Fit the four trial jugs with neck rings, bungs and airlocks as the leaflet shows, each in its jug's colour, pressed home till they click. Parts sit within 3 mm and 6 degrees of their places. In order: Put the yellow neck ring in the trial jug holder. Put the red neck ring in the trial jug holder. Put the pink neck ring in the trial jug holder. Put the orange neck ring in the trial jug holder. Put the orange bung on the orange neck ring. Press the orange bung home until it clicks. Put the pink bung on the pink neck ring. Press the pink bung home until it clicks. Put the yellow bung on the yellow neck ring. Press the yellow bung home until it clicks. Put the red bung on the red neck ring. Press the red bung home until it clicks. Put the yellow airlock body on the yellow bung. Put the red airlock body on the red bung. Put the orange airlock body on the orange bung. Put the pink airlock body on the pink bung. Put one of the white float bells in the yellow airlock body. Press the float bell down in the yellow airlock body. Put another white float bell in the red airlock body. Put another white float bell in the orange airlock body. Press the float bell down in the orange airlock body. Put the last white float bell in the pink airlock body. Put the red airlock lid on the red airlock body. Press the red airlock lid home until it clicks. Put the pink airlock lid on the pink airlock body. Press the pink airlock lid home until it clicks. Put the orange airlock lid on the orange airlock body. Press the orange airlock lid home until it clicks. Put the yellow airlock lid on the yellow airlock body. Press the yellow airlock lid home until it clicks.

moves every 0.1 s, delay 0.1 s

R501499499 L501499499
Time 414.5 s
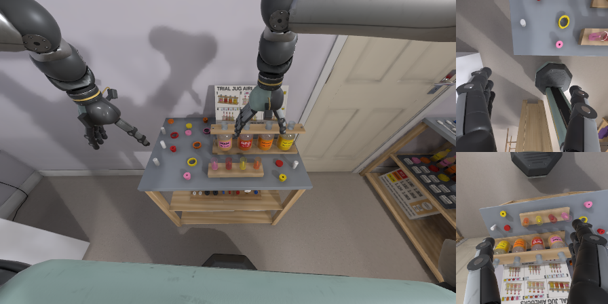C550 R522582347500600500400500505126t500425645i523574647m500574647r477574647e581505303 L412587339501600500600500494126t500576645i523426647m500426647r477426647e380494272

Li500498499r500498499
Li500490495r500490495
Li500486493r500486493
Li500480489r500480489
Li500485491r500485491
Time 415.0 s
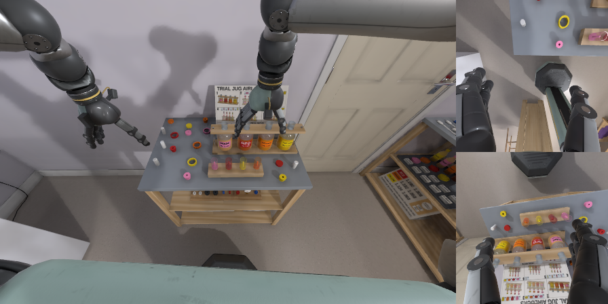C550 R522582347500600500400500505126t500425645i523574647m500574647r477574647e581505303 L412587339501600500600499494126t500576645i523415642m500426647r477415642e380494272

Li500487491r500487491
Li500491493r500491493
hold
hold
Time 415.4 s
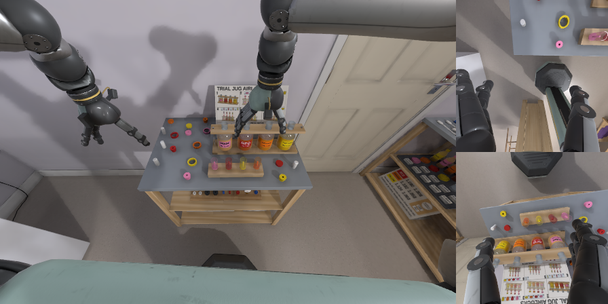C550 R522582347500600500400500505126t500425645i523574647m500574647r477574647e581505303 L412587339501600500600499494126t500576645i523399631m500426647r477399631e380494272

hold
L499498498501499500500
L497497499501498499500
L495496499501497499500
L492496499502496498500
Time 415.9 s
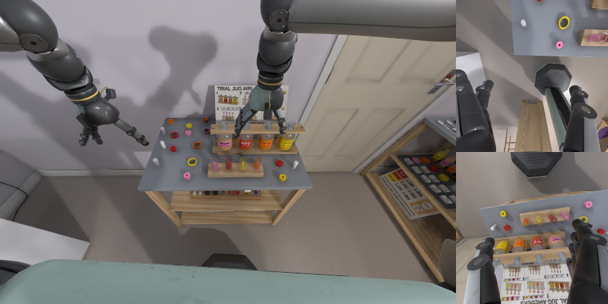C550 R522582347500600500400500505126t500425645i523574647m500574647r477574647e581505303 L411586339501600501600499496126t500576645i523398630m500426647r477398630e379495271

L490495499502495497500
L488494499502494497500e493503490
L486494499503492497500e492503488
L485494499503491495500e488507486
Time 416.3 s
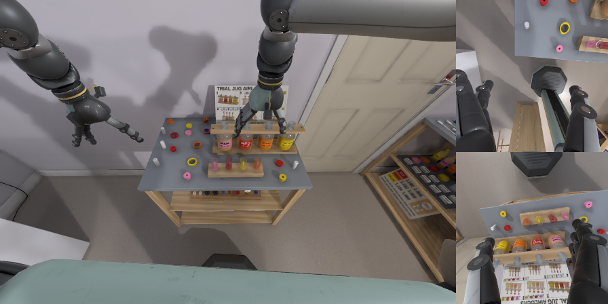C550 R522582347500600500400500505126t500425645i523574647m500574647r477574647e581505303 L406584339505600504600495503126t500576645i523398630m500426647r477398630e375496267

L484495498503491494500e487510485
L482496498503491494500e486513484
L482497497504490493500e485515483
L483498497504490492500
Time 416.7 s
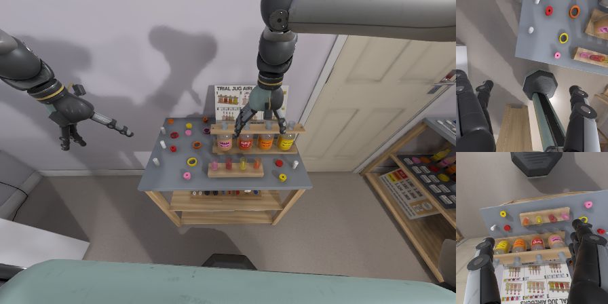C550 R522582347500600500400500505126t500425645i523574647m500574647r477574647e581505303 L399582340513599510598486517126t500576645i523398630m500426647r477398630e369501259

L484500497503489491500
L486502498503489490500e484523486
L488504498503490489500e485525486
L491507499502490488500e485529488
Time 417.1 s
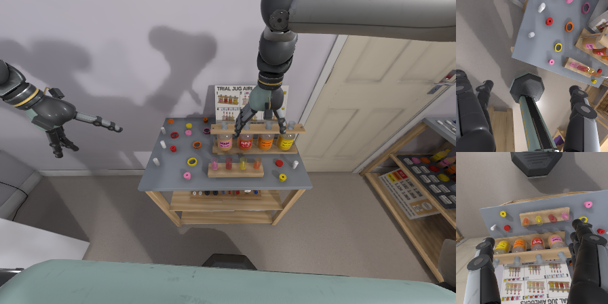C550 R522582347500600500400500505126t500425645i523574647m500574647r477574647e581505303 L391583339525595518591471531126t500576645i523398630m500426647r477398630e361511251

L495509500502491488500
L499511502502492487500
L504512504501493486500
L510513507500495486500e490536503
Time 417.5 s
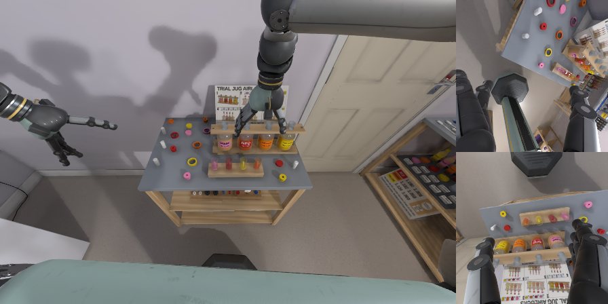C550 R522582347500600500400500505126t500425645i523574647m500574647r477574647e581505303 L389587340540588525578453541126t500576645i523398630m500426647r477398630e354525246

L515513509500496486500e492539508
L521513511500497486500e494541511
L527511514500499486500e497539517
L533509516499501486500e500539522
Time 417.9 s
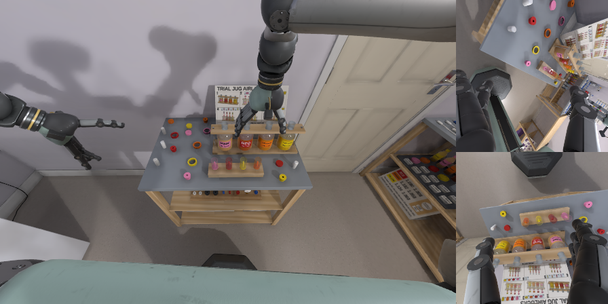C550 R522582347500600500400500505126t500425645i523574647m500574647r477574647e581505303 L395593345556578528563438546126t500576645i523398630m500426647r477398630e351541248

L538508517499502487500e502537527
L543504518499504489500e506531532
L548500519499506490500e510526537
L551497518499507492500e513521540
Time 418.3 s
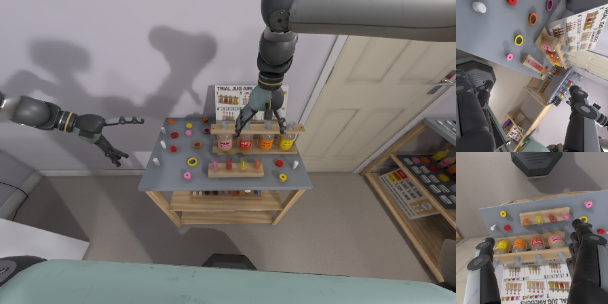C550 R522582347500600500400500505126t500425645i523574647m500574647r477574647e581505303 L411596353572565524551427546126t500576645i523398630m500426647r477398630e352556260

L554496516498508494500e516515544
L555497514498509496500e519510544
L554500510498511498500e521502543
L551503506498512501500e523496544
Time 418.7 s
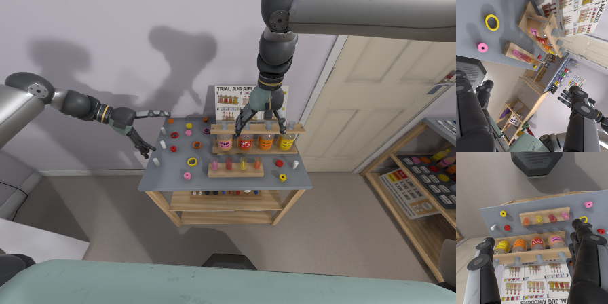C550 R522582347500600500400500505126t500425645i523574647m500574647r477574647e581505303 L434596360580559513549424542126t500576645i523398630m500426647r477398630e359563278

R501499498 L549504504499512503500e525492542
L545505502500513505500e527487540
L540505501500512508500e529482538
L535504500500511510500e530476535
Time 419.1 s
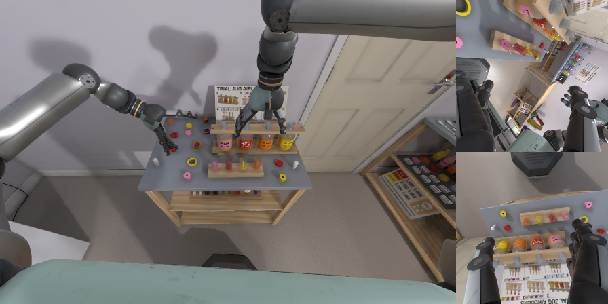C550 R522582347500600500400500505126t500425645i523574647m500574647r477574647e581505303 L456598362579562496559427533126t500576645i523398630m500426647r477398630e370559295

L530503500501511511500e532471531
L524502501503510512500e531468526
L518500503503508514500e532469524
L511498505504507515500e532467520
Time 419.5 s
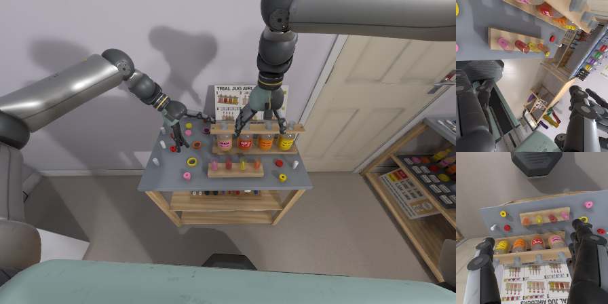C550 R522582347500600500400500505126t500425645i523574647m500574647r477574647e581505302 L468600363566573485575437521126t500576645i523398630m500426647r477398630e382547308

L506497506505506514500e532464515
L500496507505505515500e529464510
L494494509505504515500e530466508
L490493510505503515500e528468505
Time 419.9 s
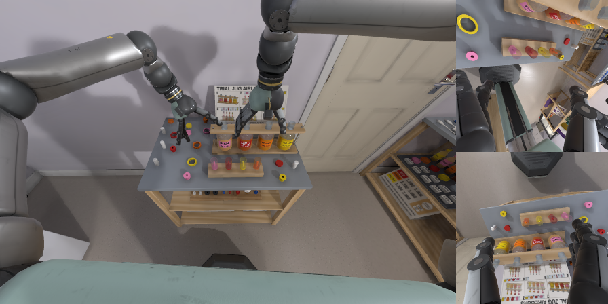C550 R522582347500600500400500505126t500425645i523574647m500574647r477574647e581505302 L471600366547587484588454510126t500576645i523398630m500426647r477398630e395532314

L485493511505503514500e526470502
L481492511505502513500e523474500
L479491510505501513500e521477499
L479490509504501512500e520480499
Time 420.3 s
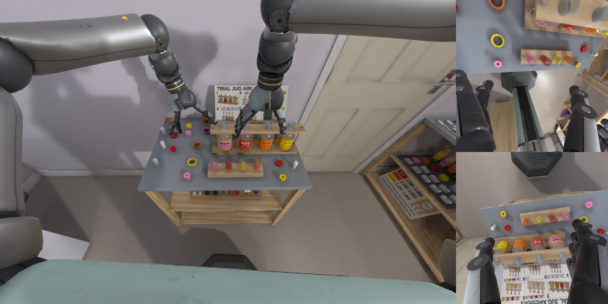C550 R522582347500600500400500505126t500425645i523574647m500574647r477574647e581505303 L464597371527596489596473503126t500576645i523398630m500426647r477398630e404519315

L479489509504501511500e518482498
L481489508504500509500e516485498
L482489507503500508500e514487497
L484489505503500507500e514489499
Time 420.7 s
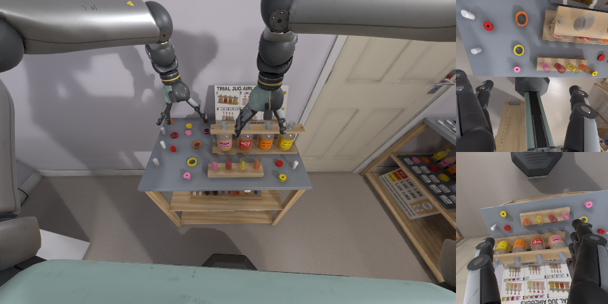C550 R522582347500600500400500505126t500425645i523574647m500574647r477574647e581505303 L454593376512599495599489501126t500576645i523398630m500426647r477398630e411511313

L487489504503500506500e512491499
L489491503502500505500e510493499
L492493502502500504500
L495495501
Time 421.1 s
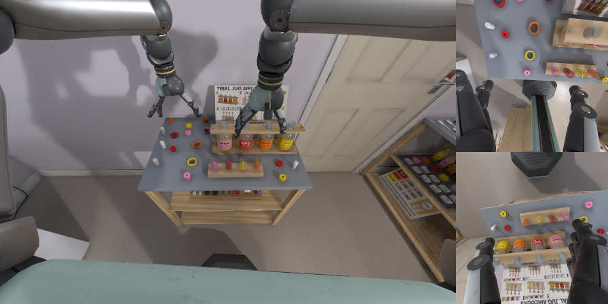C550 R522582347500600500400500505126t500425645i523574647m500574647r477574647e581505302 L448589379503600499600497501126t500576645i523398630m500426647r477398630e414506311

hold
L500499499500499501500
hold
L500499498500500500500
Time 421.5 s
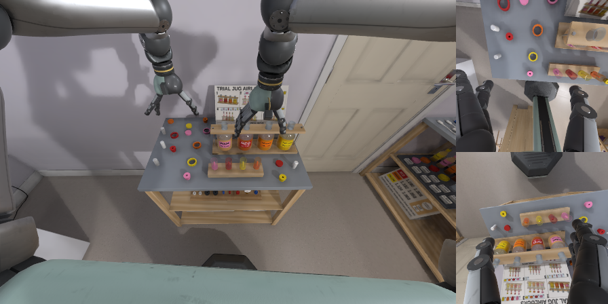C550 R522582347500600500400500505126t500425645i523574647m500574647r477574647e581505303 L447588379500600500600500501126t500576645i523398630m500426647r477398630e415505311

L500499498
L500505498t500497500m500503500
L500517499t500493500m500507500
L500532499t500491500m500509500
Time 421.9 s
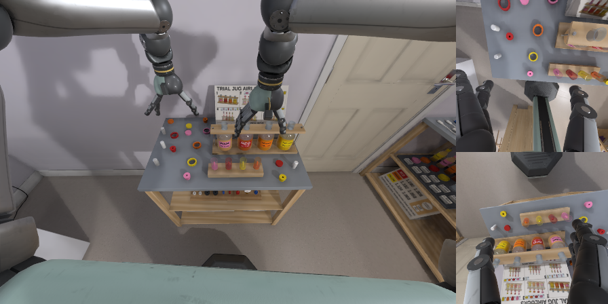C550 R522582347500600500400500505126t500425645i523574647m500574647r477574647e581505303 L447589379500600500600500501126t500575645i523398630m500427647r477398630e415505311

L501544499t500490500m500510500
L501551499t500490500m500510500
L500554498t500492500m500511500
L500554498t500494500m500511500e495535513
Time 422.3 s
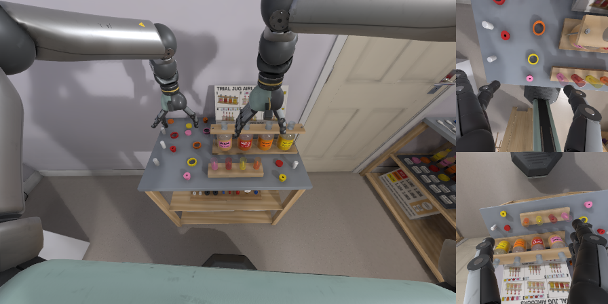C550 R522582347500600500400500505126t500425645i523574647m500574647r477574647e581505302 L447607379500600499600500501107t500564646i523398630m500439647r477398630e412514315

L501552498t500494500m500511500e497537513
L501552498t500494499m500511500e499538512
L501551499t500493499m500511500e501540511
L500544499t500492499m500504500
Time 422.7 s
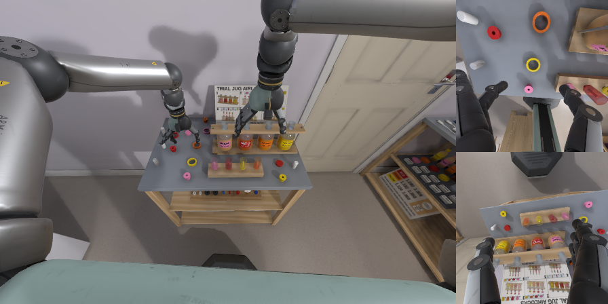C550 R522582347500600500400500505126t500425645i523574647m500574647r477574647e581505302 L447631379500600499600500501086t500556646i523398630m500452647r477398630e410530321

L500532498t500491500m500505500
L501519498t500491500
Lt500498500m500501500
L500500499t500494500i500501501m500515498r500501501
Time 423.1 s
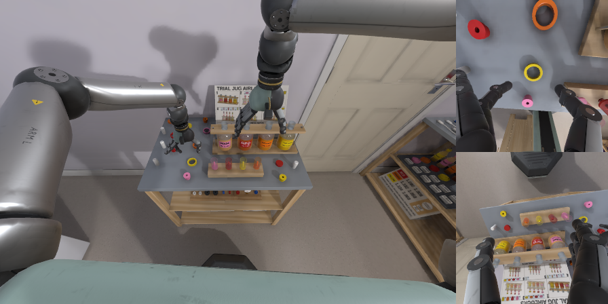C550 R522582347500600500400500505126t500425645i523574647m500574647r477574647e581505302 L447646379500600499600500501071t500548645i523398630m500459647r477398630e411540323

Lt500502500i500500499m500501500r500500499
Lt500498500m500498500
Lt500497500
Lt500496500
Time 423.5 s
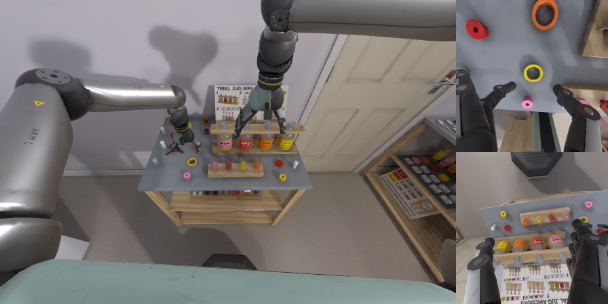C550 R522582347500600500400500505126t500425645i523574647m500574647r477574647e581505302 L446646379500600500600500501065t500546645i523400632m500463647r477400632e410540323

L501498498i500498498r500498498
hold
Li500498498r500498498
Li500495496r500495496
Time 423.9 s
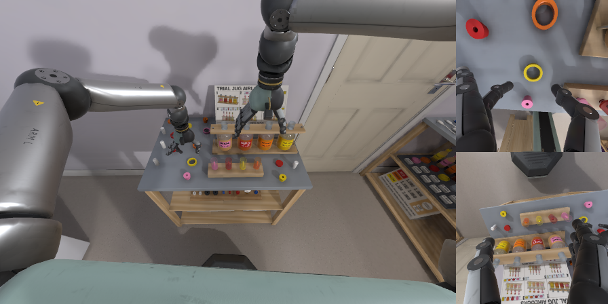C550 R522582347500600500400500505126t500425645i523574647m500574647r477574647e581505302 L447646379500600500600500501065t500542645i523403634m500460647r477403634e410540323

hold
hold
hold
Li500498498r500498498
hold
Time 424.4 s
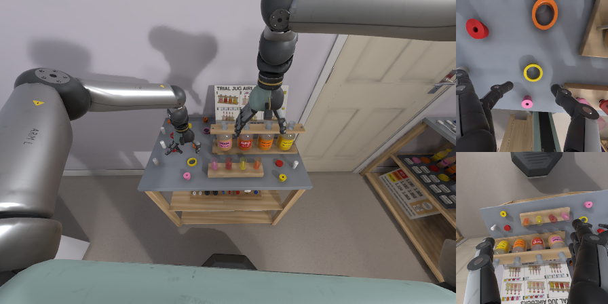C550 R522582347500600500400500505126t500425645i523574647m500574647r477574647e581505302 L447646379500600500600500501064t500542645i523399630m500460647r477399630e410540323

hold
L501511498i500498498r500498498
L502525496
L502534496i500497497r500497497
L502534497
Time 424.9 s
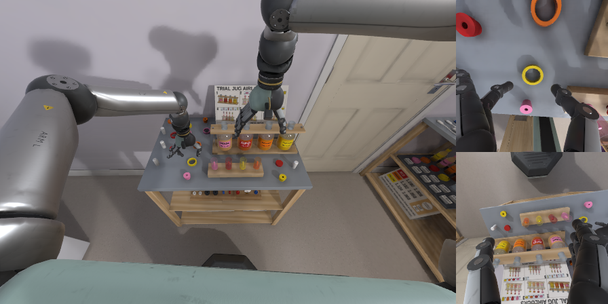C550 R522582347500600500400500505126t500425645i523574647m500574647r477574647e581505303 L447654378500600500600500501064t500542645i523399631m500460647r477399631e411543324

L501528497e505525503
L501519498e503522501
L500509499
hold
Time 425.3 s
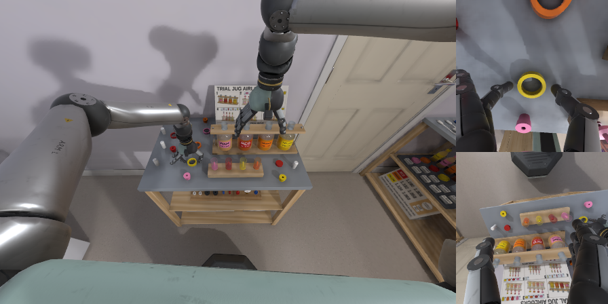C550 R522583347500600500400500505126t500425645i523574647m500574647r477574647e581505302 L447665377500600499600500502064t500542645i523399631m500460647r477399631e413553324

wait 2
L499499499t500497500i500498498m500504500r500498498
L499500499t500493500m500507500
Lt500490500m500510500
Lt500494500m500505500
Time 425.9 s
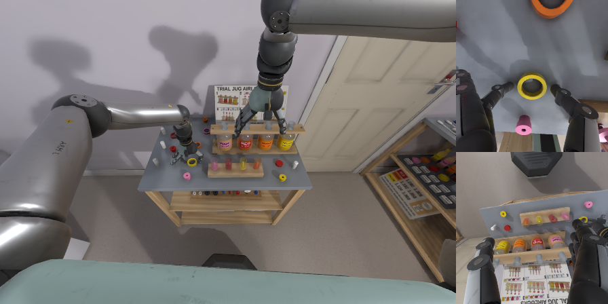C550 R522583347500600500400500505126t500425645i523574647m500574647r477574647e581505303 L447666378500600500600500502060t500541645i523400632m500463647r477400632e413554324

L499500499t500495500m500505500
L499500499500501500500t500495500
Lt500495499i500498498m500506499r500498498
Lt500489498i500501500m500515497r500501500
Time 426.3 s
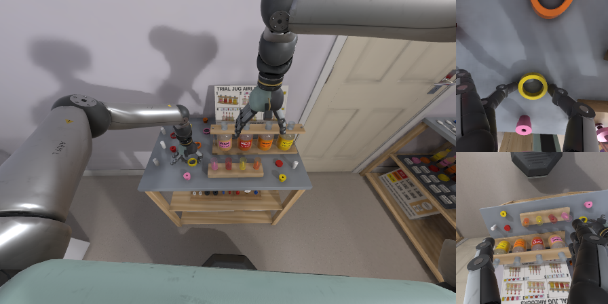C550 R522583347500600500400500505126t500425645i523574647m500574647r477574647e581505303 L447666378500600500600500501048t500535645i523400632m500469647r477400632e412554324

L500500499t500484496i500503503m500523493r500503503
L500498499i500505504m500523493r500505504
L501488499t500483496i500505504r500505504
L504475498t500485497i500505504m500521494r500505504
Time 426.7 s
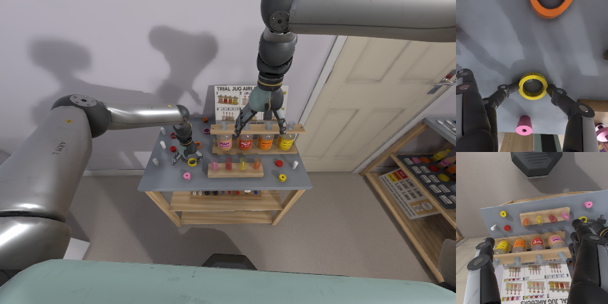C550 R522583347500600500400500505126t500425645i523574647m500574647r477574647e581505303 L447666378500600500600500501044t500533645i523404635m500472646r477404635e412554324

L510463497t500486497i500504503m500520494r500504503
L515455496t500487497i500503502m500519495r500503502
L519450495m500518495
L521450495t500488497i500502501m500517495r500502501
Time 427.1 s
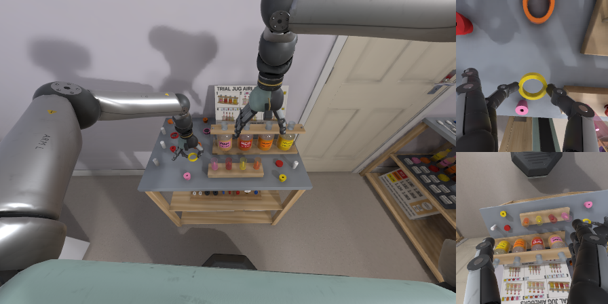C550 R522583347500600500400500505126t500425645i523574647m500574647r477574647e581505302 L451651377500600500600500501044t500533645i523409639m500472646r477409639e411545323

L523450495t500488498i500502501r500502501
L523451494i500503502r500503502
L523450494i500504502r500504502e518467497
L523451494e521464495
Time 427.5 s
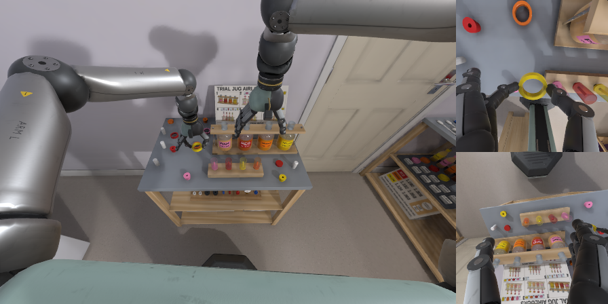C550 R522583347500600500400500505126t500425645i523574647m500574647r477574647e581505303 L460629375500600500600500501044t500533645i523412641m500471646r477412641e413533322

L522452495500499501500e523465493
L520457495t500489498i500503501m500516496r500503501e522471493
L516466496e517481495
L510477497i500504502m500515496r500504502e513486496
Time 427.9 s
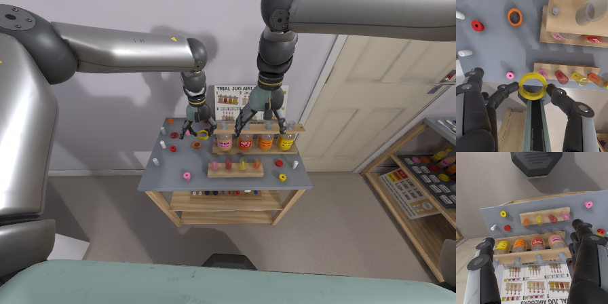C550 R522582347500600500400500505126t500425645i523574647m500574647r477574647e581505303 L470608373500600500600500501044t500533645i523417643m500471646r477417643e421517319

L505488498i500504502r500504502e509491497
hold
hold
hold
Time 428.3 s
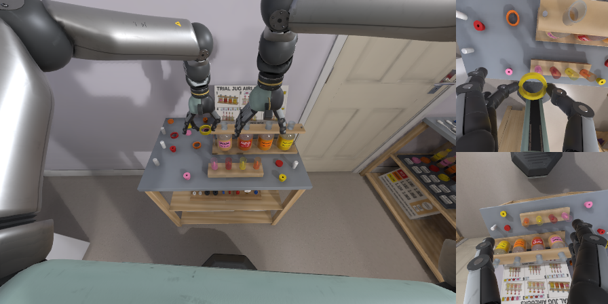C550 R522582347500600500400500505126t500425645i523574647m500574647r477574647e581505303 L473602373500600500600500501044t500533645i523421645m500471646r477421645e425513318

B501500499
B505499493
B514497480
B525494466
B534492455
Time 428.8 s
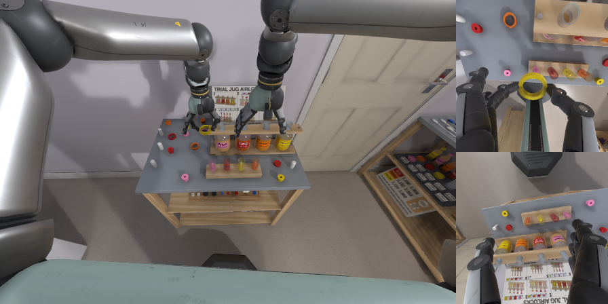C550 R522582347500600501400500505126t500425645i523574647m500574647r477574647e582505304 L473602373500600500600500501044t500533645i523422645m500471646r477422645e426513319

B540490447
B544489440
B545488438
B544488438
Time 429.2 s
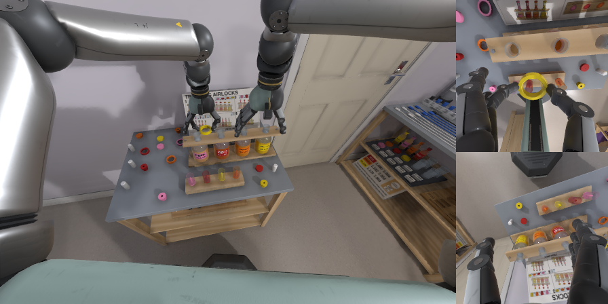C550 R522583347500600500400500505126t500425645i523574647m500574647r477574647e581505302 L473603373500600500600500501044t500533645i523422645m500471646r477422645e425513317

B541489442
B536491450
B528493462
B518496474
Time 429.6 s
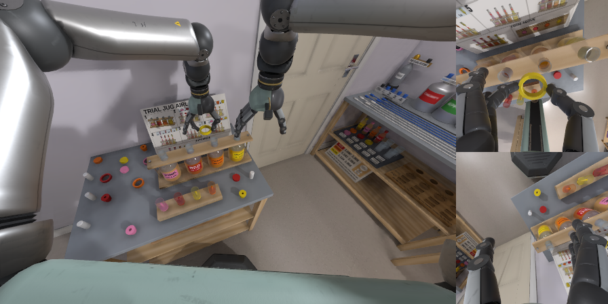C550 R521582347500600500400500505126t500425645i523574647m500574647r477574647e580505302 L473602372500600500600500501044t500533645i523422645m500471646r477422645e424513317

B508498488
hold
hold
hold
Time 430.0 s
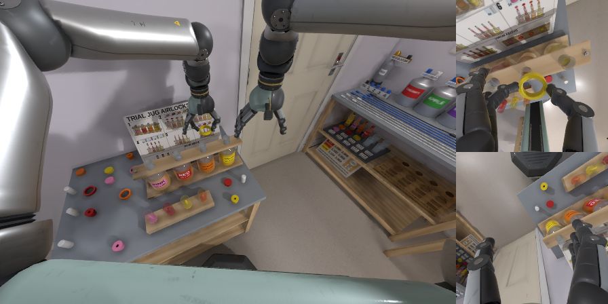C550 R521582346500600500400500505126t500425645i523574647m500574647r477574647e581505302 L473602372499600500600501501044t500533645i523422645m500471646r477422645e424513317

hold
hold
hold
hold
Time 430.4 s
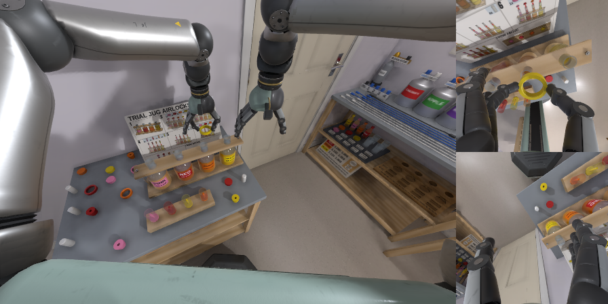C550 R522583347500600500400500505126t500425645i523574647m500574647r477574647e581505302 L473603373500600500600500501044t500533645i523422645m500471646r477422645e425513318

hold
hold
R500505489t500501500i500499500m500499500r500499500e503499498 L503500500500492500500
R500512479t500504500i500496500m500496500r500496500e507495494 L506502502500484500500e510503503
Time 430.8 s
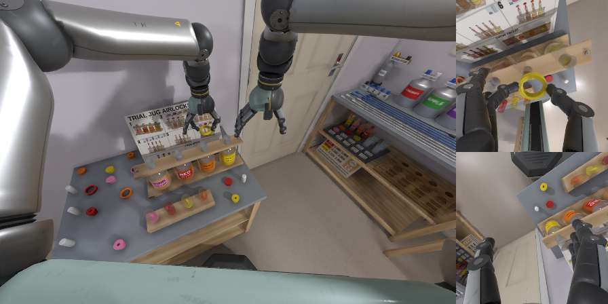C550 R522582347500600500400500505126t500425645i523574647m500574647r477574647e581505303 L473602373500600500600500501044t500533645i523422645m500471646r477422645e425513318

R500517470t500508500i500492500m500492500r500492500e508490490 L508502502500482500500e512500502
R500519465t500510500i500490500m500490500r500490500e507488488 L508501501501482500500e511502503
R500516469t500510500i500490500m500490500r500490500e506494492 L507502501501481500500
R499510479t500508499i500490499m500490499r500490499 L507502501501482500500
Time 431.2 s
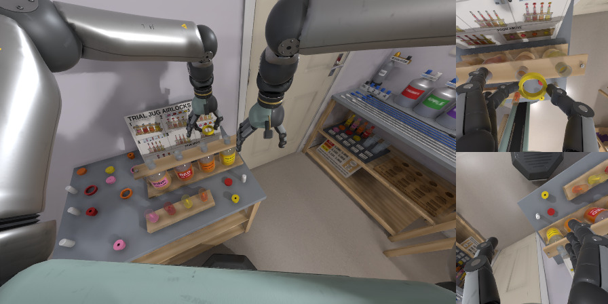C550 R521590335500600501400500505116t500432646i523565647m500565647r477565647e584501298 L476603374500600500596500527044t500533645i523422645m500471646r477422645e428513318

R499505490t500507499i500490499m500490499r500490499 L507502502500482500500
Rt500506500i500489500m500489500r500489500 L507502503500482500500e513501502
Rt500507500i500489500m500489500r500489500 L507502502500481500500e512500501
R500499498t500507500i500489500m500489500r500489500 L507501501501481500500
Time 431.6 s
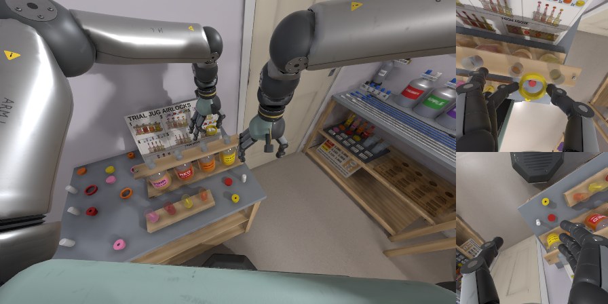C550 R521593330500600500400500505094t500441645i523553646m500553646r477553646e586501297 L479605375500600500585500552044t500533645i523422645m500471646r477422645e431515320

Rt500509500i500489500m500489500r500489500 L507502501501482500500
Rt500509500i500488500m500488500r500488500 L507502501500482500500
Rt500510500i500489500m500489500r500489500 L507502502500482500500e512503501
Rt500510500i500495500m500495500r500495500 L507502502501482500500e512501500
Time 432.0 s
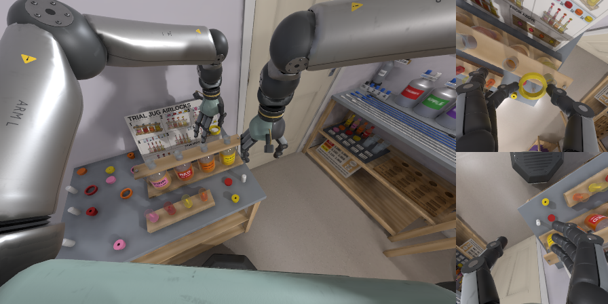C550 R521593330500600500400500505073t500449645i523540647m500540647r477540647e586501297 L482606376500600500567500574044t500533645i523422645m500471646r477422645e435518321

Rt500510500i500496500m500496500r500496500 L506501501501482500500
Rt500509500 L507501501501482500500
Rt500506500i500499500m500499500r500499500 L507502501500482500500
Rt500509498i500494499m500494499r500494499 L507502502500482500500e514503501
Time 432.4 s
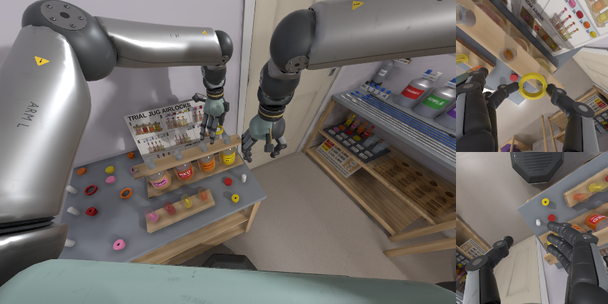C550 R521592330500600500400500505056t500459645i523533647m500533647r477533647e586501297 L486606378500600500544500590044t500533645i523422645m500471646r477422645e438518321

Rt500501500i500499500m500499500r500499500 L507502502500482500500e513501500
Rt500503500 L507501501501481500500
L506502501501482500500
Rt500502500 L506502502500482500500e513507501
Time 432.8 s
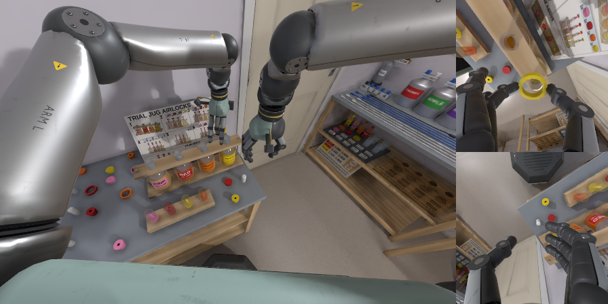C550 R521593330500600500400500505049t500464645i523531646m500531646r477531646e586501297 L489608379500600500517500599044t500533645i523422645m500471646r477422645e442520322

L507502501500482500500e514504500
L507501501501482500500e513505501
L506501501501482500500e511508502
L506502502500482500500e512507500
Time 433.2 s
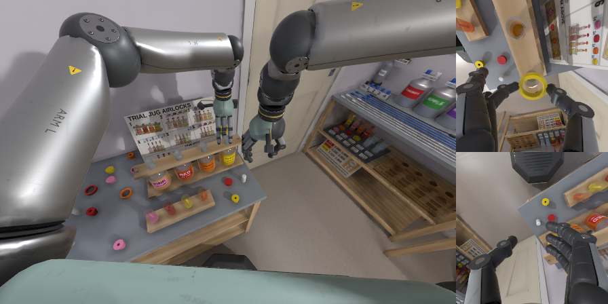C550 R521593330500600500400500505048t500466645i523531647m500531647r477531647e586501297 L492609380500600500489500599044t500533645i523422645m500471646r477422645e446521322

L507502502500482500500e514505499
L506501501501483500500e512505500
L503500500501489500500
hold
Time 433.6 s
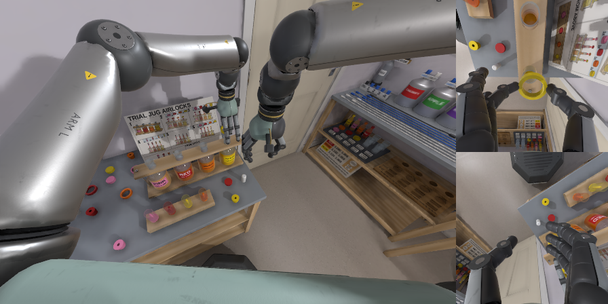C550 R521592330500600500400500505048t500466645i523531647m500531647r477531647e586501297 L495610381500600500462500593044t500533645i523422645m500471646r477422645e451523322

hold
hold
hold
L499500498
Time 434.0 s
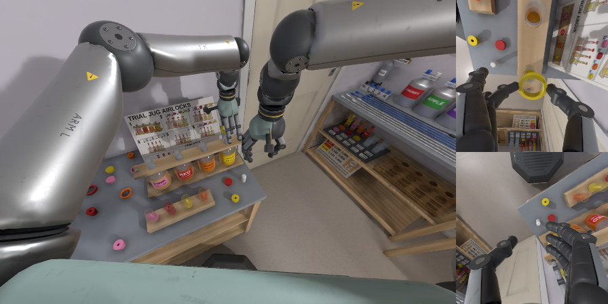C550 R521592330500600500400500505048t500466645i523531647m500531647r477531647e586501297 L495610382499600500459499591044t500533645i523422645m500471646r477422645e451523322

R499499498
hold
L499499498
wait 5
L500508496
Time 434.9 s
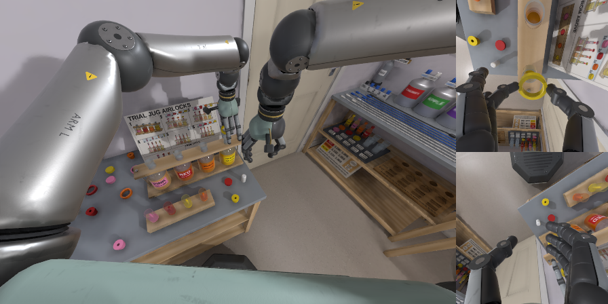C550 R521592330500600500400500505048t500466645i523531647m500531647r477531647e586501297 L495610381499600500459500591044t500533645i523422645m500471646r477422645e451523322

L501516494
L500518495
L499516496
L499512497
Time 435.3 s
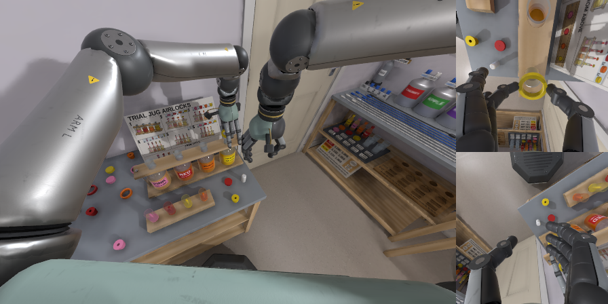C550 R521592330500600500400500505048t500466645i523531647m500531647r477531647e586501297 L496616380499600500459499591044t500533645i523422645m500471646r477422645e449526323

L499508499
L499504499
hold
hold
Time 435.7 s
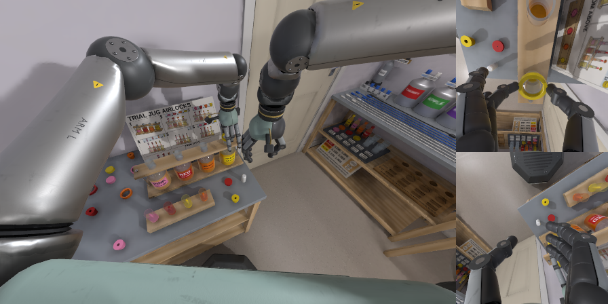C550 R521592330500600500400500505048t500466645i523531647m500531647r477531647e586501297 L496620380499600500459499591044t500533645i523422645m500471646r477422645e449528324

L499507498
L500515498
L500516499
L499512499
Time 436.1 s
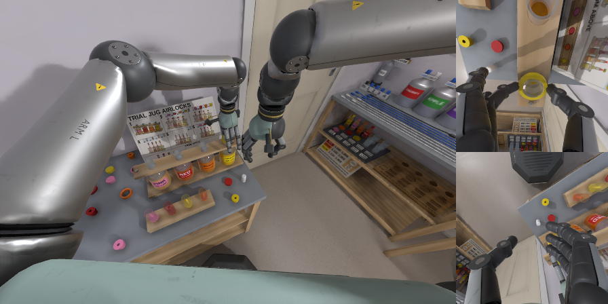C550 R521592330500600500400500505048t500466645i523531647m500531647r477531647e586501297 L496624380499600500459500591044t500533645i523422645m500471646r477422645e449530324

L499506498
hold
hold
hold
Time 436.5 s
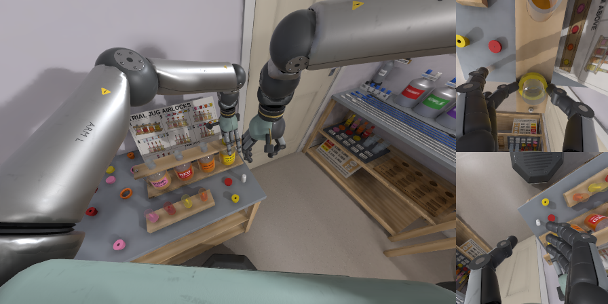C550 R521592330500600500400500505048t500466645i523531647m500531647r477531647e586501297 L496627380499600500459499591044t500533645i523422645m500471646r477422645e449532325

Lt500495499m500508498
Lt500501500m500501500
Lm500499500
hold
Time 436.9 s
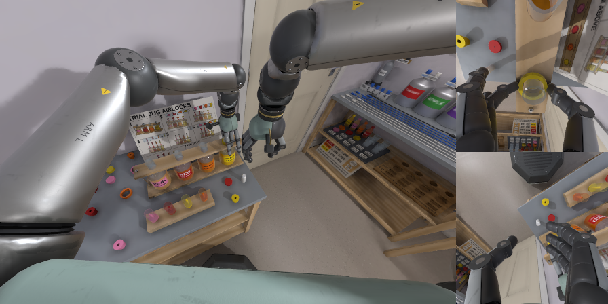C550 R521592330500600500400500505048t500466645i523531647m500531647r477531647e586501297 L496627380499600500459500591046t500534645i523422645m500470647r477422645e449532325

Lt500501500m500499500
Lm500499500
Lt500505500i500498499m500495500r500498499
Lt500508500i500487493m500491500r500487493
Lt500507500i500484490r500484490
Lt500504500i500484489r500484489
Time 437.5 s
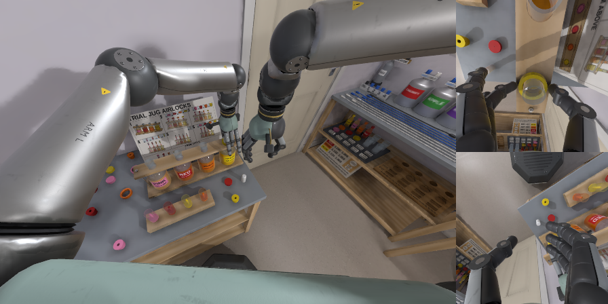C550 R521592330500600500400500505048t500466645i523531647m500531647r477531647e586501297 L496627380499600500459499591055t500538645i523418644m500465647r477418644e449532325

Lt500501500i500487491r500487491
Li500492494
L499493499i500494496r500494496
L499481499
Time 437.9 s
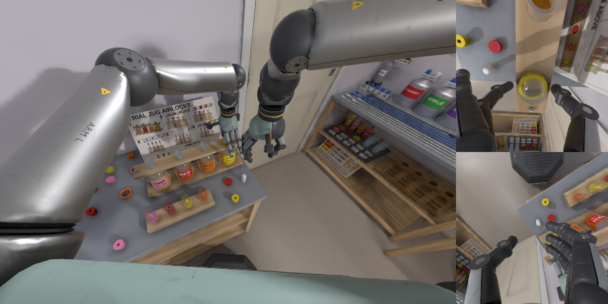C550 R521592330500600500400500505048t500466645i523531647m500531647r477531647e586501297 L496627380499600500459499591064t500542645i523400632m500460647r477400631e449532325

L498473498i500498498r500499499
L495472497r500499499
L486472494r500498498
L473473489
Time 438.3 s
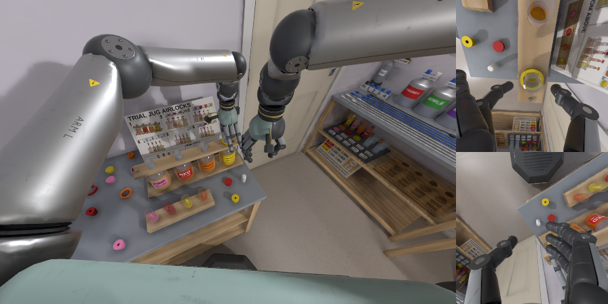C550 R521592330500600500400500505048t500466645i523531647m500531647r477531647e586501297 L495617380499600501459499591064t500542645i523398630m500460647r477399631e447527323

L463474487e464477493
L459476486e463473489
L464481486499500500500r500497497e470479489
L474486489e478488492
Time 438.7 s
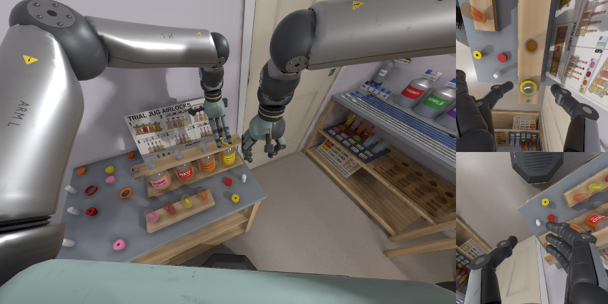C550 R521592330500600500400500505048t500466645i523531647m500531647r477531647e586501297 L481606375500600501459499591064t500542645i523398629m500460647r477399631e432516320

L485493494e489496496
L494497498
hold
hold
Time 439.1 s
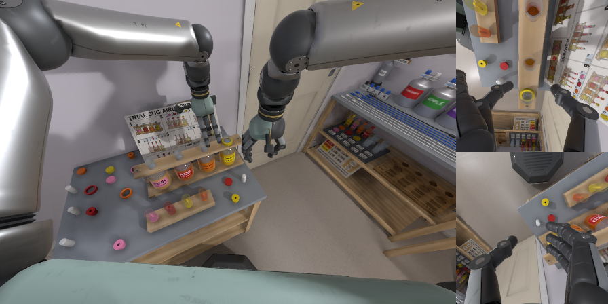C550 R521592330500600500400500505048t500466645i523531647m500531647r477531647e586501297 L473603372500600500459500591064t500542645i523398629m500460647r477399631e425512318

hold
B498504500
B492515498
B485528496
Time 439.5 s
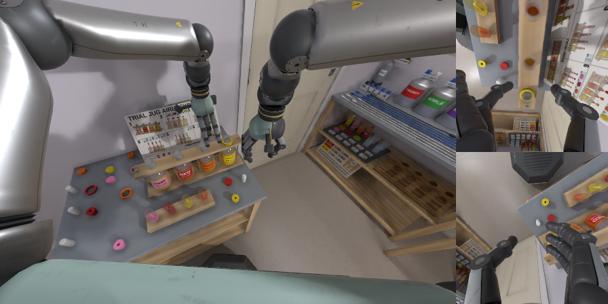C550 R521592330500600500400500505048t500466645i523531647m500531647r477531647e586501297 L473602372499600500459500591064t500542645i523398629m500460647r477399631e424512317

R494498496500500499500 B480538495
B479542496
B482536497
B488523497
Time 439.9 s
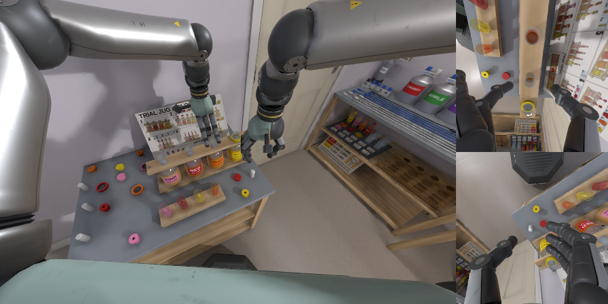C550 R520592329500600500400500505048t500466645i523531647m500531647r477531647e586501298 L473602372500600500459500591064t500542645i523398629m500460647r477399631e424512318

B495508498
hold
hold
hold
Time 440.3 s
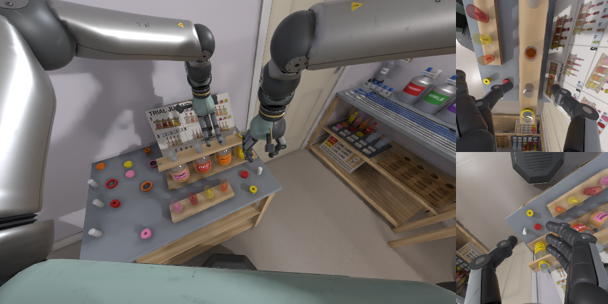C550 R522593330500600500400500505048t500466645i523531647m500531647r477531647e587501297 L474603373500600500459500591064t500542645i523398629m500460647r477399631e427512318

R494497496
hold
hold
hold
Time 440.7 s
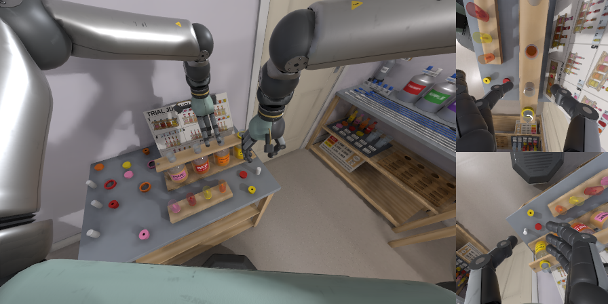C550 R521592330500600500400500505048t500466645i523531647m500531647r477531647e586501297 L473602372500600500459500591064t500542645i523398629m500460647r477399631e425512318

hold
hold
L491496496500498500500
L480494494500497500500
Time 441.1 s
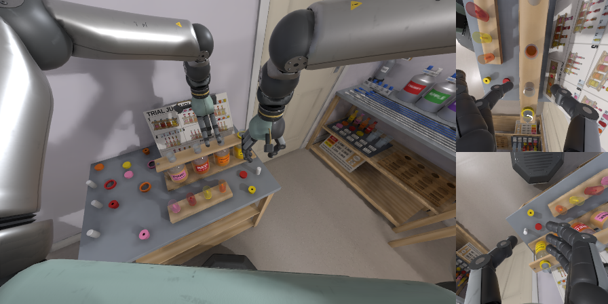C550 R521592330500600500400500505048t500466645i523531647m500531647r477531647e586501297 L473603372499600500459500591064t500542645i523398629m500460647r477399631e425512317

L466499491500495500500
L456507488500493500500
L451512487500492500500
L450514488500492500500
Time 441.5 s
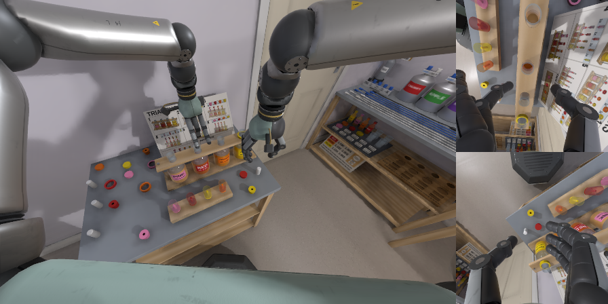C550 R521592330500600500400500505048t500466645i523531647m500531647r477531647e586501297 L460603369499600500453500588064t500542645i523398629m500460647r477399631e412512315

L451514488500493500500e462508486
L451515487500492500500e465507484
L451516487500492500500
L452516487500492500500
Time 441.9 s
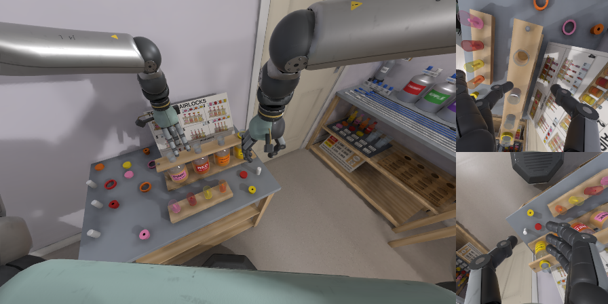C550 R521592330500600500400500505048t500466645i523531647m500531647r477531647e586501297 L438610365500600500442500582064t500542645i523398629m500460647r477399631e395516308

L452516487500492500500
L451516487500492500500
L451516488500492501500
L452516488500492501500e478511482
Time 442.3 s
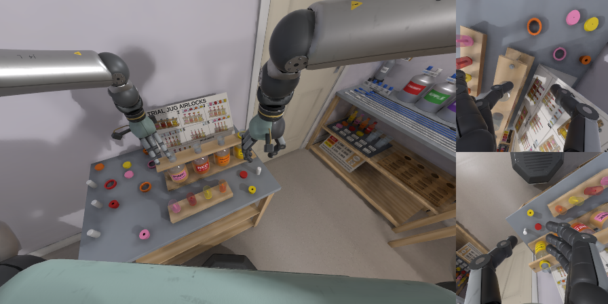C550 R521592330500600500400500505048t500466645i523531647m500531647r477531647e586501297 L416617360500600500433500574064t500542645i523398629m500460647r477399631e380522299

L453516488500493500500e479512481
L453515488500493500500e478520481
L451516487500492501500e479523481
L451516488500492501500e483518482
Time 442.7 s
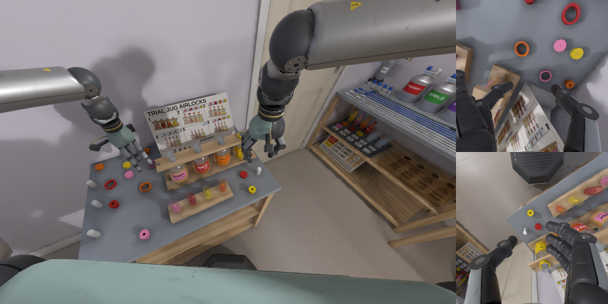C550 R521592330500600500400500505048t500466645i523531647m500531647r477531647e586501297 L394625355500600500425500566064t500542645i523398629m500460647r477399631e369529290

L453516488500492501500e486517484
L453517488500492501500e487518484
L454520488501492500500e489519486
L456521489501492500500e492519490
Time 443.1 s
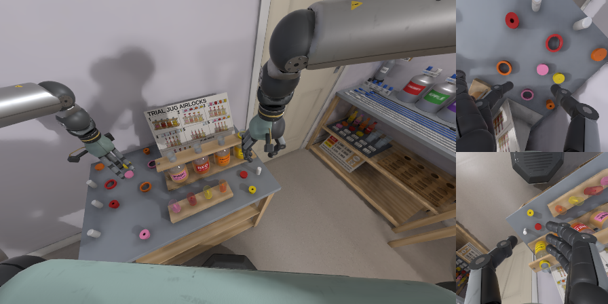C550 R521592330500600500400500505048t500466645i523531647m500531647r477531647e587501297 L372633350500600500417500556064t500542645i523398629m500460647r477399631e361537282

L458525489500492501500e495519495
L465527491500493501500e497518498
L477525494500494500500e498514500
L489520496501496500500e501510503
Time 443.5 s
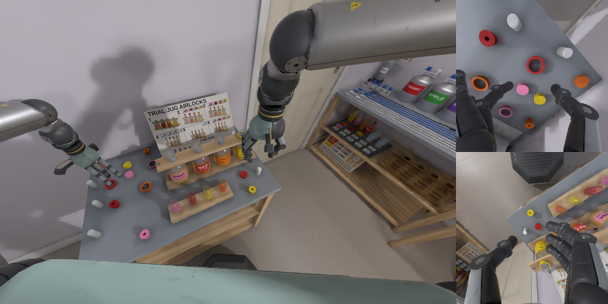C550 R521592330500600500400500505048t500466645i523531647m500531647r477531647e587501298 L354645346500600500411500546064t500542645i523398629m500460647r477399631e359546278

L497510498e500506502
hold
hold
hold
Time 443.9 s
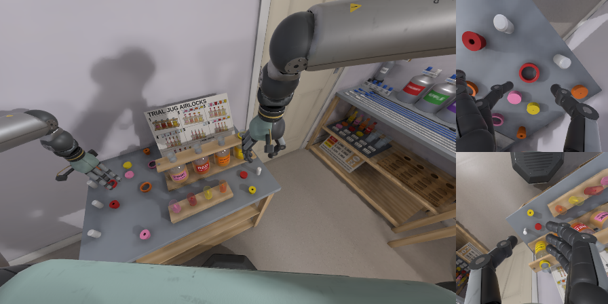C550 R521593330500600500400500505048t500466645i523531647m500531647r477531647e587501298 L350651345500600500409500542064t500542645i523398629m500460647r477399631e358549278

hold
hold
L502498499
hold
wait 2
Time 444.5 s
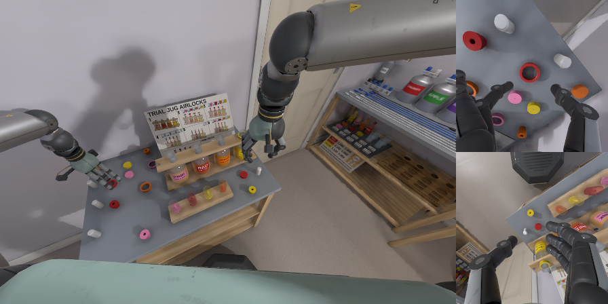C550 R521593330500600500400500505048t500466645i523531647m500531647r477531647e587501298 L351651345500600500409500543064t500542645i523398629m500460647r477399631e358549278

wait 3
L503509498
L504520497
L504526498e504514507
L504527498e503514508
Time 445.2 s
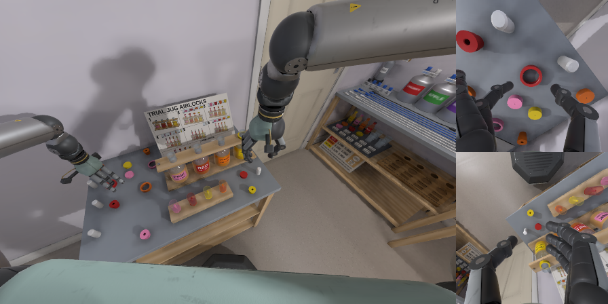C550 R521593330500600500400500505048t500466645i523531647m500531647r477531647e587501298 L351657345500600500409500542064t500542645i523398629m500460647r477399631e359550279

L502522498
L501514499
L501506499
hold
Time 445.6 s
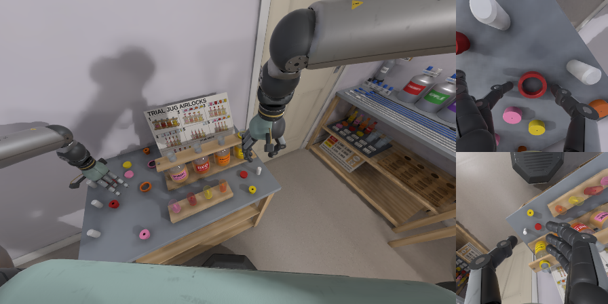C550 R521592330500600500400500505048t500466645i523531647m500531647r477531647e587501297 L352665344500600500409500543064t500542645i523398629m500460647r477399631e360554281

L501499499
hold
Lt500498500m500502500r500498498
L500499498t500495500m500505500
L500500498t500492500m500509500
Lt500497500m500502500
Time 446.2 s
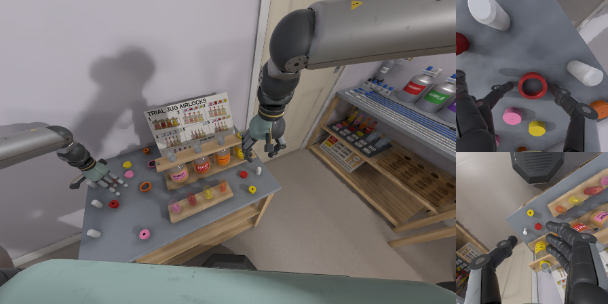C550 R521592330500600500400500505048t500466645i523531647m500531647r477531647e587501297 L352665344500600500409500543060t500539645i523398629m500462647r477400632e360554281

Lt500496499i500501501m500508499r500498498
Lt500490498i500504504m500517497r500501501
Lt500484496i500506505m500525494r500504503
Lt500484496i500506505m500521494r500506505
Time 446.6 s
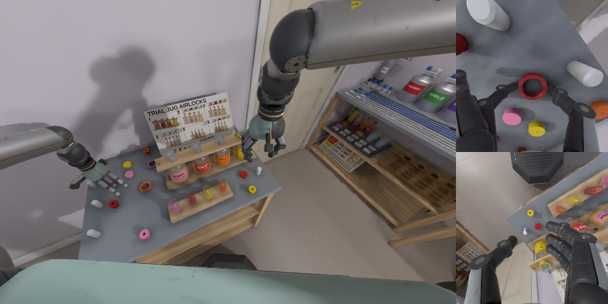C550 R521592330500600500400500505048t500466645i523531647m500531647r477531647e587501297 L352665344500600500409500543045t500534644i523399631m500471646r477401633e360554281

Lt500483496i500506505m500520494r500507505
Li500506505r500507505
L501497499i500507505
L501486499500501500500t500484497m500521495r500506504
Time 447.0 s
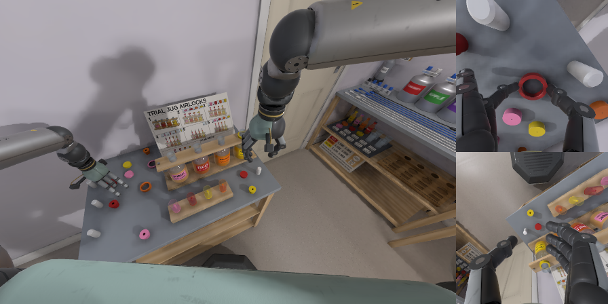C550 R521592330500600500400500505048t500466645i523531647m500531647r477531647e587501297 L352665344500600500409500543044t500533644i523406637m500472645r477409639e360554281

L502472500500502500500
L507460500500504500500i500504502m500522494
L514453501500507501500i500505503m500523493
L524451504500508501500
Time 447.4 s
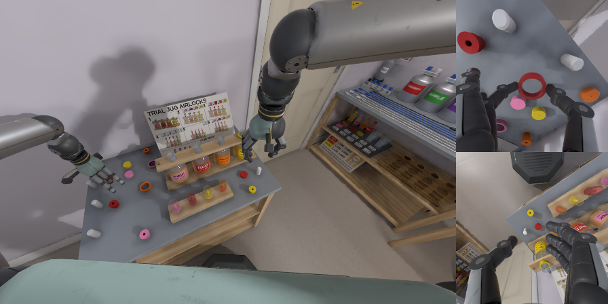C550 R521592330500600500400500505048t500466645i523531647m500531647r477531647e587501297 L354652345500600501412500547044t500532644i523413641m500470646r477414642e358551277

L531456506499508500500t500486497i500505503m500521494
L538462508499508500500e506484511
L542468508499507500500t500487497i500502501m500520494
L546472509500507500500m500521494e510483517
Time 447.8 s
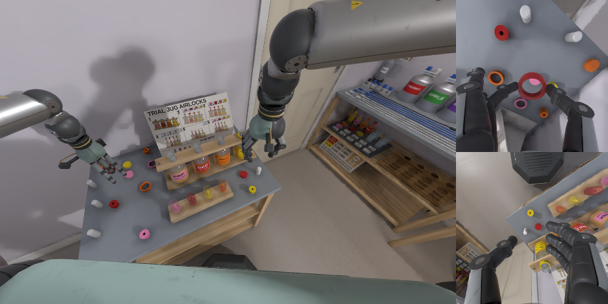C550 R521592330500600500400500505048t500466645i523531647m500531647r477531647e587501297 L368634348499600500418499557044t500532644i523418644m500470646r477414642e358545277

L548476508500508500500e514481522
L551479509500508500500i500501500e517478524
L550482509499508500500e519479525
L550482510500508500500e522476525
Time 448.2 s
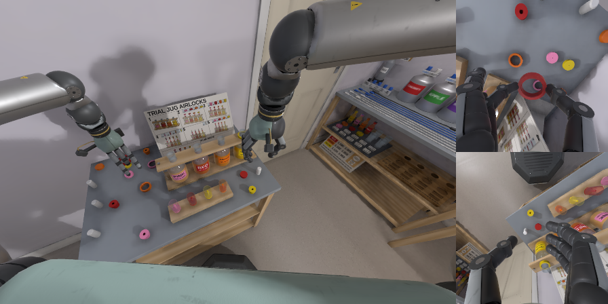C550 R521592330500600500400500505048t500466645i523531647m500531647r477531647e587501298 L387626351499600500424499566044t500532644i523418644m500470646r477414642e363537285

L551482510500508499500t500488497i500503501m500520494e524478525
L551482509500507499500
L552482509500508500500e529481526
L550482510500508500500e533477525
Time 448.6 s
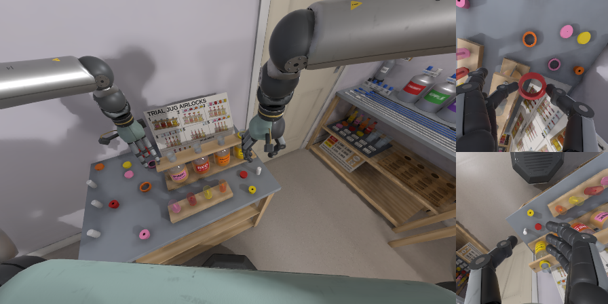C550 R521592330500600500400500505048t500466645i523531647m500531647r477531647e586501297 L412617357499600500434499575044t500532644i523421645m500470646r477414642e373528295

L550482510500508500500e534481523
L550483509500508500500t500487497m500521494e535486523
L551483510500508499500e539483521
L552485510500507499500e542481519
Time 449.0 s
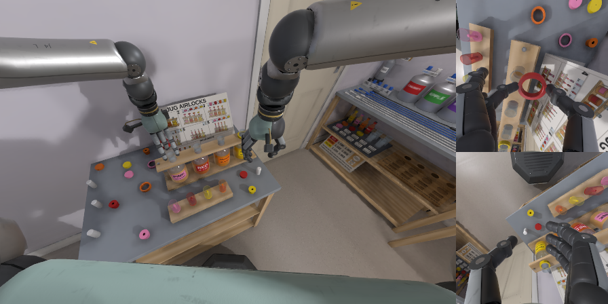C550 R521592330500600500400500505048t500466645i523531647m500531647r477531647e586501297 L434610361499600500444499583044t500532644i523422645m500471646r477414642e387520305

L552487510500507500500e544487519
L550492509500508500500e542494518
L545500508500507499500
L531507506500505499500
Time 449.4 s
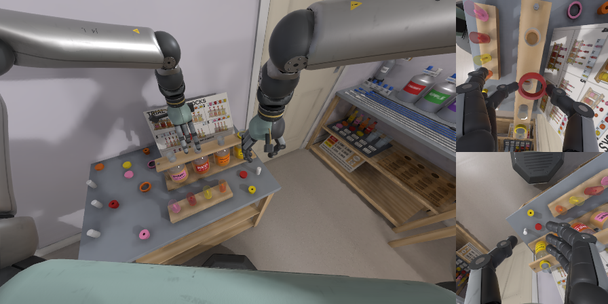C550 R521592330500600500400500505048t500466645i523531647m500531647r477531647e586501297 L456606366499600500454500589044t500532644i523422645m500471646r477414642e405513313

L516513503500504500500
L506509500
hold
hold
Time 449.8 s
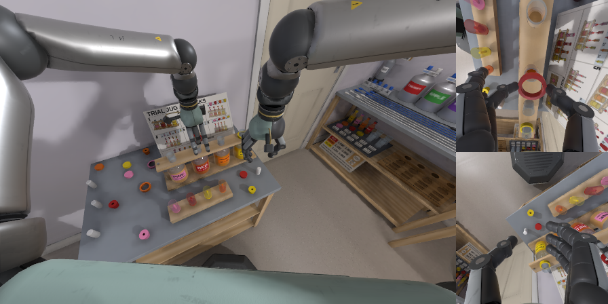C550 R521592330500600500400500505048t500466645i523531647m500531647r477531647e586501297 L463610367499600499458500591044t500532644i523422645m500471646r477414642e413516316

hold
hold
hold
L499500500
hold
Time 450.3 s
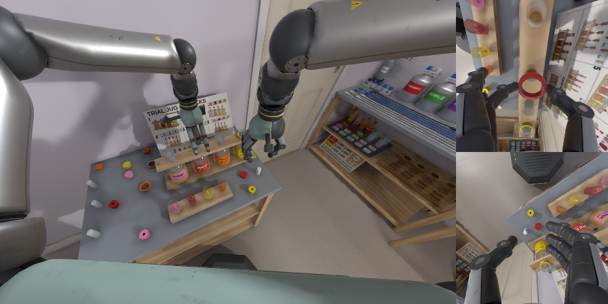C550 R521592330500600500400500505048t500466645i523531647m500531647r477531647e586501297 L463610367499600500458500591044t500532644i523422645m500471646r477414642e413516316

hold
hold
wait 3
L499508497
L499517496
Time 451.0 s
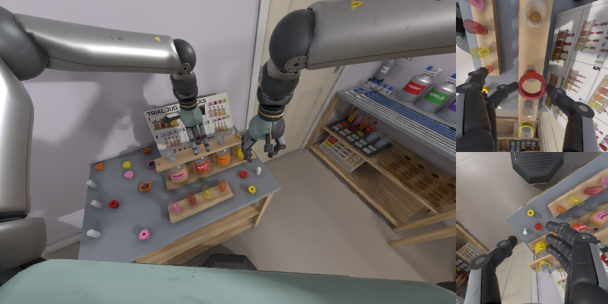C550 R521592330500600500400500505048t500466645i523531647m500531647r477531647e586501297 L463610367499600500458500591044t500532644i523422645m500471646r477414642e413516316

L500519496
L500516498
L500512498
L500509498
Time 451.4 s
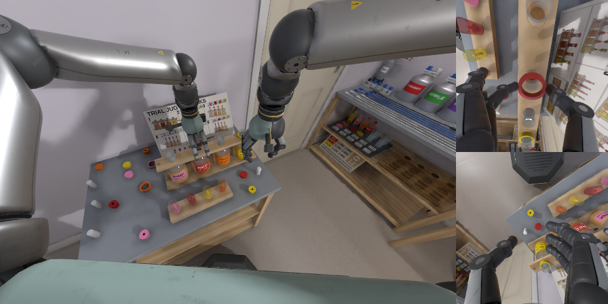C550 R521592330500600500400500505048t500466645i523531647m500531647r477531647e586501297 L462618366499600500458500591044t500532644i523422645m500471646r477414642e412520318

hold
hold
hold
hold
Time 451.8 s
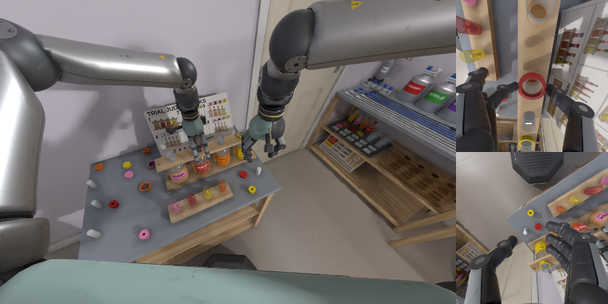C550 R521592330500600500400500505048t500466645i523531647m500531647r477531647e586501297 L462620366499600500458500591044t500532644i523422645m500471646r477414642e412521319

L500508499
L500516499
L500516499
L500511498
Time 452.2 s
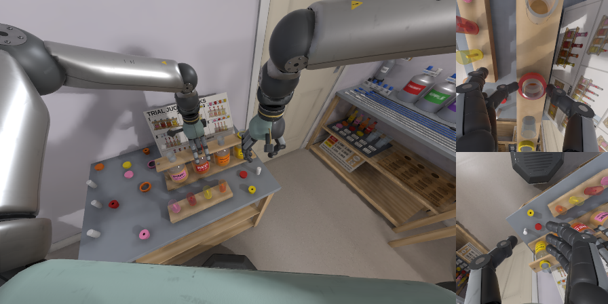C550 R521592330500600500400500505048t500466645i523531647m500531647r477531647e586501297 L462625366499600500458500591044t500532644i523422645m500471646r477414642e412523319

L500505498
hold
hold
hold
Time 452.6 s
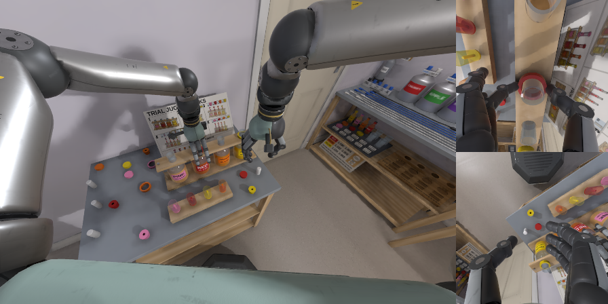C550 R521592330500600500400500505048t500466645i523531647m500531647r477531647e586501297 L462627366499600500458500591044t500532644i523422645m500471646r477414642e412525320

Lt500490498m500516495
Lt500497500m500506499
Lt500501500m500499500
hold
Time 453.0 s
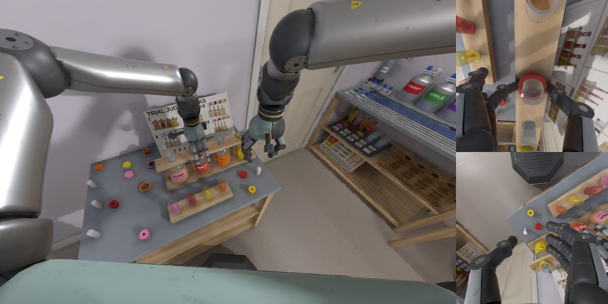C550 R521592330500600500400500505048t500466645i523531647m500531647r477531647e586501297 L462627366499600500458500591045t500533645i523422645m500470646r477414642e412525320

Lm500499500
Lt500500499m500499500
Lt500503500m500497500
Lt500507500i500492496m500493500r500495496
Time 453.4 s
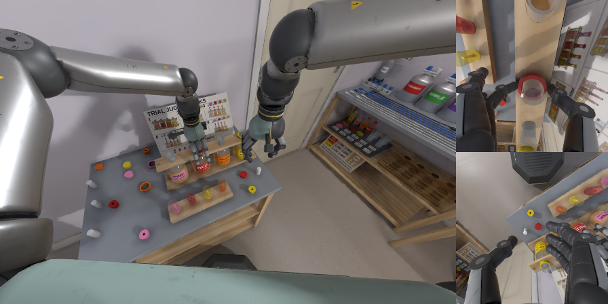C550 R521592330500600500400500505048t500466645i523531647m500531647r477531647e586501297 L462627366499600500458500591048t500534645i523422645m500468646r477414642e412525320

Lt500509500i500486492m500492500r500491494
Lt500506500i500486492r500490493
Lt500503500i500487491r500489492
Li500489492r500495495
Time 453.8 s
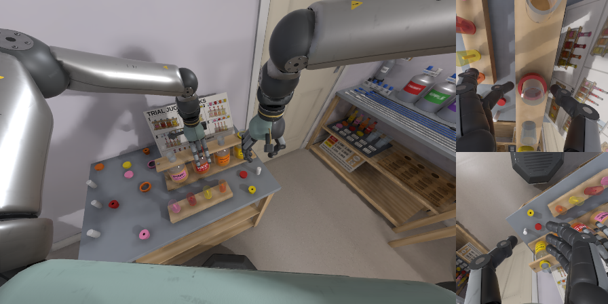C550 R521592330500600500400500505048t500466645i523531647m500531647r477531647e586501297 L462627366499600500458500591063t500541645i523409638m500461646r477405636e412525320

L500497499i500491493r500493494
L500487499e502492498
L500476499i500497497e501485495
L498473499500501500500
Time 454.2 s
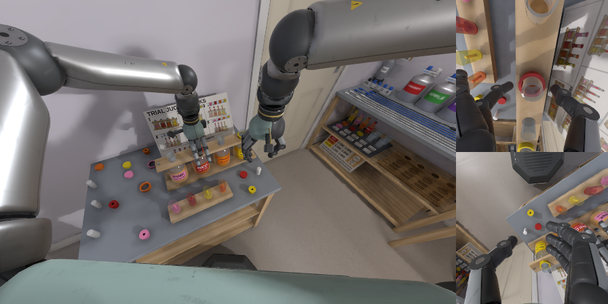C550 R521592330500600500400500505048t500466645i523531647m500531647r477531647e586501297 L462624366499600500458500591063t500542645i523399630m500460646r477398630e412524319

L493476499
L479480501500502500500
L464484504500504500500
L453488504500505500500
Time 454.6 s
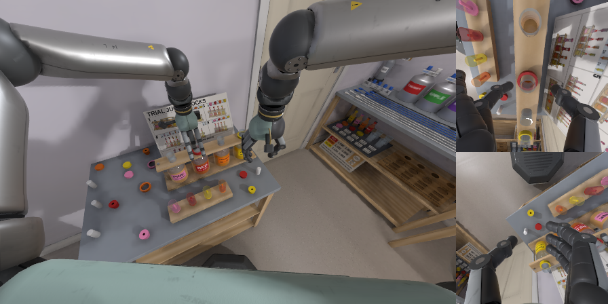C550 R521592330500600500400500505048t500466645i523531647m500531647r477531647e586501297 L455614367499600500460500592064t500542645i523398629m500460646r477397629e408518316

L448489505500505500500e476495486
L446490505500505500500e478495486
L447492505500506500500e481497487
L446495506500506500500
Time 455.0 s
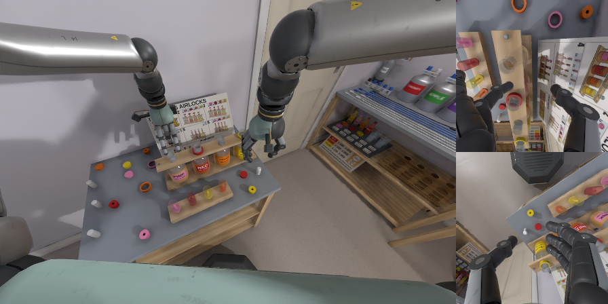C550 R521592330500600500400500505048t500466645i523531647m500531647r477531647e586501297 L433610370500600500468500595064t500542645i523398629m500460646r477397629e397515309

L446500506500505501500
L448507506500505501500
L451516505500505500500e485518499
L457528504500505500500e485527502
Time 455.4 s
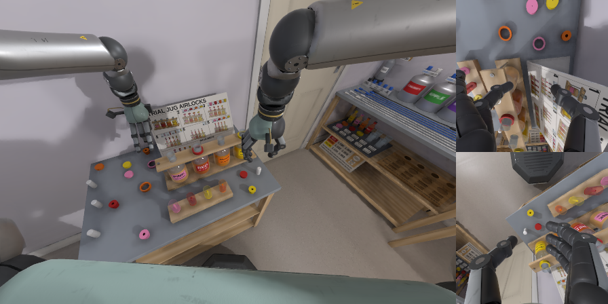C550 R521592330500600500400500505048t500466645i523531647m500531647r477531647e586501297 L409611373500600500476500597064t500542645i523398629m500460646r477397629e389517305

L464538503500506501500e488532504
L476544502500506501500e492536507
L485549501500505500500e495538508
L493551500501505500500e498537508
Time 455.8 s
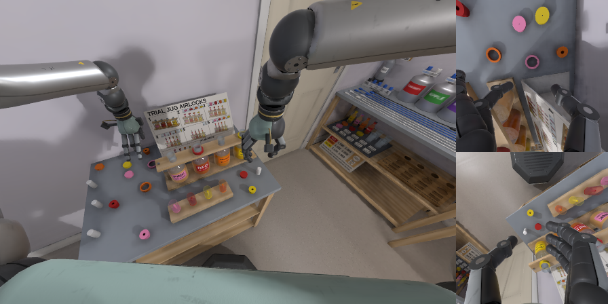C550 R521592330500600500400500505048t500466645i523531647m500531647r477531647e586501297 L395629375500600499484501599064t500542645i523398629m500460646r477397629e383530306

L498547499501505501500e500535507
L500536498501504501500e502528506
L501525498501502500500
L502512499
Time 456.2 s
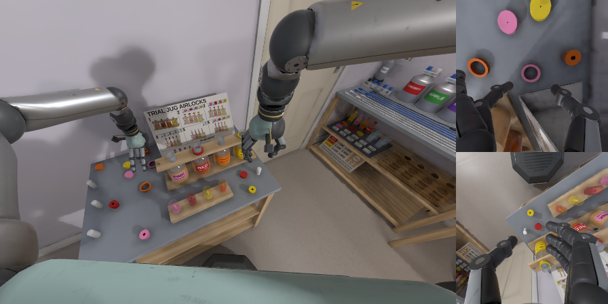C550 R521592330500600500400500505048t500466645i523531647m500531647r477531647e586501297 L393649375499600500491500600064t500542645i523398629m500460646r477397629e382545308

hold
hold
hold
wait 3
L501498498
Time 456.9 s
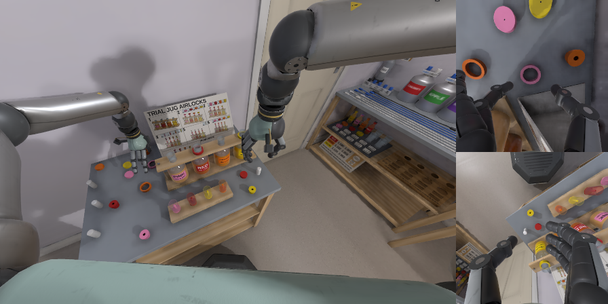C550 R521592330500600500400500505048t500466645i523531647m500531647r477531647e586501297 L394651375500600500491500600064t500542645i523398629m500460646r477397629e382546308

hold
L501498499
hold
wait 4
L502509498
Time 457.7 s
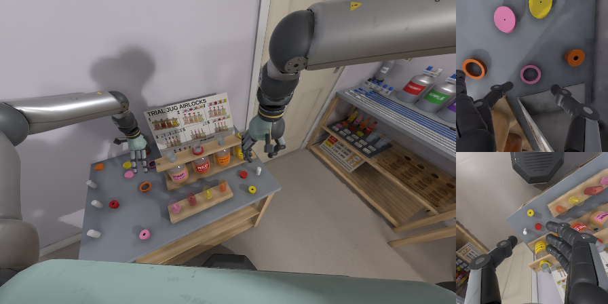C550 R521592330500600500400500505048t500466645i523531647m500531647r477531647e586501297 L394650375500600500491500600064t500542645i523398629m500460646r477397629e382546308

L503519497
L503526497
L502526498
L501522498
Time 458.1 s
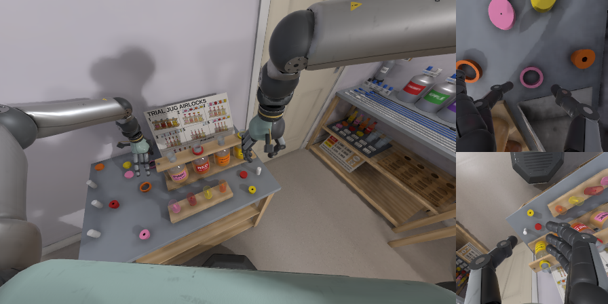C550 R521592330500600500400500505048t500466645i523531647m500531647r477531647e586501297 L394658374500600500491500600064t500542645i523398629m500460646r477397629e383550309

L501514498
L501506498
L501501498
hold
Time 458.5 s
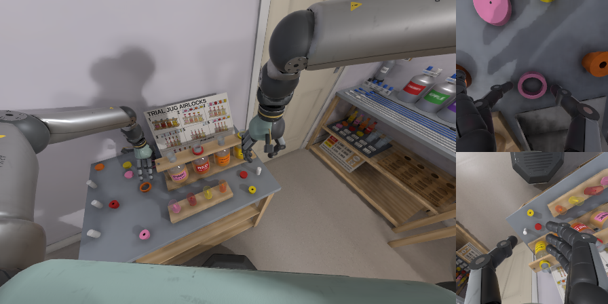C550 R521592330500600500400500505048t500466645i523531647m500531647r477531647e586501297 L394665374499600500491500600064t500542645i523398629m500460646r477397629e385555310

hold
L500499499t500498500m500502500
L499500499t500495500m500505500
Lt500491500m500509500
Lt500494500m500505500
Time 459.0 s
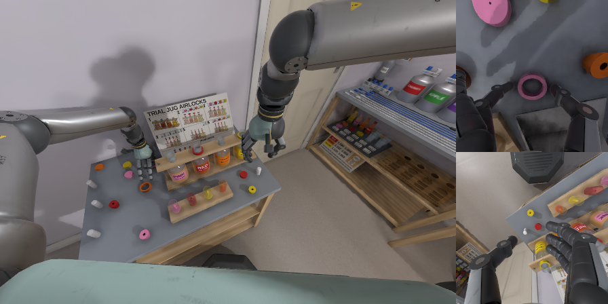C550 R521592330500600500400500505048t500466645i523531647m500531647r477531647e586501297 L394666374500600500491500600059t500539645i523398629m500462646r477397629e384555310

Lt500495500m500505500
Lt500495500m500505500
hold
Lt500497500
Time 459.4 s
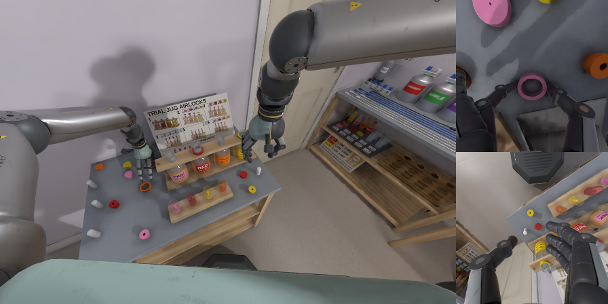C550 R521592330500600500400500505048t500466645i523531647m500531647r477531647e586501297 L394666374500600500491500600048t500534645i523398629m500468646r477397629e384555310

Lt500492498i500501502m500512497r500502502
L501497498t500486497i500504503m500521495r500506505
L501486498t500485496i500506505m500522494r500508506
L501471499500498500500t500484496i500506505m500522494r500507506
L501457499500496500500i500506505r500506505
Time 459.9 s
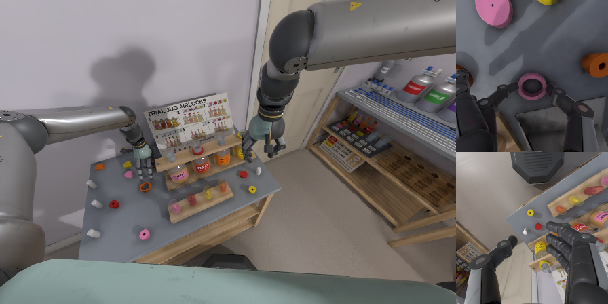C550 R521592330500600500400500505048t500466645i523531647m500531647r477531647e586501297 L394663374499600500491500600043t500532645i523401632m500471646r477403634e384553309

L502448498500494500500t500485497i500507505m500520495r500507505
L507445497500493500500t500486497i500507505m500519495e497473495
L511445495499493500500t500487497i500507504m500519495e499473495
L518448491499494500500t500489497i500507504m500518495r500504502e500475495
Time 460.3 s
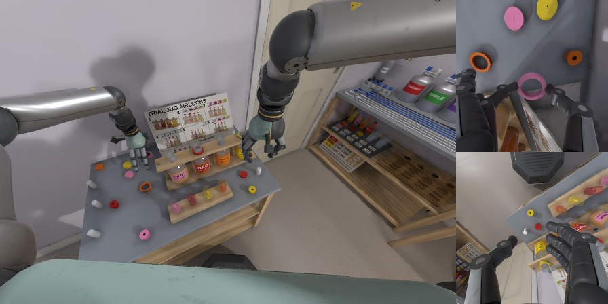C550 R521592330500600500400500505048t500466645i523531647m500531647r477531647e586501297 L395643374500600501482499598043t500531645i523409638m500470646r477411640e380543306

L525451488500493501500t500489498i500507504m500517496r500504502e502475496
L533458485500493501500t500490498i500507504m500516496r500505503e506473498
L539464482499493500500i500507503m500515496r500505502e509472499
L544472479499493500500i500506503r500504502e511476501
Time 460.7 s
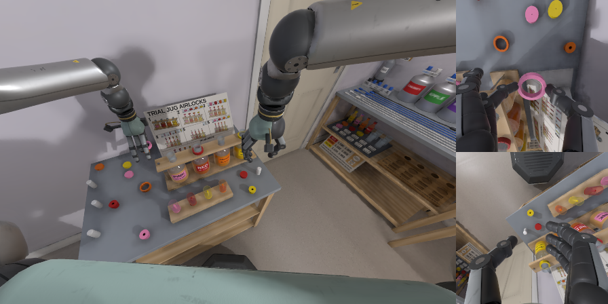C550 R521592330500600500400500505048t500466645i523531647m500531647r477531647e586501297 L406622369499600501473499596043t500531645i523417642m500470646r477415642e379531302

L547479478500493500500t500490498r500503501e513478502
L547486478500494500500r500504501e514484505
L545490479499494500500m500514497e516486507
L535493483499495499500r500502501e516485506
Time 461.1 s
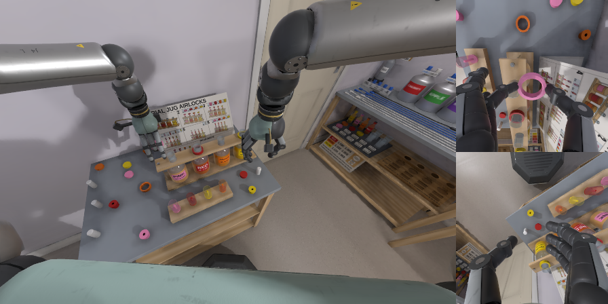C550 R521592330500600500400500505048t500466645i523531647m500531647r477531647e586501297 L425612360499600501463499593043t500531645i523422645m500470646r477420644e383521302

L524494489500497499500e511490504
L512497494e506497503
L504499497
hold
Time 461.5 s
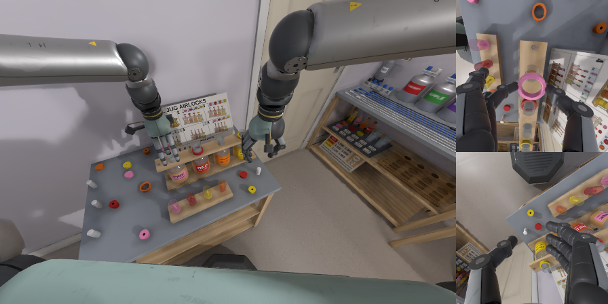C550 R521592330500600500400500505048t500466645i523531647m500531647r477531647e586501298 L437610355499600500458499591043t500531645i523422645m500470646r477422645e388517304

hold
hold
hold
hold
L500508499t500491498
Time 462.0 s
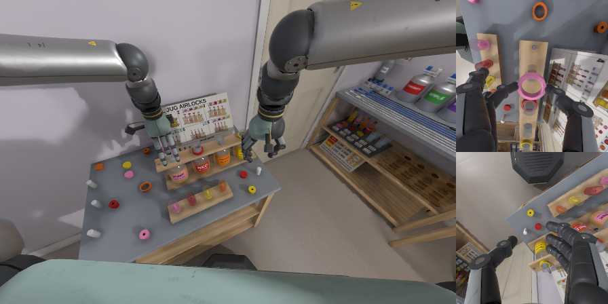C550 R521592330500600500400500505048t500466645i523531647m500531647r477531647e586501297 L437610355500600500458500591043t500531645i523422645m500470646r477422645e388517304

L499517499
L499519499
L500516499
L501512498
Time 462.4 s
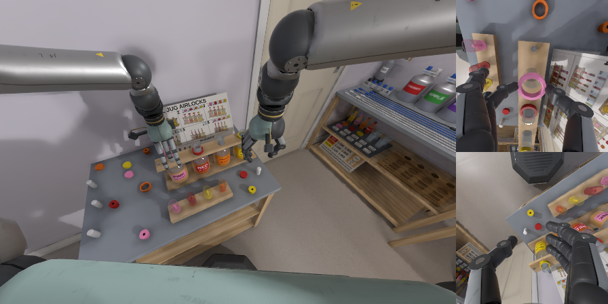C550 R521592330500600500400500505048t500466645i523531647m500531647r477531647e586501297 L436617355500600500458500591043t500531645i523422645m500470646r477422645e387520305

L500508498
L500504499
hold
hold
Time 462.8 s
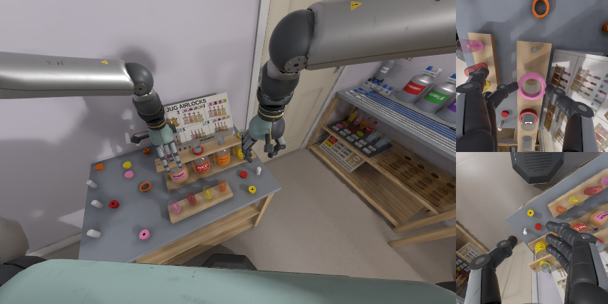C550 R521592330500600500400500505048t500466645i523531647m500531647r477531647e586501297 L436620355500600500458500591043t500531645i523422645m500470646r477422645e387522306

hold
L501507499
L501515499
L500516499
L500511499
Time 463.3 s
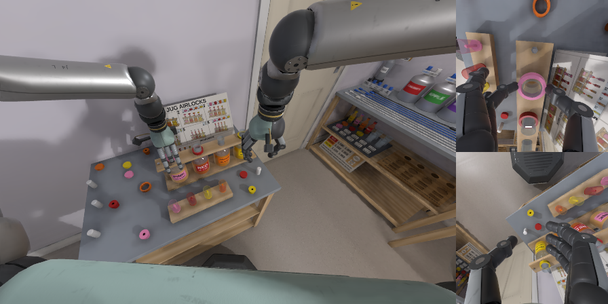C550 R521592330500600500400500505048t500466645i523531647m500531647r477531647e586501297 L436624355500600500458500591043t500531645i523422645m500470646r477422645e387524307

L500505498
hold
hold
L501499499
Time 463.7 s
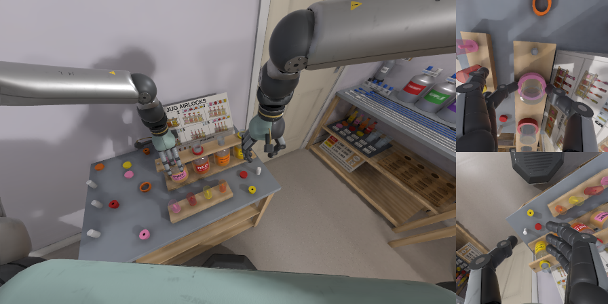C550 R521592330500600500400500505048t500466645i523531647m500531647r477531647e586501297 L436627355500600500458500591043t500531645i523422645m500470646r477422645e387526307

Lt500493499m500511498
Lt500498500m500504500
Lt500501500m500499500
hold
Lt500501500
Lt500501500m500499500
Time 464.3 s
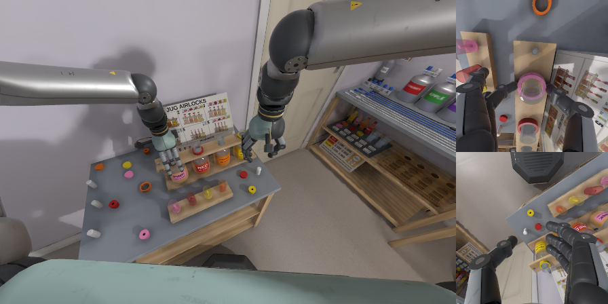C550 R521592330500600500400500505048t500466645i523531647m500531647r477531647e586501297 L436627355500600500458500591047t500533645i523422645m500468647r477422645e387526308

Lt500503500m500497500
Lt500508500i500492496m500493500r500492496
Lt500508500i500486492m500492500r500486492
Li500486492m500494500r500486492
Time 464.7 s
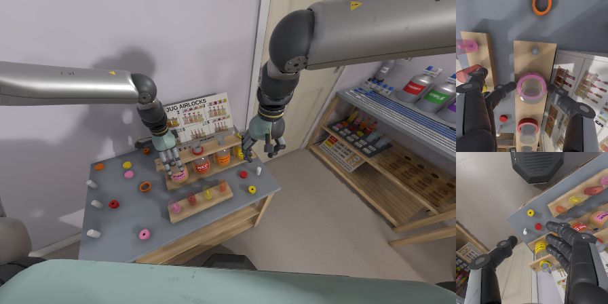C550 R521592330500600500400500505048t500466645i523531647m500531647r477531647e586501297 L436627355500600500458500591055t500537645i523419644m500464647r477419643e387526308

Li500487491m500497500r500487491
Li500489492r500489492
L500497499i500491493r500491493
L500487499
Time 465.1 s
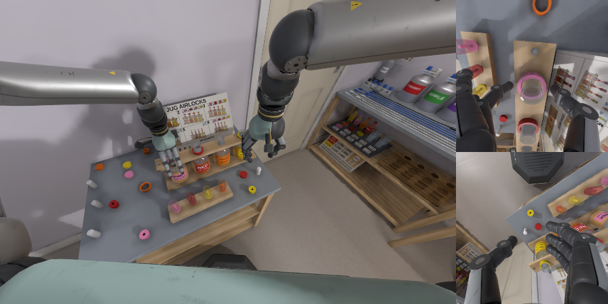C550 R521592330500600500400500505048t500466645i523531647m500531647r477531647e586501297 L436627355500600500458500591063t500541645i523403633m500460647r477403633e387526308

L501477499i500496497r500496497e502487496
L499474498
L495478497
L485489493
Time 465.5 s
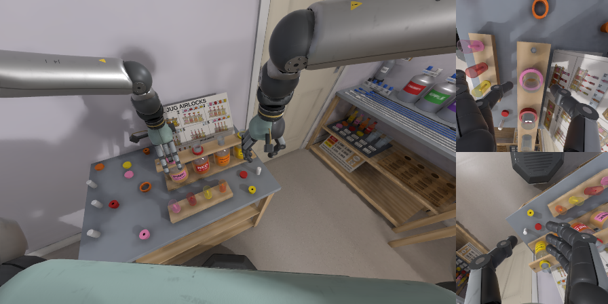C550 R521592330500600500400500505048t500466645i523531647m500531647r477531647e586501297 L435618355500600500458500591063t500541645i523398629m500460647r477397629e387521305

L472500489
L462511485
L456517483
L456521482e474514477
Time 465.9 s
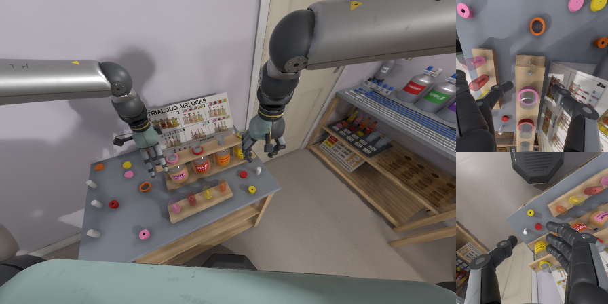C550 R521592330500600500400500505048t500466645i523531647m500531647r477531647e586501297 L422620350500600500458500591063t500541645i523398629m500460647r477397629e378523298

L458524483
L462529484e478524480
L466534486e481528483
L473540489e487530490
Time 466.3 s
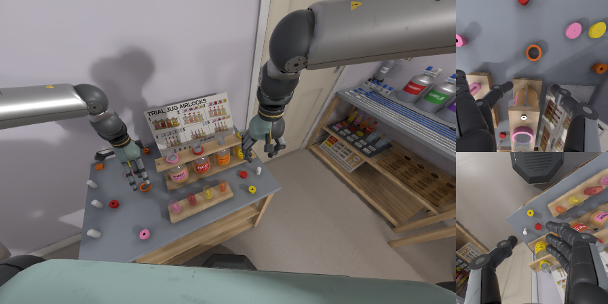C550 R521592330500600500400500505048t500466645i523531647m500531647r477531647e586501298 L404632343500600500458500591063t500541645i523398629m500460647r477397629e366531288

L482540493e492530496
L490534495e496525500
L496522497e499514501
L500511498
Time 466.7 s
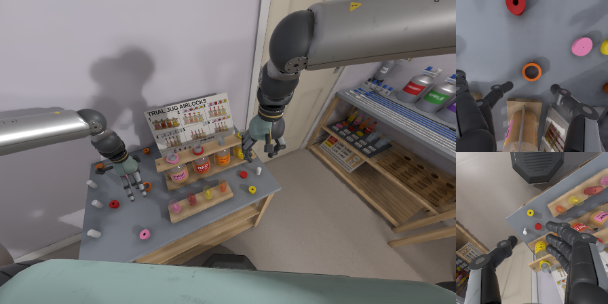C550 R521593330500600500400500505048t500466645i523531647m500531647r477531647e587501298 L396649341500600500458500591063t500541645i523398629m500460647r477397629e362544284

hold
hold
hold
hold
hold
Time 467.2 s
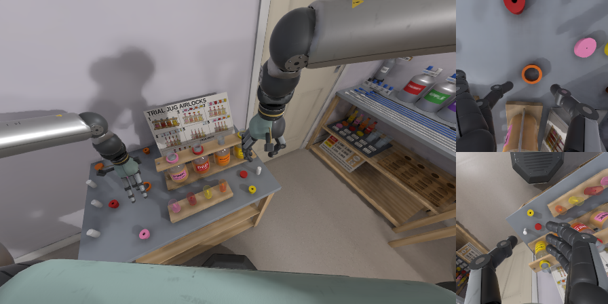C550 R521592330500600500400500505048t500466645i523531647m500531647r477531647e586501297 L396650341499600500458499591063t500541645i523398629m500460647r477397629e362544285

hold
L501509499
L502520499e503514507
L502526499
L502527500
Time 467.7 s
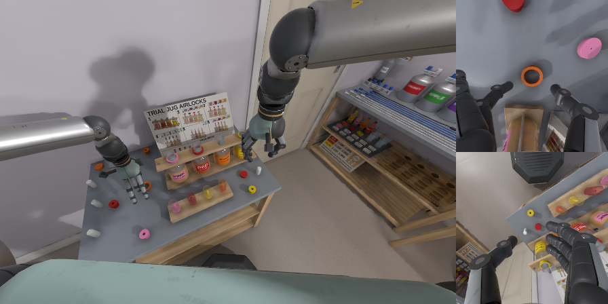C550 R521592330500600500400500505048t500466645i523531647m500531647r477531647e586501298 L396655341499600500458500591063t500541645i523398629m500460647r477397629e362548286

Re498501501 L501521500e503514506
L501514499e502513503
L501507498
hold
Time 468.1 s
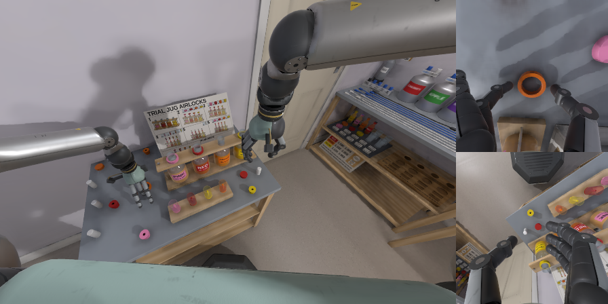C550 R521592330500600500400500505048t500466645i523531647m500531647r477531647e586501297 L396665341499600500458500591063t500541645i523398629m500460647r477397629e364553288

hold
L501499499500500500500
Lt500498500m500502500
L500499499t500495500m500505500
L500500498t500491500m500509500
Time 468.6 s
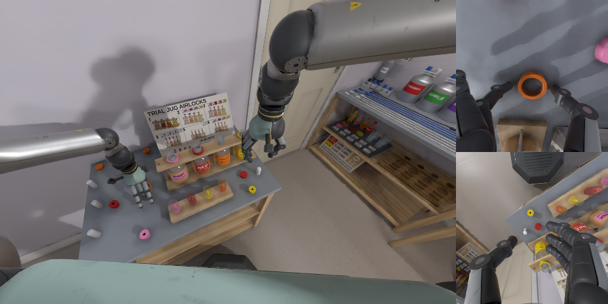C550 R521592330500600500400500505048t500466645i523531647m500531647r477531647e586501297 L396665341499600500458500591063t500541645i523398629m500460647r477397629e364554288

Lt500495500m500510500
L500500499t500495500m500505500
Lt500495500m500505500
Lt500497499m500504499
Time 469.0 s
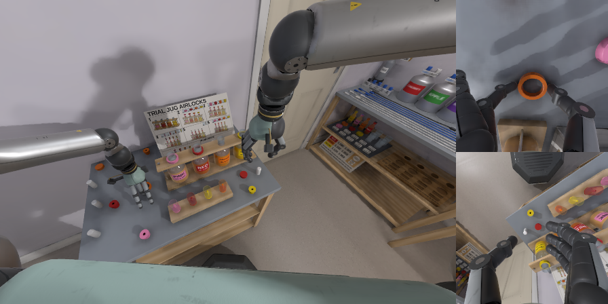C550 R521592330500600500400500505048t500466645i523531647m500531647r477531647e586501298 L396666341500600500458500591050t500534645i523398629m500467647r477397629e363554288

Lt500492498i500504503m500513497r500504503
Lt500487497i500506505m500521495r500506505
Lt500485496i500506505m500523493r500506505
L501497498i500506505m500522494r500506505
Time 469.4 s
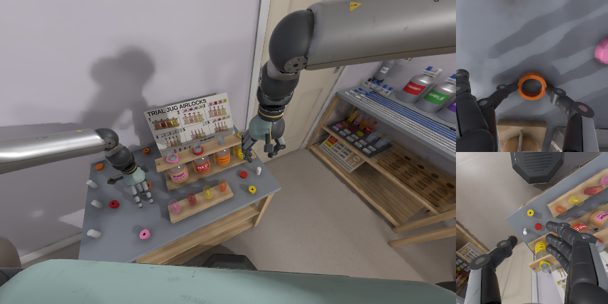C550 R521592330500600500400500505048t500466645i523531647m500531647r477531647e586501298 L396666341499600500458500591043t500532644i523402633m500471646r477402633e364554288

L501487499t500484496i500506505r500506505
L501474500t500485497i500507505m500521495r500507505
L501461499t500486497i500507504m500520495r500507504
L502452499t500487497i500506504m500520495r500505503
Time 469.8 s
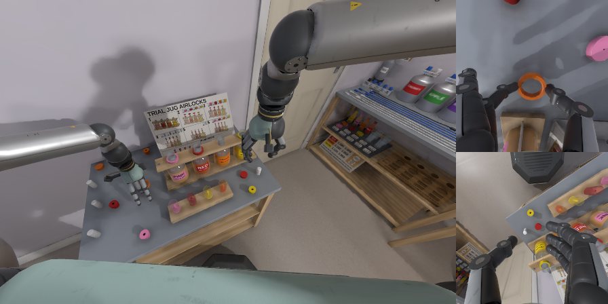C550 R521592330500600500400500505048t500466645i523531647m500531647r477531647e586501297 L396658340499600500458500591043t500531644i523409638m500470646r477409638e363552286

L505449501t500488497i500506504m500519495r500506503
L509448503t500490498i500507504m500517496r500507504e503477502
L515450506i500503502m500516496e508472509
L522453509t500491498m500515496r500506503e513470515
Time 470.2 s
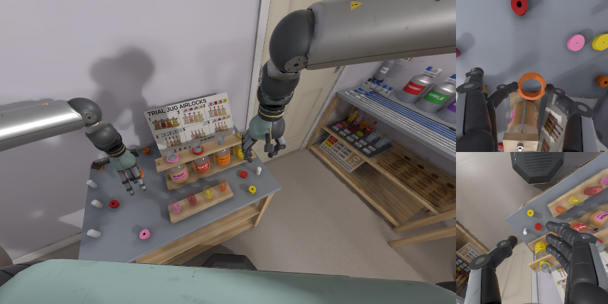C550 R521592330500600500400500505048t500466645i523531647m500531647r477531647e587501298 L399636342500600501458499591043t500531645i523417643m500470646r477416643e361544283

L530460511i500501500e520465521
L536466514i500500499e525468526
L542473517m500514497r500502501e530471529
L545481518i500502501e534474530
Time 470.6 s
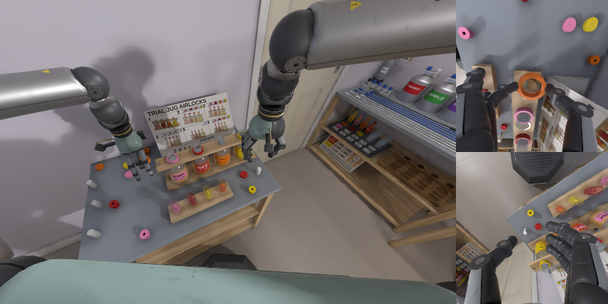C550 R521592330500600500400500505048t500466645i523531647m500531647r477531647e586501298 L413620347500600500458500591043t500531645i523418643m500470646r477421645e368531290

L547487519i500505502e537482532
L548491518e537489531
L549494519
L549495520
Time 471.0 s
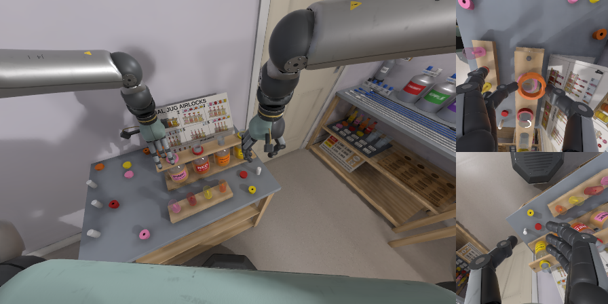C550 R521592330500600500400500505048t500466645i523531647m500531647r477531647e586501297 L433615356500600500458500591043t500531645i523422645m500470646r477422645e383522303

L549496519
L549495519e546496524
L548495518e550490519
L548495519501500500500e553492517
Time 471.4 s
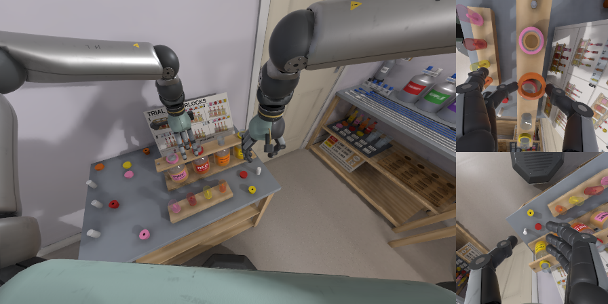C550 R521592330500600500400500505048t500466645i523531647m500531647r477531647e586501297 L455613365500600499458501591043t500531645i523422645m500470646r477422645e402520314

L547495519e551499515
L548496519
L545496518
L542496517
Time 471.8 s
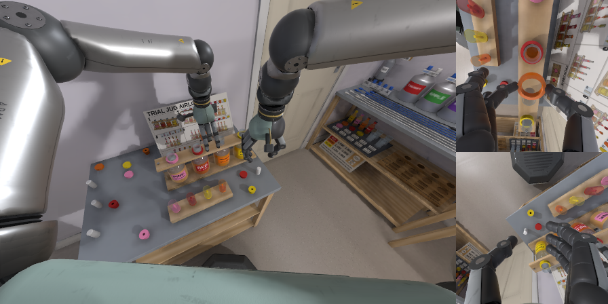C550 R521592330500600500400500505048t500466645i523531647m500531647r477531647e586501297 L476611373500600499458500591043t500531645i523422645m500470646r477422645e424518320

L533496513
L522497508
L510498503
hold
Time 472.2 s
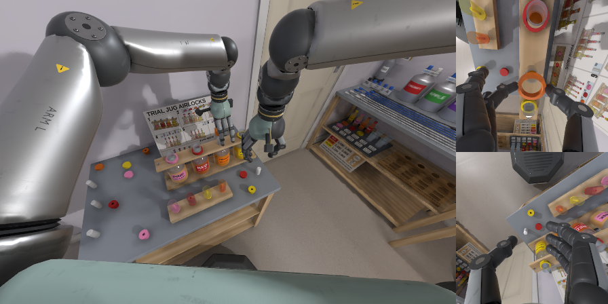C550 R521592330500600500400500505048t500466645i523531647m500531647r477531647e585501297 L489610379500600499458500591043t500531645i523422645m500470646r477422645e441521322

hold
hold
hold
hold
L499500498
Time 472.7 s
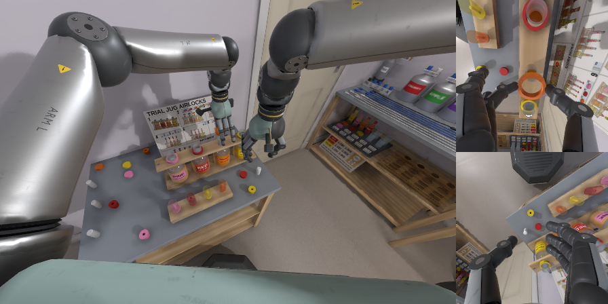C550 R521592330500600500400500505048t500466645i523531647m500531647r477531647e586501297 L489610379500600500458500591043t500531645i523422645m500470646r477422645e442521322

L498500498
hold
hold
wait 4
L499508498
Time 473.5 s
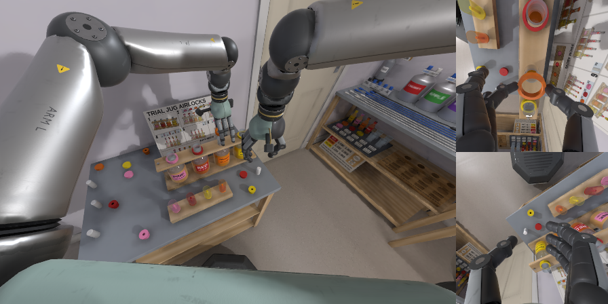C550 R521592330500600500400500505048t500466645i523531647m500531647r477531647e586501297 L489610379500600500458500591043t500531645i523422645m500470646r477422645e442521322

L499517498
L499519498
L499516498
L499511498
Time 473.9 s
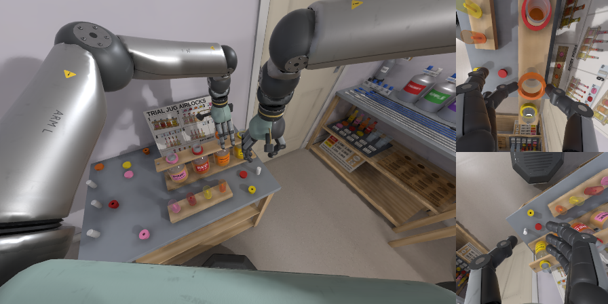C550 R521592330500600500400500505048t500466645i523531647m500531647r477531647e586501297 L488616379500600500458500591043t500531645i523422645m500470646r477422645e441524323

L499508498
L499504499
hold
hold
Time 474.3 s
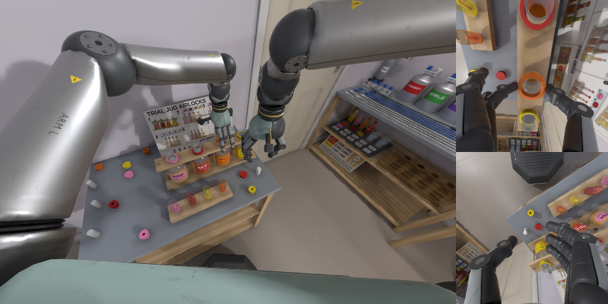C550 R521592330500600500400500505048t500466645i523531647m500531647r477531647e586501297 L488620378500600500458500591043t500531645i523422645m500470646r477422645e441527324

hold
L500507498
L499515498
L499516499
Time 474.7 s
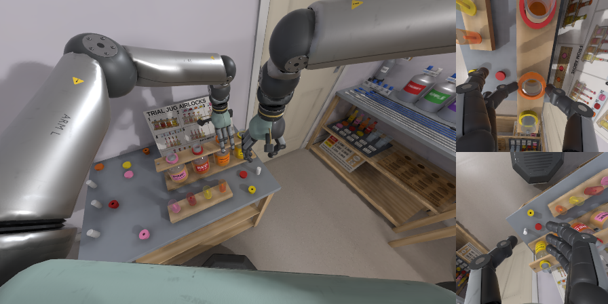C550 R521592330500600500400500505048t500466645i523531647m500531647r477531647e586501297 L488622378500600500458500591043t500531645i523422645m500470646r477422645e441527324

L499512499
hold
L499501498
hold
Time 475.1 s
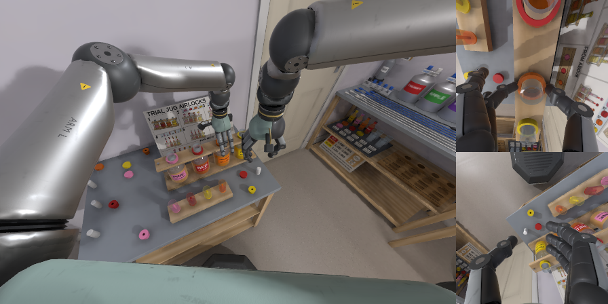C550 R521592330500600500400500505048t500466645i523531647m500531647r477531647e586501297 L488627378500600500458500591043t500531645i523422645m500470646r477422645e441531325

hold
Lt500493499m500511498
Lt500498500m500504500
Lt500501500m500499500
hold
Lt500501500m500499500
Lm500499500
Lt500503500m500497500
Lt500507500i500492496m500493500r500492496
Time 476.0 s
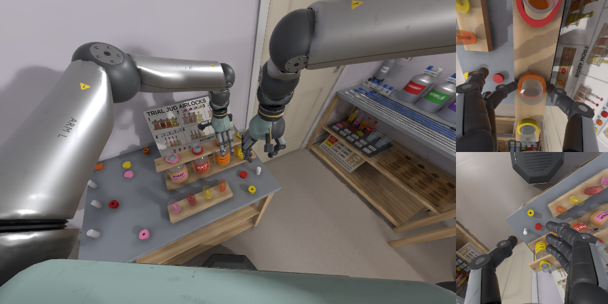C550 R521592330500600500400500505048t500466645i523531647m500531647r477531647e586501297 L488627379500600500458500591047t500533645i523422645m500468647r477422645e441531325

Lt500509500i500486493m500492500r500486492
Lt500506500i500486492m500494500r500481488
Li500487491m500497500r500485489
L500499499i500488491r500489492
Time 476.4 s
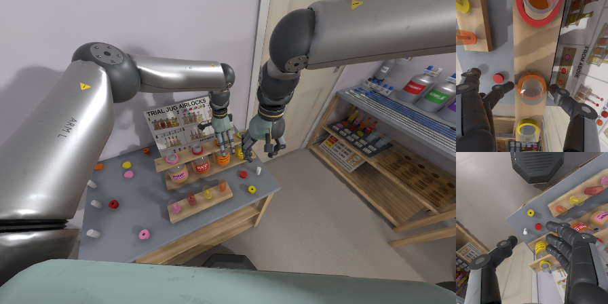C550 R521592330500600500400500505048t500466645i523531647m500531647r477531647e586501297 L488627378500600500458500591061t500540645i523411639m500461647r477410639e441531325

L500498499r500493495
L500489499r500496497
L499479499i500497498
L499477498
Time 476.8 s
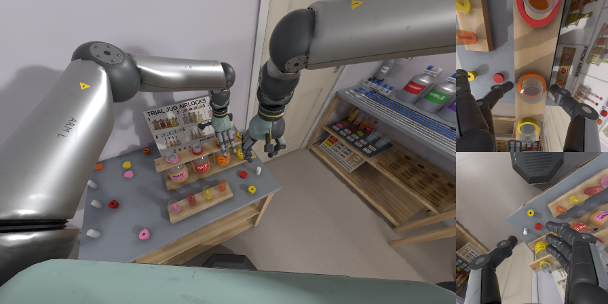C550 R521592330500600500400500505048t500466645i523531647m500531647r477531647e586501297 L488625379500600500458500591062t500540645i523399631m500460647r477398630e441530325

L500481498i500499499r500499499
L500489499
hold
hold
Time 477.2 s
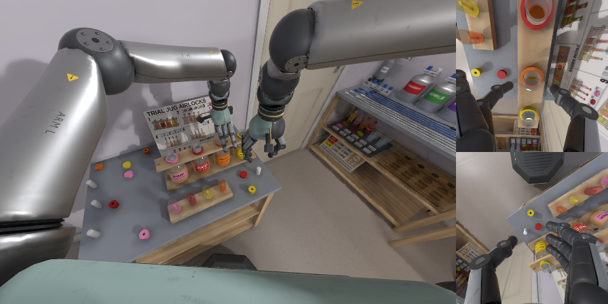C550 R521592330500600500400500505048t500466645i523531647m500531647r477531647e586501297 L488618379500600500458500591062t500540645i523398630m500460647r477398630e441526324

hold
hold
Lt500502500i500501501m500498500r500500499
Lt500511503i500508506m500490502r500506505
Lt500521503i500518512m500478502r500516511
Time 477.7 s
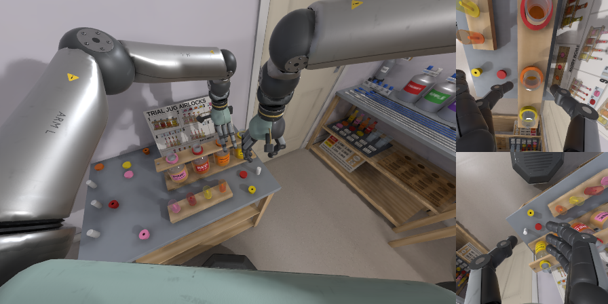C550 R521592330500600500400500505048t500466645i523531647m500531647r477531647e586501297 L488618379500600500458500591062t500541645i523398629m500460647r477399630e441526324

Lt500530501i500524515m500475501r500517511
Lt500526498i500521512m500476498r500519510
Lr500511504
Lm500492498
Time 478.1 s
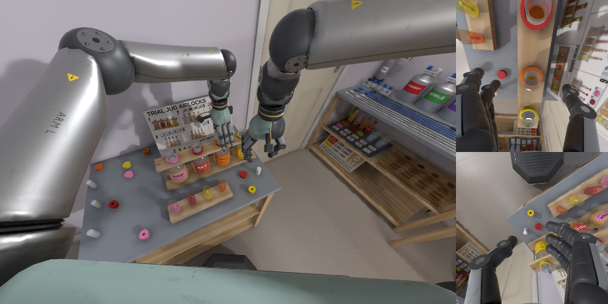C550 R521592330500600500400500505048t500466645i523531647m500531647r477531647e586501297 L488618379500600500458500591116t500568648i523420644m500434649r477421646e441526324

hold
Lt500502499i500501500
L498493499t500498499i500504500m500503500r500502499e503494498
L496481499t500494500i500507500m500507500r500507500
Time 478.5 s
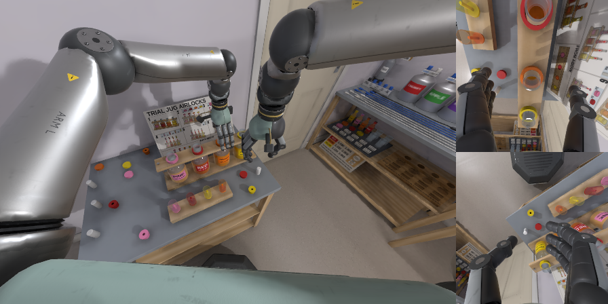C550 R521592330500600500400500505048t500466645i523531647m500531647r477531647e586501297 L488618379500600500458500591126t500575645i523426647m500426647r477426647e441526324

L488471500501498500500t500491500i500509500m500510500r500510500
L474466501501494499500t500490500i500510500m500510500r500510500
L462468502501492498500t500491500i500510500m500510500r500510500
L454475503501491497500t500493499i500511499m500510499r500510499
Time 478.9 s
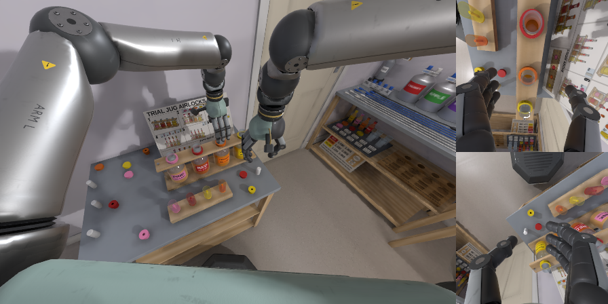C550 R521592330500600500400500505048t500466645i523531647m500531647r477531647e585501297 L482607379500600501454499589112t500566646i523436647m500437647r477437647e435519321

L450484504501490497500t500494499i500511499m500511499r500511499
L448489505502489497500t500494499i500511500m500511500r500511500
L448492504502489497500t500493499i500510500m500511500r500511500
L448494504502489498500t500492499i500511500m500511500r500512500
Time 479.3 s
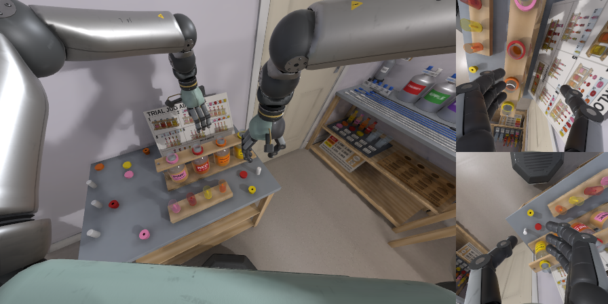C550 R521592330500600500400500505048t500466645i523531647m500531647r477531647e586501297 L462599382505600504441500581091t500558645i523449646m500450646r477449646e417515317

L447495504502489498500t500491500i500512500m500511500r500512500e468501488
L448496504502490498500t500490500i500512500m500512500r500512500e470502487
L449495504503490498500t500490500i500505500m500505500r500505500e472503487
L449496504503489498500t500490500i500505500m500505500r500505500e475505488
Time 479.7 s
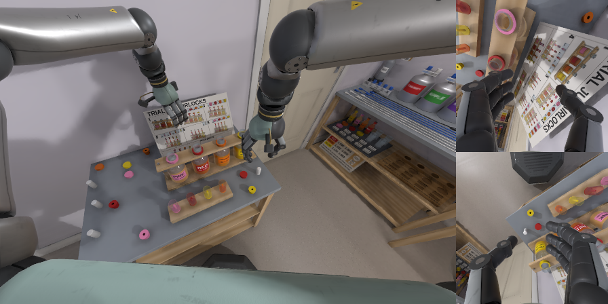C550 R521592330500600500400500505048t500466645i523531647m500531647r477531647e586501297 L438597384508599508429500571069t500549645i523463646m500463646r477463646e401516312

L448496505503489498500t500490500i500503500m500503500e478505489
L448496505503489498500t500490500
L450497504503490499500t500497500i500503500m500503500r500502500
L449501504503490499500i500501500m500501500r500501500
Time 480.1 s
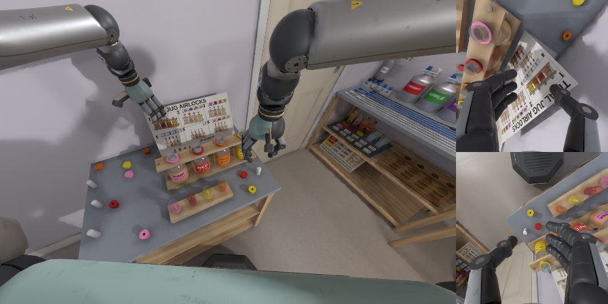C550 R521592330500600500400500505048t500466645i523531647m500531647r477531647e586501297 L415596387510599514418500558054t500538645i523467647m500467647r477467646e390517305

L451506504503490499500t500498500
L452514504503489499500t500496500i500502500m500502500r500502500
L457524503503489499500t500490498i500505499m500505499r500505499
L464533503504489499500t500498500i500499500m500499500r500499500
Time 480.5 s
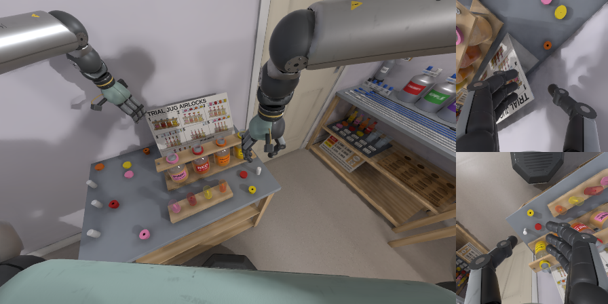C550 R521592330500600500400500505048t500466645i523531647m500531647r477531647e586501297 L393599390509598519410500544050t500536645i523468647m500468647r477468646e382522302

L473541502504490499500i500498500m500498500r500498500
L481546500504490499500
L490548499503492500500
L496550499
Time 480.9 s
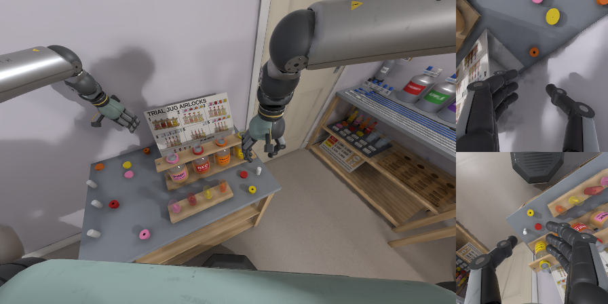C550 R521592330500600500400500505048t500466645i523531647m500531647r477531647e587501297 L379617391508597525404500529047t500533645i523468646m500469646r477469646e375533299

L500550499501499500500
L501548499
L501540499
L501530498
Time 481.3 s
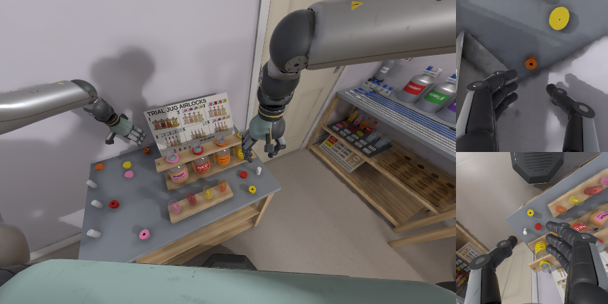C550 R521592330500600500400500505048t500466645i523531647m500531647r477531647e587501297 L378639392507596526403500526048t500534645i523468646m500468646r477468646e375544301

L501516498
L501505498
hold
hold
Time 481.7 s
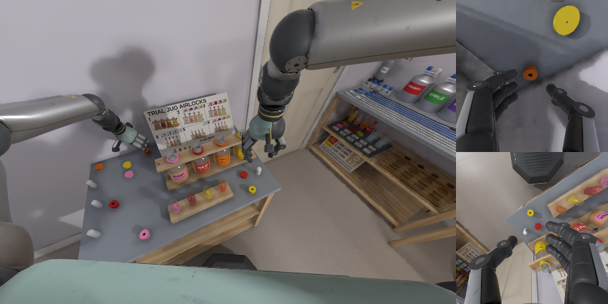C550 R521592330500600500400500505048t500466645i523531647m500531647r477531647e587501297 L378648391506596527403499526048t500534645i523468646m500468646r477468646e376549302

hold
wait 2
L503498499
hold
hold
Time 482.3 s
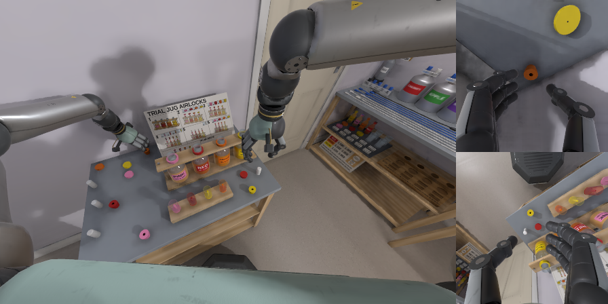C550 R521592330500600500400500505048t500466645i523531647m500531647r477531647e587501297 L378648392506596527403499526048t500534645i523468646m500468646r477468646e376549302

L501498499
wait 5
L502508501
L503519503
L504525505
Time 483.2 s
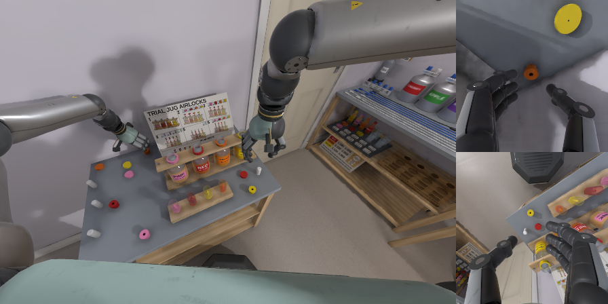C550 R521592330500600500400500505048t500466645i523531647m500531647r477531647e586501297 L378650392507596527403499526048t500534645i523468646m500468646r477468646e376550303

L503525505
L503520504
L502513502
L501505500
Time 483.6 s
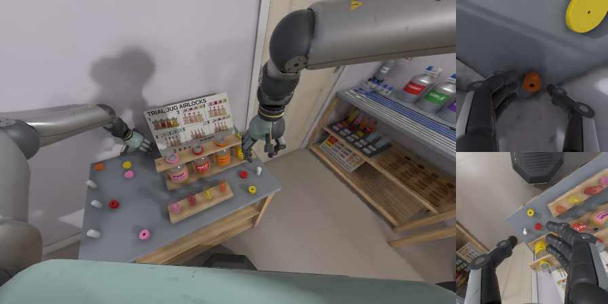C550 R521592330500600500400500505048t500466645i523531647m500531647r477531647e586501297 L379661394506596526403499526048t500534645i523468646m500468646r477468646e381556307

L501501499
hold
hold
L501499498t500498500i500501500m500501500r500501500
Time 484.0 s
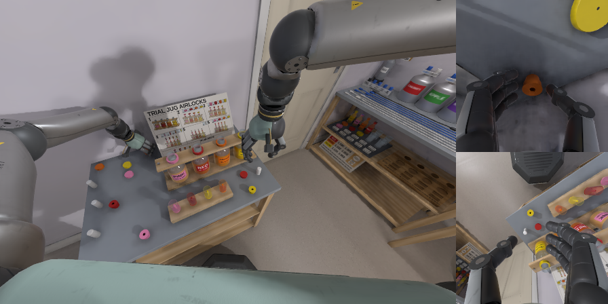C550 R521592330500600500400500505048t500466645i523531647m500531647r477531647e586501297 L380663395506596527403499526048t500534645i523468646m500468646r477468646e382558308

Lt500495500i500505500m500505500r500505500
Lt500492500i500508500m500508500r500508500
L501499498t500496500i500506500m500506500r500506500
Lt500496499i500501500m500501500r500501500
Lt500499500i500501500m500501500r500500501
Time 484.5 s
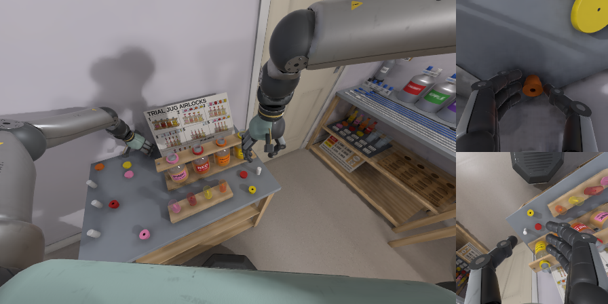C550 R521592330500600500400500505048t500466645i523531647m500531647r477531647e586501297 L380663395506596527403499526036t500528645i523475646m500475646r477475646e382558308

Lt500496500i500504500m500504500r500503500
Lr500504500
Lt500498500i500501500m500501500r500501500
L500496499t500496499i500501500m500502500r500502500
L501486499t500491497i500503499m500504499r500504499
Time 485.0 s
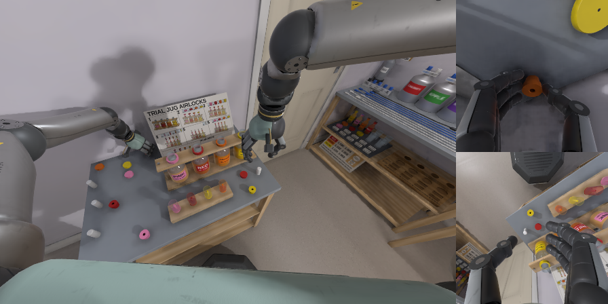C550 R521592330500600500400500505048t500466645i523531647m500531647r477531647e586501297 L380663395506596527403499526031t500525645i523477646m500477647r477477646e382558308

L501473498t500488496i500505498m500506498r500506498
L501459498m500507498e495475496
L501450498i500504499m500510497r500504499e494473495
L503445496t500493498m500512497r500503500e493473492
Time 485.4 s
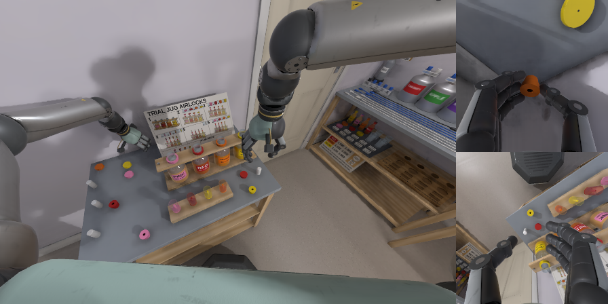C550 R521592330500600500400500505048t500466645i523531647m500531647r477531647e587501297 L380650394506596527403499526028t500520643i523482645m500475647r477482645e379551305

L505446493i500502500e494473491
L508446488t500493498
L512451482i500501500m500512497
L518457474
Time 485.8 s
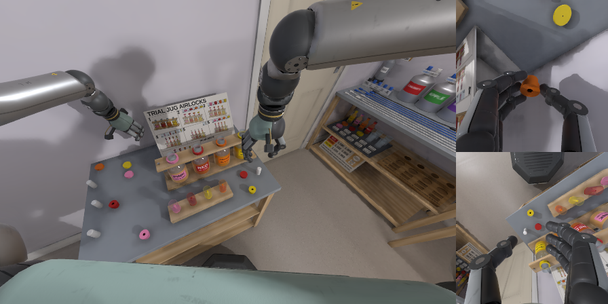C550 R521592330500600500400500505048t500466645i523531647m500531647r477531647e586501297 L382627391506596527403499526027t500521643i523484645m500475647r477484645e374539299

L523464467t500494499
L527475462i500500501
L531484459t500495499i500499501m500511497r500499500
L536491461t500495499m500508499
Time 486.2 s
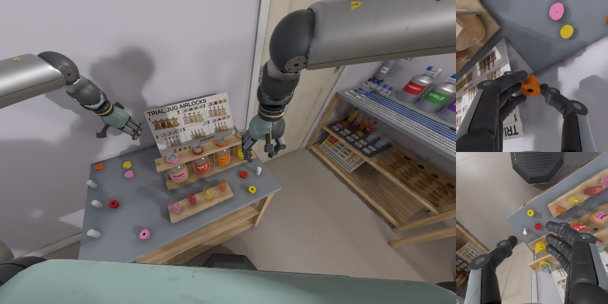C550 R521592330500600500400500505048t500466645i523531647m500531647r477531647e586501297 L392613376506596527403499526028t500521644i523484645m500476647r477484645e366534289

L542494465t500496499i500499500e496496492
L547496474t500497500i500498501m500507499r500498501e504493504
L551496482t500498500m500507498r500498501e511491514
L555497490t500499500i500498501m500506498r500497501e518488523
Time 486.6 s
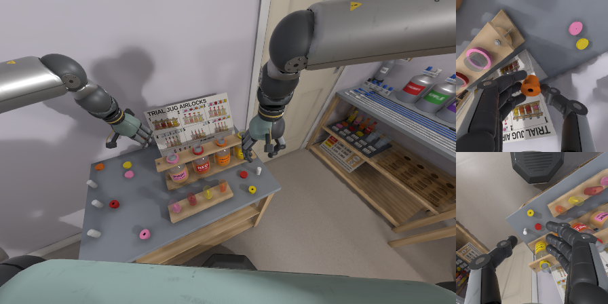C550 R521592330500600500400500505048t500466645i523531647m500531647r477531647e587501298 L411611363506596527403499525028t500522645i523483646m500476647r477483645e364533284

L554496498t500499500m500505499
L554497504i500498500
L554498508m500504499
L553498511t500499499r500499500
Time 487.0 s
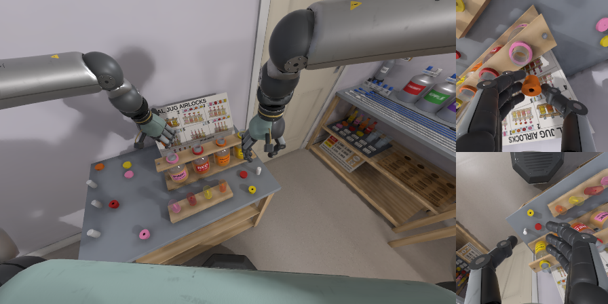C550 R521592330500600500400500505048t500466645i523531647m500531647r477531647e586501297 L434610363506596526403499526029t500523645i523481646m500477647r477481646e373528295

L553497513i500499500m500503499e541490532
L552497514501500500500e544490530
L552497513t500496499i500501500m500505499e544494527
L552498513t500493498i500502499m500506498r500502499e546497525
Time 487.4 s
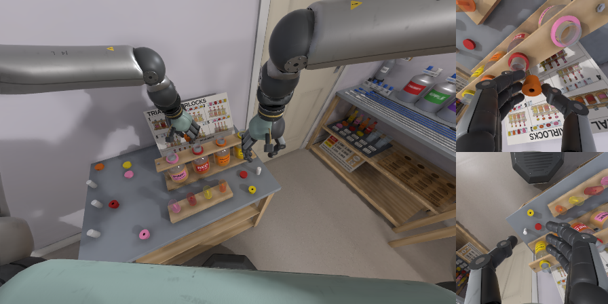C550 R521592330500600500400500505048t500466645i523531647m500531647r477531647e586501297 L457609369506596527403499526030t500524645i523480646m500477647r477480646e391523309

L552498513t500490497i500504499m500508498r500504499e548499523
L549497513e547500519
L545498512t500493498r500502500e544501515
L536498509t500495499i500500501m500507498
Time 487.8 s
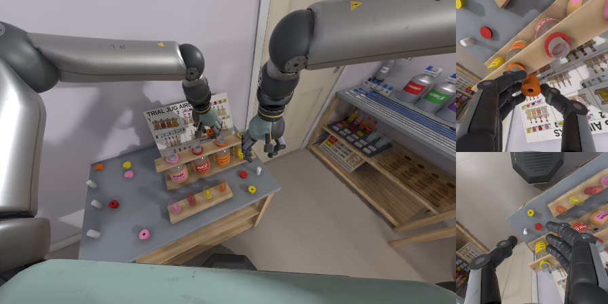C550 R521592330500600500400500505048t500466645i523531647m500531647r477531647e586501297 L479609375506596526403499526028t500522644i523483645m500476647r477483645e411522319

L524498506t500497499i500499500m500506498r500499500
L511498502t500498500i500498501r500498501
L503499499t500499500i500498500m500505499r500497501
Lt500499500
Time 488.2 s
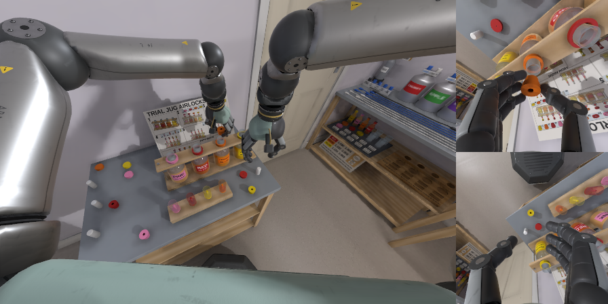C550 R521592330500600500400500505048t500466645i523531647m500531647r477531647e586501297 L488608378506596526403499526028t500522645i523482646m500476647r477482646e422522322

L499499499t500499500i500498500
Lm500504499
Lr500499500
L499499499
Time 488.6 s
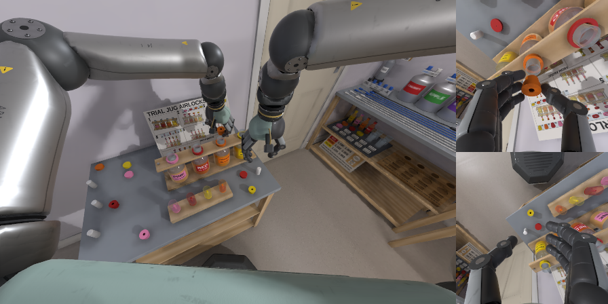C550 R521592330500600500400500505048t500466645i523531647m500531647r477531647e586501297 L489609378507596527403500526029t500523645i523480646m500477647r477481646e422523322

L498500499
hold
Lm500505499
hold
hold
Lm500504499
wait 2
L500507499
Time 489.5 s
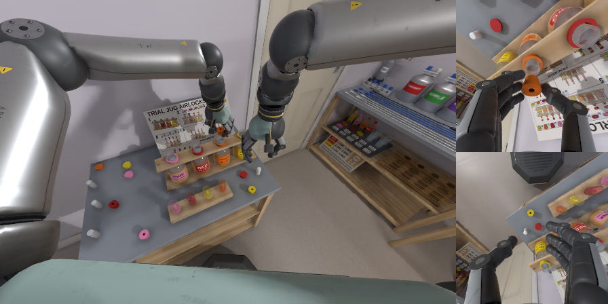C550 R521592330500600500400500505048t500466645i523531647m500531647r477531647e586501297 L488609378507596527403500526029t500524645i523480646m500477647r477480646e422523322

L500515500
L499517500
L500514499
L500510499
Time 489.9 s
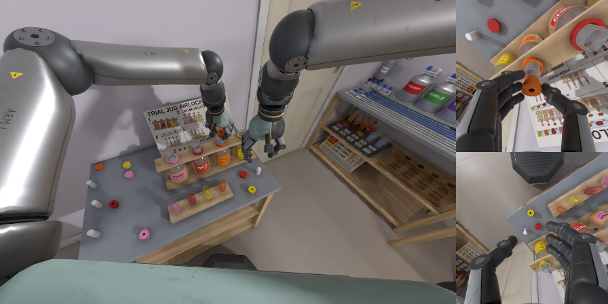C550 R521592330500600500400500505048t500466645i523531647m500531647r477531647e586501297 L488614378506596526403499526029t500524645i523480646m500477647r477480646e422526323

L500508499
L500508498
L500507498
L499504499
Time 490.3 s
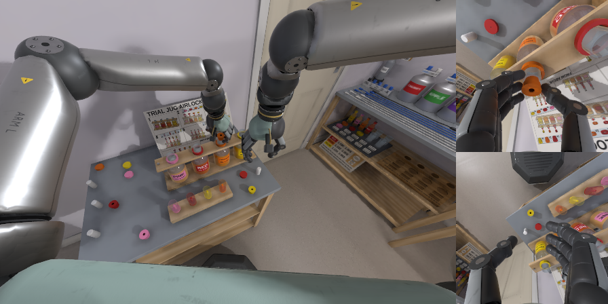C550 R521592330500600500400500505048t500466645i523531647m500531647r477531647e586501297 L488619378507596527403500526029t500524645i523480646m500477647r477480646e422528324

hold
L500499499t500497499
hold
Lt500498499m500503499
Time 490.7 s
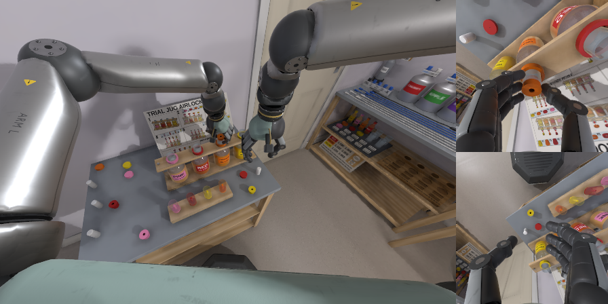C550 R521592330500600500400500505048t500466645i523531647m500531647r477531647e586501297 L488620378507596527403500526029t500524645i523480646m500477647r477480646e422529324

Lt500499500m500501500
Lt500501500m500499500
Li500499500r500499500
Lt500501500i500498500m500499500r500498500
Lt500502500i500498500m500499500
Lt500504500i500496500m500497500r500496500
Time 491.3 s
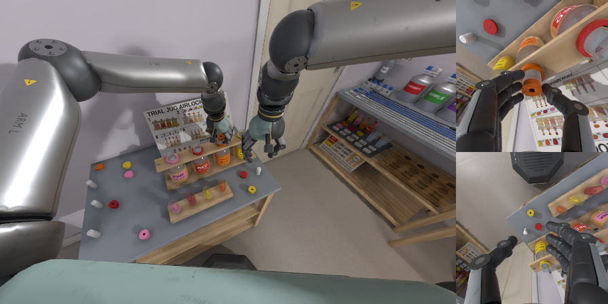C550 R521592330500600500400500505048t500466645i523531647m500531647r477531647e586501297 L488620378507596527403500526032t500525645i523479646m500476647r477479646e422529324

Lt500506500i500493500m500494500r500493500
Lt500508499i500491500m500492499r500491500
Li500492500m500495499r500492500
hold
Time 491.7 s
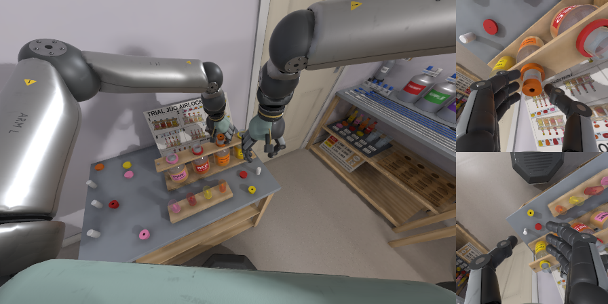C550 R521592330500600500400500505048t500466645i523531647m500531647r477531647e586501297 L488620378507596527403500526042t500530645i523473646m500471647r477473646e422529324

Lt500501500m500499500
L500498499
L500489499497500501500
L502481500492500502500
L509484499488500503500e534492502
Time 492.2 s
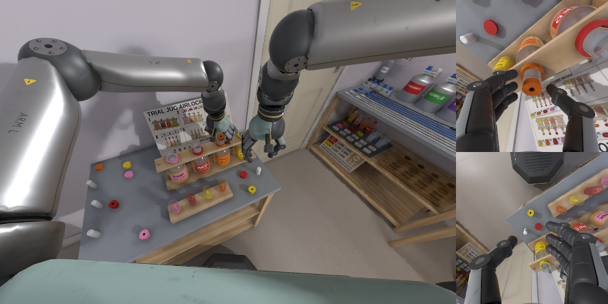C550 R521592330500600500400500505048t500466645i523531647m500531647r477531647e586501297 L488618378506597525403499526048t500534645i523468646m500468646r477468646e423528324

L517493496486500504500e549494502
L520500496486500504500e554497500
L517504497489500503500e549502499
L509508497494500502500e530504499
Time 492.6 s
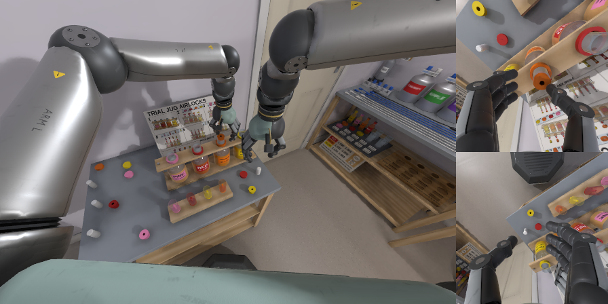C550 R521592330500600500400500505048t500466645i523531647m500531647r477531647e586501297 L493614377502600508403500526048t500533645i523468646m500468646r477468646e441525324

L502510497e512504500
L498512498e503506501
L498515498
L499515497t500501501
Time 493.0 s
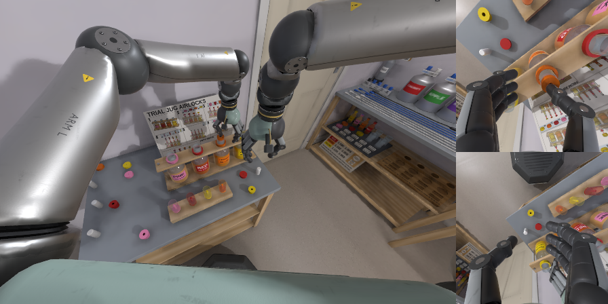C550 R521592330500600500400500505048t500466645i523531647m500531647r477531647e586501298 L496617377499600501403498526047t500533644i523468646m500468646r477468646e448525323

hold
L499514498
Lt500501502
L498512498498500497500
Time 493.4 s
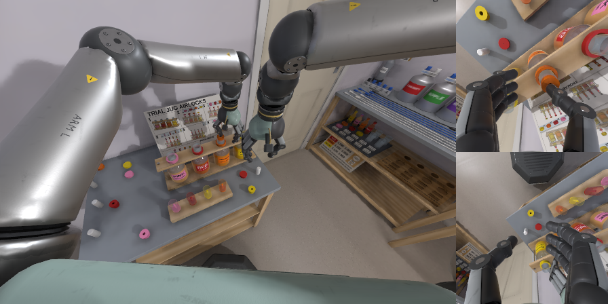C550 R521592330500600500400500505048t500466645i523531647m500531647r477531647e585501299 L497617378497600502403497526047t500533644i523468646m500468646r477468646e449525324

L498504498
L498494497t500502503
L493489493
L486486486t500501501
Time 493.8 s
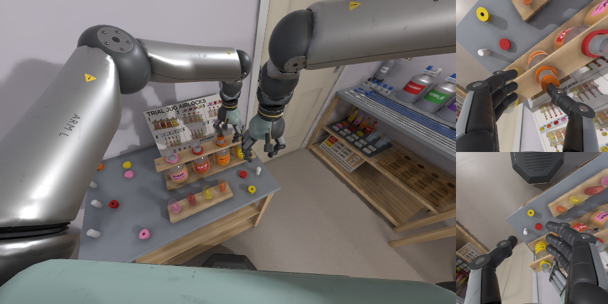C550 R521592330500600500400500505048t500466645i523531647m500531647r477531647e585501297 L497616376498600500404498526048t500534645i523468646m500468646r477468646e449524323

L476490475t500499499
L467497467
L462502464
L462505464e452497492
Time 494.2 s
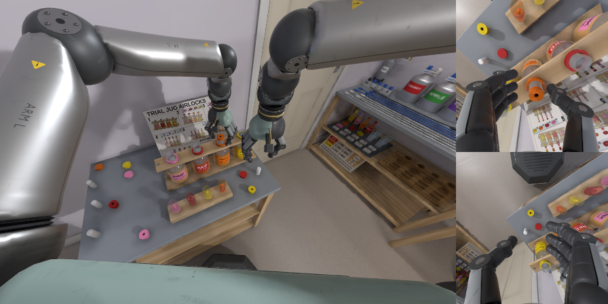C550 R521592330500600500400500505048t500466645i523531647m500531647r477531647e586501297 L487612367499600501403499526048t500534646i523468646m500468646r477468646e431520322

L462507463e454498489
L462508462e455501487
L462509462e457504486
L463509463e460505485
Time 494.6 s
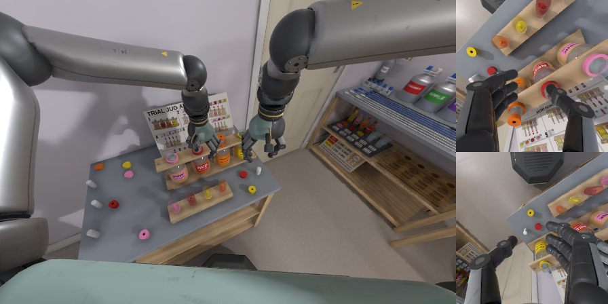C550 R521592330500600500400500505048t500466645i523531647m500531647r477531647e586501297 L470616351500600501403500526048t500534645i523468646m500468646r477468646e410519317

L465511465
L468514468
L477514476
L487513485
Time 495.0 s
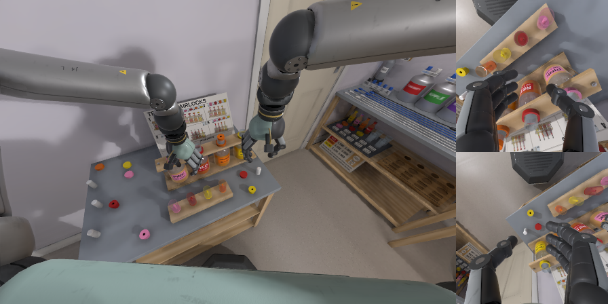C550 R521592330500600500400500505048t500466645i523531647m500531647r477531647e586501297 L455621337500600501403500526048t500534645i523468646m500468646r477468646e392522310

L494508493
L499502498
hold
hold
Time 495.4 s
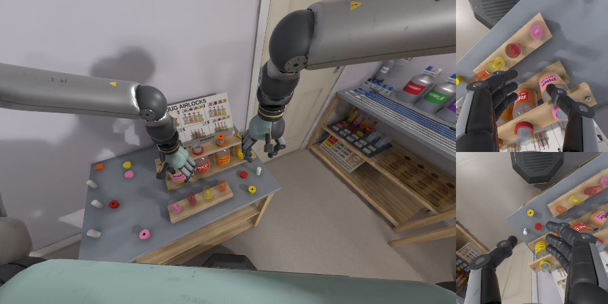C550 R521592330500600500400500505048t500466645i523531647m500531647r477531647e586501297 L451625333499600500403499526048t500534645i523468646m500468646r477468646e388525308

hold
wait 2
L501500499
hold
hold
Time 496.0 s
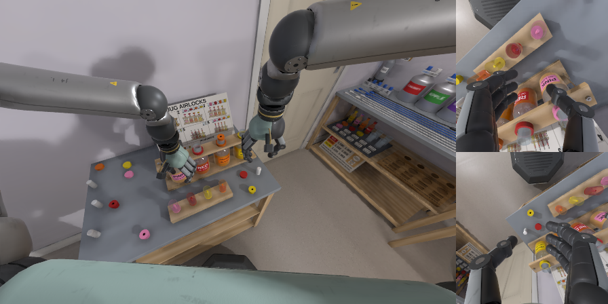C550 R521592330500600500400500505048t500466645i523531647m500531647r477531647e586501297 L451625333499600500403499526048t500534645i523468646m500468646r477468646e389525308

hold
B500498504
B502492514
B505482529
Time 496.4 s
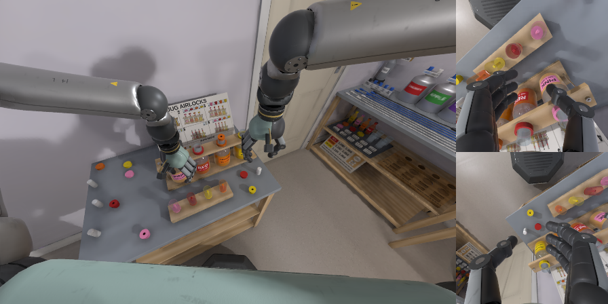C550 R521592330500600500400500505048t500466645i523531647m500531647r477531647e586501297 L451625333499600500403499526048t500534645i523468646m500468646r477468646e389525309

B508473543
B511466555
B512461562
B513458569
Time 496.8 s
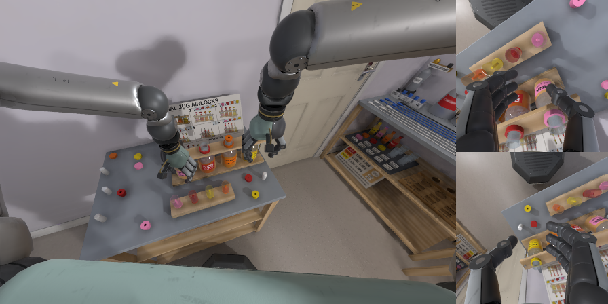C550 R521592330500600500400500505048t500466645i523531647m500531647r477531647e586501295 L452625333499600500403499526048t500534645i523468646m500468646r477468646e389525311

B514458570
B514459569
B513461564
B511466556
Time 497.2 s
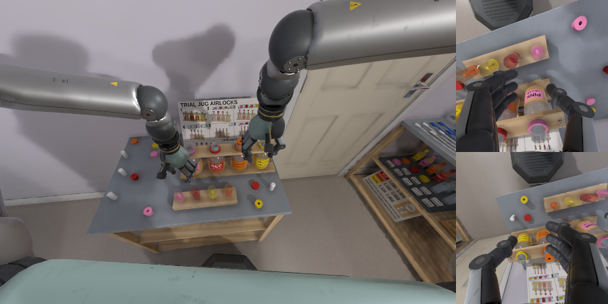C550 R521592330500600500400500505048t500466645i523531647m500531647r477531647e586501295 L451625333499600500403499526048t500534645i523468646m500468646r477468646e389525311

B508473544
B505481532
B502490517
hold
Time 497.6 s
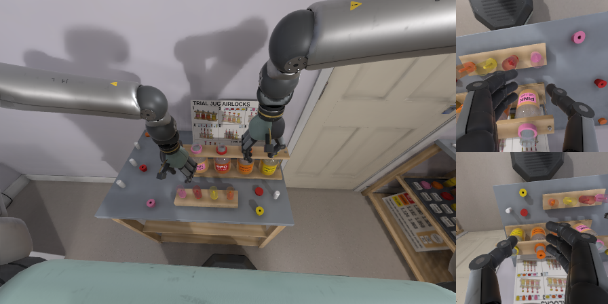C550 R521592330500600500400500505048t500466645i523531647m500531647r477531647e585501297 L451625333499600500403499526048t500534645i523468646m500468646r477468646e388525309

hold
hold
hold
hold
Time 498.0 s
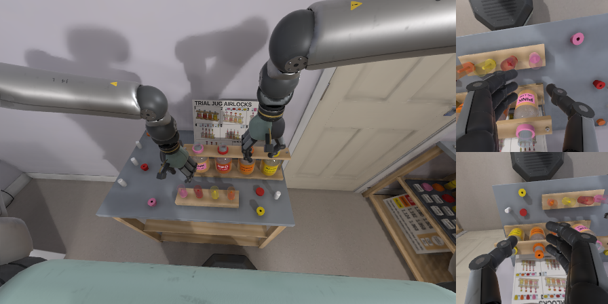C550 R521592330500600500400500505048t500466645i523531647m500531647r477531647e586501298 L451625333499600500403499526048t500534645i523468646m500468646r477468646e389525308

hold
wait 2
Li500499501r500499501
Lt500507502i500490502m500493502r500490502
Lt500521504i500464501m500479504r500465501
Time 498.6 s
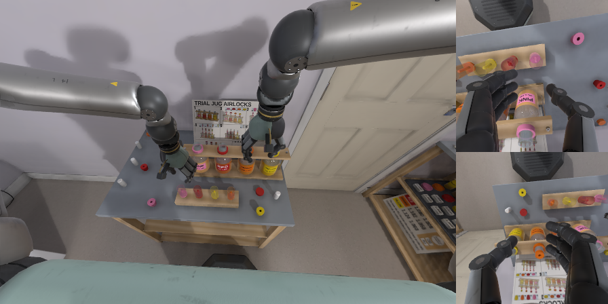C550 R521592330500600500400500505048t500466645i523531647m500531647r477531647e586501297 L451625333499600500403499526048t500534645i523468646m500468646r477468646e389525308

Lt500531503i500446492m500466502r500446492
Lt500534499i500449486m500466498r500449486
Li500463482r500463482
Lt500516496i500482488m500489497r500482488
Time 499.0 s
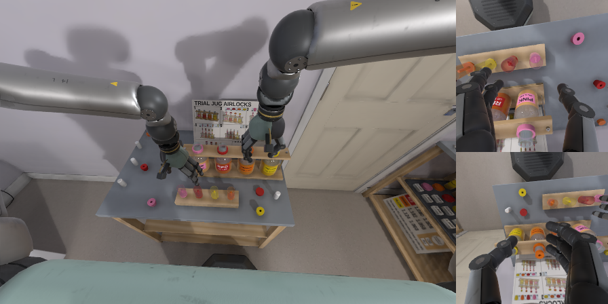C550 R521592330500600500400500505048t500466645i523531647m500531647r477531647e586501297 L451625333499600500403499526106t500560649i523418643m500437650r477419643e389525308

Lt500508497i500490492r500489492
Li500495496r500495496
Ri500501500m500501500r500501500 Lr500497498
Rt500493502i500513502m500508502r500513502
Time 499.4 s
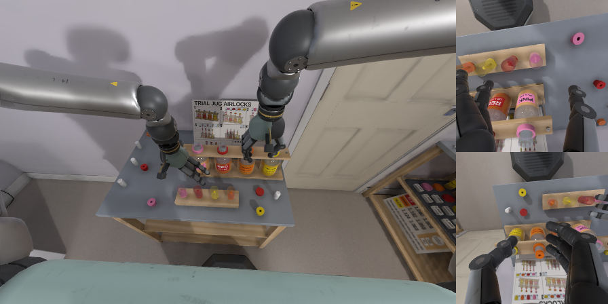C550 R521592330500600500400500505048t500466645i523531647m500531647r477531647e586501297 L451625333499600500403499526126t500574646i523399630m500426647r477398630e389525308

Rt500479504i500531502m500522503r500531502
Rt500469502i500558490m500534501r500558490
Rt500466499i500553484m500534498r500553484
Rt500477497i500533486r500533486
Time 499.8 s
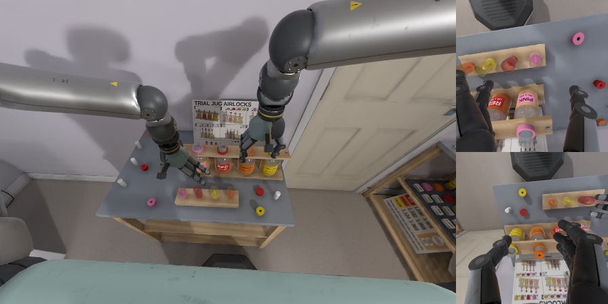C550 R521592330500600500400500505084t500450649i523562649m500551650r477562649e586501297 L451625333499600500403499526126t500575645i523397629m500426647r477397629e389525308

Rt500485496i500515491r500515491
Ri500508494r500508494
Ri500507494r500507494
Rt500497499 L498500498500498500500t500498500m500502500
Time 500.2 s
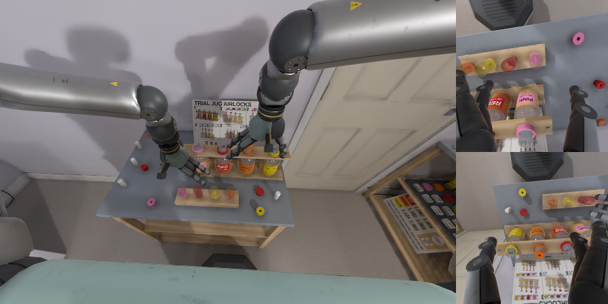C550 R521592330500600500400500505126t500427646i523598633m500573647r477598633e586501297 L451625333499600500403499526126t500576645i523398629m500426647r477397629e389525308

L491503495500492500500t500494500m500505500
L483507493500485500500t500491500m500508500
L479509492501482500500t500490500m500510500
L478509491501482500500t500490499m500511499
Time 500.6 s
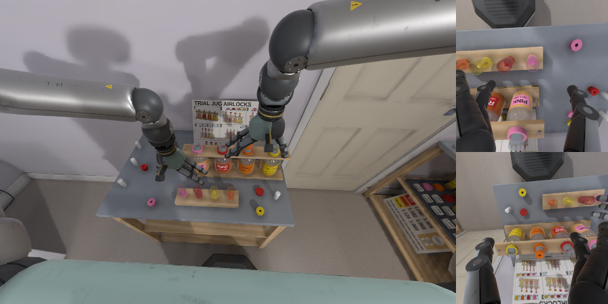C550 R521592330500600500400500505126t500424645i523602629m500573647r477602629e586501297 L447627332499600500401499514121t500570645i523398629m500432647r477397629e385526306

L479509491500482500500t500492499m500510499
L479508491500482500500t500493500m500510500
L479509491500481500500t500494500m500510500
L480509491500481500500t500494500m500511500e485507486
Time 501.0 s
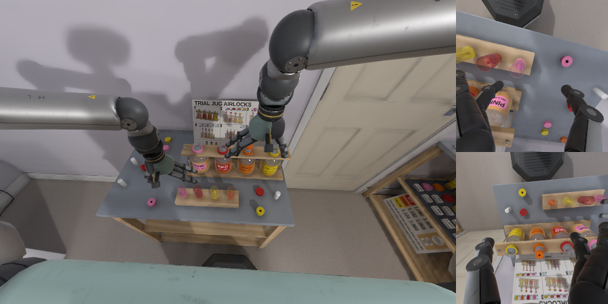C550 R521592330500600500400500505126t500424645i523602629m500573647r477602629e586501297 L437631328500600500401500486097t500560645i523398629m500445646r477397629e376531300

L479509491500481501500t500493500m500512500
L480509492501482501500t500492500m500512500
L480510491501482500500t500491500m500512500
L479510492500482500500t500491500m500505500
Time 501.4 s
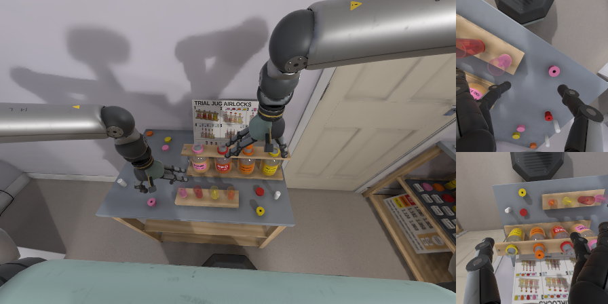C550 R521592330500600500400500505126t500424645i523602629m500573647r477602629e586501297 L428636325499600500409499458077t500553645i523398629m500458647r477397629e369535293

L480510492500481500500t500491500m500505500
L481511492501481500500t500491500m500504500
L481512492500482500500t500491500
L482512492500482501500t500491500
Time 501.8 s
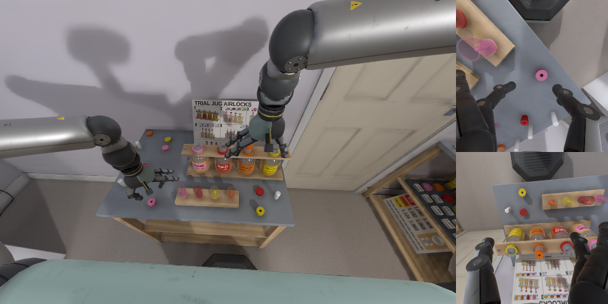C550 R521592330500600500400500505126t500424645i523602629m500573647r477602629e586501298 L419641322500600500425500434060t500544645i523398629m500465647r477397629e363541285

L485514493500483501500t500498499m500504499
L489513495501486500500t500495499i500504503m500511498r500502502e497506493
L495507497501492500500t500498500i500499500m500500501r500500499e499502497
Lt500496500i500499500m500502500r500500499e501500501
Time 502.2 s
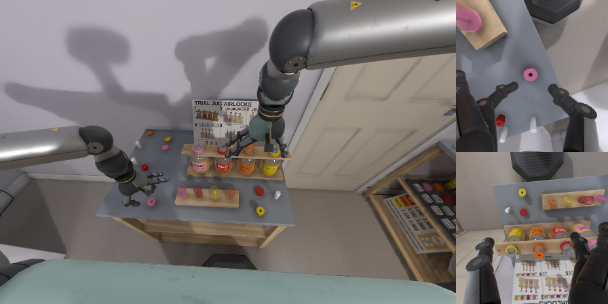C550 R521592330500600500400500505126t500424645i523602629m500573647r477602629e586501298 L412647319499600500444500417048t500537645i523398630m500471646r477398630e359544280

Lt500498500m500495501r500498498
Lr500498498
hold
Li500499499r500496496
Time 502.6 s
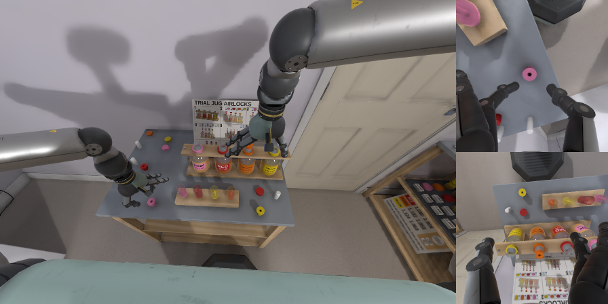C550 R521592330500600500400500505126t500424645i523602629m500573647r477602629e586501297 L411647319499600500446500416047t500534645i523398630m500470647r477400632e359544279

Lr500496496
hold
L502499499
hold
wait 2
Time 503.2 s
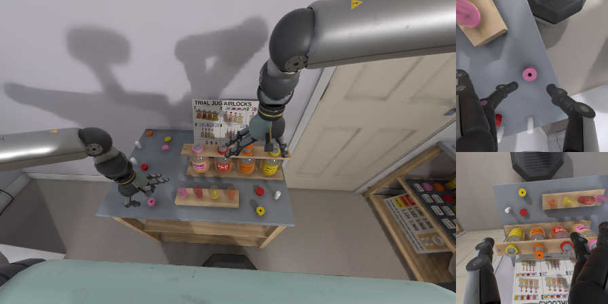C550 R521592330500600500400500505126t500424645i523602629m500573647r477602629e586501297 L411647319499600500446500416048t500534645i523399630m500469647r477401632e359544280

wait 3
L501509501
L502519503e503511509
L502525503e503519509
L501527501e503518508
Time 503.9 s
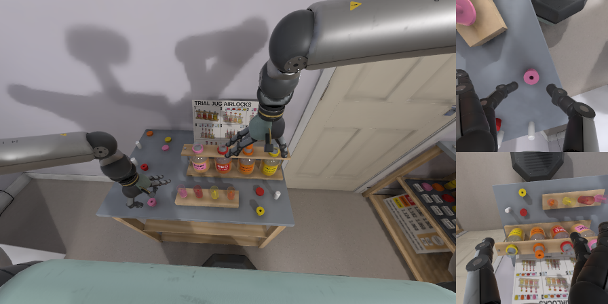C550 R521593330500600500400500505126t500424645i523602629m500573647r477602629e586501298 L412654321499600500446500416048t500534645i523399630m500469647r477401632e360547282

L500522500
L501514499
L501507499
hold
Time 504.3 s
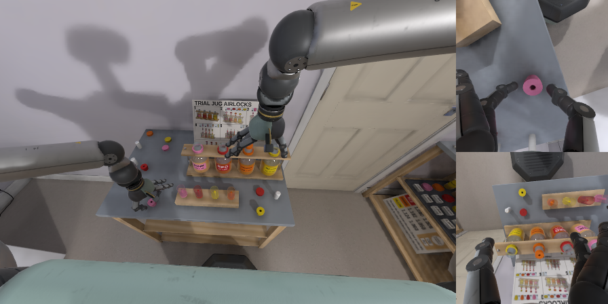C550 R521592330500600500400500505126t500424645i523602629m500573647r477602629e586501298 L412662321499600500446500416048t500534645i523399630m500469647r477401632e361552284

hold
hold
R503511495500497500500t500504500m500497500 L501499498t500497500m500504500r500497497
R506523490500493500500t500508500m500494500 L502500498t500493500m500507500
R509535485500489500500t500510500m500491500 L502500498t500490500m500505500
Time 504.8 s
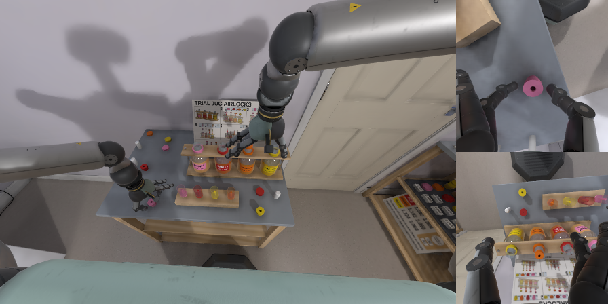C550 R521594329500600500400500504126t500425645i523602629m500573647r477602629e587502298 L412663321499600500446500416047t500534645i523399630m500469647r477401632e361553284

R511542482500487500500t500511500m500490500 Lt500495500m500505500
R511547481500486501500t500510500m500489500e507521510 Lt500495500m500505500
R510547481500486501500t500508500m500490500 Lt500499500m500502500
R510547480500486500500t500506500m500490500 Lt500495499i500500499m500507498r500497497
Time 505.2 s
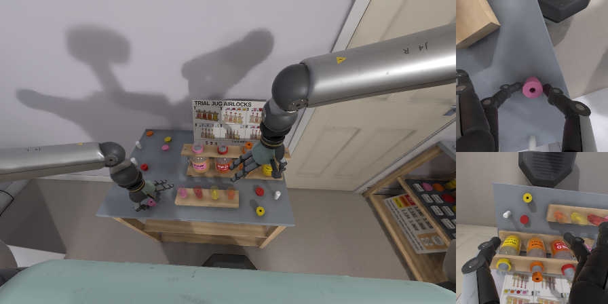C550 R525612323500600500401500485106t500437645i523602629m500561647r477602629e590510302 L412663320499600500446500416033t500526645i523399630m500476647r477402633e361553284

R511546481500486500500t500506500m500490500 Lt500490498i500502502m500513496r500499500
R511545482501486501500t500506499m500490499e502525510 Lt500486496i500505504m500519493r500503502
R510541483501488501500t500507499m500489499e500524509 L501497499i500506505r500505504
R507532486500490500500t500508500m500489500 L501487499t500487496i500507505m500519493r500506505
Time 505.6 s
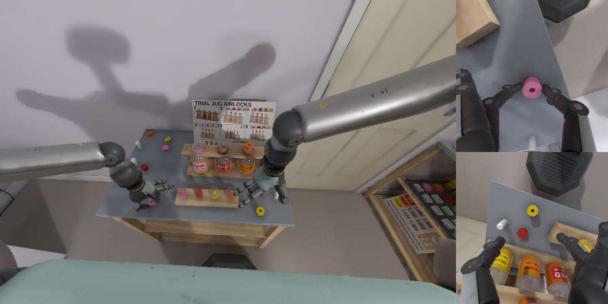C550 R529633315500600500407500464086t500444645i523602629m500548647r477602629e591521307 L412663320499600500446500416027t500523645i523402633m500479646r477403634e361553284

R505521491500493500500t500508500m500489500 L502475500500501500500i500507505r500507505
R503511494t500509500m500495500 L505464503500502500500
Rt500509500m500495500 L508456507500502500500t500488496i500505503m500518494
Rt500509500m500495500 L513454512500502500500i500504503r500504502e506480509
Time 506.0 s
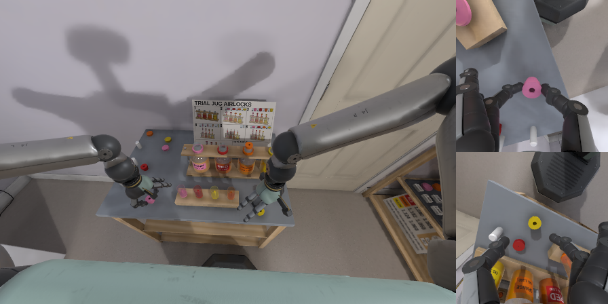C550 R531644311500600500411500455066t500453645i523602629m500537647r477602629e591528310 L413653321499600500445500417026t500523644i523410639m500479646r477410639e360550282

Rt500509500m500496500 L518457516499503501500e513477520
Rt500500499m500499500 L523460521499503501500t500489496i500503502m500517494r500504502e519471526
Rt500504500i500499501m500493499r500499501 L527464525500502500500t500490497i500499499m500516495r500505503e525466528
Rt500501500i500501500m500499500r500501500 L529468527500502500500r500505503e530466529
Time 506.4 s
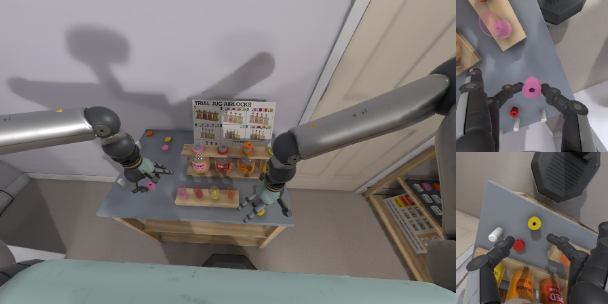C550 R532644311500600500411500455054t500461645i523602629m500533647r477602629e591528310 L420634328499600500441500419026t500523644i523413642m500479646r477415642e365540288

Rt500505500 L530471528500503501500i500499499e531473529
Rt500501500m500501500 L532474530500503500500i500502501e534479529
Rt500505499i500497503m500492498r500497503 L533477530500503500500t500491497i500504502m500515495e537475526
Rt500501500i500499501m500501500r500499501 L533478531500502500500i500504502e540476524
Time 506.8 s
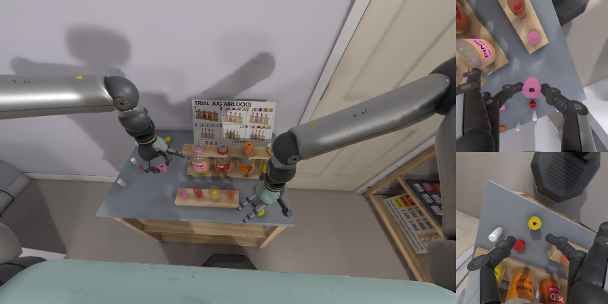C550 R531644311500600500411500455050t500463645i523603628m500531646r477603628e591528310 L433622341499600500438500421026t500523644i523413641m500479646r477419644e378527300

Rt500502500m500499500 L533479532500502500500i500503502m500514495e540483523
Rt500501500i500501499m500505501r500501499 L535479533501503500500i500504502m500515495
L534480532501503500500i500503501
Rt500501500 L532484529500502500500i500501500e541492517
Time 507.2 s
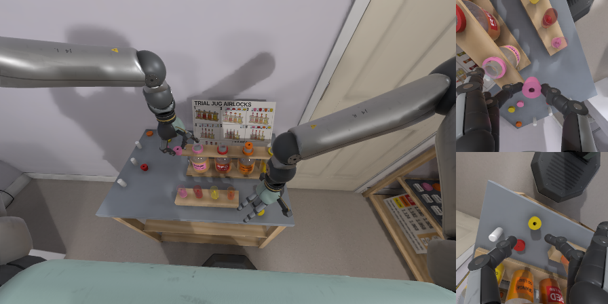C550 R531644310500600500411500455047t500465645i523602630m500529646r477602630e591528310 L448612356499600500435499424026t500523644i523417643m500479646r477419645e395518310

L530488527500502500500i500501500e544487513
L522495520501502500500i500503501e534492509
L514500513e521500507
L505502505
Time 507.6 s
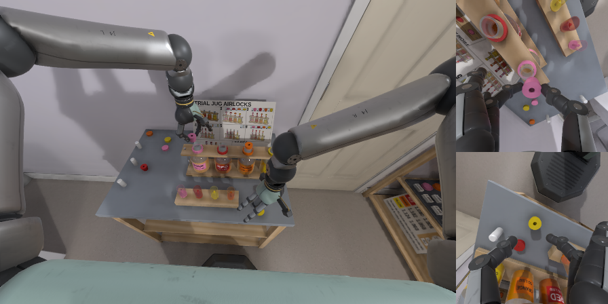C550 R531644310500600500411500455048t500466645i523601630m500532646r477601630e590528309 L461607367499600500432499426026t500523644i523420644m500479646r477419645e412514315

L500500501
hold
hold
hold
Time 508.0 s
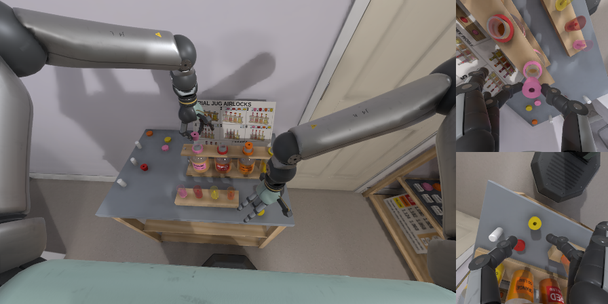C550 R531644310500600500411500455048t500466645i523601630m500532646r477601630e591528309 L462608369499600500432500426026t500523644i523422645m500479646r477419645e414514316

hold
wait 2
L499499498
hold
hold
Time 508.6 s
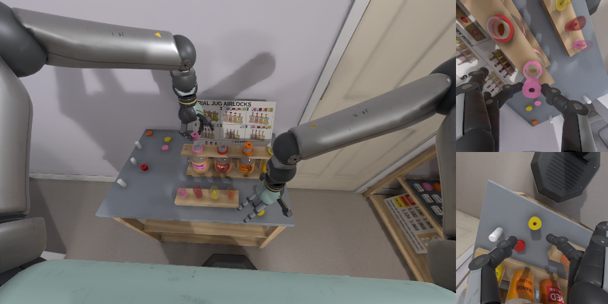C550 R531644310500600500411500455048t500466645i523601630m500532646r477601630e591528309 L462608369499600500432500426026t500523644i523422645m500479646r477419645e414514316

hold
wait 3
L500508498
L501517498
L500519498
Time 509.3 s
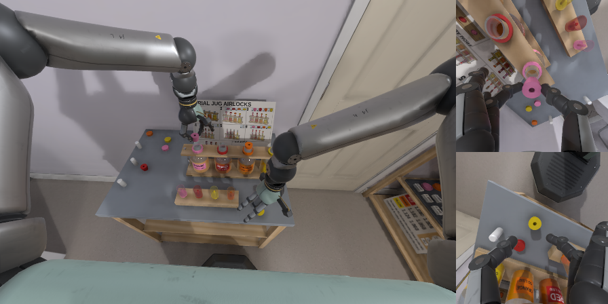C550 R531644310500600500411500455048t500466645i523601630m500532646r477601630e591528310 L462610369499600500432500426026t500523644i523422645m500479646r477419645e414515316

L500515499
L500511499
L500509499
L500508498
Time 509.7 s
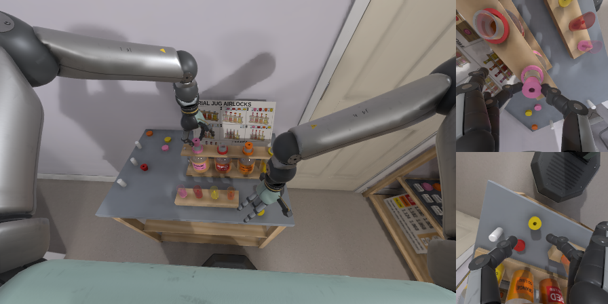C550 R531644310500600500411500455048t500466645i523601630m500532646r477601630e591528309 L462617369499600500432500426026t500523644i523422645m500479646r477419645e414519318

L500507498
L500504499
Lt500490497m500516494
Lt500489497m500517494
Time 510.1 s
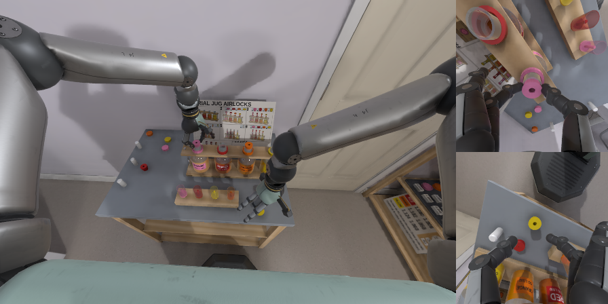C550 R531644310500600500411500455048t500466645i523601630m500532646r477601630e591528310 L462620369499600500432500426027t500523644i523422645m500479646r477419645e413521319

hold
Lt500491498m500513496
Lt500497499m500504499
Lt500500499m500499500
Lt500501500
Lm500499500
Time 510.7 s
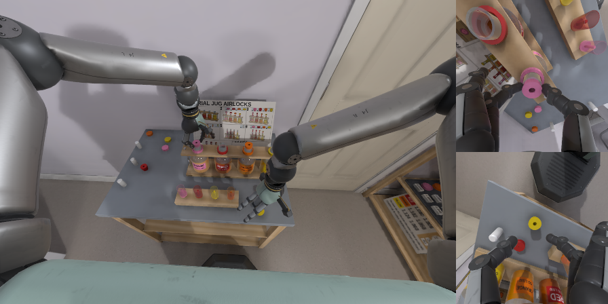C550 R531644310500600500411500455048t500466645i523601630m500532646r477601630e591528310 L462620369499600500432500426029t500525645i523422645m500478646r477419645e413521319

Lt500501500
L500499499t500503500m500497500
Lt500507500i500492496m500493500r500493496
Lt500509500i500484491m500492500r500488493
Lt500506500i500483490r500484489
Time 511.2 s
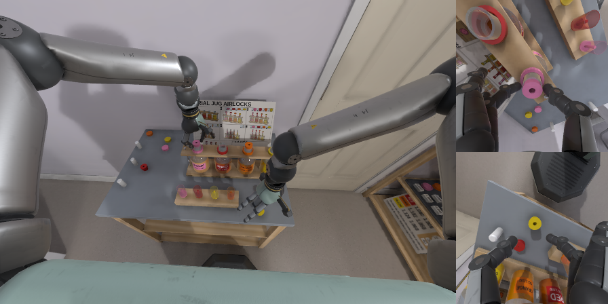C550 R531644310500600500411500455048t500466645i523601630m500532646r477601630e591528309 L462620369499600500432500426038t500529645i523419643m500473646r477416643e413521319

Li500484490r500486490
Li500490493
R500501499 L500498499i500493494m500499500r500493495
R498512498 L500490499
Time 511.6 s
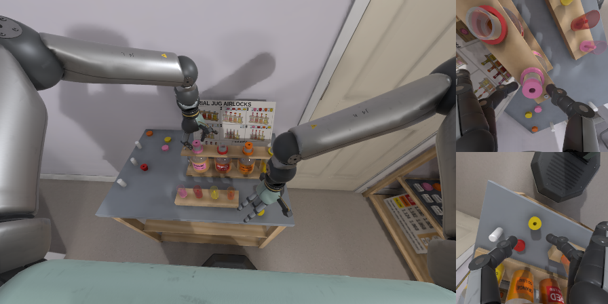C550 R531644310500600500411500455048t500466645i523601630m500532646r477601630e591528309 L462620369499600500432500426047t500533645i523400632m500469646r477400632e413521319

R497524498 L501482501r500498498
R496532497e497535509 L507484507r500498498e514492501
R496534497e499539508 L512493512i500498498
R499530498 L513501514r500497497
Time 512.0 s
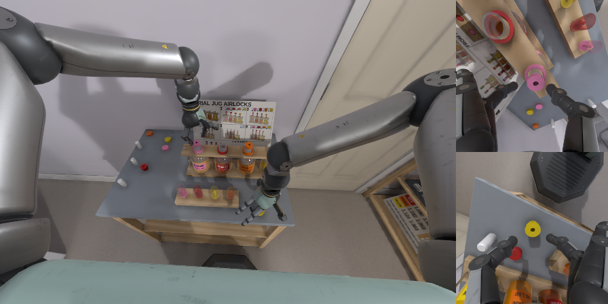C550 R530655310500600500411500455048t500466645i523601630m500532646r477601630e589537313 L465614371499600501432500426047t500533645i523402633m500468646r477399631e416518318

R500519499 L510507511i500498498
R499509499 L505509504
L501509499
L499513498
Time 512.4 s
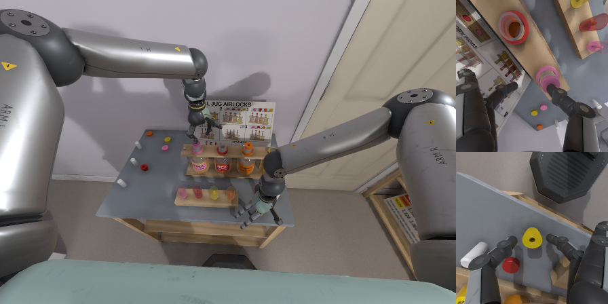C550 R530663310500600500411500455048t500466645i523601630m500532646r477601630e588546314 L468617375499600500432499426048t500534644i523404635m500468646r477399631e422520321

L500516499500501499500
L500516499
L500516499t500500502
hold
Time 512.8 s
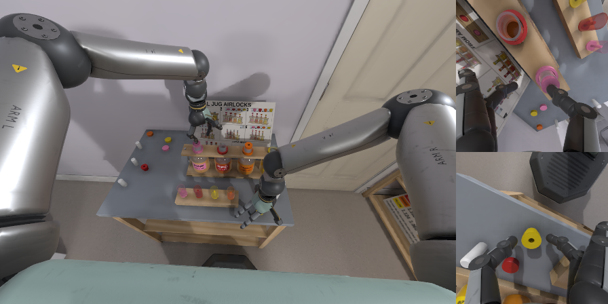C550 R530663310500600500411500455048t500466645i523601630m500532646r477601630e588546315 L468617376498600499432498427048t500534643i523404635m500468646r477399631e424521322

hold
R500499500 Lt500499503
hold
hold
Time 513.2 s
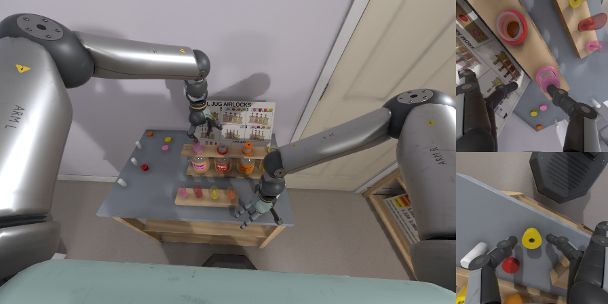C550 R530663310500600500411500455048t500466645i523601630m500532646r477601630e588546315 L468617376497600498432497427049t500535644i523404635m500468646r477399631e425521323

R500499501 Lt500498503
hold
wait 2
R499500501t500501500m500499500 L499504498
R498501501t500505500m500495500 L498493498
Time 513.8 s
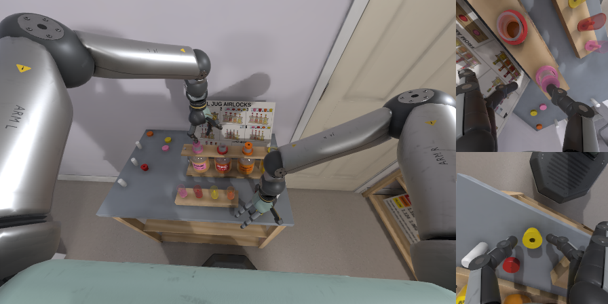C550 R530663311500600500411500455048t500466645i523601630m500532646r477601630e588546315 L468617376497600498432497427048t500534645i523404635m500468646r477399631e425521323

Rt500508500m500492500 L491486498
Rt500510500m500490500 L480483496t500500499
Rt500503499i500501499m500495499r500501499 L466493493e473494491
Rt500500501m500500501 L455506493t500501498e468500491
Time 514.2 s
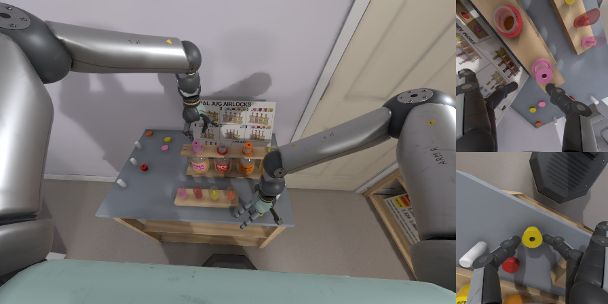C550 R529663310500600500411500455033t500473645i523601630m500524646r477601630e588546314 L462612374499600500432499427047t500533647i523404635m500468646r477399631e419518319

Rt500502500m500498500 L451515494e467507492
Rt500501500 L451520495e468511492
Rt500507498i500499500m500489497r500499500 L452523495e468518493
R501498499t500503500i500502498m500498500r500502498 L453523494e468523493
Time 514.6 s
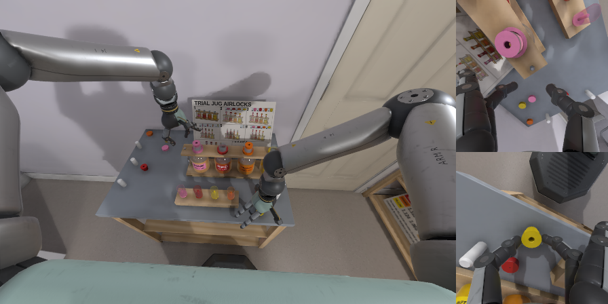C550 R530663310500600500411500455031t500474645i523601631m500522647r477601631e588546314 L441619373500600500432500427048t500533645i523404635m500468646r477399631e404519315

R501490499t500504499i500502498m500494498r500502498 L453524493
R501481502500499500500t500508498i500501499m500488496r500501499 L453523494e473521490
R504474511500498500500t500513496i500497503m500481493r500497503 L453523494e476520490
R507469520500498500500i500494505r500494505 L453524494e477524490
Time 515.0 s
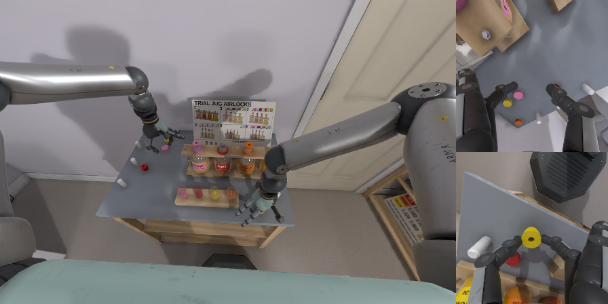C550 R530657311500600500411500454028t500475645i523598633m500520646r477598633e589543313 L420630371500600500432500427048t500534645i523404635m500468646r477399631e389528310

R509466527500497500500t500513496i500494504m500482493r500494504 L454524495500500500500e479525490
R511464531500497500500i500494504r500494504 L453524495
R512464533500497500500i500496503r500496503 L456522495e485519490
R512465535500497500500i500494504r500494504e505477490 L459520495e488519492
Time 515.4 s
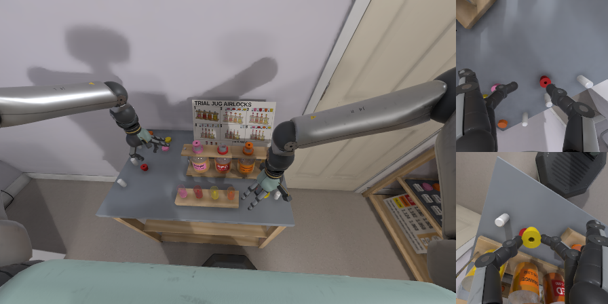C550 R534642324500600500413500450026t500476644i523591639m500520646r477591639e595532309 L398641369500600500432500427048t500534645i523404635m500468646r477399631e379538305

R512466535500497500500e501479492 L468516495
R512466535500497500500i500498501r500498501e499481494 L478511496
R513466535500497500500i500499500r500499500e496482495 L490505498
R513467535500497500500i500499500r500499500 L498500499
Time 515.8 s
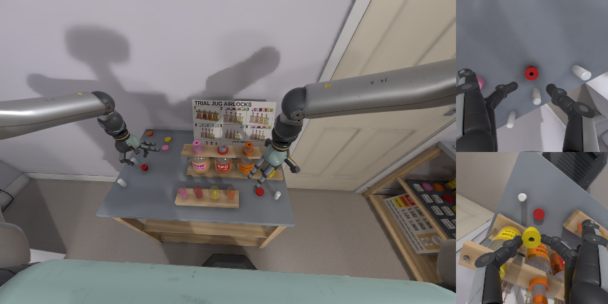C550 R539627339500600500416500446026t500476644i523586642m500520646r477586642e597522305 L386648368500600500432500427048t500534645i523404635m500468646r477399631e375544301

R512467535500497500500i500497502r500497502
R512468536500497500500i500495502r500495502
R512472534500497500500
R511476531
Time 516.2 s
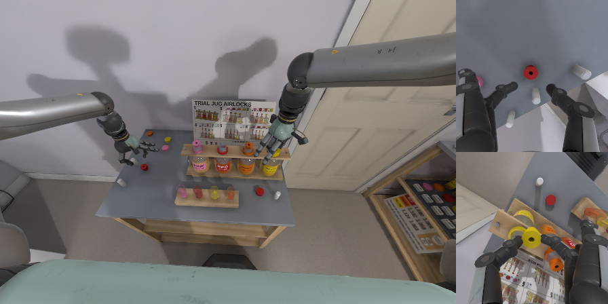C550 R544613356499600499419499442026t500476644i523582643m500520646r477582643e593516303 L385648368499600500432500427048t500534645i523404635m500468646r477399631e375544301

R508485524501498499500i500496501r500496501
R506495515
R504500506
hold
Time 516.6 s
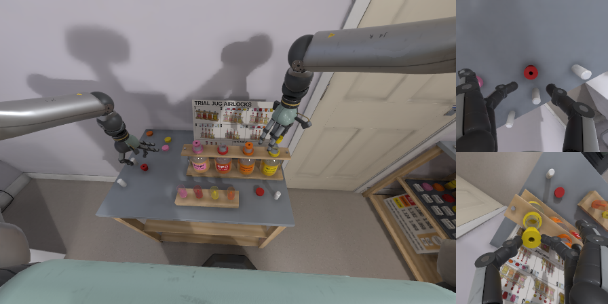C550 R548607365500600500420500440026t500476644i523577645m500520646r477577645e588514305 L385648368499600500432500427048t500534645i523404635m500468646r477399631e375544301

hold
hold
hold
hold
hold
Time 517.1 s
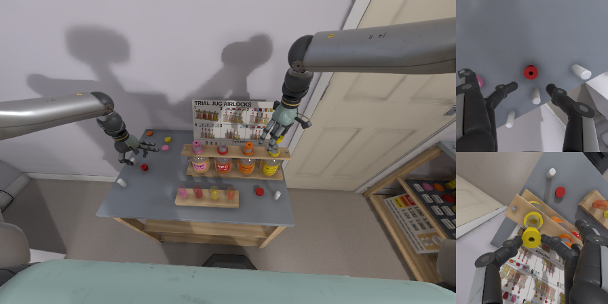C550 R548608365501600500420500440026t500476644i523577645m500520646r477577645e588514305 L385648368499600500432500427048t500534645i523404635m500468646r477399631e375544301

R501500498
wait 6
R501508497
R500517496
R500519497
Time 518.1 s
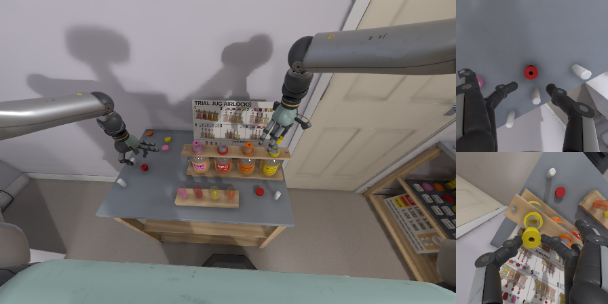C550 R548609365501600500420500440026t500476644i523577645m500520646r477577645e588515305 L385648368499600500432500427048t500534645i523404635m500468646r477399631e375544301

R500515498e497507505
R501512499e497505504
R501509499
R501508498
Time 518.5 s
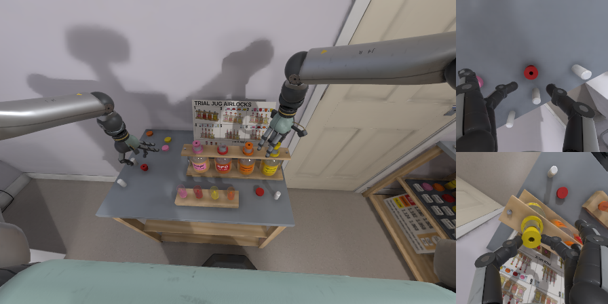C550 R547617364501600500420500440026t500476644i523577645m500520646r477577645e588518307 L385648368499600500432500427048t500534645i523404635m500468646r477399631e375544301

R501507498
R501504499
R501501499
hold
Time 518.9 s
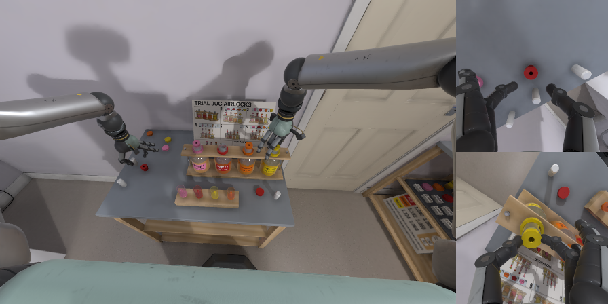C550 R547620364500600500420500440027t500476644i523577645m500520646r477577645e589520307 L385648368499600500432500427048t500534645i523404635m500468646r477399631e375544301

hold
Rt500506498m500491497
Rt500501500m500499500
Rt500499500m500501500
hold
Rt500499500
Rt500499500i500502499m500501500r500502499
Rt500495500i500505498m500506500r500505498
Rt500490500i500515493m500511500r500515493
Rt500492500i500515492m500509500r500515492
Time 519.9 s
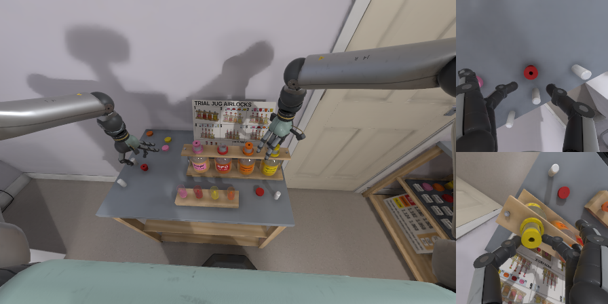C550 R547620364501600500420500440033t500473645i523579644m500524646r477579644e589520307 L385648368499600500432500427048t500534645i523404635m500468646r477399631e375544301

Rt500496500i500516490m500505500r500516490
Ri500511492m500501500r500511492
Ri500509493r500508493
R501494499r500505496 L502504499
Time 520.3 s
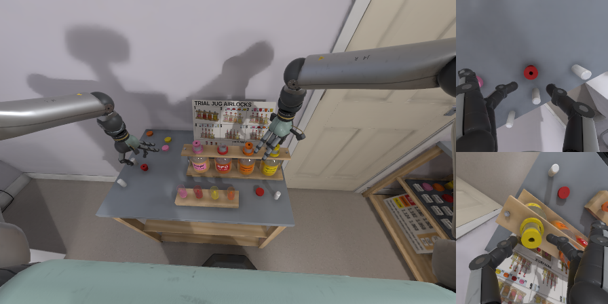C550 R547620364501600500420500440048t500466645i523598634m500532646r477598634e589520307 L385648368499600500432500427048t500534645i523404635m500468646r477399631e375544301

R501485498r500503497 L503514499e505514506
R496483495r500503497 L503522499e504519506
R489489489i500501499r500504497 L503527498
R486497486 L502525499
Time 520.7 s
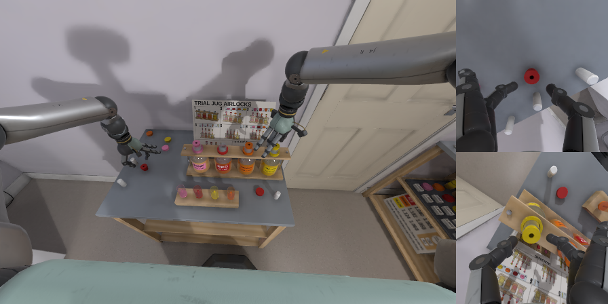C550 R547615363500600500420501440048t500466645i523602630m500532646r477600632e589517306 L386653368499600500432499427048t500534645i523404635m500468646r477399631e375548302

R488504488 L502518499
R493508492r500501499 L501510499
R498510495i500502498
R500510497 L501499499
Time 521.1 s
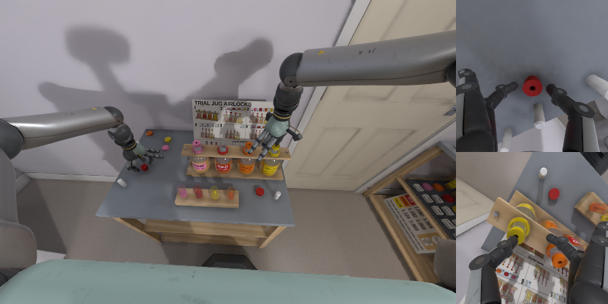C550 R541616359501600500420501440048t500466645i523601631m500532646r477603629e588517307 L387662368499600500432499427048t500534645i523404635m500468646r477399631e377553304

R501514498
R501516498
Rt500501501
Rt500501502
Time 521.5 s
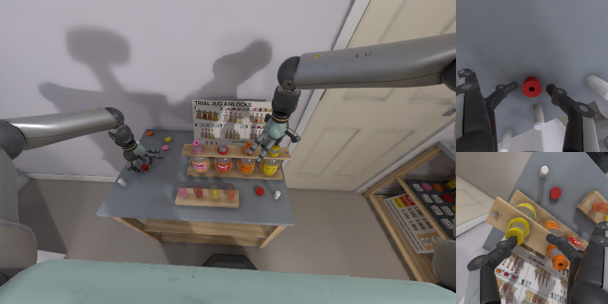C550 R541617360502600503420503440049t500466644i523601631m500532646r477603629e588518308 L387662368499600500432500427048t500534645i523404635m500468646r477399631e377553305

hold
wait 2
Rt500501503
L502499502
hold
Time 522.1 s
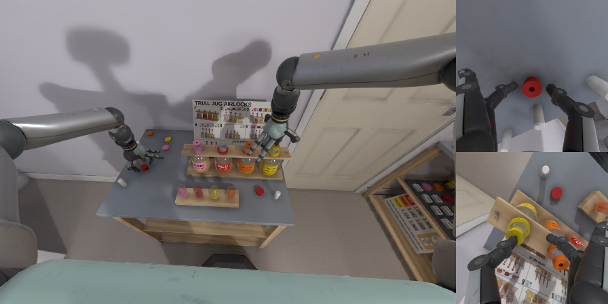C550 R541617360503600503420505441048t500466644i523601631m500532646r477603629e588518308 L387663369499600500432500427048t500534645i523404635m500468646r477399631e377553305

R501515498496499504500
L501499500
hold
R501513497t500500502 Lt500498500i500493494m500501500r500498498
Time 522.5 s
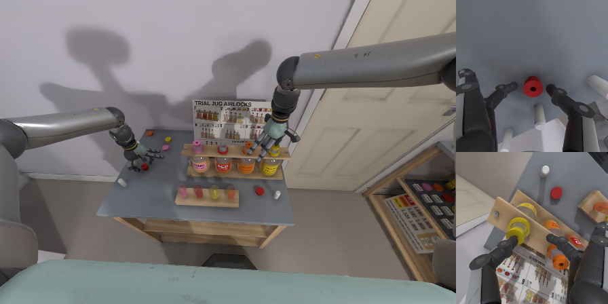C550 R541617361503600503420504441048t500467645i523601631m500532646r477603629e588518309 L387662369499600500432500427048t500534645i523404635m500468646r477399631e378553306

R501505497 Lt500495500m500505500
R501495497 L500500500t500491500m500508500
R500487493e502491495 Lt500496500m500503500
R497478487e503486492 Lt500495499i500498498m500506499r500498498
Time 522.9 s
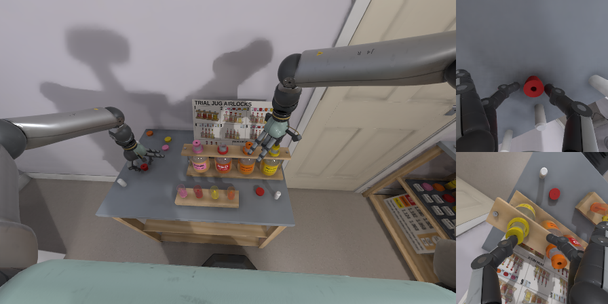C550 R541615359501600501420502440048t500466646i523601631m500532646r477603629e588517306 L387663368499600500432499427038t500529645i523400631m500473646r477400632e377553304

R493473475t500500498 Lt500491498i500501501m500513497r500501501
R491471465 Lt500487496i500505504m500520494r500504503
R489472461 Lt500501501i500497497m500498501r500496497
R489475460 Lt500497500i500497497m500503500r500496497
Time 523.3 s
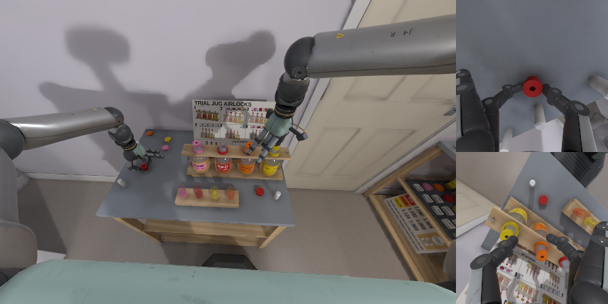C550 R537604347500600500420500440048t500467645i523601631m500532646r477603629e592510301 L386662368499600500432500427027t500524644i523403634m500480645r477403634e377553304

R489477461e504484487 Lt500492498i500501500m500511497r500501501
R490479465e498477484 L501497499t500488496i500506505m500518493r500506505
R492484472e497481487 L501487499m500517494r500508507
R495489480 L502474499t500487496i500506505m500518493r500507505
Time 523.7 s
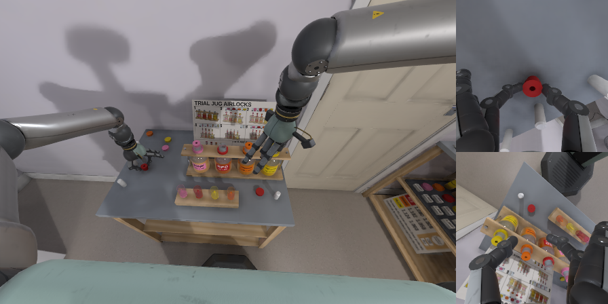C550 R532594332500600500420500440048t500466645i523601631m500532646r477603629e594502294 L387662368499600500432500427026t500524644i523403634m500480646r477403634e377553304

R498495490 L505461499i500507505m500518494r500506504
R501499497 L508453499i500507504
R501500499500500500500 L514450499i500506504
L520451499i500506503r500498498
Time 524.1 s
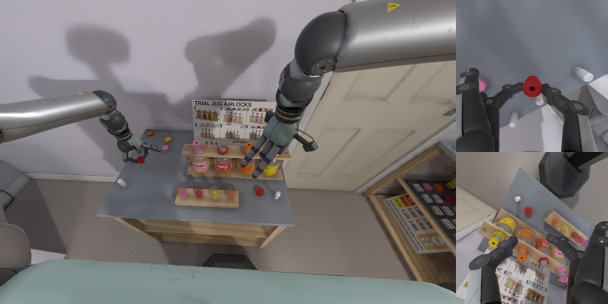C550 R531593328500600500420500440048t500466645i523601631m500532646r477603629e594500292 L389644368499600501432500427026t500523644i523412640m500479646r477414642e374546301

L527454499i500506503e509477505
L533459499e514472508
L539465499i500505502e518474511
L544471499i500505502e521475512
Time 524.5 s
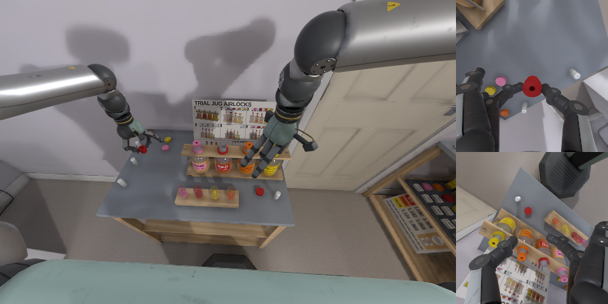C550 R531592328500600500420500440048t500466645i523601631m500532646r477603629e594500292 L402625368500600501432500427026t500523644i523418643m500479646r477416643e376535301

L548476499e523480514
L550481499e527480515
L552484499e530482516
L552485499e530487516
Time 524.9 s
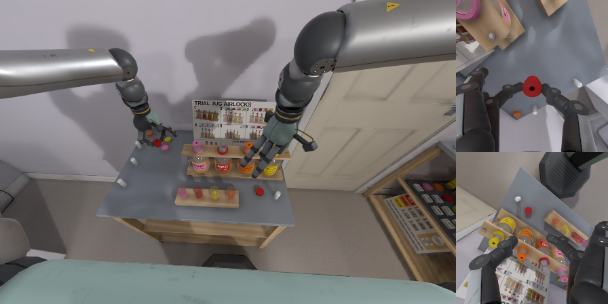C550 R531592328500600500420500440048t500466645i523601631m500532646r477603629e594500292 L423616368499600500432500427026t500523644i523422645m500479646r477416643e385525306

L552486499500500500500e531490516
L551487499e535485514
L552487499e537485513
L551486499e537491513
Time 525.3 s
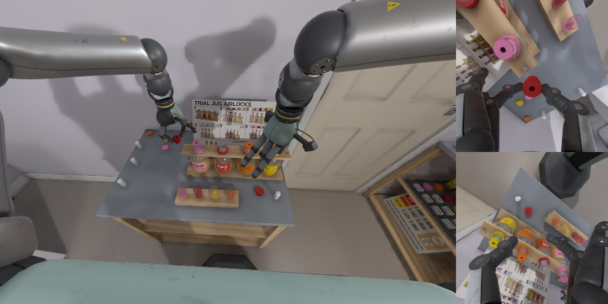C550 R531592328500600500420500440048t500466645i523601631m500532646r477603629e594500292 L445610368499600500432499427026t500523644i523422645m500479646r477416643e399518312

L552486499e538493512
L551488499e542489509
L551490500e545489507
L551492499
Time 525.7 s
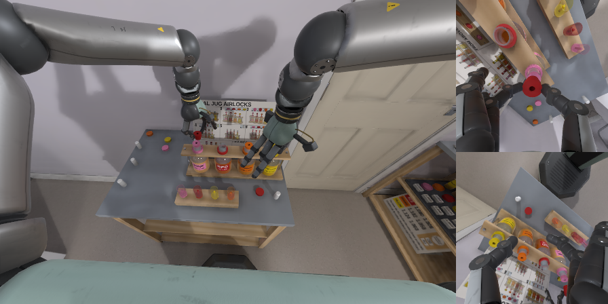C550 R531593328500600500420500440048t500466645i523601631m500532646r477603629e594500292 L468605368499600500432499427026t500523644i523422645m500479646r477416643e416513316

L550497499
L544504499
L530510499
L516514499
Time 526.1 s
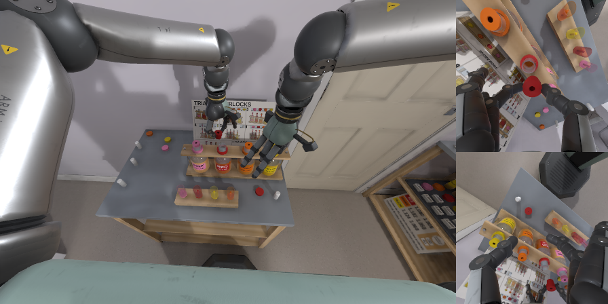C550 R531593328500600500420500440048t500466645i523601631m500532646r477603629e593500292 L489605368499600499432499427026t500523644i523422645m500479646r477416643e433514319

L505509499
L500503499
hold
hold
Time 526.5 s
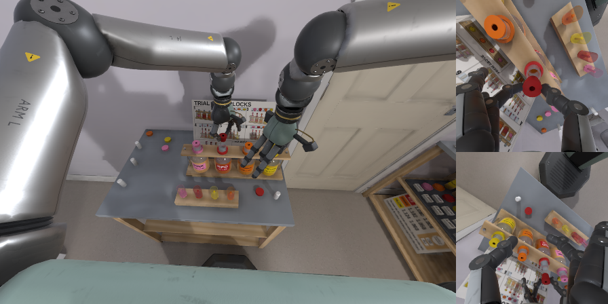C550 R531592328500600500420500440048t500466645i523601631m500532646r477603629e594500292 L491608368499600500432499427026t500523644i523422645m500479646r477416643e437516320

hold
hold
L498499498
R499499499
L498499498
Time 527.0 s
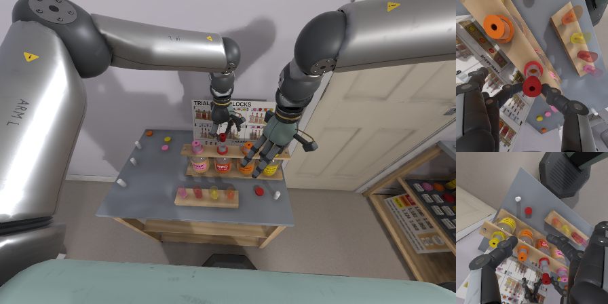C550 R531592328500600500420500440048t500466645i523601631m500532646r477603629e594500292 L491608368499600500432499427026t500523644i523422645m500479646r477416643e436516320

hold
hold
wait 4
L499508498502500499500
L499517497502500497500
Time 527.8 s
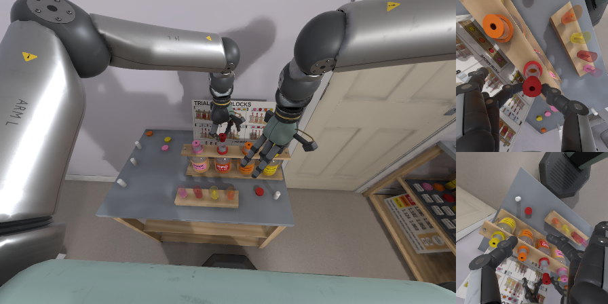C550 R531592328500600500420500440048t500466645i523601631m500532646r477603629e593500292 L491608368499600500432499427026t500523644i523422645m500479646r477416643e436516320

L498518498502500497500e492510504
L498515499e496506502
L499511498
L500509498500500499500
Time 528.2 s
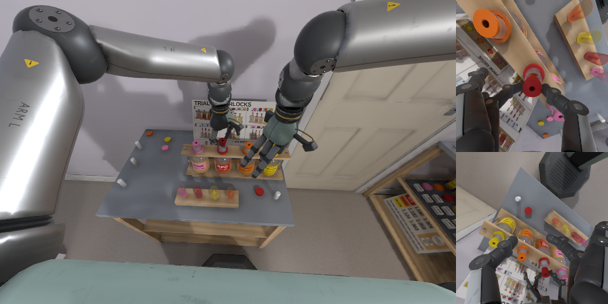C550 R531592328500600500420500440048t500466645i523601631m500532646r477603629e594500292 L491616367502600503432504427026t500523644i523422645m500479646r477416643e433520322

L500508499
L499507499
L499504499
hold
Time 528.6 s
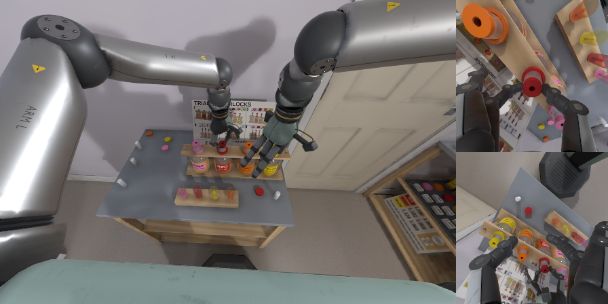C550 R531592328500600500420500440048t500466645i523601631m500532646r477603629e594500292 L490620367503600502432504427026t500523644i523422645m500479646r477416643e432522323

hold
Lt500494499m500510497r500497499
Lt500500499m500501500r500499500
Lt500501500m500499500
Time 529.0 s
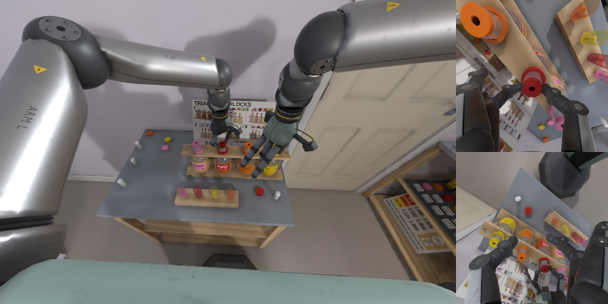C550 R531592328500600500420500440048t500466645i523601631m500532646r477603629e594500292 L490620368503600503432504427027t500524645i523422645m500479646r477415643e432522323

R499499499 Lr500502501
Lt500501500m500499500r500501500
Li500498499m500499500r500499500
Lt500505500i500494497m500494500r500495497
Lt500510500i500487493m500491500r500489493
Lt500508500i500486492r500489492
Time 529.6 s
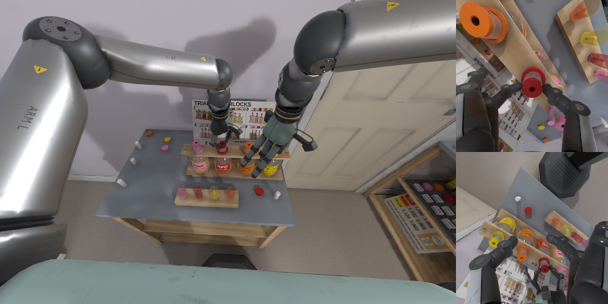C550 R531592328500600500420500440048t500466645i523601631m500532646r477603629e593500292 L490620367503600502432504427033t500526644i523420644m500476646r477415642e432522323

Lt500505500i500487492r500491493
Li500489493r500492493
Li500491493r500492494
L500494499i500494495
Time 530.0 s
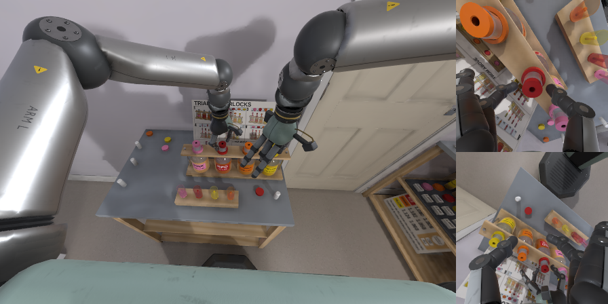C550 R531592328500600500420500440048t500466645i523601631m500532646r477603629e593500292 L490620367503600503432504427048t500533644i523404635m500468646r477404634e432522323

L500485499500500501500i500496497
L503482503499500502500r500499499
L510488510499500502500
L514497513498499502500
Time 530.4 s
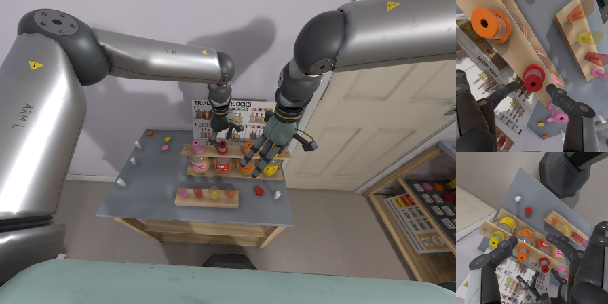C550 R531592328500600500420500440048t500466645i523601631m500532646r477603629e594500292 L491615368502600502432503427048t500534644i523398629m500468646r477398630e434520322

L513504512499500502500
L508508507
L502510502500500500500
R498499498 L499511499
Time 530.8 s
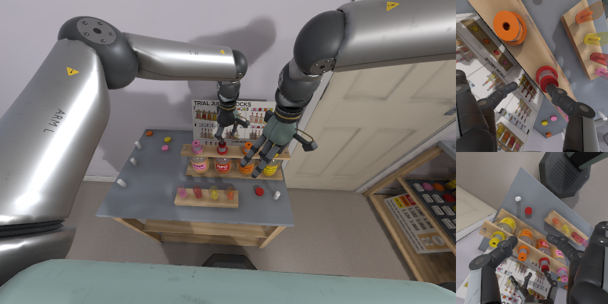C550 R530592328500600500420500440048t500466645i523601631m500532646r477603629e593500292 L496616373499600500432500427048t500534644i523397629m500468646r477398629e444522322

L499515499t500499501
L499516500
L500516500t500499502
hold
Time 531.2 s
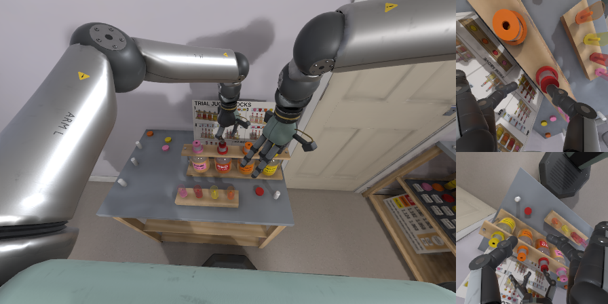C550 R531592329500600500420500440048t500466645i523601631m500532646r477603629e593500293 L496617374498600499432498427048t500534643i523397629m500468646r477398629e447524324

hold
hold
R491506500500498500500 L499506499t500499503
R481514499500496500500 L498497499
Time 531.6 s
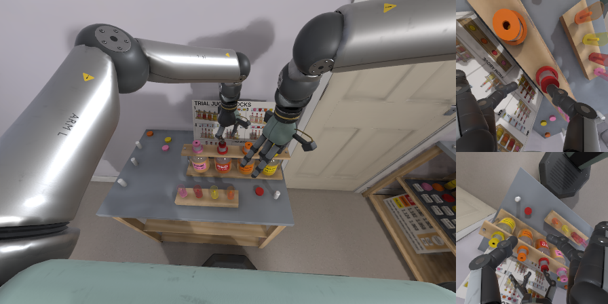C550 R531593329500600500420500440048t500466645i523601631m500532646r477603629e593500293 L496617374498600498432497427049t500534644i523397629m500468646r477398629e449524324

R471520498500494500500 L494488499e486489498
R464524496500493500500 L486481498e483484496
R460527494500493500500 L474475497t500500499
R459528494501492500500 L464475496
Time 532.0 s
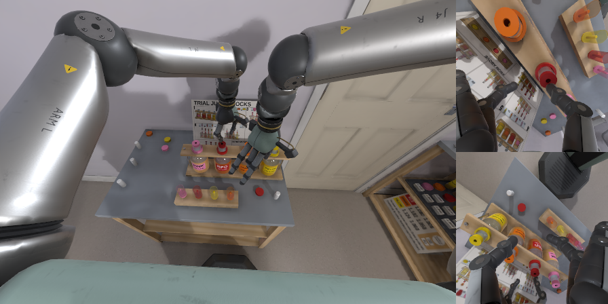C550 R519601327500600499425500434048t500466645i523601631m500532646r477603629e583503299 L494612373499600499432499427048t500534646i523397629m500468646r477398629e443519321

R459529496501492500500e460514521 L458477498
R460529497500492500500e459515518 L456479498
R461529497500492501500e460518516 L455480498
R462529496500492501500e460520514 L456480498
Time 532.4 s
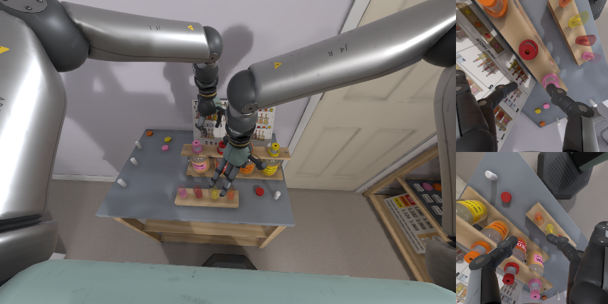C550 R502614326501600500434500425048t500466645i523601631m500532646r477603629e566509309 L477602373500600500432500427048t500534645i523397629m500468646r477398629e428512318

R464527496500492501500 L459481498
R467525496501493501500 L462483497
R475520497501495500500 L471488497
R483513498501497500500 L482492498
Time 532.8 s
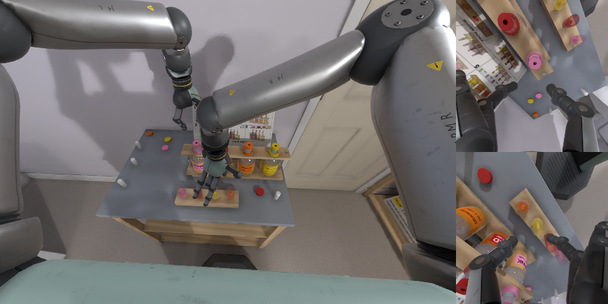C550 R486627325500600499443500418048t500466645i523601631m500532646r477603629e550517314 L458595373500600501432500427048t500534645i523397629m500468646r477398629e415508313

R493506498500498501500 L492495499
L499497499
R502499499
hold
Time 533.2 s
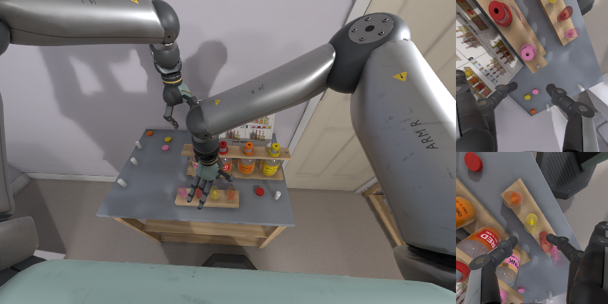C550 R481630325500600500446500416048t500466645i523601631m500532646r477603629e545520315 L453593373500600500432500427048t500534645i523397629m500468646r477398629e412507311

hold
hold
hold
R502499499 L502500499
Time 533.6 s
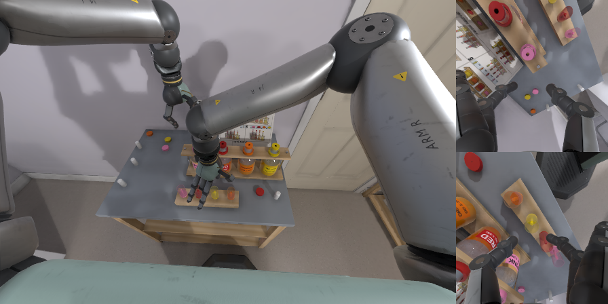C550 R481630325500600500446500416048t500466645i523601631m500532646r477603629e545520315 L453593373500600500432500427048t500534645i523397629m500468646r477398629e412507311

hold
L502499498
hold
hold
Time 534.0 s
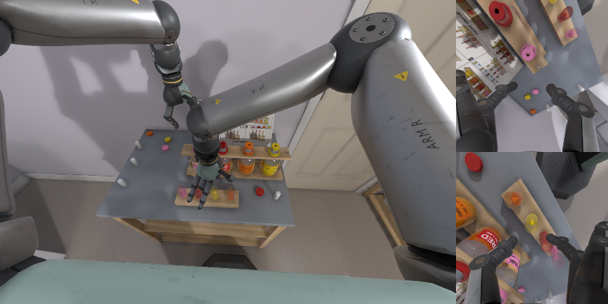C550 R481630325500600500446500416048t500466645i523601631m500532646r477603629e545520315 L453593373500600500432500427048t500534645i523397629m500468646r477398629e412507311

hold
L501499499
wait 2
R502510498
R502520498
R502526498
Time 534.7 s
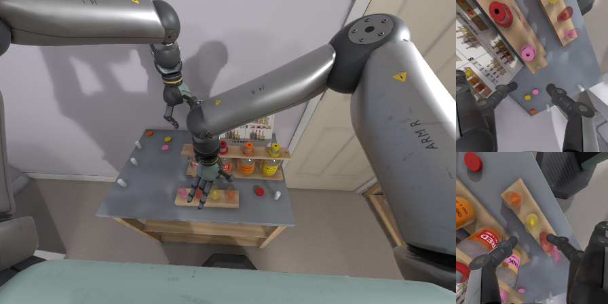C550 R481632325500600500446500416048t500466645i523601631m500532646r477603629e545521315 L453593373500600500432500427048t500534645i523397629m500468646r477398629e412507311

R501528498e492516504
R501522499e493513503
R501514499
R501507498
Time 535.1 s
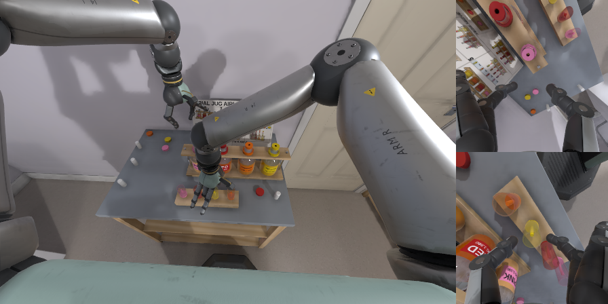C550 R482643325500600499446500416048t500466645i523601631m500532646r477603629e542528317 L453593373500600500432500427048t500534645i523397629m500468646r477398629e412507311

R501502498
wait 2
Rt500503500i500502498m500497500
R501500499t500505500m500495500
hold
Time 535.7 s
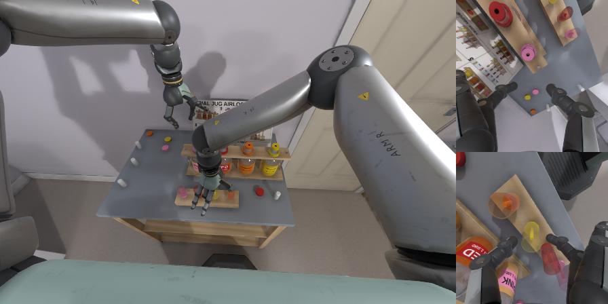C550 R481646325500600500446500416046t500467645i523601631m500531646r477603629e542530317 L453593373500600500432500427048t500534645i523397629m500468646r477398629e412507311

Rt500505500i500502498m500495500
Rt500505500m500495500
Rt500505500
Rt500505500m500496500
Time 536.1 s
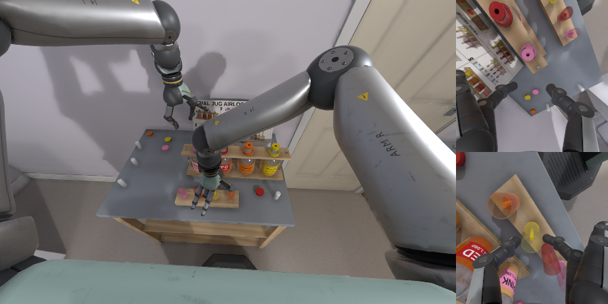C550 R481646324500600500446500416034t500473645i523600631m500525646r477603629e542530317 L453593373500600500432500427048t500534645i523397629m500468646r477398629e412507311

R501497499t500505500m500496500
R501487499t500500501m500499500
R501475500t500513495i500501499m500479492r500497502
R505464502t500526488i500498502m500460479r500494505
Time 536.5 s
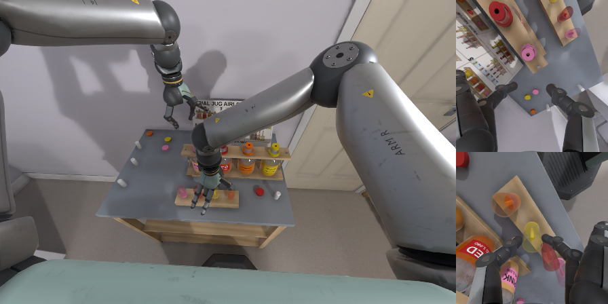C550 R482642325500600500446500416031t500475645i523600631m500524647r477602629e543529317 L453593373500600500432500427048t500534645i523397629m500468646r477398629e412507311

R511458505t500536480i500495504m500450466r500494505
R520458510i500493505m500452467r500494505
R528460516t500535481i500493505m500451467r500494505e528472489
R535465519i500493505r500493505
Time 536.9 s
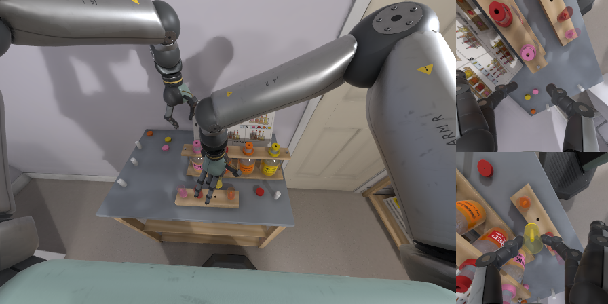C550 R488625328500600500446500416025t500478643i523594636m500521645r477595635e551518314 L453593373500600500432500427048t500534645i523397629m500468646r477398629e412507311

R538470521t500532484i500493504m500453470r500493504
R540475522t500527488i500493504m500459477r500493504
R541477523t500521492i500493504m500466484r500493504
R541479524t500515495i500493504m500474490r500493504
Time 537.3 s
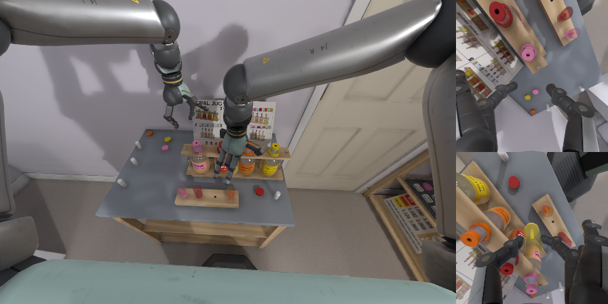C550 R504612338500600500446500416025t500478644i523586641m500521646r477587640e565509309 L453593373500600500432500427048t500534645i523397629m500468646r477398629e412507311

R542481525i500494503r500493504e522490489
R542482523r500494503
R542481524
R542481524
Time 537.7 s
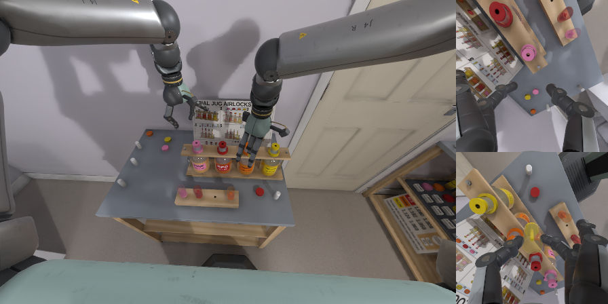C550 R523603349500600500446500416026t500477644i523579645m500521646r477580645e576504304 L453593373500600500432500427048t500534645i523397629m500468646r477398629e412507311

R541481524t500517494i500498500r500498500
R540482523
R537483521e508503499
R528487516
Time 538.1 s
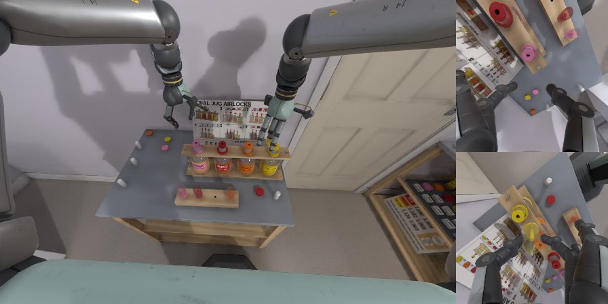C550 R541595360500600500446500416026t500477644i523577645m500521646r477577645e582502300 L453593373500600500432500427048t500534645i523397629m500468646r477398629e412507311

R519492510t500518493i500501500m500471487r500501500
R509495504m500472488
Rt500517494m500474489
hold
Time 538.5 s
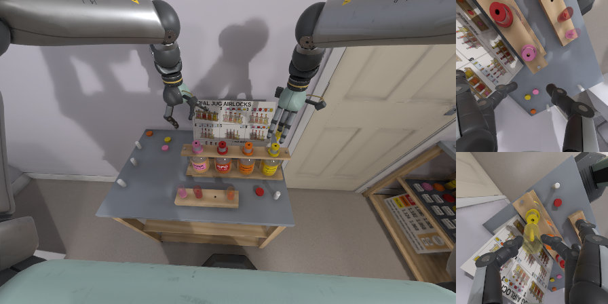C550 R548592364500600500446500416026t500478644i523578645m500521646r477578645e584502299 L453593372500600500432500427048t500534645i523397629m500468646r477398629e412507311

hold
R500500499
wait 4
R500500499
hold
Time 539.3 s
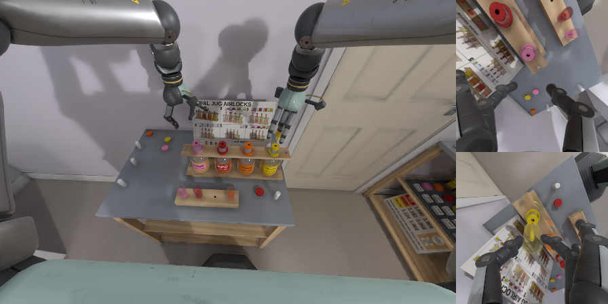C550 R548593364500600500446500416026t500477644i523578645m500521646r477578645e584502299 L453593373500600500432500427048t500534645i523397629m500468646r477398629e412507311

hold
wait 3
R499498498
hold
R500499498
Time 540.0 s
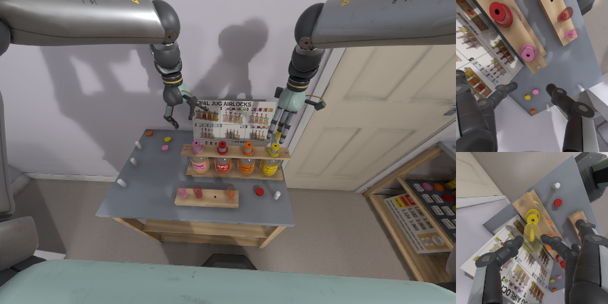C550 R548593364500600500446500416026t500477644i523578645m500521646r477578645e584503299 L453593373500600500432500427048t500534645i523397629m500468646r477398629e412507311

hold
hold
R500506498498500500500
R500513498496500500500
R500515499497500500500
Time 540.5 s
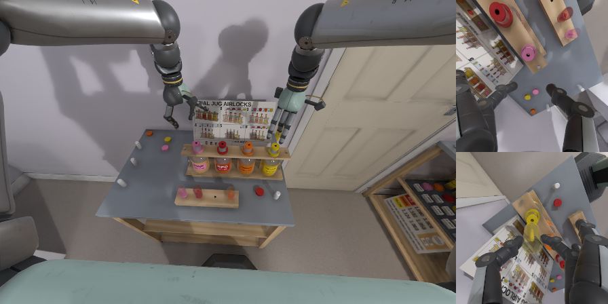C550 R548594364500600499446499416026t500477644i523578645m500521646r477578645e584503300 L453593373500600500432500427048t500534645i523397629m500468646r477398629e412507311

R500512499
R500509498
R500506498500500500500
hold
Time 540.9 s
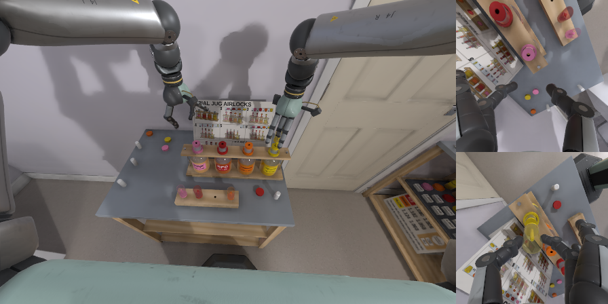C550 R548600364500600496446497416026t500477644i523578645m500521646r477578645e584506302 L453593372500600500432500427048t500534645i523397629m500468646r477398629e412507311

R500501499
hold
hold
R500505499
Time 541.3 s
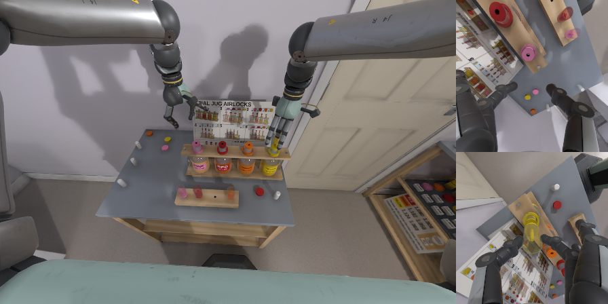C550 R548601364500600496446497416026t500477644i523578645m500521646r477578645e584507303 L453593373500600500432500427048t500534645i523397629m500468646r477398629e412507311

R500511498
R501512498
R501510499
R500512498t500520492m500469485
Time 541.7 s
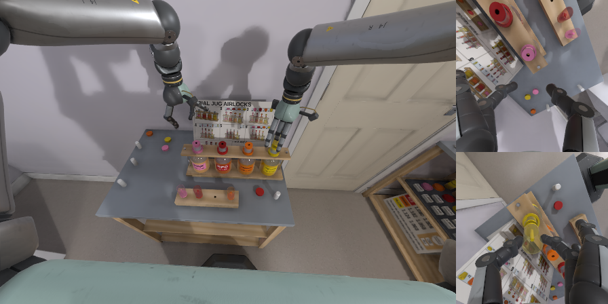C550 R548604364500600496446497416026t500478644i523578645m500521646r477578645e584509304 L453593373500600500432500427048t500534645i523397629m500468646r477398629e412507311

R500514498t500523490m500464482
R500513499t500527488m500460479
Rt500531485m500457475
Rt500533483m500454471
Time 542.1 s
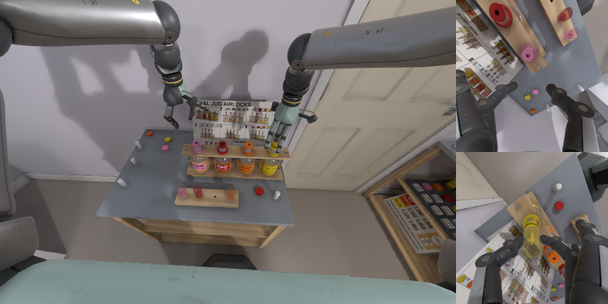C550 R548606364500600496446497416024t500478644i523578645m500520645r477578645e584510305 L453593373500600500432500427048t500534645i523397629m500468646r477398629e412507312

Rt500534482m500452468
Rt500526488m500461479
Rt500509497m500485495
Rt500499500m500500501
hold
Rt500499500m500499500
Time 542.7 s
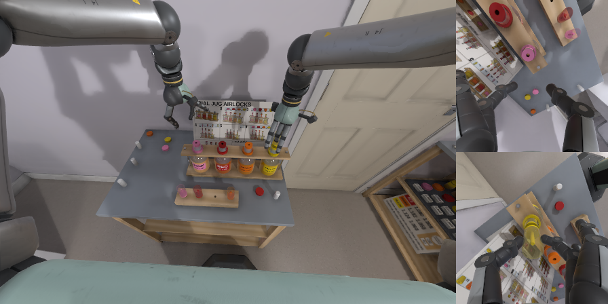C550 R548607364500600496446497416027t500477643i523578645m500522645r477578645e584510305 L453593373500600500432500427048t500534645i523397629m500468646r477398629e412507312

Rt500499500m500499499
Rt500497500m500501499
Rt500492501i500508496m500506500r500508496
Rt500489501i500516491m500509501r500516491
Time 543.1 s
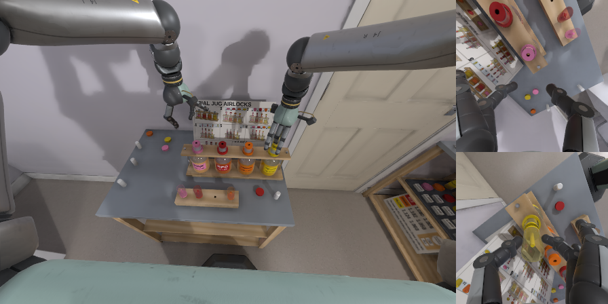C550 R548608364500600496446497416032t500475643i523578645m500524645r477578645e585511305 L453593373500600500432500427048t500534645i523397629m500468646r477398629e412507311

R500500499t500491501i500517490r500517490
Rt500496501i500515490m500504501r500515490
Ri500510492r500510492
R500497498i500507494r500507494 L500500497
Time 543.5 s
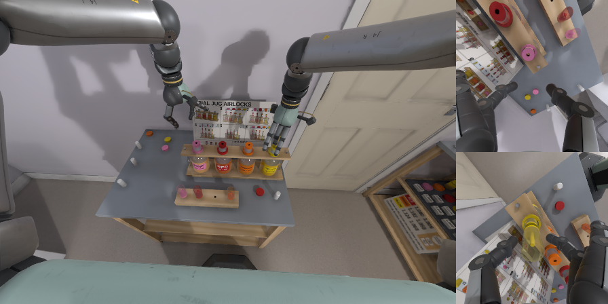C550 R548608364500600496446497416048t500466645i523597634m500532646r477597634e585511305 L453593372500600500432500427048t500534645i523397629m500468646r477398629e412507311

R500489499 L502506490
R500479499 L504513482e494502499
R500471499 L506521472e489506499
R499469497i500501499 L507525465
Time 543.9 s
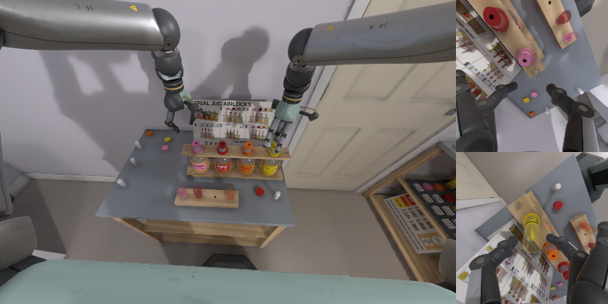C550 R548602364500600496446497416048t500466645i523602630m500532646r477602630e584509303 L454597367499600500432500427048t500534645i523397629m500468646r477398629e409507310

R495474492501500500500 L508528462
R491482487502500500500 L509529462500500500500
R490491485503500500500 L509530462
R492497486 L509528463e494512504
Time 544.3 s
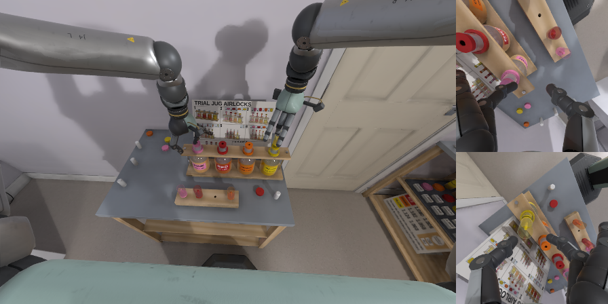C550 R545592360500600498446499416048t500466645i523602629m500532646r477602630e585503300 L458610351499600500432500427048t500534645i523397629m500468646r477398629e402512310

R495500492501500500500 L509529462e497511505
R498500497 L509529462e499513506
L508527464e501515507
L507524468e503515508
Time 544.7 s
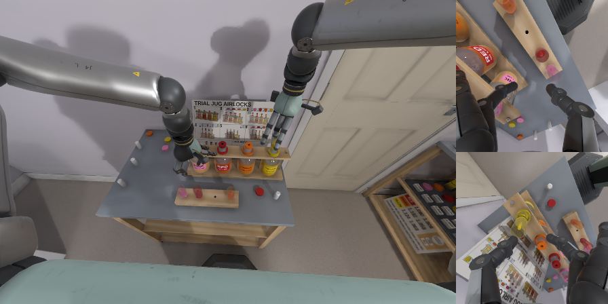C550 R543592358500600500446500416048t500466645i523602629m500532646r477602630e586502298 L462623335499600500432499427048t500534645i523397629m500468646r477398629e400518312

L506519474e504511507
L504513482e503507505
L502506491
hold
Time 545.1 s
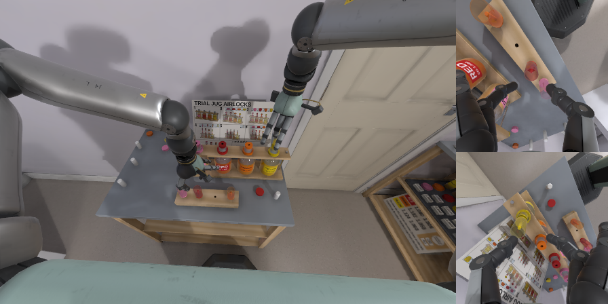C550 R543592358500600500446500416048t500466645i523602629m500532646r477602630e586502298 L464631326499600500432499426048t500534645i523398629m500468646r477398629e401522315

hold
L500499499
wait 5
L501509500
L502519501
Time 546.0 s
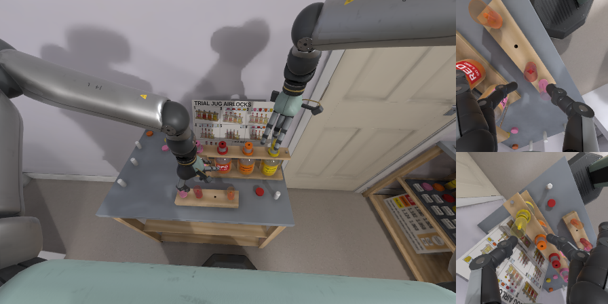C550 R543592358500600500446500416048t500466645i523602629m500532646r477602630e586502298 L464631326499600500432499427048t500534645i523397629m500468646r477398629e402523315

L502525500
L501526500
L500522499
L500515499
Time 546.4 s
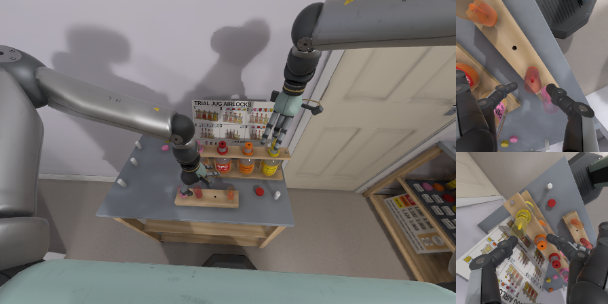C550 R543593358500600500446500416048t500466645i523602629m500532646r477602630e586502298 L465642326499600500432499426048t500534645i523398629m500468646r477398629e404530318

L500506499
L500501498e500498500
hold
L500499499
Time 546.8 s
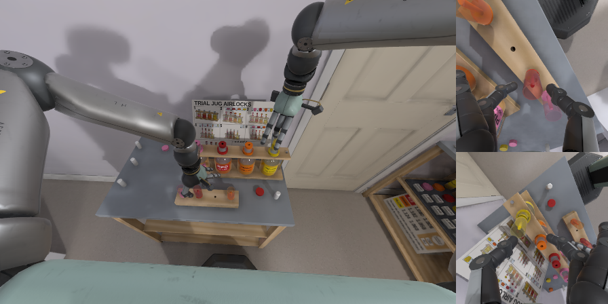C550 R543592358500600500446500416048t500466645i523602629m500532646r477602630e586502298 L465645326499600500432499426048t500534645i523398629m500468646r477398629e405532319

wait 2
L500500499t500496499m500503500
Lt500494499m500505500
L500500499t500495500
Lt500495500m500505500
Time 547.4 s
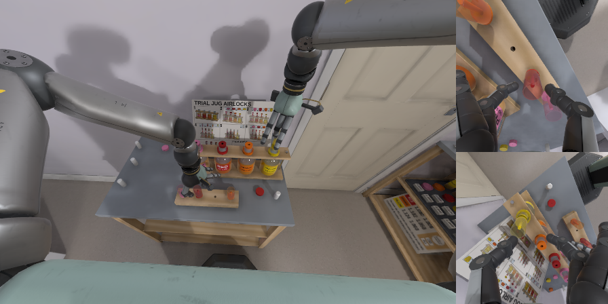C550 R543592358500600500446500416048t500466645i523602629m500532646r477602630e586502298 L465645326499600500432499426042t500530645i523398629m500471646r477398629e405531319

Lt500496500m500505500
Lt500495500
Lt500495500m500504500
L500497499m500504500
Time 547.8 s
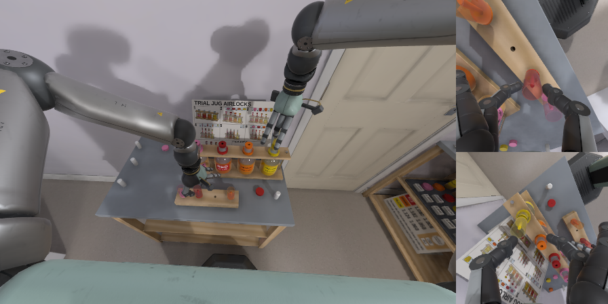C550 R543592358500600500446500416048t500466645i523602629m500532646r477602630e586502298 L465645326499600500432499426032t500526645i523398629m500476646r477398629e405532319

L500488499t500495500m500505500
L501476500t500487496i500502502m500520493r500502502
L504465505t500474488i500505504m500538479r500506505
L508458512t500465480i500506505m500550465e502474493
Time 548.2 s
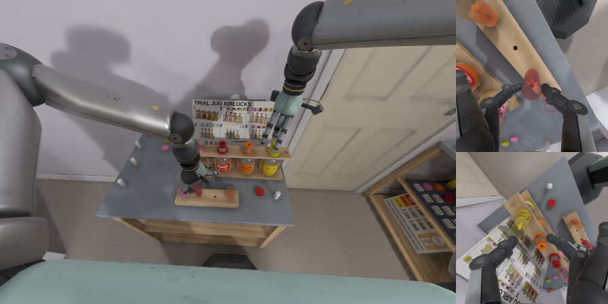C550 R543592358500600500446500416048t500466645i523602629m500532646r477602630e586502298 L465638327499600500432499427027t500523645i523398630m500478646r477398630e404528318

L512457520i500506505m500549466r500506505e508473494
L516460526t500465481i500506505m500550466r500506505e515478497
L519462529i500506505r500507505e520481499
L520463531i500507505r500507505
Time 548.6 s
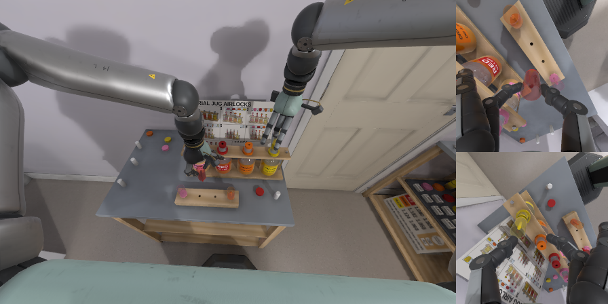C550 R543592358500600500446500416048t500466645i523602629m500532646r477602630e586502298 L471620337499600500432500427024t500521644i523405636m500479646r477405636e407518315

L521465532
L521465533r500505503
L521466533
L521468533i500502501e536487500
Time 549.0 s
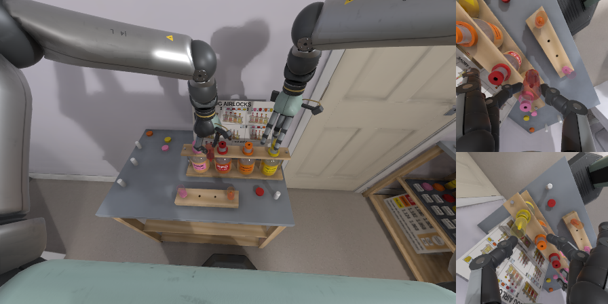C550 R543592358500600500446500416048t500466645i523602629m500532646r477602630e586502298 L480604351499600500432499427024t500521644i523411640m500479646r477413641e417511315

L520471533r500504502
L519476530i500502501e540491498
L514487522i500503502r500504502e534493497
L509495514e523498499
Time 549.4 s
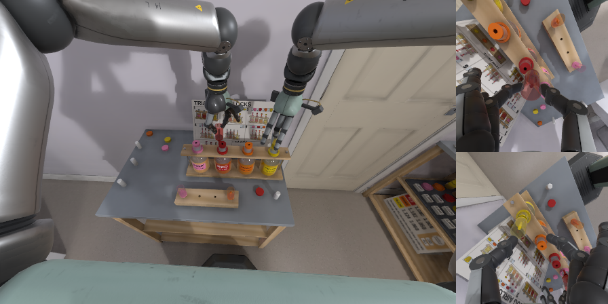C550 R543592358500600500446500416048t500466645i523602629m500532646r477602630e586502298 L489593365499600500432499427024t500521644i523413641m500479646r477417643e433505314

L503499506i500503501r500503501
Li500501500r500503501
hold
L499500498i500503501r500502501
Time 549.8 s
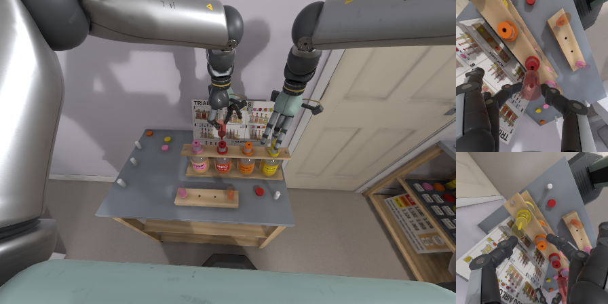C550 R543592358500600500446500416048t500466645i523602629m500532646r477602630e586502298 L491593368499600500432499427024t500521644i523416643m500479646r477420644e439505314

hold
Li500504502
Li500504502
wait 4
L498499499
hold
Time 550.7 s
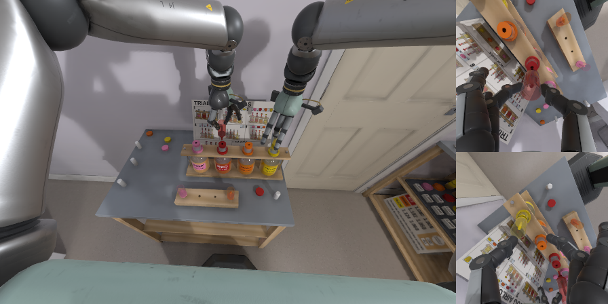C550 R543592358500600500446500416048t500466645i523602629m500532646r477602630e586502298 L491593367499600500432500427024t500521644i523422645m500479646r477422645e439505314

hold
hold
L500505496502500500500
L501511495504500500500
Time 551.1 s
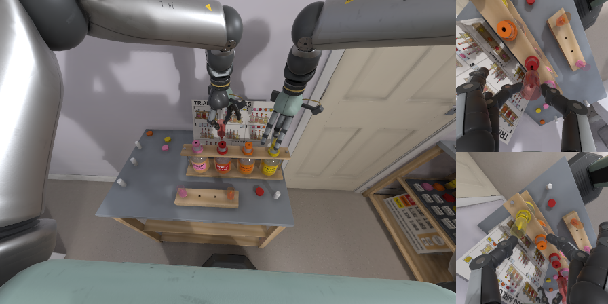C550 R543592358500600500446500416048t500466645i523602629m500532646r477602630e586502298 L490593367499600500432500427024t500521644i523422645m500479646r477422645e438505314

L500512496504500500500
L499510497
L500508498
L500506499
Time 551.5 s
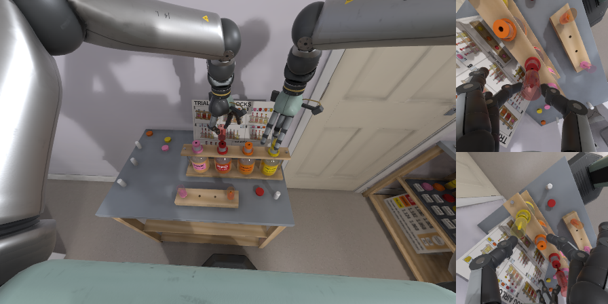C550 R543592358500600500446500416048t500466645i523602629m500532646r477602630e586502298 L491598366499600504432503427024t500521644i523422645m500479646r477422645e436506315

hold
L499500499
hold
hold
L499506498
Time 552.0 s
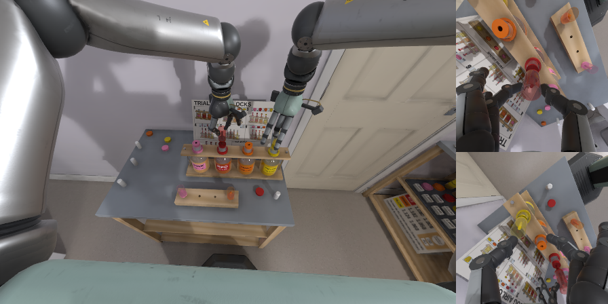C550 R543592358500600500446500416048t500466645i523602629m500532646r477602630e586502298 L491600367499600505432503427024t500521644i523422645m500479646r477422645e435507316

L499512498
L499512499
L499510499
L499511498
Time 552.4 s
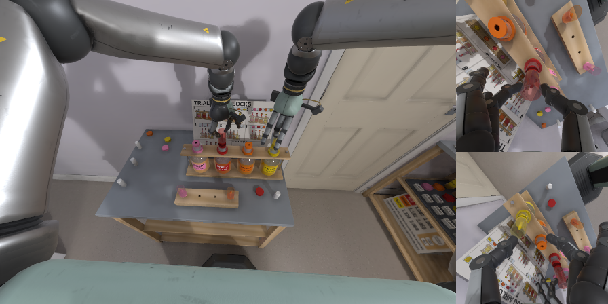C550 R543592358500600500446500416048t500466645i523602629m500532646r477602630e586502298 L491603367499600505432503427024t500521644i523422645m500479646r477422645e435510317

L499513498
L499513499499500500500
hold
hold
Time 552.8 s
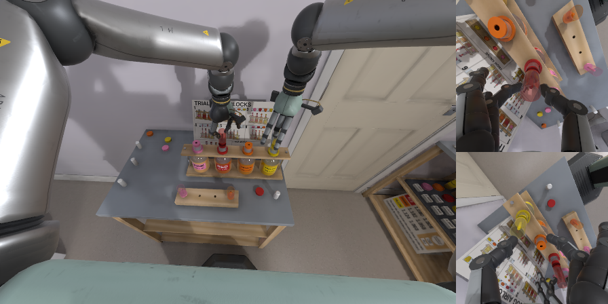C550 R543592358500600500446500416048t500466645i523602629m500532646r477602630e586502299 L491604368500600505432504427024t500520643i523422645m500478645r477422645e435511318

Lt500482493m500530488
Lt500499500m500501501
Lt500501500m500500501
hold
Lt500500499m500501499
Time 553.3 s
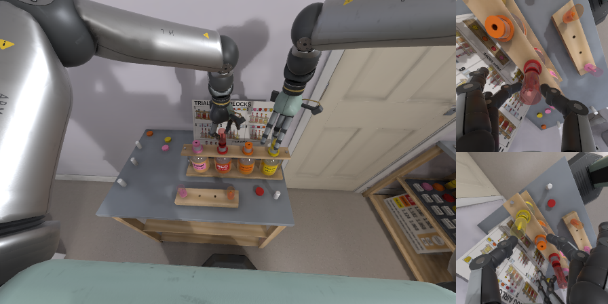C550 R543592358500600500446500416048t500466645i523602629m500532646r477602630e586502299 L490606367499600504432503427028t500522644i523422645m500476647r477422645e435512318

Lt500500499m500500499
Lt500504500i500498499m500496499r500498499
Lt500510501i500487493m500491500r500487493
Lt500511501i500484490r500484491
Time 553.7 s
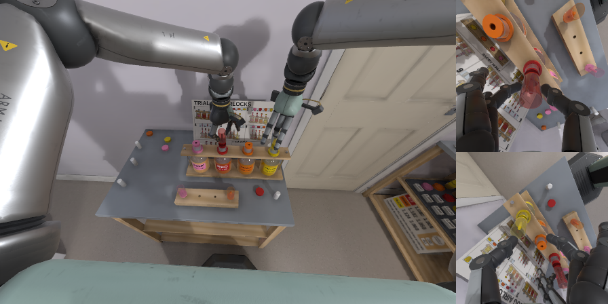C550 R543592358500600500446500416048t500466645i523602629m500532646r477602630e586502298 L491607367499600504432503427031t500524643i523422645m500475646r477422645e435512318

Lt500508501i500484490m500495500r500482488
Lt500504501i500487491r500488491
Lr500491493
L500493498i500494495
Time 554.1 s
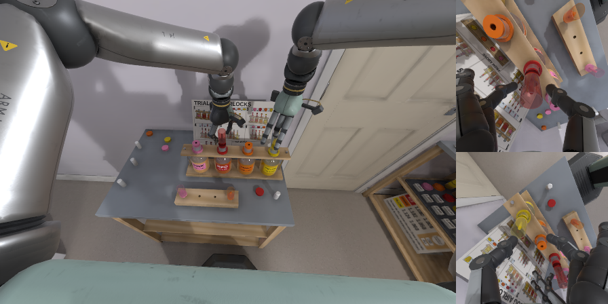C550 R543592358500600500446500416048t500466645i523602629m500532646r477602630e586502298 L491607367499600504432503427048t500533644i523404634m500468646r477403634e435512318

L500482499e504490495
L499474499r500499499e504486493
L499473498e504488493
R496500496 L494478494i500499499e497490494
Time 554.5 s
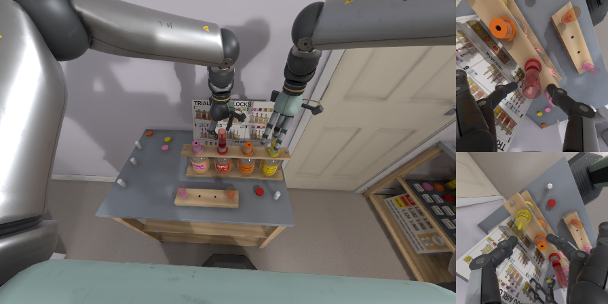C550 R543592358500600500446500416048t500466645i523602629m500532646r477602630e586502298 L491601366499600504432503427049t500534645i523398630m500468646r477398630e435508316

R490500491 L486487487e486492494
R481505485 L476495478499500500500e473494494
R471516478 L467501470e462496492
R465525473 L462506466e457499491
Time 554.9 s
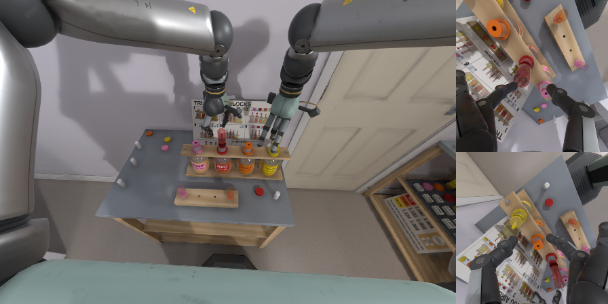C550 R539593354500600500446500416048t500466645i523602629m500532646r477602630e585502298 L485595361499600504432502427049t500534645i523398629m500468646r477397629e428503313

R464530471 L461509465499500500500e456502489
R465531472 L463511465e459504488
R466532472 L464513466498500500500e461507488
R466532472 L465516467e463510488
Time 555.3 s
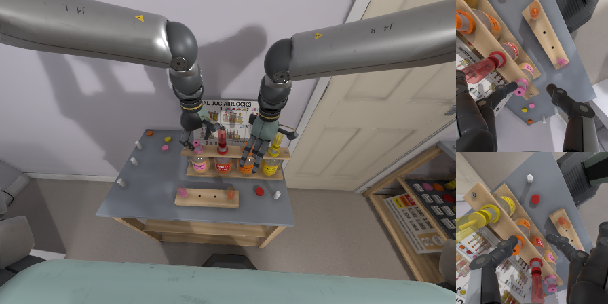C550 R524606343501600500446500416048t500466645i523602629m500532646r477602630e582507304 L469599347500600503432502427049t500534645i523397629m500468646r477397629e408503307

R465533472 L466522468e466513489
R466533473 L469528470499500500500e470516491
R468530475 L474534475
R473526477 L480539480498500501500
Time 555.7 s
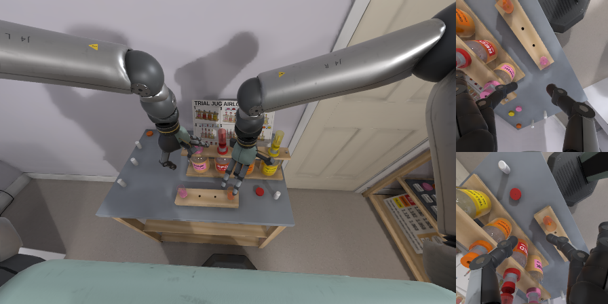C550 R508621331501600499446500416048t500466645i523602629m500532646r477602629e572515311 L454608334500600502432501427049t500534645i523397629m500468646r477397629e392509302

R480520483 L486542485
R489511490 L493537491e492528510
R497504495 L498528495500500500500e495526509
L500516498
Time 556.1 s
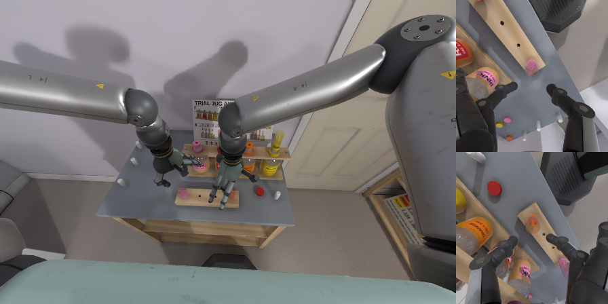C550 R499630324501600499446500416048t500466645i523602629m500532646r477602630e563521315 L447626327499600500432499427049t500534645i523397629m500468646r477397629e387520304

R501499499
L501500499
hold
hold
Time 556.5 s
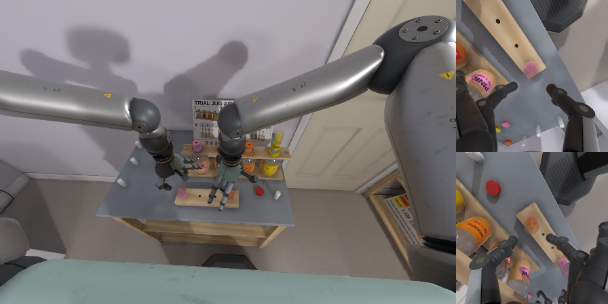C550 R499630324500600499446500416048t500466645i523602629m500532646r477602629e563521315 L447630327499600500432500427049t500534645i523397629m500468646r477397629e386524306

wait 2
R502499500 L502498500
hold
L502499499
R501500499
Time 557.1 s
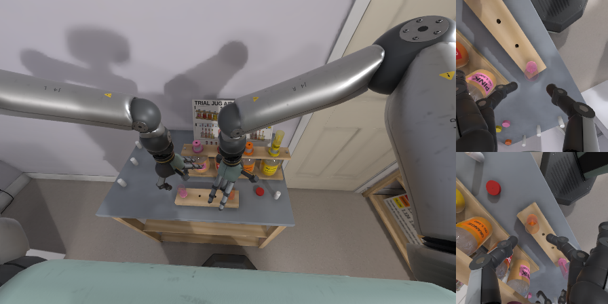C550 R499630324500600499446500416048t500466645i523602629m500532646r477602629e563521315 L447630327499600500432500427049t500534645i523397629m500468646r477397629e386523306

hold
hold
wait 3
R501509498
R501520498
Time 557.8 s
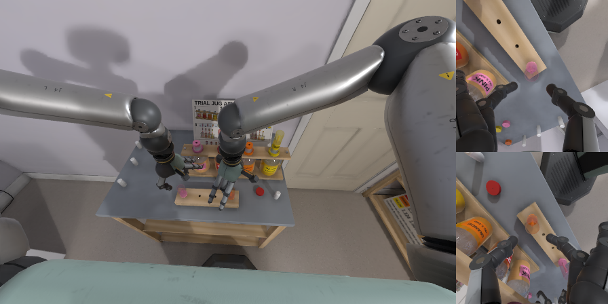C550 R499631324500600499446500416048t500466645i523602629m500532646r477602629e563521315 L447630327499600500432500427049t500534645i523397629m500468646r477397629e387523306

R501526498
R500526498
R501522498
R501514499
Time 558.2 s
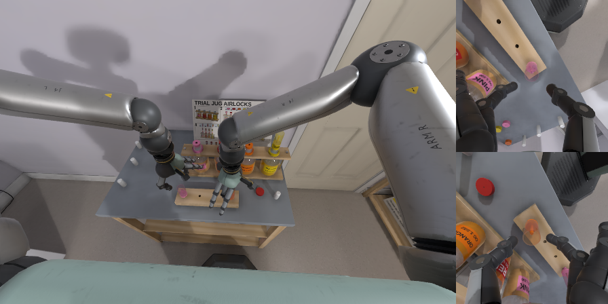C550 R499642324500600499446499416048t500466645i523602629m500532646r477602629e561529318 L447630327499600500432500427049t500534645i523397629m500468646r477397629e387523306

R501507499
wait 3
Rt500503500m500497500
R501500499t500505500m500495500
hold
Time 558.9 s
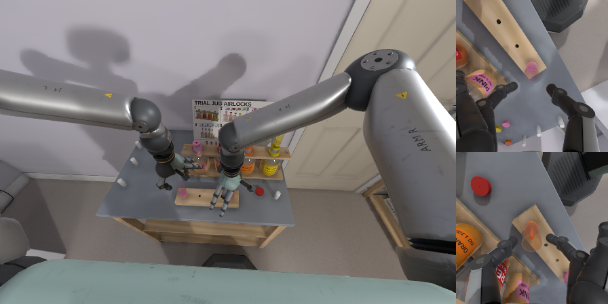C550 R499645324500600499446500416047t500467645i523602629m500532646r477602629e560532319 L447630327499600500432500427049t500534645i523397629m500468646r477397629e387523306

Rt500505500m500495500
Rt500505500m500495500
Rt500505500m500495500
Rt500505500m500495500
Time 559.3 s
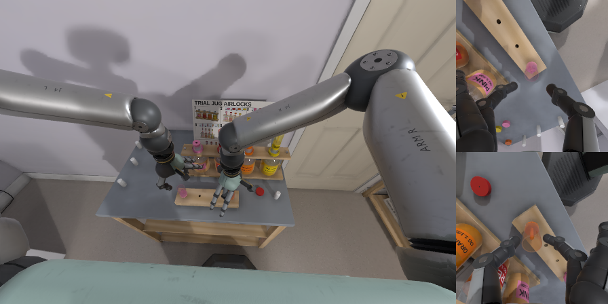C550 R499645324500600499446500416036t500472645i523602629m500526646r477602629e560532319 L447630327499600500432500427049t500534645i523397629m500468646r477397629e387523306

R501497499t500505500m500495500
R501488499t500506498i500499501m500490497
R501478500t500520492i500497503m500470486r500497503e504484496
R503472504t500532484i500495504m500454471r500495504e505480494
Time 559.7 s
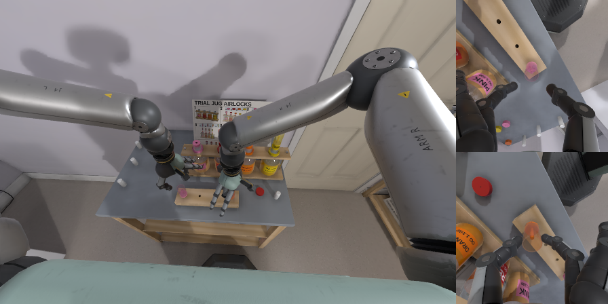C550 R499643324500600500446500416029t500476645i523602629m500523647r477602629e561530318 L447630327499600500432500427049t500534645i523397629m500468646r477397629e387523306

R506469510t500535481i500494505m500450466r500494505e509480493
R511465519t500531485i500494505m500456474r500494505e513478491
R514461527t500525490i500494505m500463481r500494505
R515460531t500519493i500493505m500470487r500493505
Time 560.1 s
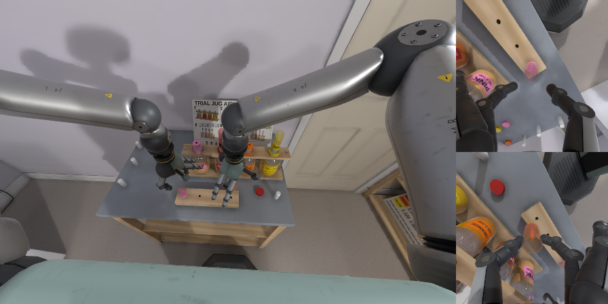C550 R502630329500600500446500416025t500478644i523597634m500521646r477596634e565521315 L447630327499600500432500427049t500534645i523397629m500468646r477397629e387524306

R516460533t500516495i500493504m500474490r500493504
R517461534i500493504r500493504
R517463533i500493504r500493504
R517462534t500517494i500493504r500493504
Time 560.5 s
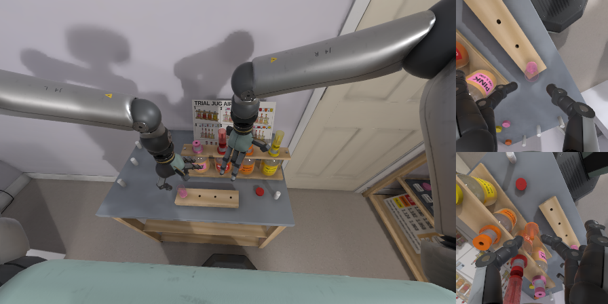C550 R508612343500600499446500416027t500477644i523588639m500521646r477588640e570512310 L447630327499600500432499427049t500534645i523397629m500468646r477397629e386524306

R518463534i500493504r500493504e493484492
R517466533i500493503r500494503e489486493
R515471530e486491496
R512483523t500519493m500471488e488497500
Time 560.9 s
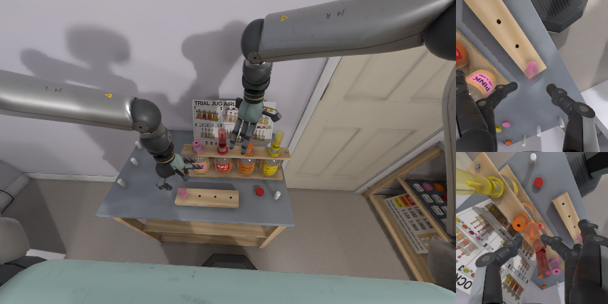C550 R516596359500600499446499416027t500477644i523580644m500521646r477580644e568505307 L447630327499600500432500427049t500534645i523397629m500468646r477397629e386524306

R509494515t500517494m500474489e491501502
R505499506r500499500
R502499501501501500500
hold
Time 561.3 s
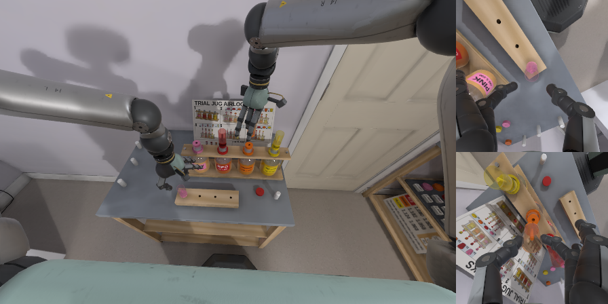C550 R520592366500600499446500416027t500477644i523577645m500521646r477578645e564504306 L447631327499600500432499427049t500534645i523397629m500468646r477397629e386524306

hold
hold
hold
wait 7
R500507496499500500500
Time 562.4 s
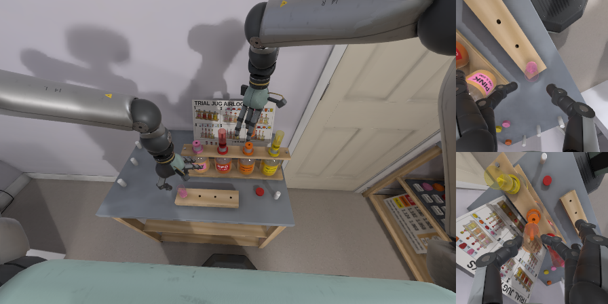C550 R520592367500600500445500416027t500477644i523577645m500521646r477578645e565504306 L447630327499600500432500427049t500534645i523397629m500468646r477397629e386524306

R499514495497500500500
R499516496
R500513498
R501510497
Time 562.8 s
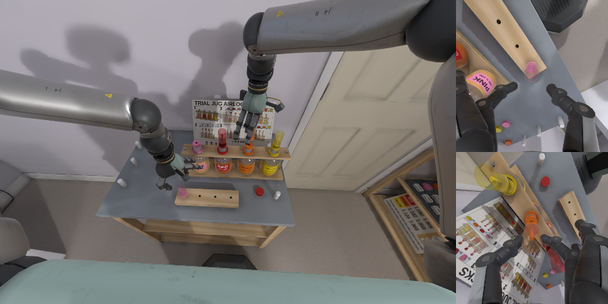C550 R519597366500600497445498416027t500477644i523577645m500521646r477578645e564507308 L447630327499600500432500427049t500534645i523397629m500468646r477397629e386524306

R501506498
hold
R500501499
hold
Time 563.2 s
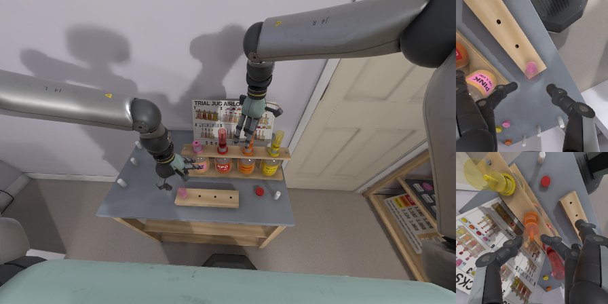C550 R519600365500600497445498416027t500477644i523577645m500521646r477578645e565509309 L447630327499600500432500427049t500534645i523397629m500468646r477397629e386524306

hold
R501505498 L501509499
R501511498 L502519499
R501512499 L502525499
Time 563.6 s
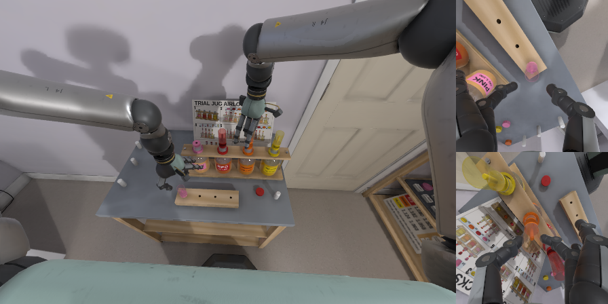C550 R519601365500600497445498416026t500477644i523577645m500521646r477578645e565509310 L447632327499600500432500426049t500534645i523397629m500468646r477397629e387525307

R501510499 L502526499e500526509
R501512497t500519493m500472488 L501522499e497524506
R501515497t500522491m500467484 L500515499
R501514498t500526489m500462481 L501507500
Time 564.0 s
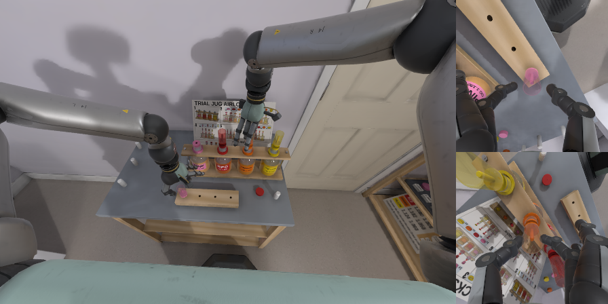C550 R519604366500600498445499416026t500477644i523577645m500521645r477578645e566511311 L447643327499600500432499426049t500534645i523397629m500468646r477397629e387534311

R500513498t500529487m500459477
Rt500532484m500455473
Rt500535482m500452468
hold
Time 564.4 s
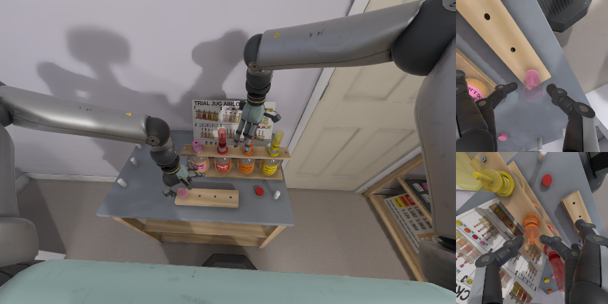C550 R519606366500600498445498417024t500478643i523577645m500520644r477578645e565512312 L447645328499600500432499426049t500534645i523397629m500468646r477397629e387535311

Rt500534482
hold
L499500501
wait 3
Rt500518493m500472488 Lt500497500m500503501
Rt500499500m500499500 Lt500495500m500504501
Rm500500501 Lt500495500m500504500
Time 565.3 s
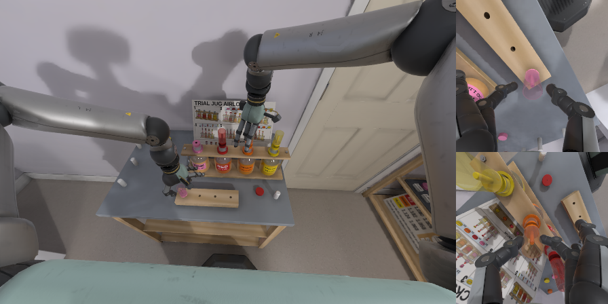C550 R519606366500600498445498417025t500478643i523577645m500520645r477578645e565512311 L447645328499600500432499426047t500533645i523397629m500469647r477397629e387535311

Lt500495500m500505500
Rt500501500m500499500 Lt500495500m500505500
Rt500499500i500502499m500500499r500502499 Lt500495500m500505500
Rt500496500i500503499m500504499r500503499 Lt500495500m500505500
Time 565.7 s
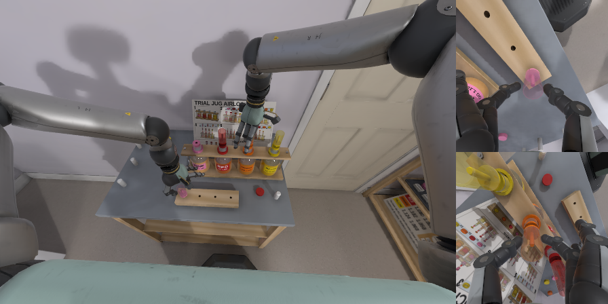C550 R519608365500600497445498416030t500475644i523577645m500523646r477578645e565513311 L447645327499600500432499426035t500528645i523397629m500474647r477397629e387535310

Rt500492500i500512494m500508500r500512494 Lt500495500m500505500
Rt500491501i500514492m500508501r500514492 Lt500495500m500505500
Rt500494501i500514492r500514492 Lt500494498i500501501m500511497r500501501
Rt500498501i500512492m500502501r500513491 Lt500480492i500505504m500531485r500504504
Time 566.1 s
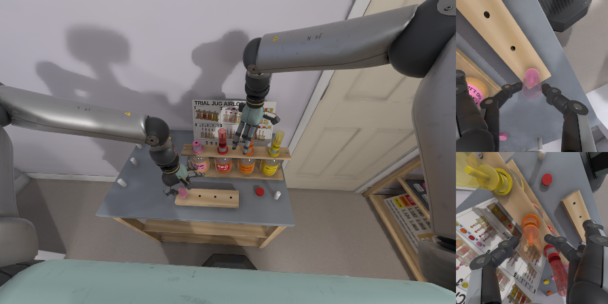C550 R519608365500600497445498416044t500468644i523589639m500529646r477589639e566513311 L447645327499600500432499426029t500524645i523397629m500477647r477397629e387535310

Ri500510493r500510492 Lt500468483i500506505m500547470r500506505
R501493499i500507494 Lt500465480i500506505m500550465r500506505
R501482499r500504496 Lt500464480i500506505m500550465r500508506
R501473498 L501500499t500465481i500506505r500505504
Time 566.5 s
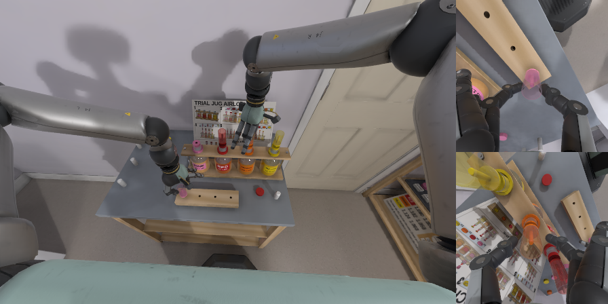C550 R519606365500600497445498416046t500467645i523601631m500531646r477598633e565512311 L447645327499600500432499426024t500521644i523403634m500479646r477405636e387535310

R502468497i500504496r500504496 Li500507505r500503502
R505472494i500504496 Li500507504r500501501
R511484488 Li500507504
R519499480e522493492 Li500507504r500502501
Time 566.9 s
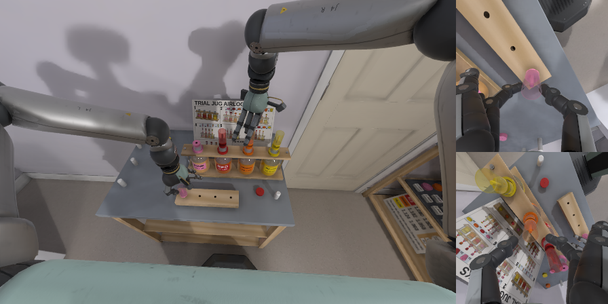C550 R520594364500600498445498416046t500467645i523599633m500531646r477598633e566506307 L447645327499600500432499426024t500521644i523412640m500479646r477410640e388535311

R526512473 L501499499t500466482i500507504r500501501
R529521468501500500500r500504496 L501493499
R530526467i500504496 L501482499i500504502r500502501
R529528468 L502470502i500503501r500501500
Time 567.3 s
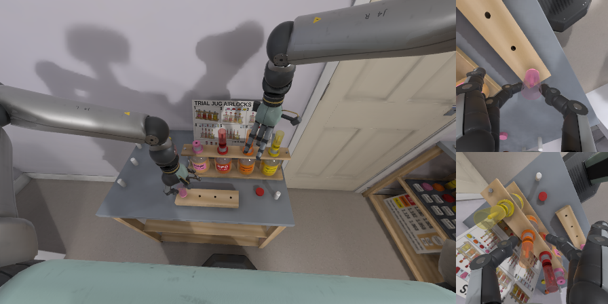C550 R531601352500600499445499416046t500467645i523598633m500531646r477598634e580505303 L447643327499600500432499426024t500521644i523419644m500479646r477411640e387535310

R527530469 L503462508
R526532470i500504496r500504496 L505459515i500502501r500503501
R525534472500500500500e526515493 L508459522r500505503e511477499
R524537474e524518495 L511460528r500506503e516477502
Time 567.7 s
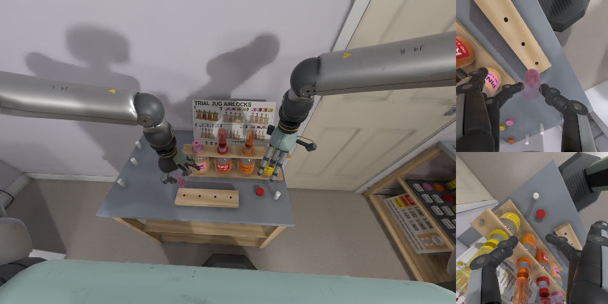C550 R542615339500600499445499416046t500467645i523598633m500531646r477597634e596511300 L449627333499600500432500426024t500521644i523422645m500479646r477415642e386527308

R522539476501500500500e526530497 L512462532e519479505
R518540479i500504496r500504497e523534500 L512464533e522480505
R514541484 L512465533r500503501e528474504
R509536489e510530504 L511465534e530475504
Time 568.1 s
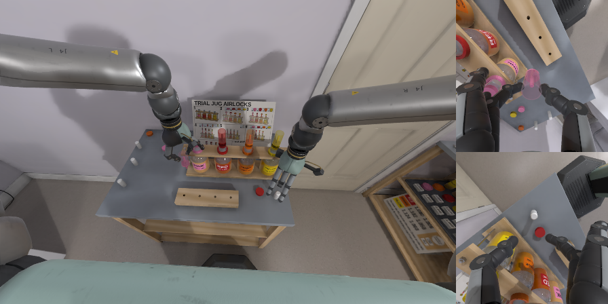C550 R551632330500600499445500416046t500467645i523598633m500531646r477598633e606523298 L454610347500600500432500427024t500521644i523422645m500479646r477420644e394517308

R504527493r500504496e508528503 L511466535e531482506
R501516497i500504496 L511470533e532487507
R500506499501499500500r500504497 L511472532e534488507
Rr500502498 L509481526e531490505
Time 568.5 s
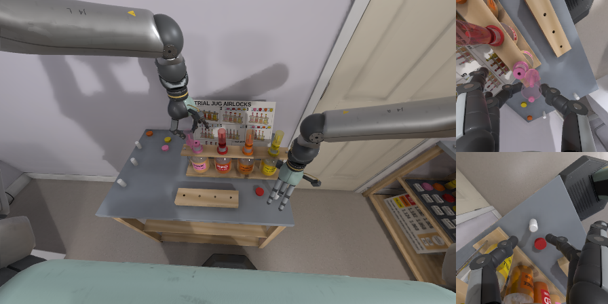C550 R553643327500600499445500416046t500467645i523597634m500531646r477599632e609533299 L459596362499600500432499427024t500521644i523422645m500479646r477422645e407508310

Rr500504497 L506492518e525494505
L503498510e515498504
Ri500504497r500501499
hold
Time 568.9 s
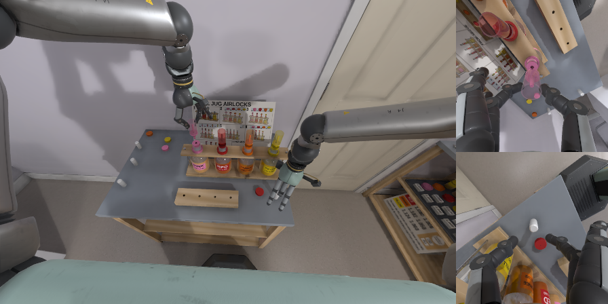C550 R553643327500600500446500416046t500467645i523597634m500531646r477602629e609533299 L462593370499600500432499427024t500521644i523422645m500479646r477422645e416504311

Rr500501499
Ri500504496
hold
Ri500504497
R498499500i500503498
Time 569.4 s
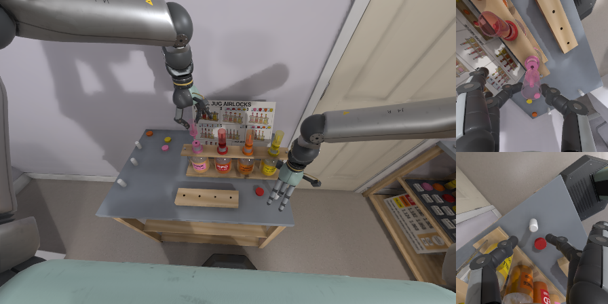C550 R553643327500600500446500416046t500467645i523599632m500531646r477601631e609533299 L462593369499600500432500427024t500521644i523422645m500479646r477422645e416504311

Ri500504497 L499500498
Ri500501499
hold
hold
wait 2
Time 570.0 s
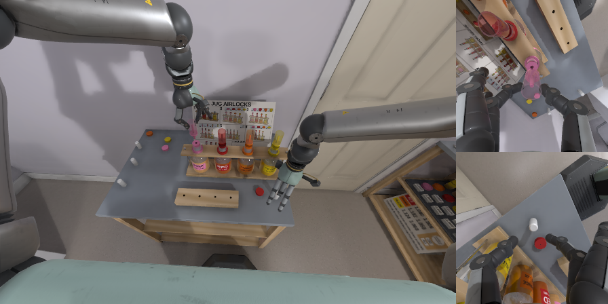C550 R552643327500600500446500416046t500467645i523602629m500531646r477601631e609533299 L462593369499600500432500427024t500521644i523422645m500479646r477422645e416504311

hold
L500506498501500499500
L500512497502500498500
L499512497
L500510498
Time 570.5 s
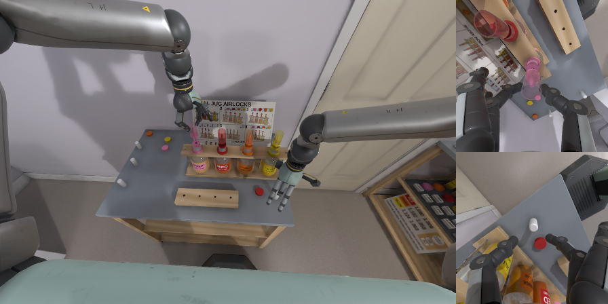C550 R552643327500600500446500416046t500467645i523602629m500531646r477601631e609533299 L462596369501600502432502427024t500521644i523422645m500479646r477422645e414506311

L500508498
L500506499
L500503499
hold
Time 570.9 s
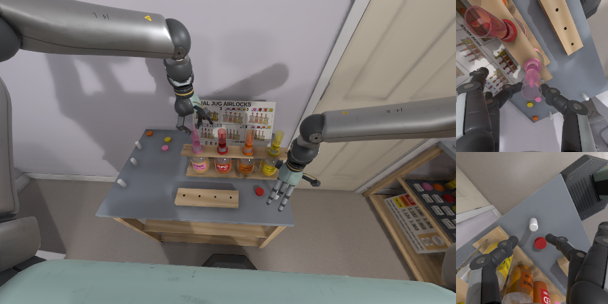C550 R552643327500600500446500416046t500467645i523602629m500531646r477601631e609533299 L462600369501600502432502427024t500521644i523422645m500479646r477422645e413508312

hold
R498509498t500502500m500499500 L499505498
R497520498t500501500 L499511498
R497526499t500510498i500498502m500485497r500500499e498525507 L499513499
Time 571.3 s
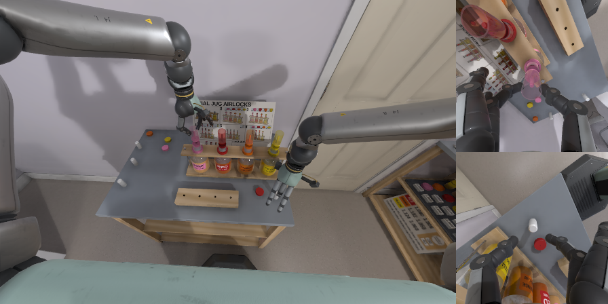C550 R552646327500600500446500416045t500468645i523602629m500530646r477601631e609534300 L462602369501600502432502427024t500521644i523422645m500479646r477422645e413509313

R498526499t500501500i500500499m500499500r500502498e498529506 L500510500
R499522498t500504499m500495499r500502498 L500511498
R499516499t500499501m500504502r500503498 L500515498
R499508500i500504496m500502501r500504496 L499514499
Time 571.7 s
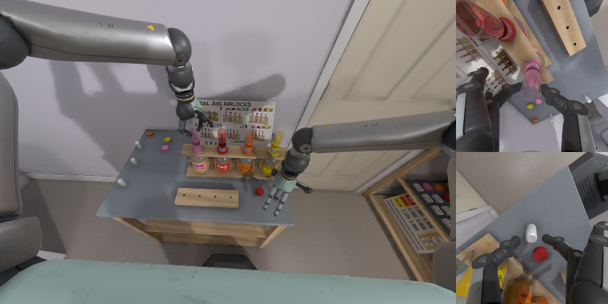C550 R551656327500600500446500416035t500472644i523599632m500524646r477600632e608544303 L462604370501600503432503427024t500521643i523422645m500479646r477422645e412511314

Ri500504496r500503497
hold
R500499501 L499513498
hold
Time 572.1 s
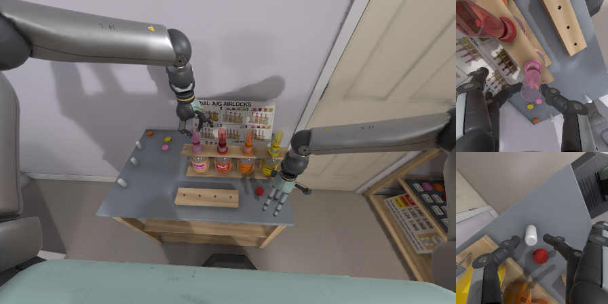C550 R551658328500600500446500416038t500471645i523599632m500526647r477603629e607545304 L462604370501600503432503427024t500521643i523422645m500479645r477422645e412511315

hold
R499499501i500504496
hold
hold
Ri500504496
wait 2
Rt500504500m500497500 Lt500482493m500529488
Rt500507500m500493500 Lt500499500m500501501
Rt500510500m500490500 Lt500501500m500500501
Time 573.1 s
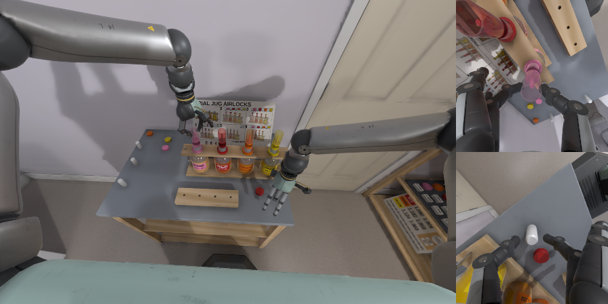C550 R551657328500600500446500416037t500471645i523598633m500526647r477603629e607545304 L462604370501600503432503427025t500521643i523422645m500479645r477422645e412511315

Rt500502499i500504496m500497499r500499501
Rt500506498i500502498m500492497r500496503 Lt500501500m500501499
Rt500502500i500504496m500498500r500500501 Lm500500499
Rt500504501m500497501 Lt500504500i500498499m500496499r500498499
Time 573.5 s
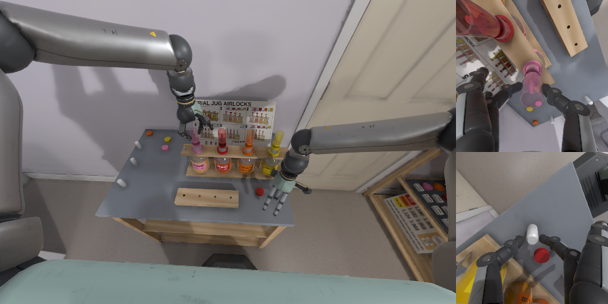C550 R551657327500600500446500416023t500478644i523598633m500518646r477602630e608545302 L462607369501600502432502427029t500524644i523422645m500477647r477422645e412512314

Rt500498501m500502501 Lt500508501i500487493m500492500r500488494
Rt500501499i500504496m500497499r500500501 Lt500510501i500486492m500492500r500486492
Rt500504498i500501499m500492497r500495504 Lt500506501i500486492m500495501r500486492
Rt500510497i500498502m500487495r500494505 Li500488491r500487491
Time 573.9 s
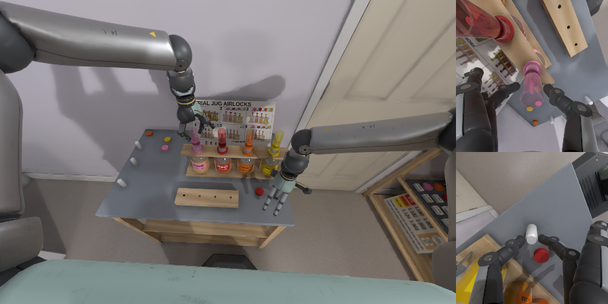C550 R551657327500600500446500416020t500479645i523597634m500517646r477602629e608545302 L462607369501600502432502427041t500530644i523413641m500471646r477413641e412512314

Ri500496503m500488496r500491507 Li500490492r500489492
Ri500495503r500495504 L500492499i500495496r500493494
R500500499i500495503r500497502 L500480499r500496496e505489496
Rt500507498i500494504 L499471499e505484493
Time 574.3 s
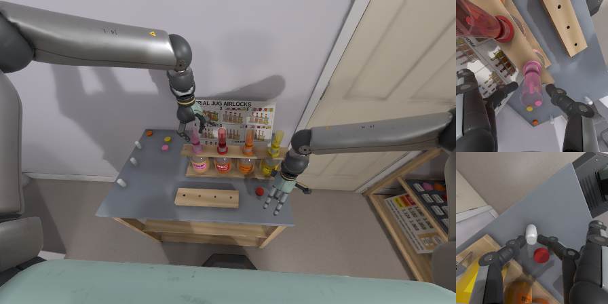C550 R551657327500600500446500416016t500482644i523593637m500515646r477590639e608545302 L462606369501600502432502427046t500533645i523403634m500469647r477399631e412512314

Ri500493504r500499500 L497467498i500496496e504484492
Ri500493504r500497501 L488473495r500498498
R500500499r500496503 L473486491
Ri500495502r500494504 L460500489r500498498
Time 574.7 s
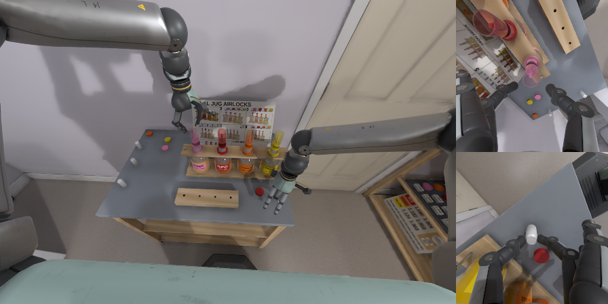C550 R551658327500600500446500416016t500482644i523585642m500515646r477588640e607545303 L460594368501600502432502427046t500533645i523400632m500469647r477402633e411505310

R499500499 L451510487i500498498r500495495
Ri500496502r500500499 L449517486499500501500e466508486
Ri500497501r500502499 L450521485e468509485
R500493499r500500499 L451522485i500497498e468512485
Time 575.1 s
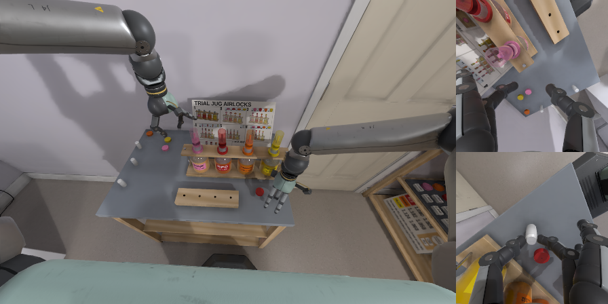C550 R552658327500600500446500416016t500482644i523580644m500515646r477583643e608545303 L440597363501600502432502427046t500533645i523402633m500469647r477403634e396507303

R500481499 L452522486e468515484
R500467500r500499500 L452523486i500496496e468521485
R500455500r500496502 L452522485i500497497e469525485
R500448501 L451523485
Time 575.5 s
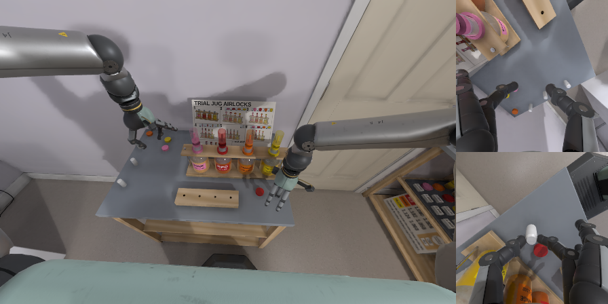C550 R551650327500600500446500416016t500481644i523577645m500515646r477583643e609541301 L419607358501600501432501427046t500533645i523400631m500469647r477402633e381513296

R500447503 L452523486
R500446506e500470491 L452523486499500501500e477525483
R500447509e494464491 L453523486e479526483
R499449514e489462492 L454525487e481526483
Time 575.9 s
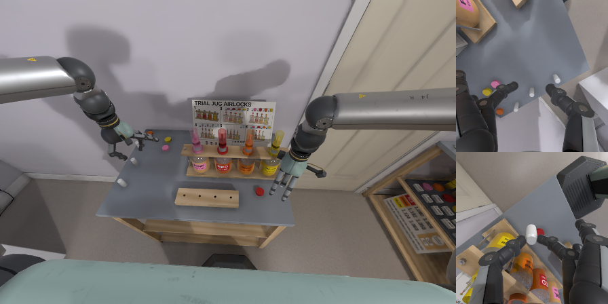C550 R551627329500600501446500416016t500481644i523578645m500515646r477580645e611528296 L397618352500600501432501427046t500533645i523398629m500469647r477402633e368524287

R498450518e484462493 L454526487e483526483
R497451524e480464495 L457529488e486526486
R497456529e477472500 L462532489e490525490
R497460534e472474504 L471531491e493522494
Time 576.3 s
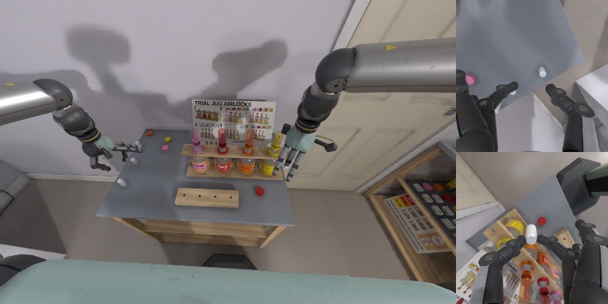C550 R551604338500600500446500416016t500481644i523578645m500515646r477579645e606511292 L377630347500600500432500427046t500533645i523398629m500469647r477402633e360536279

R497465537499501500500e466475506 L484526495e497515500
R497467540e464481509 L493517497e500508503
R497472538e465490512 L498506498e501503503
R498482530501500500500e471496512 Le501501503
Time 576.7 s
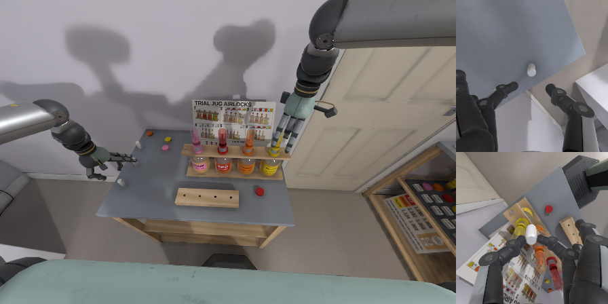C550 R549588354500600499445499416016t500481644i523578645m500515646r477579645e592501294 L368642344500600500432500426046t500533645i523398629m500469647r477402633e358543277

R499493521 L502498499500500500500
R500500511
hold
hold
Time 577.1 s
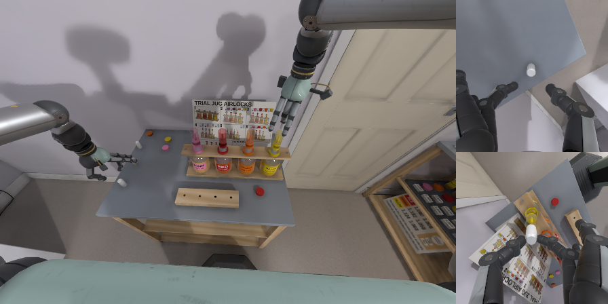C550 R548584364500600500445500416016t500481644i523578645m500515646r477579645e584500298 L368643344500600500432500426046t500533645i523398629m500469647r477402633e358543277

hold
hold
hold
hold
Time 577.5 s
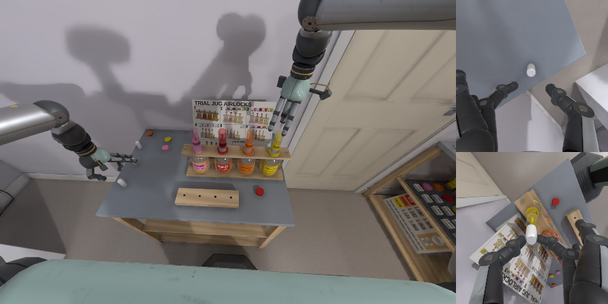C550 R548584365500600500445500416016t500481644i523578645m500515646r477579645e584500298 L367642344500600500432500426046t500533645i523398629m500469647r477402633e358543277

R502500498 L502498500
R503500497
hold
hold
hold
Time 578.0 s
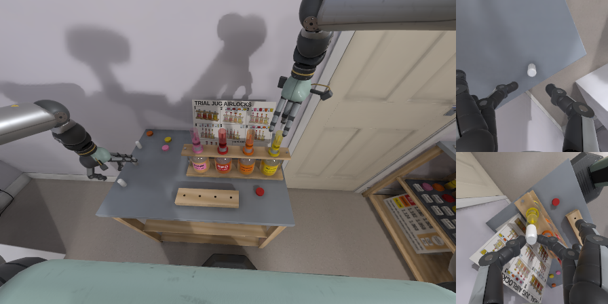C550 R548584364500600500445500416016t500481644i523578645m500515646r477579645e584500298 L368642345500600500432500426046t500533645i523398629m500469647r477402633e358543277

hold
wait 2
R499508499499500499500
R497515499498500499500
R498517499
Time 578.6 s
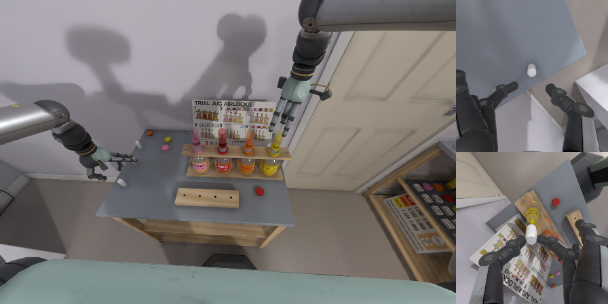C550 R548585364501600499445500416016t500481644i523578645m500515646r477579645e583501299 L368642345500600500432500426046t500533645i523398629m500469647r477402633e358543277

R500516499
R502516498
R502514498
R501513498
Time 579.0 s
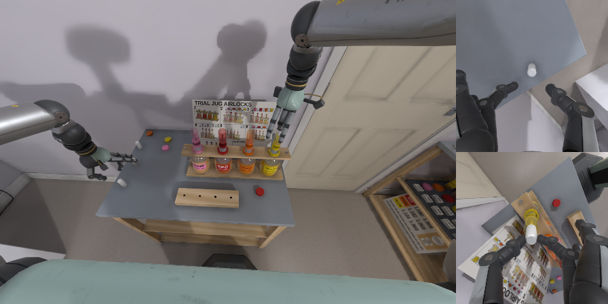C550 R547593364501600498445499416016t500481644i523578645m500515646r477579645e584504301 L368642345500600500432500426046t500533645i523398629m500469647r477402633e358543277

R500509499
R500504499
hold
hold
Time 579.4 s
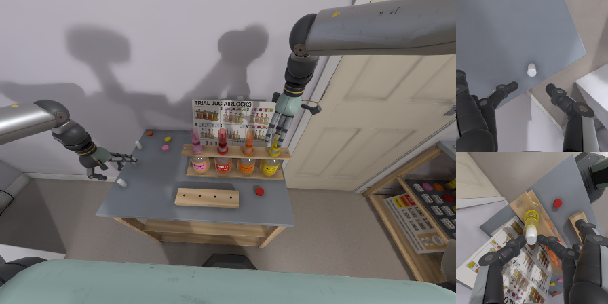C550 R547597364501600498445499416016t500481644i523578645m500515646r477579645e585507302 L368642345500600500432500426046t500533645i523398629m500469647r477402633e358543277

hold
R502500498t500504499m500494498 L502509498t500497500m500504500
R502501498t500499500m500499500 L503520498m500504499r500496496e501512505
Rm500501500 L502527498t500494499i500504503m500509498r500498498e501518506
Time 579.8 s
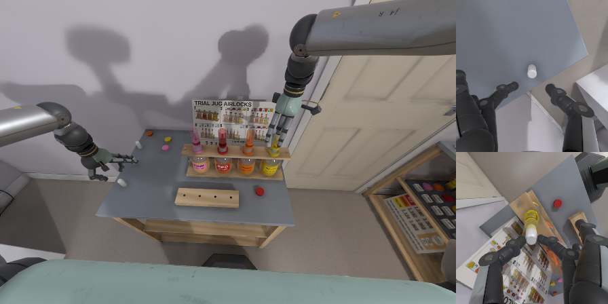C550 R547597364501600498445499416016t500481645i523578645m500515646r477579645e585507303 L368645345500600500432500426044t500532645i523398629m500470647r477402633e358543277

Rt500499500 L501528498t500498500i500499500m500502500r500495496e502515507
Rt500499500m500501500 L501522499t500498500i500499500m500503500r500495496
Rt500499500i500502499m500502500r500502499 L502514499m500498501
Rt500498500 L501507498r500497497
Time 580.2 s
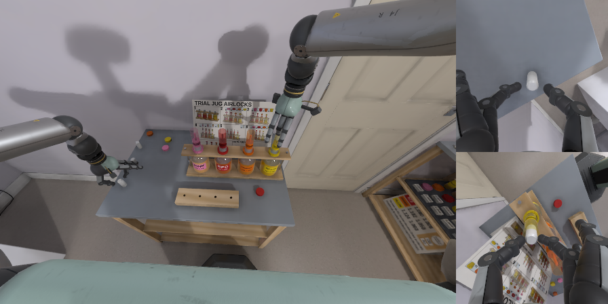C550 R547598364501600498445499416020t500480645i523578645m500517646r477579645e585507302 L368656344499600500432499426036t500529645i523397629m500475646r477399631e359549280

Rt500499500
Ri500511495m500502500r500511494 Li500498498
Ri500513493r500514492
Ri500516490r500516489
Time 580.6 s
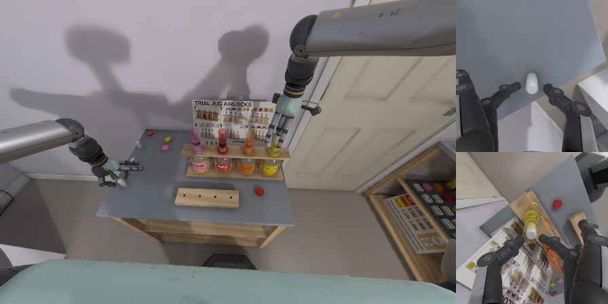C550 R547598364501600498445499416023t500478645i523584642m500519646r477586641e585507302 L368658344499600500432499426037t500528645i523399631m500474646r477398629e359550280

Ri500513491r500512491
Ri500510492r500507494
Ri500507495r500507494
R501498499500499500500t500498500m500502500r500504496
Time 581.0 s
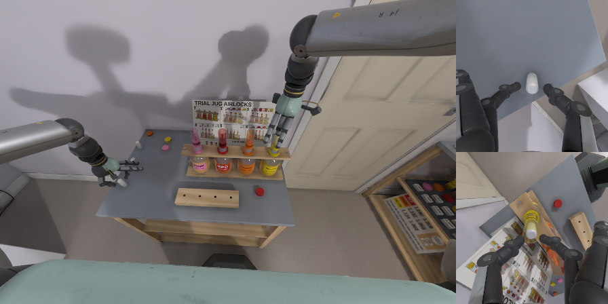C550 R547598364501600498445499416024t500478645i523599632m500520646r477599633e585507302 L368658344499600500432500426037t500528645i523399631m500474646r477398629e359550280

R501492501500495500500t500494500m500506500
R501486505500491500500
R501486511500487501500t500496500
R502490516501484501500
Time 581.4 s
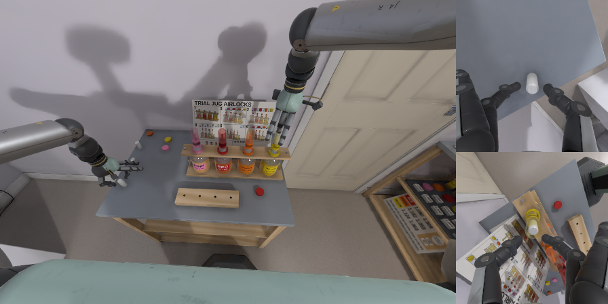C550 R547594366501600498454499411033t500474645i523602629m500525646r477602629e583505302 L368658344499600500432500426037t500528645i523399631m500474646r477398629e359550280

R502495519501483500500
R502497520501483500500
R501498520501483501500
R502498519501484501500
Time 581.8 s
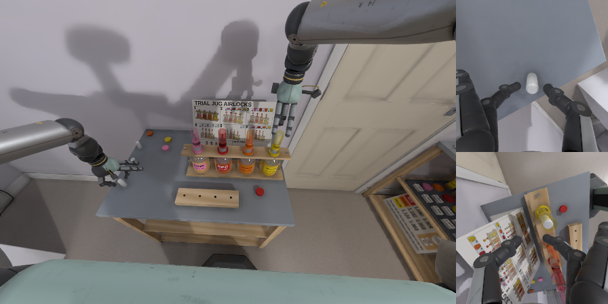C550 R548592375501600499478499402035t500473645i523602629m500526646r477602629e576505304 L368658344499600500432500426037t500528645i523399631m500474646r477398629e359550280

R502499517501485501500
R501500514501487501500 L501498499
R501500508500493500500e489509506
R501499501500498500500e494507505
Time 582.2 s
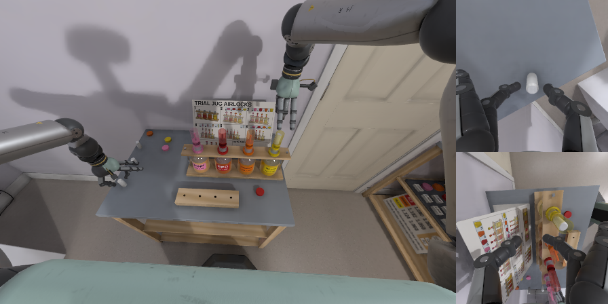C550 R548592382500600500499500400035t500473645i523602629m500526646r477602629e569507307 L368658344499600500432500426037t500528645i523399631m500474646r477398629e359550280

hold
R502500498
Rt500498500m500502500
Rt500495500m500505500
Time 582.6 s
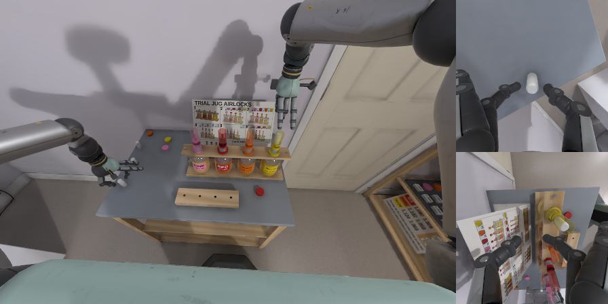C550 R548592383500600500500500400035t500473645i523602629m500526646r477602629e568508308 L368658344499600500432500426037t500528645i523399631m500474646r477398629e359550280

Rt500491500m500508500
Rt500489500m500510500
R501499498t500488500m500511500
Rt500488500m500512500
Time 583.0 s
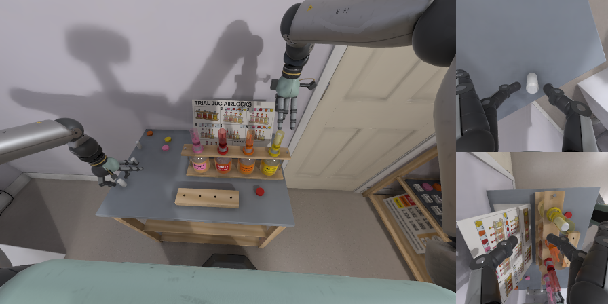C550 R548592383500600500500500400052t500464645i523602629m500534646r477602629e568508308 L368658344499600500432500426037t500528645i523399631m500474646r477398629e359550280

Rt500487500m500512500
Rt500487500m500512500
Rt500487500m500512500
Rt500487500m500512500
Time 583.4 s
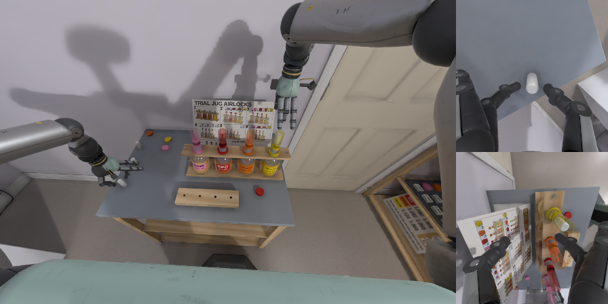C550 R548592383500600500500500400080t500451645i523602629m500549647r477602629e568508308 L368658344499600500432500426037t500528645i523399631m500474646r477398629e359550280

Rt500487500m500512500
Rt500487500m500512500
Rt500488500m500512500
Rt500490500m500511500
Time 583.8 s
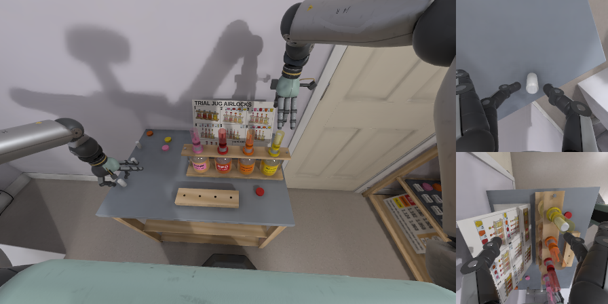C550 R548592383500600500500500400110t500436646i523602629m500563647r477602629e568508308 L368658344499600500432500426037t500528645i523399631m500474646r477398629e359550280

R500502494t500492500m500508500
R499508487t500493499
R499511484
R499512484
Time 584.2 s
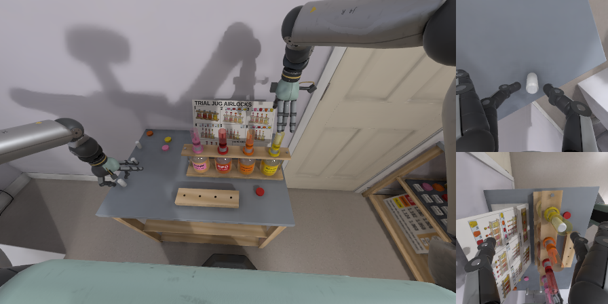C550 R548594380500600500500500400126t500426645i523602629m500574647r477602629e571508307 L368658344499600500432500426037t500528645i523399631m500474646r477398629e359550280

R499512488t500499500
R500511493
R500509497
R501508499
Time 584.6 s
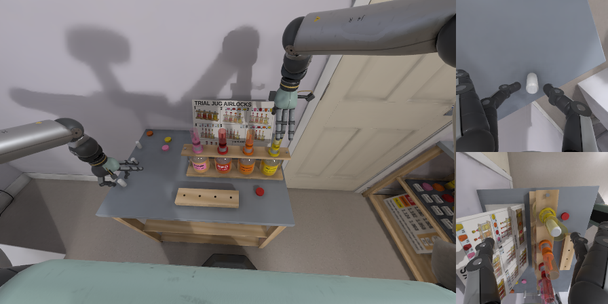C550 R547599376500600500500500400126t500424645i523602629m500574647r477602629e576508307 L368658344499600500432500426037t500528645i523399631m500474646r477398629e359550280

R501506498e501508505
Re502508504
R502500497
hold
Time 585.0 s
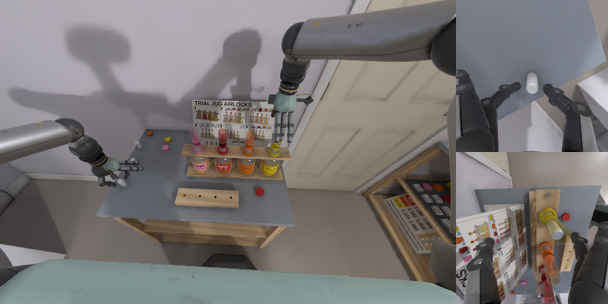C550 R547602376500600500500500400126t500424645i523602629m500574647r477602629e577511308 L368658344499600500432500426037t500528645i523399631m500474646r477398629e359550280

R501498497500502500500
R503499498500506500500
R505499498500509500500
R506500498500510500500
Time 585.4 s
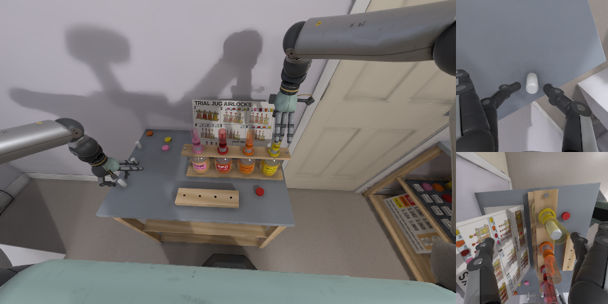C550 R548602375500600500494500400126t500424645i523602629m500574647r477602629e578511308 L368658344499600500432500426037t500528645i523399631m500474646r477398629e359550280

R506500498500509500500
R506499498500509500500
R505499498500510500500
R505500498500510500500
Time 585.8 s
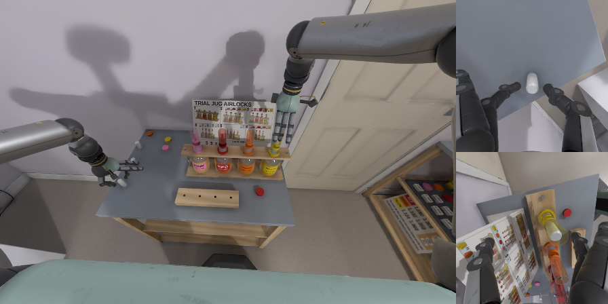C550 R550601375500600500479500402126t500424645i523602629m500574647r477602629e580512307 L368658344499600500432500426037t500528645i523399631m500474646r477398629e359550280

R504500498500508500500
R503499498
hold
R502498500
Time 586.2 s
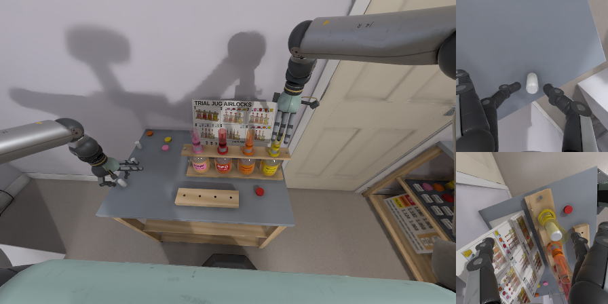C550 R551601375500600499470499405126t500424645i523602629m500574647r477602629e581513307 L368658344499600500432500426037t500528645i523399631m500474646r477398629e359550280

R502496501
R501495500
R501491499
R501484499
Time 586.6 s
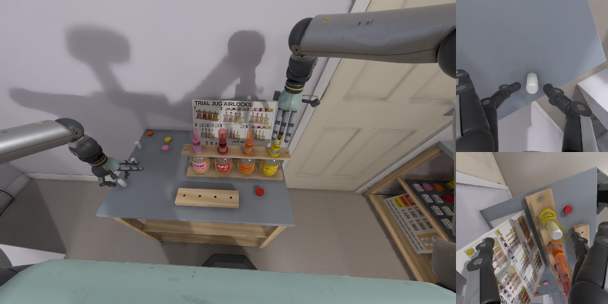C550 R551600375500600499470499404126t500424645i523602629m500574647r477602629e581512307 L368658344499600500432500426037t500528645i523399631m500474646r477398629e359550280

R501480499e491489497
R501480498
R500485498
hold
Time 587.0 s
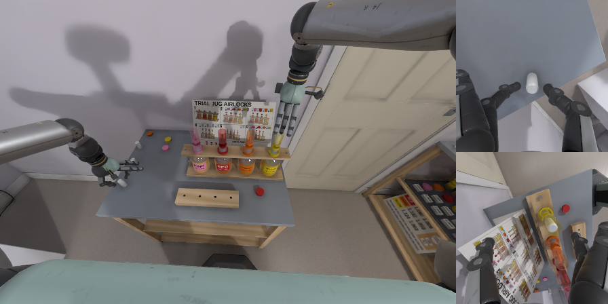C550 R551593375500600500471500404126t500424645i523602629m500574647r477602629e579508306 L368658344499600500432500426037t500528645i523399631m500474646r477398629e359550280

hold
R502500499
hold
hold
R499500506501494500500
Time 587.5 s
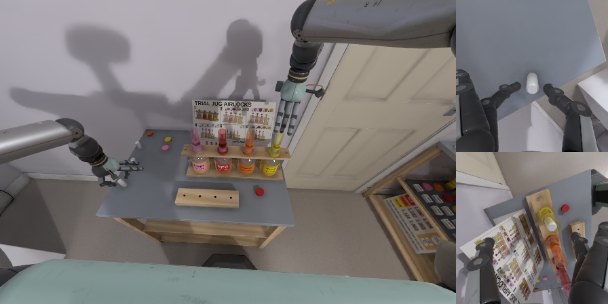C550 R551591375500600499471499404126t500424645i523602629m500574647r477602629e578507305 L368658344499600500432499426037t500528645i523399631m500474646r477398629e359550280

R498501514501488500500
R498501515500486500500
R499501513500488500500
R499500508500493500500
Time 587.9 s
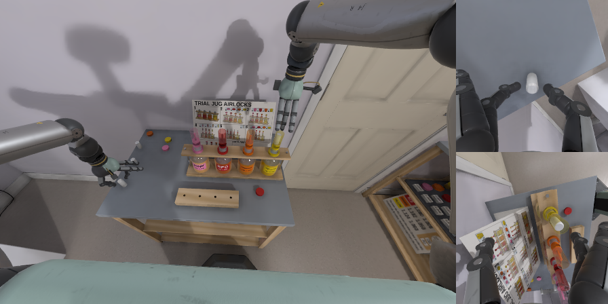C550 R550592380500600500484500401126t500424645i523602629m500574647r477602629e573509308 L368658344499600500432500426037t500528645i523399631m500474646r477398629e359550280

hold
hold
hold
hold
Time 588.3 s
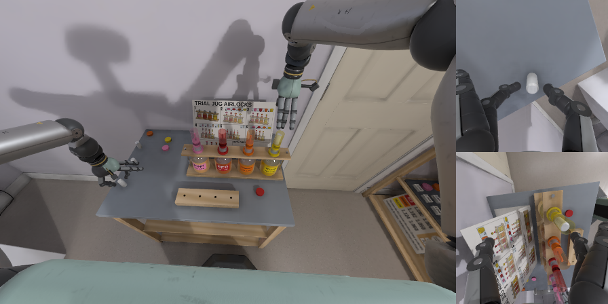C550 R550592383500600500491500400126t500424645i523602629m500574647r477602629e569510309 L368658344499600500432500426037t500528645i523399631m500474646r477398629e359550280

R501499498
hold
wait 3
R499507499
R498514499
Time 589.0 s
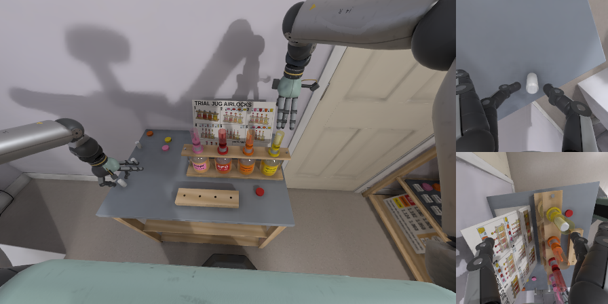C550 R550592383500600500491500400126t500424645i523602629m500574647r477602629e570509309 L368658344499600500432500426037t500528645i523399631m500474646r477398629e359550280

R499516499
R499513499
R500510499
R501507498
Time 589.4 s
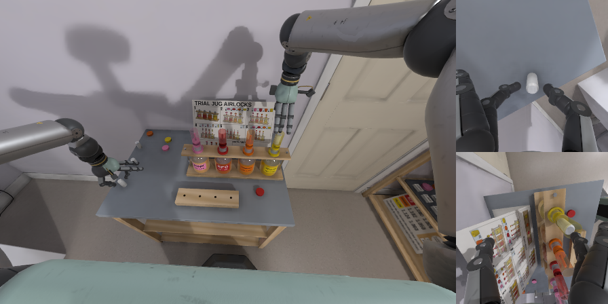C550 R549598383500600499491500400126t500424645i523602629m500574647r477602629e570512310 L368658344499600500432500426037t500528645i523399631m500474646r477398629e359550280

R501506498
R501506498
R501504498
R501502497
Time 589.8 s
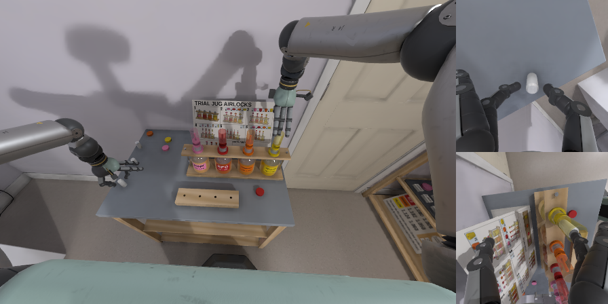C550 R549601383500600500491500400126t500424645i523602629m500574646r477602629e571514311 L368658344499600500432500426037t500528645i523399631m500474646r477398629e359550280

hold
R502502497
R505502497501504500500
R507501497501508500500m500498501
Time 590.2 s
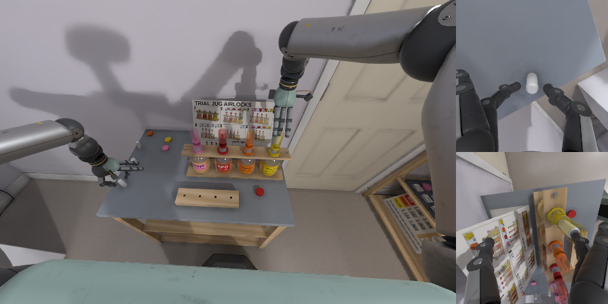C550 R549601382500600499491499400126t500424645i523602629m500575646r477602629e571514311 L368658344499600500432500426037t500528645i523399631m500474646r477398629e359550280

R508502497501510500500
R508502497501510500500m500497501
R508502497501510500500
R508502497501510499500
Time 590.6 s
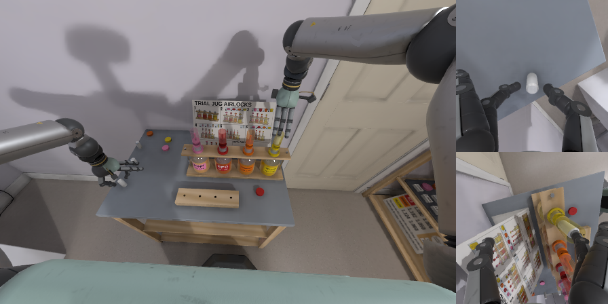C550 R551601382500600499477499403126t500424645i523602629m500575646r477602629e574515311 L368658344499600500432500426037t500528645i523399631m500474646r477398629e359550280

R508502496501510499500
R508501496501509499500
R506501497501506500500m500497502
hold
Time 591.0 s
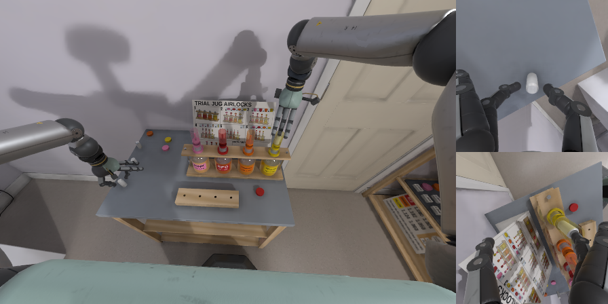C550 R554601381500600499463499407126t500424645i523602629m500575646r477602629e577515310 L368658344499600500432500426037t500528645i523399631m500474646r477398629e359550280

R502500500m500496502
R502499501
R502498500
R501495499
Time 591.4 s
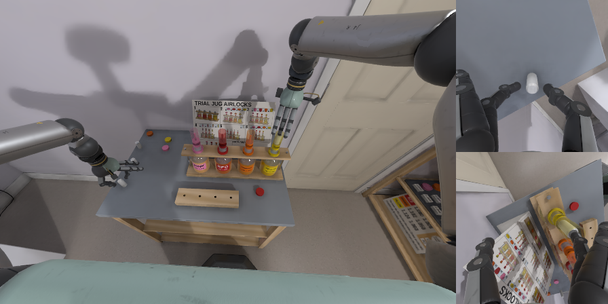C550 R555601381499600499461499408126t500424645i523602629m500574647r477602629e577515310 L368658344499600500432500426037t500528645i523399631m500474646r477398629e359550280

R501488499
R501481499m500500499
R501480498m500502499
R501482498
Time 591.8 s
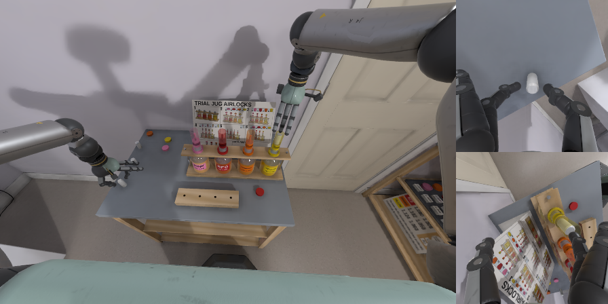C550 R555596381500600499461499408126t500424645i523602629m500571648r477602629e576513309 L368658344499600500432500426037t500528645i523399631m500474646r477398629e359550280

R501489498
R501496499
hold
hold
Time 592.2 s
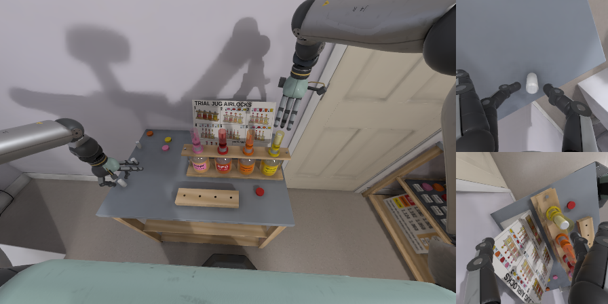C550 R555592381500600500461500408126t500424645i523602629m500574647r477602629e575511308 L368658344499600500432500426037t500528645i523399631m500474646r477398629e359550280

L501499499t500499500i500498498m500501500
L501500499t500495500m500505500
Lt500492500m500508500
Li500498498
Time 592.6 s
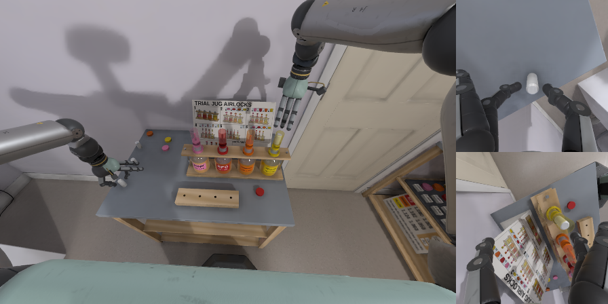C550 R555592381500600500461500408126t500424645i523602629m500574647r477602629e575511308 L368658344499600500432500426032t500526645i523399631m500476647r477398629e359550280

Lt500497500i500499499m500505499r500501501
Li500498498m500501500r500499500
Lt500497500m500503500
Lt500499500m500501500
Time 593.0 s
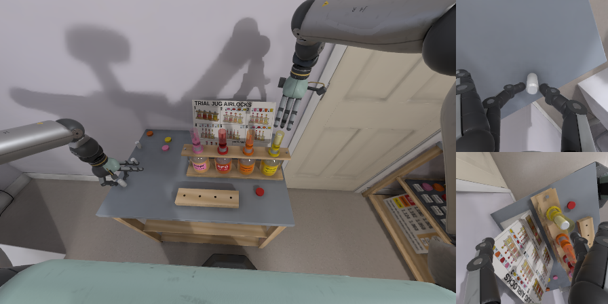C550 R555592381500600500461500408126t500424645i523602629m500574647r477602629e575511308 L368658344499600500432500426022t500521645i523400632m500481646r477397629e359550280

Lt500496499i500499499m500507498r500502502
L501497499t500498500i500497497m500502500r500500499
L501486499t500499500m500502500
L502473499t500496499i500498498m500506498r500501500
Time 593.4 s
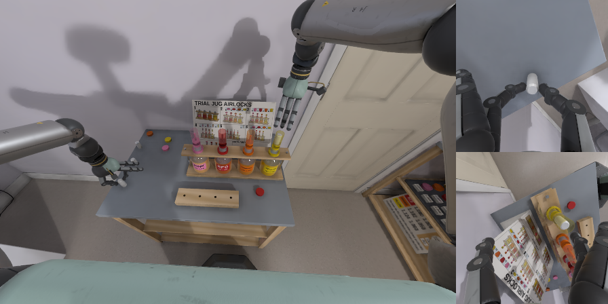C550 R555592381500600500461500408126t500424645i523602629m500574647r477602629e575511308 L368657344499600500432499426019t500520645i523401632m500483646r477399631e359550280

L505460500t500493498i500502502m500512496r500503502
L508451500t500492497i500505504m500512495r500505504
L513448501t500491497i500506505r500505503
L519448503i500506504m500511496r500503502
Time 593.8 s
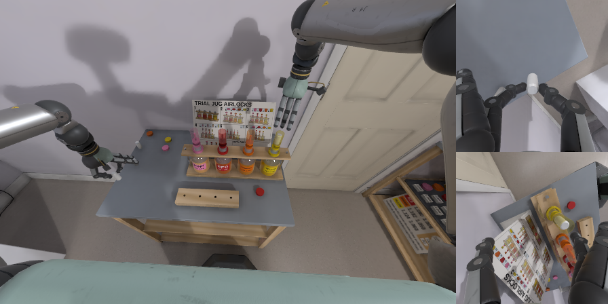C550 R555592381500600500461500408126t500424645i523602629m500574647r477602629e575511308 L371639345500600501432500426017t500519645i523404635m500485646r477407637e358547276

L526452505i500505503r500502501e508479512
L532457506i500503502e512468515
L536461506e515466517
L540465506e517470519
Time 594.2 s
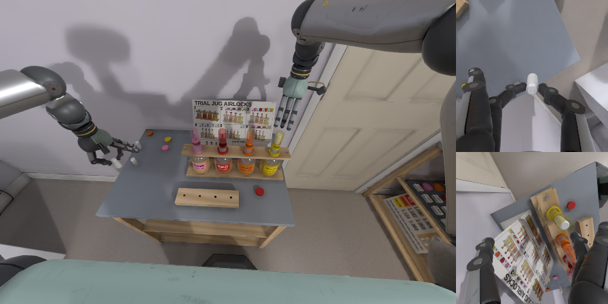C550 R555591381500600500461500408126t500424645i523602629m500574647r477602629e575511308 L383619347500600500432500426017t500519644i523414642m500484646r477415642e360537278

L545471507e521470522
L547476508500500500500e524471523
L549479508e528471524
L550481508500500500500e530472523
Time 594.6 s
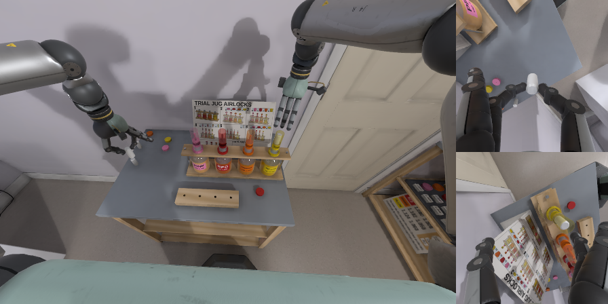C550 R555592381500600500461500408126t500424645i523602629m500574647r477602629e574511308 L403607351499600500432500427017t500519644i523413642m500484646r477415643e368524286

L550481508e531478524
L550480509e532482523
L550481509e537477521
L549481509e538478519
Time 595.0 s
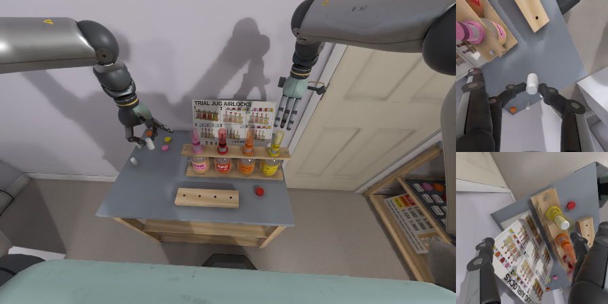C550 R555591381500600500461500408126t500424645i523602629m500574647r477602629e574511308 L425599355499600500432499427017t500519644i523413641m500484646r477415643e381513295

L550480509e538484519
L550481508e539487518
L550481509e544482514
L550481509e546483512
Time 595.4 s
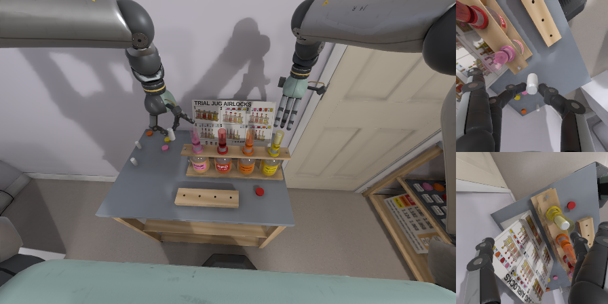C550 R555591381500600500461500408126t500424645i523602629m500574647r477602629e574511308 L447591359499600500432499427017t500519644i523413641m500484646r477416643e397505302

L549481508e544490512
L549482509e545494512
L549484509e548496511
L550487509e552494506
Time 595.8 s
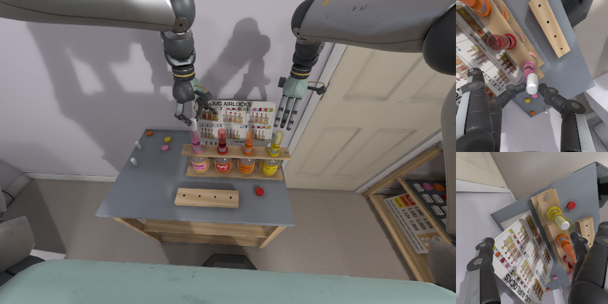C550 R555591381500600500461500408126t500424645i523602629m500574647r477602629e574511308 L468583363499600500432499427017t500519644i523413641m500484646r477416643e417499307

L548493508e552497504
L543498507
L530506505
L515512503
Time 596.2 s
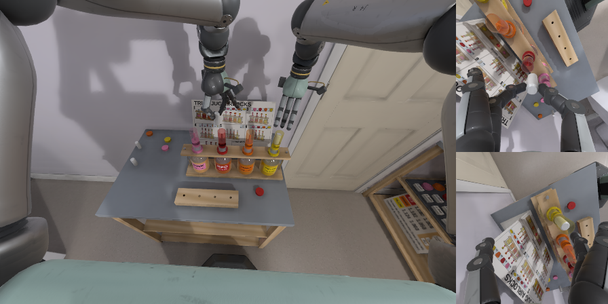C550 R554591381500600500461500408126t500424645i523602629m500574647r477602629e574511308 L488581367499600499432499427017t500519644i523413641m500484646r477415643e438497309

L504509501
L500503499501500500500
hold
hold
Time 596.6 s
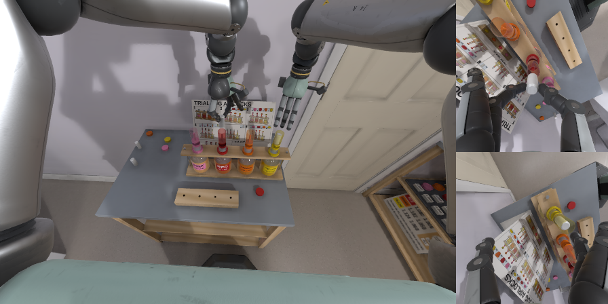C550 R555591381500600500461500408126t500424645i523602629m500574647r477602629e574511308 L491584368499600500432499427017t500519644i523413641m500484646r477416643e442500310

hold
hold
L498500498
L497500498
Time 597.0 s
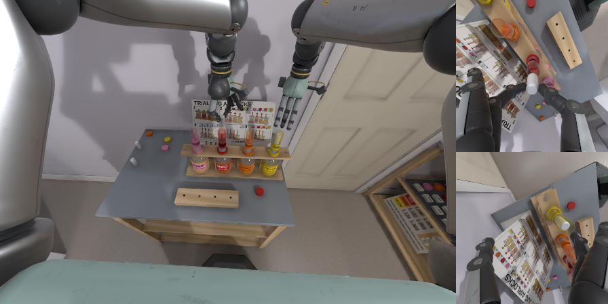C550 R555591381500600500461500408126t500424645i523602629m500574647r477602629e574511308 L491584368499600500432499427017t500519644i523413641m500484646r477416643e441500310

hold
hold
hold
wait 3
L500508497500500499500
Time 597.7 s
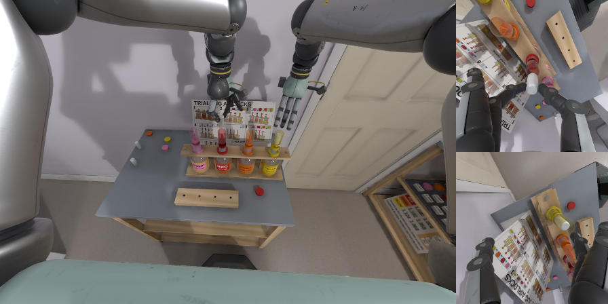C550 R555591381500600500461500408126t500424645i523602629m500574647r477602629e574511308 L491584368499600500432499427017t500519644i523413641m500484646r477416643e441500310

L501516496501500498500
L500518497
L499516498
L499515499
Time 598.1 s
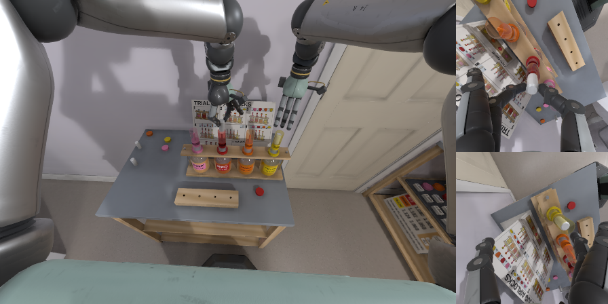C550 R555591381500600500461500408126t500424645i523602629m500574647r477602629e574511308 L491590367501600501432501427017t500519644i523413641m500484646r477416643e438502312

L499514499
L499512498
L500509498
hold
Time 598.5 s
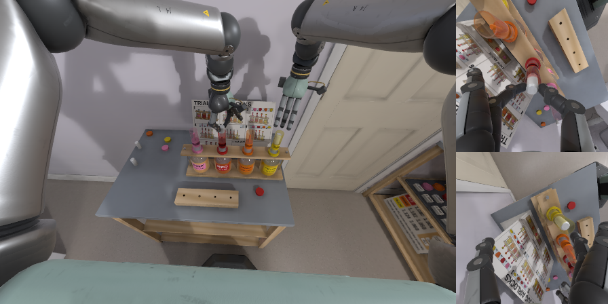C550 R555591381500600500461500408126t500424645i523602629m500574647r477602629e574511308 L491596367501600501432501427017t500519644i523413641m500484646r477416643e437506315

hold
L499499499
hold
Lt500494498i500499499m500509497r500496498
L499500498t500498499i500499500m500503499r500499499
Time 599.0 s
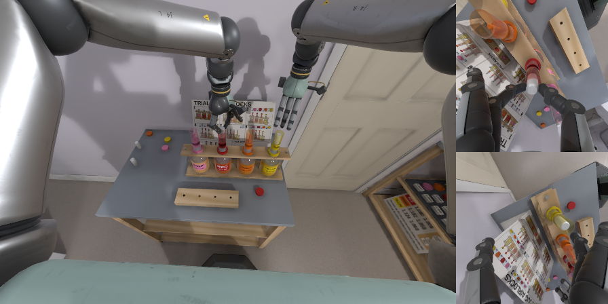C550 R555591381500600500461500408126t500424645i523602629m500574647r477602629e574511308 L491597367501600501432501427017t500519644i523413641m500484646r477415643e437506315

Lt500501500m500499500r500501500
L500500499i500499499r500501501
Lt500501500
Lt500501500i500501501m500499500
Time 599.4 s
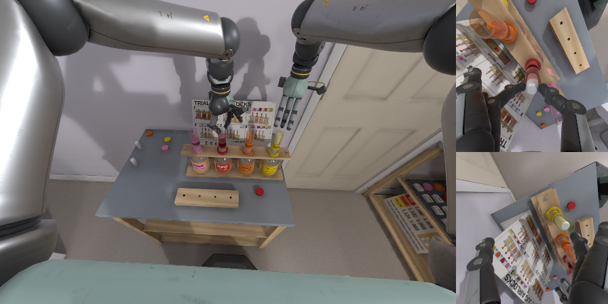C550 R555591381500600500461500408126t500424645i523602629m500574647r477602629e574511308 L491598367501600501432501427020t500520645i523413641m500482646r477415642e437507315

Lt500502500i500499499m500498500r500498499
Li500498499r500497498
Li500498498
Li500494496r500494496
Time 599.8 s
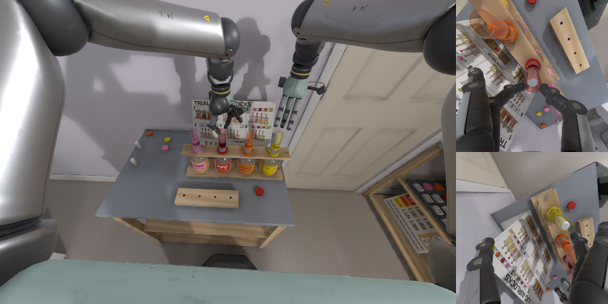C550 R555591381500600500461500408126t500424645i523602629m500574647r477602629e574511308 L491598367501600501432501427023t500522645i523413642m500481646r477413641e437507315

Li500489491m500499500r500494496
Li500489492r500489492
Li500493495r500493495
hold
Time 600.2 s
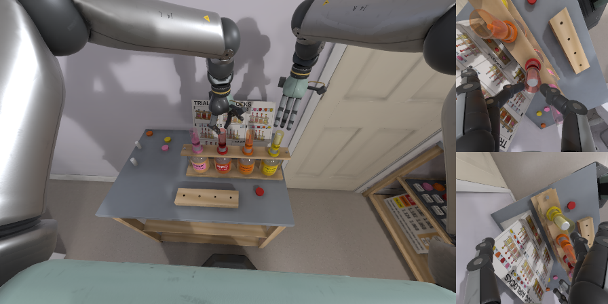C550 R555591381500600500461500408126t500424645i523602629m500574647r477602629e574511308 L491598367501600501432501427024t500522645i523406636m500480646r477406637e437507315

Li500496496r500496496
R501499497t500502500m500499500 L499497498t500502500i500495496m500498500r500496496
R507499493t500505500m500495500 L497487499t500506500i500494495m500494500r500494495
R514500488t500508500m500492500 L494477499t500507500m500493500e502488493
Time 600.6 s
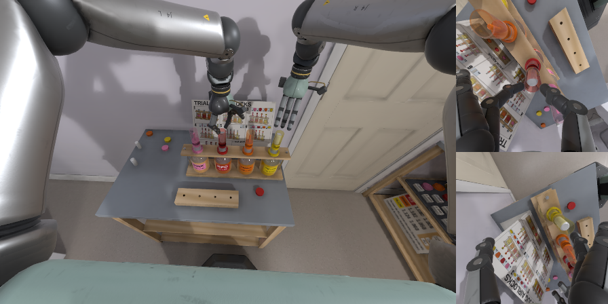C550 R555591381500600500461500408126t500425645i523602629m500573647r477602629e574511308 L491597367501600501432501427026t500523645i523400632m500479646r477402633e437506315

R523500481t500510500m500490500 L483474499t500505500m500495500e494485491
R529501476t500511500m500490500 L471476500e485488491
R529500476t500509500m500490500e529495484 L458487501e475494493
R525501479t500507499m500490499 L450500502e470499496
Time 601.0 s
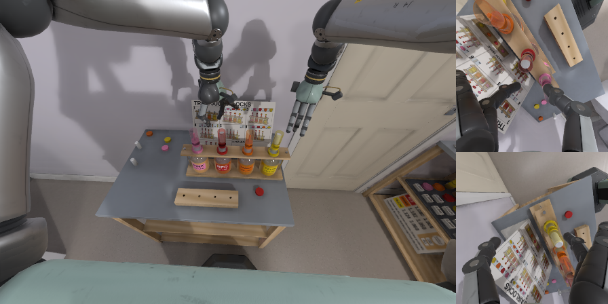C550 R566592373500600500461500408106t500437645i523602629m500560647r477602629e586509303 L481587368501600501432501427037t500528645i523397629m500473647r477397629e432500311

R518500485t500506499m500490499 L447509503e468503497
R513500489t500506500m500489500 L448514503
R507500494t500507500m500489500 L449516503
R502499497t500508500m500489500 L450517502
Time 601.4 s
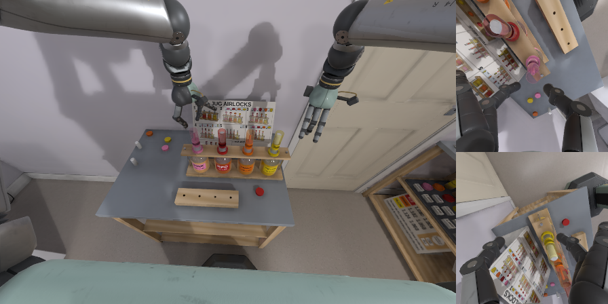C550 R573593367500600500461500408089t500443645i523602629m500550646r477602629e596507296 L462590369501600501432501427038t500528645i523397629m500473647r477398629e417501309

Rt500509500m500489500 L450518502499500501500e471517500
Rt500509500m500495500 L450518502
Rt500509500m500495500 L451517502
Rt500509500 L451517502e474519497
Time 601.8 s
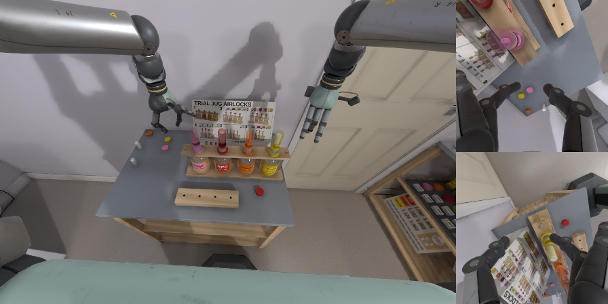C550 R574593367500600500461500408067t500453645i523602629m500538647r477602629e597507296 L437600371500600500432500427038t500528645i523397629m500473647r477398629e403507307

Rt500509500 L452517502
Rt500499500m500496500 L452518502
Rt500502500i500497502m500491499r500497503 L452518503
Rt500502500i500500499m500501500r500501500 L452518502e483520498
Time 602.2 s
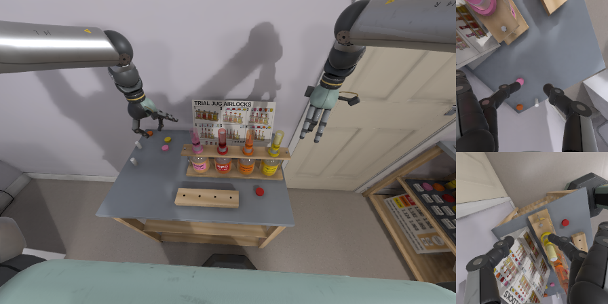C550 R574592367500600500461500408057t500459645i523602629m500534647r477602629e597507296 L416608373500600500432500427038t500528645i523397629m500473647r477398629e391514305

Ri500501499m500499500r500501500 L452517502e485520499
Rt500504500m500504501 L451519502e486523500
L453521503
Rm500502500 L454524502e493523504
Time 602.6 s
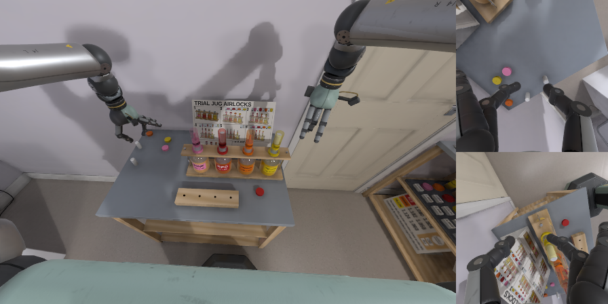C550 R574592367500600500461500408054t500462645i523603629m500533647r477602629e597507296 L394617375500600500432500427038t500528645i523397629m500473647r477398629e384523303

L459526502e495526506
L462530502e498528508
L468535502500500501500e501531509
L476537501e502533509
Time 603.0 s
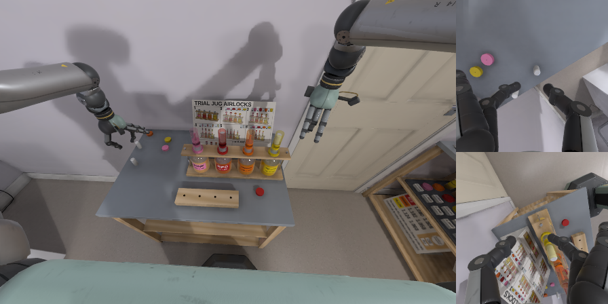C550 R574592367500600500461500408054t500463645i523603629m500535647r477603629e597507296 L375630376500600500432500426038t500528645i523397629m500473647r477398629e380533304

L486531499
L494522499
L500510499
hold
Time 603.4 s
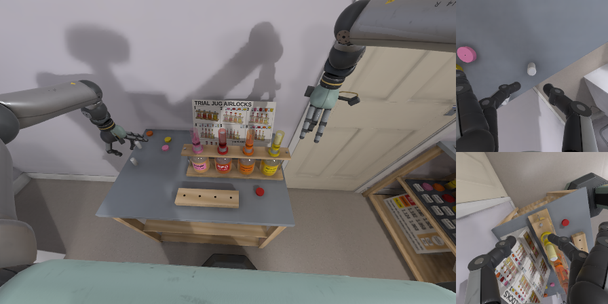C550 R574592367500600500461500408054t500463645i523603629m500535647r477603629e597507296 L370642376499600499432499426038t500528645i523397629m500473647r477398629e381544307

hold
hold
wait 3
L502498498
hold
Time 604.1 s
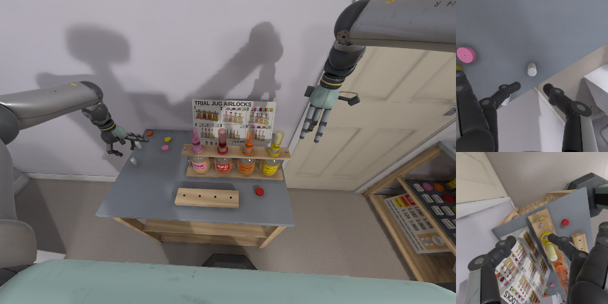C550 R574592367500600500461500408054t500463645i523603629m500535647r477603629e597507296 L370643377499600500432499427038t500528645i523397629m500473647r477398629e381544307

hold
hold
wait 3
L502509498
L502520497e504519504
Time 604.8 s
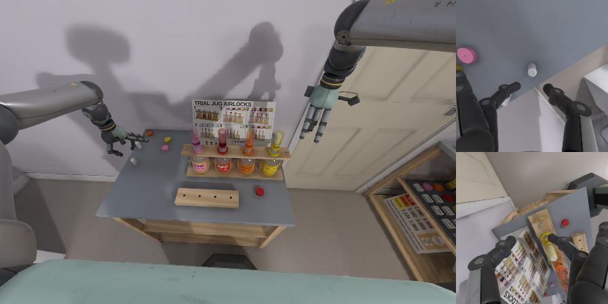C550 R574592367500600500461500408054t500463645i523603629m500535647r477603629e597507296 L370643377499600500432500426038t500528645i523397629m500473647r477398629e380544307

L502527497
L501527497
L502521498
L502514499
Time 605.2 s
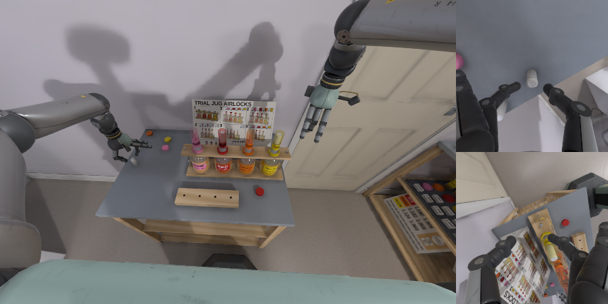C550 R574592367500600500461500408054t500463645i523603629m500535647r477603629e597507296 L371654376499600500432499426038t500528645i523397629m500473647r477398629e381551307

L501506499
hold
hold
L501499498t500499500m500502500
L502500498t500495500m500505500
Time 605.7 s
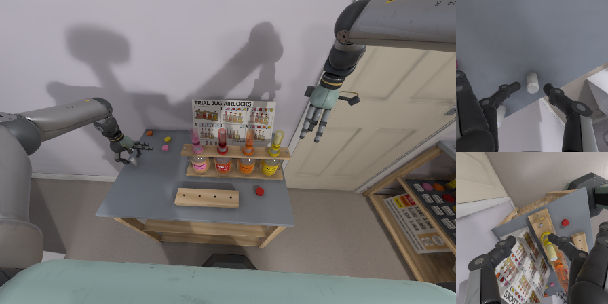C550 R574592367500600500461500408054t500463645i523603629m500535647r477603629e597507296 L371657376499600500432499426038t500528645i523397629m500473647r477398629e382554308

Lt500492500m500508500
Lt500492500m500507500
Lt500497499i500501501m500505498
Lt500499500i500501500m500501500
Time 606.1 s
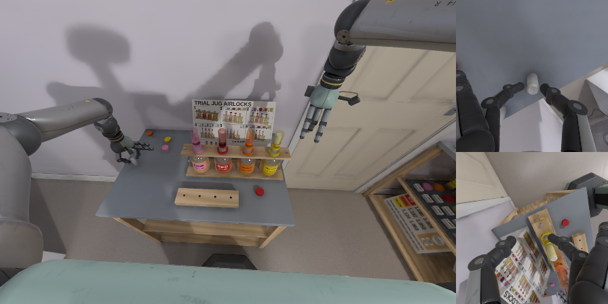C550 R574592367500600500461500408054t500463645i523603629m500535647r477603629e597507296 L371658376499600500432499426024t500522645i523397629m500480647r477398629e382554308

Lt500497500m500503500
Lt500499500m500500501
Lt500496499i500499499m500506498r500501501
L501496499t500498500i500496496m500502500r500500499
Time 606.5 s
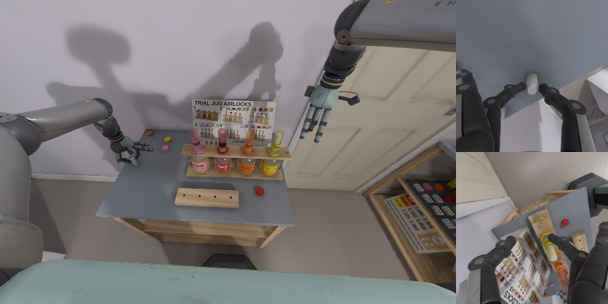C550 R574592367500600500461500408054t500463645i523603629m500535647r477603629e597507296 L371658376499600500432499426020t500520645i523402633m500482646r477398629e382554308

L501486499t500499500
L501473498t500496499i500497497m500506498r500501500
L501459498t500493498i500501500m500511496r500502502
L502450498i500504503m500512495r500505504
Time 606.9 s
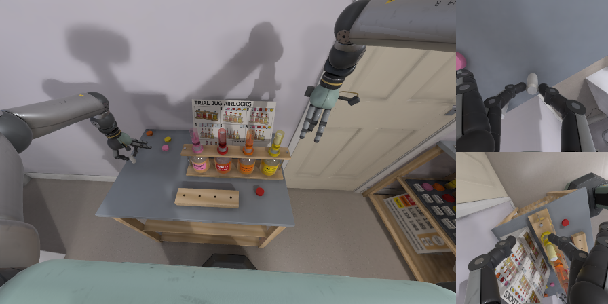C550 R574592367500600500461500408054t500463645i523603629m500535647r477603629e597507296 L371650376499600500432499426018t500519645i523403634m500483646r477402633e380551307

L506447498t500492497i500505503m500512496r500505504
L510447498i500503502r500506504e503473499
L516449498i500501501r500505503e506471500
L523451498i500499500r500504503e508470499
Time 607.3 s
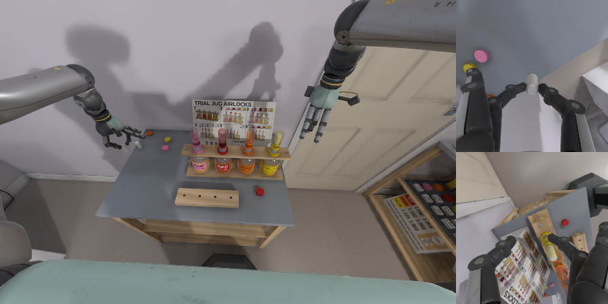C550 R574592367500600500461500408054t500463645i523603629m500535647r477603629e597507296 L374627376499600500432500426017t500519644i523412641m500484646r477408638e378540304

R501500498 L529455497r500506504e511471501
L536459497e514471502
L541465496i500501501r500502501e517471503
L545471496e517475503
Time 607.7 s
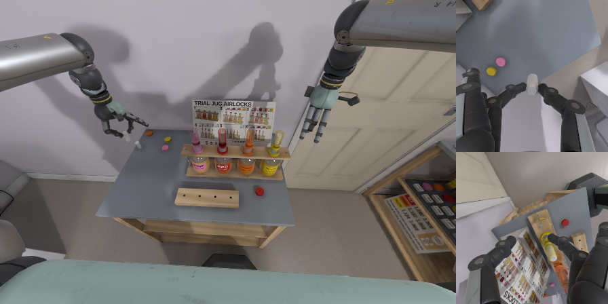C550 R574592367500600500461500408054t500463645i523603629m500535647r477603629e597507296 L388608375499600500432500427017t500518644i523411640m500484646r477414642e381526302

L549476496i500502501r500501500e519477504
L551481495i500501500r500502501e521482507
L552483496500500500500r500503502e523483508
L552484496i500503501r500504502e525483509
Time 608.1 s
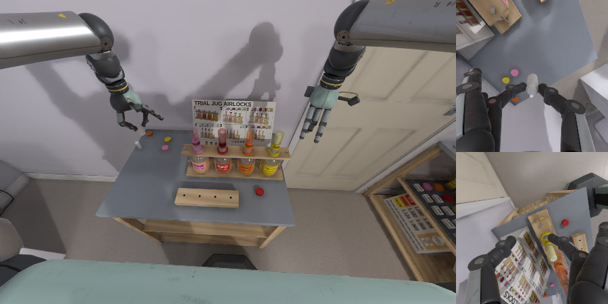C550 R574592367500600500461500408054t500463645i523603629m500535647r477603629e597507296 L409599373499600500432500427017t500518644i523413641m500484646r477415642e387515303

L552484496i500505503r500502501e526486510
L551484496e529486509
L552484496i500505502r500501500e532484508
L551485496i500502501e532487509
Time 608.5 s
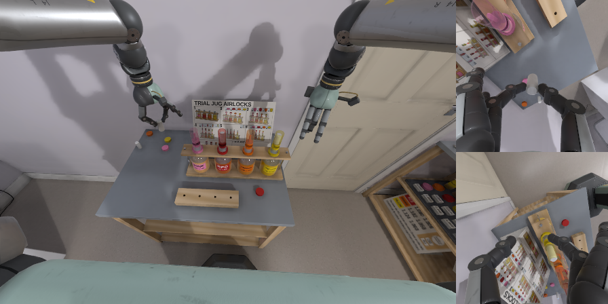C550 R574593367500600500461500408054t500463645i523603629m500535647r477603629e597507296 L432592372499600500432499427017t500518644i523417643m500484646r477418644e398508305

L552484496e534490509
L551485496i500503501r500503501e537488506
L552484496i500502501e540488505
L550484495e539492506
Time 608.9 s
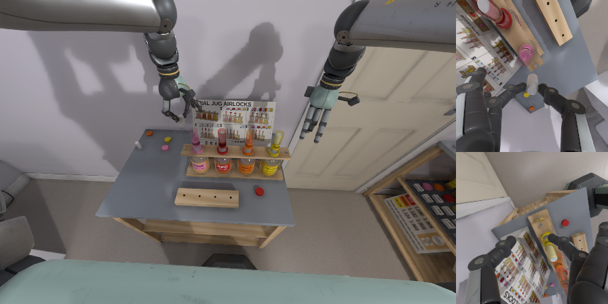C550 R574593367500600500461500408054t500463645i523603629m500535647r477603629e596507296 L455585371499600500432499427017t500518644i523421645m500484646r477421644e412502308

L551484496i500501500e542492503
L550485496e545491500
L551485496e546495500
L551485496e547499501
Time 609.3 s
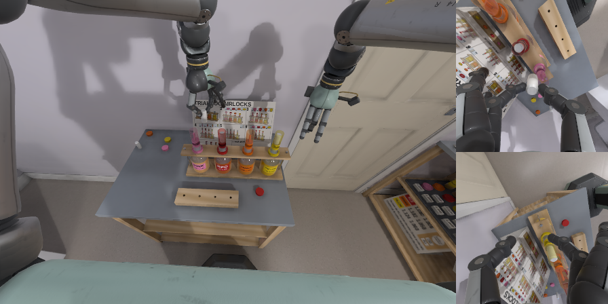C550 R574593367500600500461500408054t500463645i523603629m500535647r477603629e596507296 L478579369499600500432499427016t500518644i523422645m500484646r477422645e430497308

L551486496e549502499
L552488496501499500500e553502494
L551493496e553506492
L550499496e551513494
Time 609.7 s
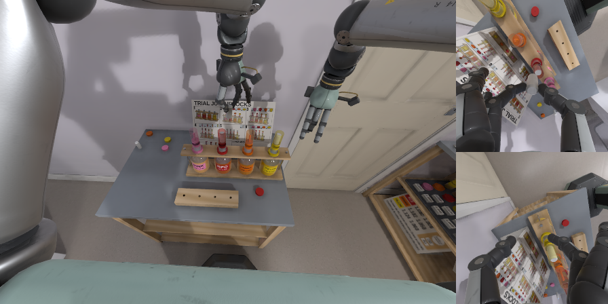C550 R574593367500600500461500408054t500463645i523603629m500535647r477603629e596507296 L501573368499600500432499426016t500518644i523422645m500484646r477422645e451496306

L544511496
L534521497
L519524498
L507521499
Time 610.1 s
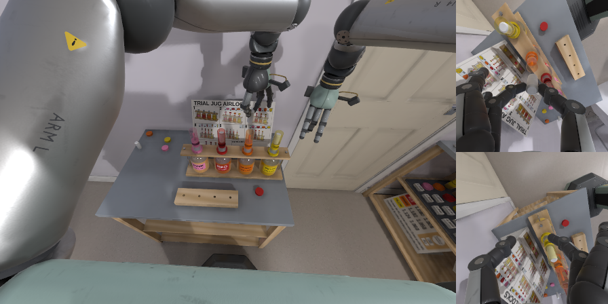C550 R574593367500600500461500408054t500463645i523603629m500535647r477603629e596507296 L519579366499600500432499426016t500518644i523422645m500484646r477422645e469503305

L500511498
L498503498
hold
hold
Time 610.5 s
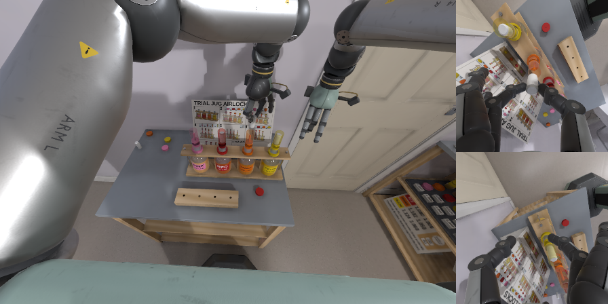C550 R574592367500600500461500408054t500463645i523603629m500535647r477603629e596507296 L520584366499600500432499426016t500518644i523422645m500484646r477422645e470506307

hold
hold
L497500498
L496500498
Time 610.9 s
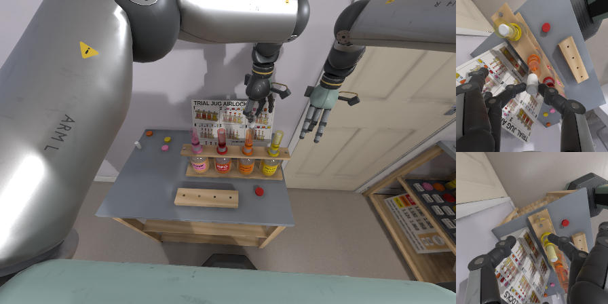C550 R574593367500600500461500408054t500463645i523603629m500535647r477603629e596507296 L520584367499600500432500426016t500518644i523422645m500484646r477422645e469506307

hold
hold
hold
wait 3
L497508496501501499500
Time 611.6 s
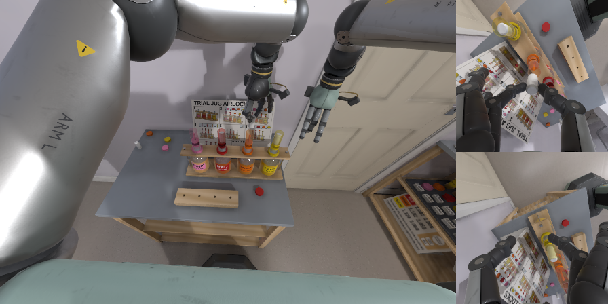C550 R574593367500600500461500408054t500463645i523603629m500535647r477603629e596507296 L520584367499600500432500426016t500518644i523422645m500484646r477422645e469506307

L497515493502501497500
L497517494
L498517497501500499500
L500516498
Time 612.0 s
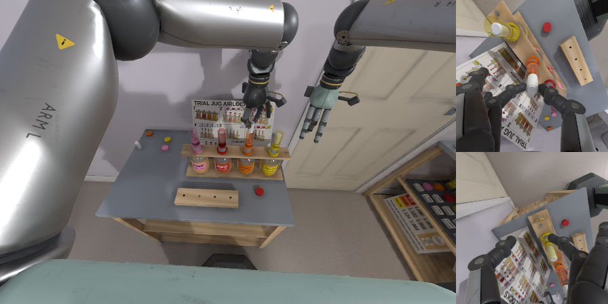C550 R574592367500600500461500408054t500463645i523603629m500535647r477603629e596507296 L519590365502600502432503427016t500518644i523422645m500484646r477422645e463507311

L500515498
L499511498
L498509498
hold
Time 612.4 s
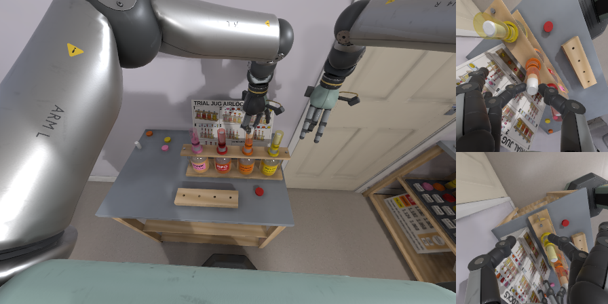C550 R574593367500600500461500408054t500463645i523603629m500535647r477603629e596507296 L519597365501600502432503427016t500518644i523422645m500484646r477422645e461510313

hold
hold
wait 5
L499500499t500496499m500506498
L500500499t500499500m500501500
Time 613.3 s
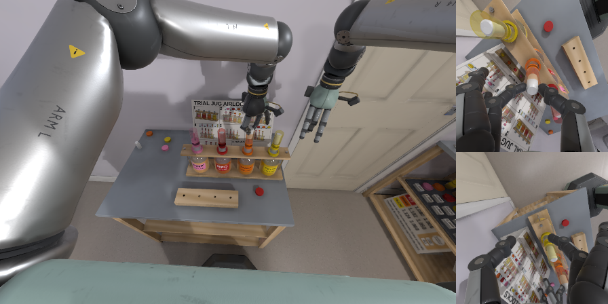C550 R574593367500600500461500408054t500463645i523603629m500535647r477603629e596507296 L519597365502600502432503427016t500518644i523422645m500484646r477422645e461510313

Lt500501500m500499500
hold
Lt500501500m500500499
Lt500501500m500499500
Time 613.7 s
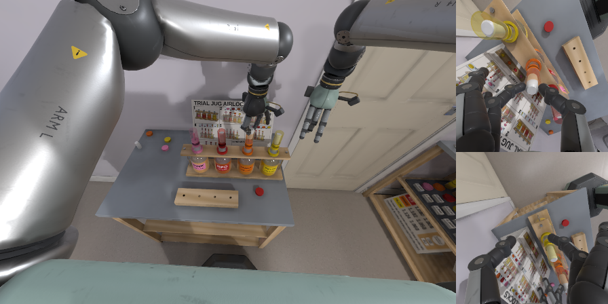C550 R574593367500600500461500408054t500463645i523603629m500535647r477603629e596507296 L520598365502600502432503427020t500520644i523422645m500482646r477422645e461511313

Lt500501500
hold
hold
Li500488494m500499500r500488494
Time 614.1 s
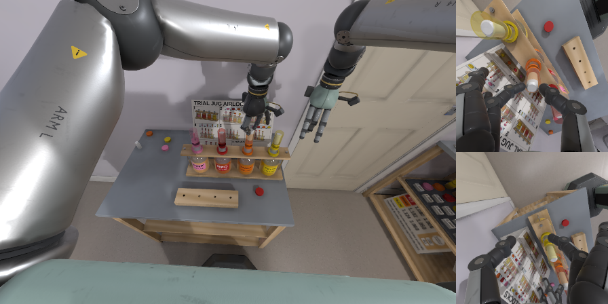C550 R574593367500600500461500408054t500463645i523603629m500535647r477603629e596507296 L520598365502600502432503427021t500521645i523422645m500481646r477422645e461511313

Lt500501500i500486492r500483491
Li500486492m500498500r500484490
Li500487491r500489492
Li500490493r500492493
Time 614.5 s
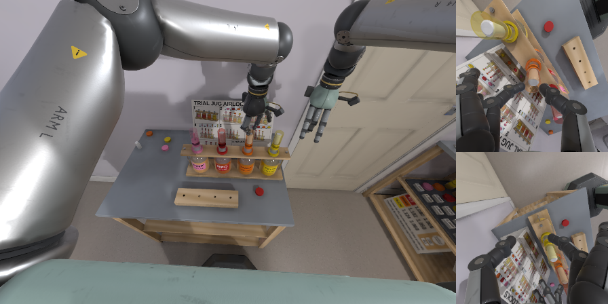C550 R574593367500600500461500408054t500463645i523603629m500535647r477603629e596507296 L520598365502600502432503427023t500521645i523410638m500480646r477406636e461511313

L498498498t500502500i500491493m500498500r500491492
L497493497t500506500m500495500
L494487495
L486486487499501501500r500496496
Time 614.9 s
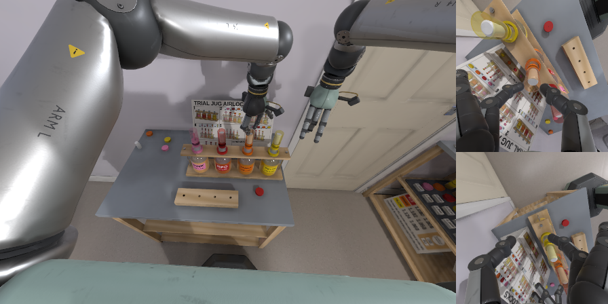C550 R574593367500600500461500408054t500463645i523603629m500535647r477603629e596507296 L519596365502600502432503427027t500523645i523399630m500478646r477401633e461510313

L479490480499502501500e479485497
L475494478499503501500r500496496
L475497478499503501500r500496496
L481499483499502501500
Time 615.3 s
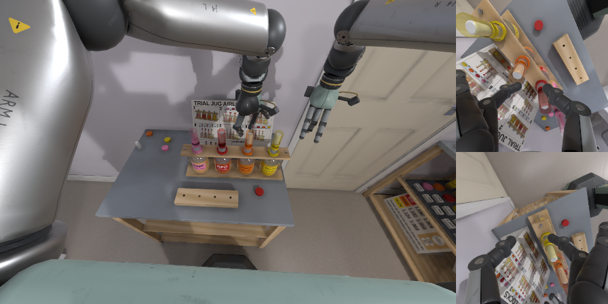C550 R574593367500600500461500408054t500463645i523603629m500535647r477603629e596507296 L512592358500600501430501429035t500527645i523398629m500475646r477401633e451504312

L488500488
L494500494r500496496
hold
hold
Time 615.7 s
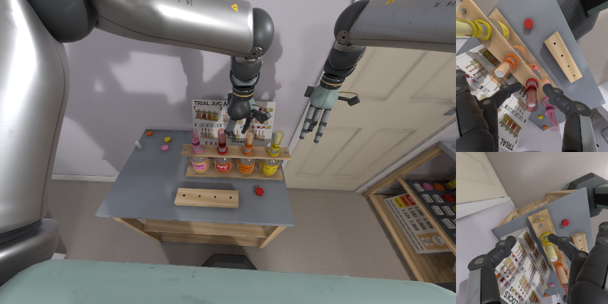C550 R574593367500600500461500408054t500463645i523603629m500535647r477603629e596507296 L506592353500600501428500430035t500527645i523398629m500475646r477401633e444502312

L499499498r500496496
Lt500502500m500498500
Lt500505500m500495500
Lt500508500m500491500r500496496
Lt500511500m500489500
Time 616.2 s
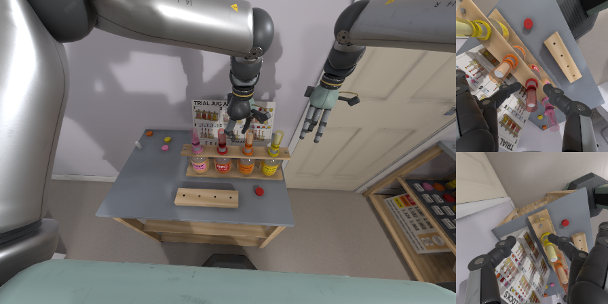C550 R574593367500600500461500408054t500463645i523603629m500535647r477603629e596507296 L506592353499600501428500430038t500529645i523398629m500473647r477402633e444502312

Lt500512500m500488500
Lt500513500m500488500
Lt500513500m500488500r500496496
Lt500513500m500488500
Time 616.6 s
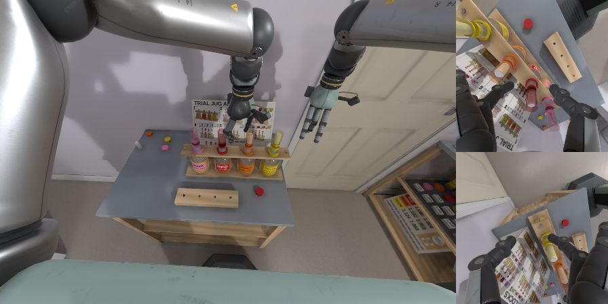C550 R574593367500600500461500408054t500463645i523603629m500535647r477603629e596507296 L506592353499600501428500430063t500541645i523398629m500460647r477402633e444502312

Lt500513500m500488500r500494494
Lt500512500m500488500
Lt500512500m500489500
Lt500512500m500489500r500496496
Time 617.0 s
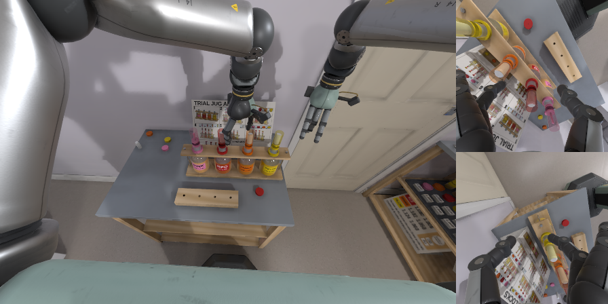C550 R574593367500600500461500408054t500463645i523603629m500535647r477603629e596507296 L506592353499600501428500430092t500555645i523398629m500445647r477401633e444502312

Lt500511500m500489499
Lt500513500m500489500
L502503502t500508501m500491500
L508508506t500507500
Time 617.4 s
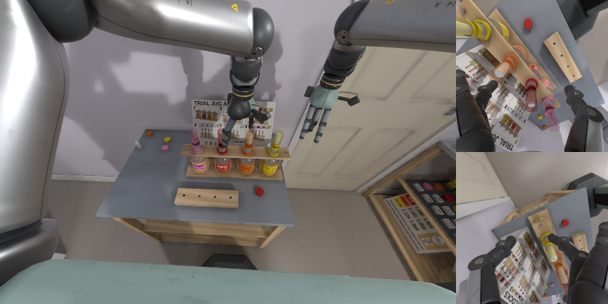C550 R574593367500600500461500408054t500463645i523603629m500535647r477603629e596507296 L506592353499600501428500430119t500568645i523398629m500431647r477401633e444502312

L511511508m500498500r500496496
L510513507
L506511504500500500500
L501509500
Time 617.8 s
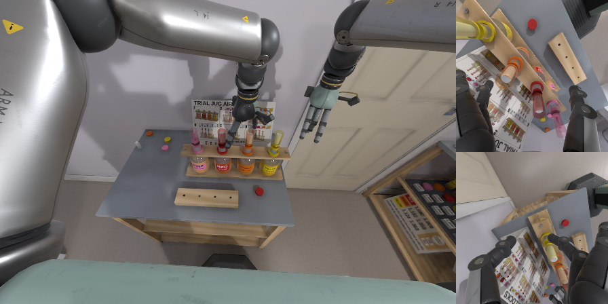C550 R574593367500600500461500408054t500463645i523603629m500535647r477603629e596507296 L510597356499600500428500430126t500575645i523398629m500426647r477402633e450506313

L499507499r500496496
L498507499
L499506499
L500502500
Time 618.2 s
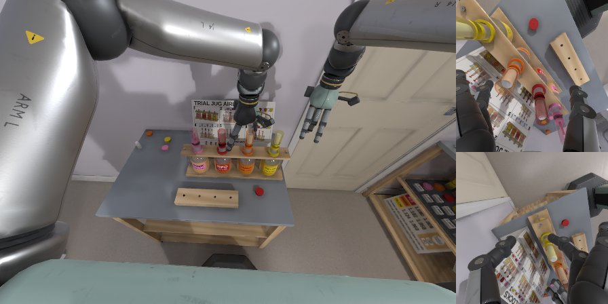C550 R574593367500600500461500408054t500463645i523603629m500535647r477603629e596507296 L511601357499600500428499430126t500576645i523398629m500426647r477402633e451508315

Lr500496496
L500499500
L499499500500503500500r500494494
L497499501500507500500
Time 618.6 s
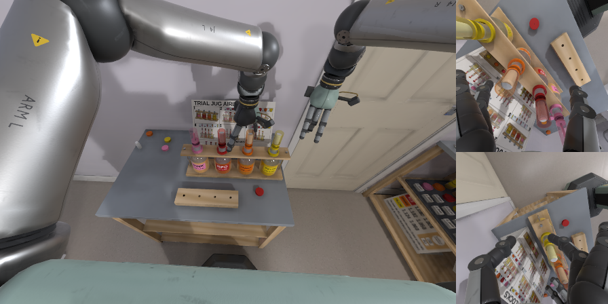C550 R574593367500600500461500408054t500463645i523603629m500535647r477603629e596507296 L512602357499600500428499430126t500576645i523398629m500426647r477402633e451509315

L496499502500509500500
L496499502500509500500r500496496
L496499502500509500500
L496499502500509500500e503498498
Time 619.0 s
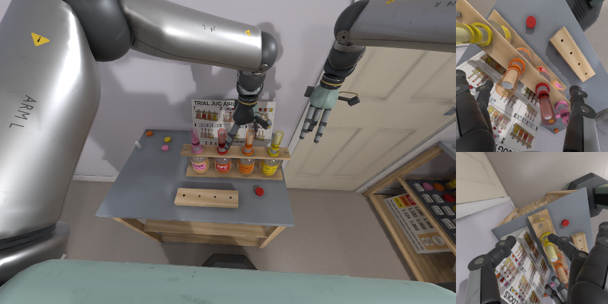C550 R574593367500600500461500408054t500463645i523603629m500535647r477603629e596507296 L511602358499600500421499439126t500576645i523398629m500426647r477401632e452508315

L496499502500509500500e503498498
L497499502500509500500e503499499
L498500502500506499500r500496496
hold
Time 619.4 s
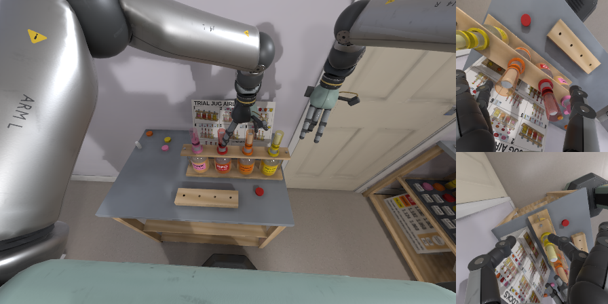C550 R574593367500600500461500408054t500463645i523603629m500535647r477603629e596507296 L510602360499600500413499451126t500576645i523398629m500426647r477402633e452507314

L497499498
L496497497500500500500
L497495497r500496496
L498494498
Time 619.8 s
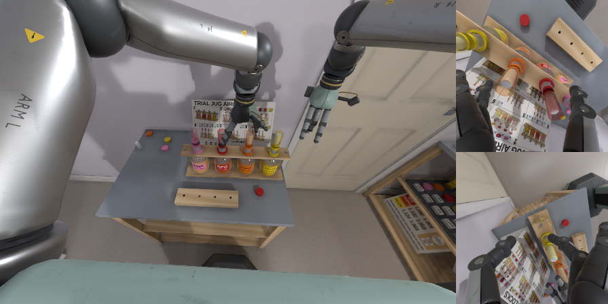C550 R574593367500600500461500408054t500463645i523603629m500535647r477603629e596507296 L509601360499600500412500453126t500576645i523398629m500426647r477402633e451507314

L499489499
L499483499
L499480499r500496496
L499481499
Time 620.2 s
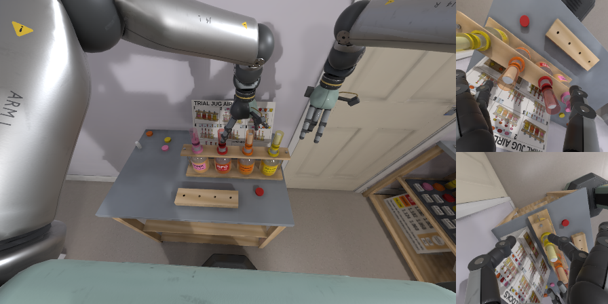C550 R574593367500600500461500408054t500463645i523603629m500535647r477603629e596507296 L509597360500600500412500453126t500576645i523398629m500426647r477402633e451504312

L499487498
hold
Lr500496496
hold
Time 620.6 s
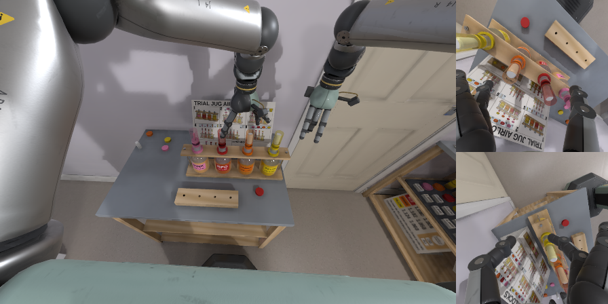C550 R574593367500600500461500408054t500463645i523603629m500535647r477603629e596507296 L509591360500600500412500453126t500576645i523398629m500426647r477402633e451502311

hold
L498499495500495500500
L497500490500488500500r500496496
L496501487500485500500
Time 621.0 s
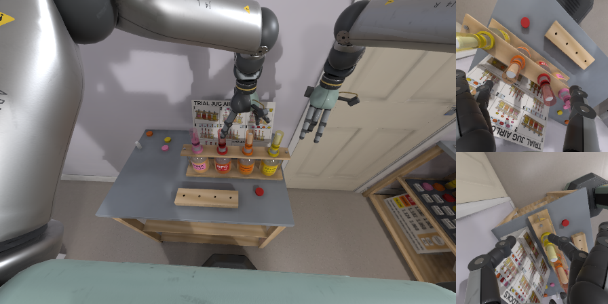C550 R574593367500600500461500408054t500463645i523603629m500535647r477603629e596507296 L509591359499600500413500450126t500576645i523398629m500426647r477403634e451502311

L496501486501484500500e492500501
L496500486501484500500
L496500487500485500500r500496497
L497500491500490500500
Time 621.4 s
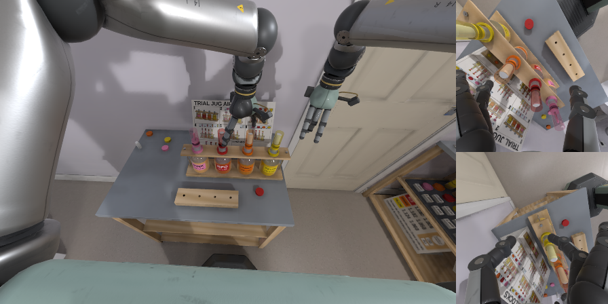C550 R574593367500600500461500408054t500463645i523603629m500535647r477603629e596507296 L508592354499600501428500431126t500576645i523398629m500426647r477403634e446502311

L498500496500496500500
Lr500496496
hold
L499499498500500500500r500496497
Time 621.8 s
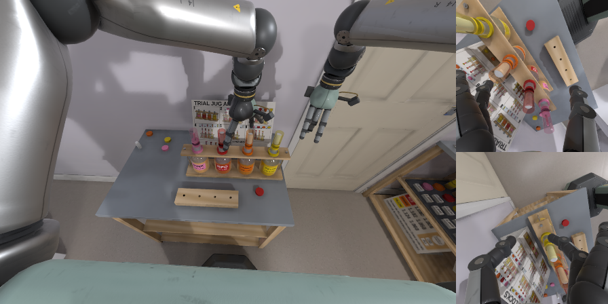C550 R574593367500600500461500408054t500463645i523603629m500535647r477603629e596507296 L507592352499600500435500424126t500576645i523398629m500426647r477400632e445502312

Lr500498498
Lr500496497
hold
Lr500499499
hold
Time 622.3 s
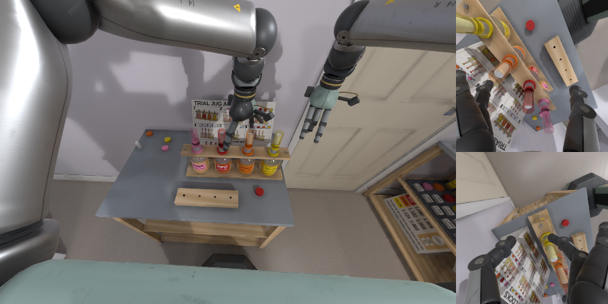C550 R574593367500600500461500408054t500463645i523603629m500535647r477603629e596507296 L507592352499600500435499424126t500576645i523398629m500426647r477397629e445502312

Lr500499499
hold
L499504498
L500511497
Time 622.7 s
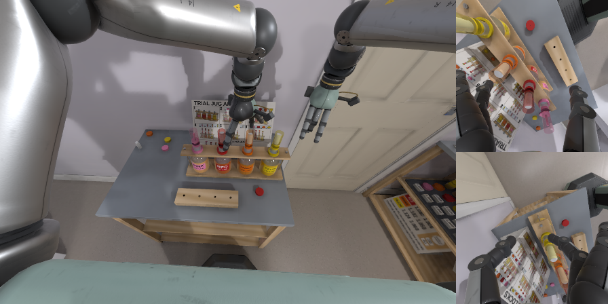C550 R574593367500600500461500408054t500463645i523603629m500535647r477603629e596507296 L507592352499600500435500424126t500576645i523398629m500426647r477399631e445502312

L501514496
L500513497
L499510498
L499508499
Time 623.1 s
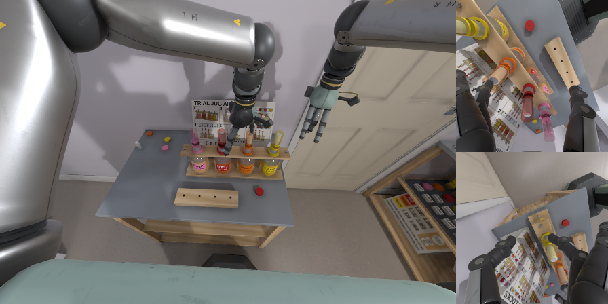C550 R574593367500600500461500408054t500463645i523603629m500535647r477603629e596507296 L508598351499600500435499424126t500576645i523398629m500426647r477399631e445505314

L499506499
L499506499
L499505499
Lm500502501
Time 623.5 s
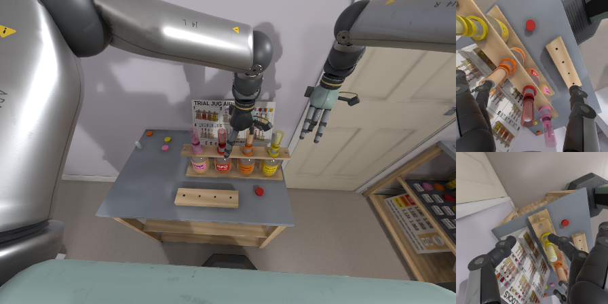C550 R574593367500600500461500408054t500463645i523603629m500535647r477603629e596507296 L508601351500600501435500424126t500576645i523398629m500424646r477399631e445507315

L499503500m500503501
L500503501
L498503501499503501500m500504502
L495503502498508501500
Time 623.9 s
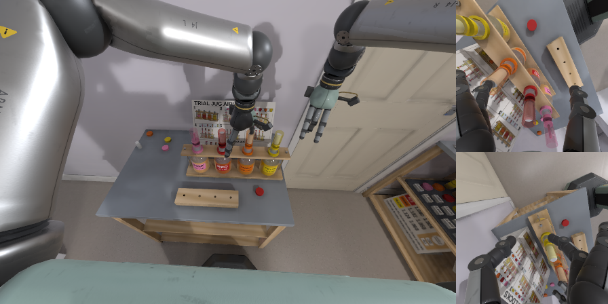C550 R574593367500600500461500408054t500463645i523603629m500535647r477603629e596507296 L508601352500600502434501425126t500576645i523398629m500426646r477399631e445507316

L494503504498510501500
L494503504498511501500
L493503504498511502500e507498498
L493503505498511502500m500503501
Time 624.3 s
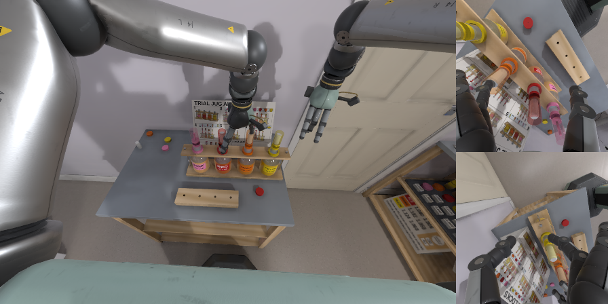C550 R574593367500600500461500408054t500463645i523603629m500535647r477603629e596507296 L506601354501600501424502435126t500576645i523398629m500425646r477399631e443507315

L494503505498511502500
L494503505498511502500r500498498
L496503503499508502500m500504502
L497503500m500505502
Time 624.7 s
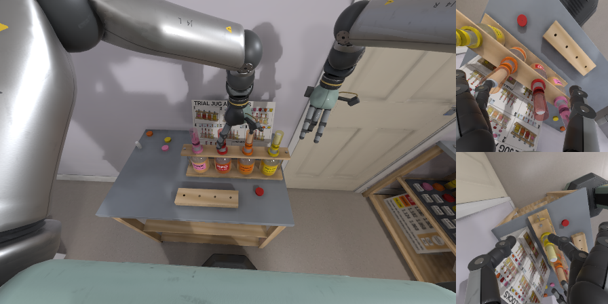C550 R574593367500600500461500408054t500463645i523603629m500535647r477603629e596507296 L504601357501600501415501448126t500576645i523398629m500425646r477399631e444505314

L497502498
L496501497
L496499498
L498497499
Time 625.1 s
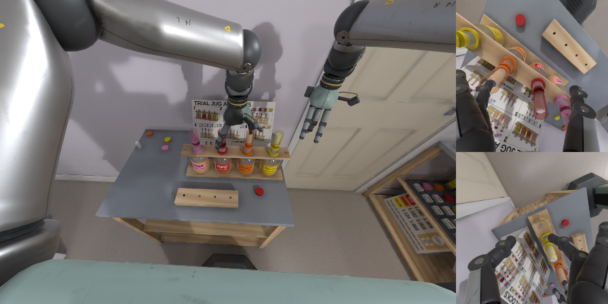C550 R574593367500600500461500408054t500463645i523603629m500535647r477603629e596507296 L504601356501600501414501449126t500576645i523398629m500426647r477399631e443505314

L499491499
L499484498
L499480498m500499500
L498480498m500497499
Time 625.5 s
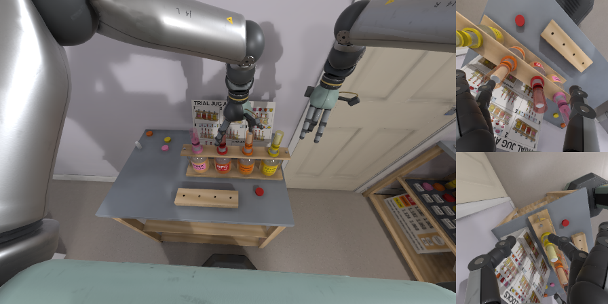C550 R574593367500600500461499408054t500463645i523603629m500535647r477603629e596507296 L504596356499600500414500449126t500576645i523398629m500429648r477399631e444503312

L498487499
L499495499
hold
hold
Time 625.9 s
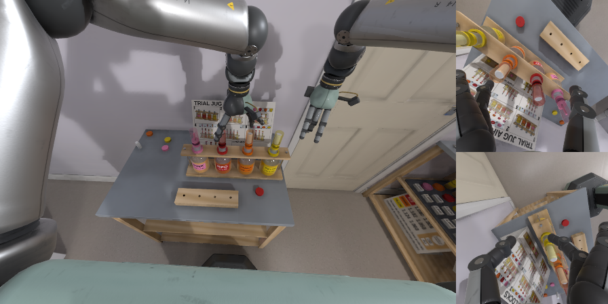C550 R574593367500600500461500408054t500463645i523603629m500535647r477603629e596507296 L504591356499600500414500449126t500576645i523398629m500427647r477399631e444501311

hold
B499505497
B498515489
B497528480
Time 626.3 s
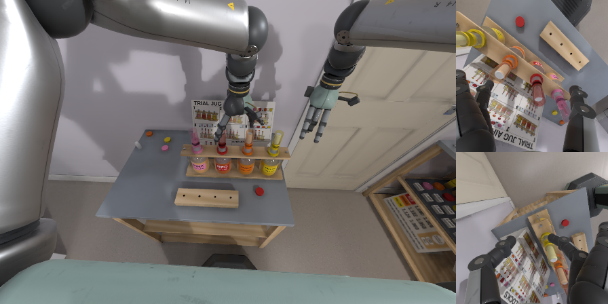C550 R573593367499600500461499408054t500463645i523603629m500535647r477603629e596507296 L503592356499600500414499449126t500576645i523398629m500427647r477399631e444501310

B495541472
B494551465
B494558460
B494560459
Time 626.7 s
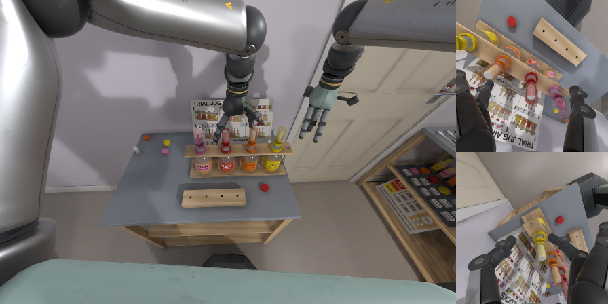C550 R573592367500600500461500408054t500463645i523603629m500535647r477603629e597507298 L503591356499600500414500449126t500576645i523398629m500426647r477399631e445500310

L501500500 B494561458
B494556460
B495550464
B496541471
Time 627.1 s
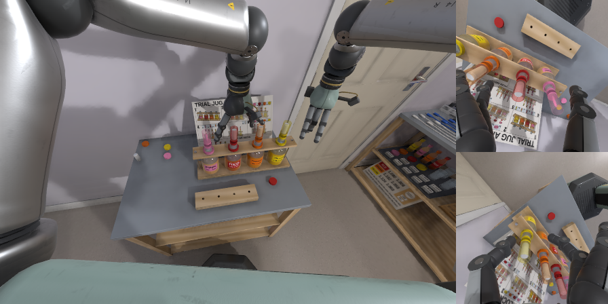C550 R574593367500600500461500408054t500463645i523603629m500535647r477603629e598507298 L504591356499600500414500449126t500576645i523398629m500426647r477399631e447501311

B497530479
B497517488
hold
hold
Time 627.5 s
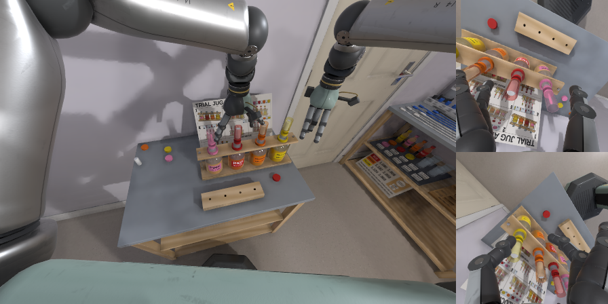C550 R574592367500600500461500408054t500463645i523603629m500535647r477603629e598507296 L504592356500600500414500449126t500576645i523398629m500426647r477399631e446501311

hold
hold
hold
hold
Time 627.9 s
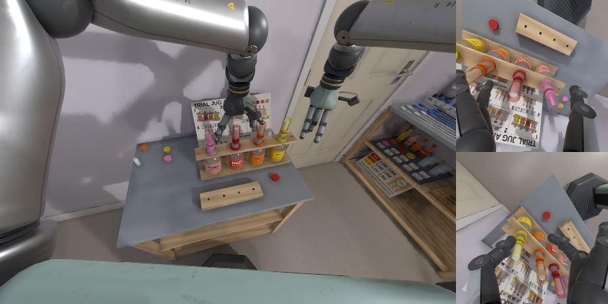C550 R574593367500600500461499408054t500463645i523603629m500535647r477603629e596507296 L503592356499600500414499449126t500576645i523398629m500426647r477399631e444501311

hold
hold
hold
R499499499 L496487499t500497500m500503500
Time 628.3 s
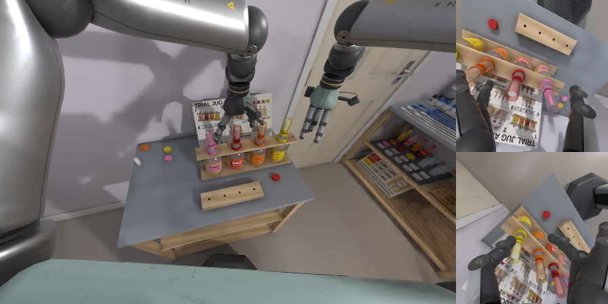C550 R574593367500600500461500408054t500463645i523603629m500535647r477603629e596507296 L504591356499600500414499449126t500576645i523398629m500426647r477399631e444501311

L490476500t500493500m500506500
L477475502t500491500m500509500
L463483504500499500500t500490499m500510499
L452495506t500491499m500510499
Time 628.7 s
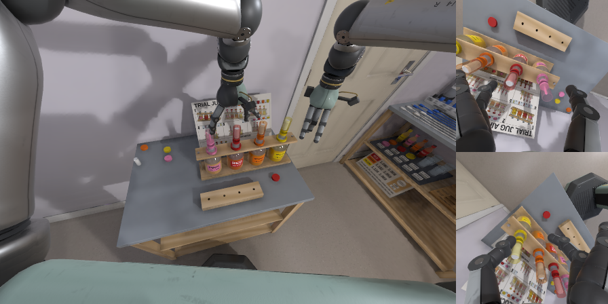C550 R574593367500600500461500408054t500463645i523603629m500535647r477603629e596507296 L497583357499600501414500449116t500568646i523398629m500435647r477399631e440497308

L448507507t500492499m500510499e465500498
L447515507t500493500m500510500e465504499
L449518506t500494500m500511500e467508500
L449520506500499500500t500493500m500512501e468510500
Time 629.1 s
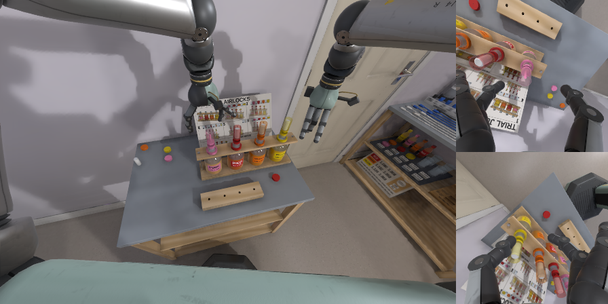C550 R574593367500600500461500408054t500463645i523603629m500535647r477603629e596507296 L475587361499600501414500449094t500559645i523398629m500447646r477399631e425496307

L451520506t500492500m500512500e468515502
L451521506t500492500m500512500e467520504
L449522507t500492500m500512500
L450522506t500491500m500512500e471520500
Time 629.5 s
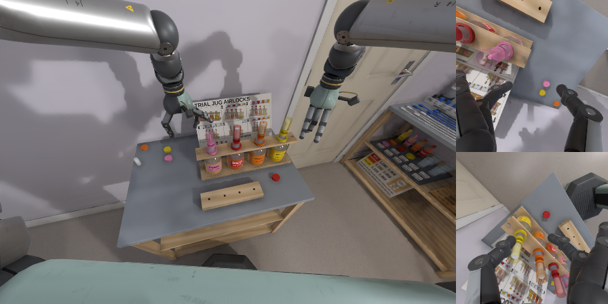C550 R574593367500600500461500408054t500463645i523603629m500535647r477603629e596507296 L453597364500600500415500448072t500551645i523398629m500461647r477399631e409502307

L450522506500499500500t500491500m500510500e472523500
L451521506t500491500m500505500
L450521506t500491500m500503500
L451520507t500490500m500502500e479522499
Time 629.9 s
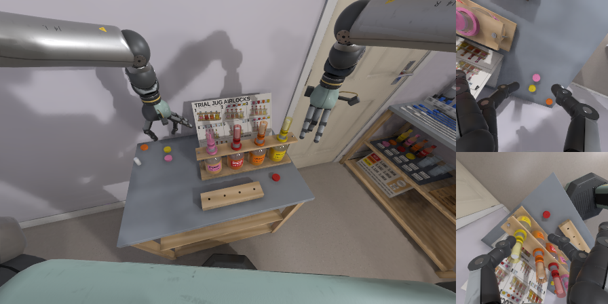C550 R574592367500600500461500408054t500463645i523603629m500535647r477603629e596507296 L431607368500600500415500447053t500542645i523398629m500471647r477399630e396511306

L451520507t500489500
L450522507500499501500t500498499m500504499r500499499e483524500
L451522507t500496499i500503503m500509498r500501500e486523500
L452522506t500497500i500499500m500499500r500499499e489521500
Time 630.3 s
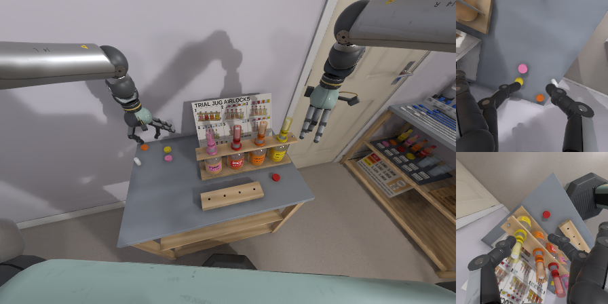C550 R574593367500600500461500408054t500463645i523603629m500535647r477603629e597507296 L409617372499600500416500446041t500533645i523398629m500474646r477399631e386520304

L453522506t500498500m500499500e491523502
L453524507500499500500t500496500m500495501r500497498e493525503
L455526507r500496496e496527505
L458529506r500497497e499529507
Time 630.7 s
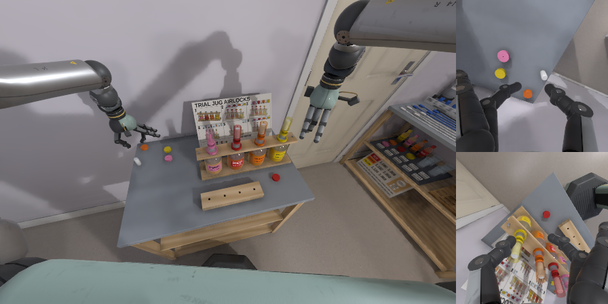C550 R574592367500600500461500408054t500463645i523603629m500535647r477603629e597507296 L387627375500600500416500446039t500530645i523398630m500474646r477400631e381530304

L464531505t500499500r500498498e503528509
L477528503e504524508
L489521501e503520506
L497510499
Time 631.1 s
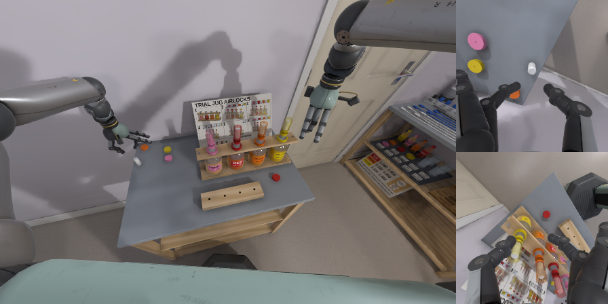C550 R574592367500600500461500408054t500463645i523603629m500535647r477603629e597507296 L374640377500600500416500446038t500529645i523398630m500473646r477398629e381542307

hold
hold
L501499499
hold
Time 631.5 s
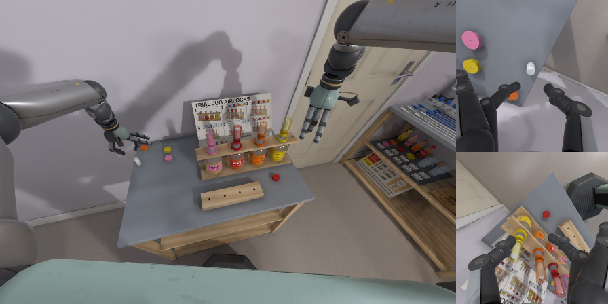C550 R574592367500600500461500408054t500463645i523603629m500535647r477603629e597507296 L373642377499600500416499446038t500529645i523398630m500473646r477398629e381544307

hold
hold
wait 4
L503498498
hold
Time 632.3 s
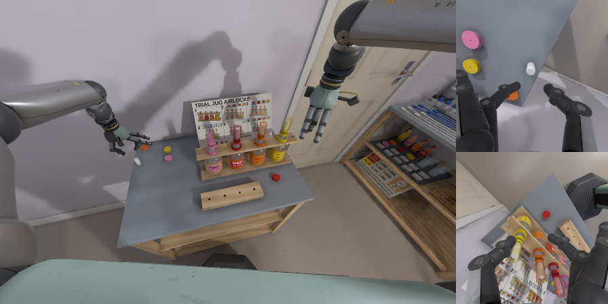C550 R574593367500600500461500408054t500463645i523603629m500535647r477603629e597507296 L373642377499600500416499446038t500529645i523398630m500473646r477398629e381544307

hold
hold
L502509498
L504520497
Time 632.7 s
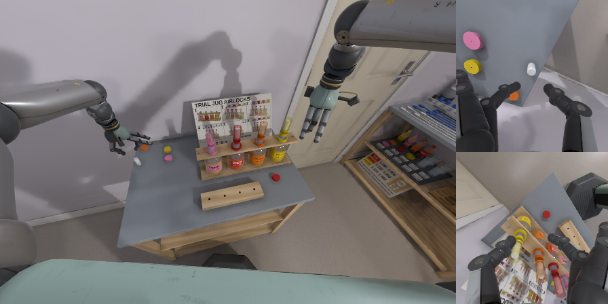C550 R574593367500600500461500408054t500463645i523603629m500535647r477603629e597507296 L374642377499600500416499446038t500529645i523398630m500473646r477398629e381544307

L505526497
L504527497e504522505
L503522498
L501515498
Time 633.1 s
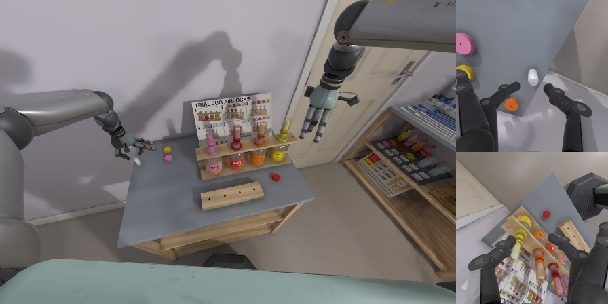C550 R574593367500600500461500408054t500463645i523603629m500535647r477603629e597507296 L375653377499600500416499446038t500529645i523398630m500473646r477398629e382551308

L501506499
hold
hold
R498510496 L500499498t500498500m500501500
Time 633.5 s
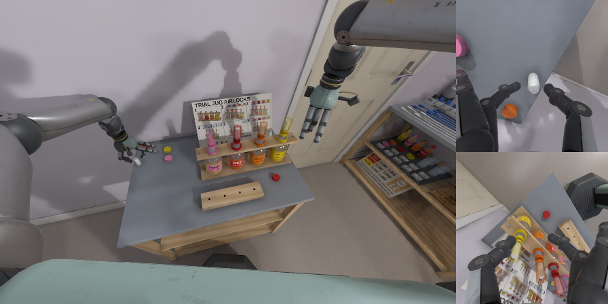C550 R574592367500600500461500408054t500463645i523603629m500535647r477603629e597507296 L375657376499600500416499445038t500529645i523398630m500473646r477398629e382554308

R494521493500499500500 L499500498t500495500m500505500
R491533491500498500500 Lt500492500m500508500
R489540489500498500500 Lt500490500m500510500
R488544488500498500500 Lt500497499i500500499m500505499r500501501
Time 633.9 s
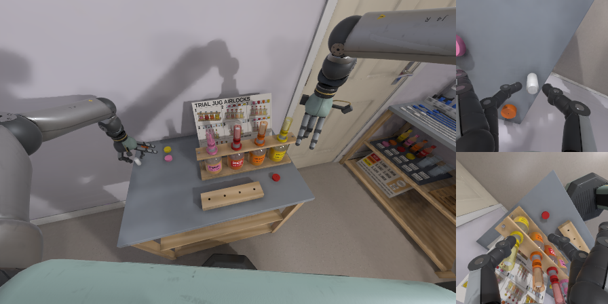C550 R571601365500600499463500407054t500463645i523603629m500535647r477603629e599511297 L375658376499600500416499445031t500525645i523398630m500477647r477398629e382554308

R488544488501497500500 Lt500499500i500499499m500501500r500499500
R487545487e506529510 Lt500498500m500502500
R487544487500498501500 Lt500499500
R488546487500497501500 Lt500496499i500499499m500507498r500502502
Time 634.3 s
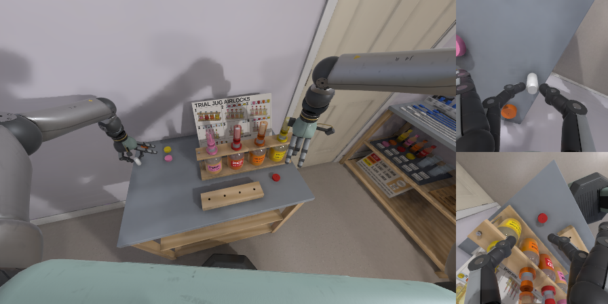C550 R565621360500600500466500406054t500463645i523603629m500535647r477603629e602522300 L375658376499600500416499445022t500521645i523400631m500482646r477397629e382554308

R487545488e500533511 L501497499t500501500i500498498m500500501r500500499
R488542488500498500500e499533510 L501489498t500497499m500504499r500500499
R489538489500498500500 L504480498500499500500t500494498i500501500m500508497r500502501
R491529491501498500500 L515473497500498500500t500491497i500504503m500513495r500504503
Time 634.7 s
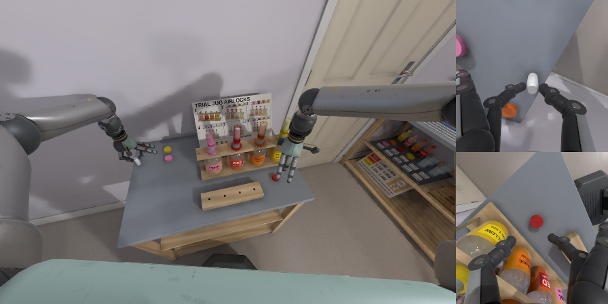C550 R560639356500600499468499405054t500463645i523603629m500535647r477603629e602535305 L375657376499600500416499445020t500520645i523400632m500483647r477399631e382553308

R495519494 L526470496500497500500i500506505r500505504
R498509496 L534468496500496500500i500505504r500504503
L540467496500496500500i500503502r500503502
L543467495500496500500i500503502r500502501e506482503
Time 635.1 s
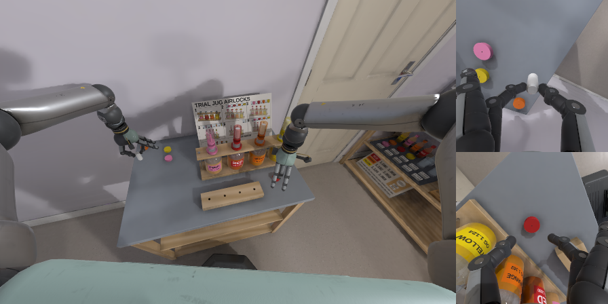C550 R557651353500600500470500404054t500463645i523603629m500535647r477603629e601540307 L385644375499600500419500442017t500519644i523408638m500484646r477409638e379546306

L542469495500496500500e510476505
L543469495500496500500i500503502r500499499e513477507
L544469495500496500500e516479509
L543470495500496500500e519475509
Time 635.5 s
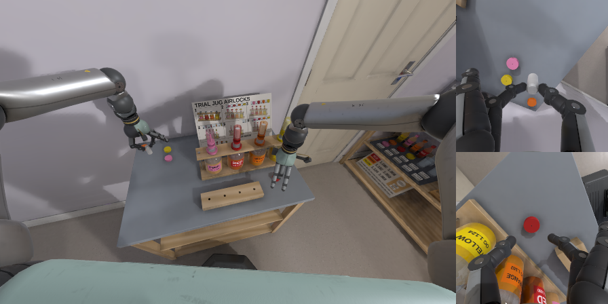C550 R557651353500600500470500404054t500463645i523603629m500535647r477603629e601540307 L404630374499600501422500437017t500519644i523411640m500484646r477415642e381537306

L543470496500496500500e522474509
L544470496500496500500e524475509
L543470495499496500500e526476509
L543470495499496499500e527475507
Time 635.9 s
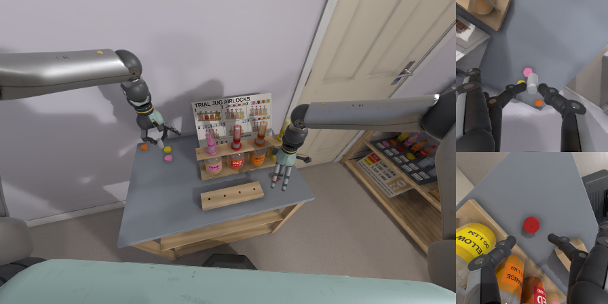C550 R557651353500600500470500404054t500463645i523603629m500535647r477603629e601540307 L423617372499600501426500432017t500519644i523413641m500484646r477416643e389526309

L543470495500496499500e529476506
L542470496500496500500e530479506
L543470496500496500500e533477505
L544470496500495500500e535478504
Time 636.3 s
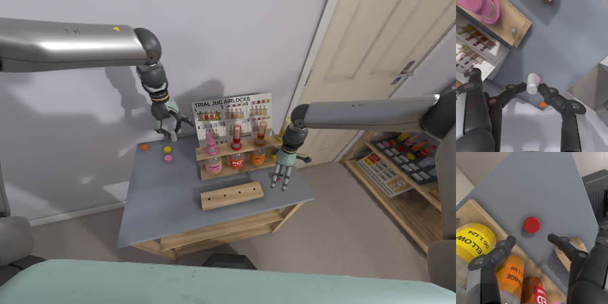C550 R557651353500600500470500404054t500463645i523603629m500535647r477603629e601540307 L442604370499600500431500428017t500519644i523413641m500484646r477416643e400515311

L543471495500495500500e537477501
L543472495500496500500e537480500
R500499499 L544471496500496500500e537485501
L542475496500496499500e538485499
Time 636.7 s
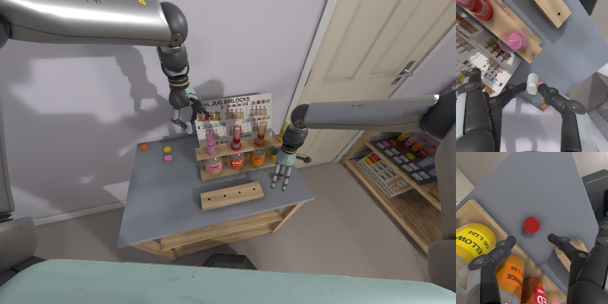C550 R556651353500600500470500404054t500463645i523603629m500535647r477603629e601540307 L461591369499600500436500423017t500519644i523413641m500484646r477416643e415504311

L538480496500497500500e536488497
L528489496501498500500e527496501
L518498497500498499500e516502503
L507501499500499499500e508503503
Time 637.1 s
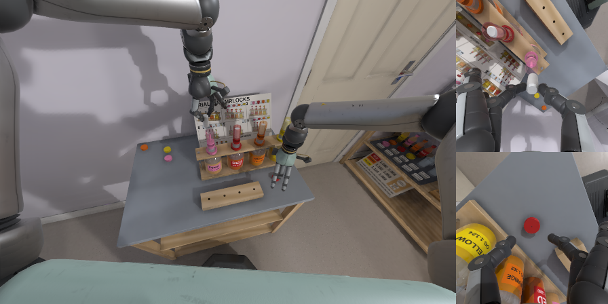C550 R556651353500600500470500404054t500463645i523603629m500535647r477603629e600540307 L477583367499600501439500420017t500519644i523413641m500484646r477416643e429499310

L501500499
hold
hold
hold
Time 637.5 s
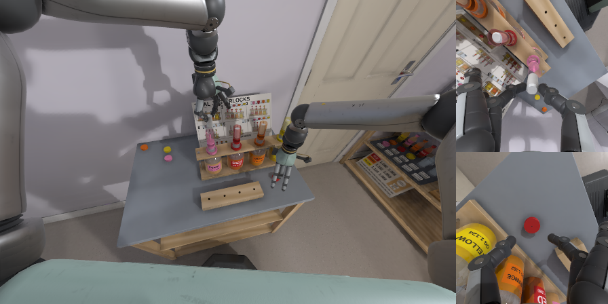C550 R557651353500600500470500404054t500463645i523603629m500535647r477603629e601540307 L480583367499600500440500420017t500519644i523413641m500484646r477416643e431499310

hold
R499499500 L498500499
R498499500
L498500499
hold
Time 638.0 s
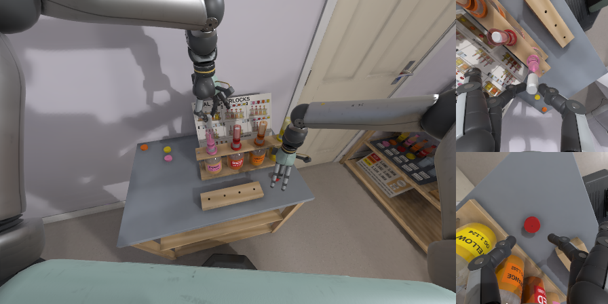C550 R556651353500600500470500404054t500463645i523603629m500535647r477603629e600540307 L480583367499600500440500420017t500519644i523413641m500484646r477416643e430499310

hold
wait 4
L498508497501500499500
L497516495502500498500
L496519497
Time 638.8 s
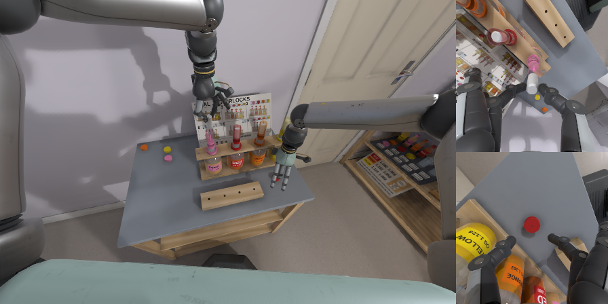C550 R556651353500600500470500404054t500463645i523603629m500535647r477603629e600540307 L479585367500600501440501420017t500519644i523413641m500484646r477416643e429500310

L497517498
L499516499
L500515499
L500513498
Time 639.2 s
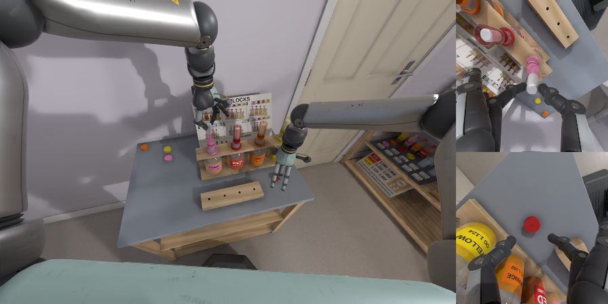C550 R556651353500600500470500404054t500463645i523603629m500535647r477603629e601540307 L479593367501600502440502420017t500519644i523413641m500484646r477416643e425504313

L499509498
L499504499
hold
hold
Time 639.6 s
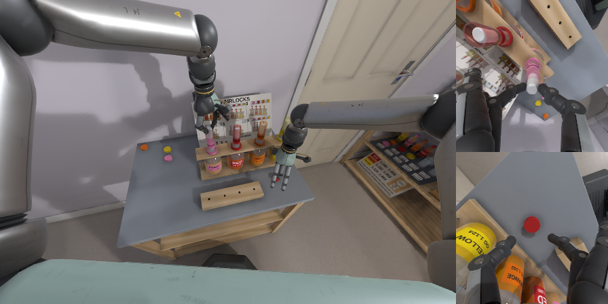C550 R556651353500600500470500404054t500463645i523603629m500535647r477603629e601540307 L479597367501600502440502420017t500519644i523413641m500484646r477416643e425506314

hold
R500509498 L499500499t500496499m500506498r500498499
R500519498 Lt500501500m500501500r500499500
R500526498 L500500499m500499500
R500527499 L500500499t500501500
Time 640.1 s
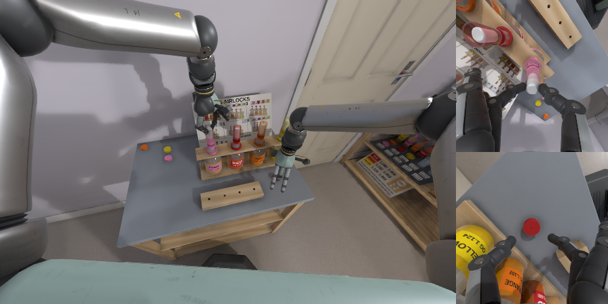C550 R556655353500600500470500404054t500463645i523603629m500535647r477603629e600543308 L478598367501600502440502420018t500519644i523413641m500484646r477416643e425507314

R499522499 Lm500499500r500501500
R499514499 Lt500501500i500499499m500499500r500499500
R500506499 Li500497498m500498500r500498499
Lt500501500r500499500
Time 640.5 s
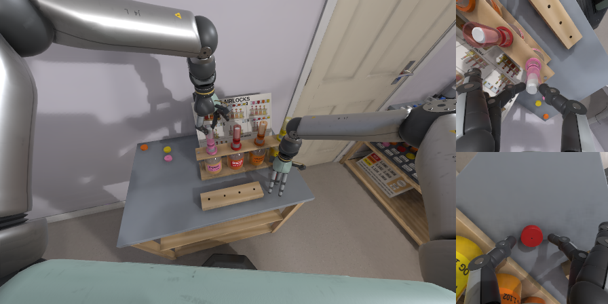C550 R556665353500600500470500404054t500463645i523603629m500535647r477603629e598549309 L479598367501600502440502420021t500521644i523413641m500482646r477416643e425507314

R500499499 Li500494496r500493496
Li500492494m500499500r500489492
Li500492494m500499500r500491493
R499499499 Li500493494
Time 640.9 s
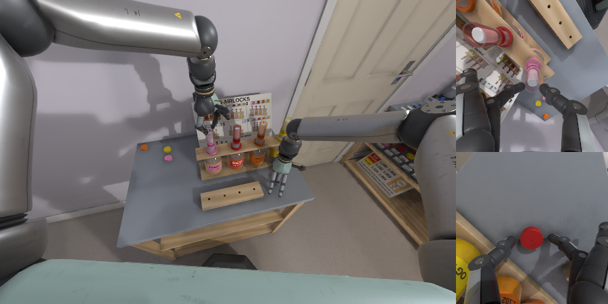C550 R556665353500600500470500404054t500463645i523603629m500535647r477603629e598549309 L479598367501600502440502420023t500522645i523407637m500481646r477410640e425507314

Li500494495m500499500r500490492
Lr500489491
Rt500502500m500498500 L499498499t500502500m500498500r500491492
Rt500506500m500495500 L497491499t500506500i500497497m500494500r500496496
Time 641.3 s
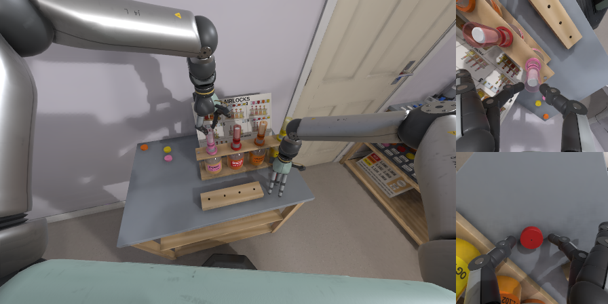C550 R556665353500600500470500404054t500463645i523603629m500535647r477603629e598549309 L479598367501600502440502420024t500522645i523400632m500480647r477403634e425507314

R500500499t500509500m500491500 L493485500500501500500t500509500m500491500r500496496
Rt500506500m500495500 L482491503t500511500m500489500r500496496e495495496
Rt500506500m500495500 L472503506500502500500t500511500i500497497m500490500r500496496e489500498
Rt500502500m500499500 L464515509500502500500
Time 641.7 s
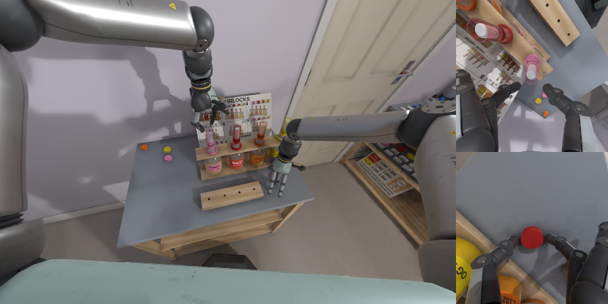C550 R556665353500600500470500404042t500469645i523603629m500528647r477603629e598549309 L475594368501600502439502420040t500529645i523400631m500472647r477401633e423504313

Rt500505499i500498501m500493499r500498501 L459523510500502500500
Rt500510497i500494505m500486496r500495505 L458528510500503501500
Rt500515496i500494505m500480494r500494505 L460528510500503501500r500494494e480523507
Rt500514496i500494505r500494505 L461530510500503500500e479526507
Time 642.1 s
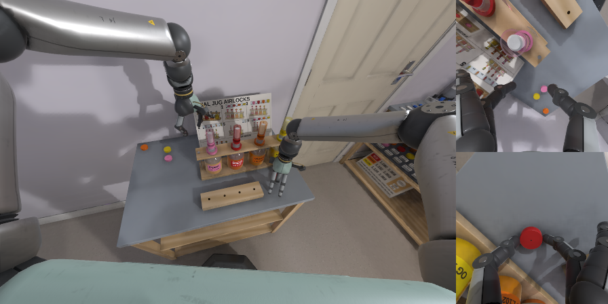C550 R557665353500600500470500404035t500471645i523600631m500524646r477601631e599549309 L458603372501600502436502423053t500536645i523400631m500466647r477402633e414509313

R500497499t500514496i500494505m500482494r500494505 L461531509500503500500e480528506
R500486499i500493505r500493505 L461531509500503500500r500496496e484526505
R500473499i500493504r500493505 L462530509500503500500e486527505
R500459499i500493504r500493504e504475496 L463530508500503501500e488528505
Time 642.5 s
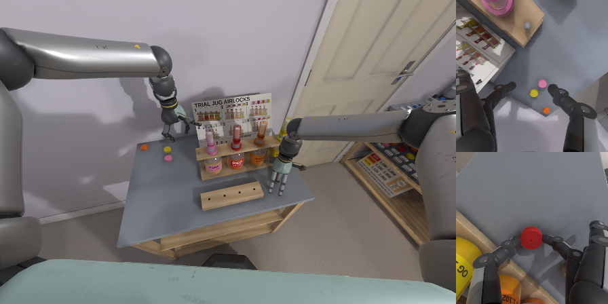C550 R557663352500600500470500404033t500473645i523593637m500523646r477594637e599548308 L441618377501600501433501426053t500537645i523400631m500465647r477401632e404520315

R500449499i500493504r500493504e504469494 L462532508500502501500e490530505
R499445500i500493504r500494503 L464533509500502500500e493530505
R498444500i500493504r500494503 L466535509500503500500r500496496e495532505
R494445502i500493503r500494503 L471535507500503501500e498531505
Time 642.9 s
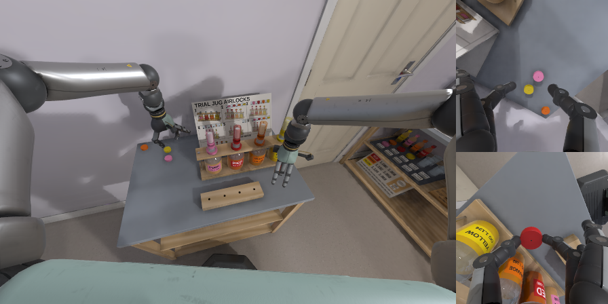C550 R556643353500600501470500404033t500473645i523585642m500523646r477585642e602535305 L424632382500600500430500428053t500537645i523399631m500465647r477402633e398533317

R490446504 L475535505500502501500
R483449506r500496502 L485529504501502500500
R476451509e474470504 L492522502r500496496e503521503
R470457511e464468506 L497510500e502515502
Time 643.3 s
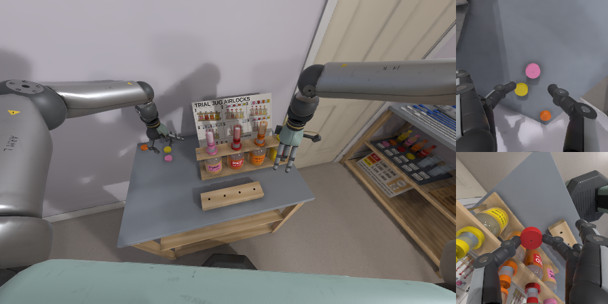C550 R553622354500600500470500405033t500473645i523578645m500523646r477580644e600523303 L414646385499600500428499431053t500537645i523399631m500465647r477402633e398544318

R465460514
R459466515e454480510
R456472516e448481509 Lr500496496
R454477518e445488510
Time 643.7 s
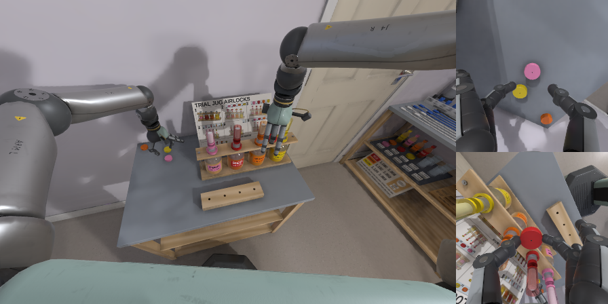C550 R537602361500600500471500404033t500473645i523577645m500523646r477578645e584511305 L412650385500600501427500431053t500537645i523399631m500465647r477402633e397547318

R453480518
R454482517
R457484516e442499502 Lr500496496
R466488513e450500499
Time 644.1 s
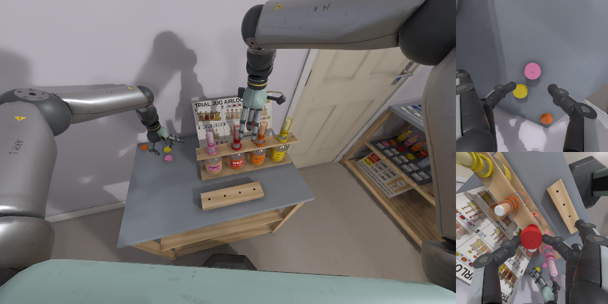C550 R516593369500600500471500404033t500473645i523577645m500523646r477578645e561508309 L413650385500600501427500431053t500537645i523399631m500465647r477402633e397547318

R479490508e466503499
R491495503
R499498500 Lr500496496
hold
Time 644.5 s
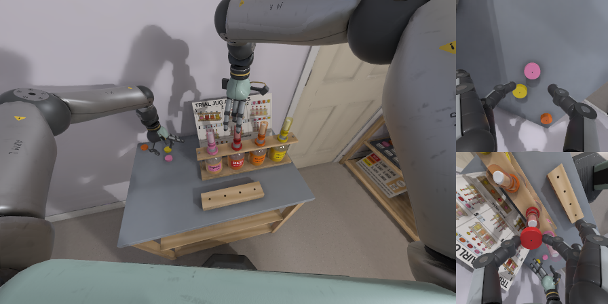C550 R505589374500600500471500404033t500473645i523577645m500523646r477578645e546507308 L413650385500600501427500431053t500537645i523399631m500465647r477403634e398547318

hold
hold
Lr500496497
R502500498 L501499498
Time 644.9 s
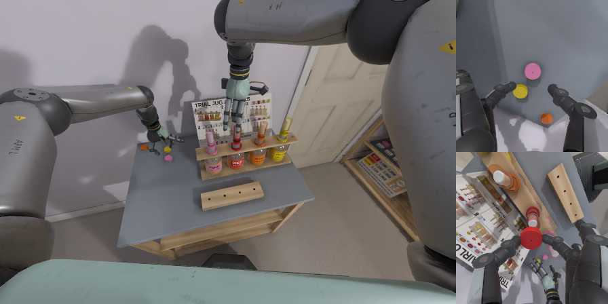C550 R505589374500600500471500404033t500473645i523577645m500523646r477578645e545507308 L413650385500600501427500431053t500537645i523399631m500465647r477403634e397547318

R503500497 L502499498
Lr500496496
R502500498
Lr500496497
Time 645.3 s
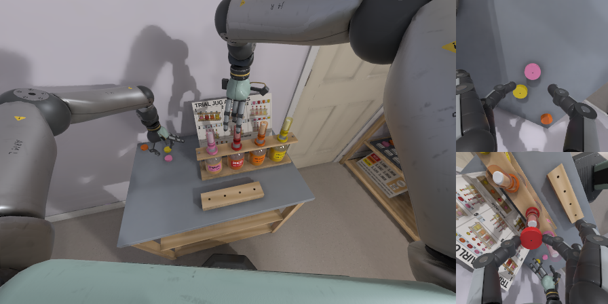C550 R505589374500600500471500404033t500473645i523577645m500523646r477578645e546507308 L413650385500600501427500431053t500537645i523399631m500465647r477400632e397547318

Lr500498498
Lr500496497
hold
Lr500499499
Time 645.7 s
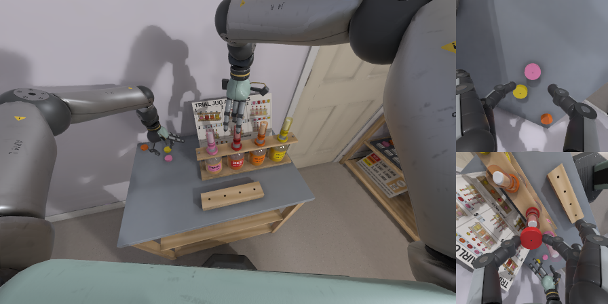C550 R505589374500600500471500404033t500473645i523577645m500523646r477578645e546507308 L413650385500600501427500431053t500537645i523399631m500465647r477397629e397547318

hold
Lr500499499
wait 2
R502507497
R503514496
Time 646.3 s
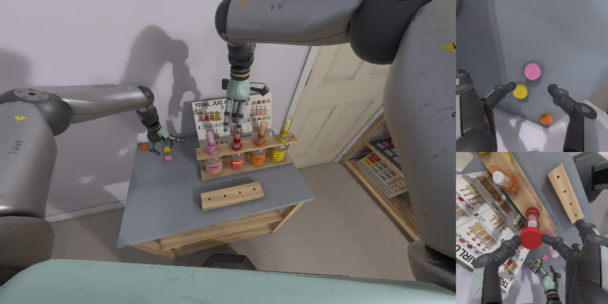C550 R505589374500600500471500404033t500473645i523577645m500523646r477578645e546507308 L413650385500600501427500431053t500537645i523399631m500465647r477399631e397547318

R503517496
R502516497
R501513497
R501509497
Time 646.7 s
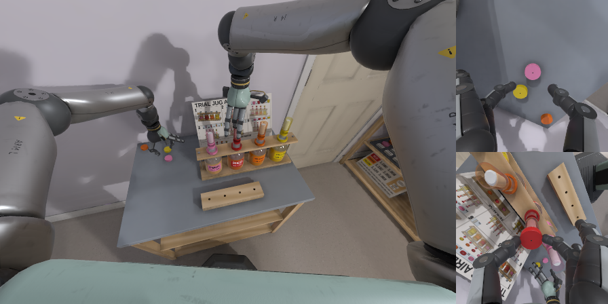C550 R506596373500600500471500404033t500473645i523577645m500523646r477578645e549510310 L413650385500600501427500431053t500537645i523399631m500465647r477399631e397547318

R501507498
R501506499
hold
R501501498
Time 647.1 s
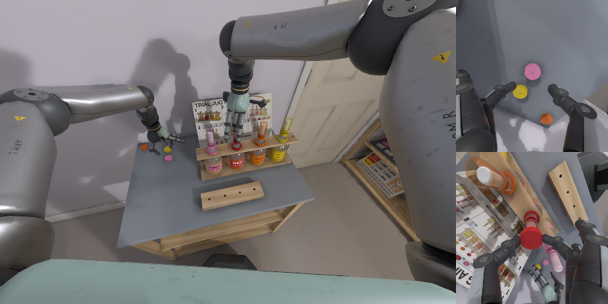C550 R506600373500600500471500404033t500473645i523577645m500523646r477578645e550512311 L413650385500600501427500431053t500537645i523399631m500465647r477399631e397547318

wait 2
Rt500510498m500486496
Rt500503499m500495499
Rt500499500m500501500
hold
Rt500499500
Rt500499500m500501500
Rt500497500i500503499m500504500r500503499
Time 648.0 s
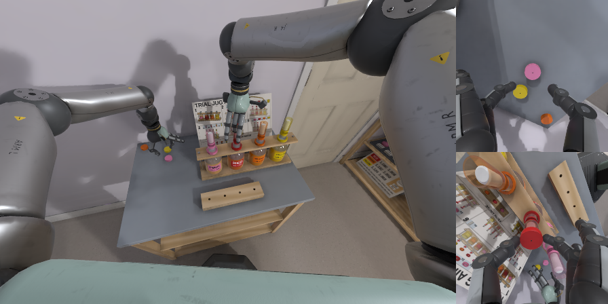C550 R506600373500600500471500404037t500471645i523577645m500525646r477578645e550512311 L413650385500600501427500431053t500537645i523399631m500465647r477399631e397547318

Rt500494500i500510495m500507500r500510495
Rt500495500i500514493r500514492
Rt500497500i500514492m500503500r500513492
R502498499t500499500i500513492r500512491 L501500498
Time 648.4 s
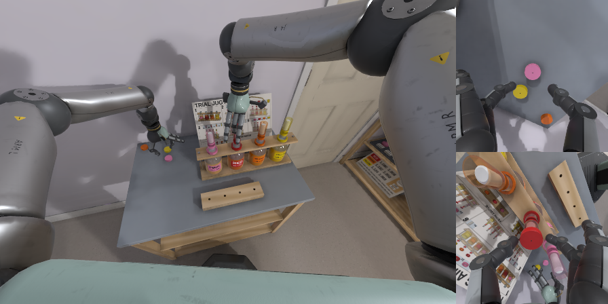C550 R506600373500600500471500404047t500467645i523588640m500531646r477589640e550512311 L413650385500600501427500431053t500537645i523399631m500465647r477399631e397547318

R502494499i500511492r500511492 L501509498
R501489498i500508493r500508493 L502519497
R501488499r500505496 L502526497
R501491499i500502498 L502526498
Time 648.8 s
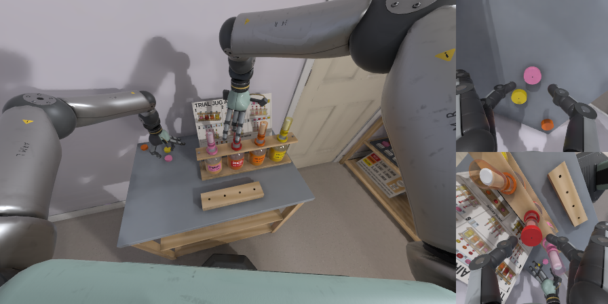C550 R506597373500600500471500404048t500466645i523600631m500532646r477600631e550511311 L413656385500600500427500431053t500537645i523399631m500465647r477399631e398550318

R502495499i500502498r500502499 L501522498
L501515498
L501507499
R501499498
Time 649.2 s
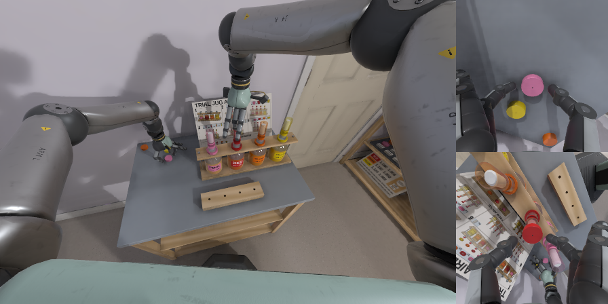C550 R506596373500600500471500404048t500466645i523598633m500532646r477602630e549510310 L413665384499600500427500431053t500537645i523399631m500466646r477399631e400556319

Ri500503498
Rr500502498 L501499498
Rt500501500i500504496m500499500
Rt500505500i500503497m500496500
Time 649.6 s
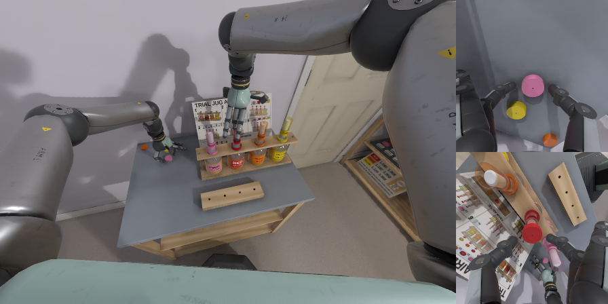C550 R506595373500600500471500404048t500466645i523600632m500532646r477601631e549510310 L413665385500600501427500431053t500537645i523399631m500466646r477399631e400557319

hold
Rm500496500r500502498 Lm500499500
Rt500505500m500496500
Rm500496500
Rt500504500m500496500r500502498 Lm500499501
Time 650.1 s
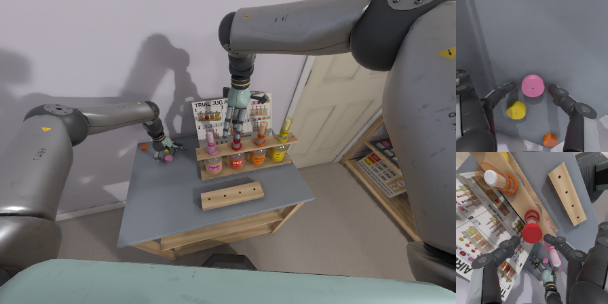C550 R506596373500600500471500404038t500471645i523602629m500527646r477601631e549510310 L413665384500600501427500431053t500537645i523399631m500465646r477399631e400557319

Rt500504500m500496500
Rt500504500m500496500
Rt500504500m500496500
Rt500504500m500496500 Lm500498500
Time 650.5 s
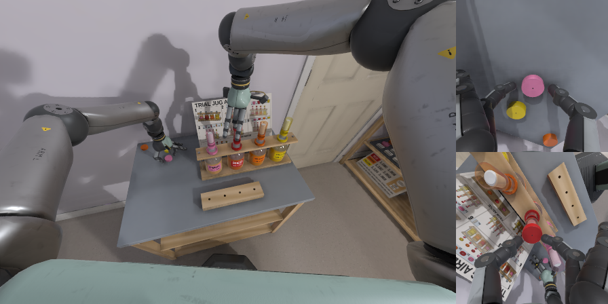C550 R506595373500600500471500404029t500476645i523602629m500522646r477600631e549510310 L413665385500600501427500431053t500537645i523399631m500465647r477399631e400557319

Rt500504500m500496500
Rt500504500m500496500
Rt500504500m500496500
Rt500504500m500496500
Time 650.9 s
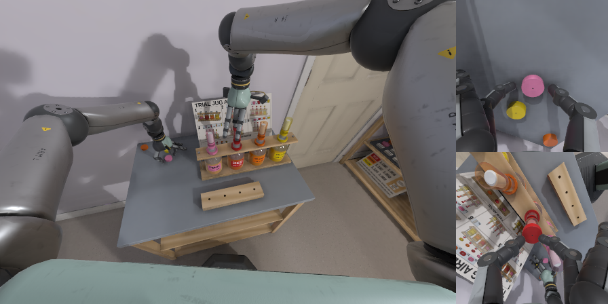C550 R506596373500600500471500404020t500480645i523602629m500518646r477600631e549510310 L413665385500600501427500431054t500537645i523399631m500465647r477399631e400557319

Rt500504500m500496500
Rt500504500m500496500
Rt500504500m500496500
Rt500504500m500496500
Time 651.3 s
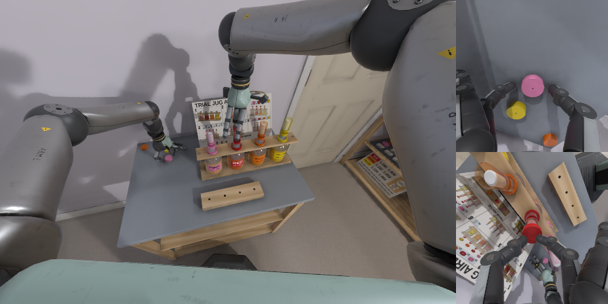C550 R506596373500600500471500404012t500484645i523602629m500513646r477600631e549510310 L413665385500600501427500431054t500537645i523399631m500465647r477399631e400557319

Rt500504500m500496500
Rt500504500m500496500
Rt500504500m500496500
Rt500504500m500496500 Lm500498500
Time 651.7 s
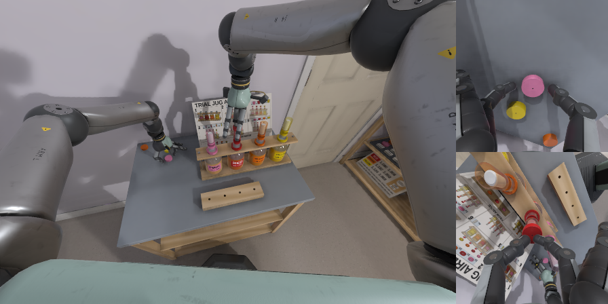C550 R506596373500600500471500404003t500488645i523602629m500509646r477600631e549510310 L413665385500600501427500431054t500537645i523399631m500465647r477399631e400557319

Rt500504500m500496500
Rt500501500m500498500
R501503499t500505498i500498502m500492496r500501499
R501507499t500503498i500495504m500494497r500498501
R501508498t500503499i500494505r500497502
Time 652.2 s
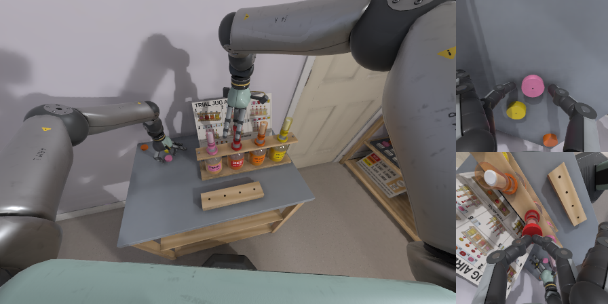C550 R506596373500600500471500404000t500491645i523602629m500506647r477600631e549510310 L413665385500600501427500431054t500537645i523399631m500464646r477399631e400557319

R501509498t500505498i500494505m500492497 Lm500499501
R502512498t500510496i500494505m500486493r500499500
R501514498t500512495i500493505m500481491r500499500 Lm500501500
R501514498t500512495i500493505r500499501
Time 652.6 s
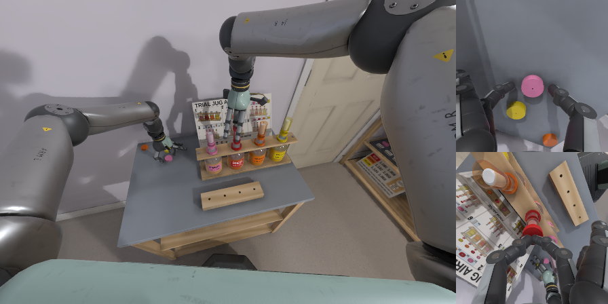C550 R506597374500600501470501404000t500492644i523595635m500505646r477593637e550511312 L413665385500600501427500431056t500537645i523399631m500463647r477399631e400557320

Ri500493504r500499500
Ri500493504m500482491
Ri500494503r500499500
R501512497i500495503r500497502 Lt500499500i500498498m500502500
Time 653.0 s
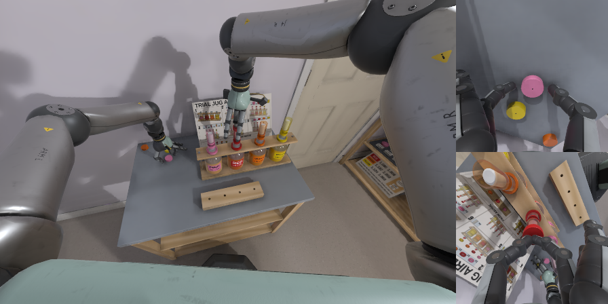C550 R506597374500600501470501405000t500493644i523587641m500505645r477589640e550512312 L413665385500600501427500431054t500537645i523399631m500464647r477399631e401557321

R501502497t500505498i500502499m500490495r500501499 L500500500t500495500m500505500
R502491497t500492500i500512492m500506499r500509494 L500500501t500492500m500509500
R505482497t500484501i500513491m500517501r500512491 Lm500507500
R511479496t500484501i500513491m500517501r500512491 Lt500496499i500498498m500506499r500499499
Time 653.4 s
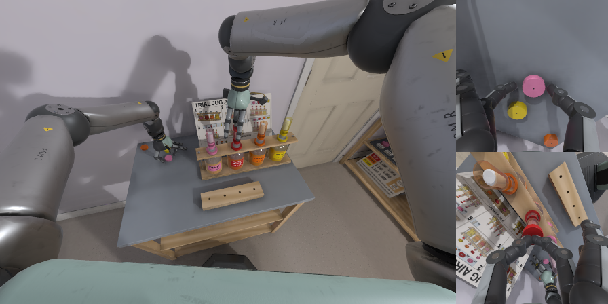C550 R506596373500600500471500404000t500491644i523587641m500506645r477591639e549511310 L413665385500600501427500431048t500533645i523400631m500468646r477399631e401557320

R525486493i500509493r500505496 Lt500492498i500501501m500513497r500502501
R540495492i500507495 Lt500488497i500504503m500520495r500505504
R549501492r500503497 Lt500488497i500506505m500518495r500507505
R548504491e536496494 Lt500487497i500507505r500505504
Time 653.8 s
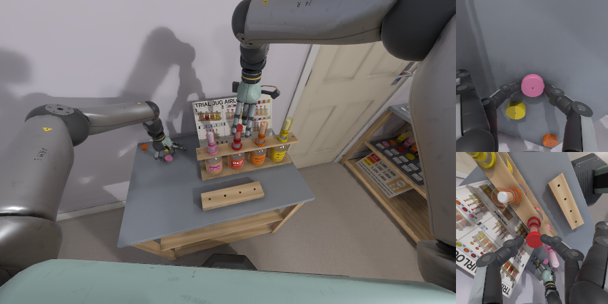C550 R517590371500600500471500404028t500477645i523600631m500522646r477601631e559506308 L413666385500600501427500431034t500528644i523402633m500476645r477403634e401557320

R537504492 Li500507505m500516495r500503502
R523503494 L500497498i500506504r500501501
R511502496 L499488498i500506504m500517495
R503500498 L501476499i500505503r500502501
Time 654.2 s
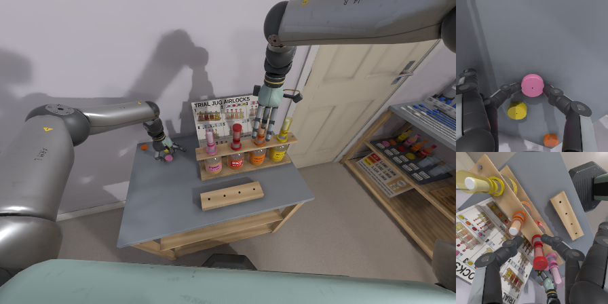C550 R532592369500600500471500404029t500475645i523603629m500522646r477603629e572504305 L413665385499600501427500431033t500527644i523410639m500476645r477410639e400557319

L505463498500499500500
L508455496500498500500i500503502e498474497
L514451495500497500500i500503502r500503502
L519452493
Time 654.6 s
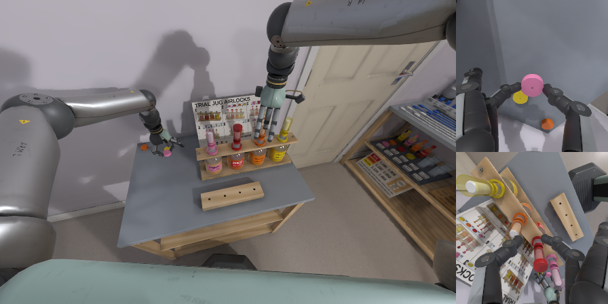C550 R533593368500600500471500404029t500475645i523603629m500522646r477603629e573505305 L415651384500600501428500430033t500526644i523415642m500476646r477412641e397548318

L524456492499498501500i500501500r500504502
L528458492499497501500i500499499r500501500
L532460491500497500500e512476501
L534462490500498500500i500502501r500502501e516470500
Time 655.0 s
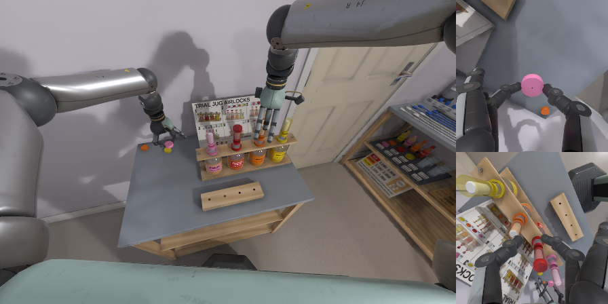C550 R533593368500600500471500404029t500475645i523603629m500522646r477603629e573505305 L425632382499600501431500427033t500526644i523417643m500476646r477416643e397538317

L535464488499498500500r500504502e521469501
L538465488499497500500e522473502
L539468489500497500500e524473501
L539469489500498500500i500502500m500518494r500503501e526475501
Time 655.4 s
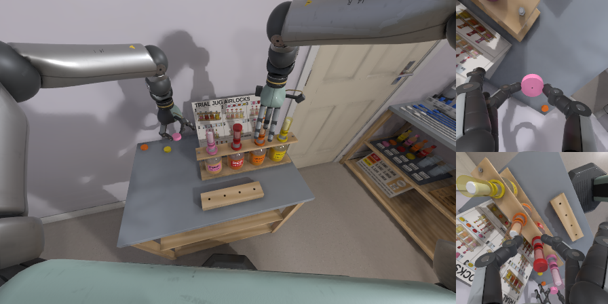C550 R533592369500600500471500404029t500475645i523603629m500522646r477603629e573504305 L441615377499600501434500425033t500526644i523418644m500476646r477418644e403524316

L538468489500498500500e527475499
L539469488500497500500i500502501r500502501e528478499
L540469488500497500500i500502501r500501500e530478498
L540470488e532479497
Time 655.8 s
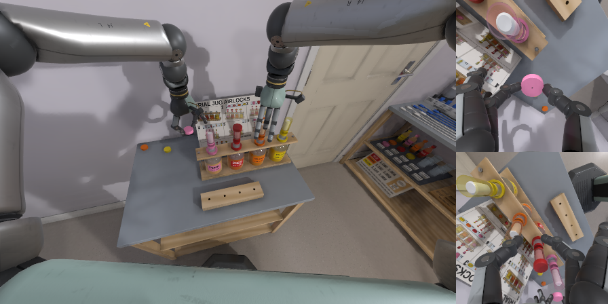C550 R533593368500600500471500404029t500475645i523603629m500522646r477603629e572504305 L457602373499600501437500422033t500526644i523420644m500476646r477421645e413512315

L537473489500498500500e529484497
L535478490e528487497
L527488492500498499500e524489497
L517496495
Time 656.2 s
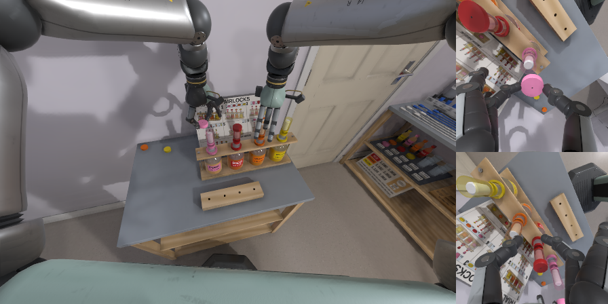C550 R533592369500600500471500404029t500475645i523603629m500522646r477603629e572504305 L474590368499600501439500421033t500526644i523422645m500476646r477422645e425504313

L507499497
hold
hold
hold
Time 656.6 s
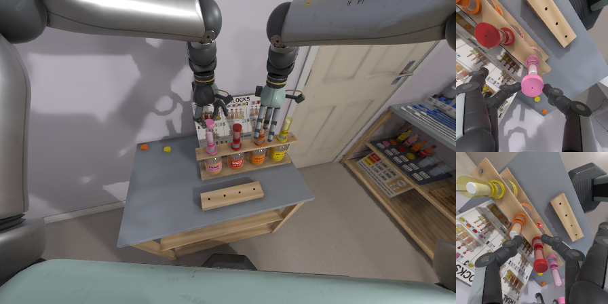C550 R533592369500600500471500404029t500475645i523603629m500522646r477603629e572504305 L479589367499600501440500420033t500526644i523422645m500476646r477422645e428502312

hold
hold
hold
R500499499
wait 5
L499510498
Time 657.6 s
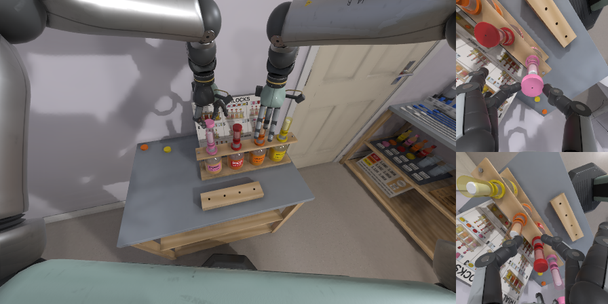C550 R533592369500600500471500404029t500475645i523603629m500522646r477603629e572504305 L479589367500600501440500420033t500526644i523422645m500476646r477422645e428502312

L499519498
L499519499
L499515499
L499512499500500500500
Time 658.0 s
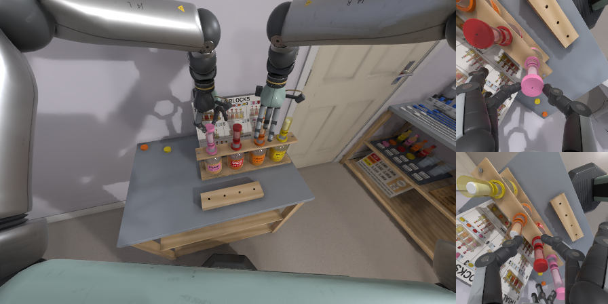C550 R533592369500600500471500404029t500475645i523603629m500522646r477603629e572504305 L478596367499600500440500420033t500526644i523422645m500476646r477422645e427506314

L500509498
hold
L500501499
hold
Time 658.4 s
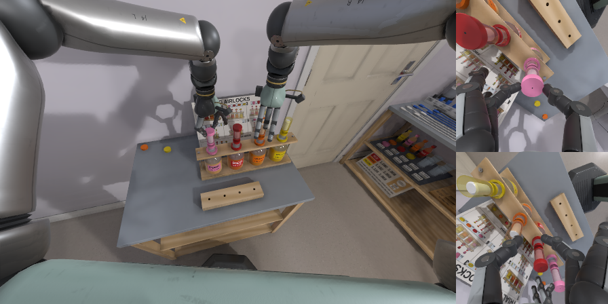C550 R533592369500600500471500404029t500475645i523603629m500522646r477603629e572504305 L478600367499600500440500420033t500526644i523422645m500476646r477422645e427508315

hold
Lt500492498m500514496
Lt500497499m500505499
Lt500501500m500499500
hold
Lm500499500
Lt500501500m500499500
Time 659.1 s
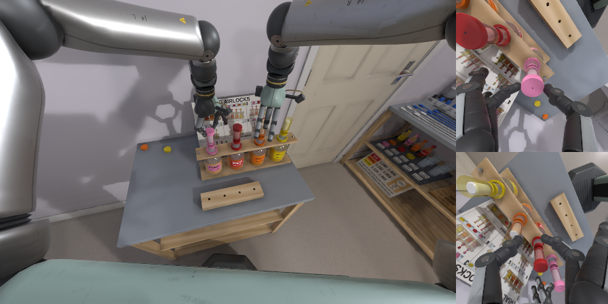C550 R533592369500600500471500404029t500475645i523603629m500522646r477603629e572504305 L478600367499600500440500420036t500528644i523422645m500474646r477422645e427508315

Lt500503500m500497500
Lt500505500m500496500
Lt500504500m500497500
Li500489494m500497500r500489495
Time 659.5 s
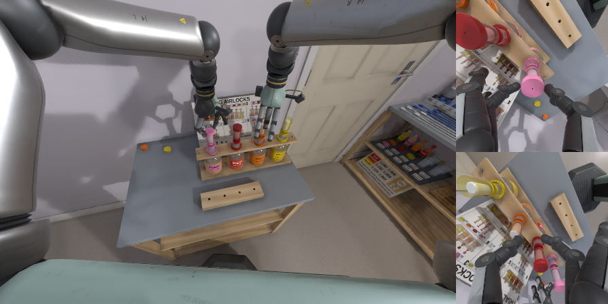C550 R533592369500600500471500404029t500475645i523603629m500522646r477603629e572504305 L478600367499600500440500420041t500530644i523422645m500472646r477422645e427508315

L500498498i500486492r500486492
L499494498t500501501i500486492r500484490
L499489499i500487491m500499501r500487491
L501488499i500490492r500491493
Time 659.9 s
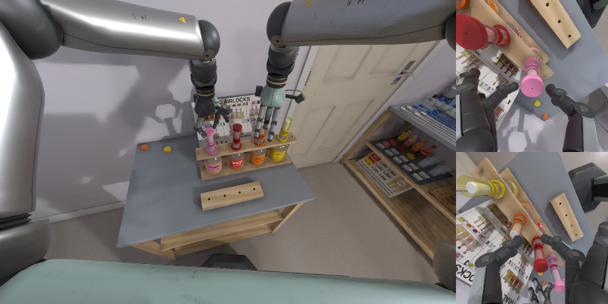C550 R533592369500600500471500404029t500475645i523603629m500522646r477603629e572504305 L478599367499600500440500420046t500533644i523410638m500469646r477410638e426507315

L502490498i500491493r500493495
Lr500495496
hold
L499499499
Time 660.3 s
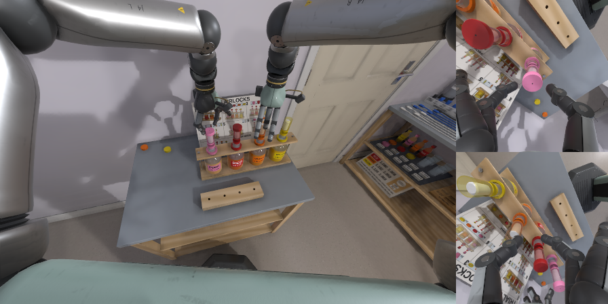C550 R533592369500600500471500404029t500475645i523603629m500522646r477603629e572504305 L479595367500600500440500420047t500533645i523398630m500468647r477399630e427506314

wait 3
Lt500496500m500504500
Lt500495500m500505500
Lt500495500m500505500
Lt500495500m500505500
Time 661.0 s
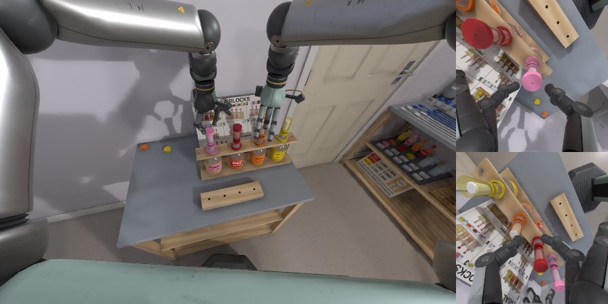C550 R533592369500600500471500404029t500475645i523603629m500522646r477603629e572504305 L478595367499600500440500420041t500530645i523398629m500472647r477398629e427506314

Lt500495500m500505500
Lt500495500m500506500
Lt500495500m500505500
Lt500495500m500506500
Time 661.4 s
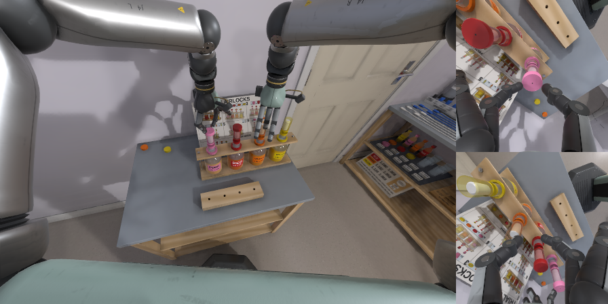C550 R533592369500600500471500404029t500475645i523603629m500522646r477603629e572504305 L478595367499600500440500420030t500525645i523398629m500478647r477398629e427506314

Lt500495500m500506500
Lt500495500m500506500
Lt500495500m500506500
Lt500495500m500506500
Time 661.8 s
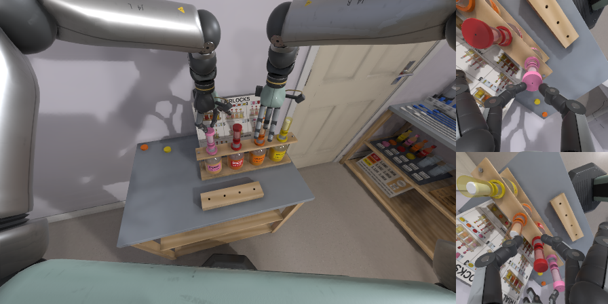C550 R533592369500600500471500404029t500475645i523603629m500522646r477603629e572504305 L478595367499600500440500420018t500520645i523398629m500484647r477398629e427506314

Lt500495500m500506500
Lt500495500m500506500
Lt500495500m500506500
Lt500495500m500506500
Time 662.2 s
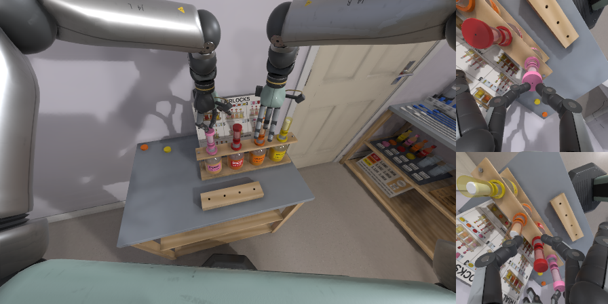C550 R533592369500600500471500404029t500475645i523603629m500522646r477603629e572504305 L478595367499600500440500420005t500514645i523398629m500491647r477398629e427506314

Lt500495500
Lt500495500
L500501498t500495500e504499500
L500505498t500497498m500506497
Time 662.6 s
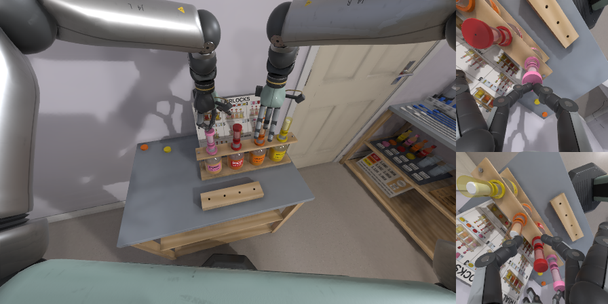C550 R533592369500600500471500404029t500475645i523603629m500522646r477603629e572504305 L478595367499600500440500420000t500510645i523398629m500495648r477398629e427506314

L500507499t500497498i500505504r500505504
L499509498t500495498i500506505m500509496
L499512498t500490495i500506505m500516492r500506505
L499515498t500487494i500506505m500520489r500506505
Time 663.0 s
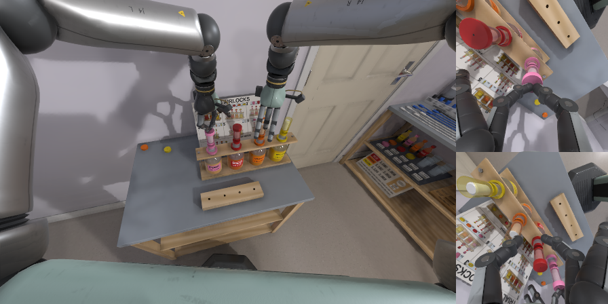C550 R533592369500600500471500404029t500475645i523603629m500522646r477603629e572505306 L478597367500600501440501420000t500509644i523402633m500495646r477402632e427506315

L499517499i500506505r500506505
Li500507505m500519490r500507505
Li500507504r500507504
Li500504503r500507504
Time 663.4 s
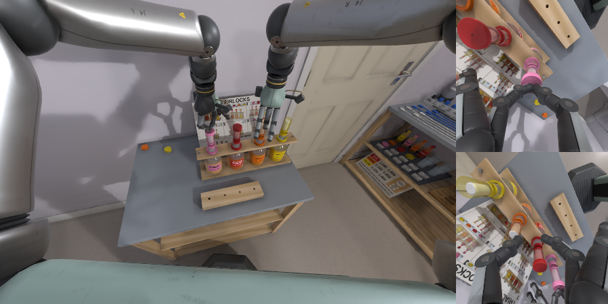C550 R533592369500600500471500404029t500475645i523603629m500522646r477603629e572505307 L478597368500600501440501420000t500508643i523409639m500496645r477409638e427506316

Li500505503r500507504
Li500505503r500507504
Li500502501r500507504
Li500502501
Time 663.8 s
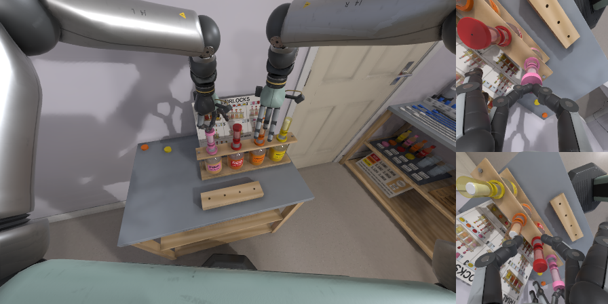C550 R533592369500600500471500404029t500475645i523603629m500522646r477603629e572505307 L478597368500600501440500420000t500508643i523415642m500497645r477417643e427506316

Li500502501
hold
Li500502501r500501500
R499495500 L500509499t500491497i500500499m500515493r500499499
R499484500 L500498499t500505501i500492495m500498499r500490494
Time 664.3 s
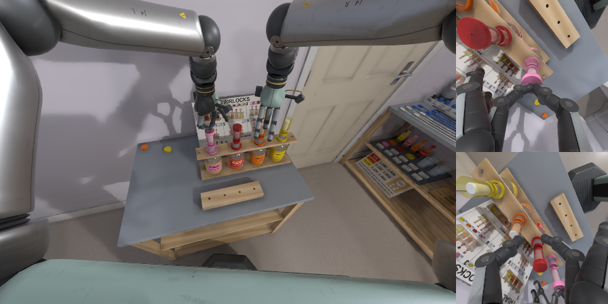C550 R533592369500600500471500404029t500475645i523603629m500522646r477603629e572505306 L478597368499600501440500420000t500508643i523417643m500497645r477421645e427506316

R500477500 L497485498t500521502i500483489m500477502r500483490
R500476498 L493474496t500527501i500484489m500469501r500482489
R499481496 L484470491t500524501i500489491r500485489
R499490497 L471474488i500495496r500491493e480485486
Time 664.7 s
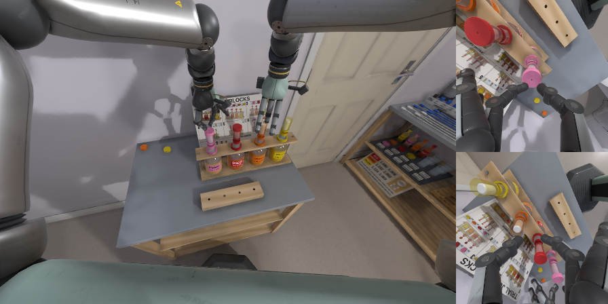C550 R533584368500600500471500404029t500475645i523603629m500522646r477603629e570501302 L477591366499600500440500420024t500522645i523403634m500480647r477406636e426503312

L466481488i500495495e477487486
L473489491r500496496
L483494495r500498498
L493497498
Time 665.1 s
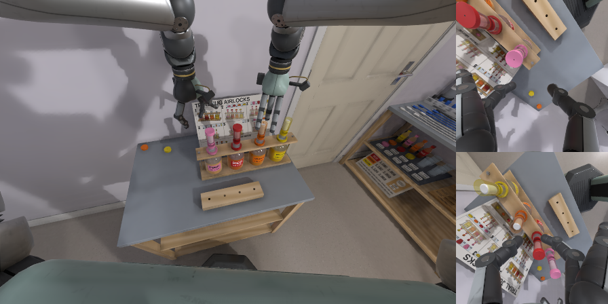C550 R533582369500600500471500404029t500475645i523603629m500522646r477603629e570500303 L465583363500600501440500420053t500536645i523401632m500465647r477398630e416498306

Lr500497497
Li500496496r500497497
hold
B500500497
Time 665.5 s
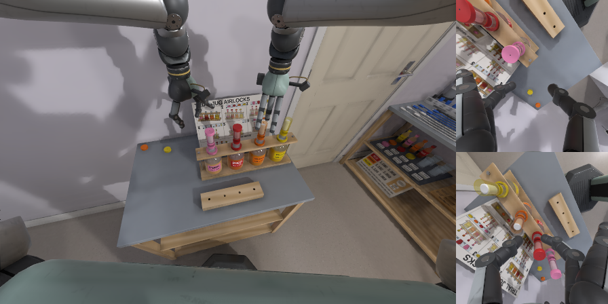C550 R533582369500600500471500404029t500475645i523603629m500522646r477603629e570500302 L463583362500600500440500420054t500537645i523402633m500465647r477399631e414498305

B501498485
Li500496496 B502495468
B502493453
B502492442
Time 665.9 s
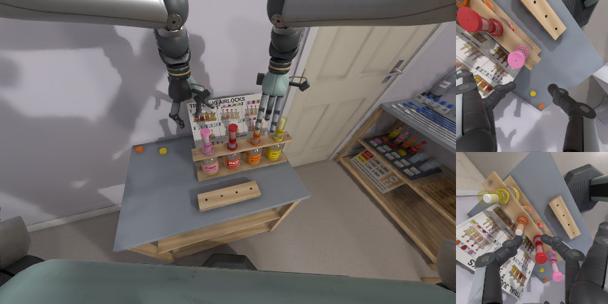C550 R533582369501600500471500404029t500475645i523603629m500522646r477603629e571500303 L463583362500600500440500420054t500537645i523402633m500465647r477399631e416498306

Li500494494 B502492437
B503491437
B503492442
Li500496496 B502494455
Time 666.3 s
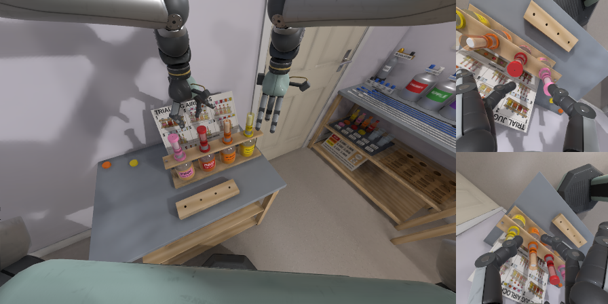C550 R533582369500600500471500404029t500475645i523603629m500522646r477603629e570500302 L463583362499600500440500420054t500537645i523401633m500465647r477399631e414498305

B501496468
B500498485
R498499498
hold
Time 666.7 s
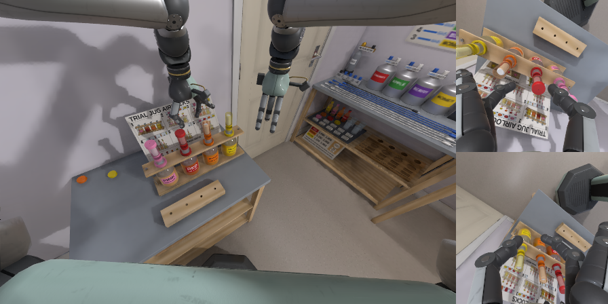C550 R532583369500600500471500404029t500475645i523603629m500522646r477603629e569500302 L463583362499600500440500420054t500537645i523401633m500465647r477399631e413498305

Li500496496
hold
hold
hold
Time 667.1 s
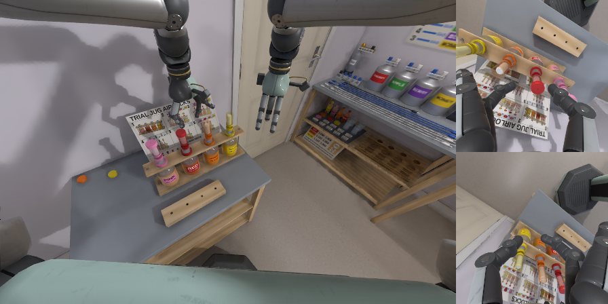C550 R533582369500600500471500404029t500475645i523603629m500522646r477603629e570500302 L463583362500600500440500420054t500537645i523402633m500465647r477399631e415498305

Li500496496
hold
hold
L494492498500501500500
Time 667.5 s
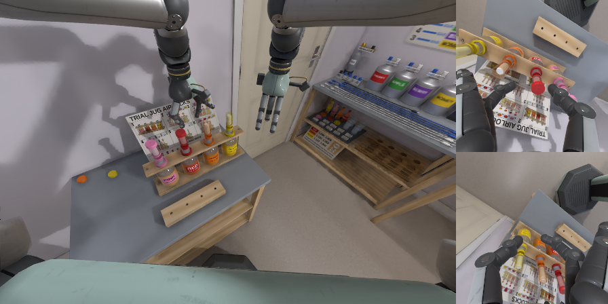C550 R533582369500600500471500404029t500475645i523603629m500522646r477603629e570500302 L463583362499600500440500420054t500537645i523402633m500465647r477399631e414498305

L487487497500503501500i500496496
L473492496501504501500
L460502495501505501500
L453512495501506501500e470505490
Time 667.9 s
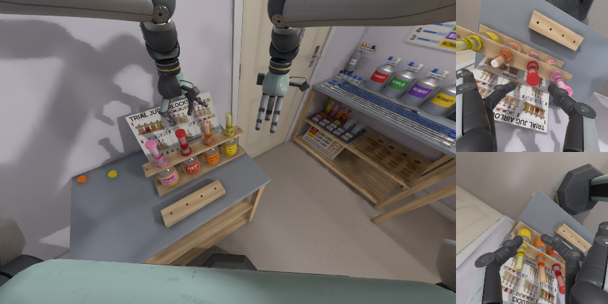C550 R533582369500600500471500404029t500475645i523603629m500522646r477603629e570500302 L454580361498600501436500423054t500537645i523402633m500465647r477399631e410496303

L451518495500506501500i500496496e470508489
L452521494500506501500e470511490
L454522494501506501500e471512490
L455521495501507501500
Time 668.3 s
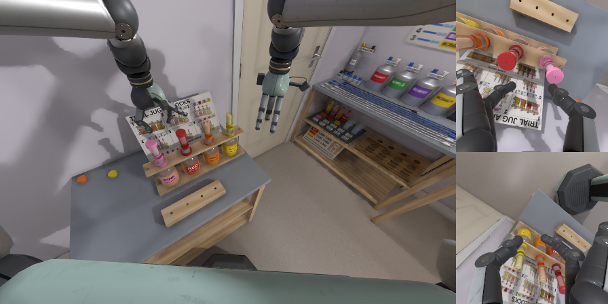C550 R533582369500600500471500404029t500475645i523603629m500522646r477603629e570500302 L433588360498600502429500429054t500537645i523403634m500465647r477399631e396500297

L454522494501507501500i500496496
L455523494501506501500
L455523495501506502500e473523491
L455523495501506502500e474525490
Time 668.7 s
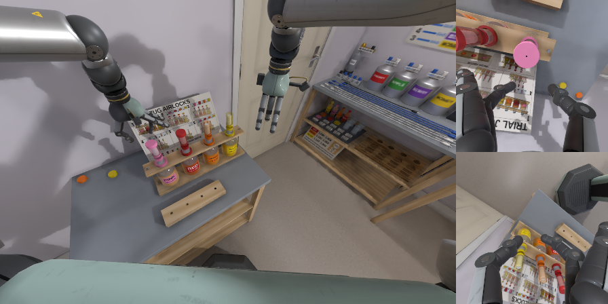C550 R533582369500600500471500404029t500475645i523603629m500522646r477603629e570500303 L412599358497600504423500437054t500537645i523403634m500465647r477399631e383506292

L454523495501506501500i500496497e474528489
L455522495501506501500e476526488
L455522495502506501500e478527488
L456522495502507502500i500496496e481527488
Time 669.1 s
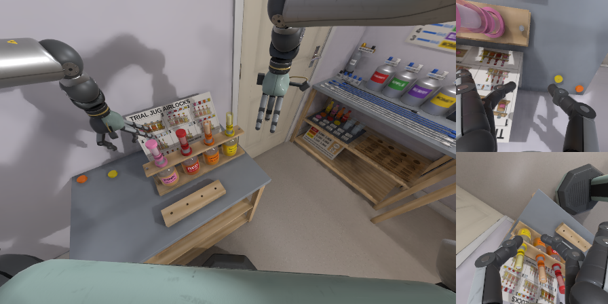C550 R533582369500600500471500404029t500475645i523603629m500522646r477603629e570500302 L394608357496600506418500443054t500537645i523402633m500465647r477399631e371518286

L455523494501507502500e482530488
L455522495501506501500i500496497
L454522495501506501500i500498498e488523489
L455522496502506501500i500496497e489524489
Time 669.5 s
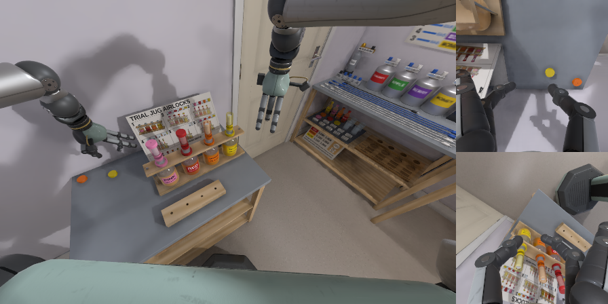C550 R533582369500600500471500404029t500475645i523603629m500522646r477603629e571500303 L371620355496600508412500453054t500537645i523399631m500465647r477399631e362530279

L456522495502506501500e491523491
L454523495502507501500i500499499e494521495
L454523496502507501500e496519497
L455522495502506501500i500499499e498517500
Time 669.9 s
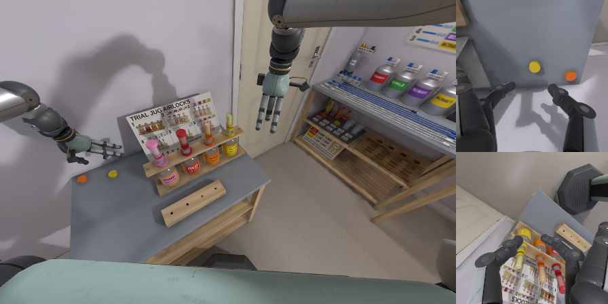C550 R533583369500600500471500404029t500475645i523603629m500522646r477603629e571500303 L350631354496599511408500462054t500537645i523399630m500465647r477399631e358540275

L455522495502506501500e500513503
L455523495502506501500e503514509
L455522496502506501500e505515513
L456522495502506501500
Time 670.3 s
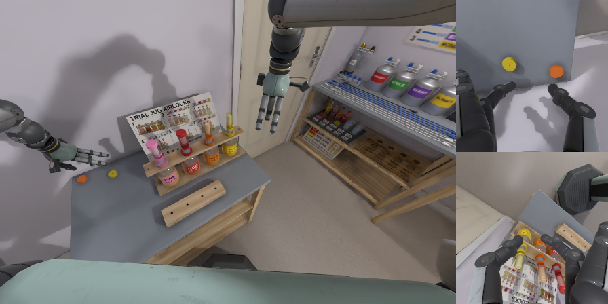C550 R533583369500600500471500404029t500475645i523603629m500522646r477603629e571500303 L330642352496599513404500471054t500537645i523399631m500465647r477399631e357547275

L460519496502506501500
L469514497501504501500
L481509498501503501500
L491504498
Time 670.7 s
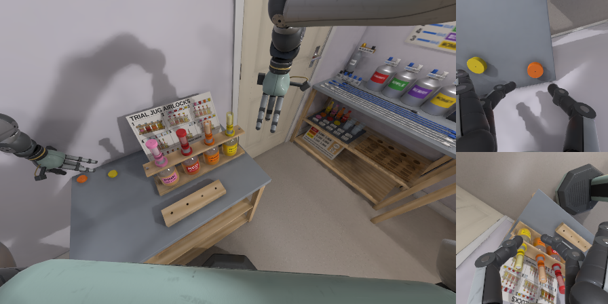C550 R533582369500600500471500404029t500475645i523603629m500522646r477603629e571500302 L314649351497599515402500478054t500537645i523399631m500465647r477399631e361553283

hold
hold
hold
hold
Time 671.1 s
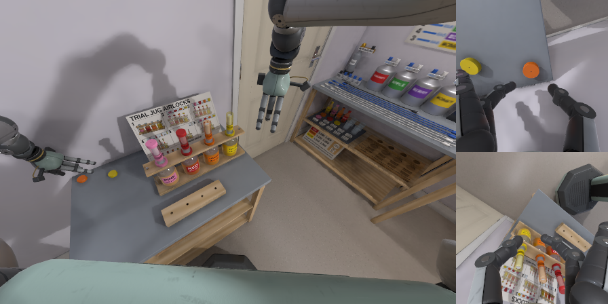C550 R533582369500600500471500404029t500475645i523603629m500522646r477603629e571500303 L312650351496599516402500479054t500537645i523399631m500465647r477399631e362554285

hold
hold
L503498499
hold
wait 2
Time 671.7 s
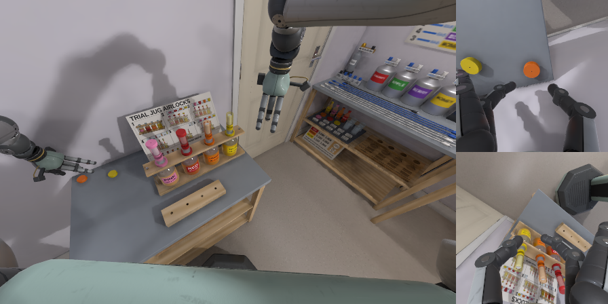C550 R533582369500600500471500404029t500475645i523603629m500522646r477603629e571500302 L312650351496599516402500479054t500537645i523399631m500465647r477399631e362554284

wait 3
L502509498
L502520498
L502526499
L502527500
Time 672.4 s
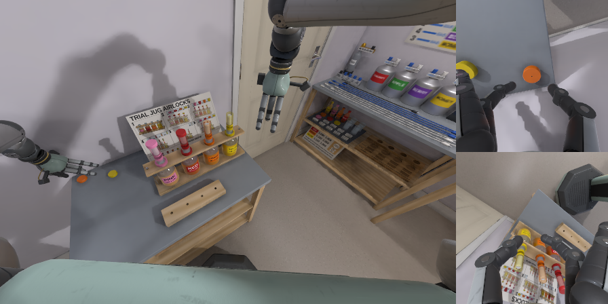C550 R533582369500600500471500404029t500475645i523603629m500522646r477603629e571500303 L312656351496599516402500479054t500537645i523399631m500465647r477399631e363556285

L501521501
L501514501
L501506499
hold
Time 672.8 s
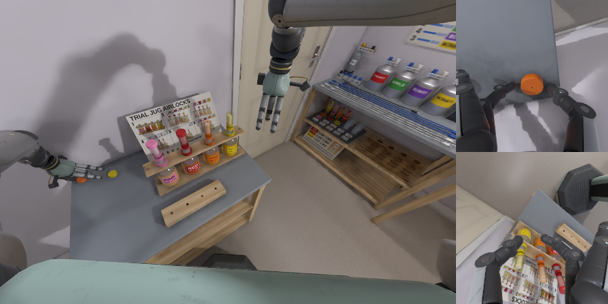C550 R533582369500600500471500404029t500475645i523603629m500522646r477603629e571500302 L312665352496599516402500479054t500537645i523399631m500465646r477399631e366563289

hold
hold
L502500498t500498500m500501501r500498498
L502501497t500494500m500505501
Lt500491500m500508501
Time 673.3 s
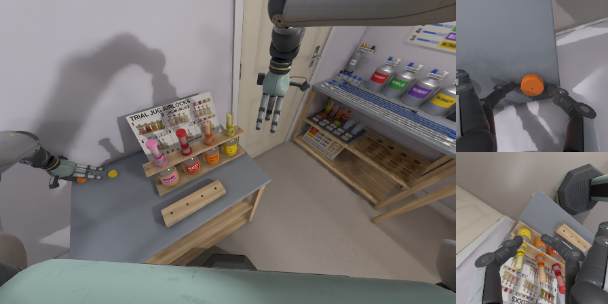C550 R533582369500600500471500404029t500475645i523603629m500522646r477603629e570500303 L312665352496599516402500479054t500537645i523399631m500465646r477399631e366564289

Lt500496500m500503500
Lt500494499i500500499m500510498r500498499
Lt500490497i500503502m500518495r500502501
Lt500487496i500506505m500522494r500505504
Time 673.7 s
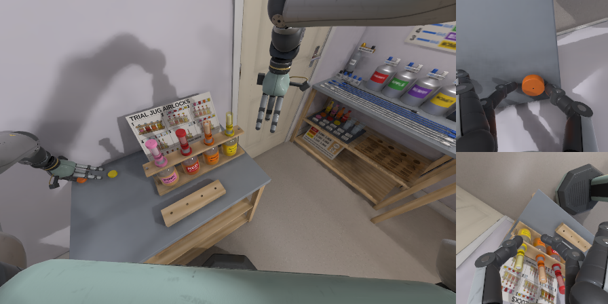C550 R533582369500600500471500404029t500475645i523603629m500522646r477603629e570500303 L312665352496599516402500479044t500531645i523399631m500469646r477400631e365564289

Lt500487497i500506505m500517496r500506505
Lt500487497i500504503r500506505
L503498498i500504502r500507505
L503487498i500503502m500516495r500507505
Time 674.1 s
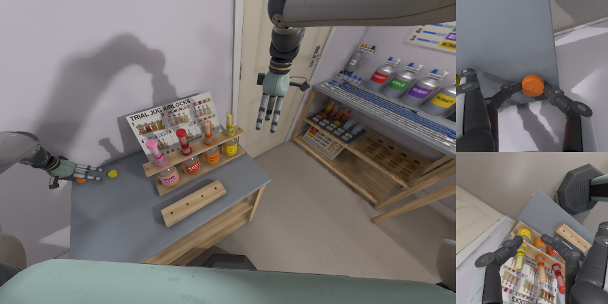C550 R533582369500600500471500404029t500475645i523603629m500522646r477603629e570500303 L312665351496599516402499479033t500528644i523407638m500477645r477405636e366564289

L502473499t500490498i500504502m500514496r500506504
L502459498t500494499i500506504m500508498r500505503
L503450498t500496499i500505503m500506498r500502501
L506446498t500494499i500504502m500507498r500501501
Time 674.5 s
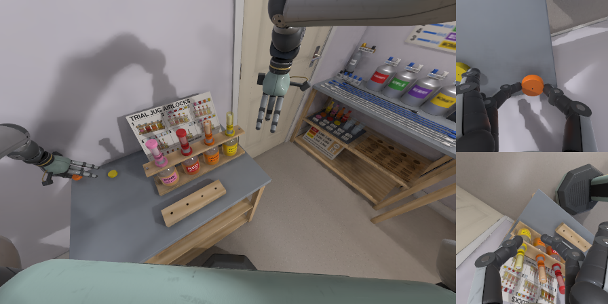C550 R533582369500600500471500404029t500475645i523603629m500522646r477603629e571500302 L313655351496599516402500479033t500527644i523413641m500476646r477413641e363557285

L511446500t500493498i500501500m500510497r500502501
L517447502t500492498i500501501m500512496r500502501
L523450503t500491498i500503501m500514496r500499499
L530456503499500500500t500489497i500503501m500516495r500501500
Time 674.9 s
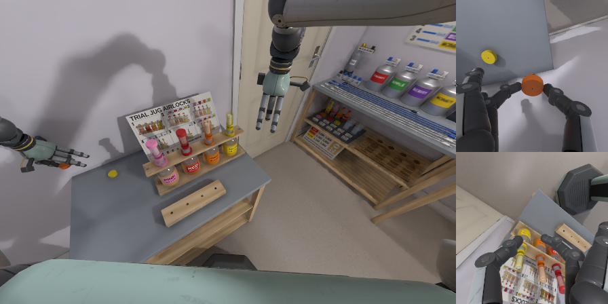C550 R533582369500600500471500404029t500475645i523603629m500522646r477603629e571500303 L317632352496599517402500479034t500527644i523416643m500476646r477415643e359546279

L537459505499501500500t500488497i500501500m500518494r500502501
L542467506499503500500i500502501r500504502
L547472508500504500500t500487497i500503501r500504502e501489499
L549478508500503500500e503486503
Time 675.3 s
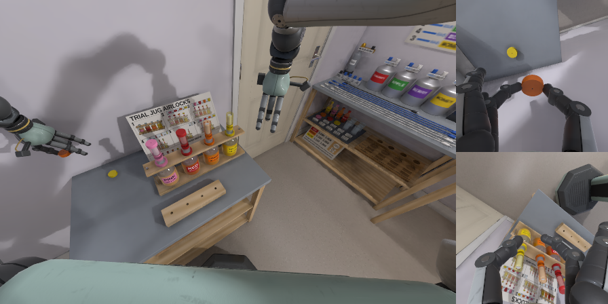C550 R533582369500600500471500404029t500475645i523603629m500522646r477603629e571500303 L332615354497599516402500481033t500527644i523419644m500476646r477417643e357541274

L550483508500503500500e505485507
L552486508500504500500t500490497i500501500m500516495r500502501e506486509
L552486508500504499500t500491498m500514496r500502501e508485512
L552486508500503499500t500490497m500516495
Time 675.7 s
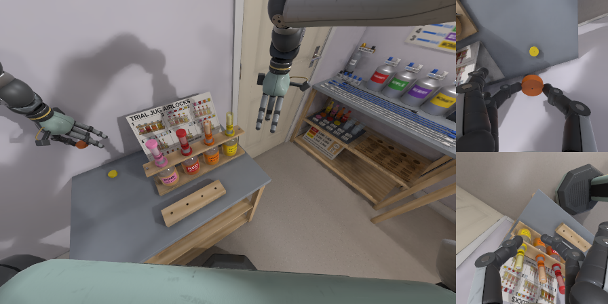C550 R533582369500600500471500404029t500475645i523603629m500522646r477603629e571500303 L353608359497599516401499486033t500527645i523422645m500476646r477420644e358536274

L552487508500503500500t500489497m500518495
L552487509500504500500t500492498m500512497r500501500e514481518
L551487509500504499500t500494499m500510498e517478520
L551486508500504499500m500509498r500501500e518481520
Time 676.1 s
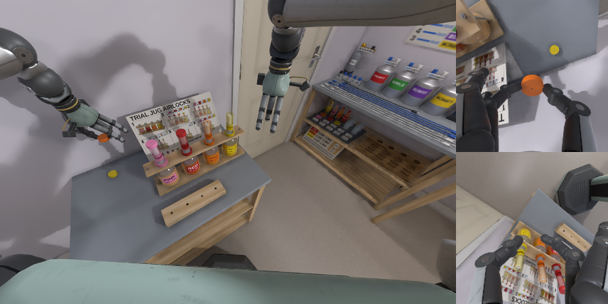C550 R533582369500600500471500404029t500475645i523603629m500522646r477603629e571500303 L376603363497599516400499491033t500527645i523423645m500476646r477421645e363529280

L552487508500504499500t500495499i500499500m500509498r500499500e521479520
L551487508500503500500i500498499r500499499e523479521
L551487508500503500500i500498499m500508498r500498499e524483523
L551487508500504499500i500498499e526485523
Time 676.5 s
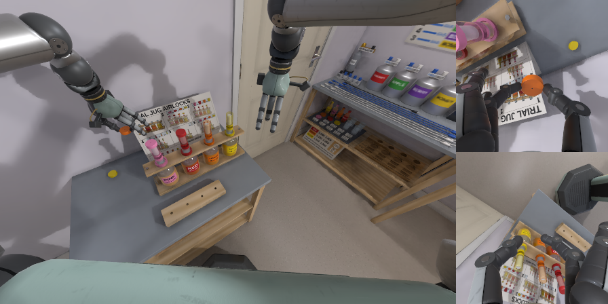C550 R533582369500600500471500404029t500475645i523603629m500522646r477603629e570500302 L399597367498599516400499497034t500527645i523422645m500476646r477421645e371520288

L552487509500504499500t500495499i500498499r500498499e531479521
L552487509500503500500e534480521
L552486509500504500500e534485522
L551487508500504500500e533489521
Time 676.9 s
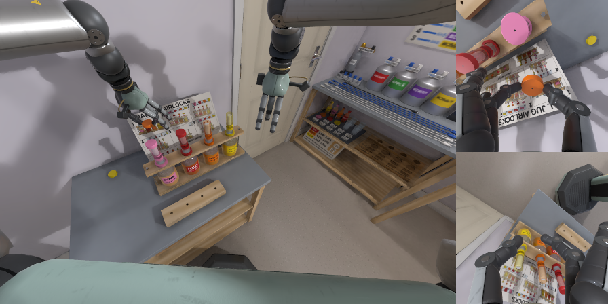C550 R533582369500600500471500404029t500475645i523603629m500522646r477603629e570500302 L421592371499599516400499502034t500527645i523420644m500476646r477420644e384511297

L551487509501504500500e536490520
L551488509500503500500i500498500r500499499e539491519
L552488509500503499500e544486516
L552489509500504499500e544487513
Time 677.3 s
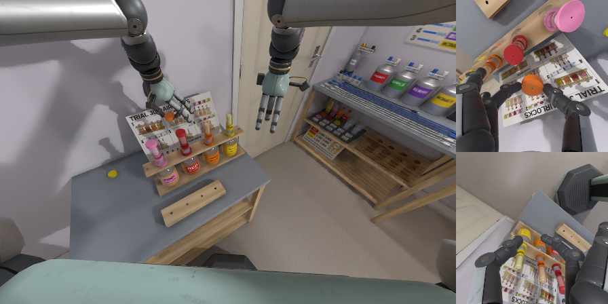C550 R533582369500600500471500404029t500475645i523603629m500522646r477603629e570500302 L444586375500599516400499508034t500527645i523419643m500476646r477419643e399506305

L552491508501504500500e545494514
L550498508e543502516
L545505508500502500500e539506515
L531511505i500499499r500499500
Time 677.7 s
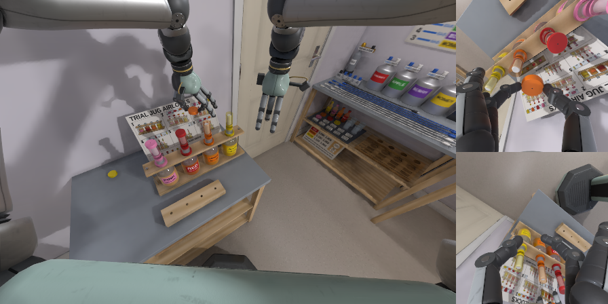C550 R533582369500600500471500404029t500475645i523603629m500522646r477603629e570500302 L466583379501599516401499512034t500527645i523417643m500476646r477418643e418503310

L515514502
L505510500501500499500i500500499
hold
hold
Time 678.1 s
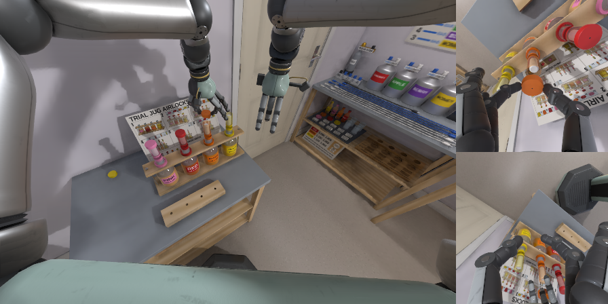C550 R533583369500600500471500404029t500475645i523603629m500522646r477603629e570500302 L475589381501599516401499514034t500527645i523417643m500476646r477417643e425506314

hold
hold
hold
L499500499
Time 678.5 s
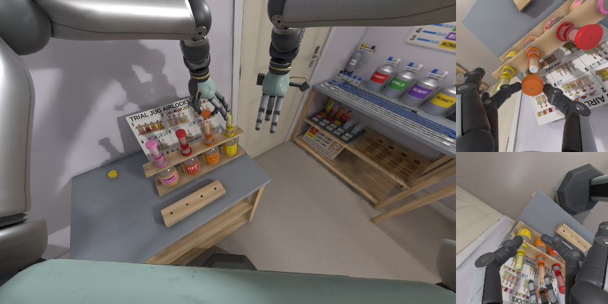C550 R533583369500600500471500404029t500475645i523603629m500522646r477603629e570500302 L475589381502599516401499514034t500527645i523418642m500476646r477417643e425506314

L498500499
hold
hold
hold
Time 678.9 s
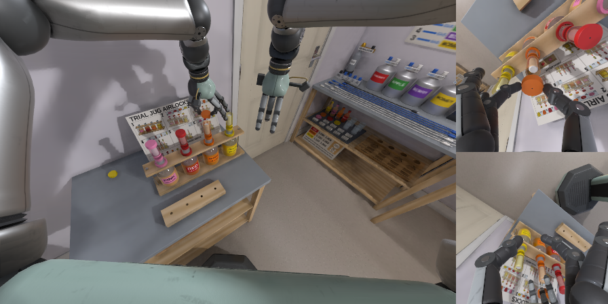C550 R533583369500600500471500404029t500475645i523603629m500522646r477603629e570500302 L475589381502599516401500514034t500527645i523418642m500476646r477417643e424506314

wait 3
L499509497
L499519495
L499520495
L499515497
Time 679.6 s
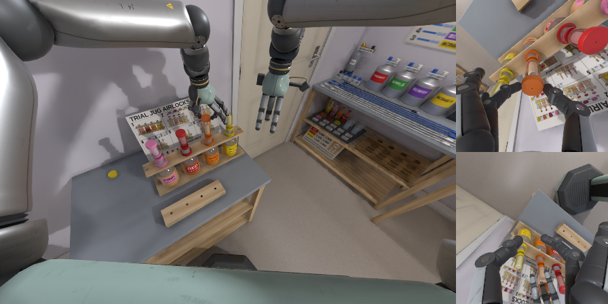C550 R533583369500600500471500404029t500475645i523603629m500522646r477603629e570500302 L474595380502599516401499514034t500527645i523418642m500476646r477417643e423508315

L500512498
L500509498
L500505498
hold
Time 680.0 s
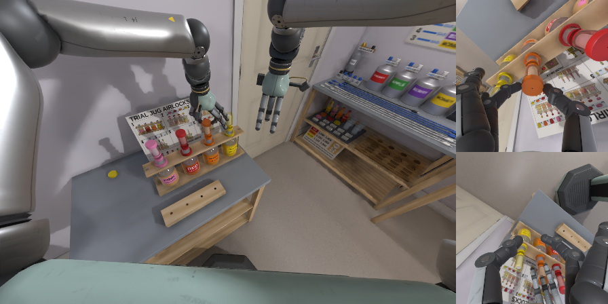C550 R533583369500600500471500404029t500475645i523603629m500522646r477603629e570500302 L474600380502599516401499514034t500527645i523418642m500476646r477417643e422511316

hold
Lt500497499m500506498
Lt500499500m500502500
Lt500501500m500499500
hold
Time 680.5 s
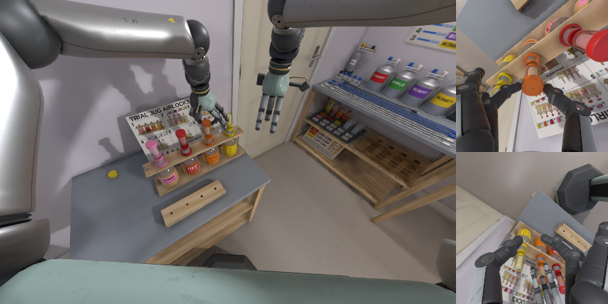C550 R533583369500600500471500404029t500475645i523603629m500522646r477603629e570500302 L474600380502599516401499514035t500528645i523418642m500476646r477417643e422511316

Lt500501500m500499500
Lt500501500m500499500
Lt500503500m500497500
Lt500506500i500493497m500494500r500493496
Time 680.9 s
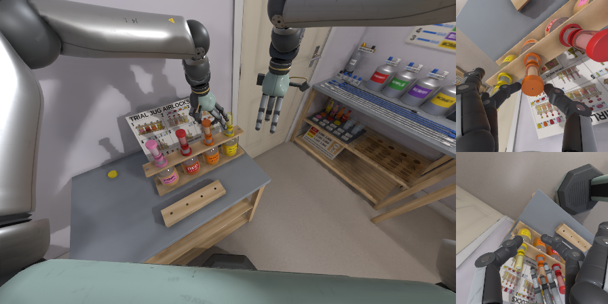C550 R533583369500600500471500404029t500475645i523603629m500522646r477603629e570500302 L474600380502599516401499514037t500529645i523418642m500474646r477417643e422511316

Lt500504500i500487492r500488493
L500499499i500485490r500487491
L500498499i500488491r500488492
L500494499498500500500i500492494r500491493
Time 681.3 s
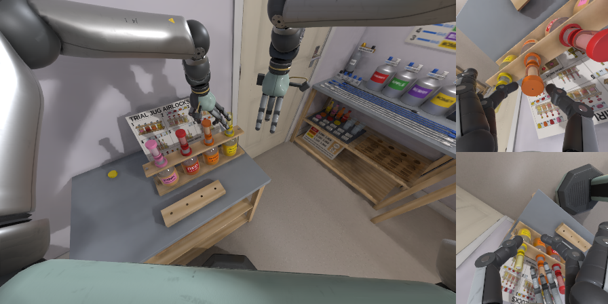C550 R533583369500600500471500404029t500475645i523603629m500522646r477603629e570500302 L474600380502599516401499514047t500533645i523407636m500469646r477407637e422511316

L500489499496500501500i500495496r500494495
L500489500491500502500
L500492501487500502500
L501495501491500501500r500499499
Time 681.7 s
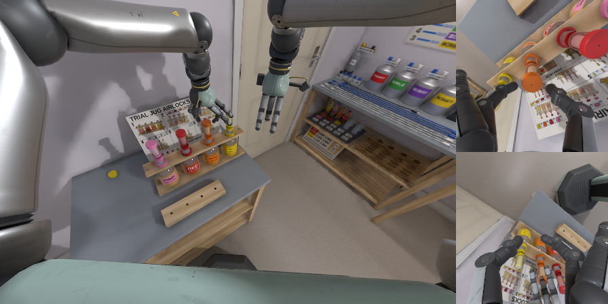C550 R533583369500600500471500404029t500475645i523603629m500522646r477603629e570500302 L474597380500600509401499514047t500533645i523398630m500468646r477399630e427511317

hold
hold
hold
hold
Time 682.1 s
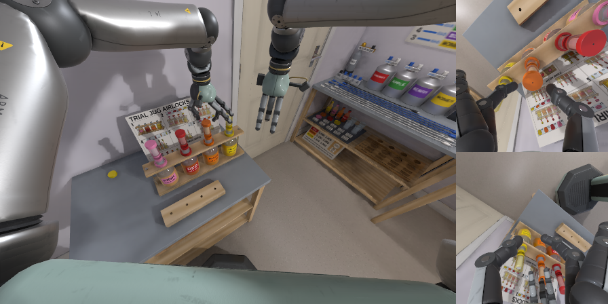C550 R533583369500600500471500404029t500475645i523603629m500522646r477603629e570500302 L474596380500600500401500514047t500533645i523398630m500468646r477398629e433511318

hold
Lt500496500m500503500
Lt500494500m500505500
hold
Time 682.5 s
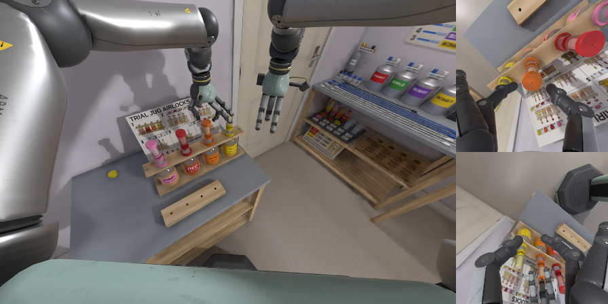C550 R533583369500600500471500404029t500475645i523603629m500522646r477603629e570500302 L474596381500600501401499514047t500533645i523398630m500469646r477398629e433511318

Lt500494500m500505500
Lt500494500m500505500
Lt500494500m500505500
Lt500494500m500505500
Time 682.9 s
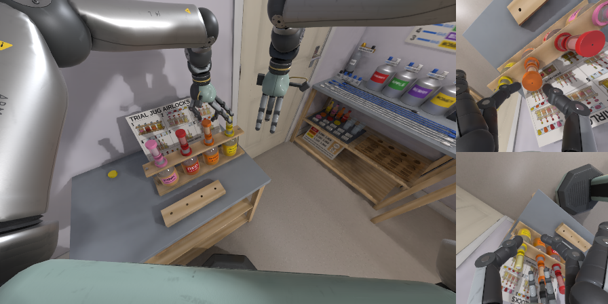C550 R533583369500600500471500404029t500475645i523603629m500522646r477603629e570500302 L474596381500600501401499514034t500526645i523398630m500475646r477398629e433511318

Lt500494500m500505500
Lt500494500m500505500
Lt500494500m500505500
Lt500494500m500505500
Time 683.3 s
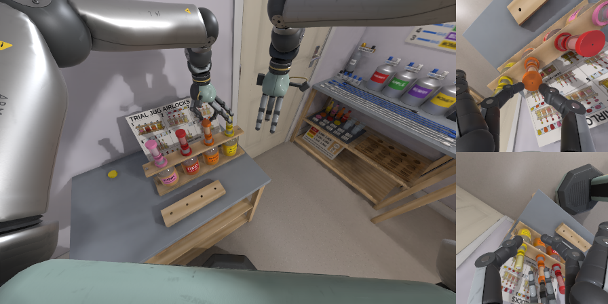C550 R533583369500600500471500404029t500475645i523603629m500522646r477603629e570500302 L474596381500600501401499514022t500520645i523398630m500480646r477398629e433511318

Lt500494500m500505500
Lt500494500m500505500
Lt500494500m500505500
Lt500494500m500505500
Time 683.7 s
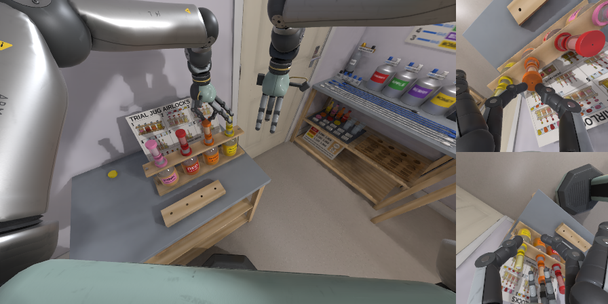C550 R533583369500600500471500404029t500475645i523603629m500522646r477603629e570500302 L474596381500600501401499514010t500513645i523398630m500486646r477398629e433511318

Lt500494500m500505500
Lm500505500
Lm500505500
L500502498t500498499m500502499
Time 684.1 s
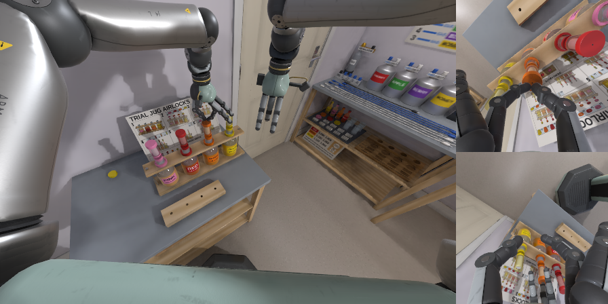C550 R533583369500600500471500404029t500475645i523603629m500522646r477603629e570500302 L474596381500600501401499514000t500507645i523398630m500491647r477398629e433511318

L500505498t500494498i500501501m500508497r500501501
L499507499t500495498i500505504m500506497r500504503
L499508499i500506505r500505504
L499511499t500492497i500506505m500512495r500505504
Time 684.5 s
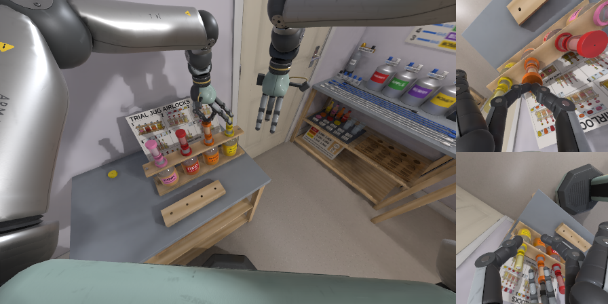C550 R533583369500600500471500404029t500475645i523603629m500522646r477603629e570500303 L474597381500600501401499514000t500506645i523399631m500492647r477399630e433512318

L500514499t500488494i500506505m500519491r500505504
L500515499499500500500t500488494i500507505m500520490r500506505
L500515499t500488494i500507505r500507505
Li500507504r500507504
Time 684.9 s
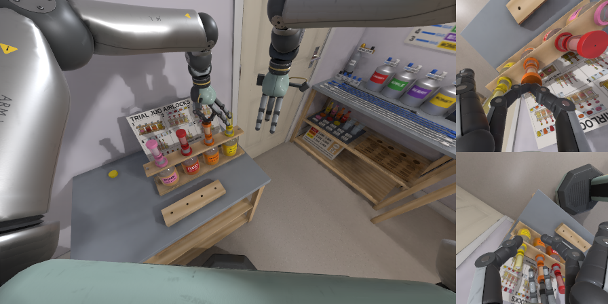C550 R533583369500600500471500404029t500475645i523603629m500522646r477603629e570500304 L474598382499600501401499513000t500505644i523407637m500493646r477405635e433513320

Li500507504r500507504
Li500506504r500507504
L500509499t500492496i500502501m500515493r500503502e503502501
L500498499t500508500i500493496m500498498r500494497
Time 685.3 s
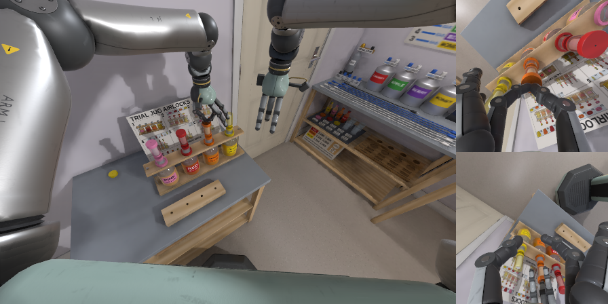C550 R533583369500600500471500404029t500475645i523603629m500522646r477603629e570501304 L474598382499600501401499513000t500505644i523415642m500493646r477413640e433513320

L499488498t500525502i500485489m500479501r500488492
L497478497t500528501i500484488m500472501r500487491
L488474493t500525501i500490492r500488491
L475476488i500494495e484482488
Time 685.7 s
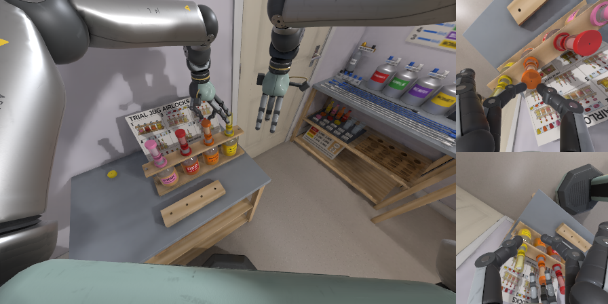C550 R533583369500600500471500404029t500475645i523603629m500522646r477603629e570500302 L473593380499600500401499514026t500522645i523404634m500478646r477405635e433509316

L465481485e476481485
L462485485e472486486
L467489487i500499499e475491489
L476493491
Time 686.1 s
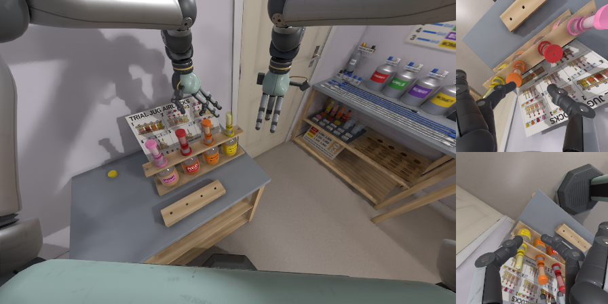C550 R533582369500600500471500404029t500475645i523603629m500522646r477603629e570500302 L460584376500600501401500514053t500536645i523398630m500465647r477397629e422501310

L487496494
L496498497
hold
hold
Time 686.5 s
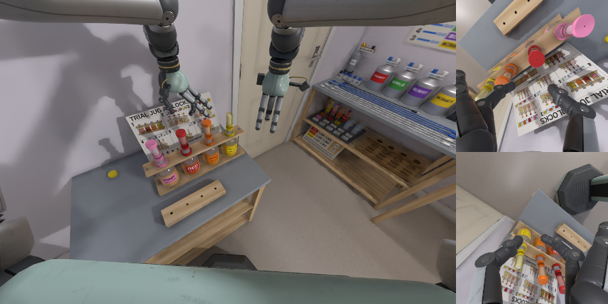C550 R533582369500600500471500404029t500475645i523603629m500522646r477603629e570500302 L453582373500600501401500514054t500536645i523398629m500465647r477397629e416500307

hold
B503496500
B510487499
L502500499 B519475498
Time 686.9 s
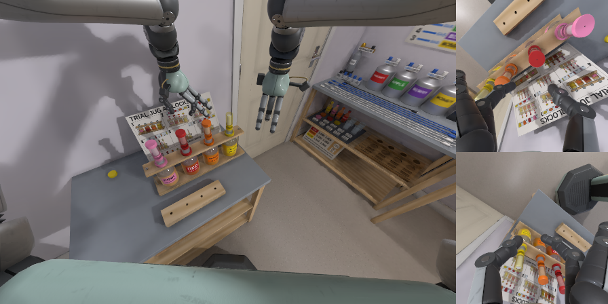C550 R533582369500600500471500404029t500475645i523603629m500522646r477603629e571500303 L454582373500600501401500514054t500536645i523398629m500465647r477397629e417500308

B525468497
B524469496
B517478497
hold
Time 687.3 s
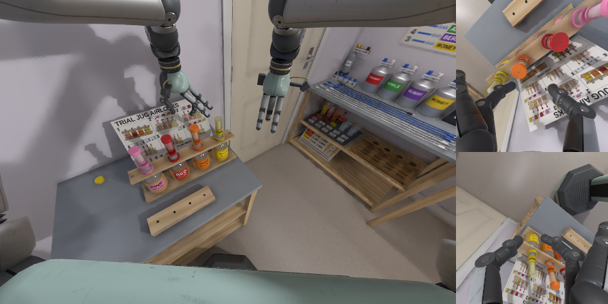C550 R533583369500600500471500404029t500475645i523603629m500522646r477603629e569500302 L454583373499600500401499514054t500536645i523398629m500465647r477397629e416500307

hold
hold
hold
hold
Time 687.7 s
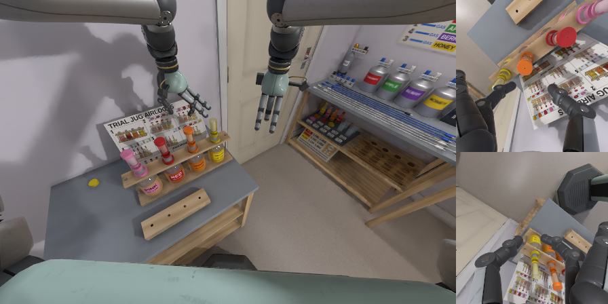C550 R532582368500600500471501404029t500475645i523603629m500522646r477603629e571500303 L453582373500600501401500514054t500536645i523398629m500465647r477397629e416499307

hold
hold
hold
hold
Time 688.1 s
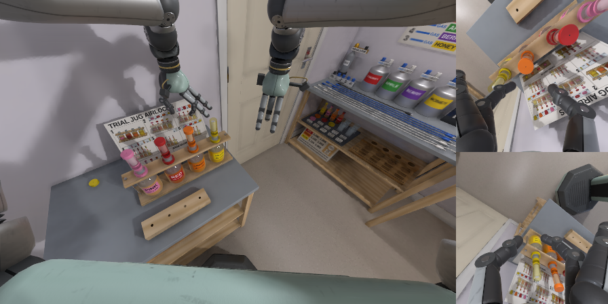C550 R533583369500600500471500404029t500475645i523603629m500522646r477603629e569500302 L453583373499600500401499514054t500536645i523398629m500465647r477397629e415500307

hold
L488500502
L475501506
L461501508
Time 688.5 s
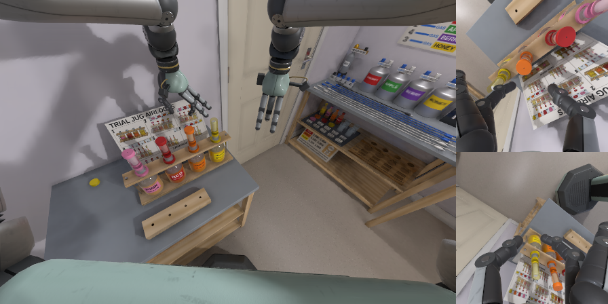C550 R533582369500600500471500404029t500475645i523603629m500522646r477603629e570500303 L451583374499600501401499514054t500536645i523398629m500465647r477397629e415500308

L452501507
L447503505
L447506503e484505496
L448509500
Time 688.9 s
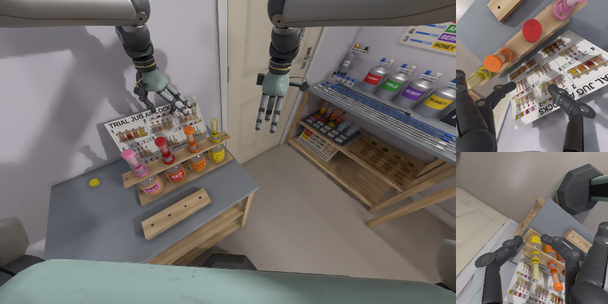C550 R533583369500600500471500404029t500475645i523603629m500522646r477603629e570500302 L431584377500600500401500514054t500536645i523398629m500465647r477397629e407502305

L449511498
L450514495
L450516492
L451519488
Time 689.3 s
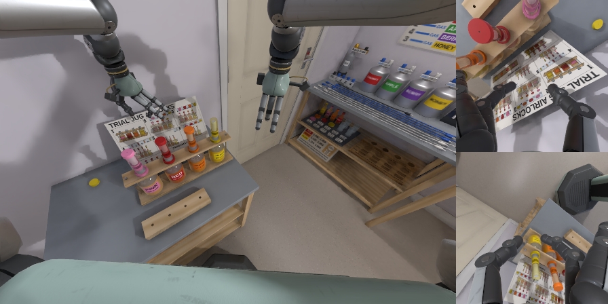C550 R533582369500600500471500404029t500475645i523603629m500522646r477603629e570500302 L408589377500600501401500514054t500536645i523398629m500465647r477397629e397505302

L453520486
L456522484500500500500
L456524481
L457524480
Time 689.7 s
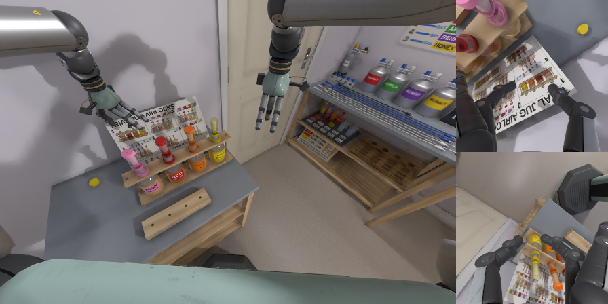C550 R533582369500600500471500404029t500475645i523603629m500522646r477603629e570500302 L387599372500600501401500514054t500536645i523398629m500465647r477397629e385511297

L458524480
L458524481
L458525481
L458525481e482526491
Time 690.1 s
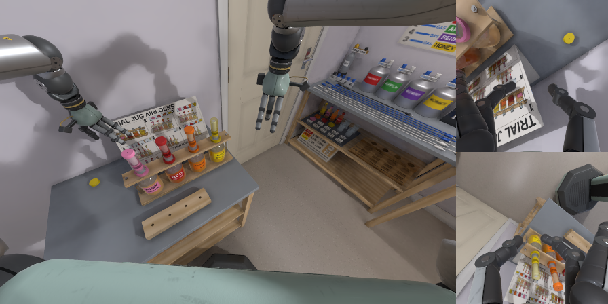C550 R533582369500600500471500404029t500475645i523603629m500522646r477603629e571500302 L368610364500600501401500514054t500536645i523398629m500465647r477397629e373520291

L459526481e482533492
L460527482e486531494
L460530482e490529496
L463533483e494527500
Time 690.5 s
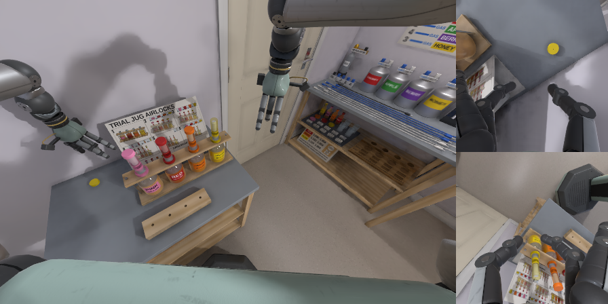C550 R533583369500600500471500404029t500475645i523603629m500522646r477603629e571500303 L351621358500600501401500513054t500536645i523398629m500465647r477397629e365533286

L467536484500500500500e497525502
L473539487e499525504
L479540490e502525508
L488533494e502522509
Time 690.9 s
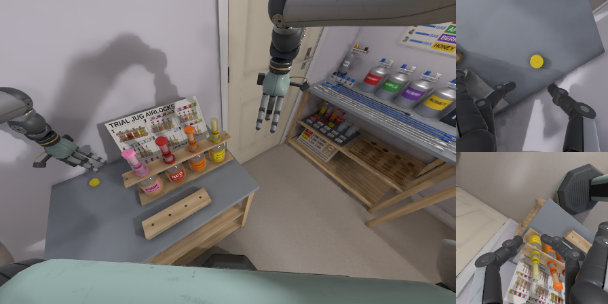C550 R533582369500600500471500404029t500475645i523603629m500522646r477603629e571500302 L333639350500600500401500513054t500536645i523398629m500465647r477397629e363544285

L496523497e503517507
L500511498
hold
hold
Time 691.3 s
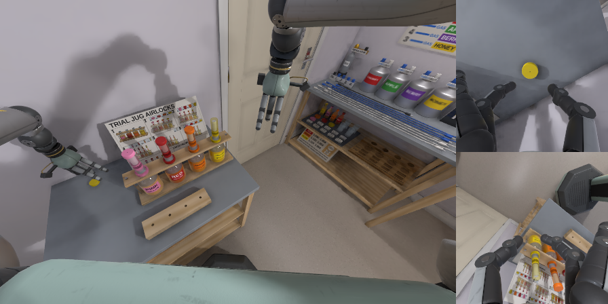C550 R533582369500600500471500404029t500475645i523603629m500522646r477603629e571500302 L330650349500600500401500513054t500536645i523398629m500465647r477397629e364551287

L501499498
hold
hold
hold
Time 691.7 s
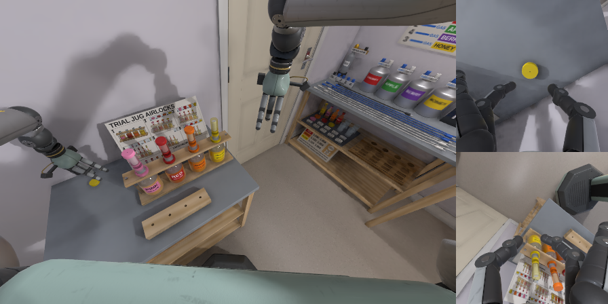C550 R533582369500600500471500404029t500475645i523603629m500522646r477603629e571500302 L330650349500600500401499513054t500536645i523398629m500465647r477397629e363551287

hold
hold
L502498499
L503497499
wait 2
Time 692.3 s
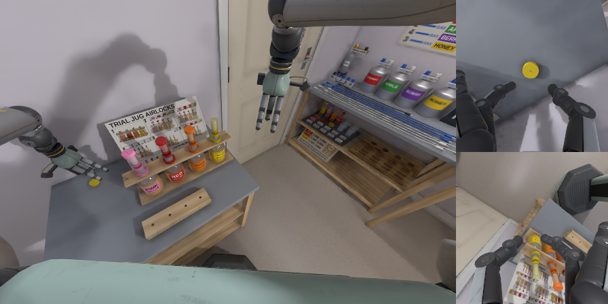C550 R533582369500600500471500404029t500475645i523603629m500522646r477603629e571500302 L330650349500600500401499513054t500536645i523398629m500465647r477397629e363551287

hold
L503509497
L504520495
L503526495
L503527496
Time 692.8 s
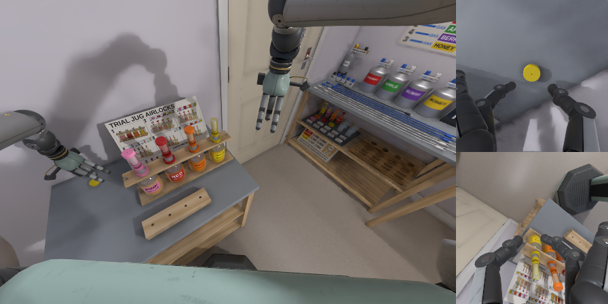C550 R533582369500600500471500404029t500475645i523603629m500522646r477603629e571500302 L331654348499600500401499513054t500536645i523398629m500465647r477397629e363553287

L503522497
L502515498
L501507499
hold
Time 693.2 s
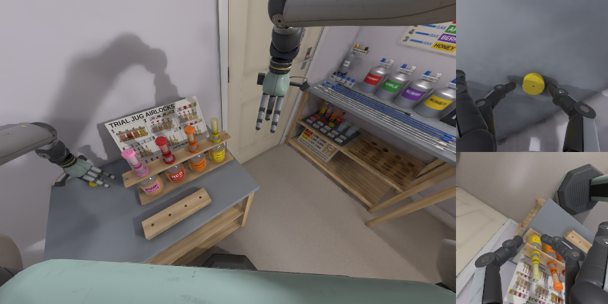C550 R533582369500600500471500404029t500475645i523603629m500522646r477603629e571500302 L331665347499600500401499513054t500536645i523398629m500465647r477397629e364558288

hold
L500499498t500498500m500502500
L499499498t500494500m500505500
Lt500491499m500509500
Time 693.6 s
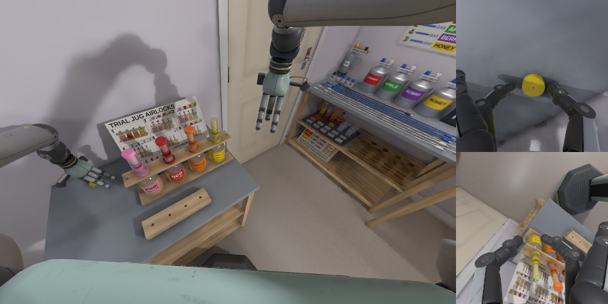C550 R533582369500600500471500404029t500475645i523603629m500522646r477603629e571500302 L331665347500600500401499513053t500536645i523398629m500465646r477397629e364558288

Lt500494499m500510500
Lt500495500m500505500
Lt500496500m500505500
Lt500496500i500501501m500505499r500501501
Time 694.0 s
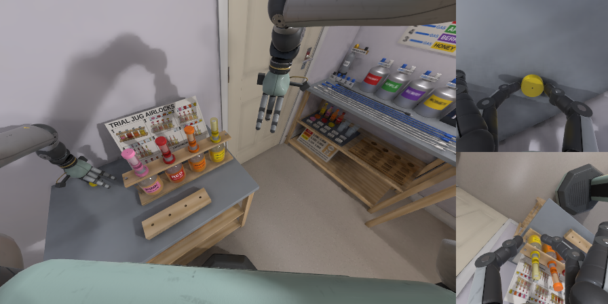C550 R533582369500600500471500404029t500475645i523603629m500522646r477603629e571500302 L331665347500600500401499513038t500529645i523398629m500473646r477397629e365558288

Lt500492498i500504504m500513497r500504503
Lt500487496i500506505m500520493r500507506
L501497498i500506505m500519494r500506505
L501486498t500486496i500506505m500519494r500506505
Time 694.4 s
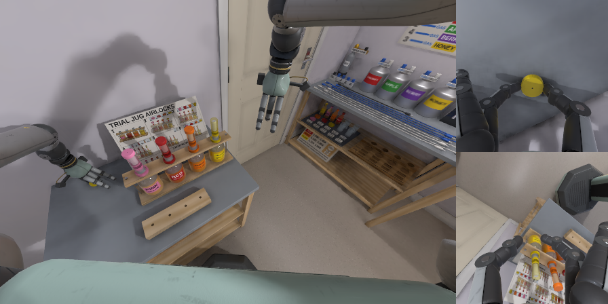C550 R533582369500600500471500404029t500475645i523603629m500522646r477603629e571500302 L331665347499600500401499513034t500527645i523402633m500476646r477402633e365558288

L501472499i500506505r500506505
L502459499i500507505r500507505
L503449499
L506446501
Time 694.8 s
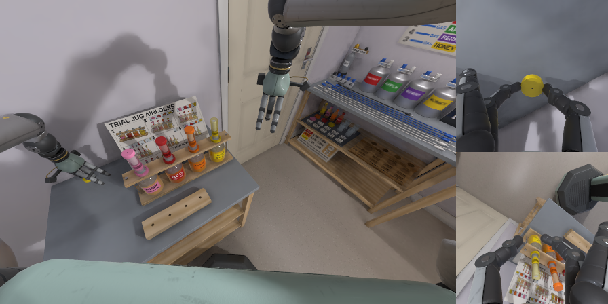C550 R533582369500600500471500404029t500475645i523603629m500522646r477603629e571500302 L331652347499600501401499513033t500526644i523409639m500475646r477410639e362553285

L510446502i500504503
L516448505i500505503
L522450508
L529454511i500500499
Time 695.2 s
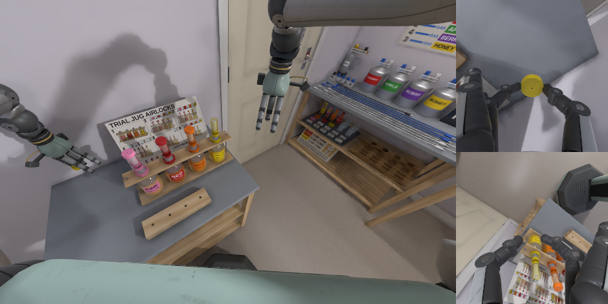C550 R533582369500600500471500404029t500475645i523603629m500522646r477603629e571500303 L336629349500600501401500513033t500526644i523414642m500475646r477414642e360545281

L535460513i500501500
L539466515i500502501
L543471517i500505503
L545478518
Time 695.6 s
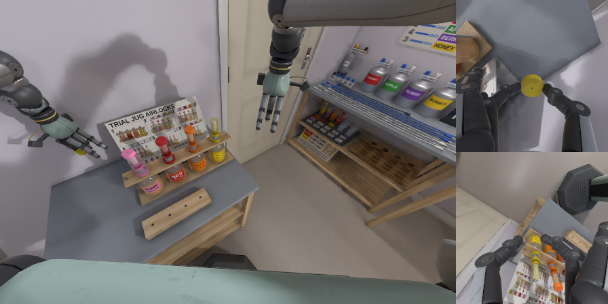C550 R533582369500600500471500404029t500475645i523603629m500522646r477603629e571500303 L351613356500600501401499513033t500526644i523416643m500475646r477414642e363533283

L547482519500499500500
L549484520
L549485519500500500500
L549486519e526485524
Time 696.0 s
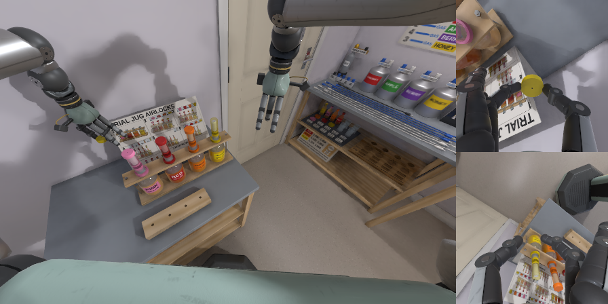C550 R533582369500600500471500404029t500475645i523603629m500522646r477603629e570500302 L372605365499600500401499513033t500526644i523420645m500475646r477414642e371526290

L549485520e530481524
L549485520e532483524
L548485519e534485523
L549485519e538486523
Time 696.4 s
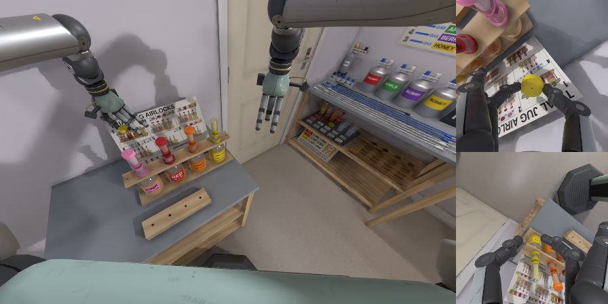C550 R533583369500600500471500404029t500475645i523603629m500522646r477603629e570500302 L393600374499600500401499513033t500526644i523420645m500475646r477414642e382519300

L548485519e539490522
L550486518e539494521
L551488515e541491518
L552489513e543492517
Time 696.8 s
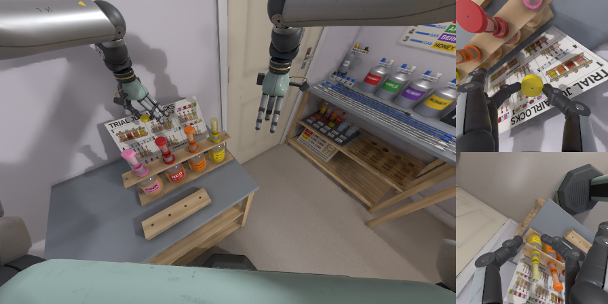C550 R533582369500600500471500404029t500475645i523603629m500522646r477603629e570500302 L415594382500600500401500513033t500526644i523420645m500475646r477414642e398513308

L553489511
L553492508501500500500e541498514
L553493506e542497510
L554494503e542499509
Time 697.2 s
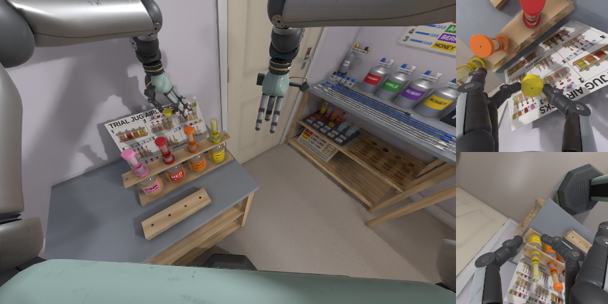C550 R533583369500600500471500404029t500475645i523603629m500522646r477603629e570500302 L438590387499600500401499513033t500526644i523420645m500475646r477414642e415510314

L554495501
L555497498
L553498496e541501504
L551499495e541501502
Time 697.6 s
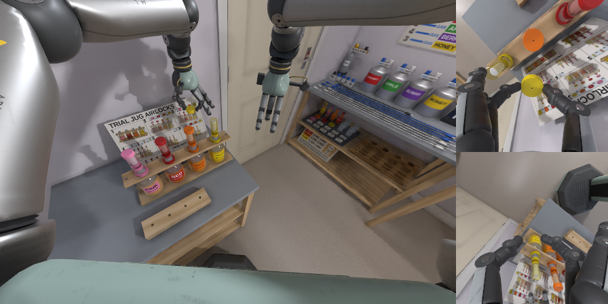C550 R533582369500600500471500404029t500475645i523603629m500522646r477603629e570500302 L462588388500600500401500513033t500526644i523420645m500475646r477414642e431510317

L547499494e537505502
L537500494
L525500496
L511500498
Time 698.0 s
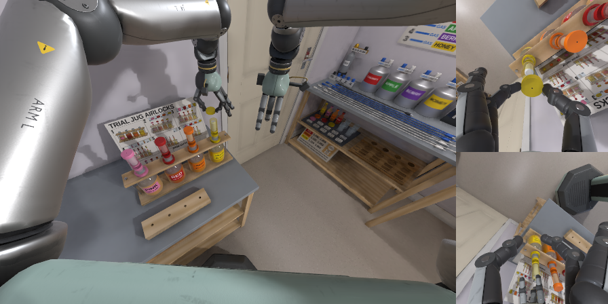C550 R533583369500600500471500404029t500475645i523603629m500522646r477603629e570500302 L480588386499600500401499513033t500526644i523420645m500475646r477414642e446510317

L502500498
L499499498
hold
hold
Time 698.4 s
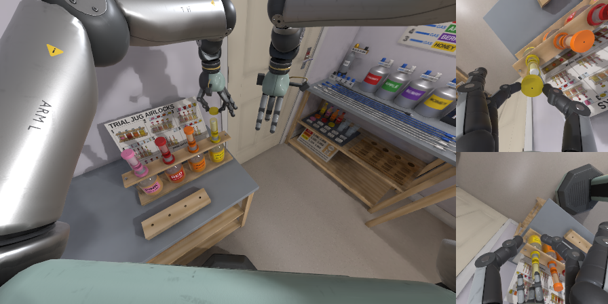C550 R533583369500600500471500404029t500475645i523603629m500522646r477603629e570500302 L482589386500600500401500513033t500526644i523420645m500475646r477414642e449511317

hold
L498500498
L497500497
hold
L499500498
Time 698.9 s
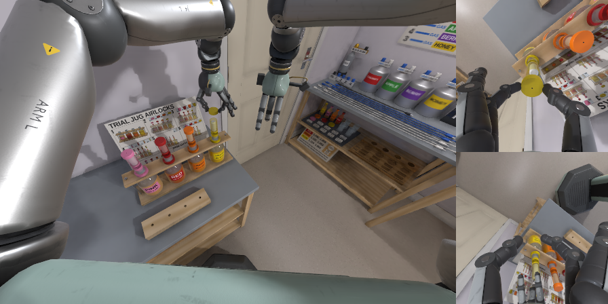C550 R533583369500600500471500404029t500475645i523603629m500522646r477603629e570500302 L482589386500600500401500513033t500526644i523420645m500475646r477414642e448511317

hold
hold
hold
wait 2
L498510497
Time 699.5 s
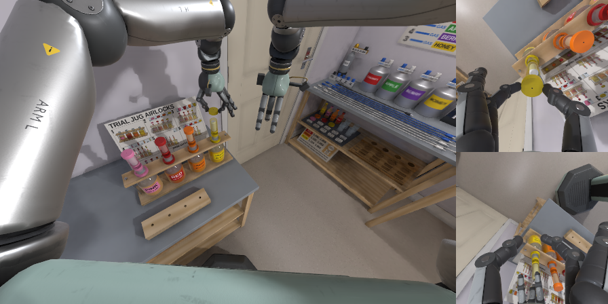C550 R533583369500600500471500404029t500475645i523603629m500522646r477603629e570500302 L482589386500600500401500513033t500526644i523420645m500475646r477414642e448511317

L497520497
L497521497
L499516498
L500512498
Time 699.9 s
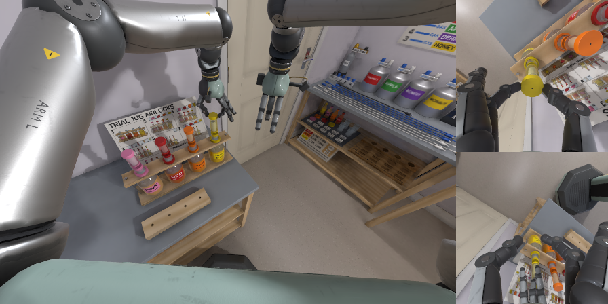C550 R533583369500600500471500404029t500475645i523603629m500522646r477603629e570500302 L481595385500600500401500513033t500526644i523420645m500475646r477414642e445513318

L500509497
L499505498
hold
hold
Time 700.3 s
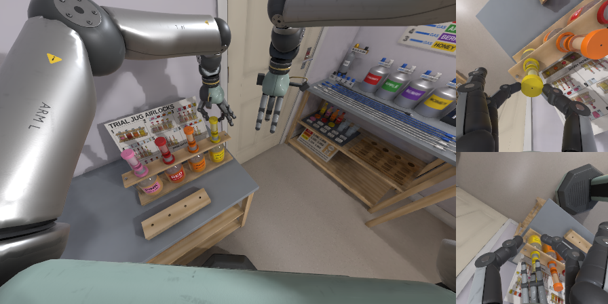C550 R533583369500600500471500404029t500475645i523603629m500522646r477603629e570500302 L481600385500600500401500513033t500526644i523420645m500475646r477414642e443515320

L500499498
Lt500491498m500515496r500498499
Lt500497499m500505499r500499500
Lt500501500m500499500
hold
Lt500501500
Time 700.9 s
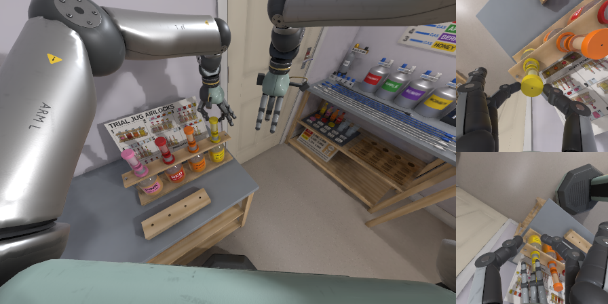C550 R533583369500600500471500404029t500475645i523603629m500522646r477603629e570500302 L481600385500600500401500513035t500527645i523420645m500474646r477414642e443515320

Lt500501500m500499500r500499500
Lt500503500i500499499m500497500r500498499
Lt500506500i500492495m500494500r500493495
Li500487492m500496500r500491494
Lt500503500i500486492r500492494
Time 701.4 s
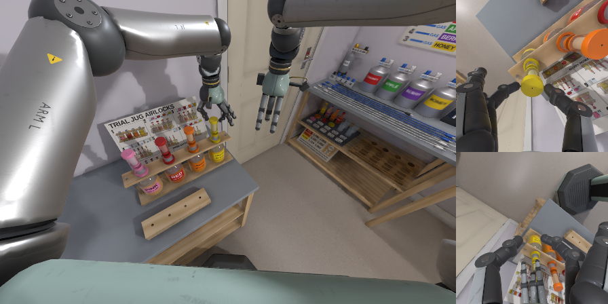C550 R533583369500600500471500404029t500475645i523603629m500522646r477603629e570500302 L481600385500600500401500513042t500530645i523418644m500471646r477413641e443515320

Li500487491m500499500r500492494
L499495498i500490492r500492493
L499490498i500493494
L500488498r500494494
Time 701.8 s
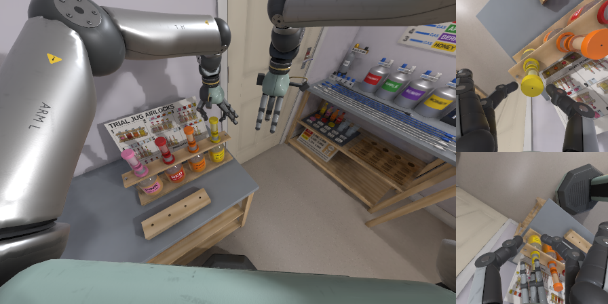C550 R533583369500600500471500404029t500475645i523603629m500522646r477603629e570500302 L481599385500600500401500513047t500533645i523402633m500468646r477404635e443515319

L500490498r500496496
Lr500497498
L499498498i500499499
Lr500496496
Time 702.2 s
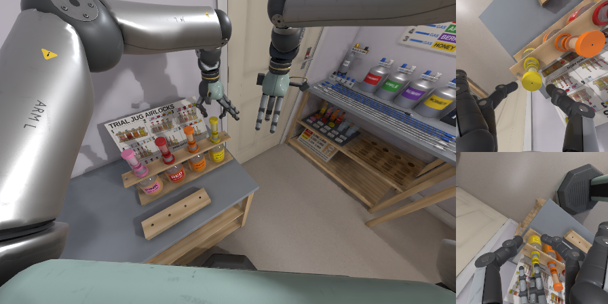C550 R533582369500600500471500404029t500475645i523603629m500522646r477603629e570500302 L481595385500600501401500513047t500533645i523398630m500468646r477402633e444513319

hold
Lt500499500m500502500
Lt500495500m500505500
hold
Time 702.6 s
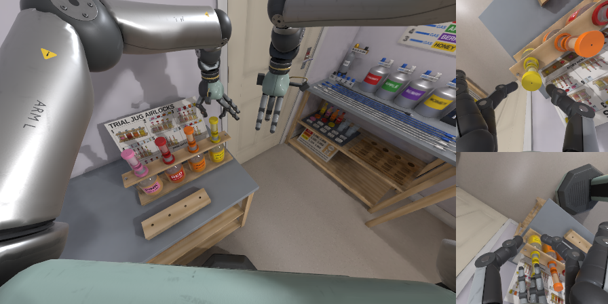C550 R533583369500600500471500404029t500475645i523603629m500522646r477603629e570500302 L481595385500600500401500513047t500533645i523398629m500468646r477398630e444513318

Lm500505500
Lt500495500m500505500
Lm500505500
Lt500496500m500505500
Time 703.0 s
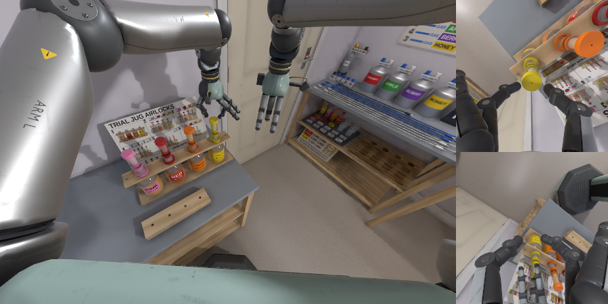C550 R533583369500600500471500404029t500475645i523603629m500522646r477603629e570500302 L481595385500600500401500513036t500528645i523398629m500474646r477398629e444513318

Lt500496500m500505500
Lt500496500m500505500
Lt500496500m500505500
Lt500496500m500505500
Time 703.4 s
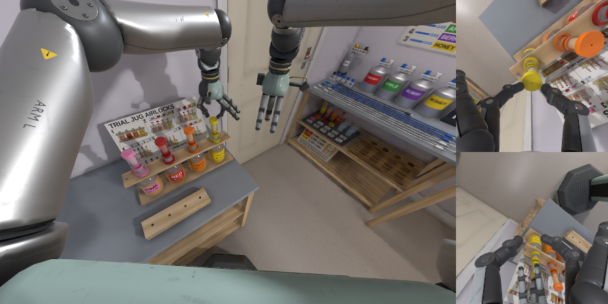C550 R533583369500600500471500404029t500475645i523603629m500522646r477603629e570500302 L481595385500600500401500513026t500524645i523398629m500480646r477398629e444513318

Lt500496500m500505500
Lt500496500m500505500
Lt500496500m500505500
Lt500496500m500505500
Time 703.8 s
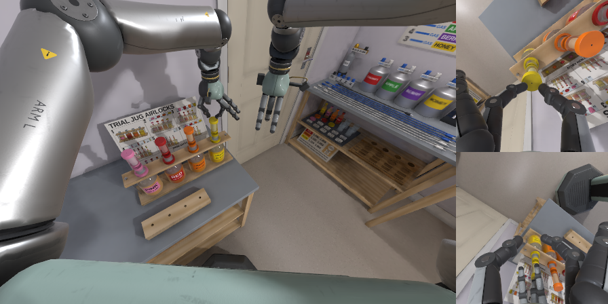C550 R533583369500600500471500404029t500475645i523603629m500522646r477603629e570500302 L481595385500600500401500513016t500520645i523398629m500486647r477398629e444513318

Lt500496500m500505500
Lt500496500m500505500
Lt500496500m500505500
Lt500496500m500505500
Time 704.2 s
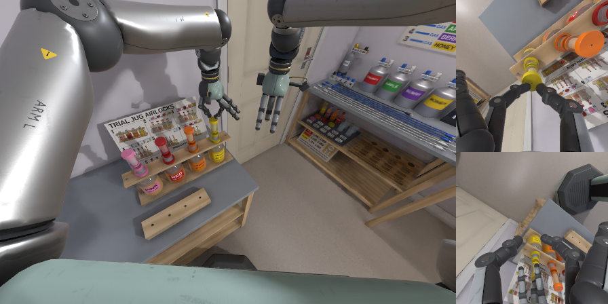C550 R533583369500600500471500404029t500475645i523603629m500522646r477603629e570500302 L481595385500600500401500513006t500515645i523398629m500491647r477398629e444513318

Lt500496500m500503500
L500500499t500496500
L500503499t500496500
L499507498t500496500
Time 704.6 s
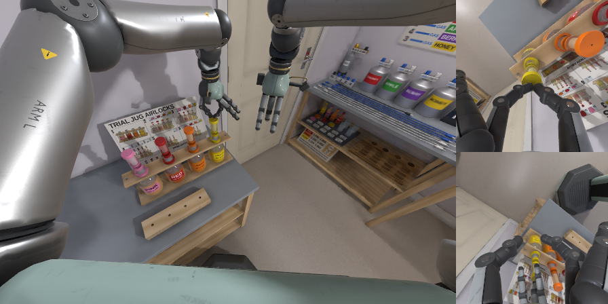C550 R533583369500600500471500404029t500475645i523603629m500522646r477603629e570500302 L481595385500600500401500513000t500511645i523398629m500495647r477398629e444513319

L499508498t500495500
L499509498t500497499i500501501m500506498r500501501
L499512498t500492496i500504504m500514494r500504503
L499515499t500488494i500506505m500520490r500506505
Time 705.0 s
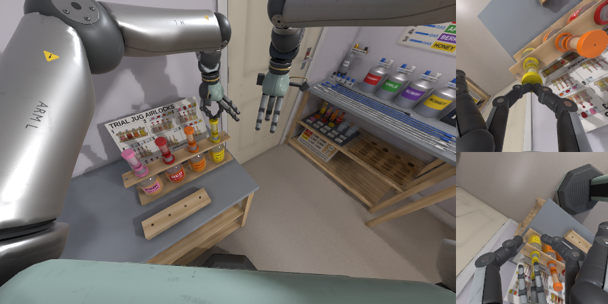C550 R533582369500600500471500404029t500475645i523603629m500522646r477603629e570500303 L481597386500600501401500513000t500509645i523398629m500495647r477398629e443514320

L499515499i500506505m500520490r500506505
Li500506505m500519490r500506505
Li500506505r500507505
Li500507505r500507504
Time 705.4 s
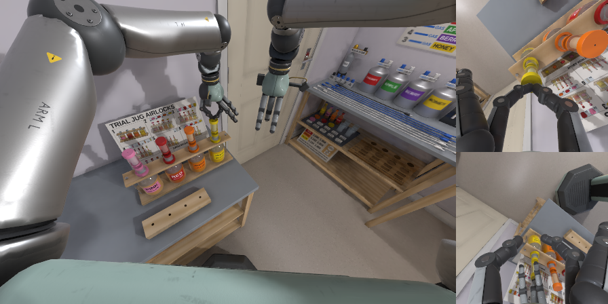C550 R533583369500600500471500404029t500475645i523603629m500522646r477603629e570500304 L481597386500600501401499513000t500509644i523404635m500497646r477404635e444515321

L500512498t500489495m500518491r500505504
L500503498t500500499i500500499m500505497r500499500
L500493498t500520502i500491493m500480502r500492495
L499484496t500534501i500489492m500462501r500489492
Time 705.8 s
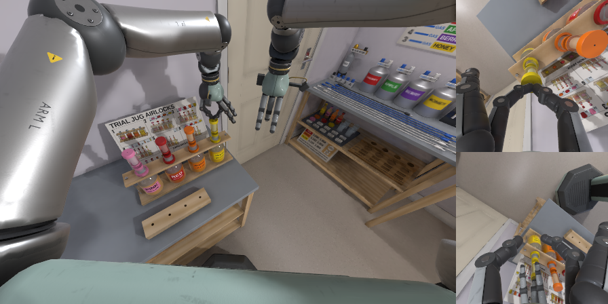C550 R533583369500600500471500404029t500475645i523603629m500522646r477603629e570500303 L481597386499600501401499513000t500509644i523411639m500497646r477409639e444515320

L498478492t500533501i500489492m500463501
L495480479r500495495e488483493
L492484467t500511499m500489499r500496497e474477488
L490489458r500496496e465477485
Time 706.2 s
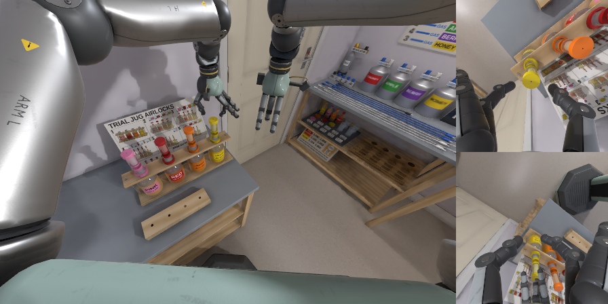C550 R533582368500600500471500404029t500475645i523603629m500522646r477603629e570500302 L480590381500600501401500513061t500540646i523399630m500461647r477400632e440509316

L489493453i500498498r500496497e462482486
L488495451
L489495451
L490496453e473487482
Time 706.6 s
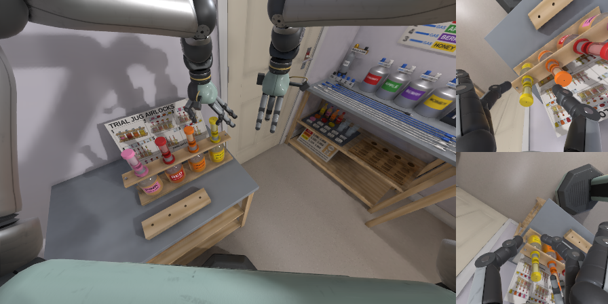C550 R533582369500600500471500404029t500475645i523603629m500522646r477603629e570500302 L476587362500600501401500513069t500544645i523399631m500457647r477397628e423500310

L490497457e479486481
L493498466
L496498477
L498499489
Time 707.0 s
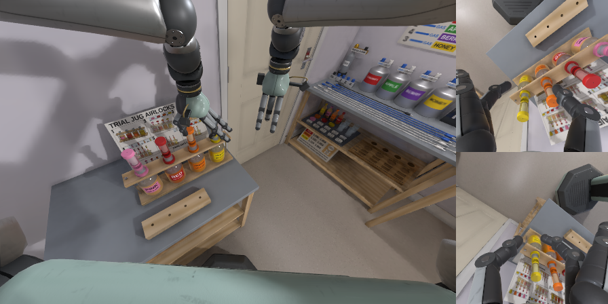C550 R533582369500600500471500404029t500475645i523603629m500522646r477603629e570500303 L472585345500600501401500513070t500544645i523399631m500457647r477398630e411496302

hold
L500500499
hold
hold
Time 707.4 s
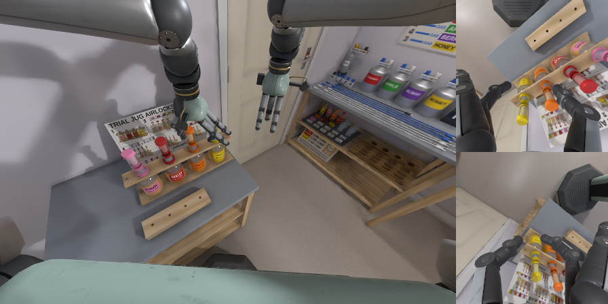C550 R533583369500600500471500404029t500475645i523603629m500522646r477603629e570500302 L471585342500600500401500513070t500544645i523399631m500457647r477398630e410495301

hold
hold
hold
hold
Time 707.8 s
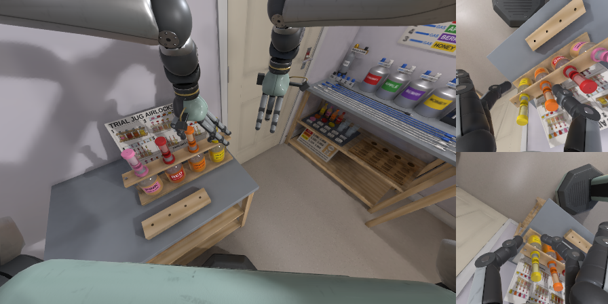C550 R533582369500600500471500404029t500475645i523603629m500522646r477603629e570500303 L471585342500600500401500513070t500544645i523399631m500457647r477398630e410495302

hold
hold
hold
hold
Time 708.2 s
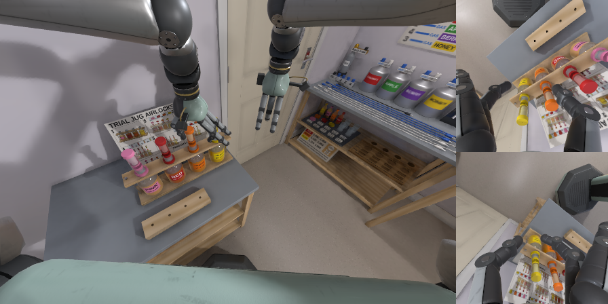C550 R533582369500600500471500404029t500475645i523603629m500522646r477603629e570500302 L471585342500600500401500513070t500544645i523399631m500457647r477398630e410495302

done
